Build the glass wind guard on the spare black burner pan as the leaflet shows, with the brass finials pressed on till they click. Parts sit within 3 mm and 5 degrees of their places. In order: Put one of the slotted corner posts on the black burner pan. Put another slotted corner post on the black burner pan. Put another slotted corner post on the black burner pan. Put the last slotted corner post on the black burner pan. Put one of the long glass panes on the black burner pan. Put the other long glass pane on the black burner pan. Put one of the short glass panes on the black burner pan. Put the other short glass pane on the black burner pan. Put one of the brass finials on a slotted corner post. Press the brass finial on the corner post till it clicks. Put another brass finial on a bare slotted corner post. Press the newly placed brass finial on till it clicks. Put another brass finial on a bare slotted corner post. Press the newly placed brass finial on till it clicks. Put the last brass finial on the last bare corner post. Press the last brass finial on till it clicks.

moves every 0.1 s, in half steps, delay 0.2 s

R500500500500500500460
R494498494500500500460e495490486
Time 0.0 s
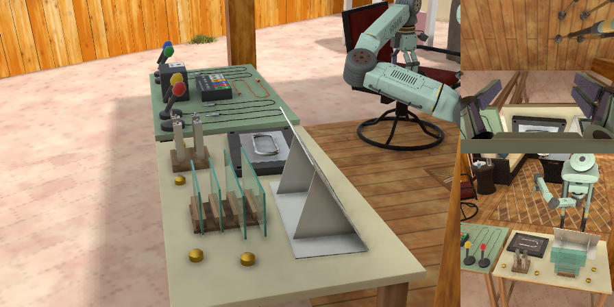C525 R657638694500600500516500401120e602614632

R485496485500498500460e490474467
R466492466500492500460e482452431
R447490445500482500460e475456407
R430490432500472500460e468478398
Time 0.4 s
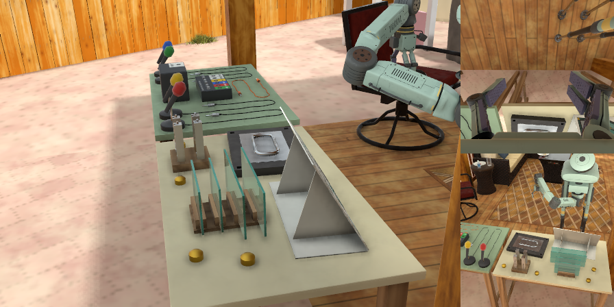C525 R654637691500600500519500402100e601609625

R423492424500468500460e473480385
R426498426500470500466e481478383
R436506436498476500500e486492401
R453510453498484498500
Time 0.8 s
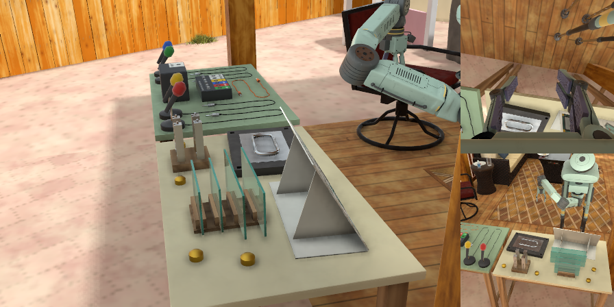C525 R639636676500600501539501408063e595604602

R468512470498492500500
R483508483
R494504494
R500500500500500500500
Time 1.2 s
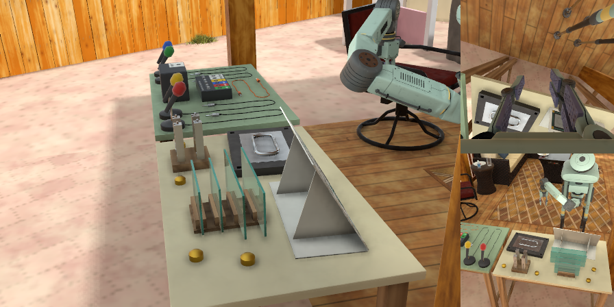C525 R632638668500600500546500411048e593605591

hold
R500500500
B500499500
B501496500
B503492500
B505488500
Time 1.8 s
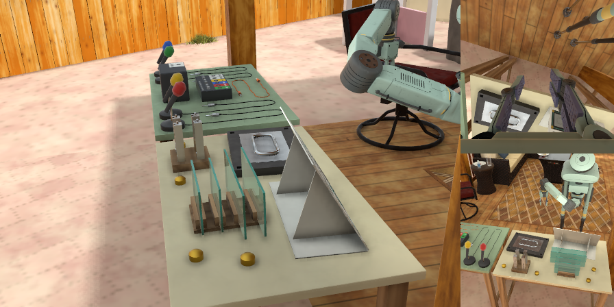C525 R631638668500600500546500411048e593606592

B506485500
B507481500
B509477500
B511473499
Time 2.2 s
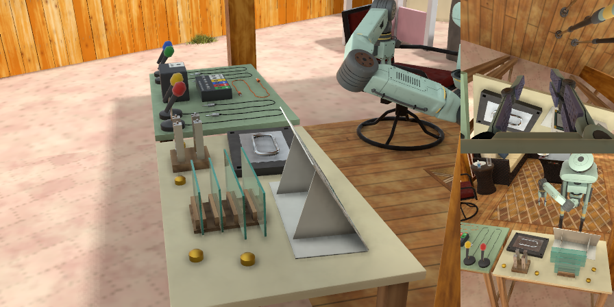C525 R629638673500600500546500411048e590606597

B512470499
B512467500
B513465500
B514462500
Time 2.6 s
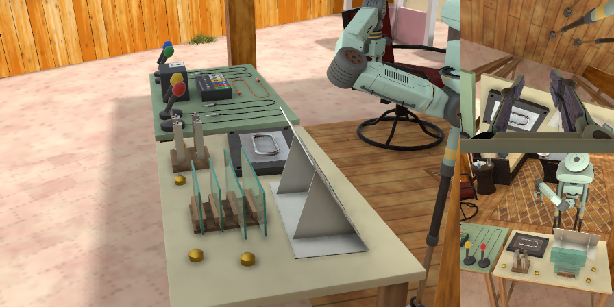C525 R622638684500600500546500411048e583606608

B516459499
B517457500
B517457500
B517456500
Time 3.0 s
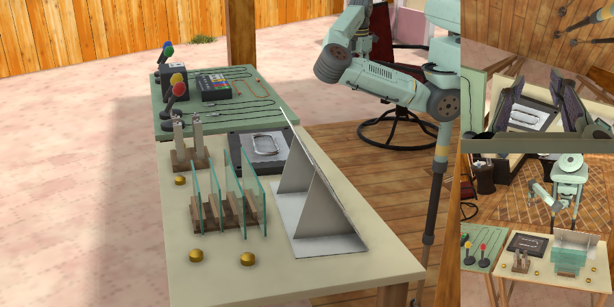C525 R614638699500600500545500411048e574606624

B517455499
B517454499
B518452499
B518453500
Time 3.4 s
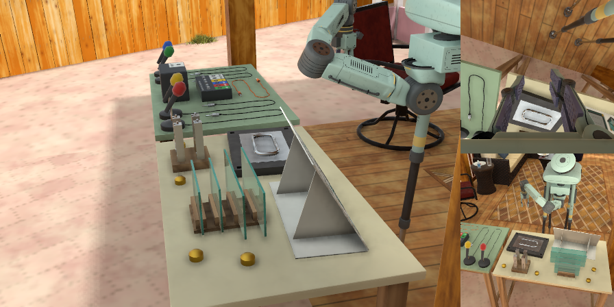C525 R604638716500600500545500411048e564606641

B518453500
B518454500
B517455499
B517457499
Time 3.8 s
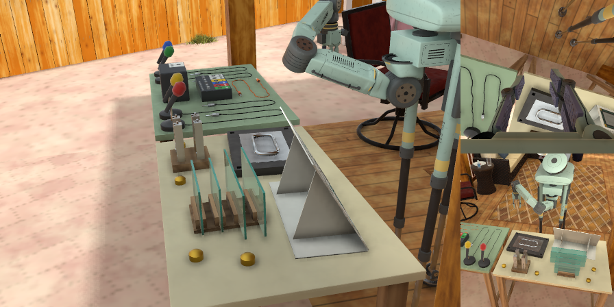C525 R593638734500600500545500411048e554606659

B516459500
B515461500
B514463500
B513465499
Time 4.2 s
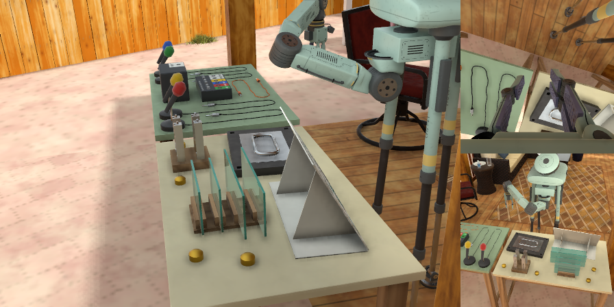C525 R584638751500600500545500411048e544606676

B512469499
B511472500
B510474500
B508478500
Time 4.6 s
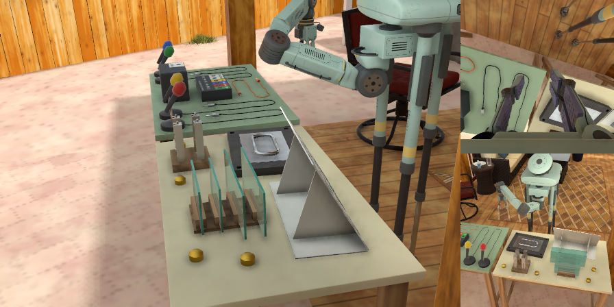C525 R576638764500600500545500411048e537606688

B507482500
B505486500
B504489500
B503493500
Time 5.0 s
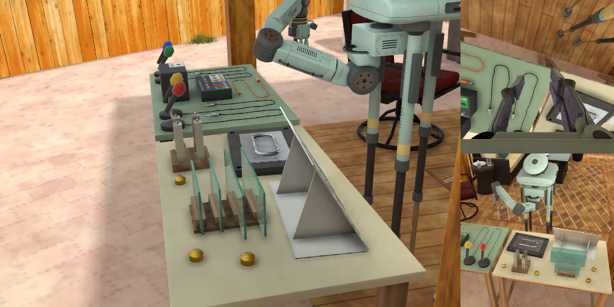C525 R572638772500600500545500411048e533606696

hold
hold
hold
hold
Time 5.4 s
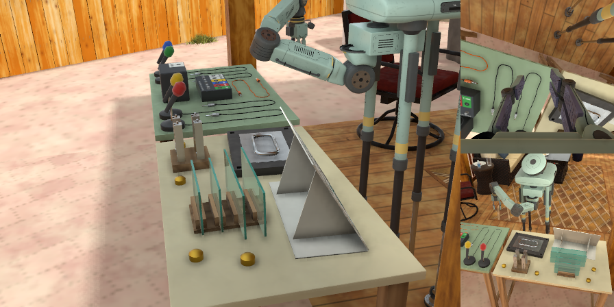C525 R570638774500600500545500411048e532606697

hold
R489500491
R476498477
R455496457500496500500e506488431
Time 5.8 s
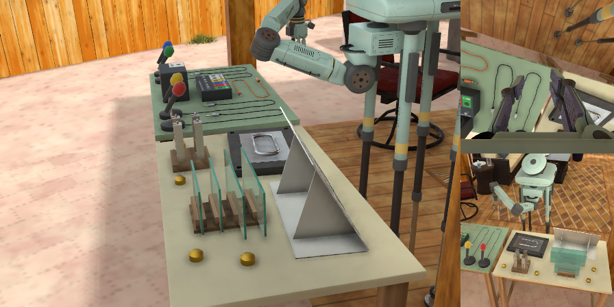C525 R570638774500600500545500411048e532606697

R438494438500492500500e510486407
R425492425500486500500
R419494419500480500500e519502393
R419496419500474500500e533488392
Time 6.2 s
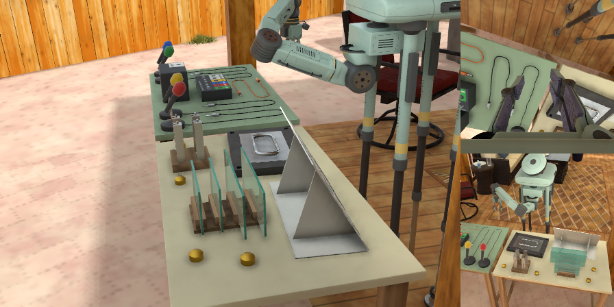C525 R560637764500600500548500413048e533605680

R419494419498470500500
R419494419498468500500
R417496419498466500500e537496421
R417496419500464500500e549480425
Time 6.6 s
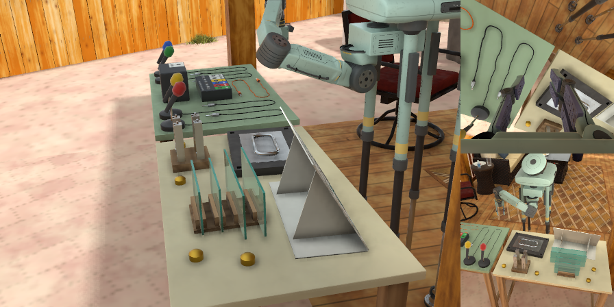C525 R544636747500600500564500423048e539606660

R419494421500466502500
R419494419498466502500
R419496419498466500500
R417496419500466500500
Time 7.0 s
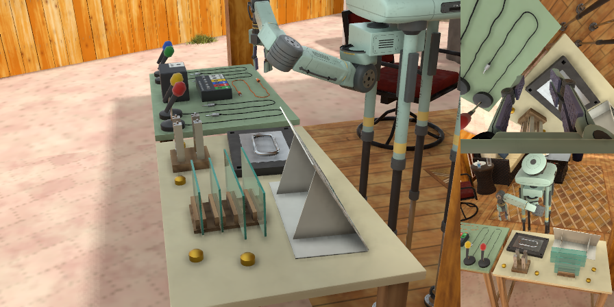C525 R526635730500600501581500441048e547604646

R419496421500466502500
R419496421498466502500
R419496421498466502500
R417496419498466502500
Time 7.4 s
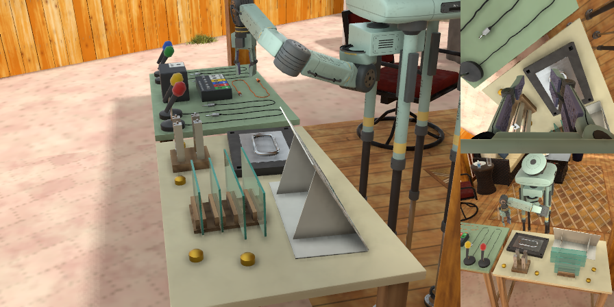C525 R509634714501600501593500463048e551606640

R417498419498466502500
R417502419498466500500
R419506421500468502500
R417512421500468502500
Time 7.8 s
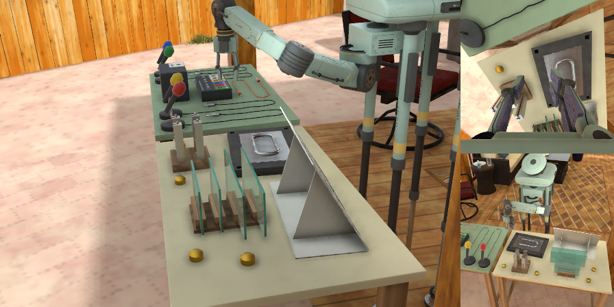C525 R490634695501600500599499489048e552606638

R417520421498470502500
R423532429498476502500
R430542436498482502500
R445552449498490502500
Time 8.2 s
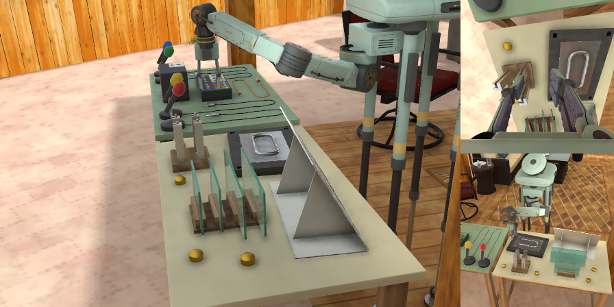C525 R476637680501600500600499508048e550608641

R462558468498496502500
R481550485500498502500
R494534498
R498516502
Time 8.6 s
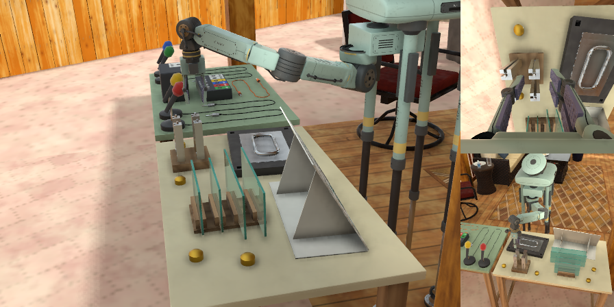C525 R466647670501600500599499516048e547613641

hold
R500502502
hold
hold
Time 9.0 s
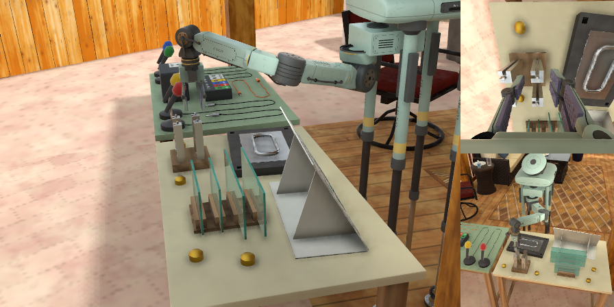C525 R465651670500600500599500516048e547614640

hold
R500510500
R500522498
R500540496498498500500
R502550494498496500500
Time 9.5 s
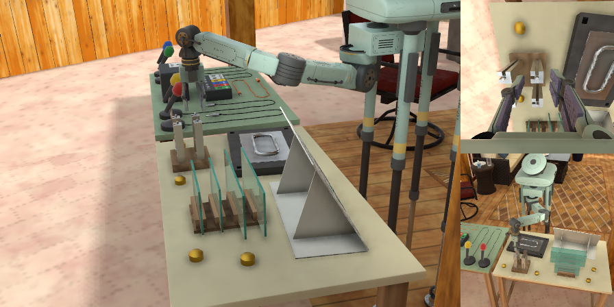C525 R466652670500600500599500516048e547615640

R502556496
R500552498
R500540500
R500524500
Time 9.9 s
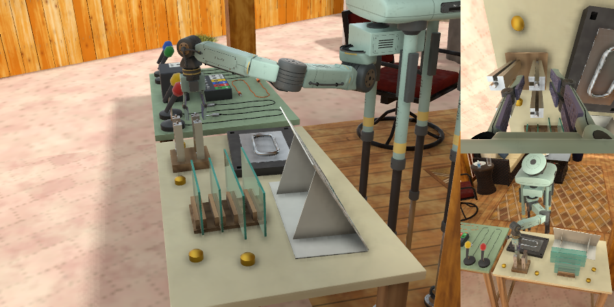C525 R466662669500600499598500517048e548620637

R500512500
hold
hold
R500498500500500500460
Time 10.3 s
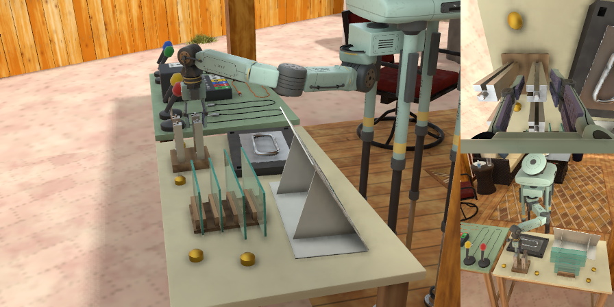C525 R466667669500600499598500517048e548622636

R500498500500500500460
R500500500500500500460
R500500500500500500460
hold
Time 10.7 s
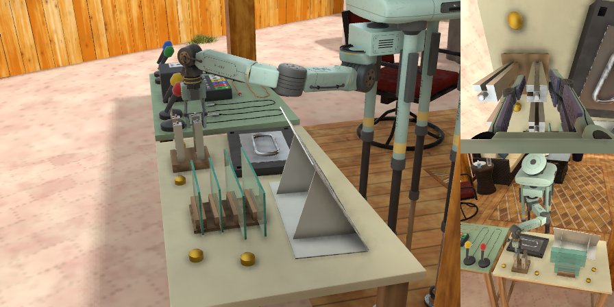C525 R466667669500600500598500517038e548622636

hold
hold
hold
hold
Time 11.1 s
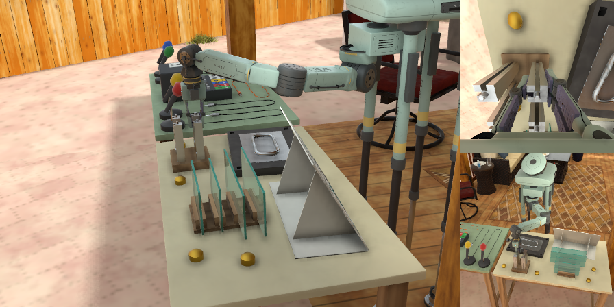C525 R466667669500600500598500517028e548622636

hold
R500486500
R500470500
R500444500
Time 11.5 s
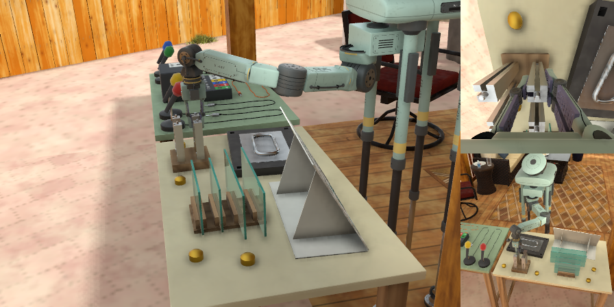C525 R466667669500600500598500517028e548622636

R504428502
R523426511500494500500
R543432521500486500500
R566442532500474500500
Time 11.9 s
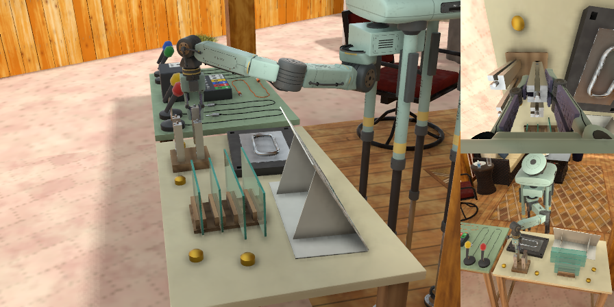C525 R466655670500600500598500518028e549615638

R583454541500464500500
R593466546500454498500
R597474548502450498500
R597484548502448498500
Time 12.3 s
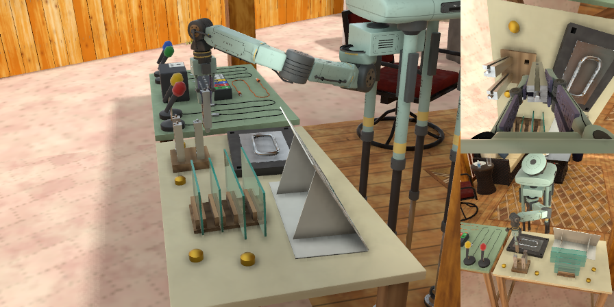C525 R483643678499600499591501541028e557609632

R599490548502448498500
R597494548502448498500
R599496548502448498500
R599500550502448498500
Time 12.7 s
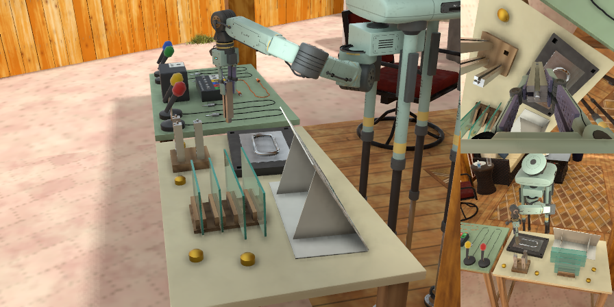C525 R501641687500600499573501568028e566603627

R599502550502446498500e535474490
R597506548500446498500e519496489
R597508548500448500500e513500491
R597516548502448500500e506508494
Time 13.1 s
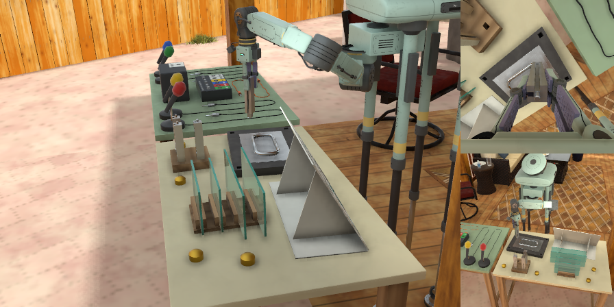C525 R521641697500600500543501590028e573598625

R595522548502450498500e504502496
R589534544502456498500e490514499
R583546541502464498500e486514501
R564556532502476498500e474532500
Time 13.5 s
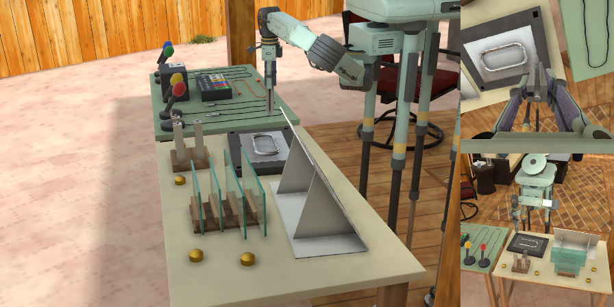C525 R543646707499600499505501600028e574599624

R539556521502486498500e472536500
R519548513e478532499
R506532504500498500500
R502514500
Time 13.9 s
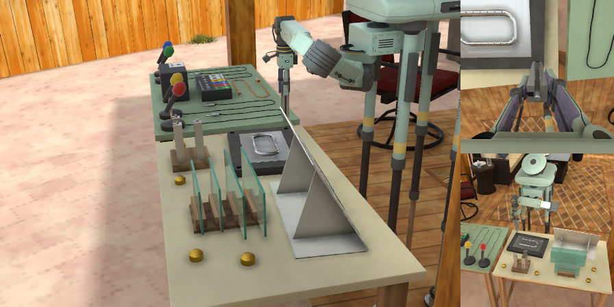C525 R552657712500600500493500600028e569605624

hold
R500500500
hold
hold
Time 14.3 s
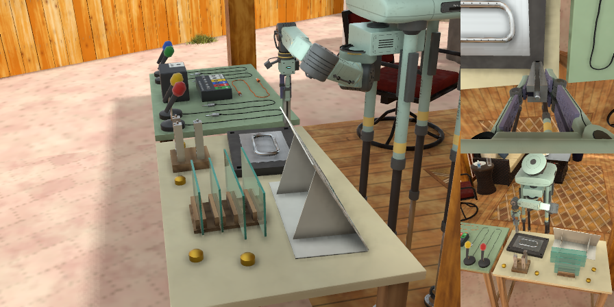C525 R553660712500600500493500600028e569606624

hold
R498500500
hold
R498504502
R498506502
R500508500
R500508500
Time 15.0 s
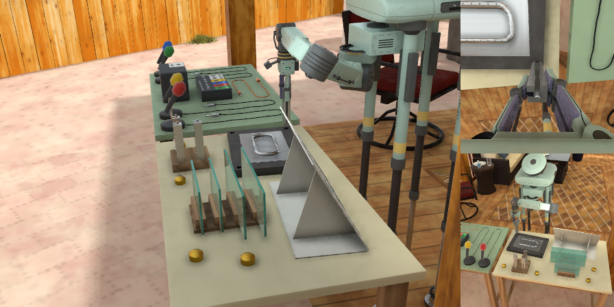C525 R552660713500600500493500600028e568606624

R500510500
R500510500
R500510500
R500508500
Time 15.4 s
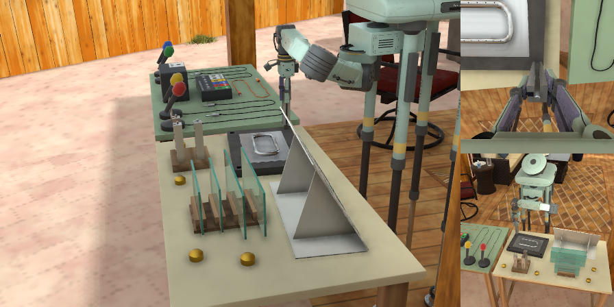C525 R552663713500600500493500600028e568607624

R500508500
R500508500
R500510500
R500510500
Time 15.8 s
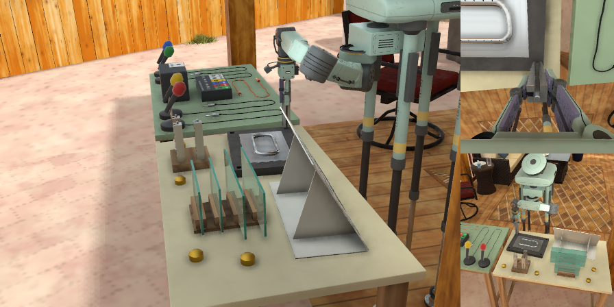C525 R552665713500600500493500600028e568607624

R500510500
R500508500
R500506500
hold
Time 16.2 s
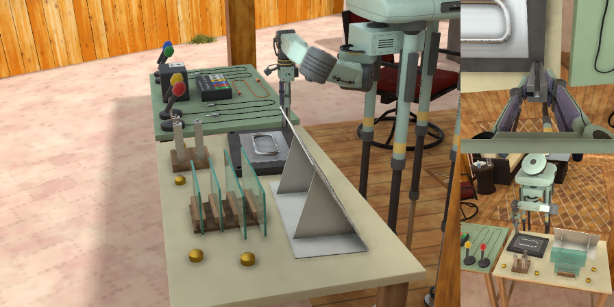C525 R552667713500600500493500600028e568608624

R500498500
hold
hold
hold
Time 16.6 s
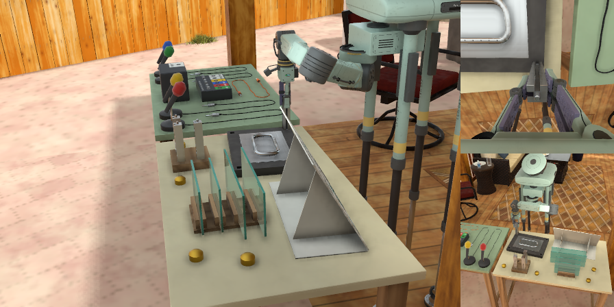C525 R552667713500600500493500600028e568608624

hold
R500500500
R500500500500500500516
hold
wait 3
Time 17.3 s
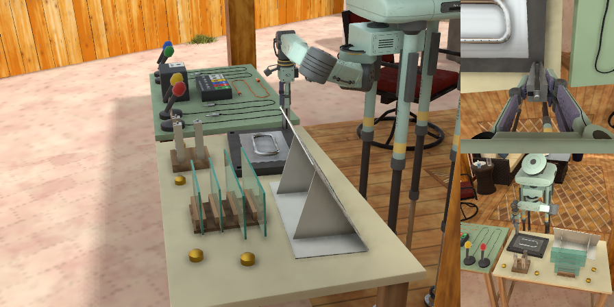C525 R552667712500600500493500600036e568608624

hold
R500494500
R500480500
R500460500
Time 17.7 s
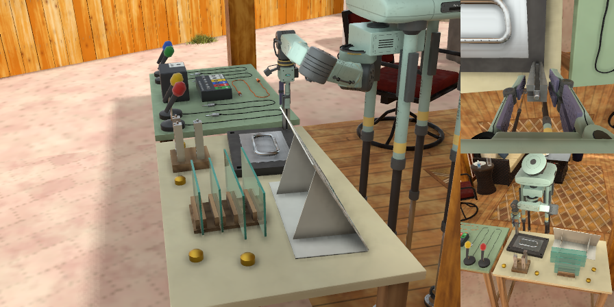C525 R552666713500600500493500600044e568608624

R502436500
R492424495500500500504
R475424482
R454434467
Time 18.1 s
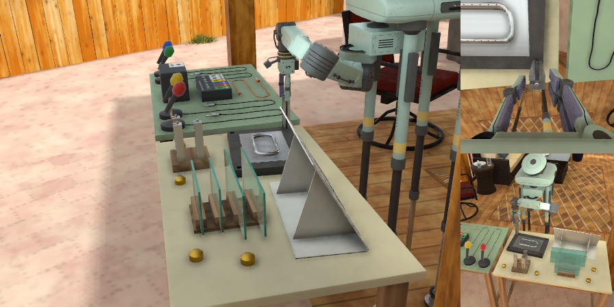C525 R552655712499600500493500600044e570603624

R433442450
R418454441500498500500e505516490
R410464436500496500500
R408474434498496500500
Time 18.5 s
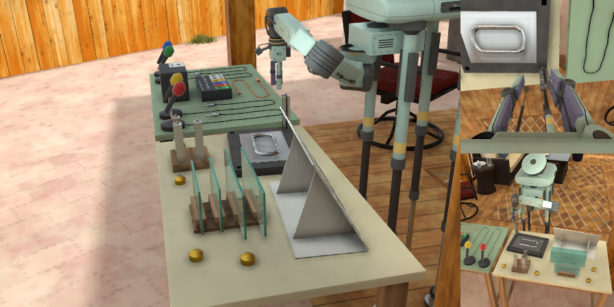C525 R539642703500600501492499600048e573604622

R405480432498496500500
R405484432498496500500e498496502
R405490430498496502500e505478508
R403492430498496502500
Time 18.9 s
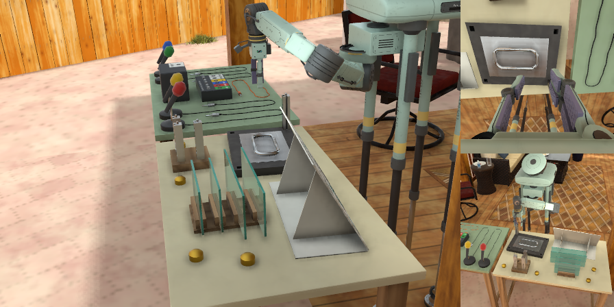C525 R520638689501600501490499599048e572606622

R403492432498496502500
R403494432498496502500
R403498432498496502500
R403502430498496502500
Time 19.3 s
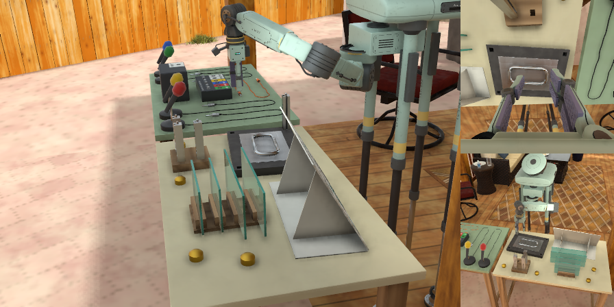C525 R501636675501600501487500599048e569604624

R403510432498496502500
R406522434498496502500
R410534438
R424546447498498504500
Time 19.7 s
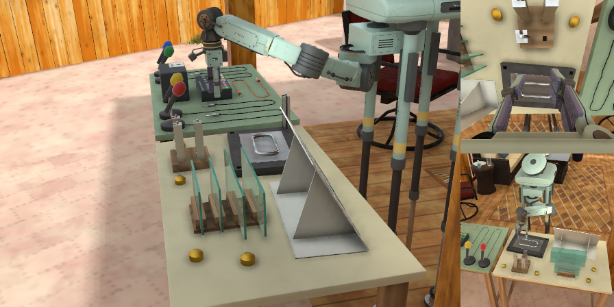C525 R481637661501600501484500599048e560606630

R446556463
R466556476
R483546489
R494528498
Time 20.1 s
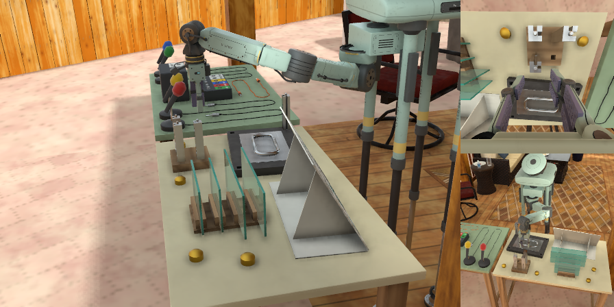C525 R470647653500600500483500599048e554612633

hold
R500504500
hold
hold
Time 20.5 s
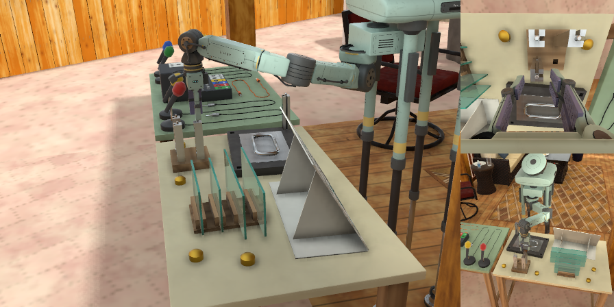C525 R469651652500600500483500599048e554613633

hold
R500510500
R500520500
R498538500500498498500
R498550500
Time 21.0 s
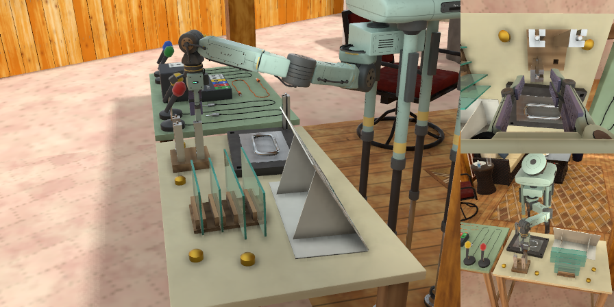C525 R469653652499600500483500599048e555614632

R500554500
R500550500
R500538500
R500526500
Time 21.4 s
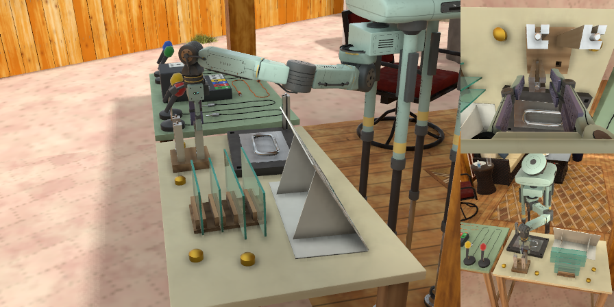C525 R469664652500600500482500598048e555619630

R500512500
hold
hold
R500500500500500500460
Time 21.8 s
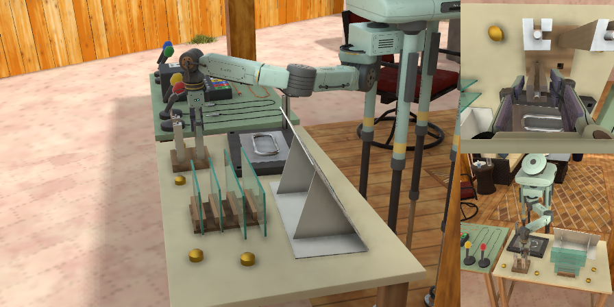C525 R469667652500600500482500598048e555621630

R500500500500500500460
R500500500500500500460
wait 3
R500500500500500500460
hold
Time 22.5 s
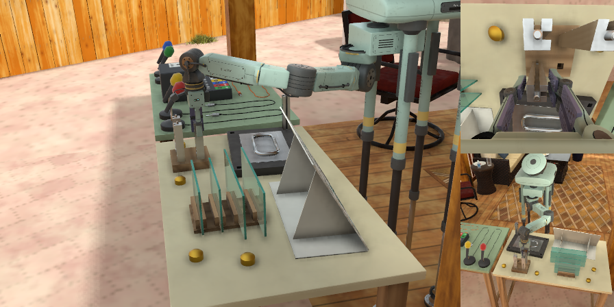C525 R469667652500600500482500598033e555621630

hold
hold
hold
hold
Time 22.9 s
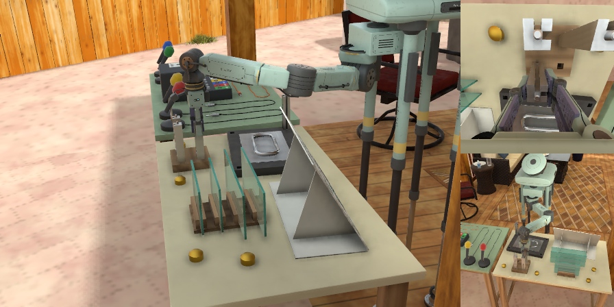C525 R469667652500600500482500598028e555621630

hold
hold
R500486500
R500470500
R500444500
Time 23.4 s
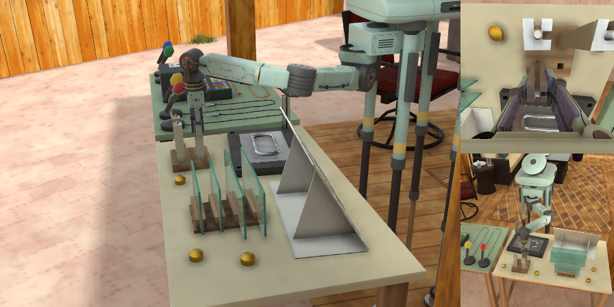C525 R469666652500600500482500598027e555620630

R502426498500504500500
R515422491500522500500
R529430482500544500500
R542444471500562500500
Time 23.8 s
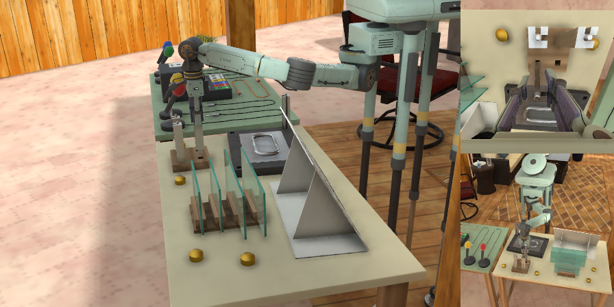C525 R470653652500600500488500599027e555614632

R548454467500570500500
R554468464500574500500e550480467
R558478460500576498500e554482466
R559490458500576498500
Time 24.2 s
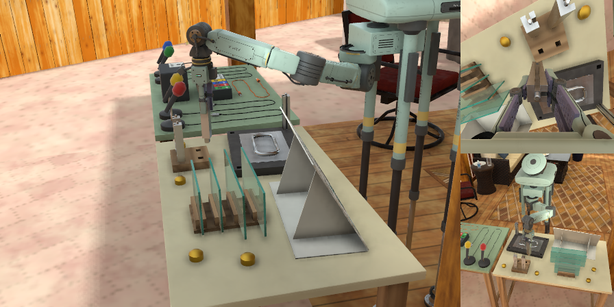C525 R479644645500600500536501593027e564610626

R560500460500576498500
R560512460500578500500e564498464
R558522462502576500500e566500466
R554534464502576498500e560514468
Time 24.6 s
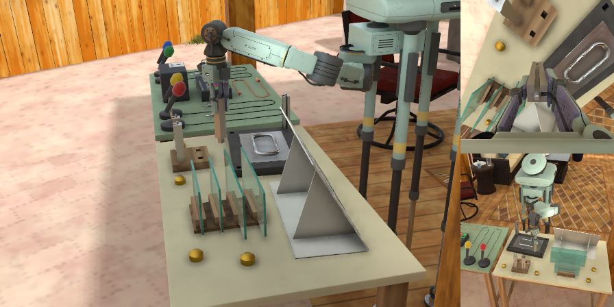C525 R492643637499600499580501561027e576609618

R546544467500572498500e556514472
R536554476500556500500e547516477
R525556484500538500500e533520482
R513546491500520498500
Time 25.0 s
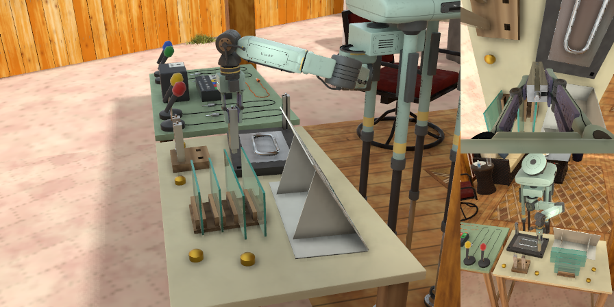C525 R502652630499600500599501516027e588612612

R504530496
R500514500
hold
R500500500
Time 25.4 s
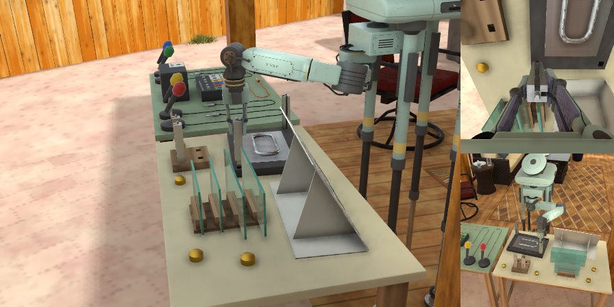C525 R503660629500600500600500507027e590615610

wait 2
R500500500
R498502500
R498504500
R498506500
R500508500
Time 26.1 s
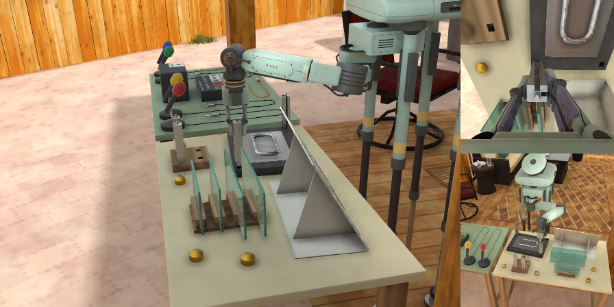C525 R503660629500600500600500508027e590616610

R500508500
R500508500
R500508500
R500510500
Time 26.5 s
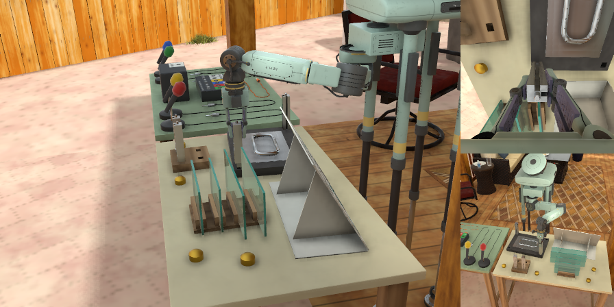C525 R503662629500600500600500508027e590617610

R500510500
R500510500
R500508500
R500508500
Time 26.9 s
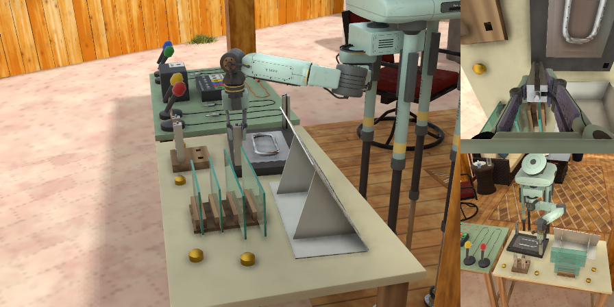C525 R503664629500600500600500508027e590618610

R500508500
R500510500
R500510500
R500506500
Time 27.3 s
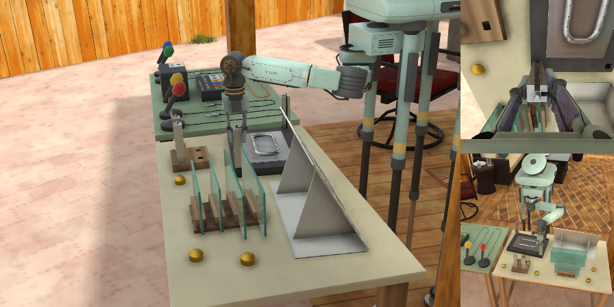C525 R503667629500600500600500508027e590619609

hold
hold
R500500500
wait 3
R500500500500500500516
hold
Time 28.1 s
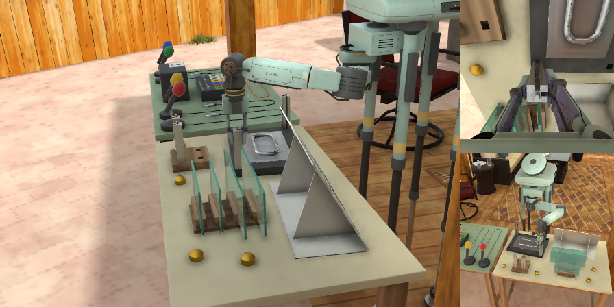C525 R503667629500600500600500508027e590619609

hold
hold
hold
hold
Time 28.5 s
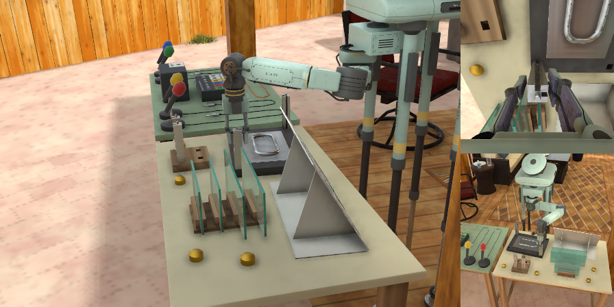C525 R503667629500600500600500508044e590619609

R500496500
R500484500
R500464502500500500504
R500434502
R494418502
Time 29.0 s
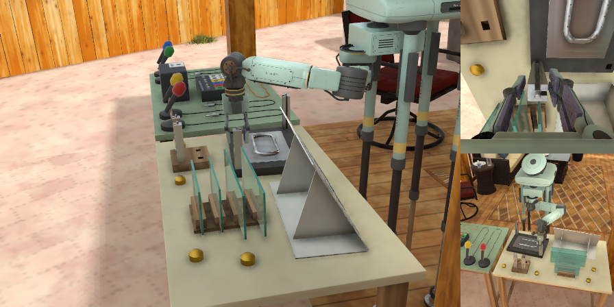C525 R503665629500600500600500508044e590617610

R480416507
R459428517500498500500
R434438528500496500500
R414452536500494500500
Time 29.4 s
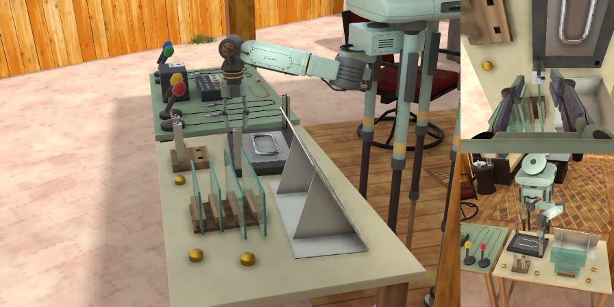C525 R500649630500600500600500508048e584609614

R400466541500494500500
R392478541500494502500
R393490543498494502500
R393502543498492502500
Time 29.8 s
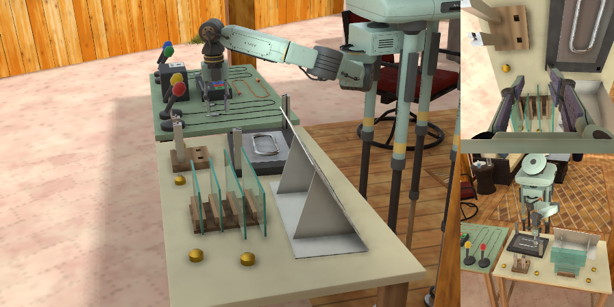C525 R482639637501600501599499512048e565605627

R394518541
R406534534498494502500
R424550529
R449554519
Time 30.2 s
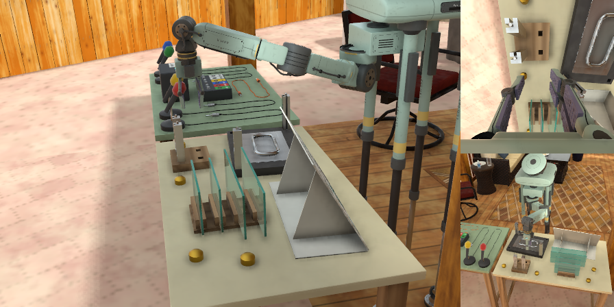C525 R461640646501600501599499516048e544608648

R472546508
R490532501
R496516498
hold
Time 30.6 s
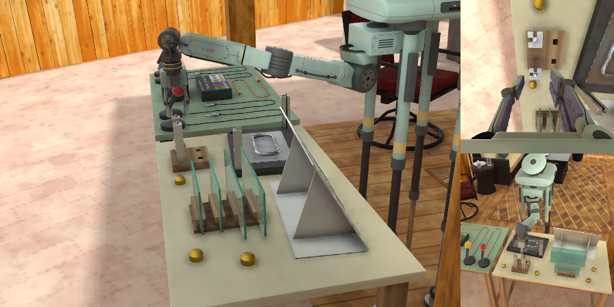C525 R452650649500600500598500517048e539612654

hold
hold
hold
R500510500
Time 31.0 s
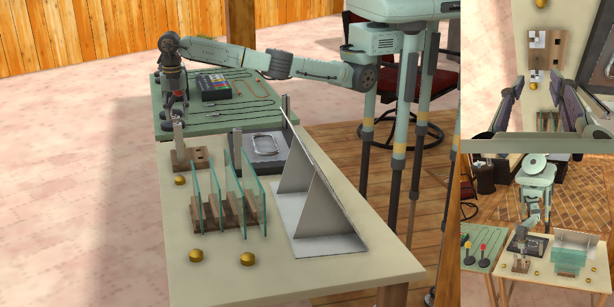C525 R451651649500600500598500517048e539613654

R500522500
R500538498
R500550498500498498500
R500556498
R498552500500500500500
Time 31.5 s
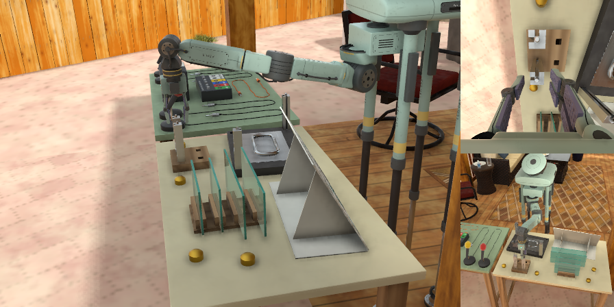C525 R451657649500600500598500518048e540616650

R500538500
R500524500
R500512500
hold
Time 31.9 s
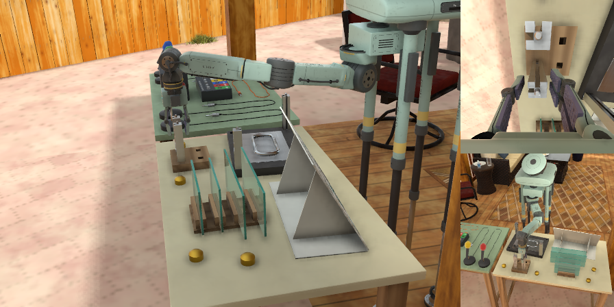C525 R451666649500600500598500518048e540620648

hold
R500498500500500500460
R500498500500500500460
R500500500500500500460
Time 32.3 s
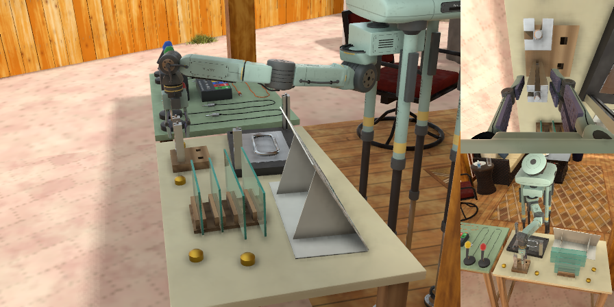C525 R451667649500600500598500518047e540620647

R500500500500500500460
R500500500500500500465
hold
hold
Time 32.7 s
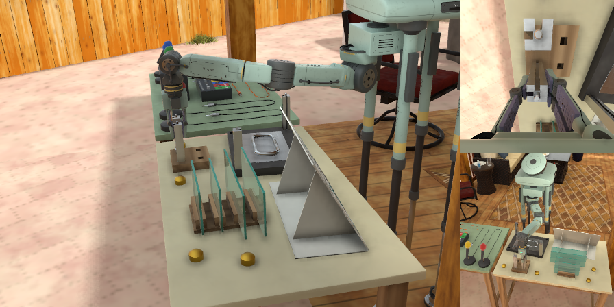C525 R451667649500600500598500518028e540620647

hold
hold
hold
R500486500
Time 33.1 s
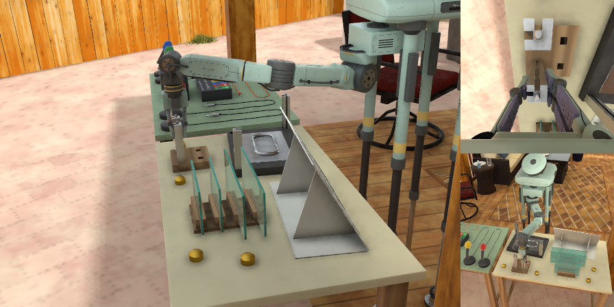C525 R451667649500600500598500518028e540620647

R500470500
R500448502
R504430504500496500500
R519424515500482500500
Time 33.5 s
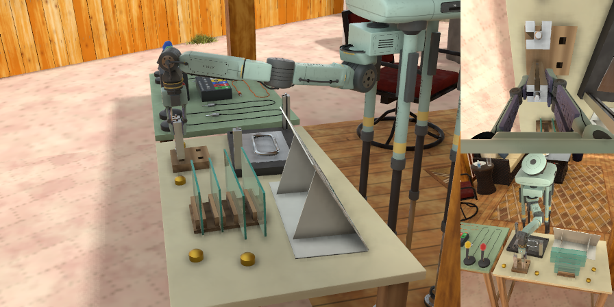C525 R451662649500600500598500518028e540618649

R536426528500464500500
R548438535500446500500
R551446539500432500500
R549460541500424500500
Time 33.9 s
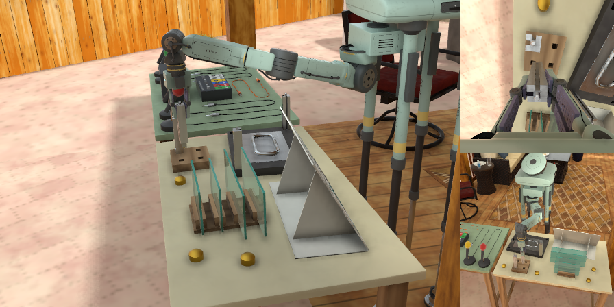C525 R457647654500600500592500540028e545609646

R545466543502420500500
R545472547502418498500
R543476547502420498500
R541482551500420500500
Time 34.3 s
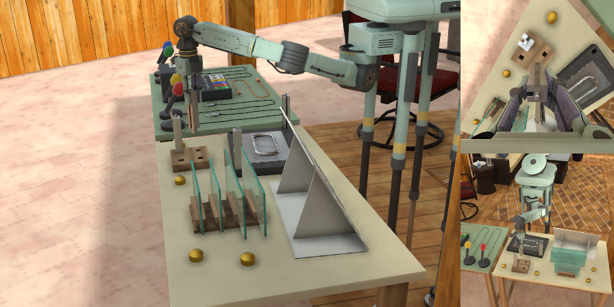C525 R467640663500600500557500582028e551603641

R542486553500422500500
R542490555502422500500
R540494556502422500500
R538500556502420500500e510492495
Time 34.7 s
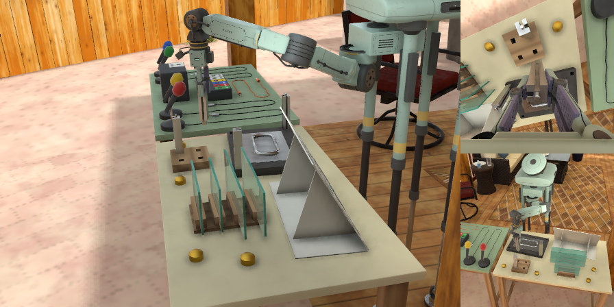C525 R476637674500600500504500600028e556598639

R536504558500420500500e502502496
R538510558500420498500e496512494
R536512556502420498500e500502498
R536516556502420500500e496510498
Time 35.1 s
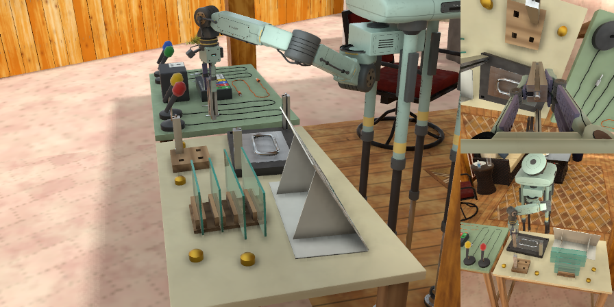C525 R485638687500600499444501583028e558597638

R534518556500420500500e496506500
R534524556500420500500e488516501
R531528552500422500500e488514503
R531540552502424500500e490512503
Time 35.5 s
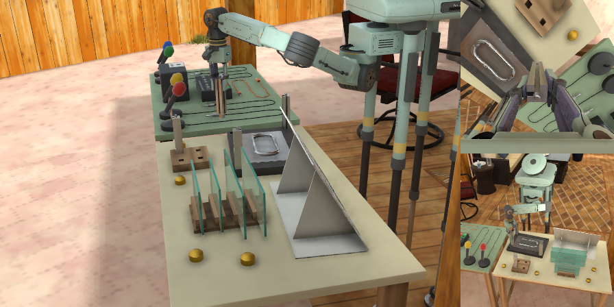C525 R492643698500600499408500539028e557599638

R531550552502430500500e486522501
R525558540500448500500e482532499
R516562527500468498500e486530497
R507550514502484498500
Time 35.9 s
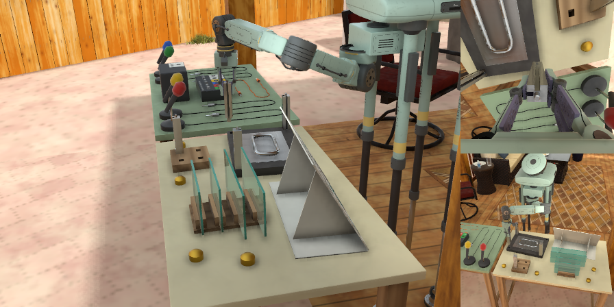C525 R497652707499600499400500500028e554603638

R504534506502494500500
R500514500
hold
hold
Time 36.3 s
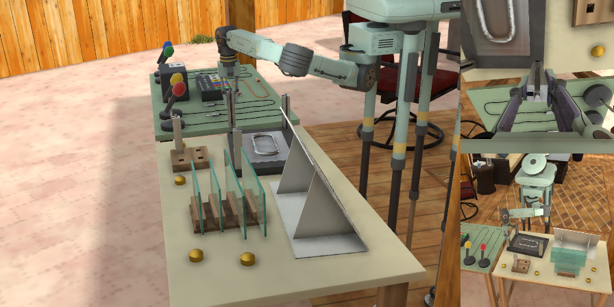C525 R498660709500600500400500493028e553606637

R500500500
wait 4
R500500500500498500500
R498502500
R498506500
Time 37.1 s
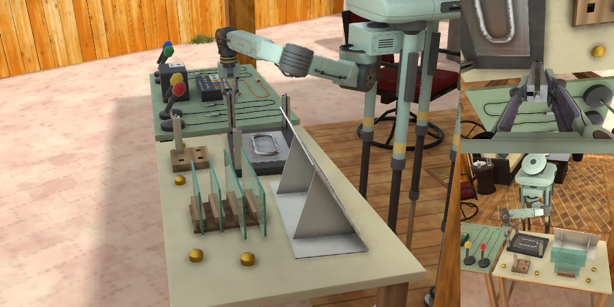C525 R498660709500600500400500492028e553606637

R500508500
R502510500
R500508500
R500508500
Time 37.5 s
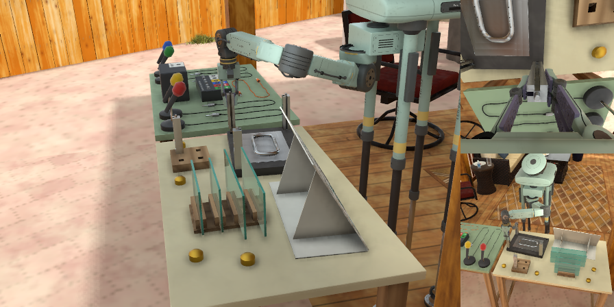C525 R498662709500600500400500492028e553607637

R500508500
R500510500
R500510500
R500508500
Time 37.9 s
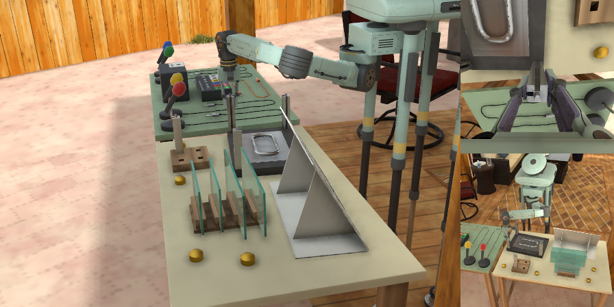C525 R497664709500600500400500492028e552608637

R500508500
R500508500
R500508500
R500508500
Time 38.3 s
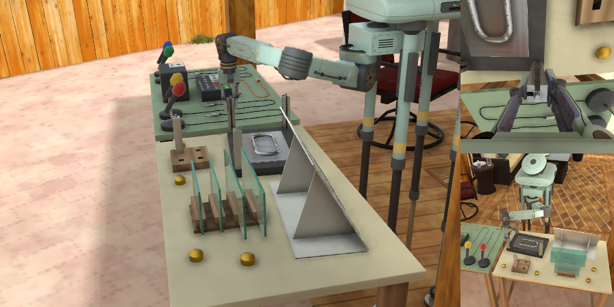C525 R497666709500600500400500492028e552609637

R500508500
hold
hold
R500500500
hold
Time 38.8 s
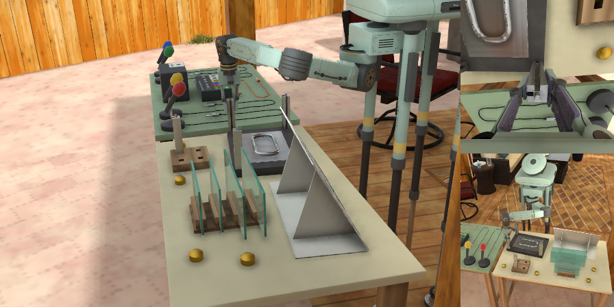C525 R497667709500600500400500492028e552609637

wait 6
R500500500500500500516
hold
hold
hold
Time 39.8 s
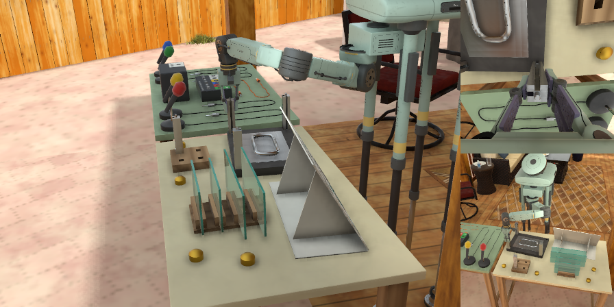C525 R497667709500600500400500492033e552609637

hold
hold
R500498500
R500488500
R500472500
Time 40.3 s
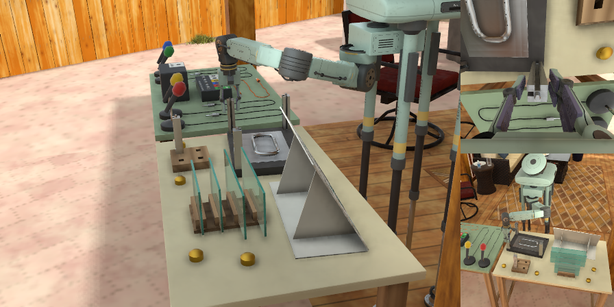C525 R497667709500600500400500492044e552609637

R500444502
R498424498498502500504
R491416491500512500500
R479422481500524500500
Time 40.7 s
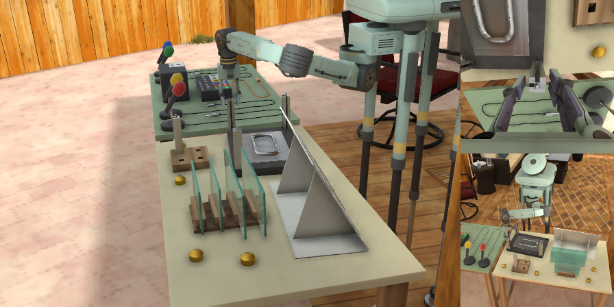C525 R497657709500600500400500493044e553604638

R462432466500540500500
R447444455500552498500
R438460446498558498500
R430468440498562500500
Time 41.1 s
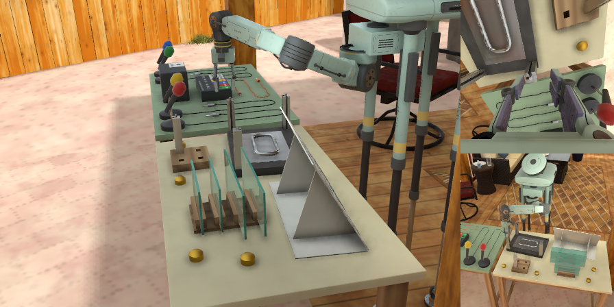C525 R490642703500600500402500518048e553602640

R428480439500564502500
R426488437500564502500
R426496435498566502500
R426500437498564502500
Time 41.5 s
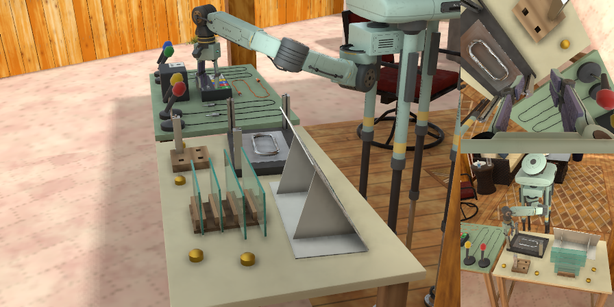C525 R474637688501600501423500564048e548604644

R426506437498564502500
R426512437498562502500
R428526439498560502500
R434540444498552502500
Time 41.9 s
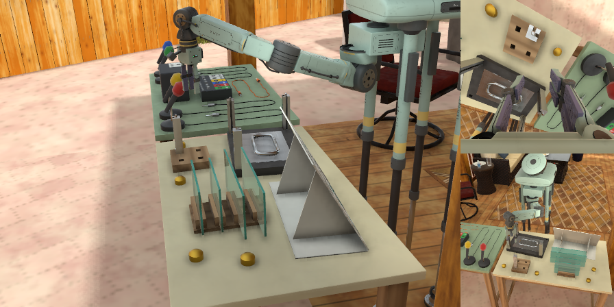C525 R460637677501600501454500589048e542607653

R447550455498538502500
R462554468498522502500
R477546481498510502500
R490532493498504502500
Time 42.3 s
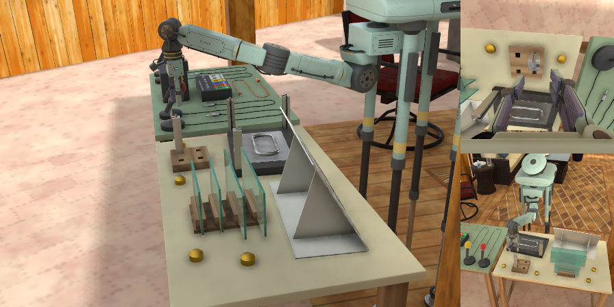C525 R450647667501600501481499598048e536612662

R498516498
hold
hold
hold
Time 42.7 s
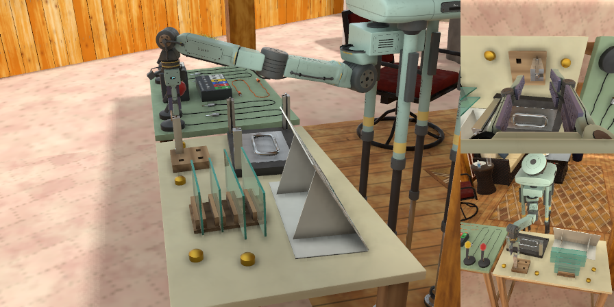C525 R449651666500600500483500598048e535614660

hold
R498510500
R498522500
R498540500
R500550498
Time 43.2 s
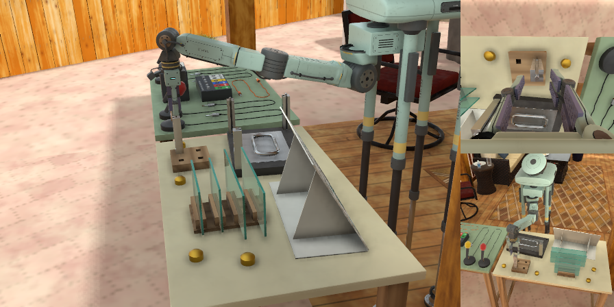C525 R448653667500600500483500598048e536615660

R500554500
R500550500
R500540500
R500526500
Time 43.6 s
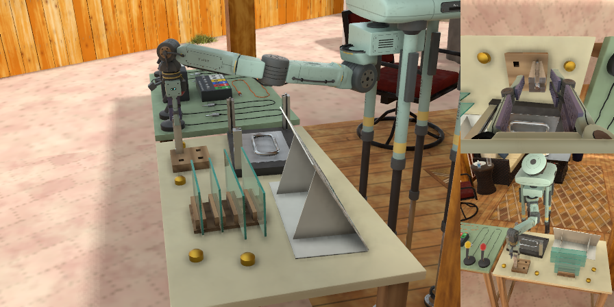C525 R448664666500600500482500598048e536620655

R500512500
hold
hold
R500500500500500500460
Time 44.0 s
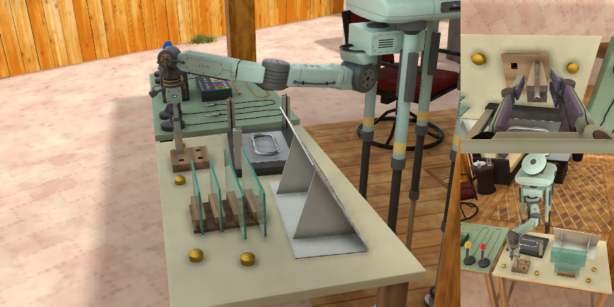C525 R448667666500600500482500598048e536622654

R500500500500500500460
R500500500500500500460
R500500500500500500460
R500500500500500500465
hold
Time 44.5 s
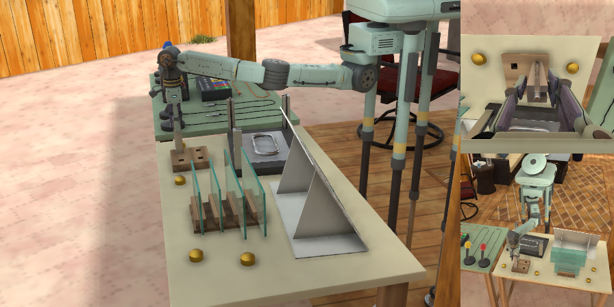C525 R448667666500600500482500598028e536622654

hold
hold
hold
hold
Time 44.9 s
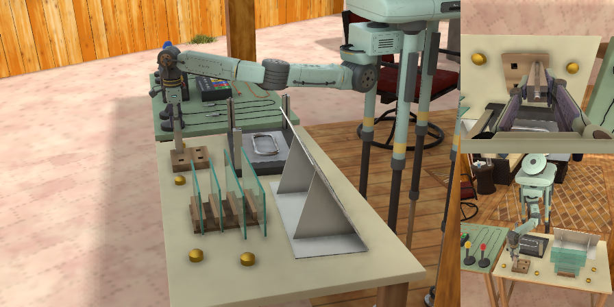C525 R448667666500600500482500598028e536622654

R500486500
R500470500
R500444502
R506430500
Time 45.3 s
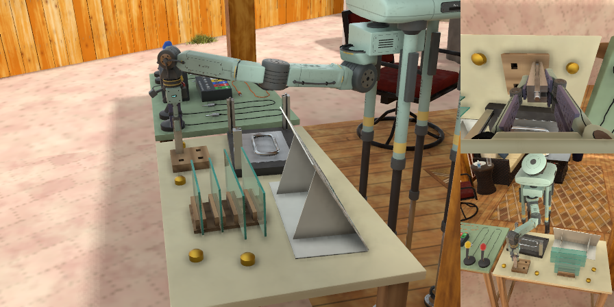C525 R448666666500600500482500598028e536620655

R526424494
R553432483
R578442473
R594454470
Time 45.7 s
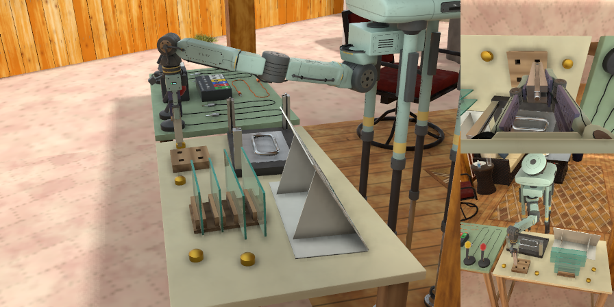C525 R451652666500600499483501598027e540613652

R606468467502502498500e580494401
R612476465502504498500e590486408
R612486465502504498500e597478420
R610492467500504498500e596480432
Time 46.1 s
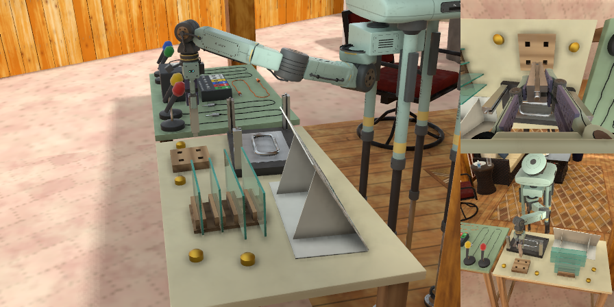C525 R471643659499600500484500599027e556610632

R612496467
R610498465502504498500
R610500465
R610502465502504498500
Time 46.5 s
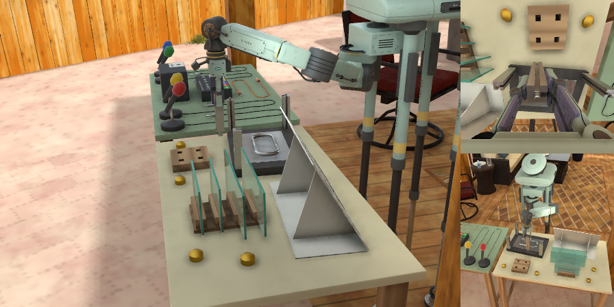C525 R494642653499600499486501599027e577608618

R610502467500504498500e612484469
R614502465e621482474
R614502467500502498500e615498478
R610506467502504498500e609520481
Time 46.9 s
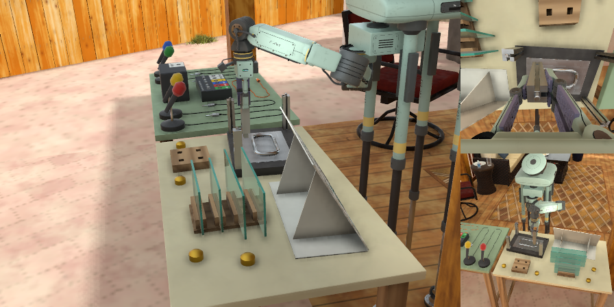C525 R516642645499600499489501599027e600606611

R608514465502504498500e618510492
R608520465502504498500e625498506
R606530469
R592540472500502498500e609518513
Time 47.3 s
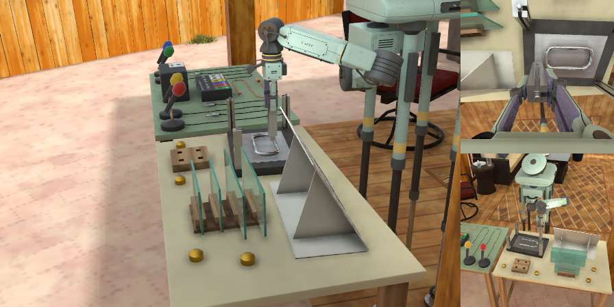C525 R539644638499600500491500600027e625608609

R569552477500502498500e587508518
R545556487e561510514
R522546495
R508532497
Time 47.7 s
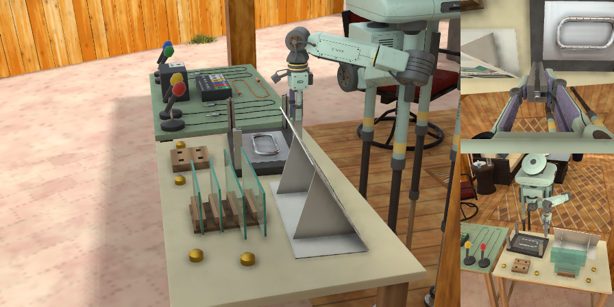C525 R556654633500600500493500600027e643611612

R500516500
R500506500
hold
hold
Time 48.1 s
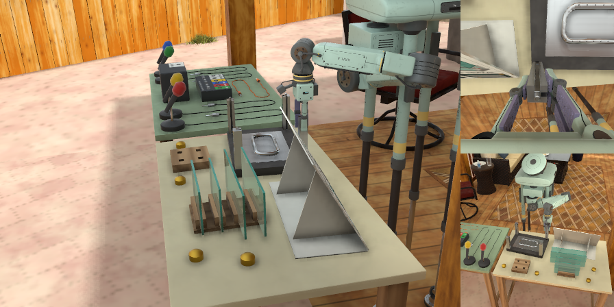C525 R558660633500600500493500600027e644613612

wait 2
R498500500
R498504500
R498508500
R500508500
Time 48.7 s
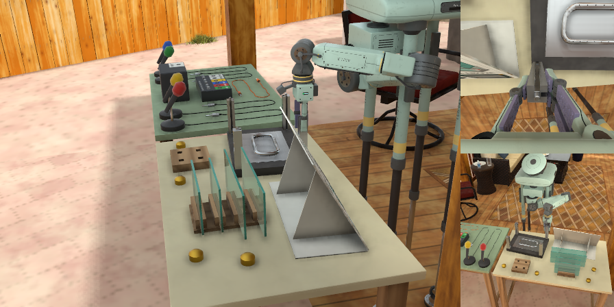C525 R558660633500600500493500600027e644614612

R500508500
R502508500
R500510500
R500508500
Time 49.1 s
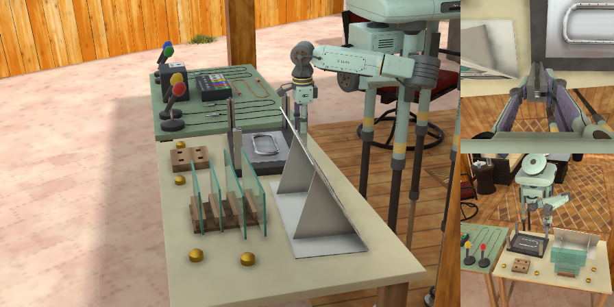C525 R558662633500600500493500600027e644615611

R500508500
R500508500
R500510500
R500510500
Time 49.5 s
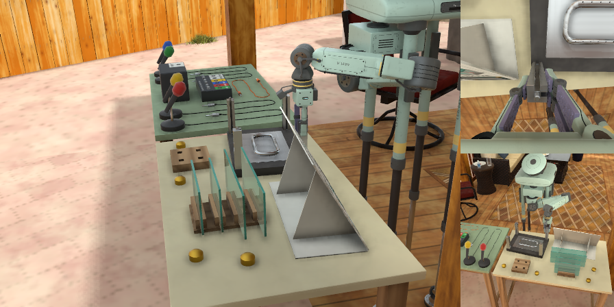C525 R558664633500600500493500600027e644615611

R500510500
R500508500
R500508500
R500506500
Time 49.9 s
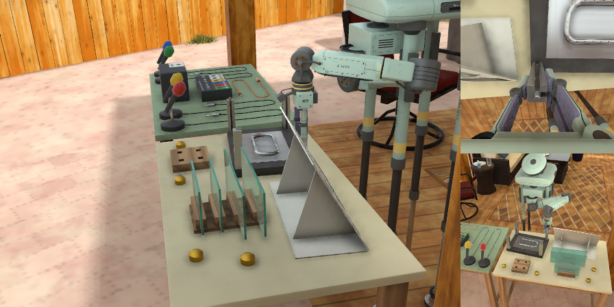C525 R558667633500600500493500600027e645616611

hold
R500498500
hold
hold
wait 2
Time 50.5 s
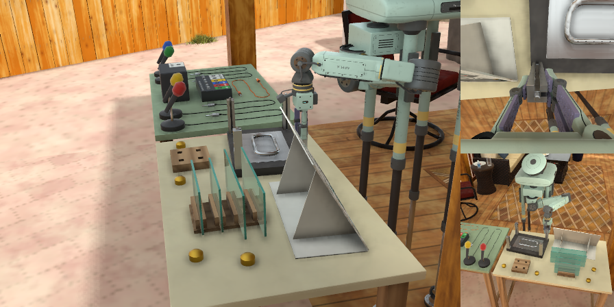C525 R558667633500600500493500600027e645617611

hold
R500500500500502500516
hold
R500500500500500500500
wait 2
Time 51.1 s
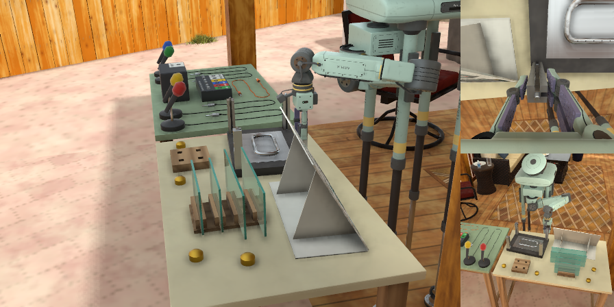C525 R558667633500600500493500600043e645617611

hold
R500496500
R500484500
R500462500500500500482
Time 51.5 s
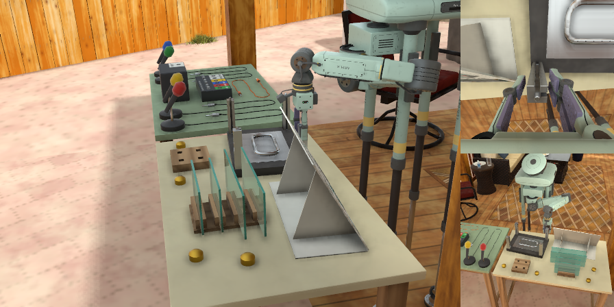C525 R558666633500600500493500600044e645617611

R500434500
R498412496500504500500
R491398487500512500500
R482398475500522500500
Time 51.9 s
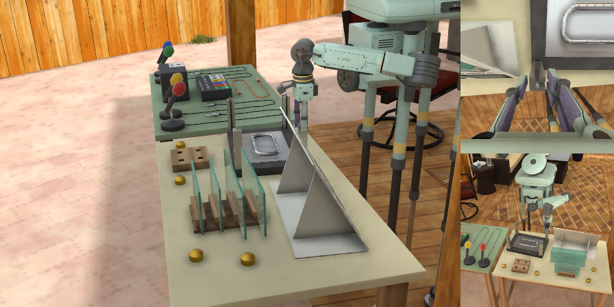C525 R557654632500600500494500600029e644611612

R469406460500534500500
R460418446500544498500e450472497
R454428435500550498500e450462503
R451436427500550500500e444470502
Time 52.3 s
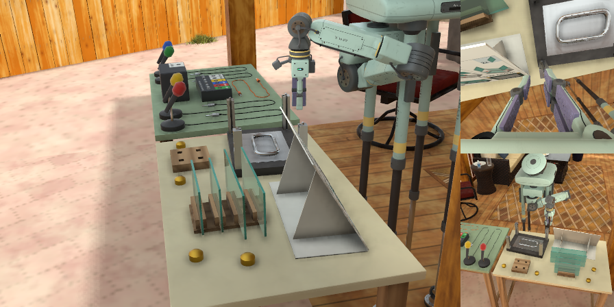C525 R551633623500600500521500598026e636605612

R447446421498550500500e433490494
R445462417498552500500e427498493
R440480414498552500500e428500495
R438498410498552500500e430498499
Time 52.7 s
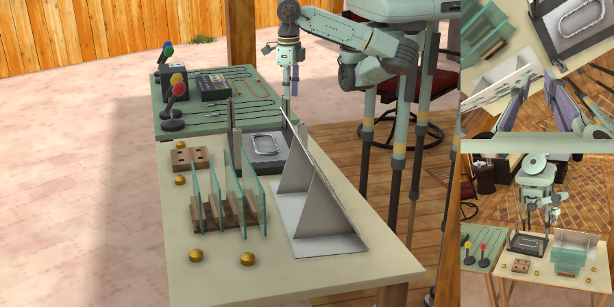C525 R541623609500600501550499587026e623601612

R440520412498552500500e440500502
R442536414498552500500
R442550416498552502500
R445560421498552502500
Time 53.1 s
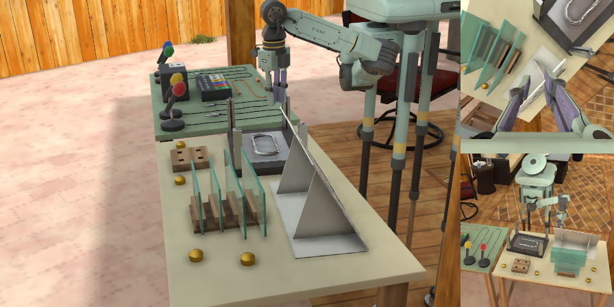C525 R529625591501600501578499563026e609602611

R449568425496552500500
R453574429496548500500
R456584433498540500500
R462588444498530502500
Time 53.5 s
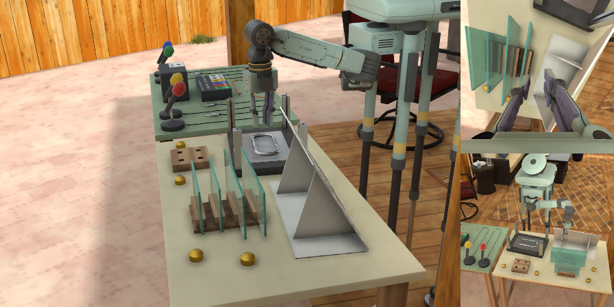C525 R519638576500600501595499531026e595609611

R471586460498518502500
R484572475496508500500
R493552488
R498532494
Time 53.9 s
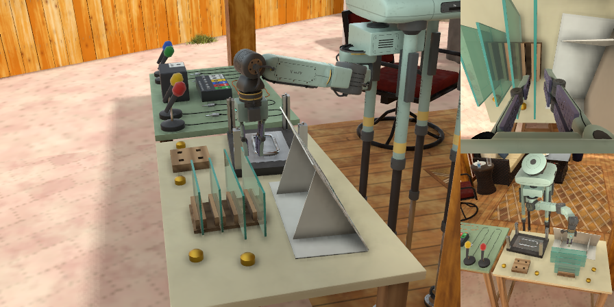C525 R513654568500600501598500517026e589617610

R500516498
hold
hold
hold
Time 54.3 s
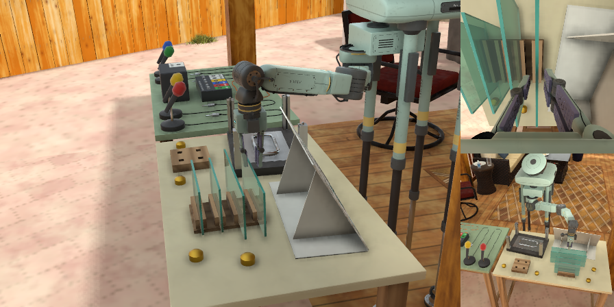C525 R513659567500600500599500517026e590619609

hold
R500512500
R500524500
R500542500
R498554500
R500560500
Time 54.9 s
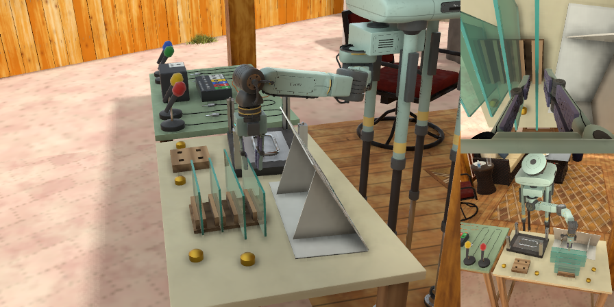C525 R513663567500600500599500517026e591621609

R500558500
R500544500
R500528500
R500514500
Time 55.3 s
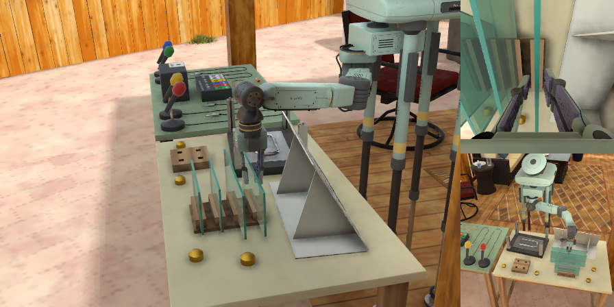C525 R512675567500600500599500517026e592627607

hold
hold
R500498500500500500474
hold
R500500500
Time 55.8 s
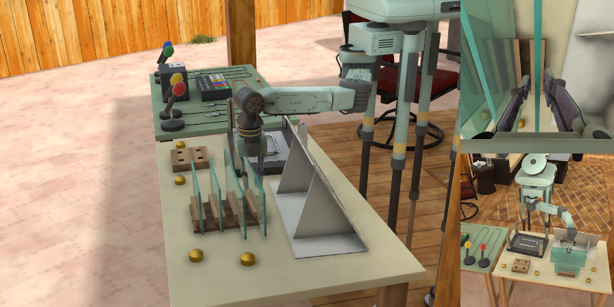C525 R512677567500600500599500517026e593628607

hold
hold
hold
hold
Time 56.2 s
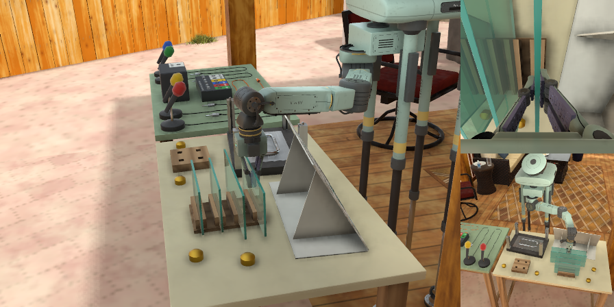C525 R512676567500600500599500517006e593628607

hold
hold
hold
R500488500
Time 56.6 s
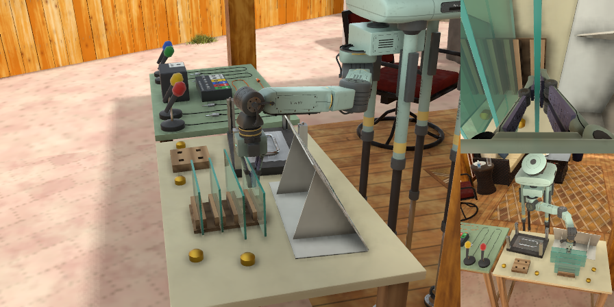C525 R513676567500600500599500517006e593628607

R500470500
R500438500
R500410502500500502500
R499392508
R499386514
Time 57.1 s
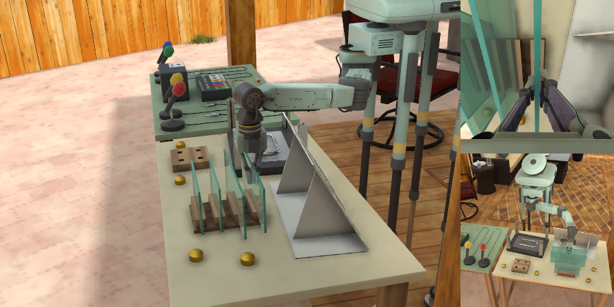C525 R513669567500600500599500517006e591623608

R498390528
R497396540
R494404555
R492412567
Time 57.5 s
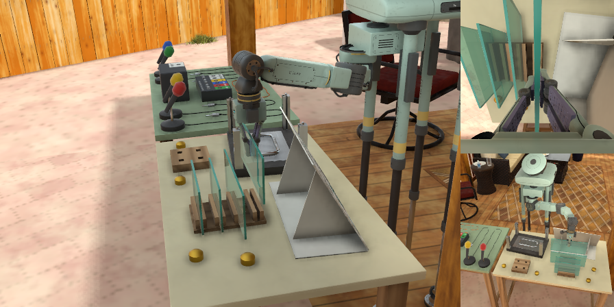C525 R512647571499600500599501517006e588612612

R489420579
R490428587
R490440595
R488448599
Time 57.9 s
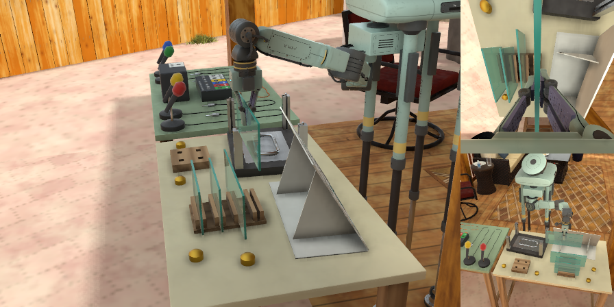C525 R510630585499600500598501517006e588603615

R489460603502502500500
R487468607502504500500
R487474607500506500500
R487478609500506500500
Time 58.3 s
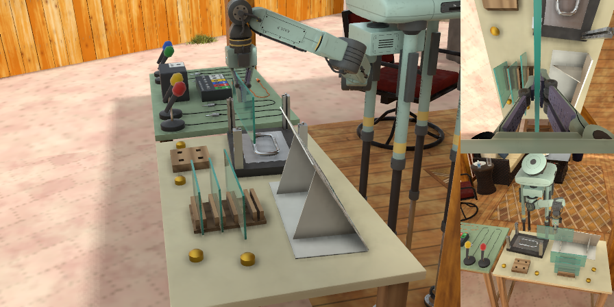C525 R508620606499600500599501517006e588599617

R487484609502506500500
R487490611502506500500
R485494611502506500500
R485500611500506500500
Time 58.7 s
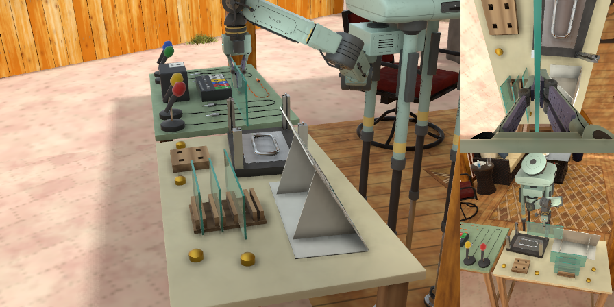C525 R505617628500600500599500513006e585596620

R485508609500506500500
R487516607502506500500
R488526599502504500500
R490536591
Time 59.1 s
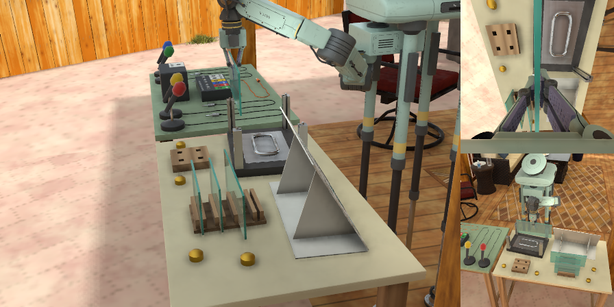C525 R502618651500600499600500509006e579594624

R492544565
R495548540
R497540518
R500528506
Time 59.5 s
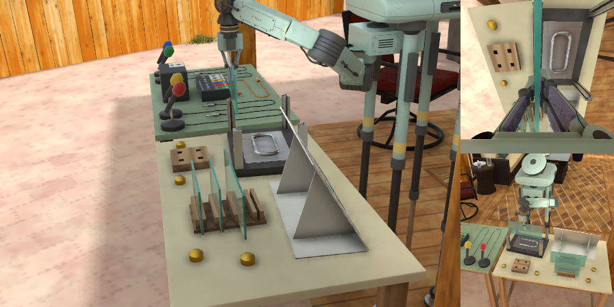C525 R500628668500600500600500508006e574597625

R502512500
hold
R500496500
R500496500
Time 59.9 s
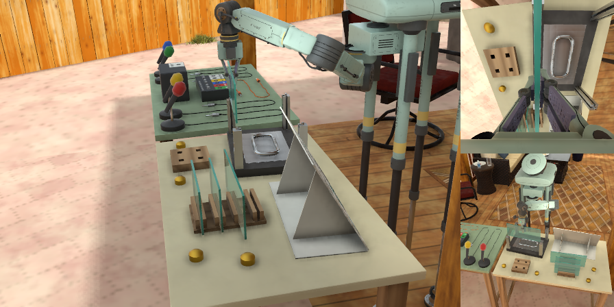C525 R500633669500600500600500508006e574599624

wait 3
R500498498
R500500498500502500500
R500504498
R502506500
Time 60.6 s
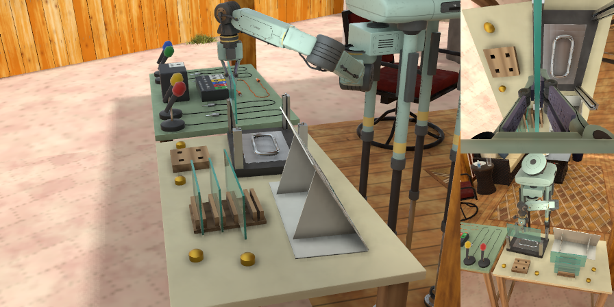C525 R500633669500600500600500507006e574599624

R502508500
R500508500
R500506500
R500506502
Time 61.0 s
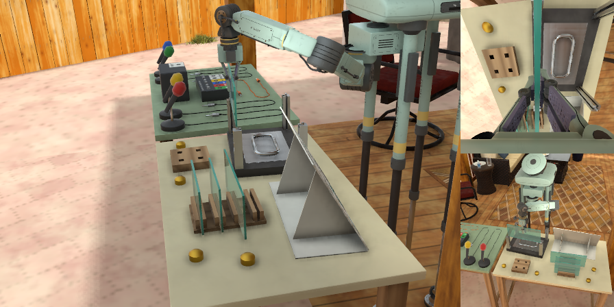C525 R500635668500600500600500507006e574600623

R502506500
R500506500
R500506500
R500508502
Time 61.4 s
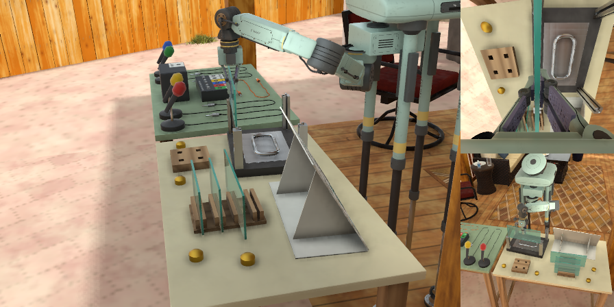C525 R500638668500600500600500507006e574601623

R502508500
R502504500
hold
hold
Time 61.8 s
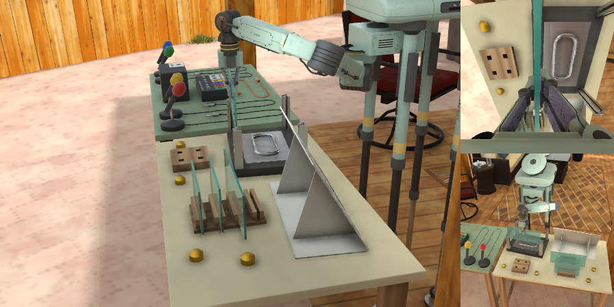C525 R500640668500600500600500507006e574602622

R500496500
hold
R500502500
R500514500
R500532500
R500552500
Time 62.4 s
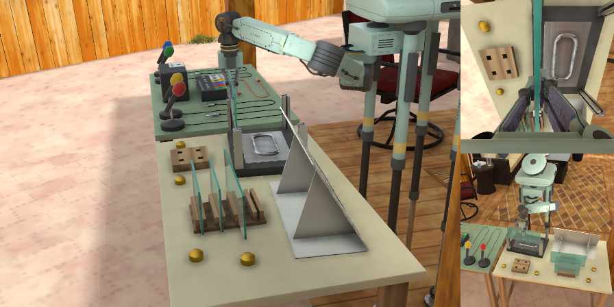C525 R500642669500600500600500507006e574603622

R502566500
R502570500
R500570500
R500570500
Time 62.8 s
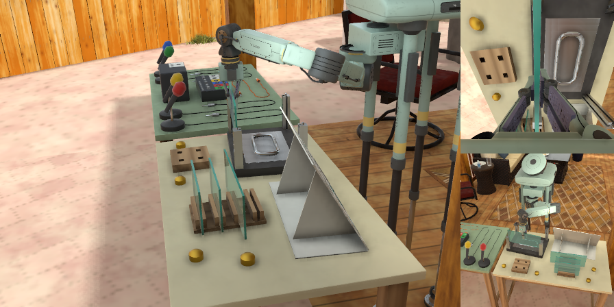C525 R500657669500600500600500507006e574609619

R502562502
R502552500
R500536500
R500524500
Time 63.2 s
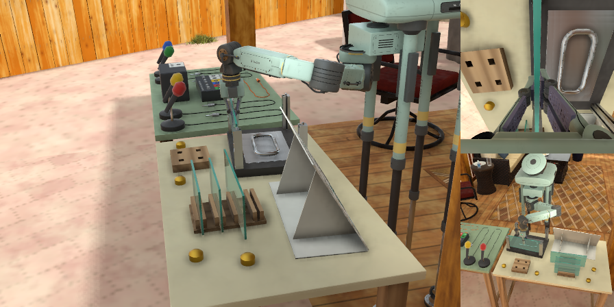C525 R500669669500600500600500507006e574616617

R500510502
hold
R500502500
hold
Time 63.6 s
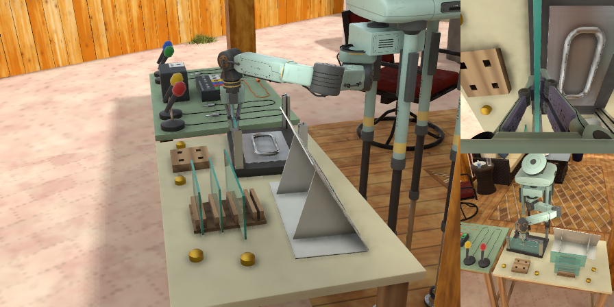C525 R500672669500600500600500507006e574617617

hold
R500496500
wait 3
R500500500500500500516
hold
hold
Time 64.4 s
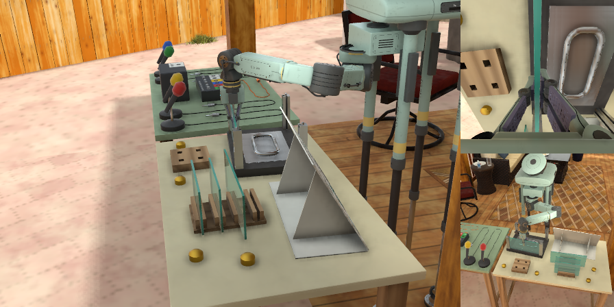C525 R500672669500600500600500507006e574617617

hold
hold
hold
R500496500
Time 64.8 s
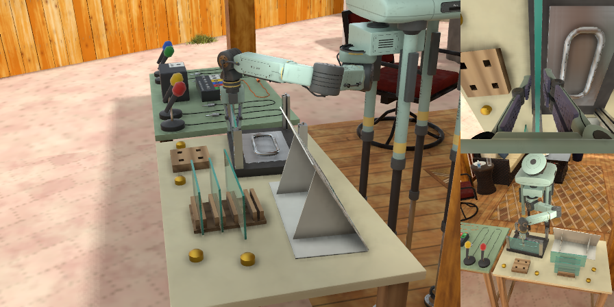C525 R500672669500600500600500507022e574617617

R500486500
R500468500500500500504
R500438500
R500418498
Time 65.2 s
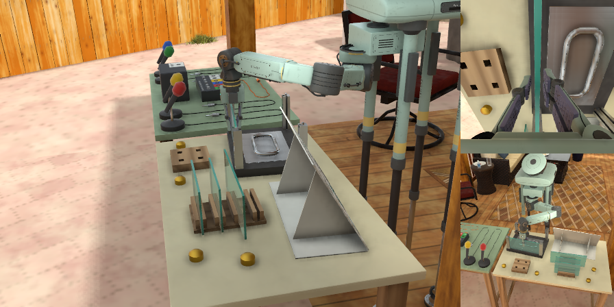C525 R500670669500600500600500507022e574616617

R499414488
R496422472500498500500
R495434448500496500500
R491452428500496500500
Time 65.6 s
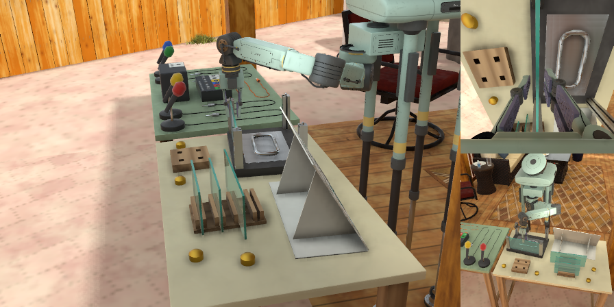C525 R500654667500600500600500507026e575608619

R490470408500496500500
R487484397500496500500
R487496389500496500500
R485504391498496500500
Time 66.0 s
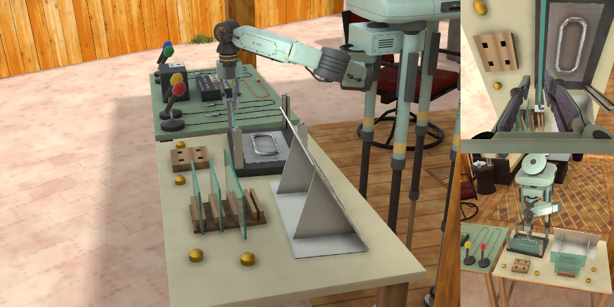C525 R498645651500600500600500510026e580607617

R487510389498494500500
R487516389498494500500
R487524391500496500500
R487528399498496500500
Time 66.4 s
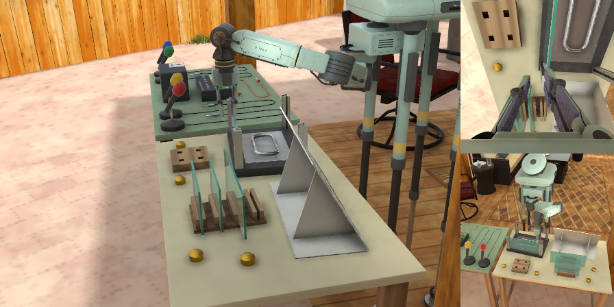C525 R495645628500600501599500513026e581610615

R488530413
R490528433
R493524454
R496514476
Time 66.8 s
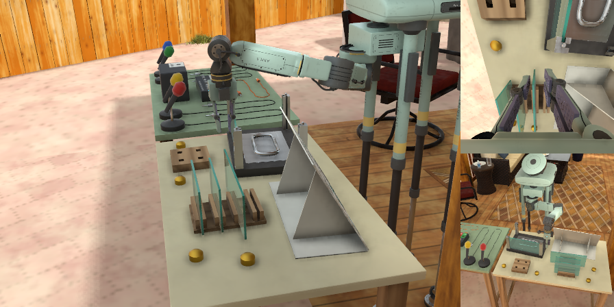C525 R493651608500600501599500516026e580613615

R499506490
hold
hold
hold
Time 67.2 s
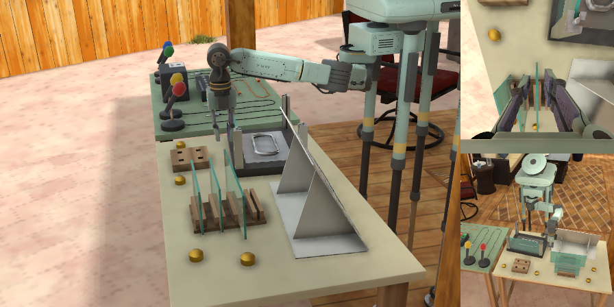C525 R493653603500600500599500516026e580614615

B500503500
B500510500
B500518501
R500502498 B500526501
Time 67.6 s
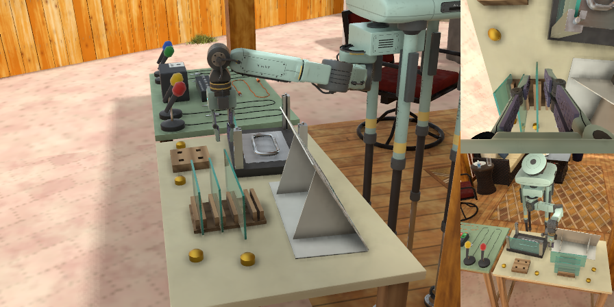C525 R493653602500600500599500516026e580614613

B501533502
B501537502
B501540502
B500540501
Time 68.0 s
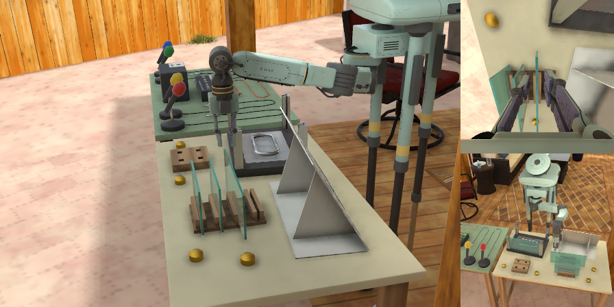C525 R495654587500600500599500516026e582614600

B500539501
B500536502
B500530502
B500524501
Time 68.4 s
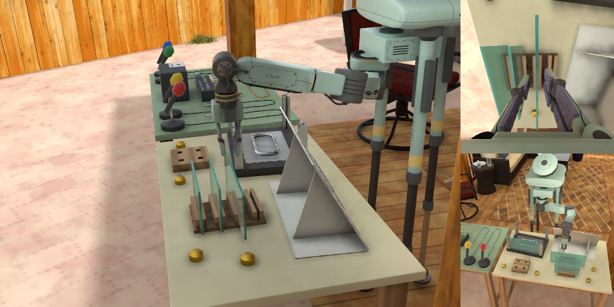C525 R498654572500600500599500517026e585614584

B501516500
B501508500
hold
hold
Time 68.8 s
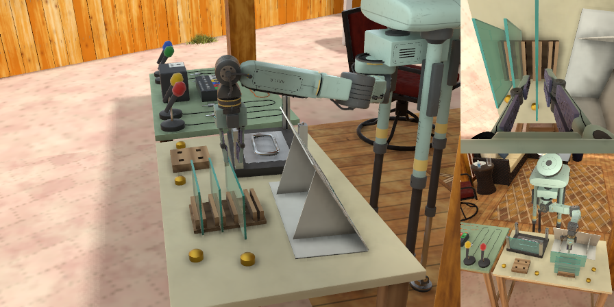C525 R499654564500600500599500517026e586614576

hold
hold
hold
hold
R500510500
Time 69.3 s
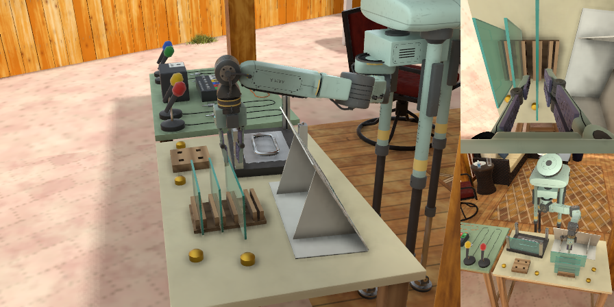C525 R499654565500600500599500517026e586614577

R500520498
R502524498
R502518498
R502512500
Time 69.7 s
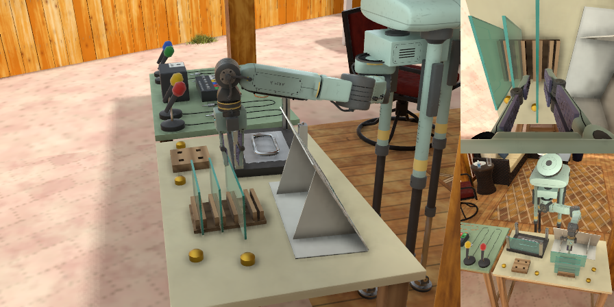C525 R499657564500600500599500517026e587616576

hold
hold
hold
hold
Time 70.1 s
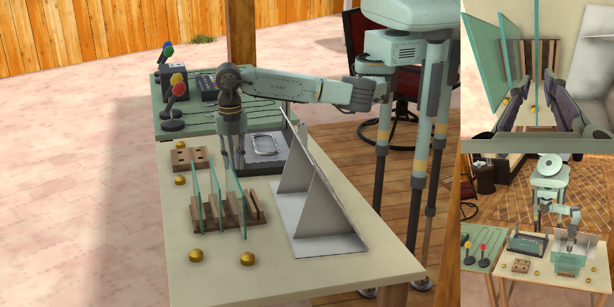C525 R499658564500600500599500517026e587617575

R500510500
R500524500
R498544500
R498558500
R500562500
R500556500
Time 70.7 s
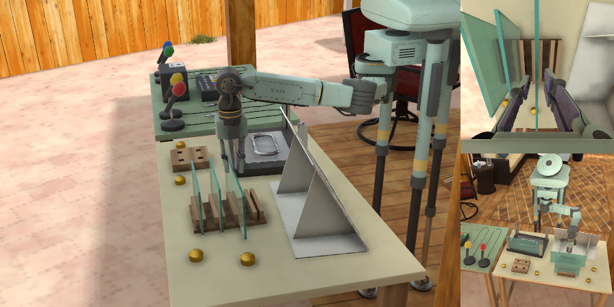C525 R499666565500600500599500517026e588621574

R500544502
R500530500
R500514500
hold
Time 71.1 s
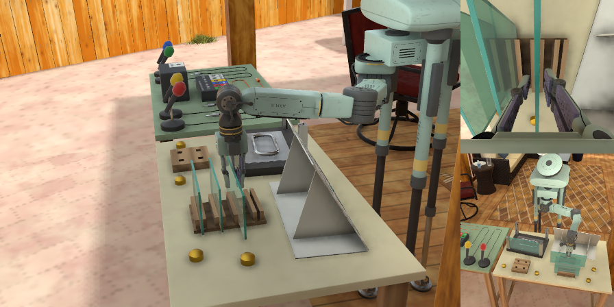C525 R499675565500600500599500517026e589625573

hold
R500500500500500500474
hold
hold
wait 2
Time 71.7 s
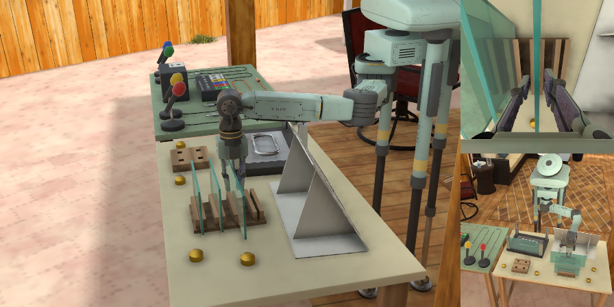C525 R499676565500600500599500517026e589625573

hold
hold
hold
hold
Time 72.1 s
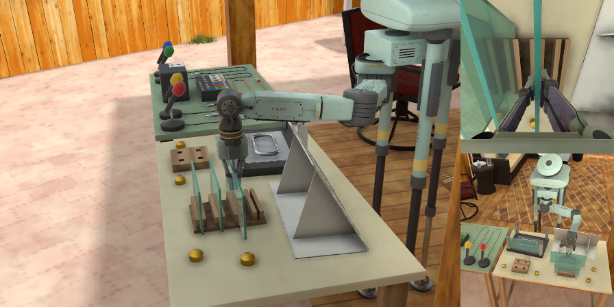C525 R499676565500600500599500517006e589625573

hold
hold
hold
R500486500
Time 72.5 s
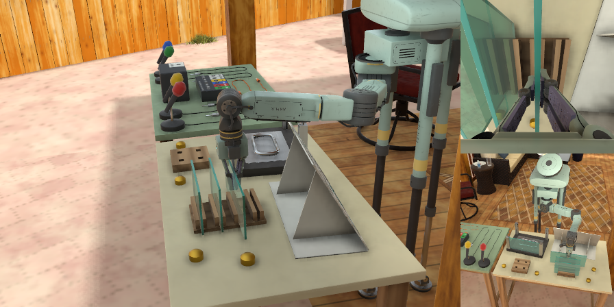C525 R499676565500600500599500517006e589625573

R500466500
R500432500
R502400502
R502384506
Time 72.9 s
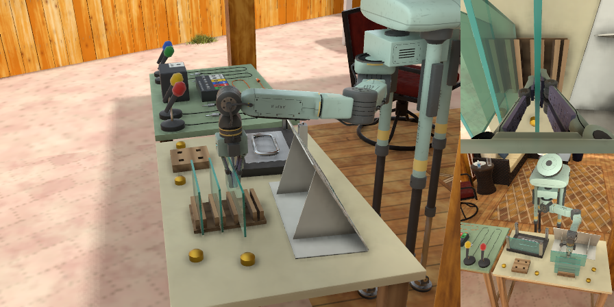C525 R499670565500600500599500517006e588622574

R505380512
R513384525
R522394539
R531406558
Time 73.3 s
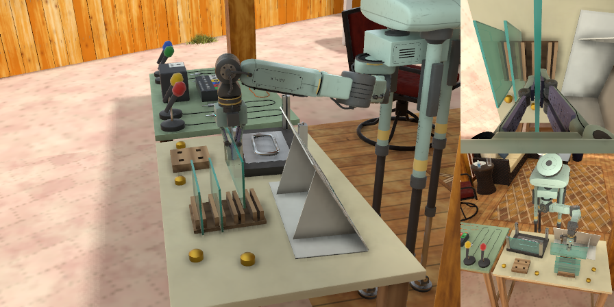C525 R500647567500600500599500517006e587611577

R538418574
R543436588500502500500
R543452598502504500500
R540464604
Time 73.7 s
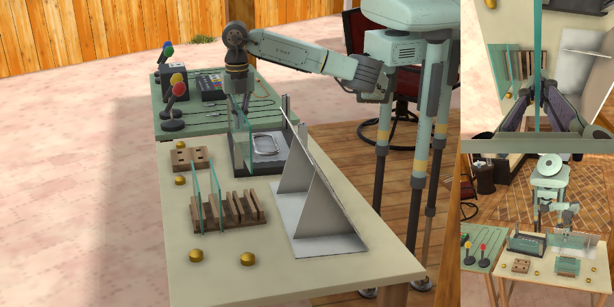C525 R509629584499600499599501516006e592602579

R534470608502504498500
R528472611
R526474613502504500500
R526476613500504500500
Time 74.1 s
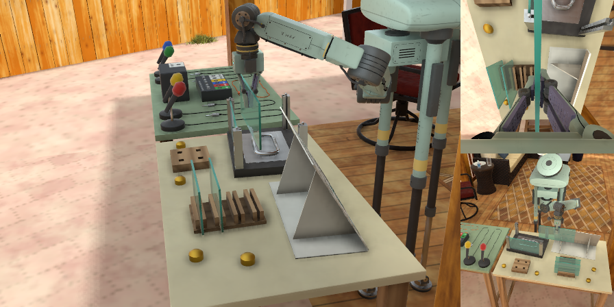C525 R515624604500600500599500514006e595597580

R526478613500504500500
R524478615502504500500
R526480615502504500500
R532482610502504500500e471486522
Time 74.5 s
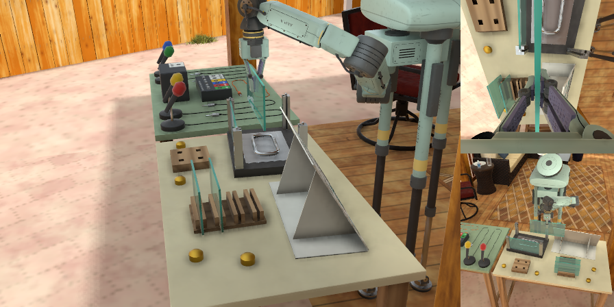C525 R520620627500600499599500512006e593591584

R538486610502504500500e463496520
R546490608502504500500e465496520
R554496601e461504518
R569502592500504500500e471504514
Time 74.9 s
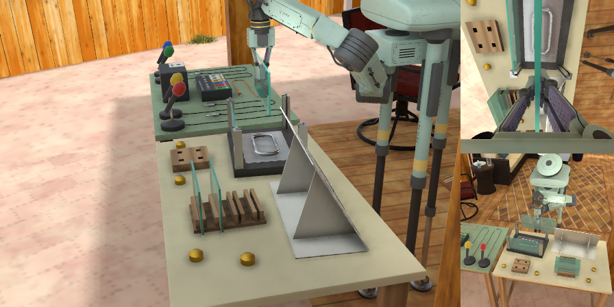C525 R528618649500600500600500509006e587589589

R581510582e489496511
R588522567e492506500
R587532553e486520493
R572544536502502498500
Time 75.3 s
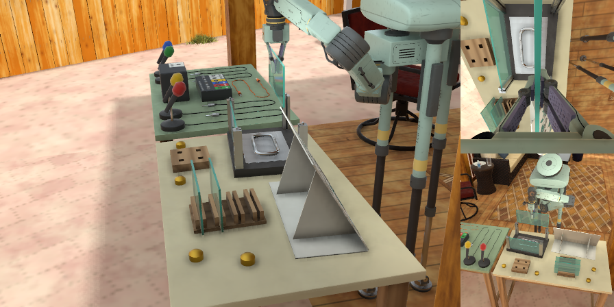C525 R544620667499600499600501508006e583589591

R551548525
R527542513
R510530505
R500514502
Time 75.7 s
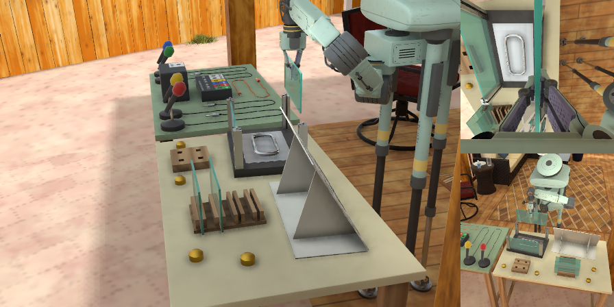C525 R555630672500600499600500507006e581592590

hold
hold
hold
hold
R500498498
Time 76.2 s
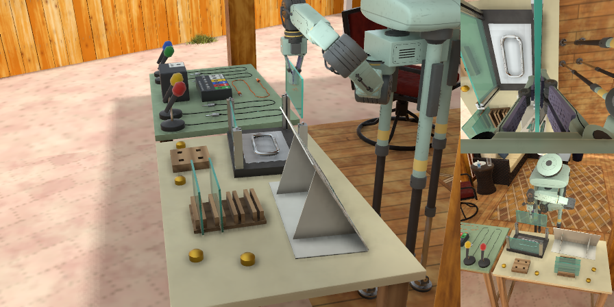C525 R555632673500600500600500507006e581593589

hold
R498502498
R498504500
R500506500
R502504500
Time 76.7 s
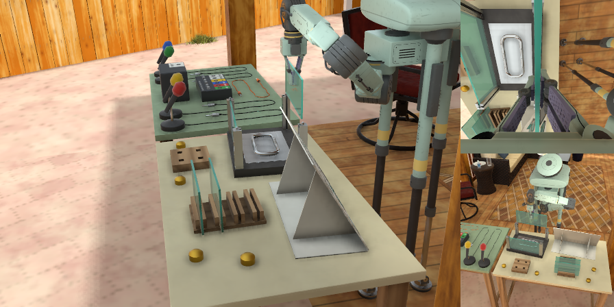C525 R555633672500600500600500507006e581594589

R502506500
R500506500
R500506500
R500506500
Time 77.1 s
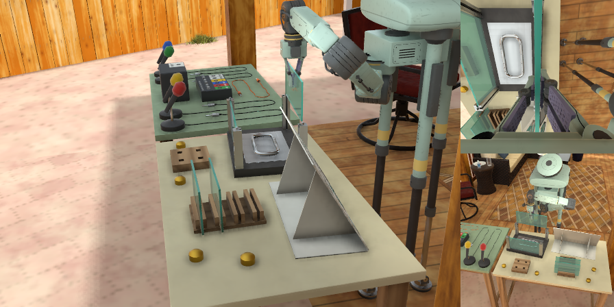C525 R555636672500600500600500507006e581595588

R500506500
R500506500
R500506500
R502506500
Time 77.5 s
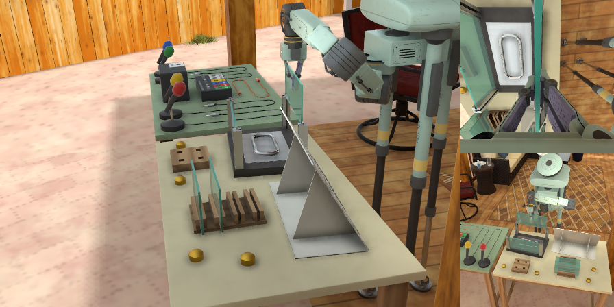C525 R555638672500600500600500507006e581595588

R502506500
R500504500
R500502500
R500500500
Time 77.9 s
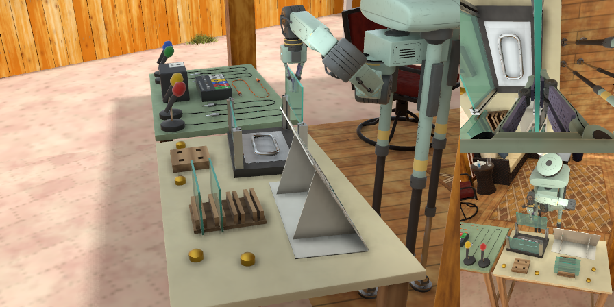C525 R555640672500600500600500507006e581596588

hold
hold
hold
R500508502
R500522502
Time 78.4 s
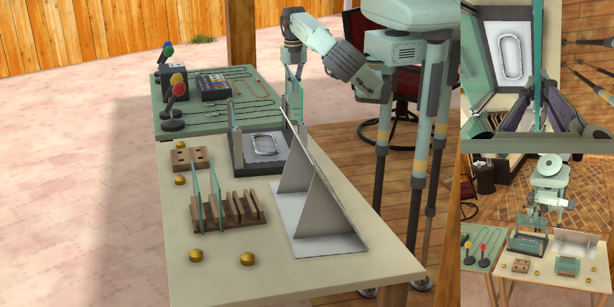C525 R555640672500600500600500507006e580596588

R500544500
R500560498
R500568500e475550487
R502568500e469560488
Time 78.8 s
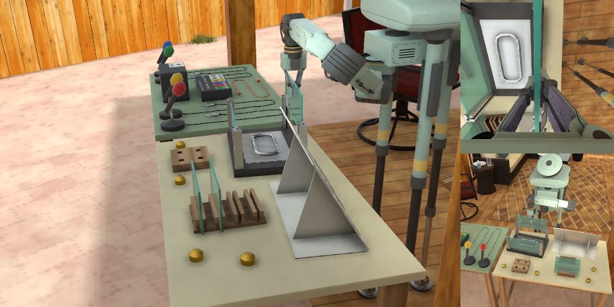C525 R555649672500600500600500507006e579599586

R502570500
R502568500
R502558500
R500546500
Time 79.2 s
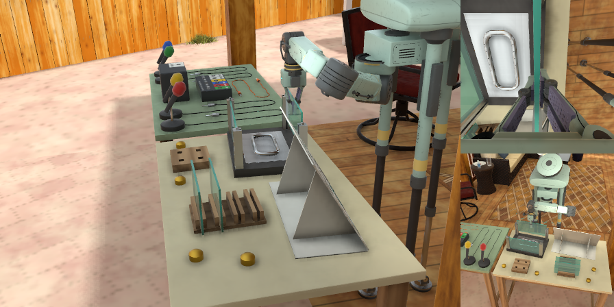C525 R555665673500600500600500507006e575609585

R500530500
R500516500
hold
R500504500
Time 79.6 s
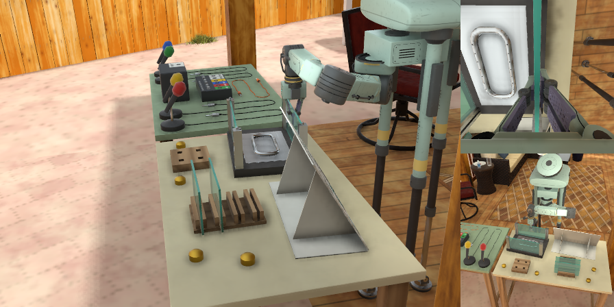C525 R555672673500600500600500507006e574612584

hold
hold
R500496500
hold
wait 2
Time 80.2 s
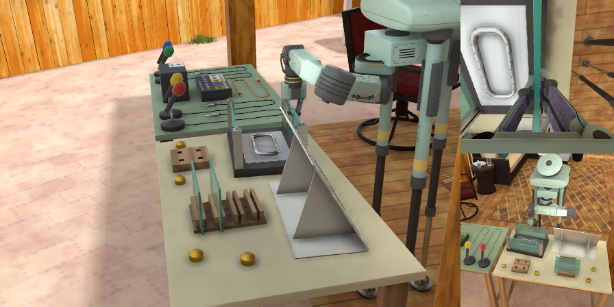C525 R555672673500600500600500507006e574612584

R500500500500500500516
hold
hold
hold
hold
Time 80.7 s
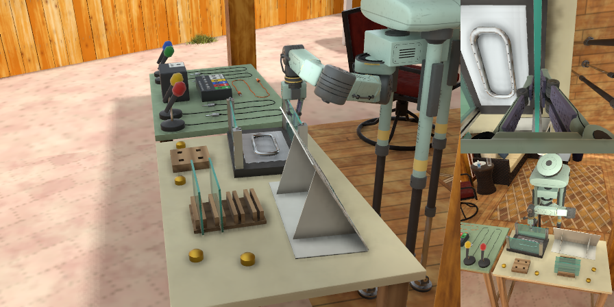C525 R555672673500600500600500507019e574612584

hold
R500496500
R500488500
R500468500500500500504
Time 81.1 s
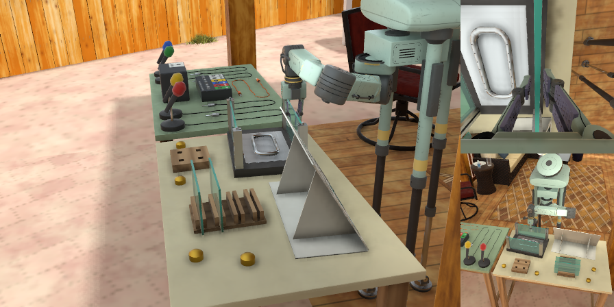C525 R555672673500600500600500507022e574612584

R500438500
R498416496
R491412486
R482420471
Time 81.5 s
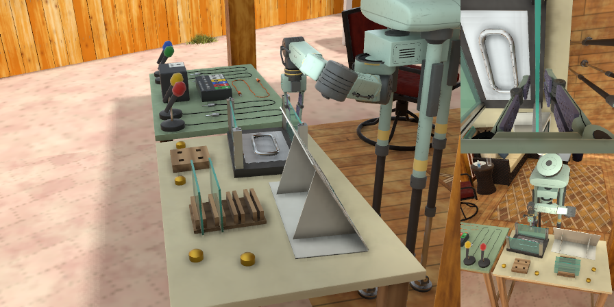C525 R555660672500600500600500507026e575608585

R467430450
R456442432500498500500
R447456417e545508474
R443470409e555496475
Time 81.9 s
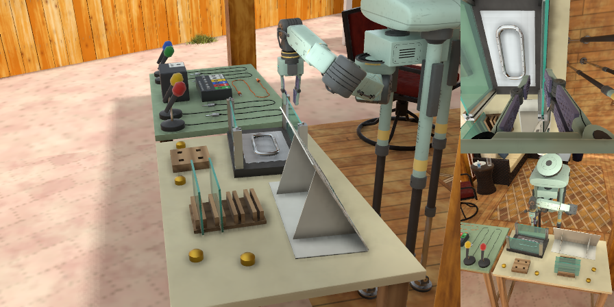C525 R549646663500600500600500507026e581607582

R441480405498498500500e549496479
R439488403498496500500e541498484
R439496401e541492488
R439500403e530496490
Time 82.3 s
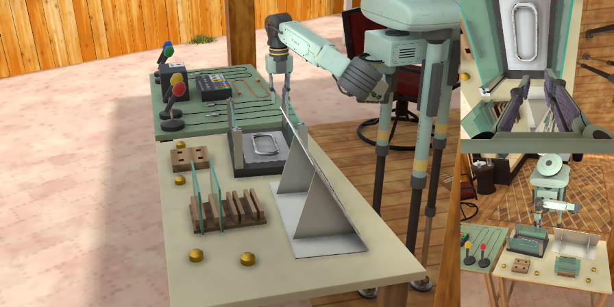C525 R537641644500600500600500509026e591607577

R439502403498496502500e516508491
R437504401e510504495
R437506401498496500500e510484503
R437502401e502486504
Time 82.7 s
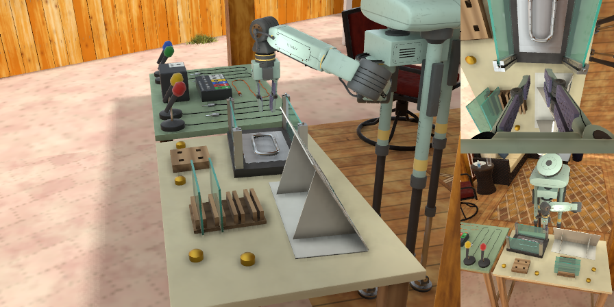C525 R525641624500600501599500511026e595607575

R439502403498496502500e488502503
R437504401e480510503
R437504403
R437504403498498502500
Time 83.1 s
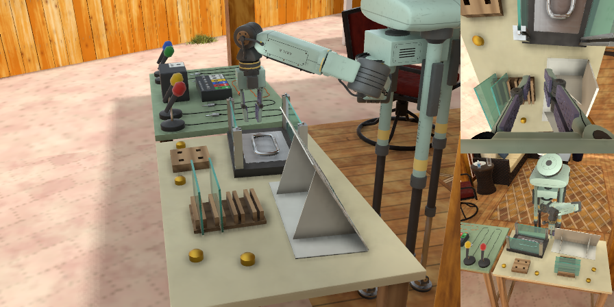C525 R512641604501600501599499513026e594607576

R439508405498496502500
R439512405
R439518403498496500500
R441526409
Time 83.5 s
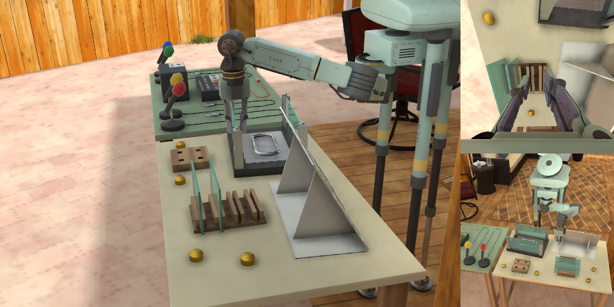C525 R498642582500600501599499515026e585609579

R443538415
R450548427
R463556446496498502500
R478556467
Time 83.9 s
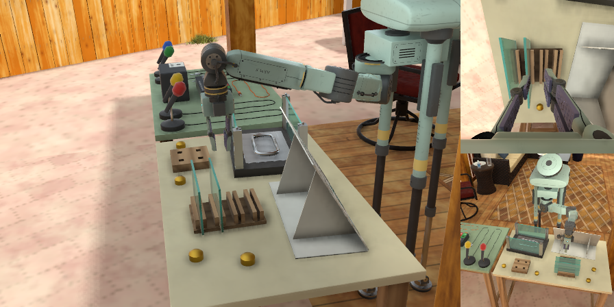C525 R489649567501600501599499516026e573613584

R489544485
R496530494
hold
R500504500
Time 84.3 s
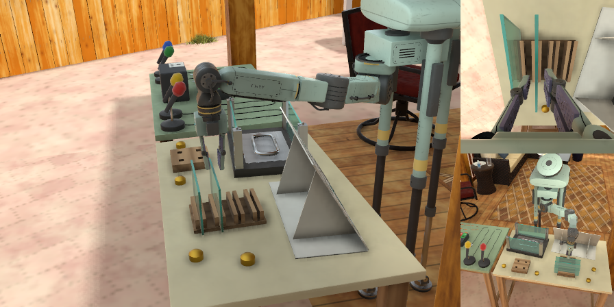C525 R486658562500600500599500517026e571617584

hold
hold
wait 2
Re504478504
Re507460510
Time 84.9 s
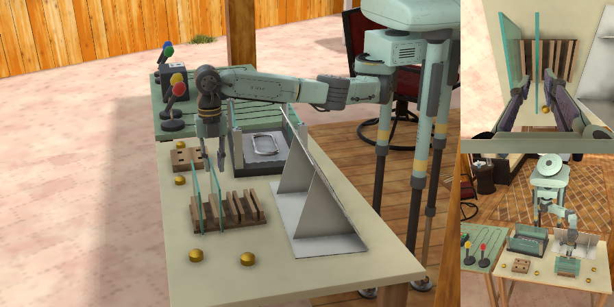C525 R486659562500600500599500517026e571617584

R500498500e505454514
Re503458516
Re501460516
R500500500e499460518
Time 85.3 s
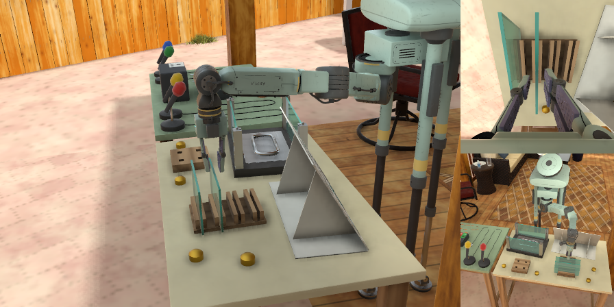C525 R486659562500600500599500517026e572609587

Re497462520
Re495462524
Re493466526
Re491468527
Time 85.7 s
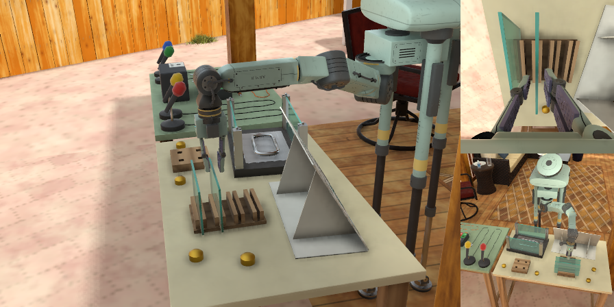C525 R486659562500600500599500517026e571601591

Re489470527
hold
hold
hold
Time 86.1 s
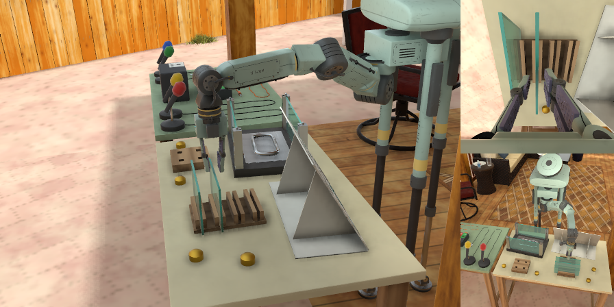C525 R486659562500600500599500517026e570595596

R500512500
R500524500
R500542500e505520484
R500554498e509530475
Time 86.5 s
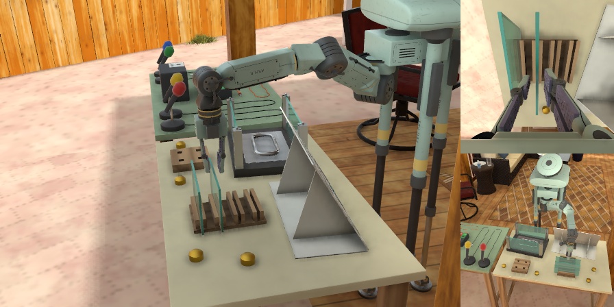C525 R486661562500600500599500517026e570596595

R500560500e508536472
R500556500e509534473
R500544500e507528480
R500528500e503520488
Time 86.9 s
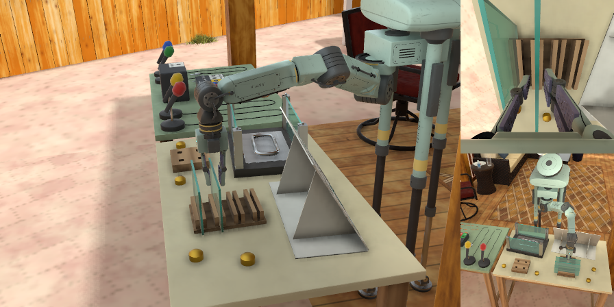C525 R486673562500600500599500517026e571603590

R500512500
R500504500
hold
R500500500500500500474
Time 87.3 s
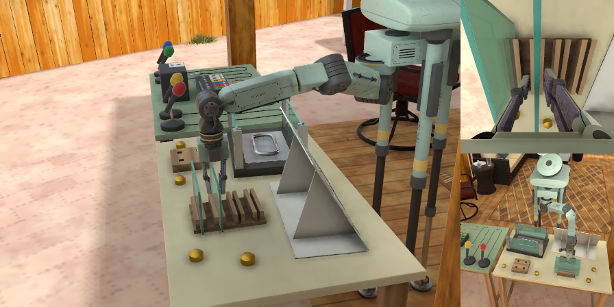C525 R486676562500600500599500517026e572606588

hold
hold
hold
hold
hold
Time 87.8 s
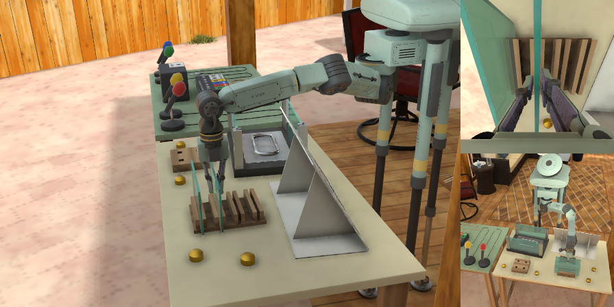C525 R486676562500600500599500517006e572606588

hold
hold
hold
hold
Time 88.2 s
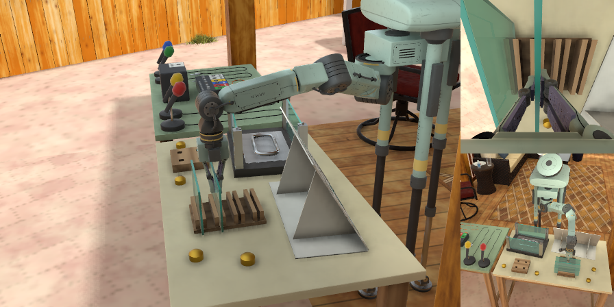C525 R486676562500600500599500517006e572606588

R500486500e504502496
R500468500e506504494
R500436500e506500496
R500412504e502488506
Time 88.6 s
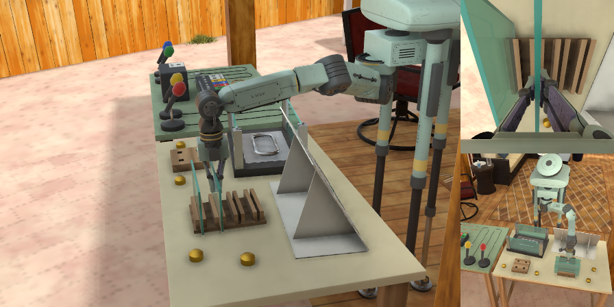C525 R485674562500600500599500517006e572606588

R503402518500490500500e504480508
R506406536500478500500e510476505
R511416553500460500500e518476501
R514420569500448500500e520474501
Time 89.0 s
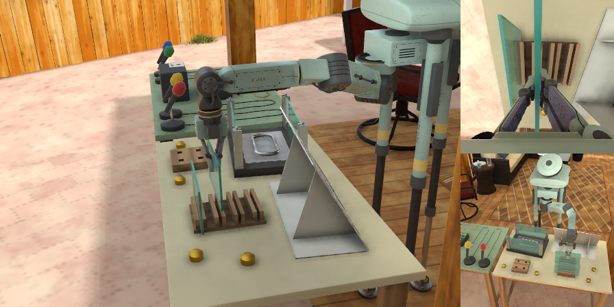C525 R486656566500600500597500524006e573603588

R516428579502442500500e518478501
R516432581502438500500e516480501
R521434585502436500500e516478503
R525438585500436500500e516476505
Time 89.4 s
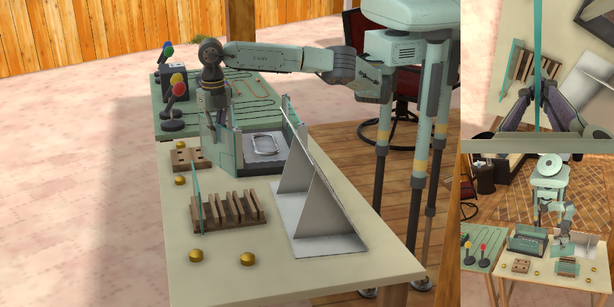C525 R489641581500600500579500561006e578598588

R529440587500436500500e516478503
R533444586502436500500e512486501
R541450586502436500500e518484501
R549458585502438498500e520486499
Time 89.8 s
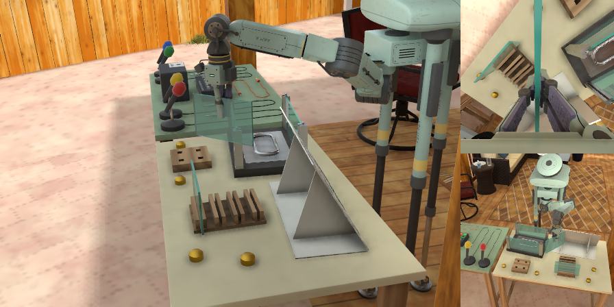C525 R495628599499600499544501590006e581593589

R559464585502440498500e528484494
R571474582502446498500e531494486
R580484576502462500500e543494484
R586496569502478500500e547496481
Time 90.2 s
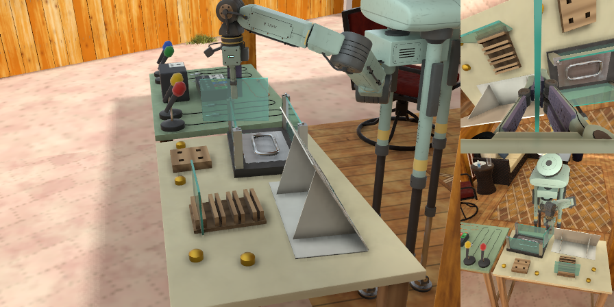C525 R507621616500600499503501600006e587590588

R589510557e541518472
R589526547e536530468
R566540532
R543546522
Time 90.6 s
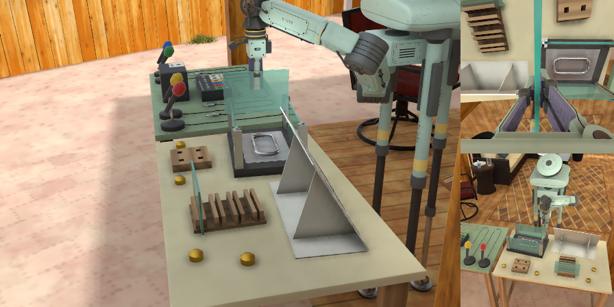C525 R527624629499600499493501600006e596593582

R523542511
R508532504502500498500
R502518500
hold
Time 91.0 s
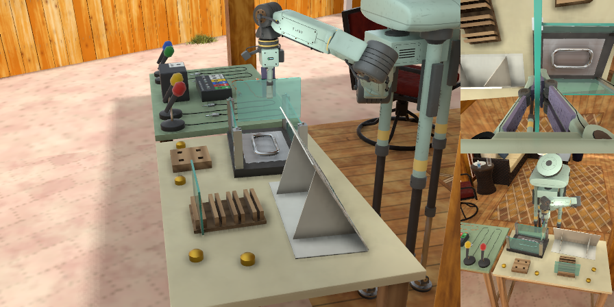C525 R531632631500600500493500600006e600597579

hold
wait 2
R500498502
R500500502
R500502502
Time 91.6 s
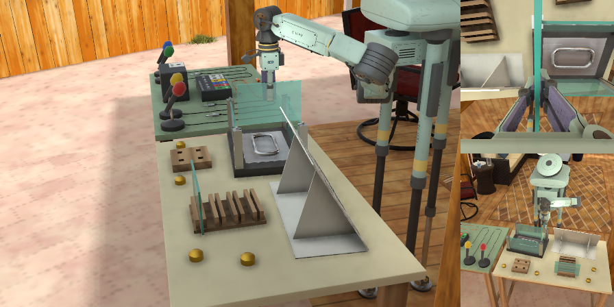C525 R531633631500600500493500600006e600597579

R500506500
R500508500
R500508500
R500508500
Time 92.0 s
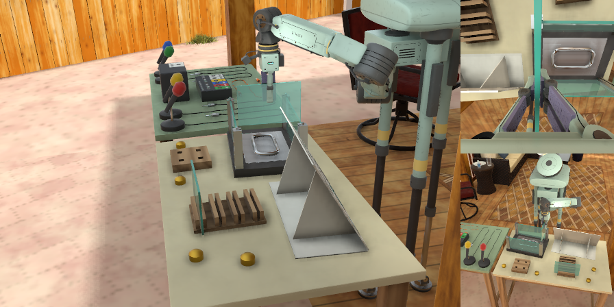C525 R531634631500600500493500600006e600598578

R500508500
R500508500
R502508500
R502508500
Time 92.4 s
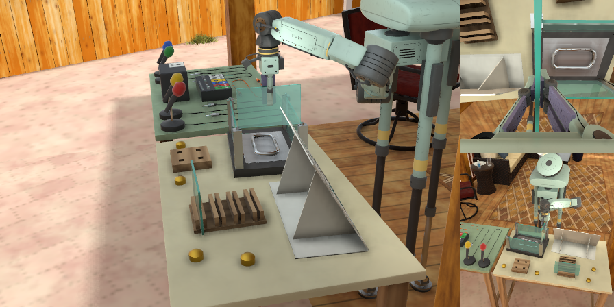C525 R530637631500600500493500600006e600599578

R500508500
R500508500
R500508500
R500506500
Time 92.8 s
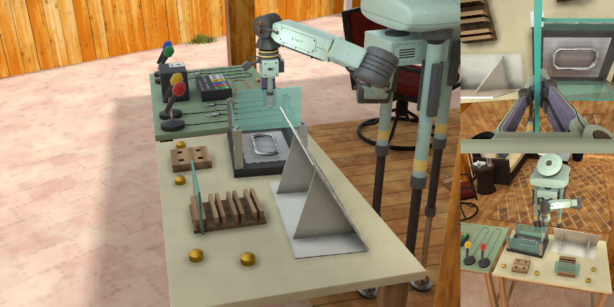C525 R531639631500600500493500600006e600600578

hold
hold
hold
R500508500
R500524500
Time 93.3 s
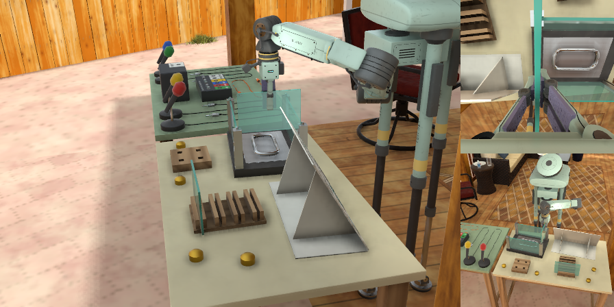C525 R531640631500600500493500600006e600600577

R500546500
R500562500
R500568500
R500570500
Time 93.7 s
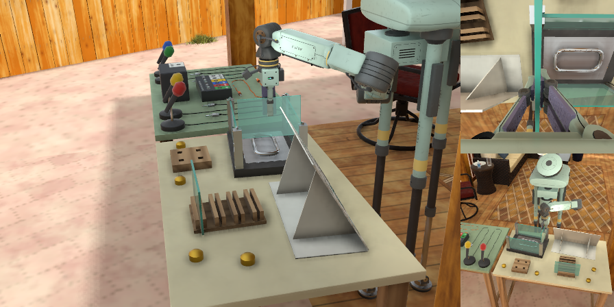C525 R531649631500600500493500600006e600604576

R502572500
R502568500
R500558502
R500548502
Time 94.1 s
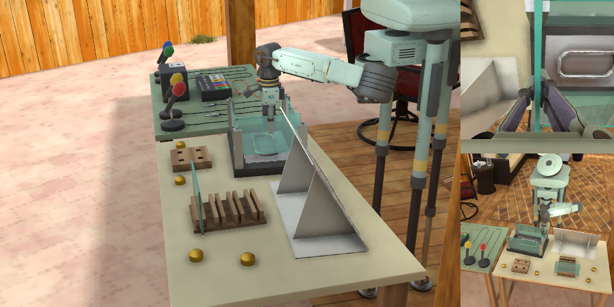C525 R531664631500600500493500600006e600610573

R500534500
R500518500
R500506500
hold
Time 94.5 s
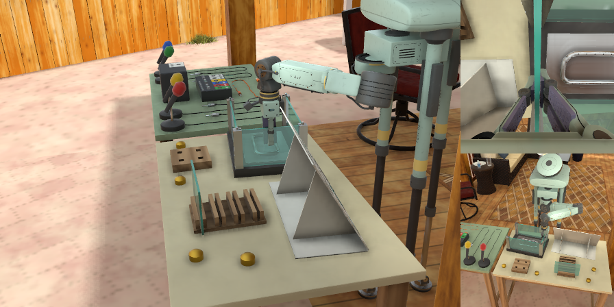C525 R531672631500600500493500600006e599613572

hold
R500498500
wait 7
R500500500500500500516
hold
hold
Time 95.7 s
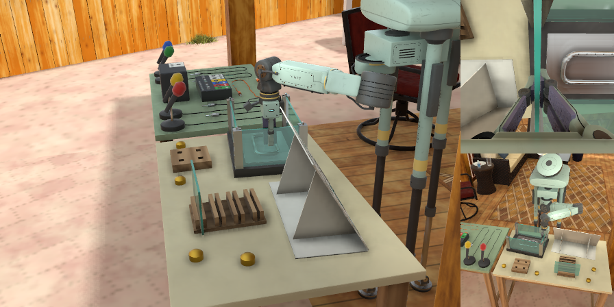C525 R531672631500600500493500600006e599613572

hold
hold
hold
R500498500
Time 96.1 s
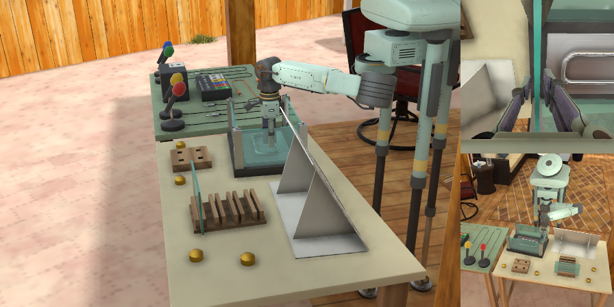C525 R531672631500600500493500600022e599613572

R500490500
R500476500
R500448500
R500426498500502500504
R500416494500510500500
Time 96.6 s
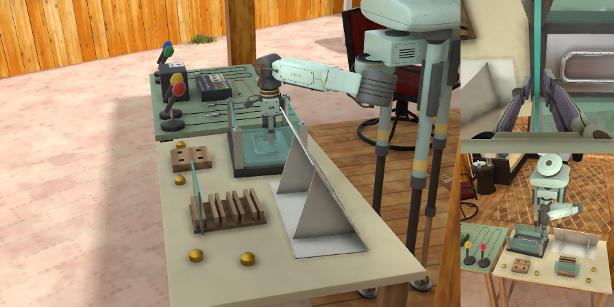C525 R530666631500600500493500600022e600611573

R495422484500522500500
R488438469500530500500
R483456451500536498500
R478474431500544498500
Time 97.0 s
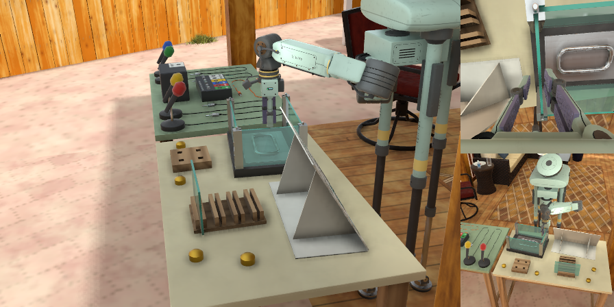C525 R530650628500600500506500600026e601606574

R473490417500550500500e512516491
R469508410500552500500e516510493
R469522408498554500500e514512493
R469534410498556500500e512510493
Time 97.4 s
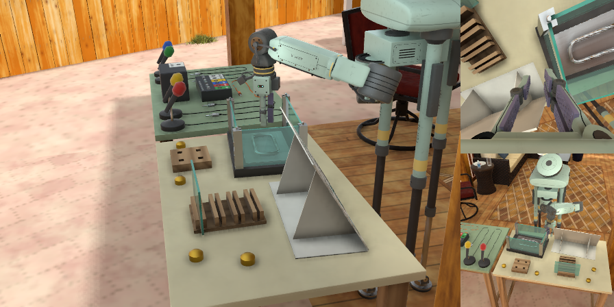C525 R524648612500600501539499592026e603609573

R473542413498552502500e510518491
R476542425498540502500e504524492
R481540441498526502500
R486528463498512500500
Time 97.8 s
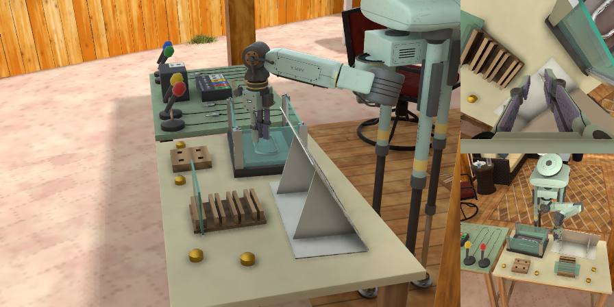C525 R519655594500600500568500573026e604614571

R493520476500506500500
R495510490
hold
R500500500
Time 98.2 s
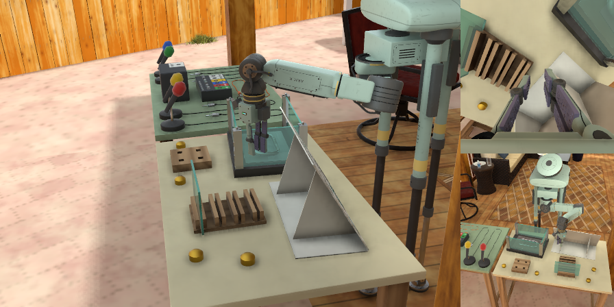C525 R517660588500600501573499569026e604617570

hold
B501500500
B510498500
B524495500
B540493500
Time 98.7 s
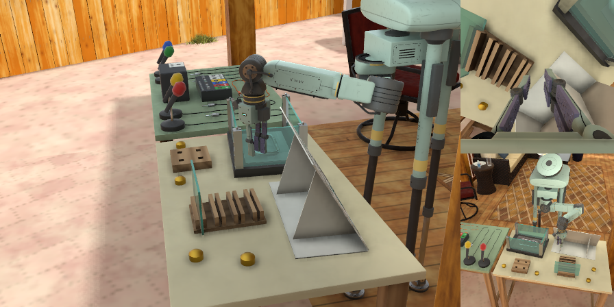C525 R516659588500600500573500569026e602616570

B551491500
B555490501
B553490501
B546492500
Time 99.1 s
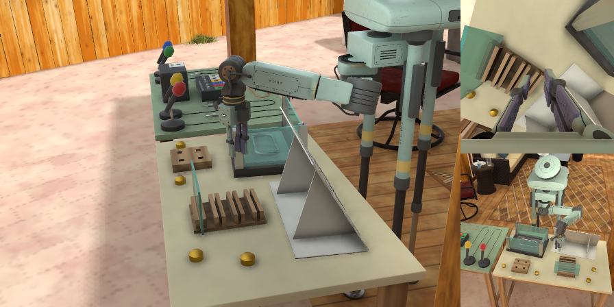C525 R493660588500600500573500569026e583616571

B533494500
B517497500
hold
hold
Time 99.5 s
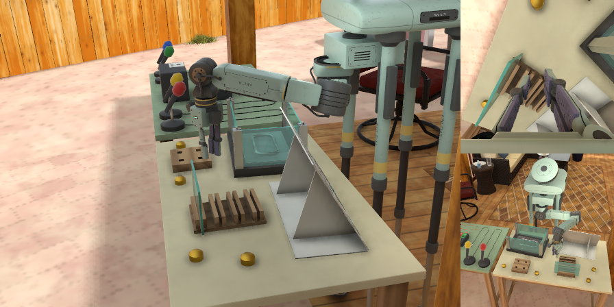C525 R480660588500600500573499569026e568616571

hold
hold
hold
hold
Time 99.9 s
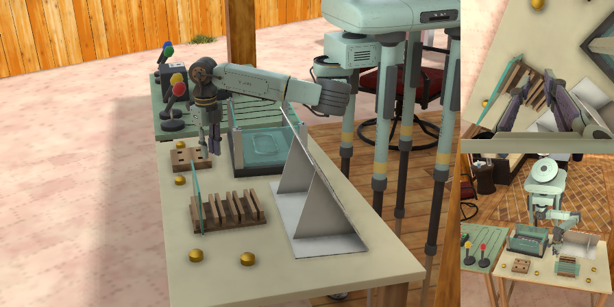C525 R482660588500600500573500569026e568616571

R497492490500502500500
R493484478500506500500
R486470461500518500500
R481460443500534500500e487474511
R476460427500546500500e481466515
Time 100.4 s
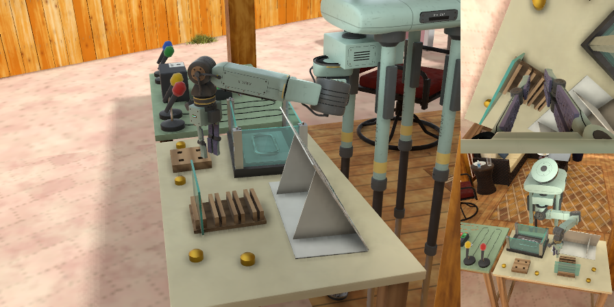C525 R481657585500600500575500566026e567616571

R474468419498550500500e475478513
R474486421498550500500
R476508429498544500500
R481530447500534500500
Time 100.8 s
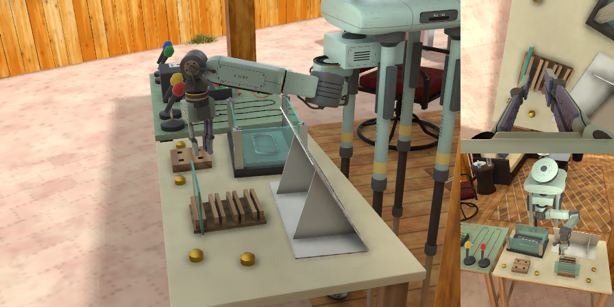C525 R476650570500600500592499539026e562611574

R486542463498524502500
R493540478498514502500
R498528492
R500516500
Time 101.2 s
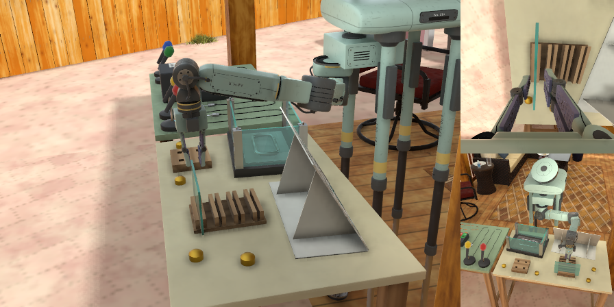C525 R472656560500600500598500518026e559616573

hold
hold
hold
hold
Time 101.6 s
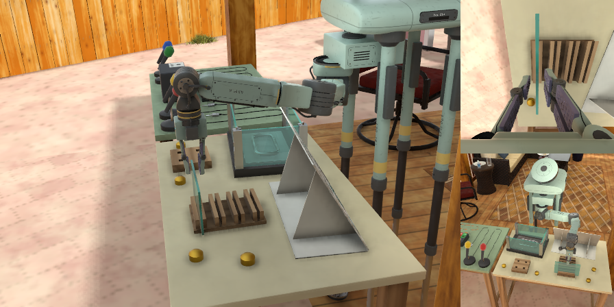C525 R472659560500600500599500517026e559617573

Re504484504
Re505458510
Re505438518
Re503434522
R500500500e501432528
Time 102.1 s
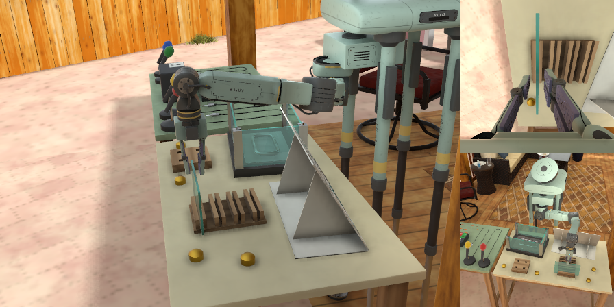C525 R472659560500600500599500517026e560610575

Re498436530
Re494440532
Re492446532
Re491458528
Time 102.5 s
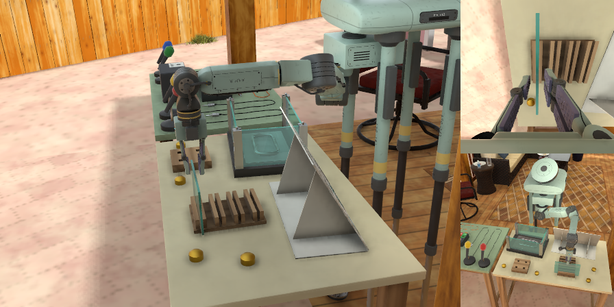C525 R472659560500600500599500517026e560597581

hold
hold
hold
R500510500
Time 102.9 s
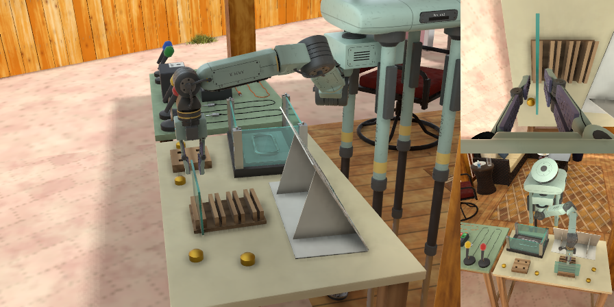C525 R472659560500600500599500517026e559591584

R500524500e501518488
R500542500e505536476
R502556500e508550468
R502560500e508556468
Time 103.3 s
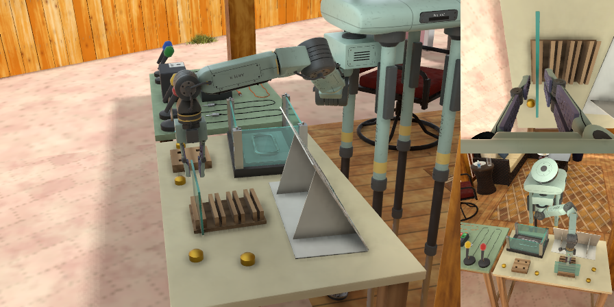C525 R472663560500600500599500517026e559595582

R500556500e505554472
R500544500e503542480
R500530500e501530486
R500514500
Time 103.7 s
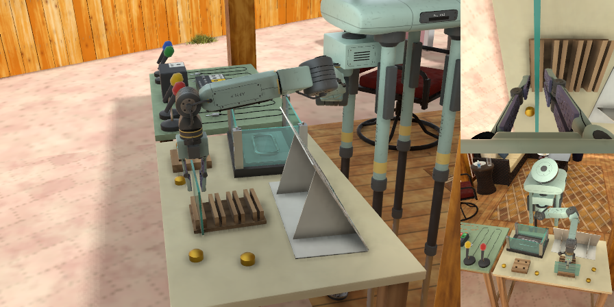C525 R472675560500600500599500517026e561605576

hold
hold
R500500500500500500474
hold
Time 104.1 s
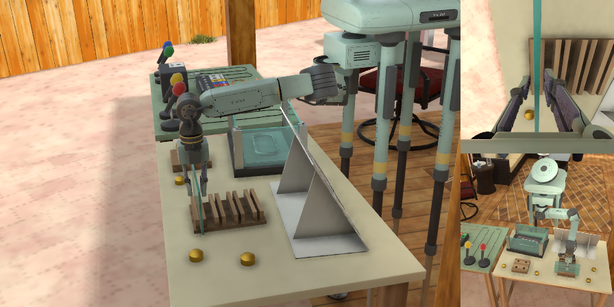C525 R472676560500600500599500517026e561607575

hold
hold
hold
hold
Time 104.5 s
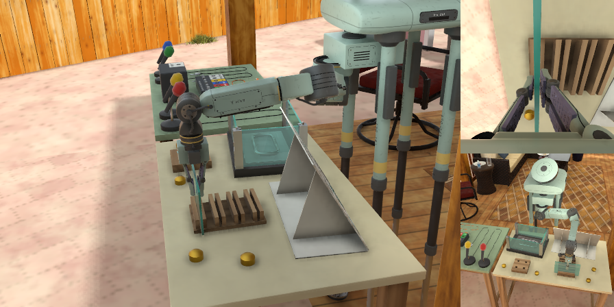C525 R472676560500600500599500517006e561607575

hold
hold
hold
hold
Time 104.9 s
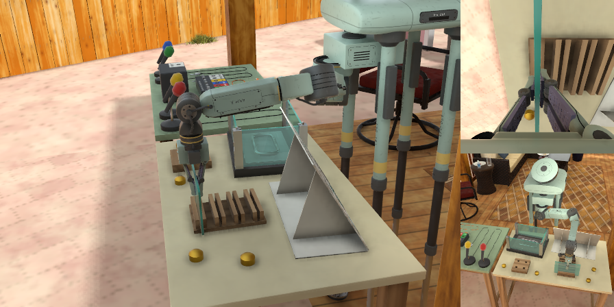C525 R472676560500600500599500517006e561607575

R500484502e500508496
R500466500e502508496
R500438500e500488504
R500414504e498484506
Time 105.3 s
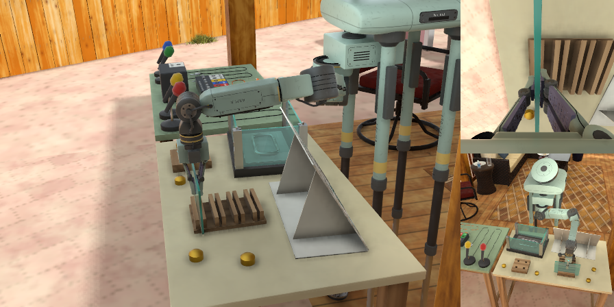C525 R472674560500600500599500517006e561609575

R505406520500498500500e504482506
R514414541500494500500e514476505
R523422565500490500500e524478503
R530428583500484500500e528474505
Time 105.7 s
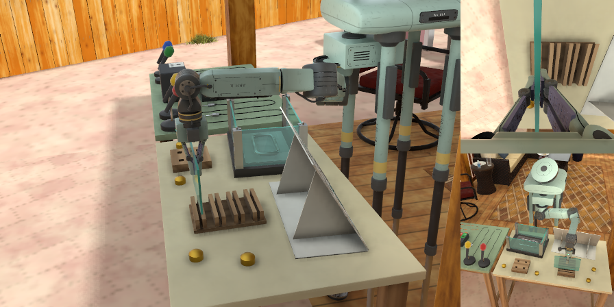C525 R473657564500600500598500519006e563604576

R535436594500478498500e526480503
R535446598502472498500e522484503
R535452600502468500500e520480505
R538456604502466500500e514488503
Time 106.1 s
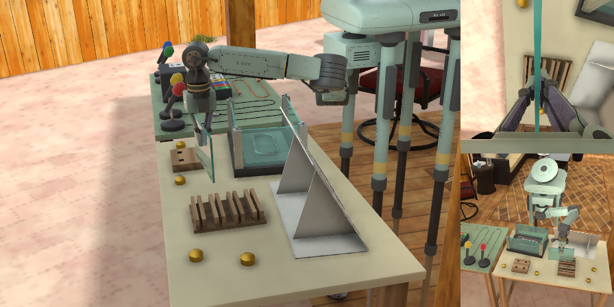C525 R480644583500600499594500533006e568600577

R538458608502464500500e510484505
R538464608502464498500e502488506
R538466608502464500500e498486508
R538468608502464500500e490492507
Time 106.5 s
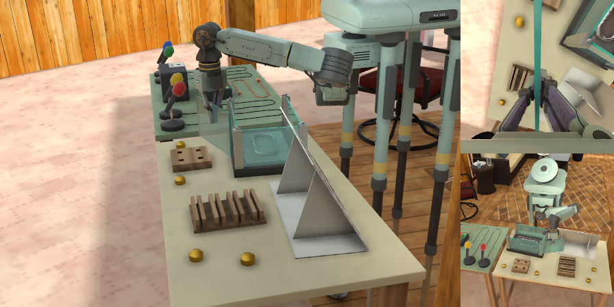C525 R487635604500600499583500556006e571597578

R540468610502464500500e485486511
R538470610502464498500e475488511
R538470612502464498500e471482518
R538472608502466500500e467482520
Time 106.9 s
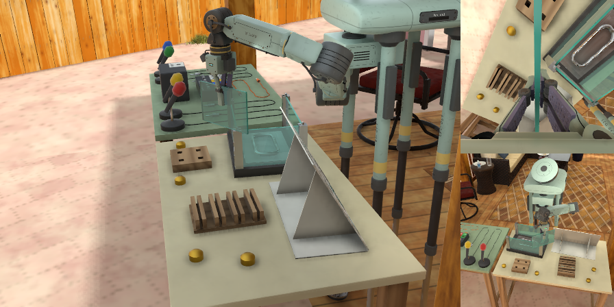C525 R495629626500600499566501575006e568594580

R538474608500466500500e463482522
R540474612502464500500e447488525
R538476612502464498500e431498528
R538480610502464500500e426498534
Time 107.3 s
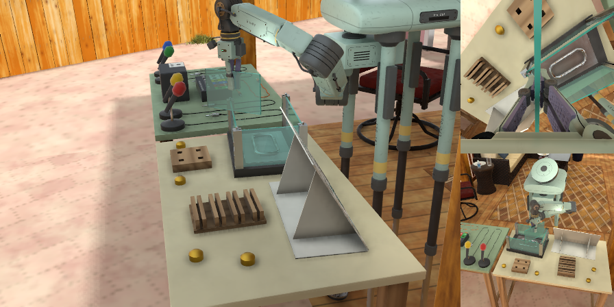C525 R503624649500600499545501589006e560590585

R538482610502464500500e430488544
R540484612502464500500e427486552
R540488614502466498500e417492562
R538492612502468500500e414496571
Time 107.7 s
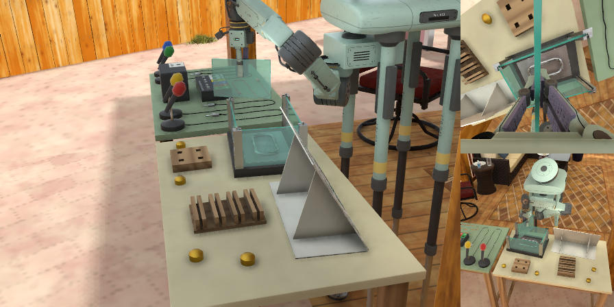C525 R511620671500600499521501598006e546588593

R538496610502470500500e414500579
R540500610502474500500e413506589
R538514606502480500500e411520595
R533528596502488500500e425522588
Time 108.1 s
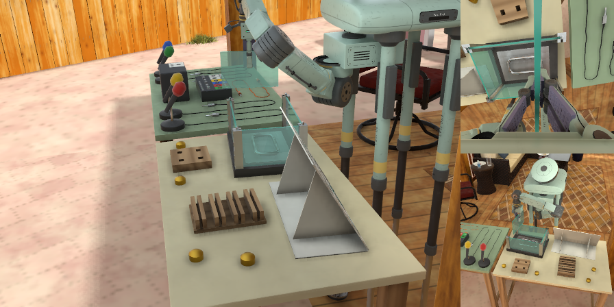C525 R519620694500600500499500600006e528588609

R524542571500494498500e438532569
R517550547500496498500e452536547
R507544522e473530517
R502532506502500500500
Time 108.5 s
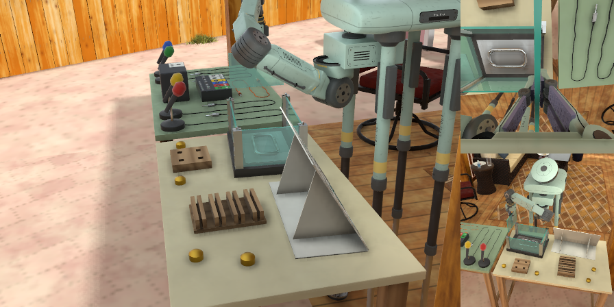C525 R525628710500600499493501600006e515594624

R500516500
hold
R500498500
hold
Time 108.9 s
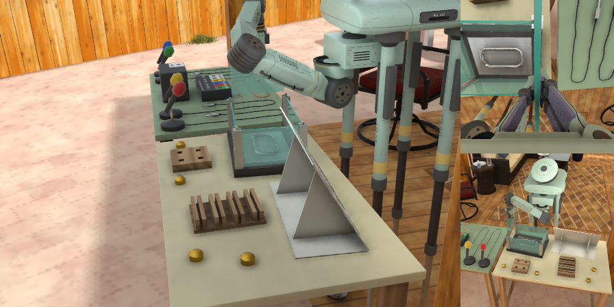C525 R525633711500600500493500600006e513596624

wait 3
R500498500
R500500498
R500504498
R500508498
R500508500
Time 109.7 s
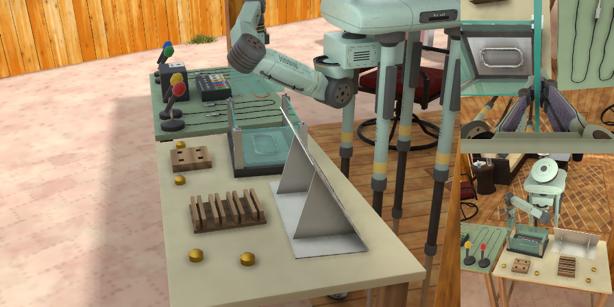C525 R525633710500600500493500600006e513596624

R500508500
R500508500
R500510500
R500510500
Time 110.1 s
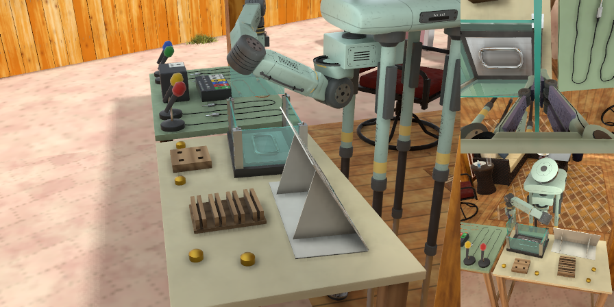C525 R525636710500600500493500600006e513597624

R502508500
R502506500
R500508500
R500508500
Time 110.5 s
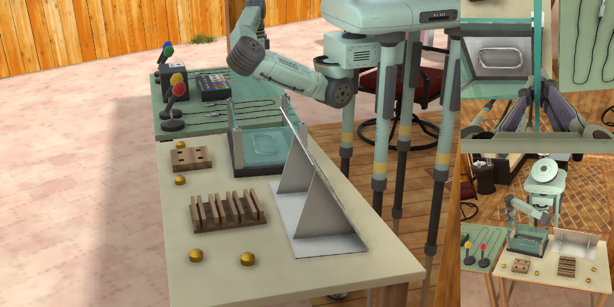C525 R525638710500600500493500600006e513598623

R500508500
hold
hold
hold
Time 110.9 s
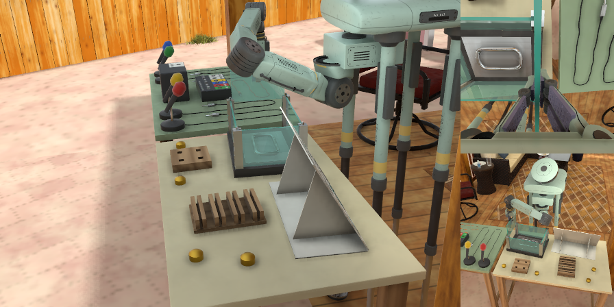C525 R525640710500600500493500600006e512599623

hold
hold
R502498500
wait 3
R500508500
R500524500
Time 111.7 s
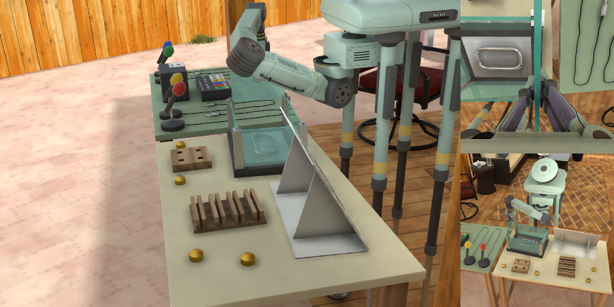C525 R525640710500600500493500600006e512599623

R500546500
R500560500e488528497
R502570500e486532497
R502570500e488530497
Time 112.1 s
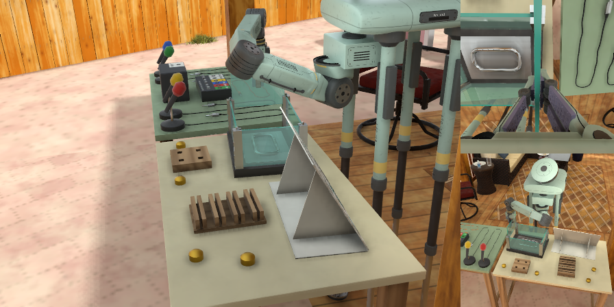C525 R525649710500600500493500600006e511602622

R502572500e490528497
R500568500e490528499
R500560500e490526499
R500548500
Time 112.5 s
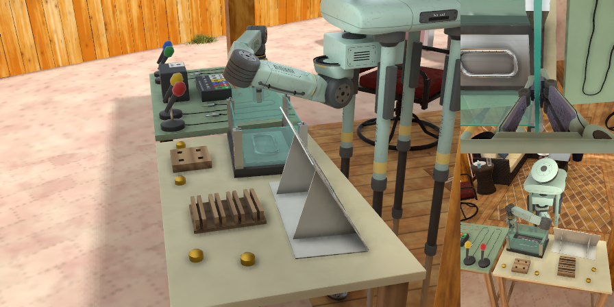C525 R525664711500600500493500600006e508608622

R500530500
R500516500
R500506500
hold
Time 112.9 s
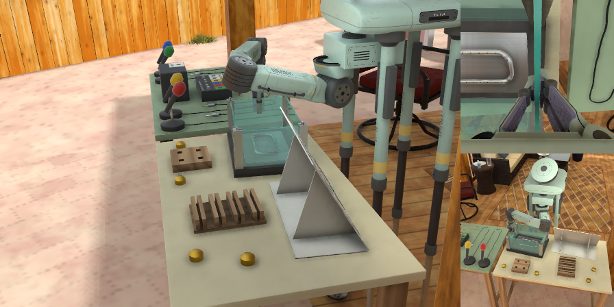C525 R525672711500600500493500600006e507611622

hold
R500498500
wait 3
R500500500500500500516
hold
hold
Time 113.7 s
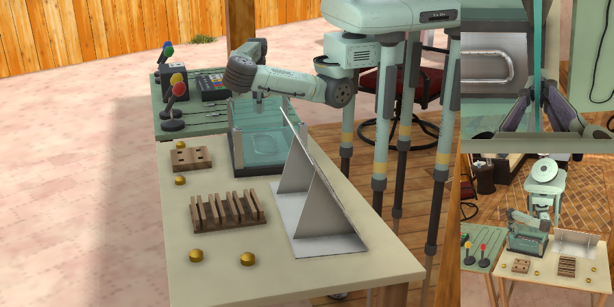C525 R525672711500600500493500600006e507611622

hold
hold
hold
R500496500
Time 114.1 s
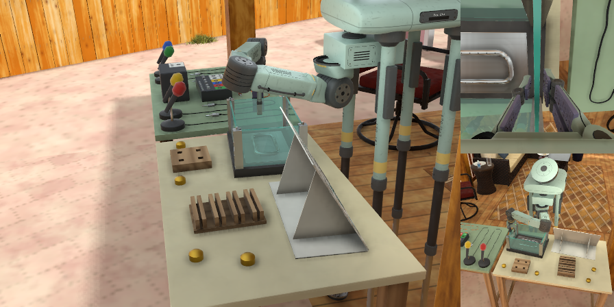C525 R525672711500600500493500600022e507611622

R500486500
R502464500500498500534
R502434500
R500416500
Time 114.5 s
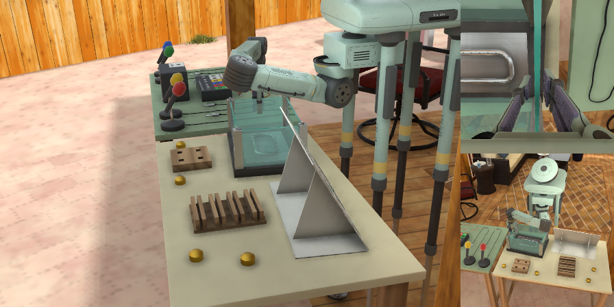C525 R525668711500600500492500600022e508610622

R500410500
R500426500e508474506
R500448500e504484506
R500470500
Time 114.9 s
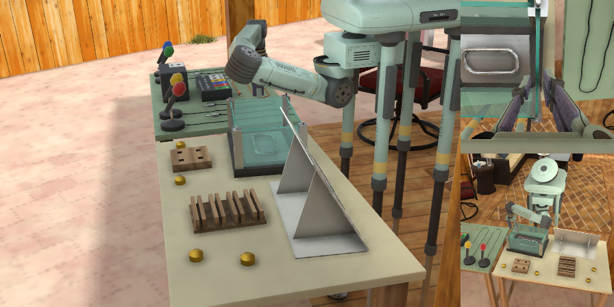C525 R525650711500600500492500600032e511603622

hold
R502496500
hold
R500500500
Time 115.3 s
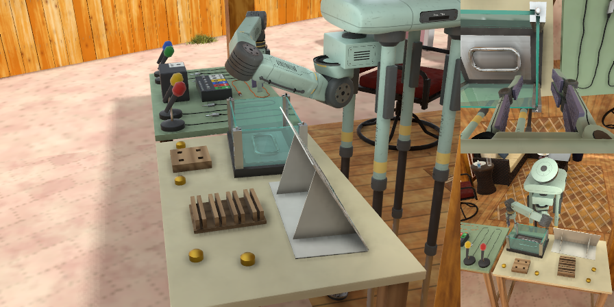C525 R525647711500600500492500600056e511601622

hold
hold
R498502500
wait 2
R498500500
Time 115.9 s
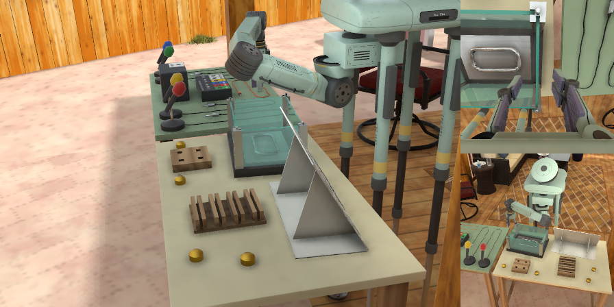C525 R525648711500600500492500600056e511601623

hold
hold
B497497500
B490489500
B482480500
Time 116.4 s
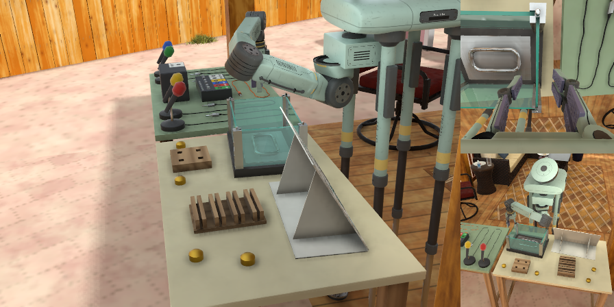C525 R525648711500600500492500600056e511602623

B474472500
B469466501
B465463501
B464461501
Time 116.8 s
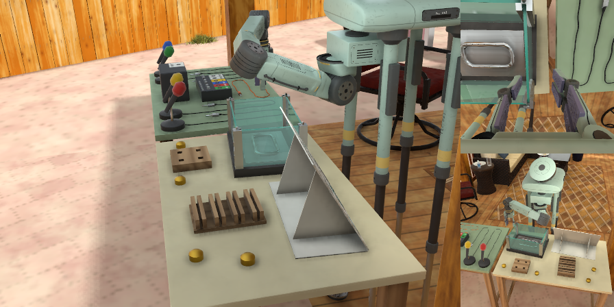C525 R531648721500600500492500600056e519602634

B465463500
B470467500
B475474500
B483481500
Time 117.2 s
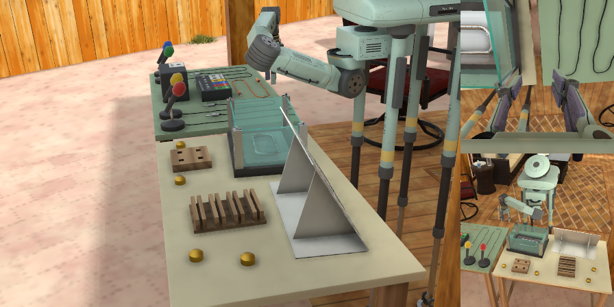C525 R543648738500600500492500600056e530601652

R500500498 B491491500
hold
hold
hold
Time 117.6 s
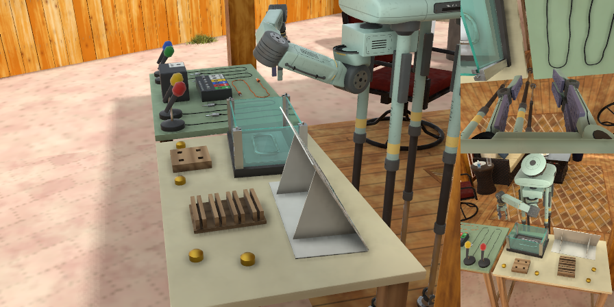C525 R548648746500600500492500600056e534601658

hold
hold
hold
R488498495
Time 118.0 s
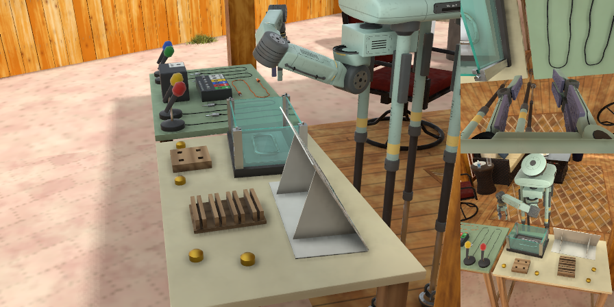C525 R548648746500600500492500600056e534601657

R471498487
R447496473
R424494462
R408492455
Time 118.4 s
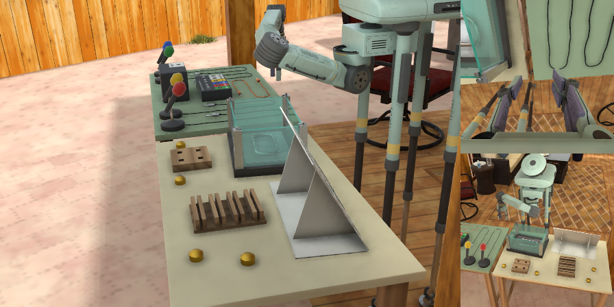C525 R544647744500600500492500600056e535603654

R399492451e506530466
R399494451
R397496451e513504475
R399498451500502502500e519486479
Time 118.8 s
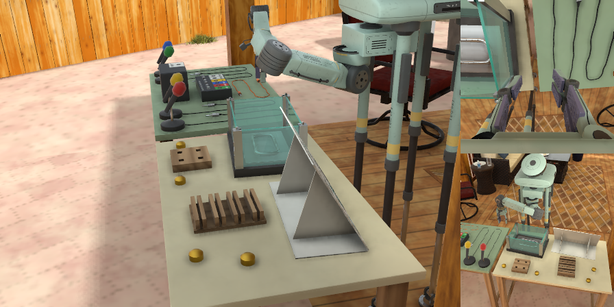C525 R525646734501600500492500600056e536609647

R399500451e513492485
R395506449500502502500e502508494
R397512451498504502500e494518498
R397522451
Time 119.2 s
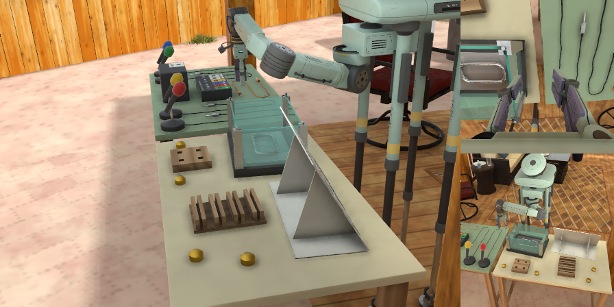C525 R504646724501600501493500600056e539609644

R403532453
R406542455500502502500e492510506
R406548457500504502500e493504510
R410550459e487512515
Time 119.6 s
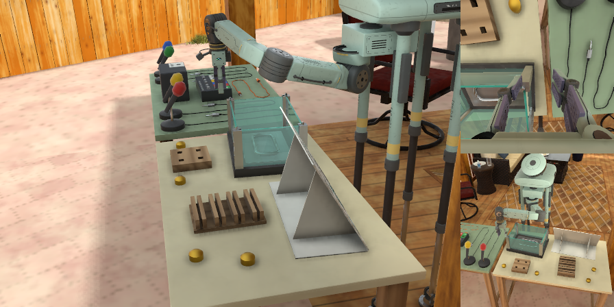C525 R481652712501600500495500600056e536613645

R412556458
R414562460
R416566462
R422574464
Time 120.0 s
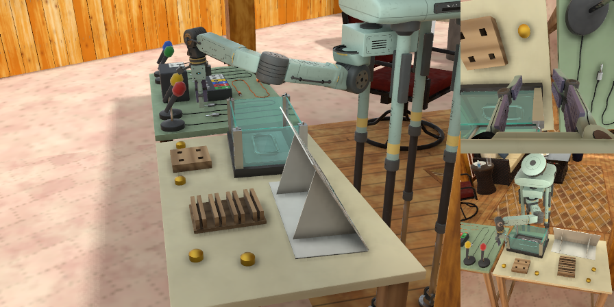C525 R465662704501600500496500600056e533617649

R428580468
R447580477
R463574488
R482558495
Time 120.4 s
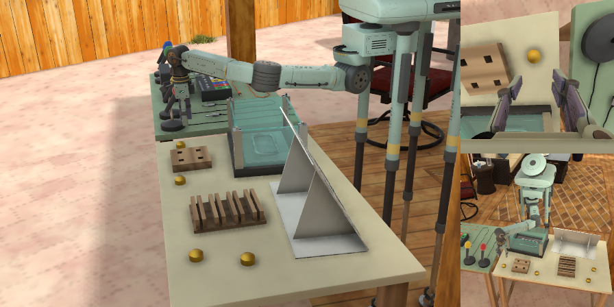C525 R449679696501600500496500600056e528626654

R494536500
R500516500
R500506502
hold
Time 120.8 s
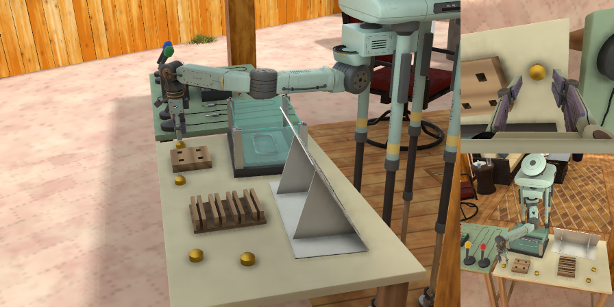C525 R447688696501600500496500600056e527630655

R500500502500502500500
R500500500
hold
hold
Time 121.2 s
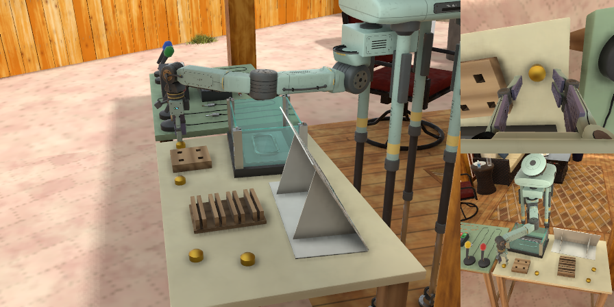C525 R446688696500600500497500600056e527630655

R498510500
R498520500
R498534500
R500540500
R500536500
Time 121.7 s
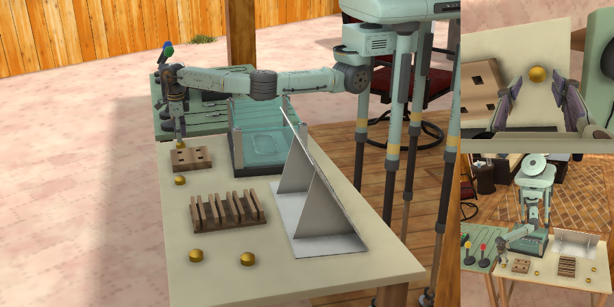C525 R446691696500600500497500600056e527632655

R500524500
R500512498
hold
hold
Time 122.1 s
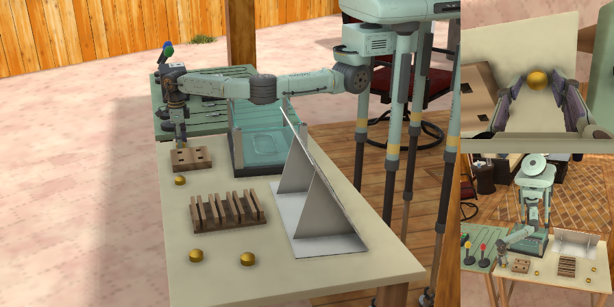C525 R446697696501600500497500600056e527635655

R500500500500500502460
R500500500500500502460
R500500500500500500460
R498500502500500500460
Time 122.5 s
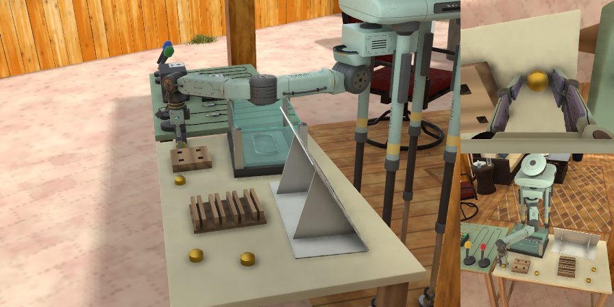C525 R446698696500600500497500600055e527635654

R498500502500500500460
R500500500500500500462
hold
hold
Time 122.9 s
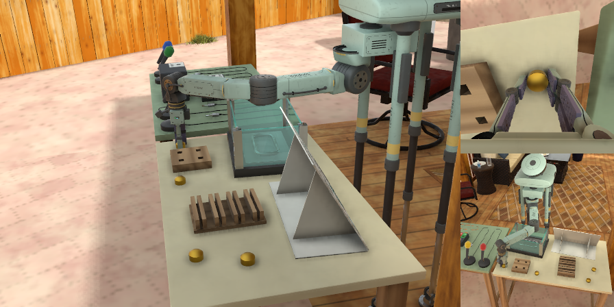C525 R446698696500600500497500600038e527635655

hold
hold
R500486500
R502468500
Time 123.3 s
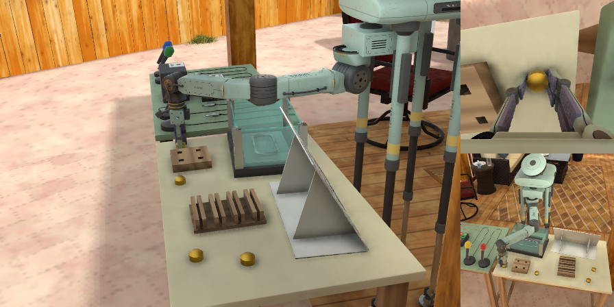C525 R446698696500600500497500600037e527635655

R508440502
R518418505
R532404508
R547398512
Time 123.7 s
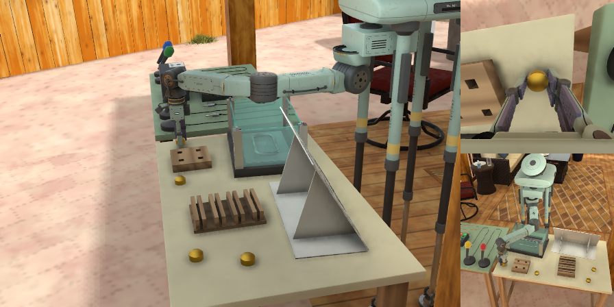C525 R448687696499600500497500600037e528629653

R557404513
R561406515
R567410517
R571412518
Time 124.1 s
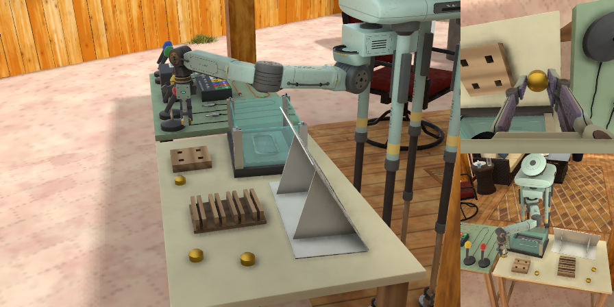C525 R459666699499600500497500600037e533618648

R577418520
R583424520e527466479
R589436522
R589450522
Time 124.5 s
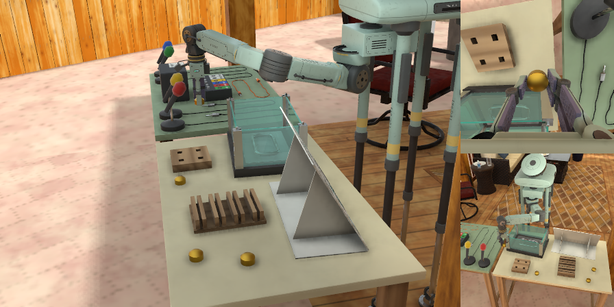C525 R472651702499600500497500600037e539609643

R585474520
R575498518
R559524515
R545538512
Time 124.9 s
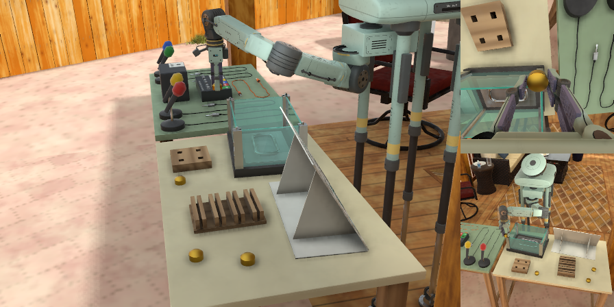C525 R490643706499600500497500600037e545605637

R524538507
R508530504
R502516502
R500506500
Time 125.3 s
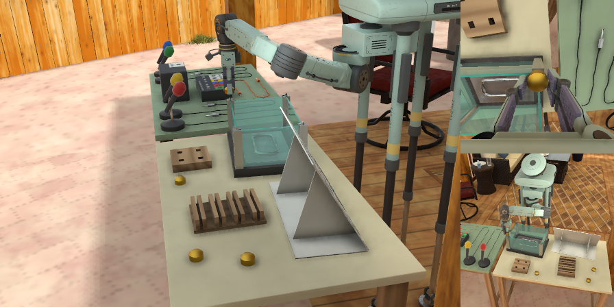C525 R498650708500600500497500600037e547607634

hold
hold
hold
R500502502
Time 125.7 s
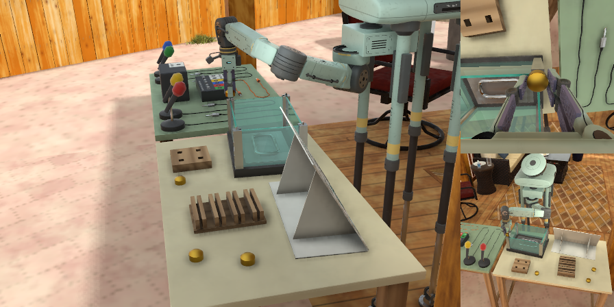C525 R498651708500600500497500600037e547608634

hold
R498504502
R498508500
R500510500
R500510500
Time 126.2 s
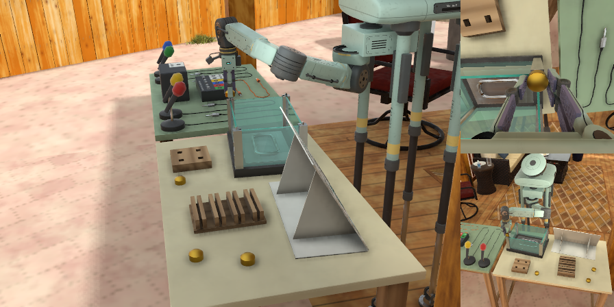C525 R497652709500600500497500600037e546608634

R500510500
R500512500
R500510500
R500510500
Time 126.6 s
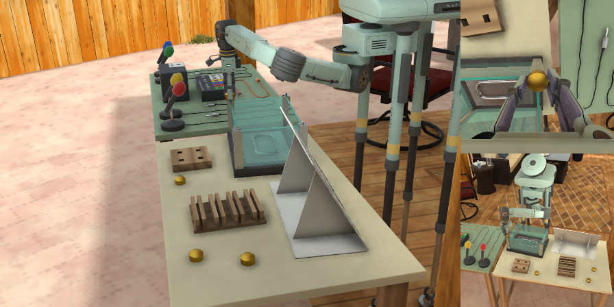C525 R497654709500600500497500600037e546609634

R500508500
R500500500
hold
hold
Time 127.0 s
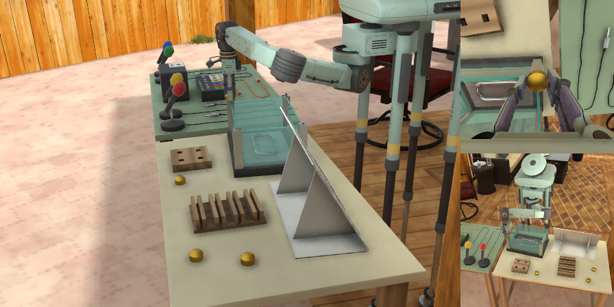C525 R497655709500600500497500600037e546610634

hold
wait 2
R500500500500500500511
hold
hold
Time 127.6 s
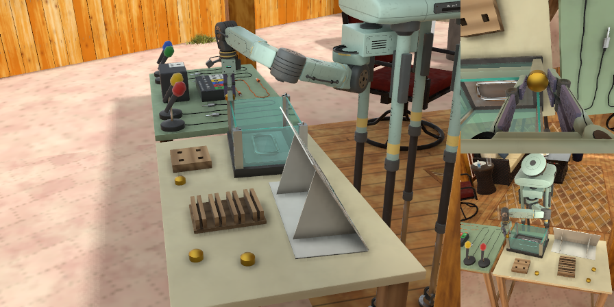C525 R497655709500600500497500600037e546610634

hold
hold
R500490498
R500476498
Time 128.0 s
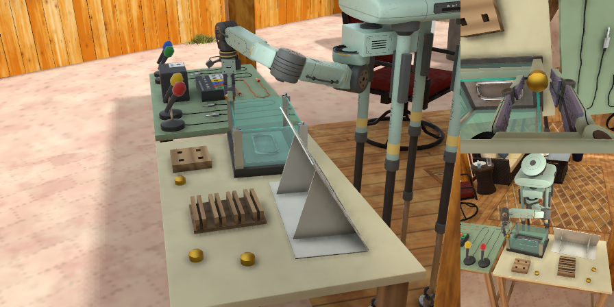C525 R497655708500600500497500600048e546610634

R500468500
R502468502
R502480502
hold
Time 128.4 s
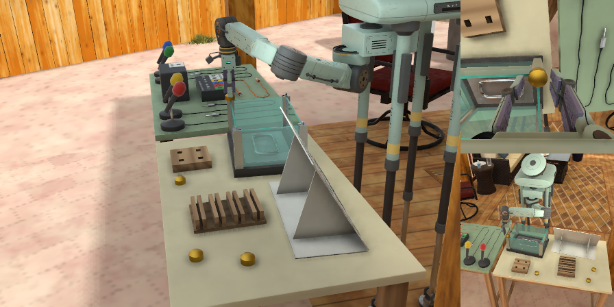C525 R497649708500600500497500600048e547607635

hold
R498500500500500500460
R500500500500500500460
R500500500500500500460
R500500500500500500460
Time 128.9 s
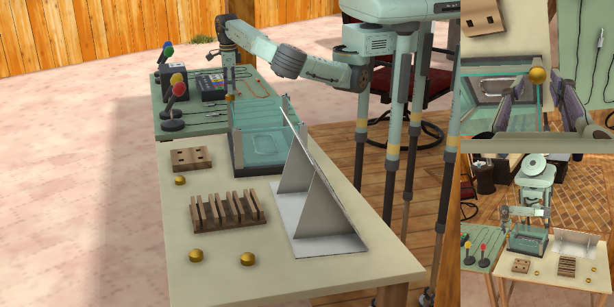C525 R497648709500600500497500600047e547606635

R500500500500500500463
hold
hold
hold
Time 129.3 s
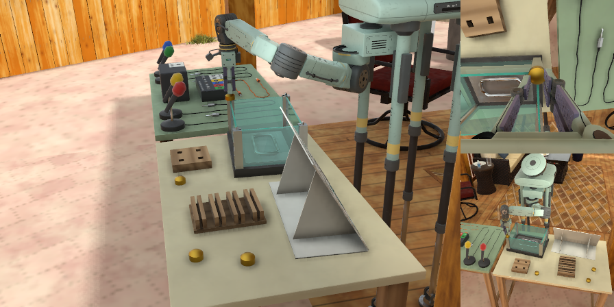C525 R498648709500600500497500600016e547606635

hold
hold
hold
R500506500
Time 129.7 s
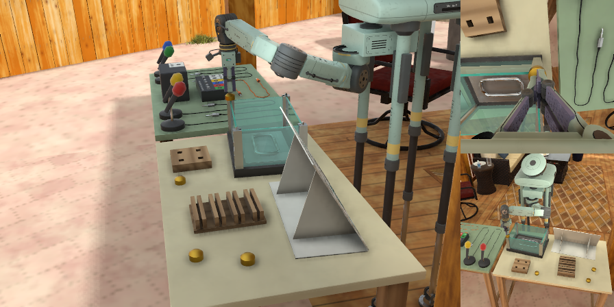C525 R498648709500600500497500600000e547606635

R500512500
R500516500
R500518500
R500520500
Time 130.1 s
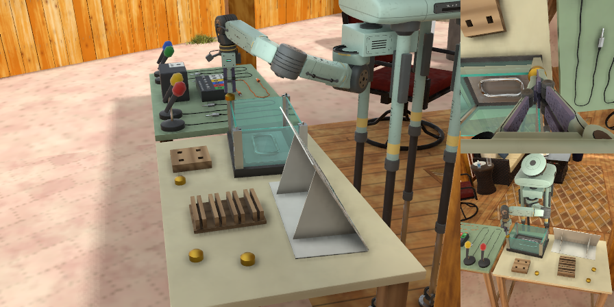C525 R498650709500600500497500600000e547607635

R498526500
R498528500
R498530500
hold
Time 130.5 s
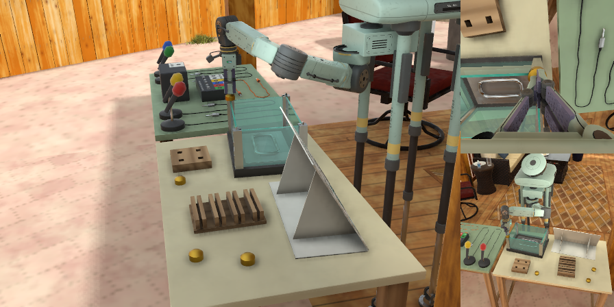C525 R498650709499600500497500600000e547607634

hold
R498518500
R498502498500500496540
R496478492500500498540
R491454484500500500540
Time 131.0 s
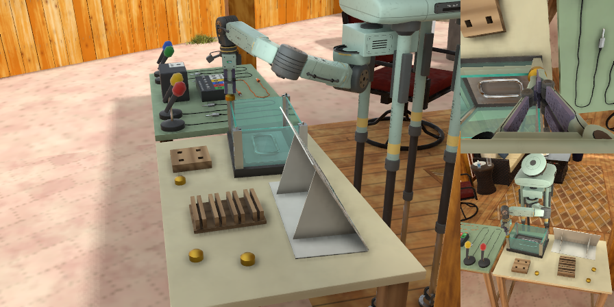C525 R498650708500600500497500600001e547607635

R482442465500500500540
R471454445500500500536
R460472424
R453488408
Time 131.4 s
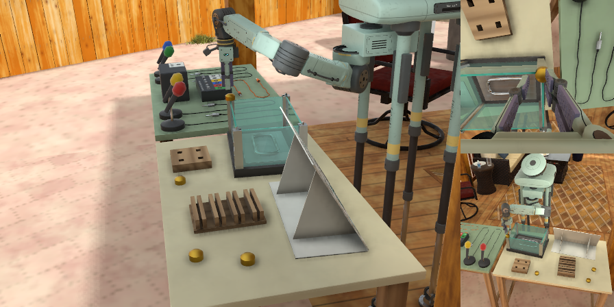C525 R494641702500600500497500600039e549604634

R451504402
R449516400
R451526402
R451530402
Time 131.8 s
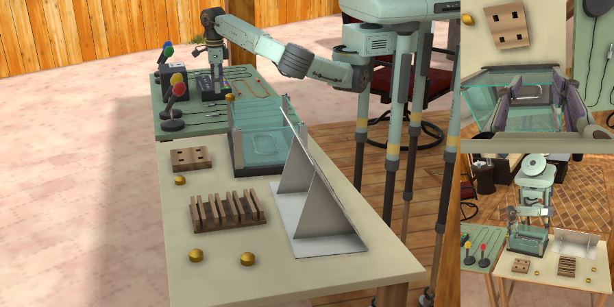C525 R484640682500600500497500600056e552606629

R451534402
R451536406
R451538406e500508496
R451540404e496506500
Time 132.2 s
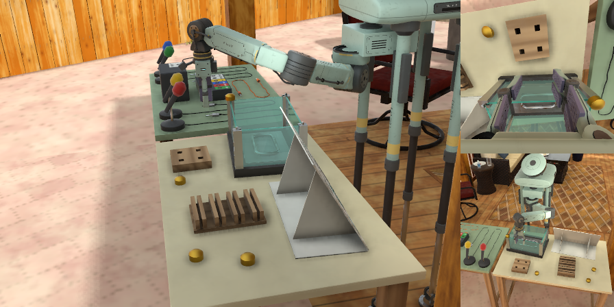C525 R474647662500600501497499600056e553611626

R451538404e488512505
R451540408
R451546408
R453550410
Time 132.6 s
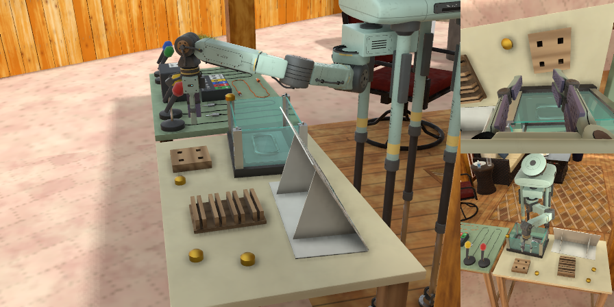C525 R464655642500600501497499600056e551614627

R456558416
R460564426
R467570444
R476568461
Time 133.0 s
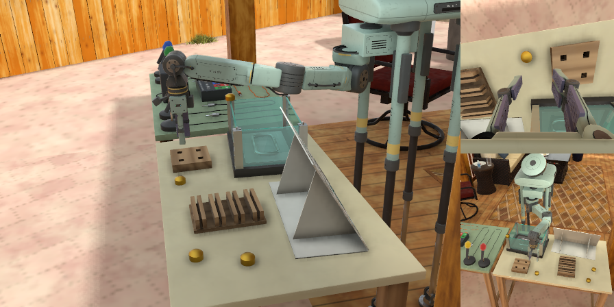C525 R456666625500600501497499600056e544621632

R487552483498500500500
R496534494
R498518500
hold
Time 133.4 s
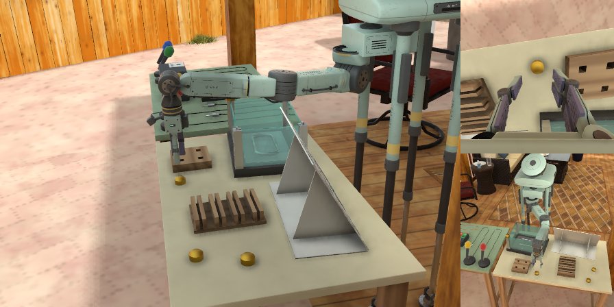C525 R453677619501600500497500600056e541626634

hold
hold
R500500500
hold
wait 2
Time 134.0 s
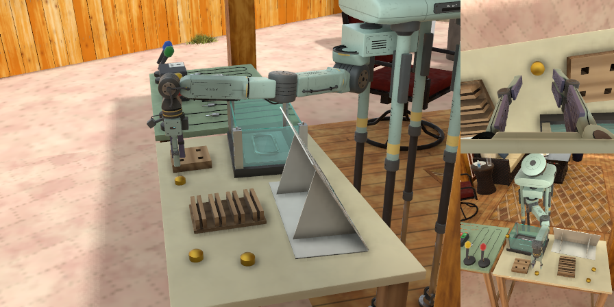C525 R452678619500600500497500600056e541627634

hold
Re502484502
Re504472504
Re502462508
R500500502e499466510
Re501466512
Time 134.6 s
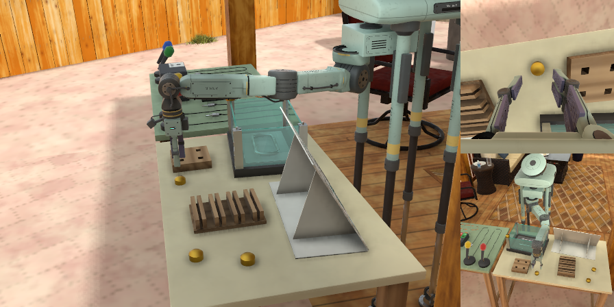C525 R452678620500600500497500600056e541622634

Re501470512
Re499470514
R500500500e497470518
Re495472520
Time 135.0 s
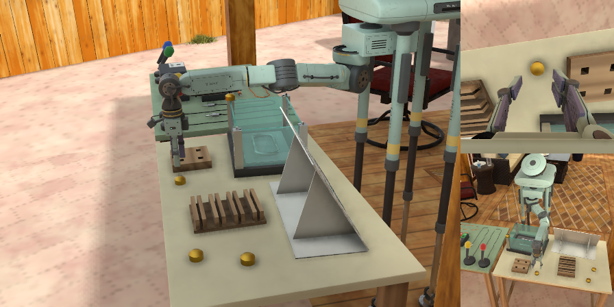C525 R452678620500600500497500600056e541615637

Re495474522
Re493476522
Re493476524
hold
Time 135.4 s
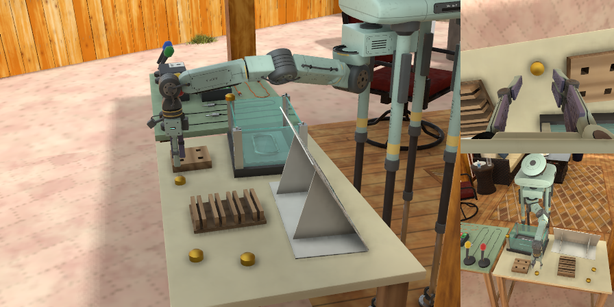C525 R453678619500600500497500600056e540610641

hold
hold
hold
R500512500
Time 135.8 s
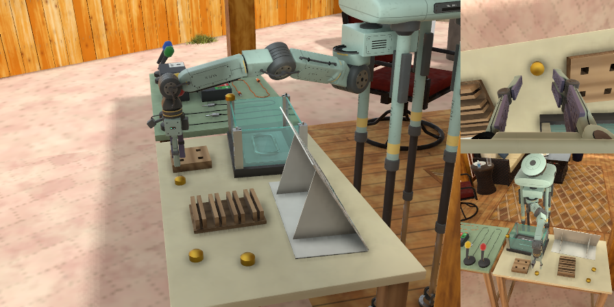C525 R452678620500600500497500600056e539608643

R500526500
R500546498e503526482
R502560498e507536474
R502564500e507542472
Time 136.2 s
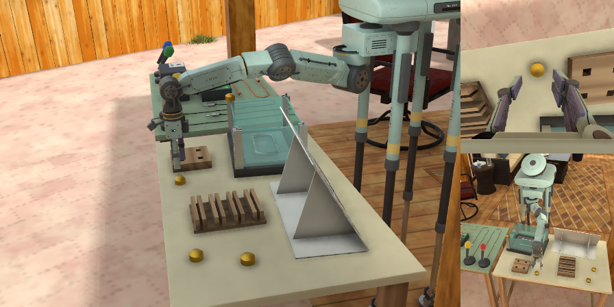C525 R452683619500600500497500600056e539611642

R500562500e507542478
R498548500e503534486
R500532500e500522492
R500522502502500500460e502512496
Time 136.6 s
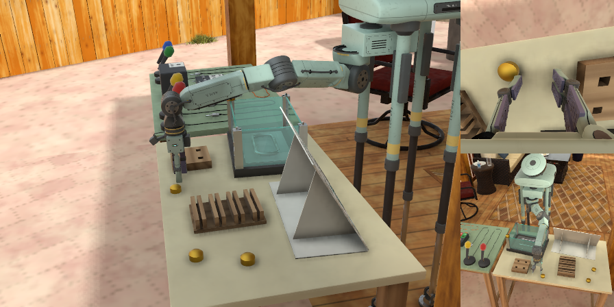C525 R453695619500600499497501600056e540619637

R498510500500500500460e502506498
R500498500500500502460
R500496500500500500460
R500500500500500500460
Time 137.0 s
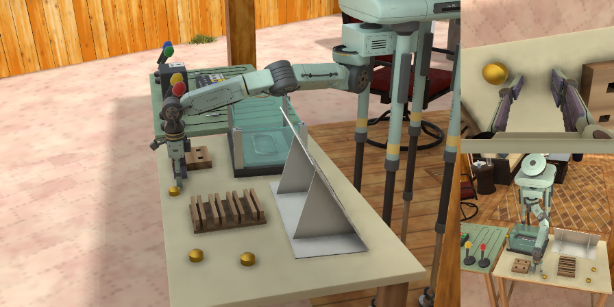C525 R453697619500600500497500600046e540620636

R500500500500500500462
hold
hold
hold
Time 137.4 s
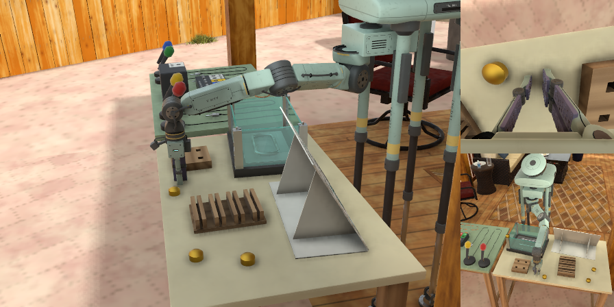C525 R453697619500600500497500600011e540620636

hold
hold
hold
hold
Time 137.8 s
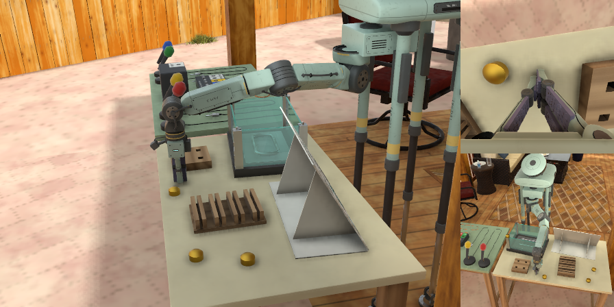C525 R453697619500600500497500600000e540620636

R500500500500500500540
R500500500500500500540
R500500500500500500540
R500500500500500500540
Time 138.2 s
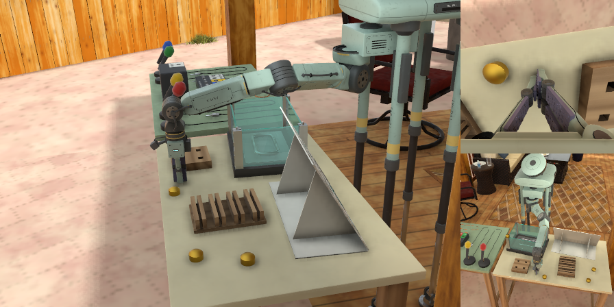C525 R453697619500600500497500600005e540620636

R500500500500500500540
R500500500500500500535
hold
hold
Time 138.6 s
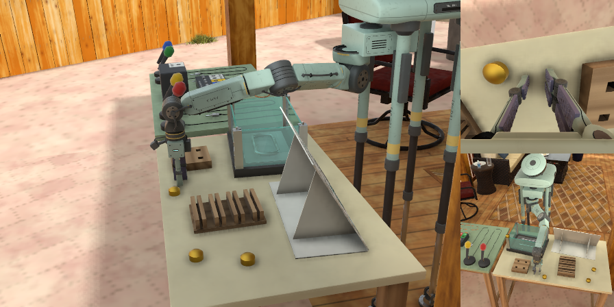C525 R453697619500600500497500600039e540620636

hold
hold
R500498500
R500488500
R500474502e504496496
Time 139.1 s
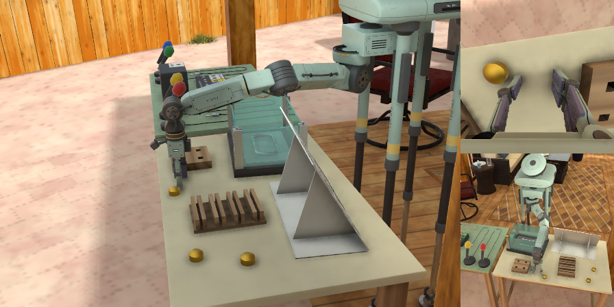C525 R453697619500600500497500600056e540620636

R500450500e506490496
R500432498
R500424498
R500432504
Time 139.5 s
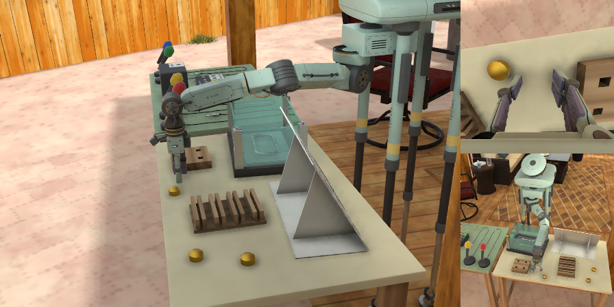C525 R453688619500600500497500600056e541617636

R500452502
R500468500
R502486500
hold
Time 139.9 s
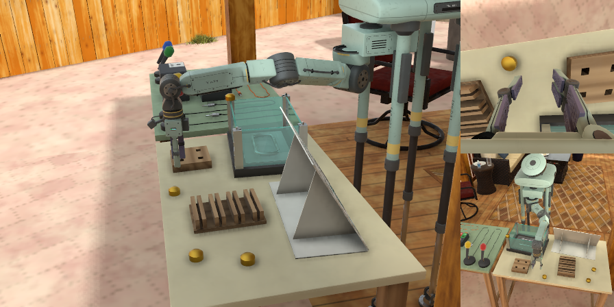C525 R453678620500600500497500600056e541613638

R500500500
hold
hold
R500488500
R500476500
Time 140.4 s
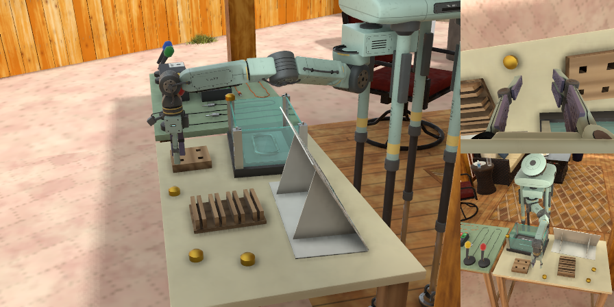C525 R453676620500600500497500600056e541613638

R500470500
R500474500
R500484500
hold
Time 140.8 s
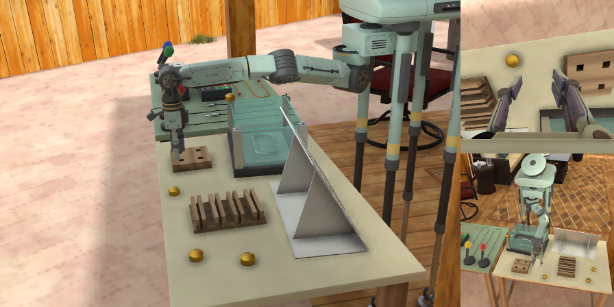C525 R453671619500600500497500600056e541611639

hold
hold
B502502495
B509507482
B516512466
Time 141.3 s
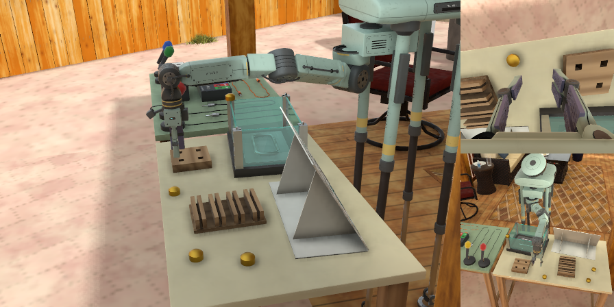C525 R452670620500600500497500600056e541611639

B521516456
B519514460
B512509475
hold
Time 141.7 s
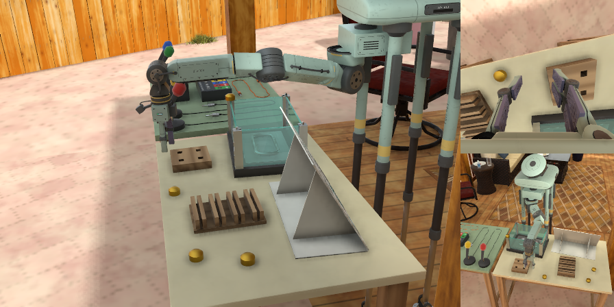C525 R438671637500600500508500600056e529611646

hold
hold
hold
hold
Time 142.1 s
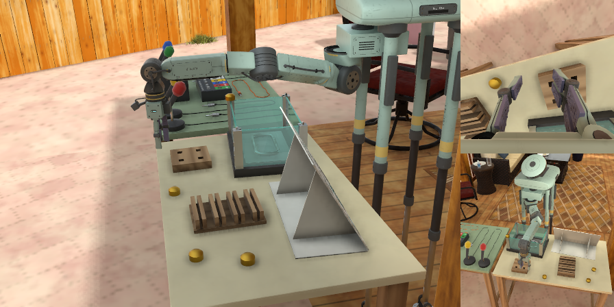C525 R437670639500600500509500600056e527611647

hold
R504494487
R511490470500498500500
R520480442500494500500
R530474419500492500500
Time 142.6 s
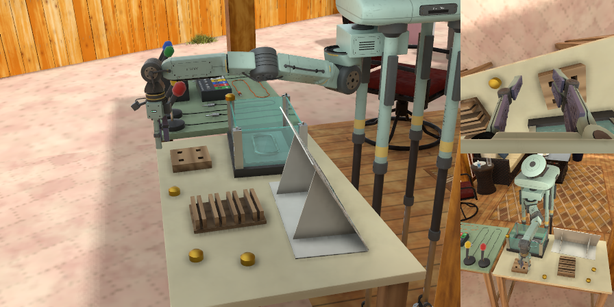C525 R437670637500600500509500600056e528611646

R536476404500490500500
R539484398500488500500
R536496402500488500500
R531510409500490500500
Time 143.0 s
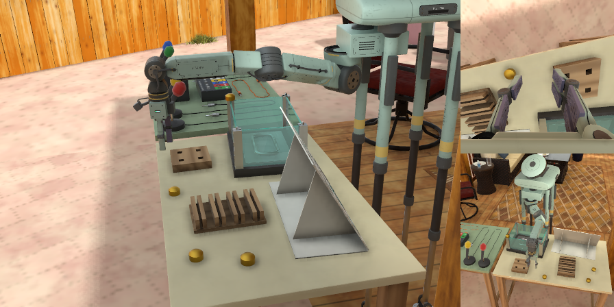C525 R444665620500600500503500600056e532610640

R520530431
R511544449
R505542471
R502532487
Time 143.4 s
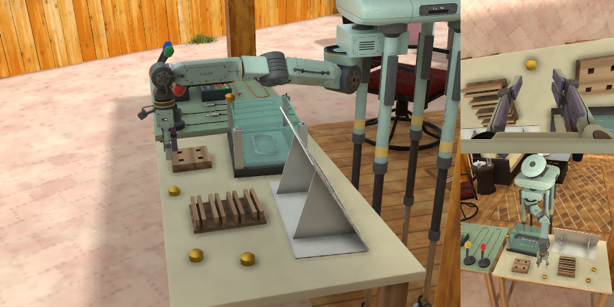C525 R449668604500600500497500600056e533615636

R500518498
hold
hold
R500500500
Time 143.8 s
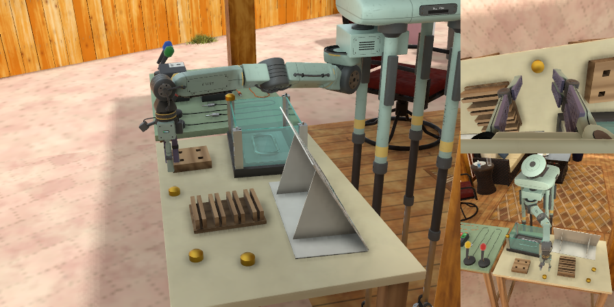C525 R450674601500600500497500600056e534617635

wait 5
R502500500
hold
hold
hold
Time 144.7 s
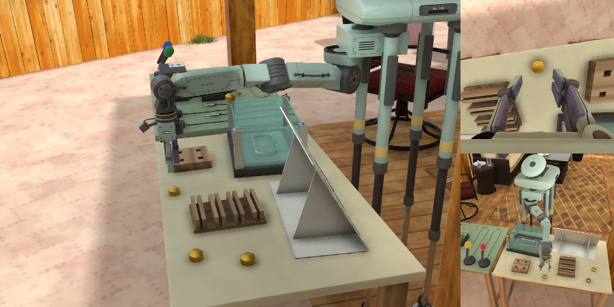C525 R450674601500600500497500600056e534617635

hold
Re495488509
hold
Re492484514
R500500500
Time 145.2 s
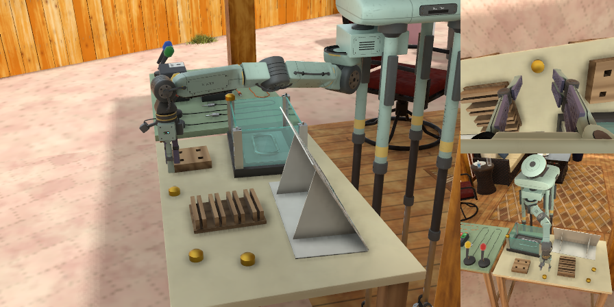C525 R450674601500600500497500600056e533615636

Re493486516
hold
hold
hold
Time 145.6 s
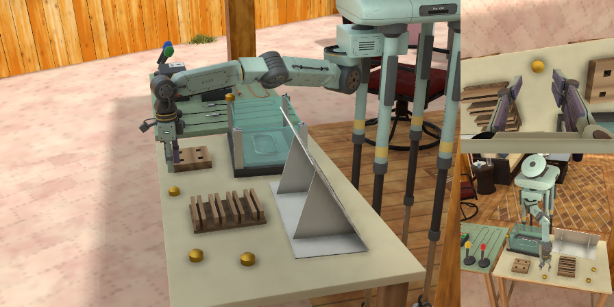C525 R450674601500600500497500600056e532613638

R500510500
R500522502
R500540502500498500500
R498554500e499526484
R498560500e502536479
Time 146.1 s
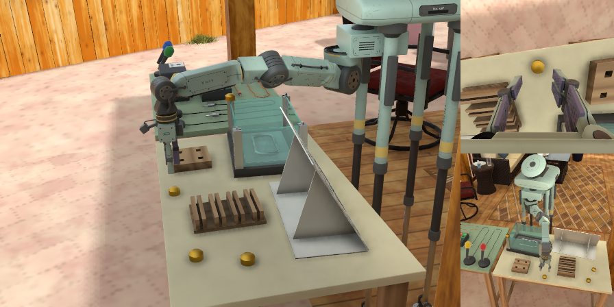C525 R450677601500600500497500600056e533614637

R498562500e502540477
R500558500500500500500e505536481
R500554500e502534486
R500544500e501524492
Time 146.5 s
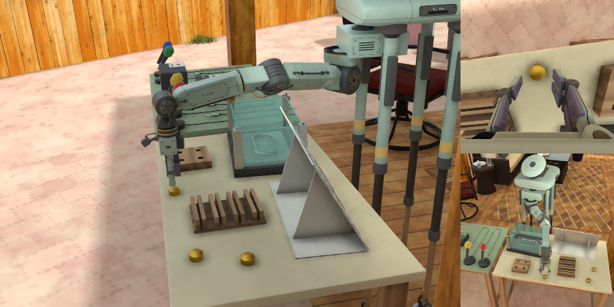C525 R449689601500600500496500600056e534621634

R500528500e499516494
R500512500e503508495
hold
R500500500
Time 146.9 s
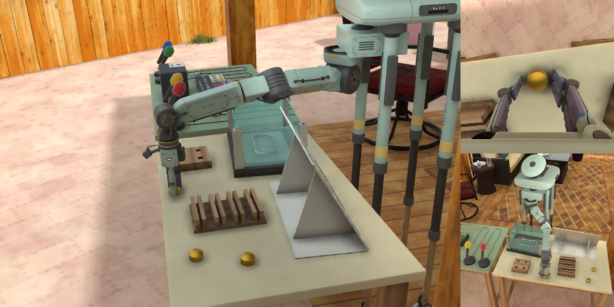C525 R450697601500600500496500600056e534625632

R500500500500500500460
R500500500500500500460
R500500500500500500460
R500500500500500500460
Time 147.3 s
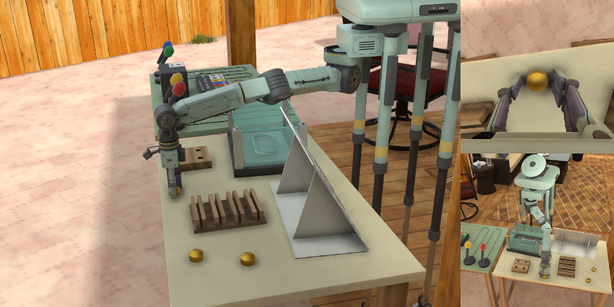C525 R450697601500600500496500600053e534625632

R500500500500500500460
R500500500500500500490
R500498500500500500490
R500498500500500500490
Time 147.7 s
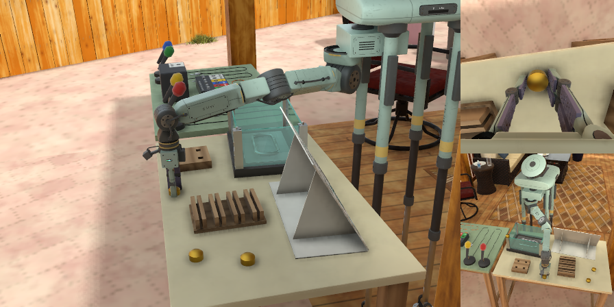C525 R450698601500600500496500600038e534626632

hold
R500500500
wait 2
R500488500
R502472500
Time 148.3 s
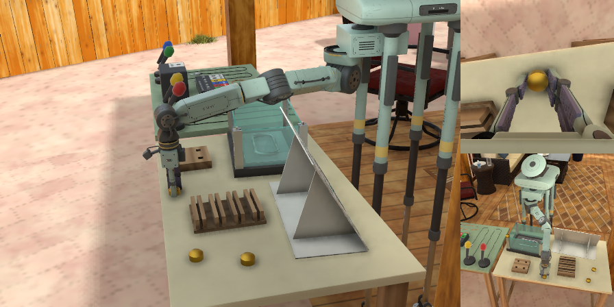C525 R450697601500600500496500600037e534625632

R507444503
R516424509
R529410517
R544406521e558430470
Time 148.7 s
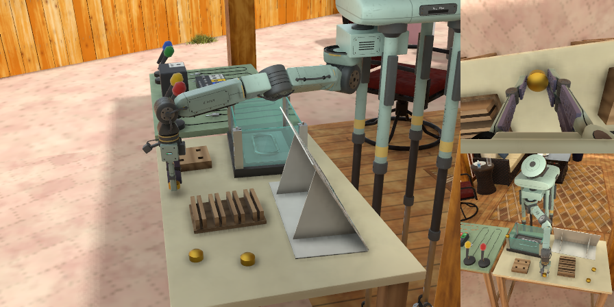C525 R452685602500600500496500600037e536619631

R554408527e569436465
R558416530e571454463
R563418534e572468461
R567422533e568484460
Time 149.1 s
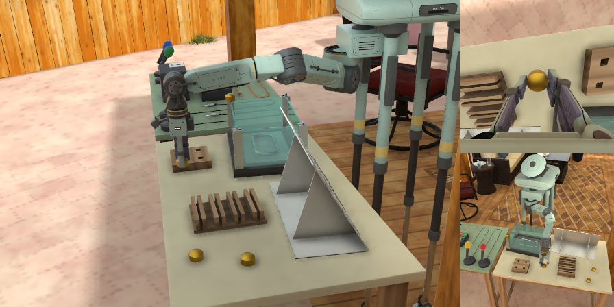C525 R461669607499600499496501600037e550605624

R571424534e570496459
R573428536e567490468
R574432540e565488474
R576436539e563490479
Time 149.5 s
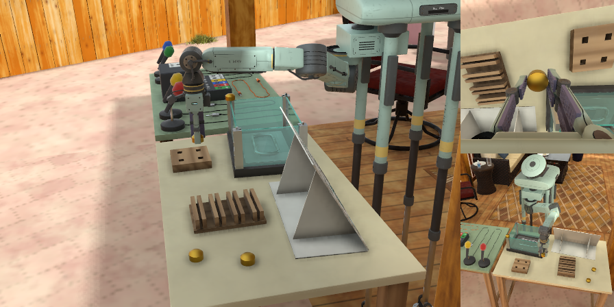C525 R475653614499600499496501600037e566602616

R580450541
R583464542e568494482
R574486540e557514478
R564508531e549522479
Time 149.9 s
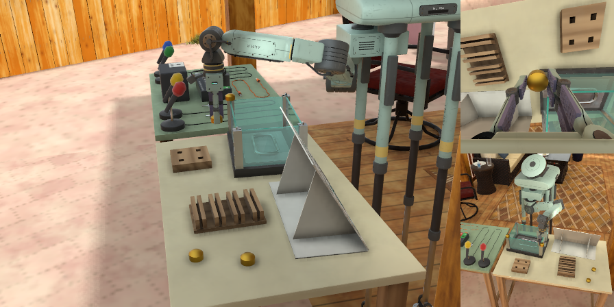C525 R492642623499600499496501600037e580599613

R549528524
R536538518
R518538511
R507530503
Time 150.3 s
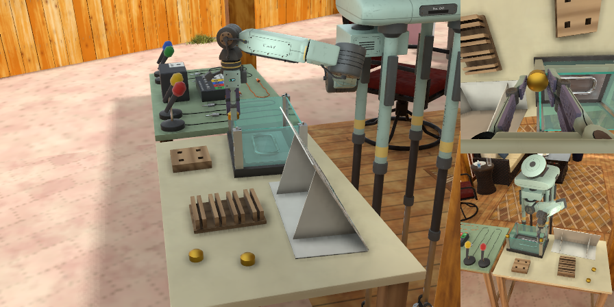C525 R502647629500600500496500600037e589603609

R500516500
R500506500
hold
R500500500
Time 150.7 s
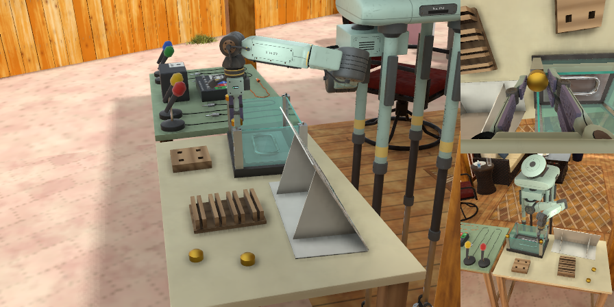C525 R503651629500600500496500600037e590605608

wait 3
R498502498
R498504498
R500508498
R500510500
R500510500
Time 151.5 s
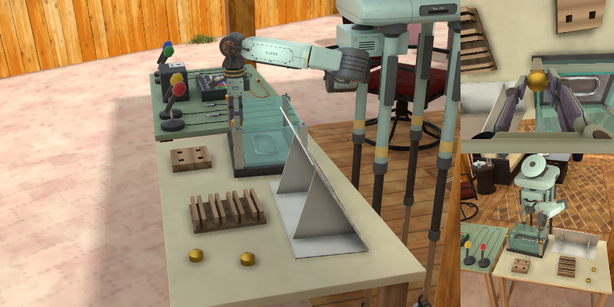C525 R503652629500600500496500600037e590605608

R500510500
R500510500
R500510500
R500510500
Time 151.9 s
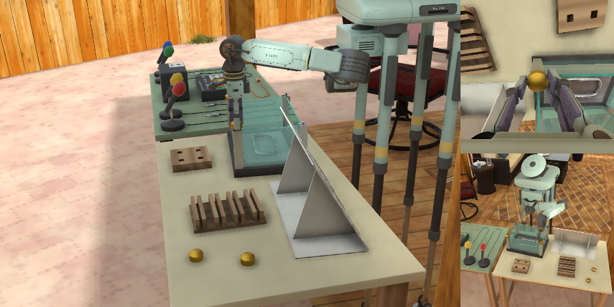C525 R503654629500600500496500600037e590606608

R500508500
R500500500
hold
hold
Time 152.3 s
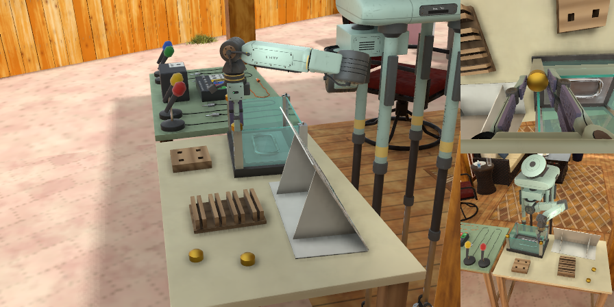C525 R503655629500600500496500600037e590606607

hold
hold
hold
R500500500500500500511
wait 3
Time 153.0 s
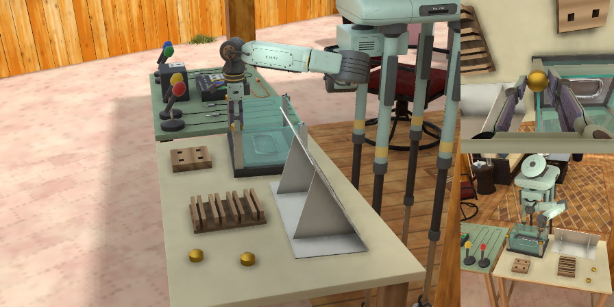C525 R503655629500600500496500600044e590606607

hold
R500490500
R500476500
R500468502
R500470502
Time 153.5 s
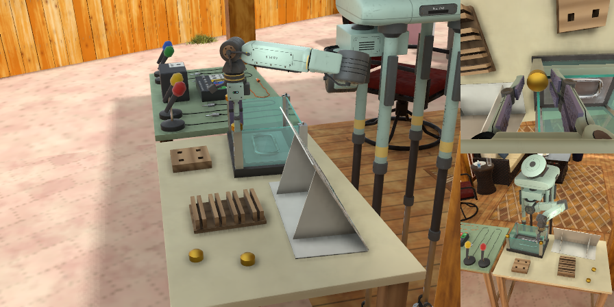C525 R503653629500600500496500600048e590605608

R500480502
hold
hold
R500500500500500500460
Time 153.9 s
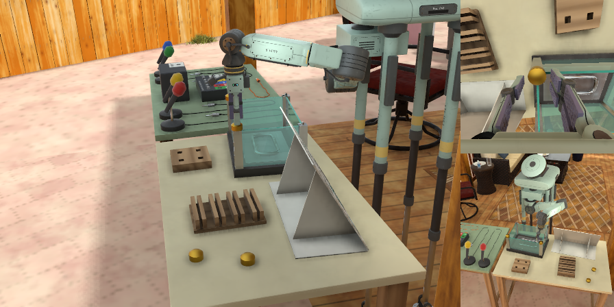C525 R503648629500600500496500600048e590604609

R500500500500500500460
R500500500500500500460
R500500500500500500460
R500500500500500500466
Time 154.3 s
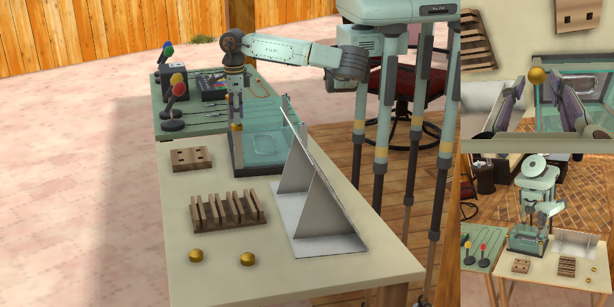C525 R503648629500600500496500600038e590604609

hold
hold
hold
hold
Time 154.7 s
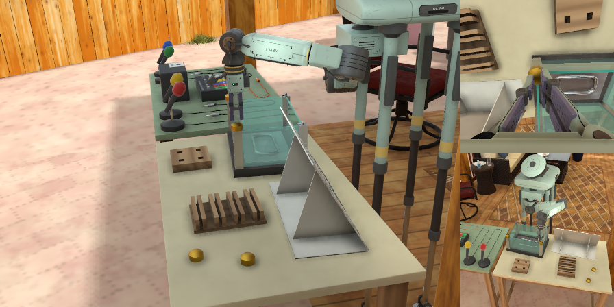C525 R503648629500600500496500600003e590603609

R500506500
R500512500
R500518500
R500518500
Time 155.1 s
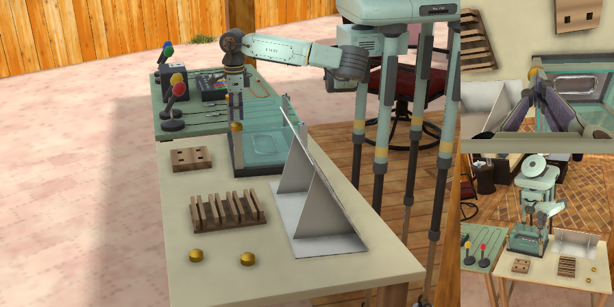C525 R503649629500600500496500600000e590604608

R500520500
R500526498
R500528498
R500530500
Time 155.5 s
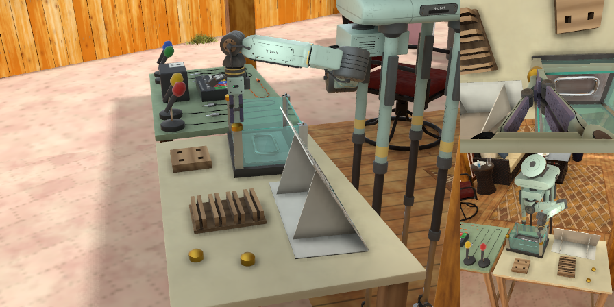C525 R503650629499600500496500600000e590604608

hold
R500532498
hold
hold
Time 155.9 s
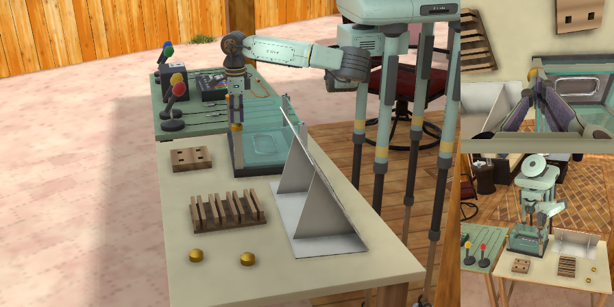C525 R503650629499600499496501600000e590604608

R500520500
R498506500502502498540
R494482503502502498540
R490460510500502500540
R480448524500504500540
R468456538500506500538
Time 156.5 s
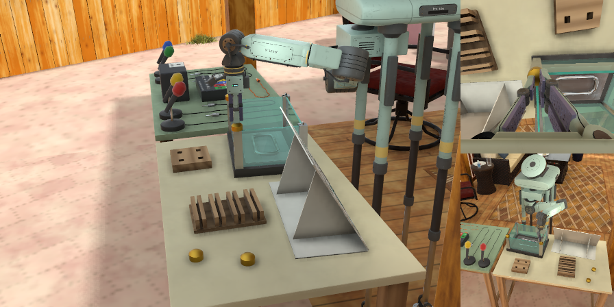C525 R502647630500600500497500600018e589603609

R451474553500510500500
R440492565500512500500
R436512572500512500500
R436526572500512500500
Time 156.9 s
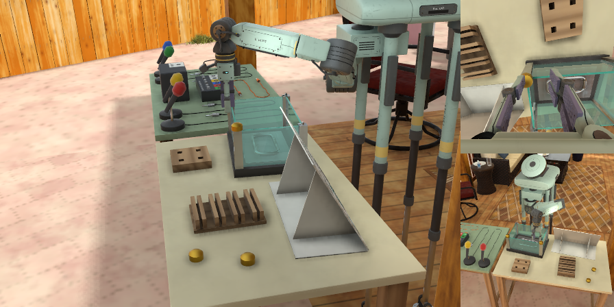C525 R493640640500600500504500600055e577599613

R446536562500510500500
R456536550500508502500
R471528533
R481520520
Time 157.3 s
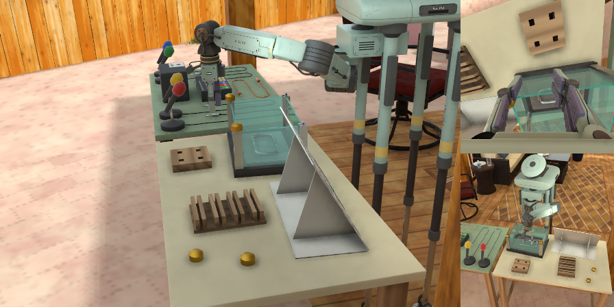C525 R482646653500600500511500599056e563601618

R492510510
R498504502500500500500
hold
hold
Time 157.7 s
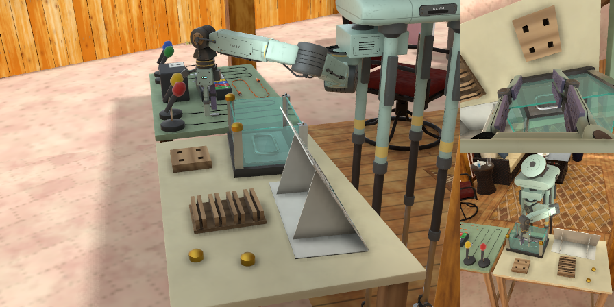C525 R479649656500600500511500599056e561602619

hold
B500502501
B501505502
B502509503
B503514504
B503518505
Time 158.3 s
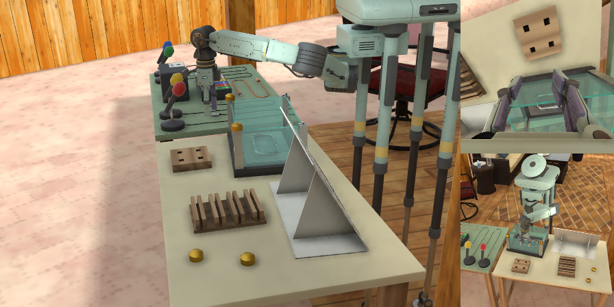C525 R479649654500600500511500599056e561602617

B503521506
B504524508
B505528509
B506531510
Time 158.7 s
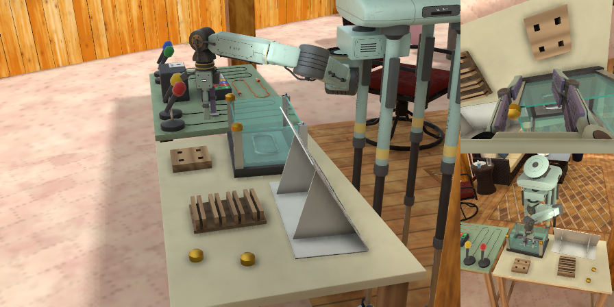C525 R479649644500600500510500600056e561602607

B506534510
B506536511
B506539512
B507540513
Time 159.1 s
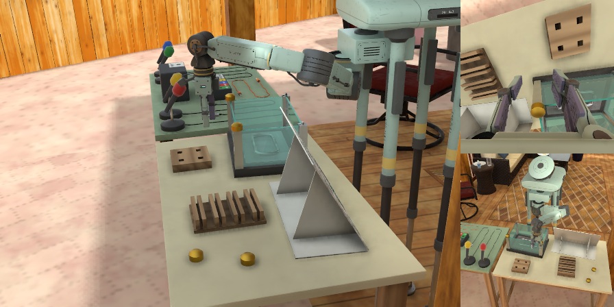C525 R479649625500600500507500600056e562602590

B507542514
B507545514
R500500498 B507546515
B508546515
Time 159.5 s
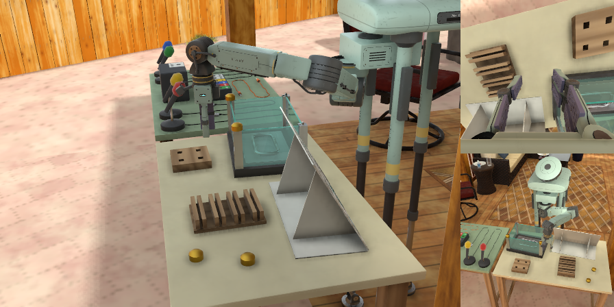C525 R480649601500600500503500600056e565602569

B508546515
B508547514
B508547515
B508547515
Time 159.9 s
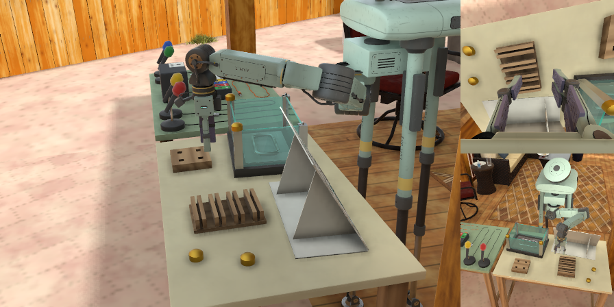C525 R482649574500600500499500600056e568602545

B507545514
B507544513
B507542513
B507540513
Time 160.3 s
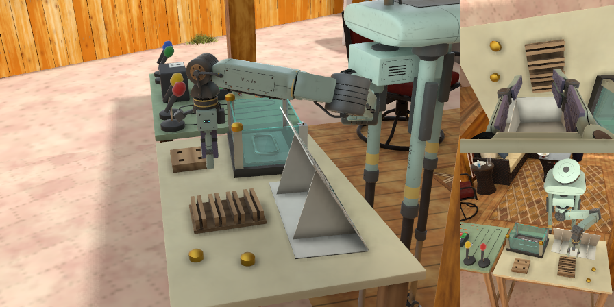C525 R485649548500600500494500600056e572602522

B507539513
B506536512
B506533510
B505530509
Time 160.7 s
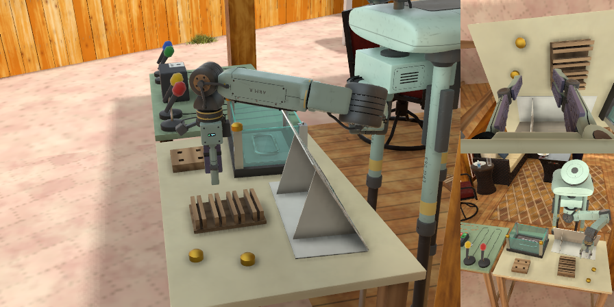C525 R489649524500600500491500600056e576602503

B505528508
B504523508
B503520507
B503516505
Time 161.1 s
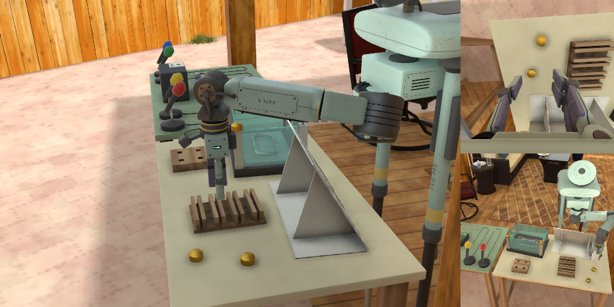C525 R492649507500600500488500599056e580602490

B502512503
B502508503
B501505502
hold
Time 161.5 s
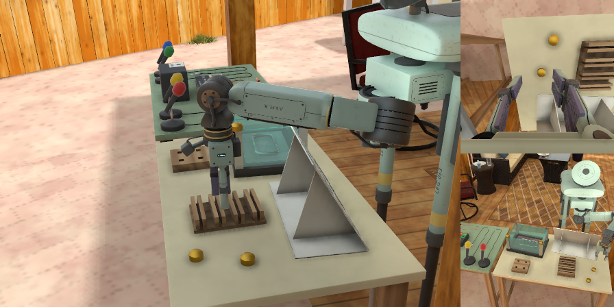C525 R494649499500600500487500599056e582602483

hold
hold
hold
hold
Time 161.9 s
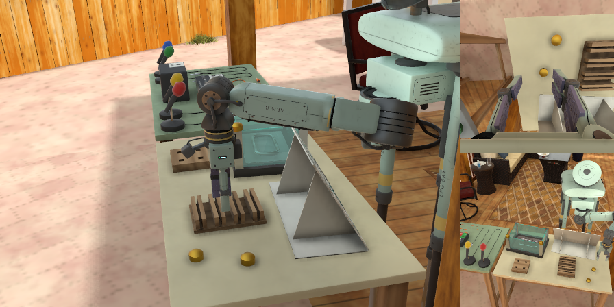C525 R494649498500600500487500599056e582602483

R491498507
R481500515
R464510527500502500500
R451524534500504500500
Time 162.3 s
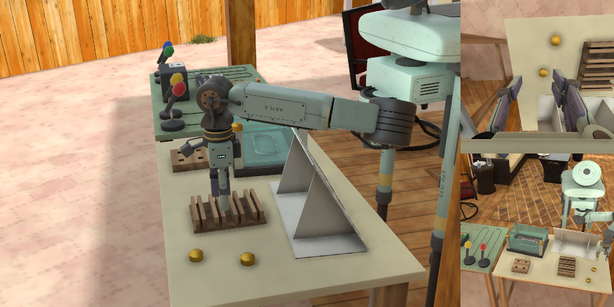C525 R492649499500600500487500599056e580602483

R447546540500506500500
R447566540500506500500
R455580535500508500500
R460590529500508502500
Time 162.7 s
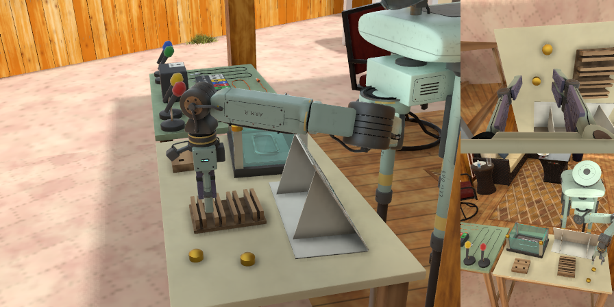C525 R482657507501600500490500599056e569606486

R468594524500508502500
R477594518500508502500
R485584513
R492570505
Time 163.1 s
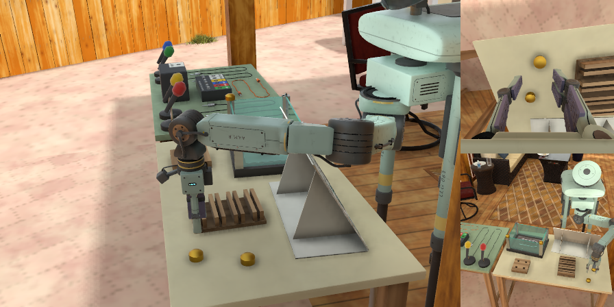C525 R475677512500600500496500600056e561615486

R496548502
R500530502500502500500
R500512502
R500504500
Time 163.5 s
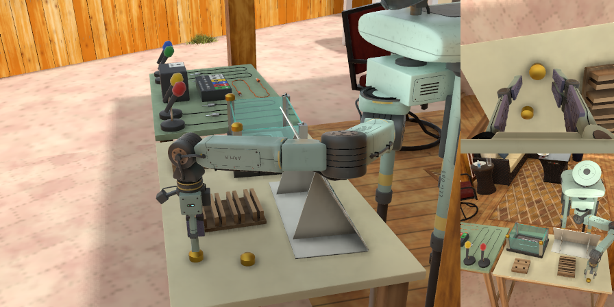C525 R474688513500600500497500600056e560620485

hold
hold
R500500500
hold
hold
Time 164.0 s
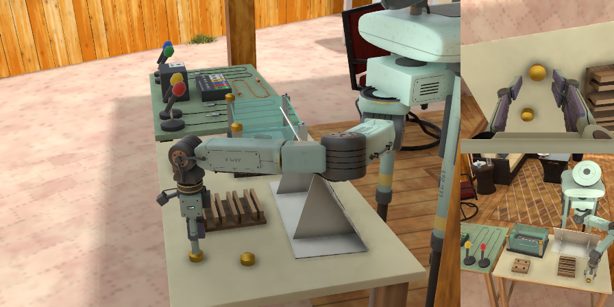C525 R474688513500600500497500600056e560620485

R500510500
R498520500
R498534500
R498540500
R498536500
R498524500
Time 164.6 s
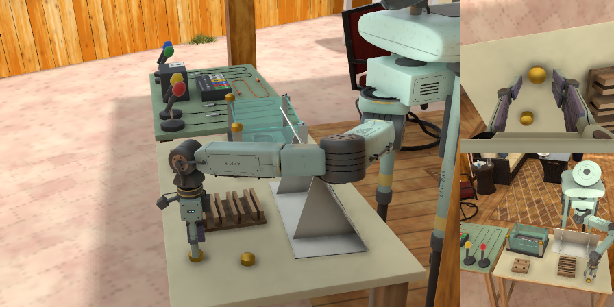C525 R473693513500600500497500600056e559623485

R500510498
hold
hold
R500500500500498500460
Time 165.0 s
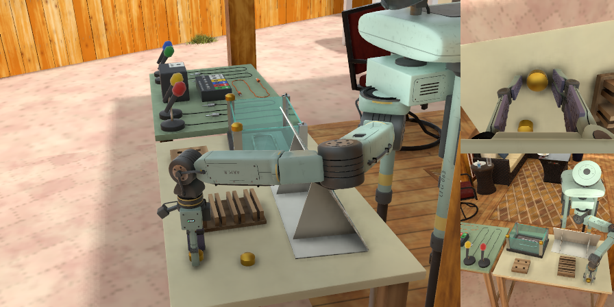C525 R473697513500600500497500600056e558625485

R500500500500498500460
R500500500500500500460
R500500500500500500460
R500500500500500500460
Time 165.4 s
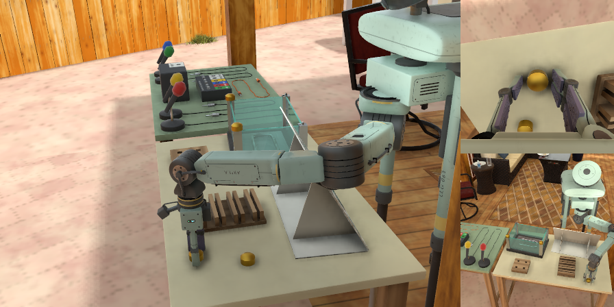C525 R473697513500600500496500600048e558625485

R500500500500500500490
R500500500500500500490
R500500500500500500490
hold
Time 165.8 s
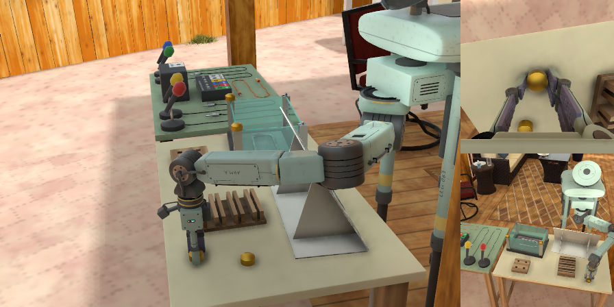C525 R473697513500600500497500600038e558625485

hold
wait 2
R500490500
R500476500
R500450502
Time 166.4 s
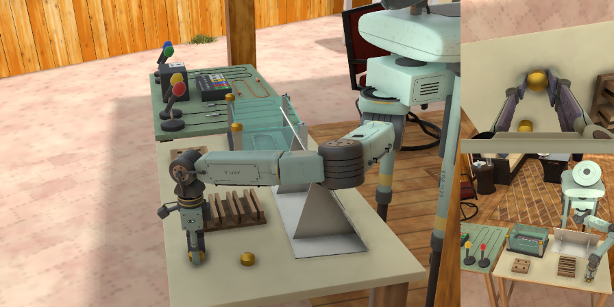C525 R473697513500600500497500600037e559625485

R502430506
R505410514
R508404521
R512404529
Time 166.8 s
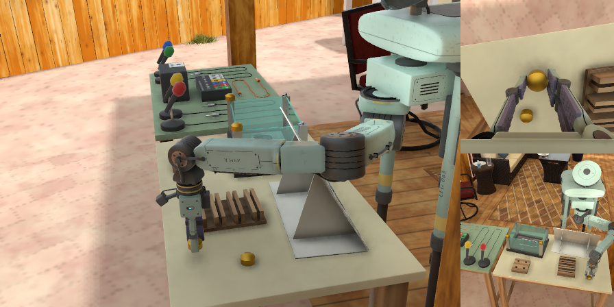C525 R474684514500600500497500600037e560618486

R515408537
R518418548
R522432554
R522454558
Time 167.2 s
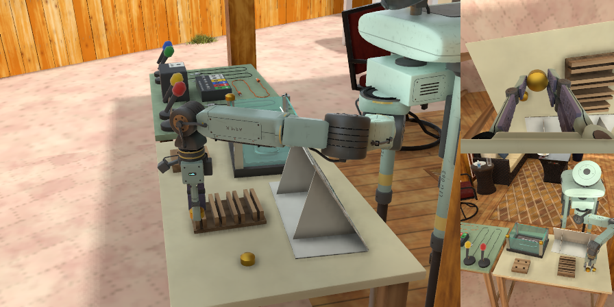C525 R477665521500600500497500600037e561608489

R522474554
R517492541e496502502
R510500527e494516496
R503502512
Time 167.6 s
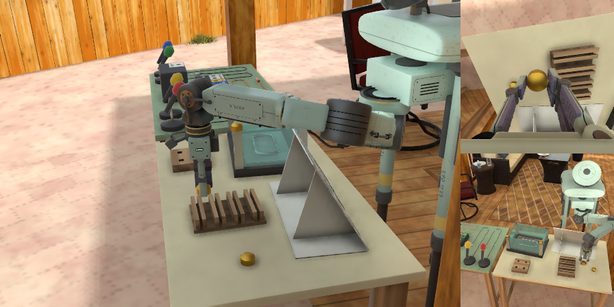C525 R481658532500600499497501600037e561604490

hold
hold
hold
B496500500
B486500500
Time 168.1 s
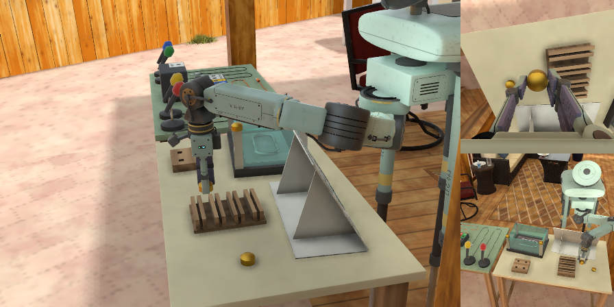C525 R481658534500600500497500600037e560606490

B471499499
B456499499
B445499498
B440499498
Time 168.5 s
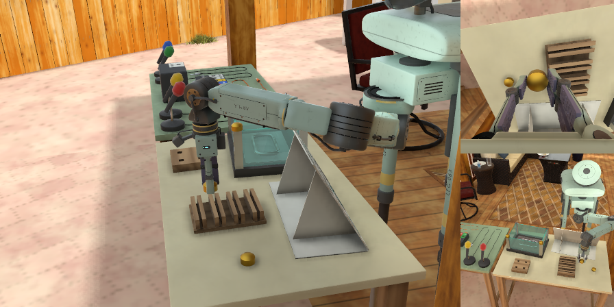C525 R488659536501600500497500600037e570606494

B439499498
B443499499
B451499499
B463499499
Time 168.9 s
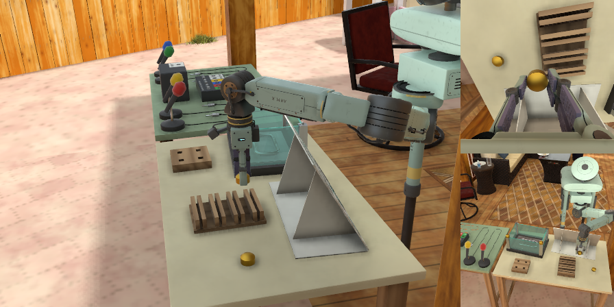C525 R512658545500600500497500600037e593606502

B479500499
hold
hold
hold
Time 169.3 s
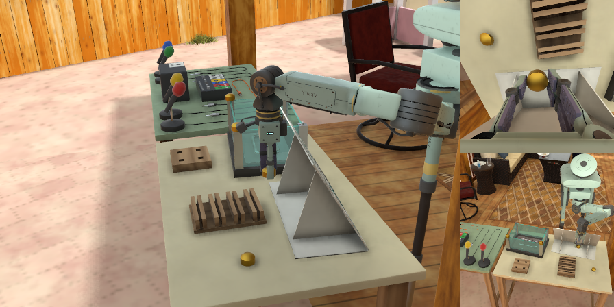C525 R525658550500600500498500600037e603606505

hold
R502498500
hold
hold
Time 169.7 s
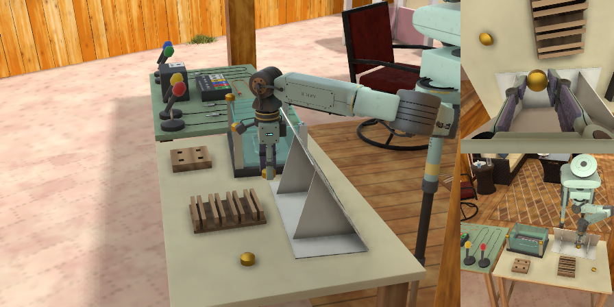C525 R524658549500600500497500600037e602606505

hold
R502486504
R503470510
R509442521
R514422533
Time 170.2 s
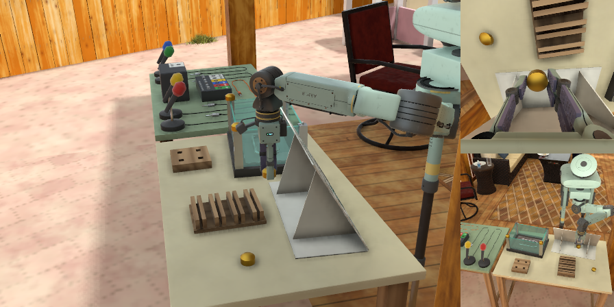C525 R524657550500600500497500600037e602604505

R521412549e491472521
R526412562e480482523
R529420572e482476527
R533426578
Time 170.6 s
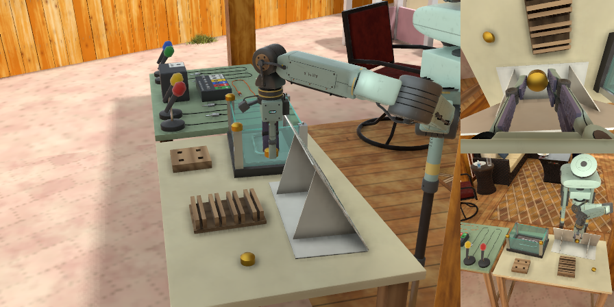C525 R528641558500600500498500600037e601598509

R538438589
R540454595e470488534
R543470601e462496534
R541486601e464494536
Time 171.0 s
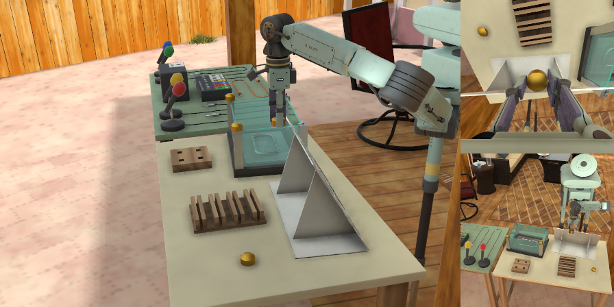C525 R535626575500600499497500600037e597592517

R545498605e455502541
R545508607e455506543
R541518603e459502545
R542526599e451514549
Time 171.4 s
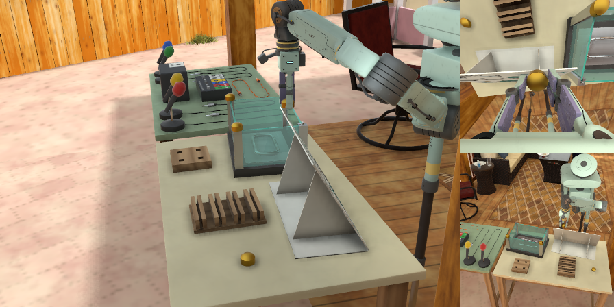C525 R544624596500600499498501600037e588592525

R542538599e449520551
R540548597e452518553
R536558587e450530553
R535566580e451538549
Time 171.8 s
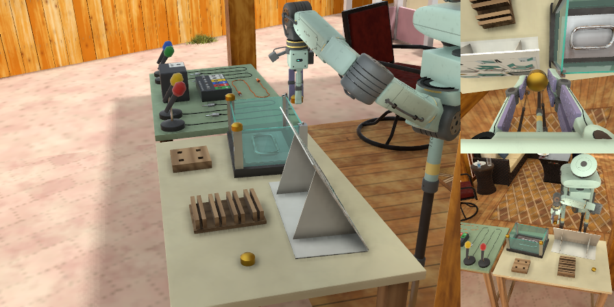C525 R553632619500600499497501600037e578594536

R524574562e464534536
R515570539e479524521
R509554517e488522505
R504536504
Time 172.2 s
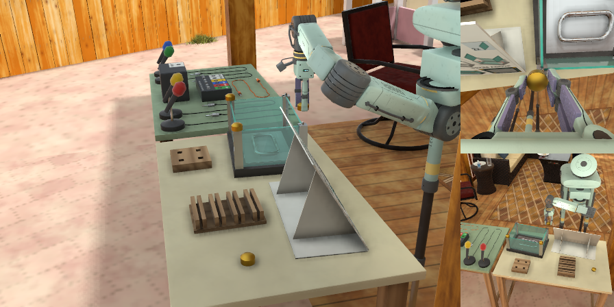C525 R559644632500600499497501600037e570601545

R500516500
R498506500
hold
hold
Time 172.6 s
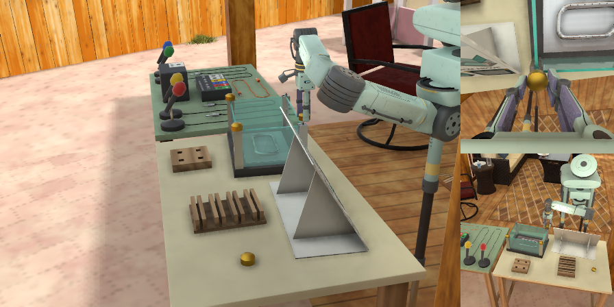C525 R560651633500600500497500600037e569603544

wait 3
R496500498
R492502497
R490506497
R496508498
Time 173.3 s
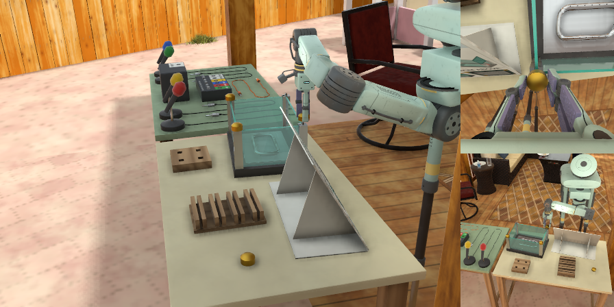C525 R559651633500600500497500600037e569603544

R500508500
R500508500
R500510500
R500510500
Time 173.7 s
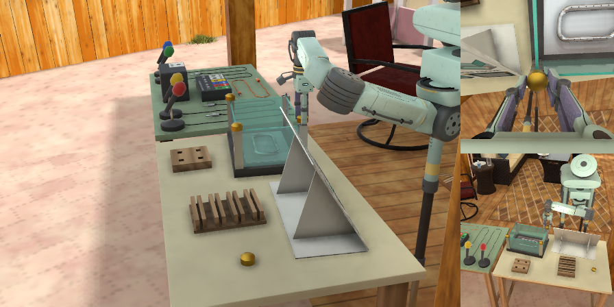C525 R558653633500600500497500600037e569604544

R500510500
R500510500
R500508500
R500500500
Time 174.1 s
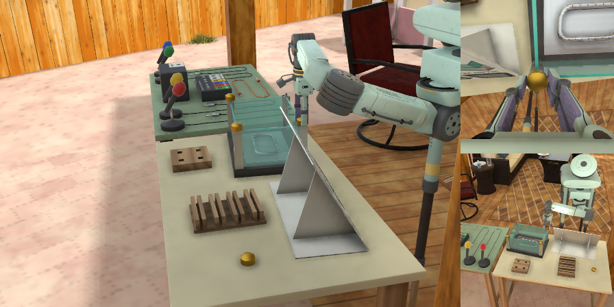C525 R558655633500600500497500600037e569605544

hold
hold
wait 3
R498500500500500500511
hold
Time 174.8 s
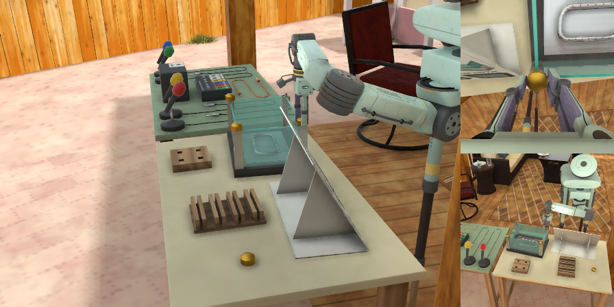C525 R558655633500600500497500600037e569604544

hold
hold
R500496500
R500484500
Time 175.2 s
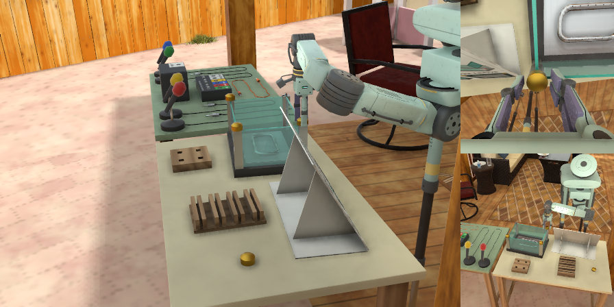C525 R558655633500600500497500600049e569605544

R500472500
R500470500
R500474500
R500484500
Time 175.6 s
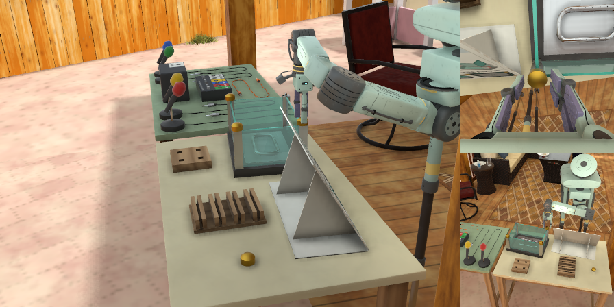C525 R558650633500600500497500600048e570602544

hold
hold
R500500500500500500460
R500500500500500500460
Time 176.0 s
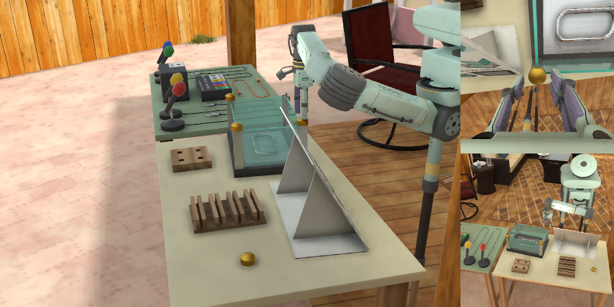C525 R558648633500600500497500600048e570602544

R500500500500500500460
R500500500500500500460
R500500500500500500466
hold
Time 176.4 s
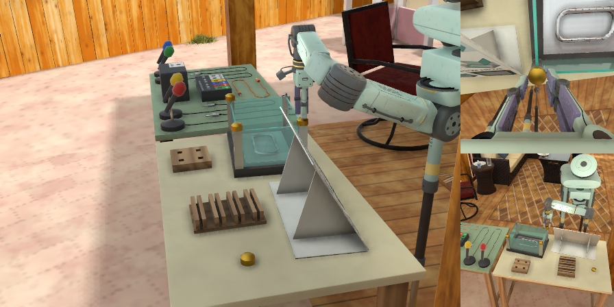C525 R558648633500600500498500600026e570602544

hold
hold
R500502500
R500508500
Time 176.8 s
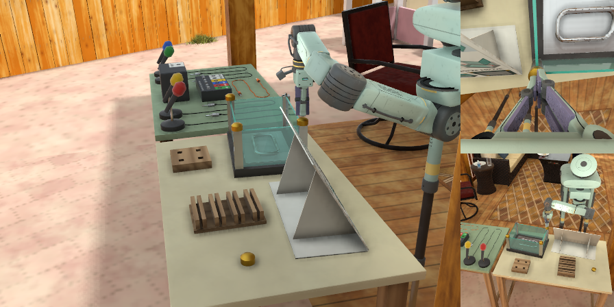C525 R558648633500600500498500600000e570602544

R500514500
R498518500
R498518500
R500522500
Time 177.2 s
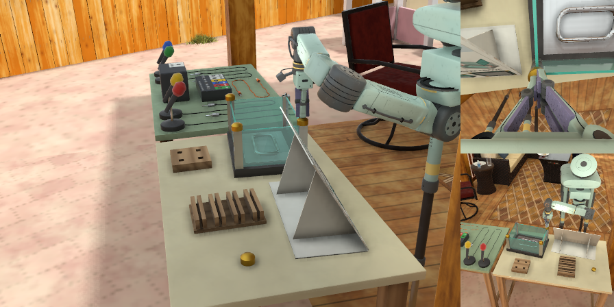C525 R558650633500600500497500600000e570602544

R500526500
R498528500
R498530500
hold
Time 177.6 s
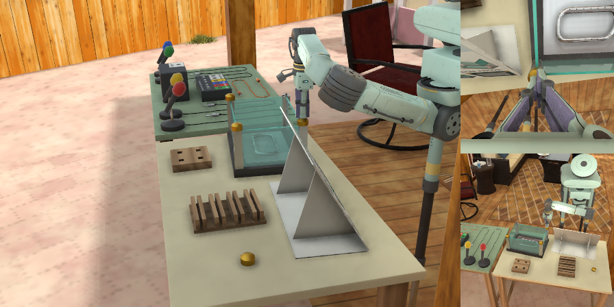C525 R558650633499600500497500600000e570602544

hold
R498516500
R498500500500500498540
R496472496500500500540
R493442487500500500540
R488424467500500500540
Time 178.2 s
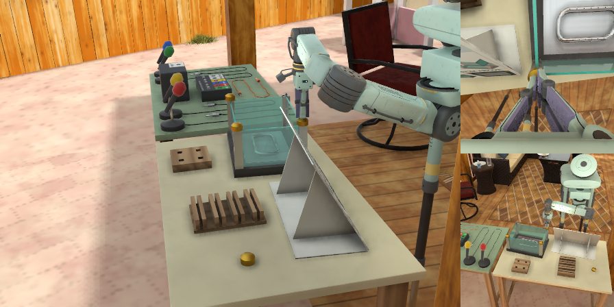C525 R557648633500600500497500600009e570602544

R480428445500500500538e522486467
R469438424e525496454
R464450413e528502448
R460458405e532506444
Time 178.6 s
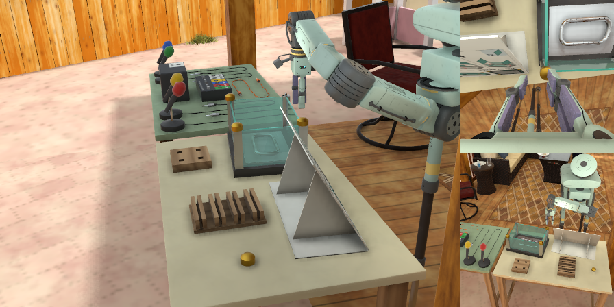C525 R553634622500600500497500600046e575598538

R460466403e530508448
R458474401e529512450
R457480399e529514452
R459490399e539502454
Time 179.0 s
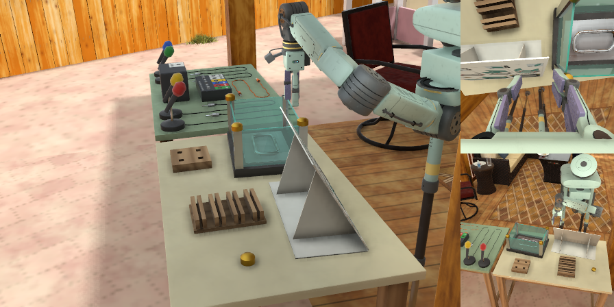C525 R545626602500600501497499600057e581600527

R459498399e545492455
R457510397e541502457
R457520397e533514460
R459530399e536506464
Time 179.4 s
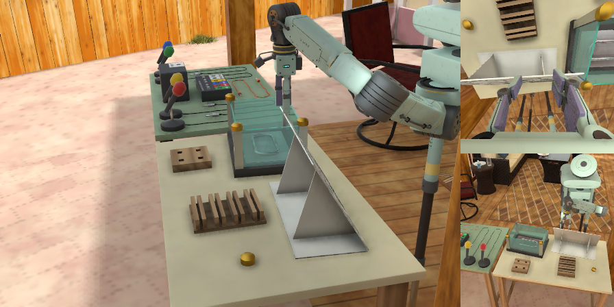C525 R536625581500600500497500600057e589601517

R460532401e534506468
R460534401e526518470
R460540407
R460546405
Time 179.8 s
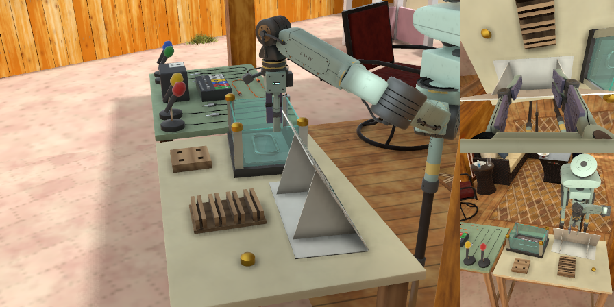C525 R528632560500600500497500600057e596604510

R462548409e521508481
R462550409e519504485
R464554411
R464560411
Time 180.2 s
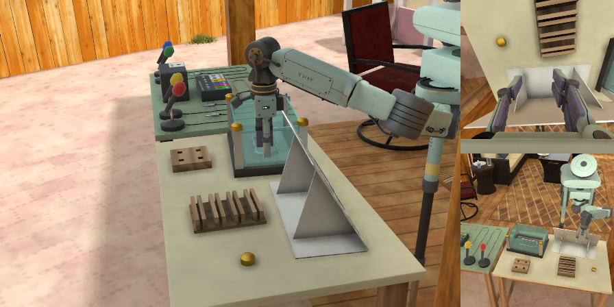C525 R520641541500600500497500600057e599607506

R464562415
R465564418
R465570420
R467574426
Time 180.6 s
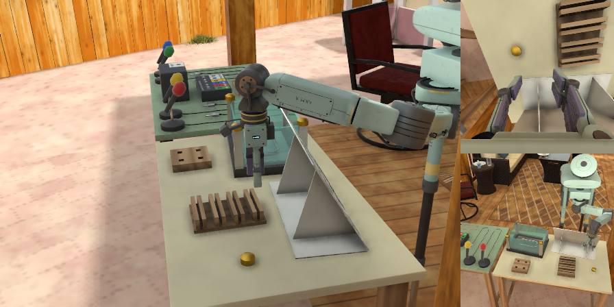C525 R513654522501600500497500600057e598614504

R470578432
R479576453
R486570469
R491552485
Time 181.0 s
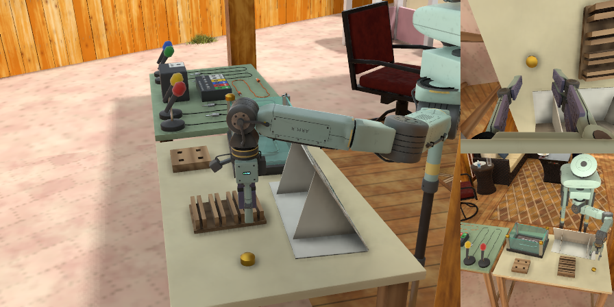C525 R507670508501600500497500600057e596622503

R496534494
R500516500
R500506502
hold
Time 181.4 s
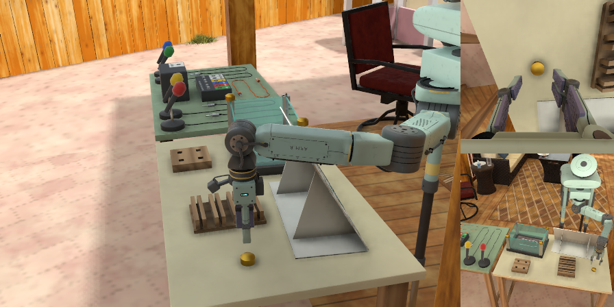C525 R506678506500600500497500600057e596626503

hold
R500500500
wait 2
Re500486502
Re502460506
Re503442510
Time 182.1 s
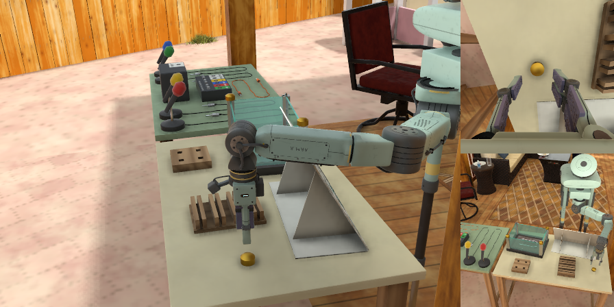C525 R506678507500600500497500600057e596626503

Re503432516
Re501434520
R500500500e496436526
Re496442528
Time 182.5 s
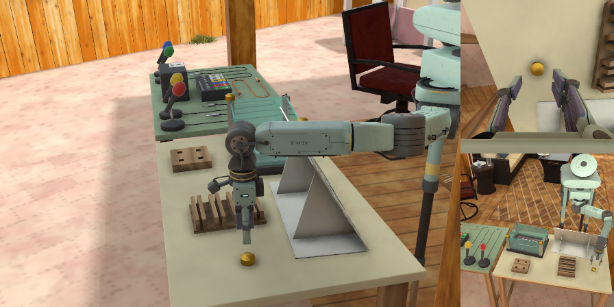C525 R506678507500600500497500600057e596613506

Re494444532
Re492446536
Re487450539
Re487456539
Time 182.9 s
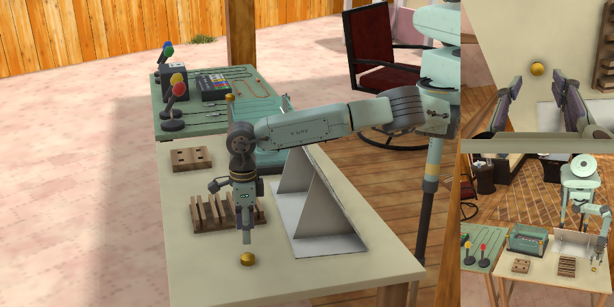C525 R506678507500600500497500600057e595601512

Re490468529
hold
hold
hold
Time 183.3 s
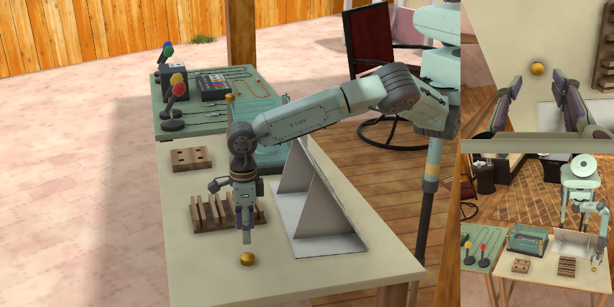C525 R506678507500600500497500600057e593594518

R500512500
R502526500e501524482
R502548498e504542470
R502560498e504552464
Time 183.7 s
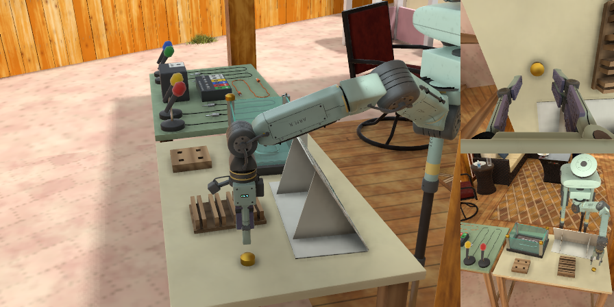C525 R506680507500600500497500600056e593596517

R502564500e502556466
R502562502e502558468
R500548500e504548476
R500532500e501532486
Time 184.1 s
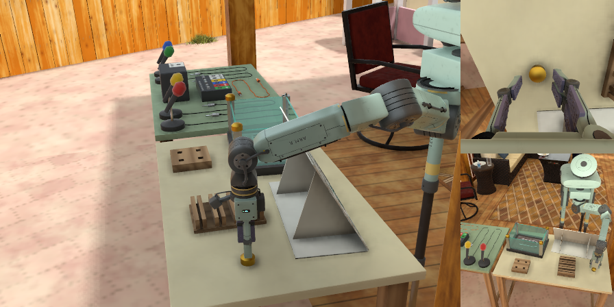C525 R506692507500600500497500600057e594608510

R500514498e500514494
hold
hold
R500500500500500500460
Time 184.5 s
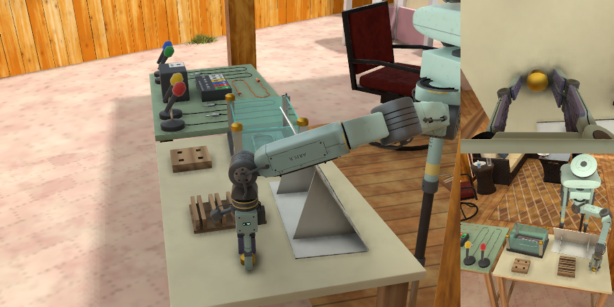C525 R506697507500600500497500600057e594612508

R500500500500500500460
R500500500500500500460
R500500500500500500460
R500500500500500500460
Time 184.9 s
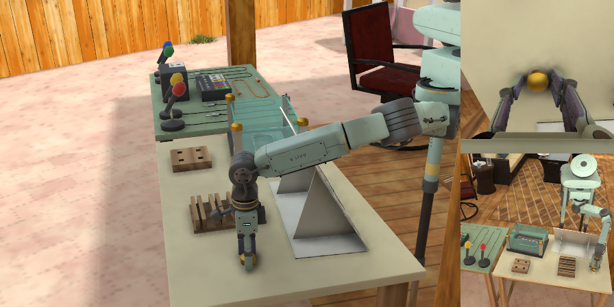C525 R506697506500600500497500600044e594612508

R500500500500500500490
R500500500500500500490
R500500500500500500490
hold
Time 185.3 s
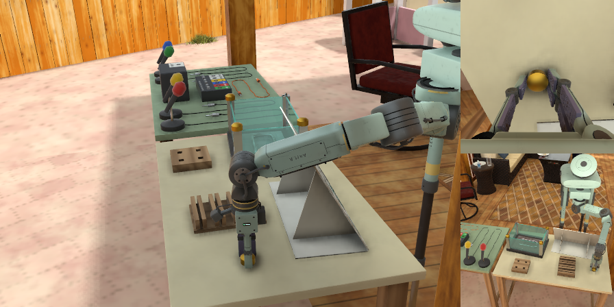C525 R506697506500600500497500600037e594612508

hold
R500486500
R500470502
R503448514e510486497
R506434528e514484495
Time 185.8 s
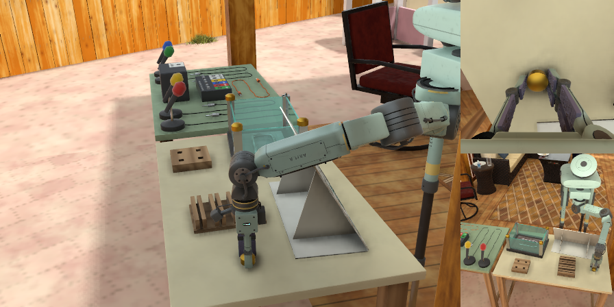C525 R506696506500600500497500600037e594611508

R510428555e516486493
R515430577e514492493
R518442593e508500495
R517452599e500504498
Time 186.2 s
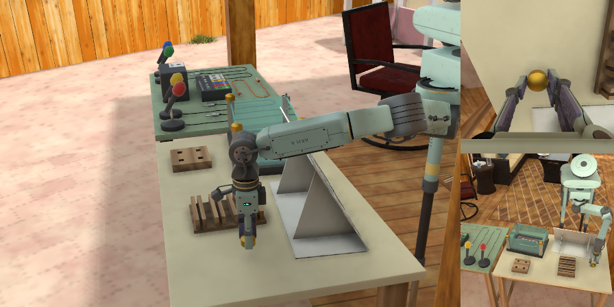C525 R508682515500600500497500600037e598608507

R519460605e492510499
R519466607e487502507
R521470612e481502513
R521470610e475506516
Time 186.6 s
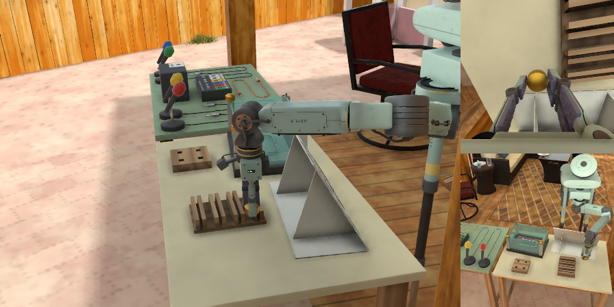C525 R512673535500600500497500600037e597608507

R521472608
R519472607
R521472608e466492532
R521472608e460508531
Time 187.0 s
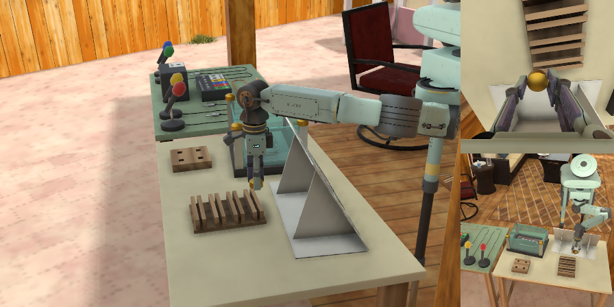C525 R516667558500600500497500600037e592607511

R519472607e459502537
R519472609
R521472610
R521472610
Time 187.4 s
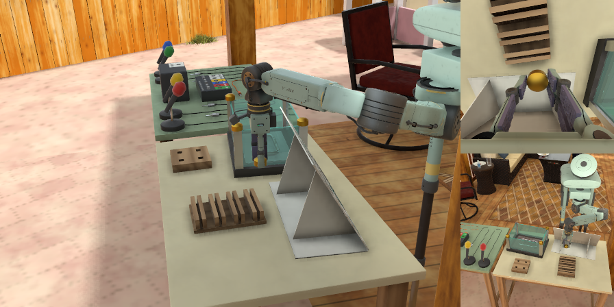C525 R520661581500600500497500600037e584606519

R519472607e458496559
R521472610e452510563
R523472612e455504569
R523474606
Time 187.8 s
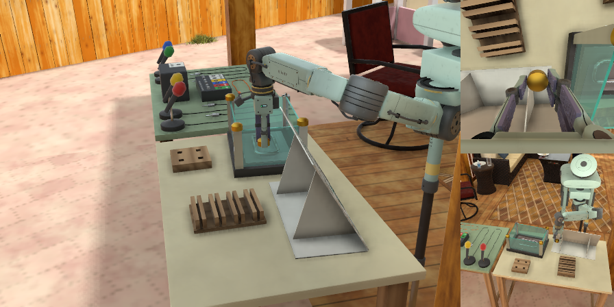C525 R524655604500600500497500600037e575605532

R525474610
R527474610
R527474608
R527474608
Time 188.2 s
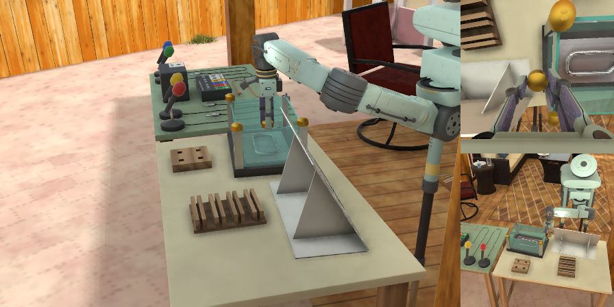C525 R529649626500600500497500600037e569601549

R527476606
R529476606
R531476610
R529478608
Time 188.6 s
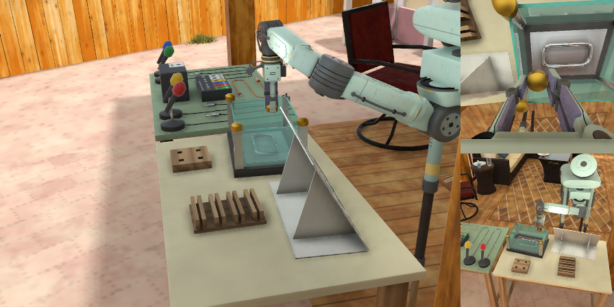C525 R535644649500600500497500600037e566598568

R529480608
R529484608
R531486610
R531490610
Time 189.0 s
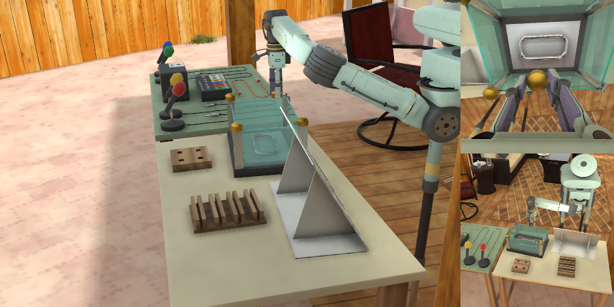C525 R541640671500600499497501600037e567597590

R529498608
R529506608
R527518602
R526528592
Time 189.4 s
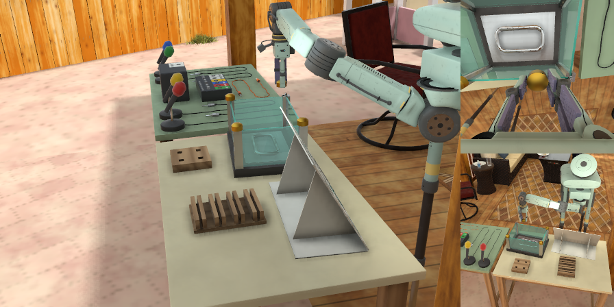C525 R547638694501600499497501600037e573599613

R518542567
R509552543
R503548520
R502534506
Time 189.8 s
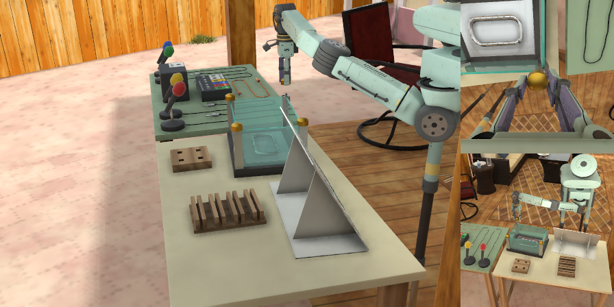C525 R552645711500600499497501600037e579605628

R500516500
R498506500
hold
hold
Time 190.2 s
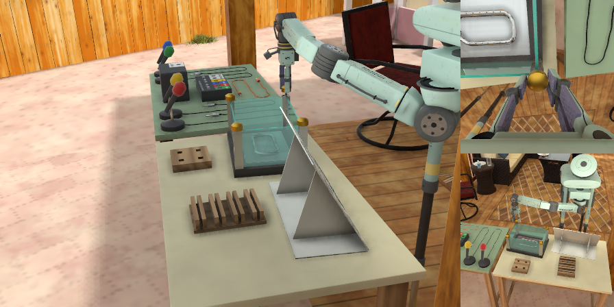C525 R553651713500600500497500600037e578607628

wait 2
R498502498
R498504498
R498508500
R500510500
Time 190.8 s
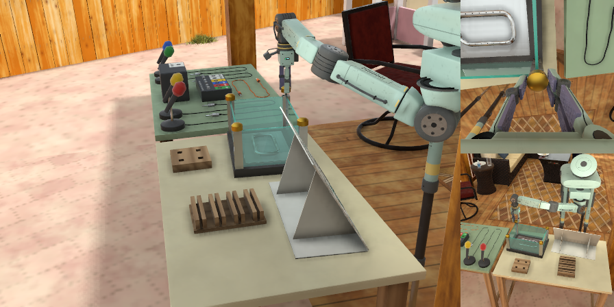C525 R552651712500600500497500600037e577607627

R500510500
R500508500
R500510500
R500512500
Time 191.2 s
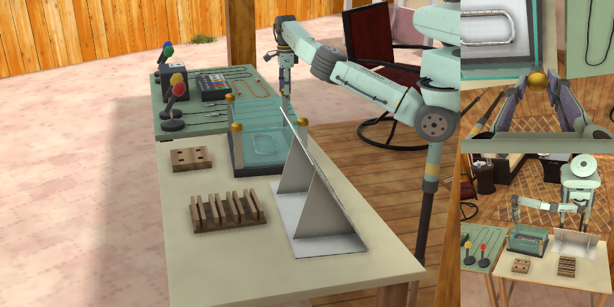C525 R552653712500600500497500600037e577608627

R500512500
R500506500
hold
hold
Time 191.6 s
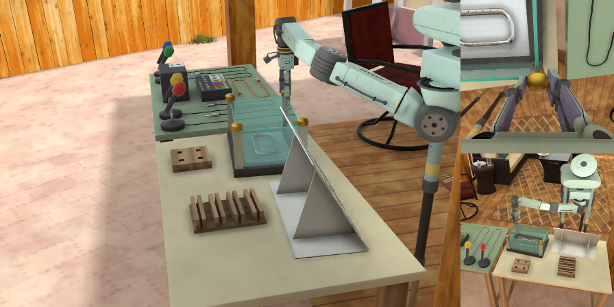C525 R552655712500600500497500600037e576609627

R500500500
hold
hold
hold
R500502500500500500511
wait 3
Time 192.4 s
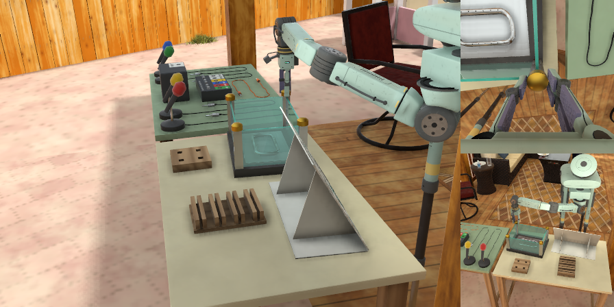C525 R552655712500600500497500600041e576609626

hold
hold
R500494502
R500482500
R500472500
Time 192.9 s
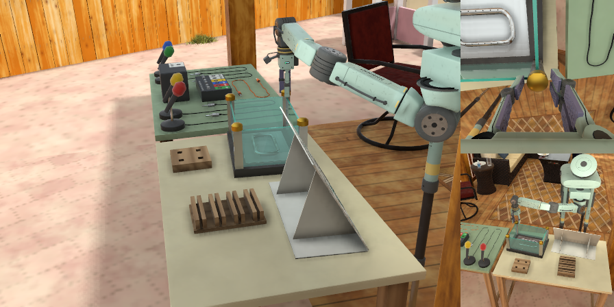C525 R552655712500600500497500600048e577609627

R498468502
R498472502
R498484502
hold
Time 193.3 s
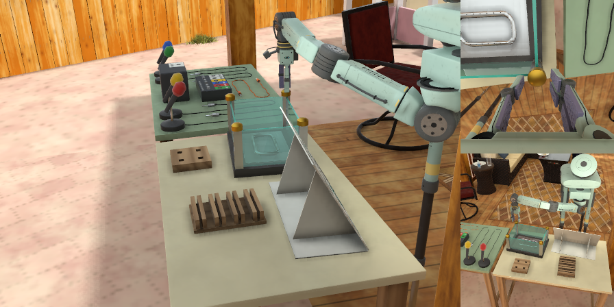C525 R552649713500600500497500600048e579607628

hold
R500502500500500500460
R500500500500500500460
R500500500500500500460
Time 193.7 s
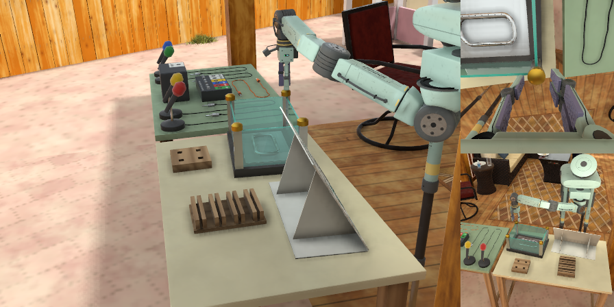C525 R552648713500600500497500600047e579606629

R500500500500500500460
hold
hold
hold
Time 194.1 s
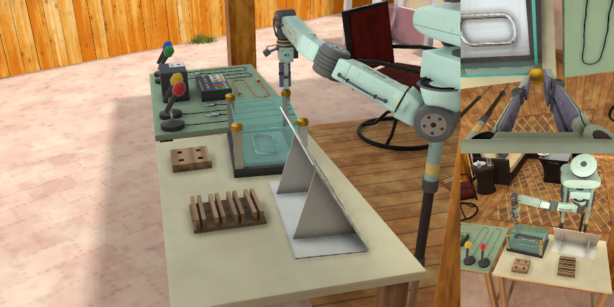C525 R552648713500600500497500600015e579606629

hold
R500502500
R500508500
R500516500
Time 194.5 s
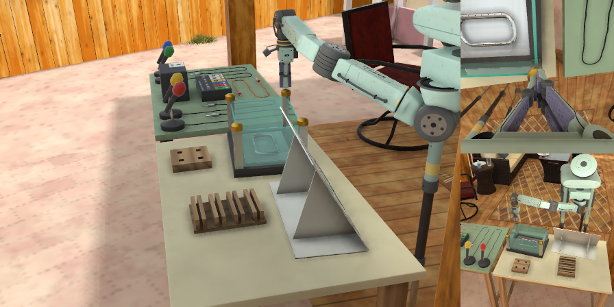C525 R552648713500600500497500600000e579606629

R500518500
R500518500
R500522500
R498526500
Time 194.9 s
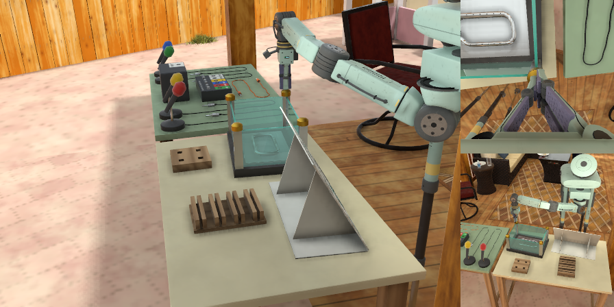C525 R552650713500600500497500600000e578607628

R498528500
R498530500
hold
hold
R498516502
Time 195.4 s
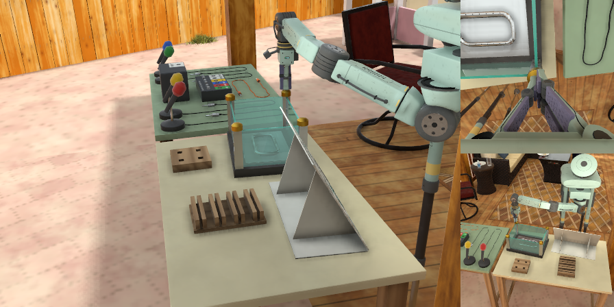C525 R552650713499600501497499600000e578607628

R500500500498500498540
R504470494498500500540
R511438485500500500540
R528418466500500500540
R544420447500500500540
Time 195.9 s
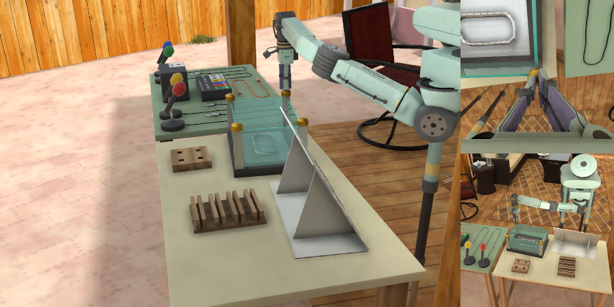C525 R552647712500600500497500600014e579605628

R555436431500500500540
R561454424500500500540e472464412
R561472424500500498540e467484418
R553490433498500498540e474494432
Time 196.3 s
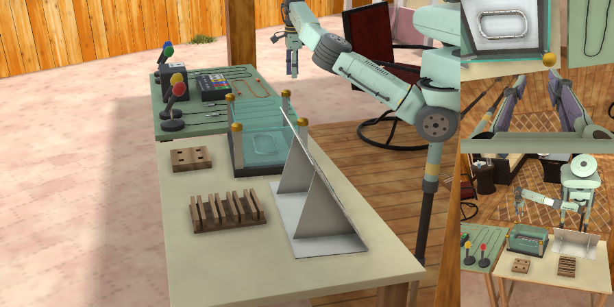C525 R564631698499600500497500600055e575594612

R539500450498500498536
R526504470
R511504487
hold
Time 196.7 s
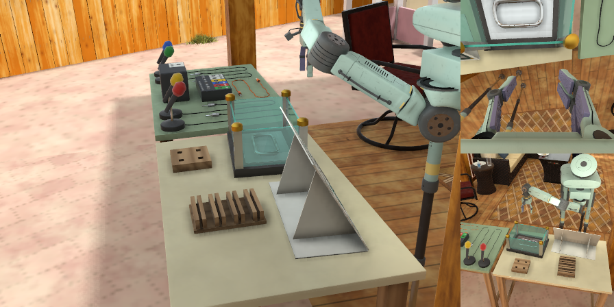C525 R572630688499600500497500600090e571593601

hold
hold
hold
hold
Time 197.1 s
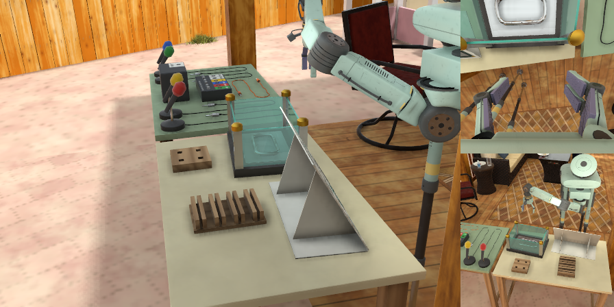C525 R572630687500600500497500600100e571593600

hold
hold
hold
hold
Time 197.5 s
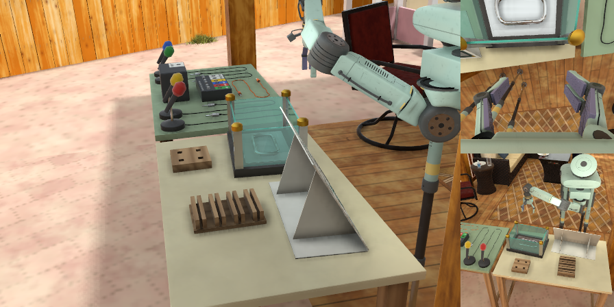C525 R572630687500600500497500600100e571593600

hold
hold
hold
hold
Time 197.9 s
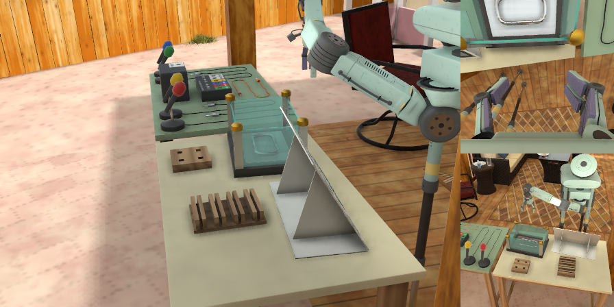C525 R572630687500600500497500600100e571593600

done
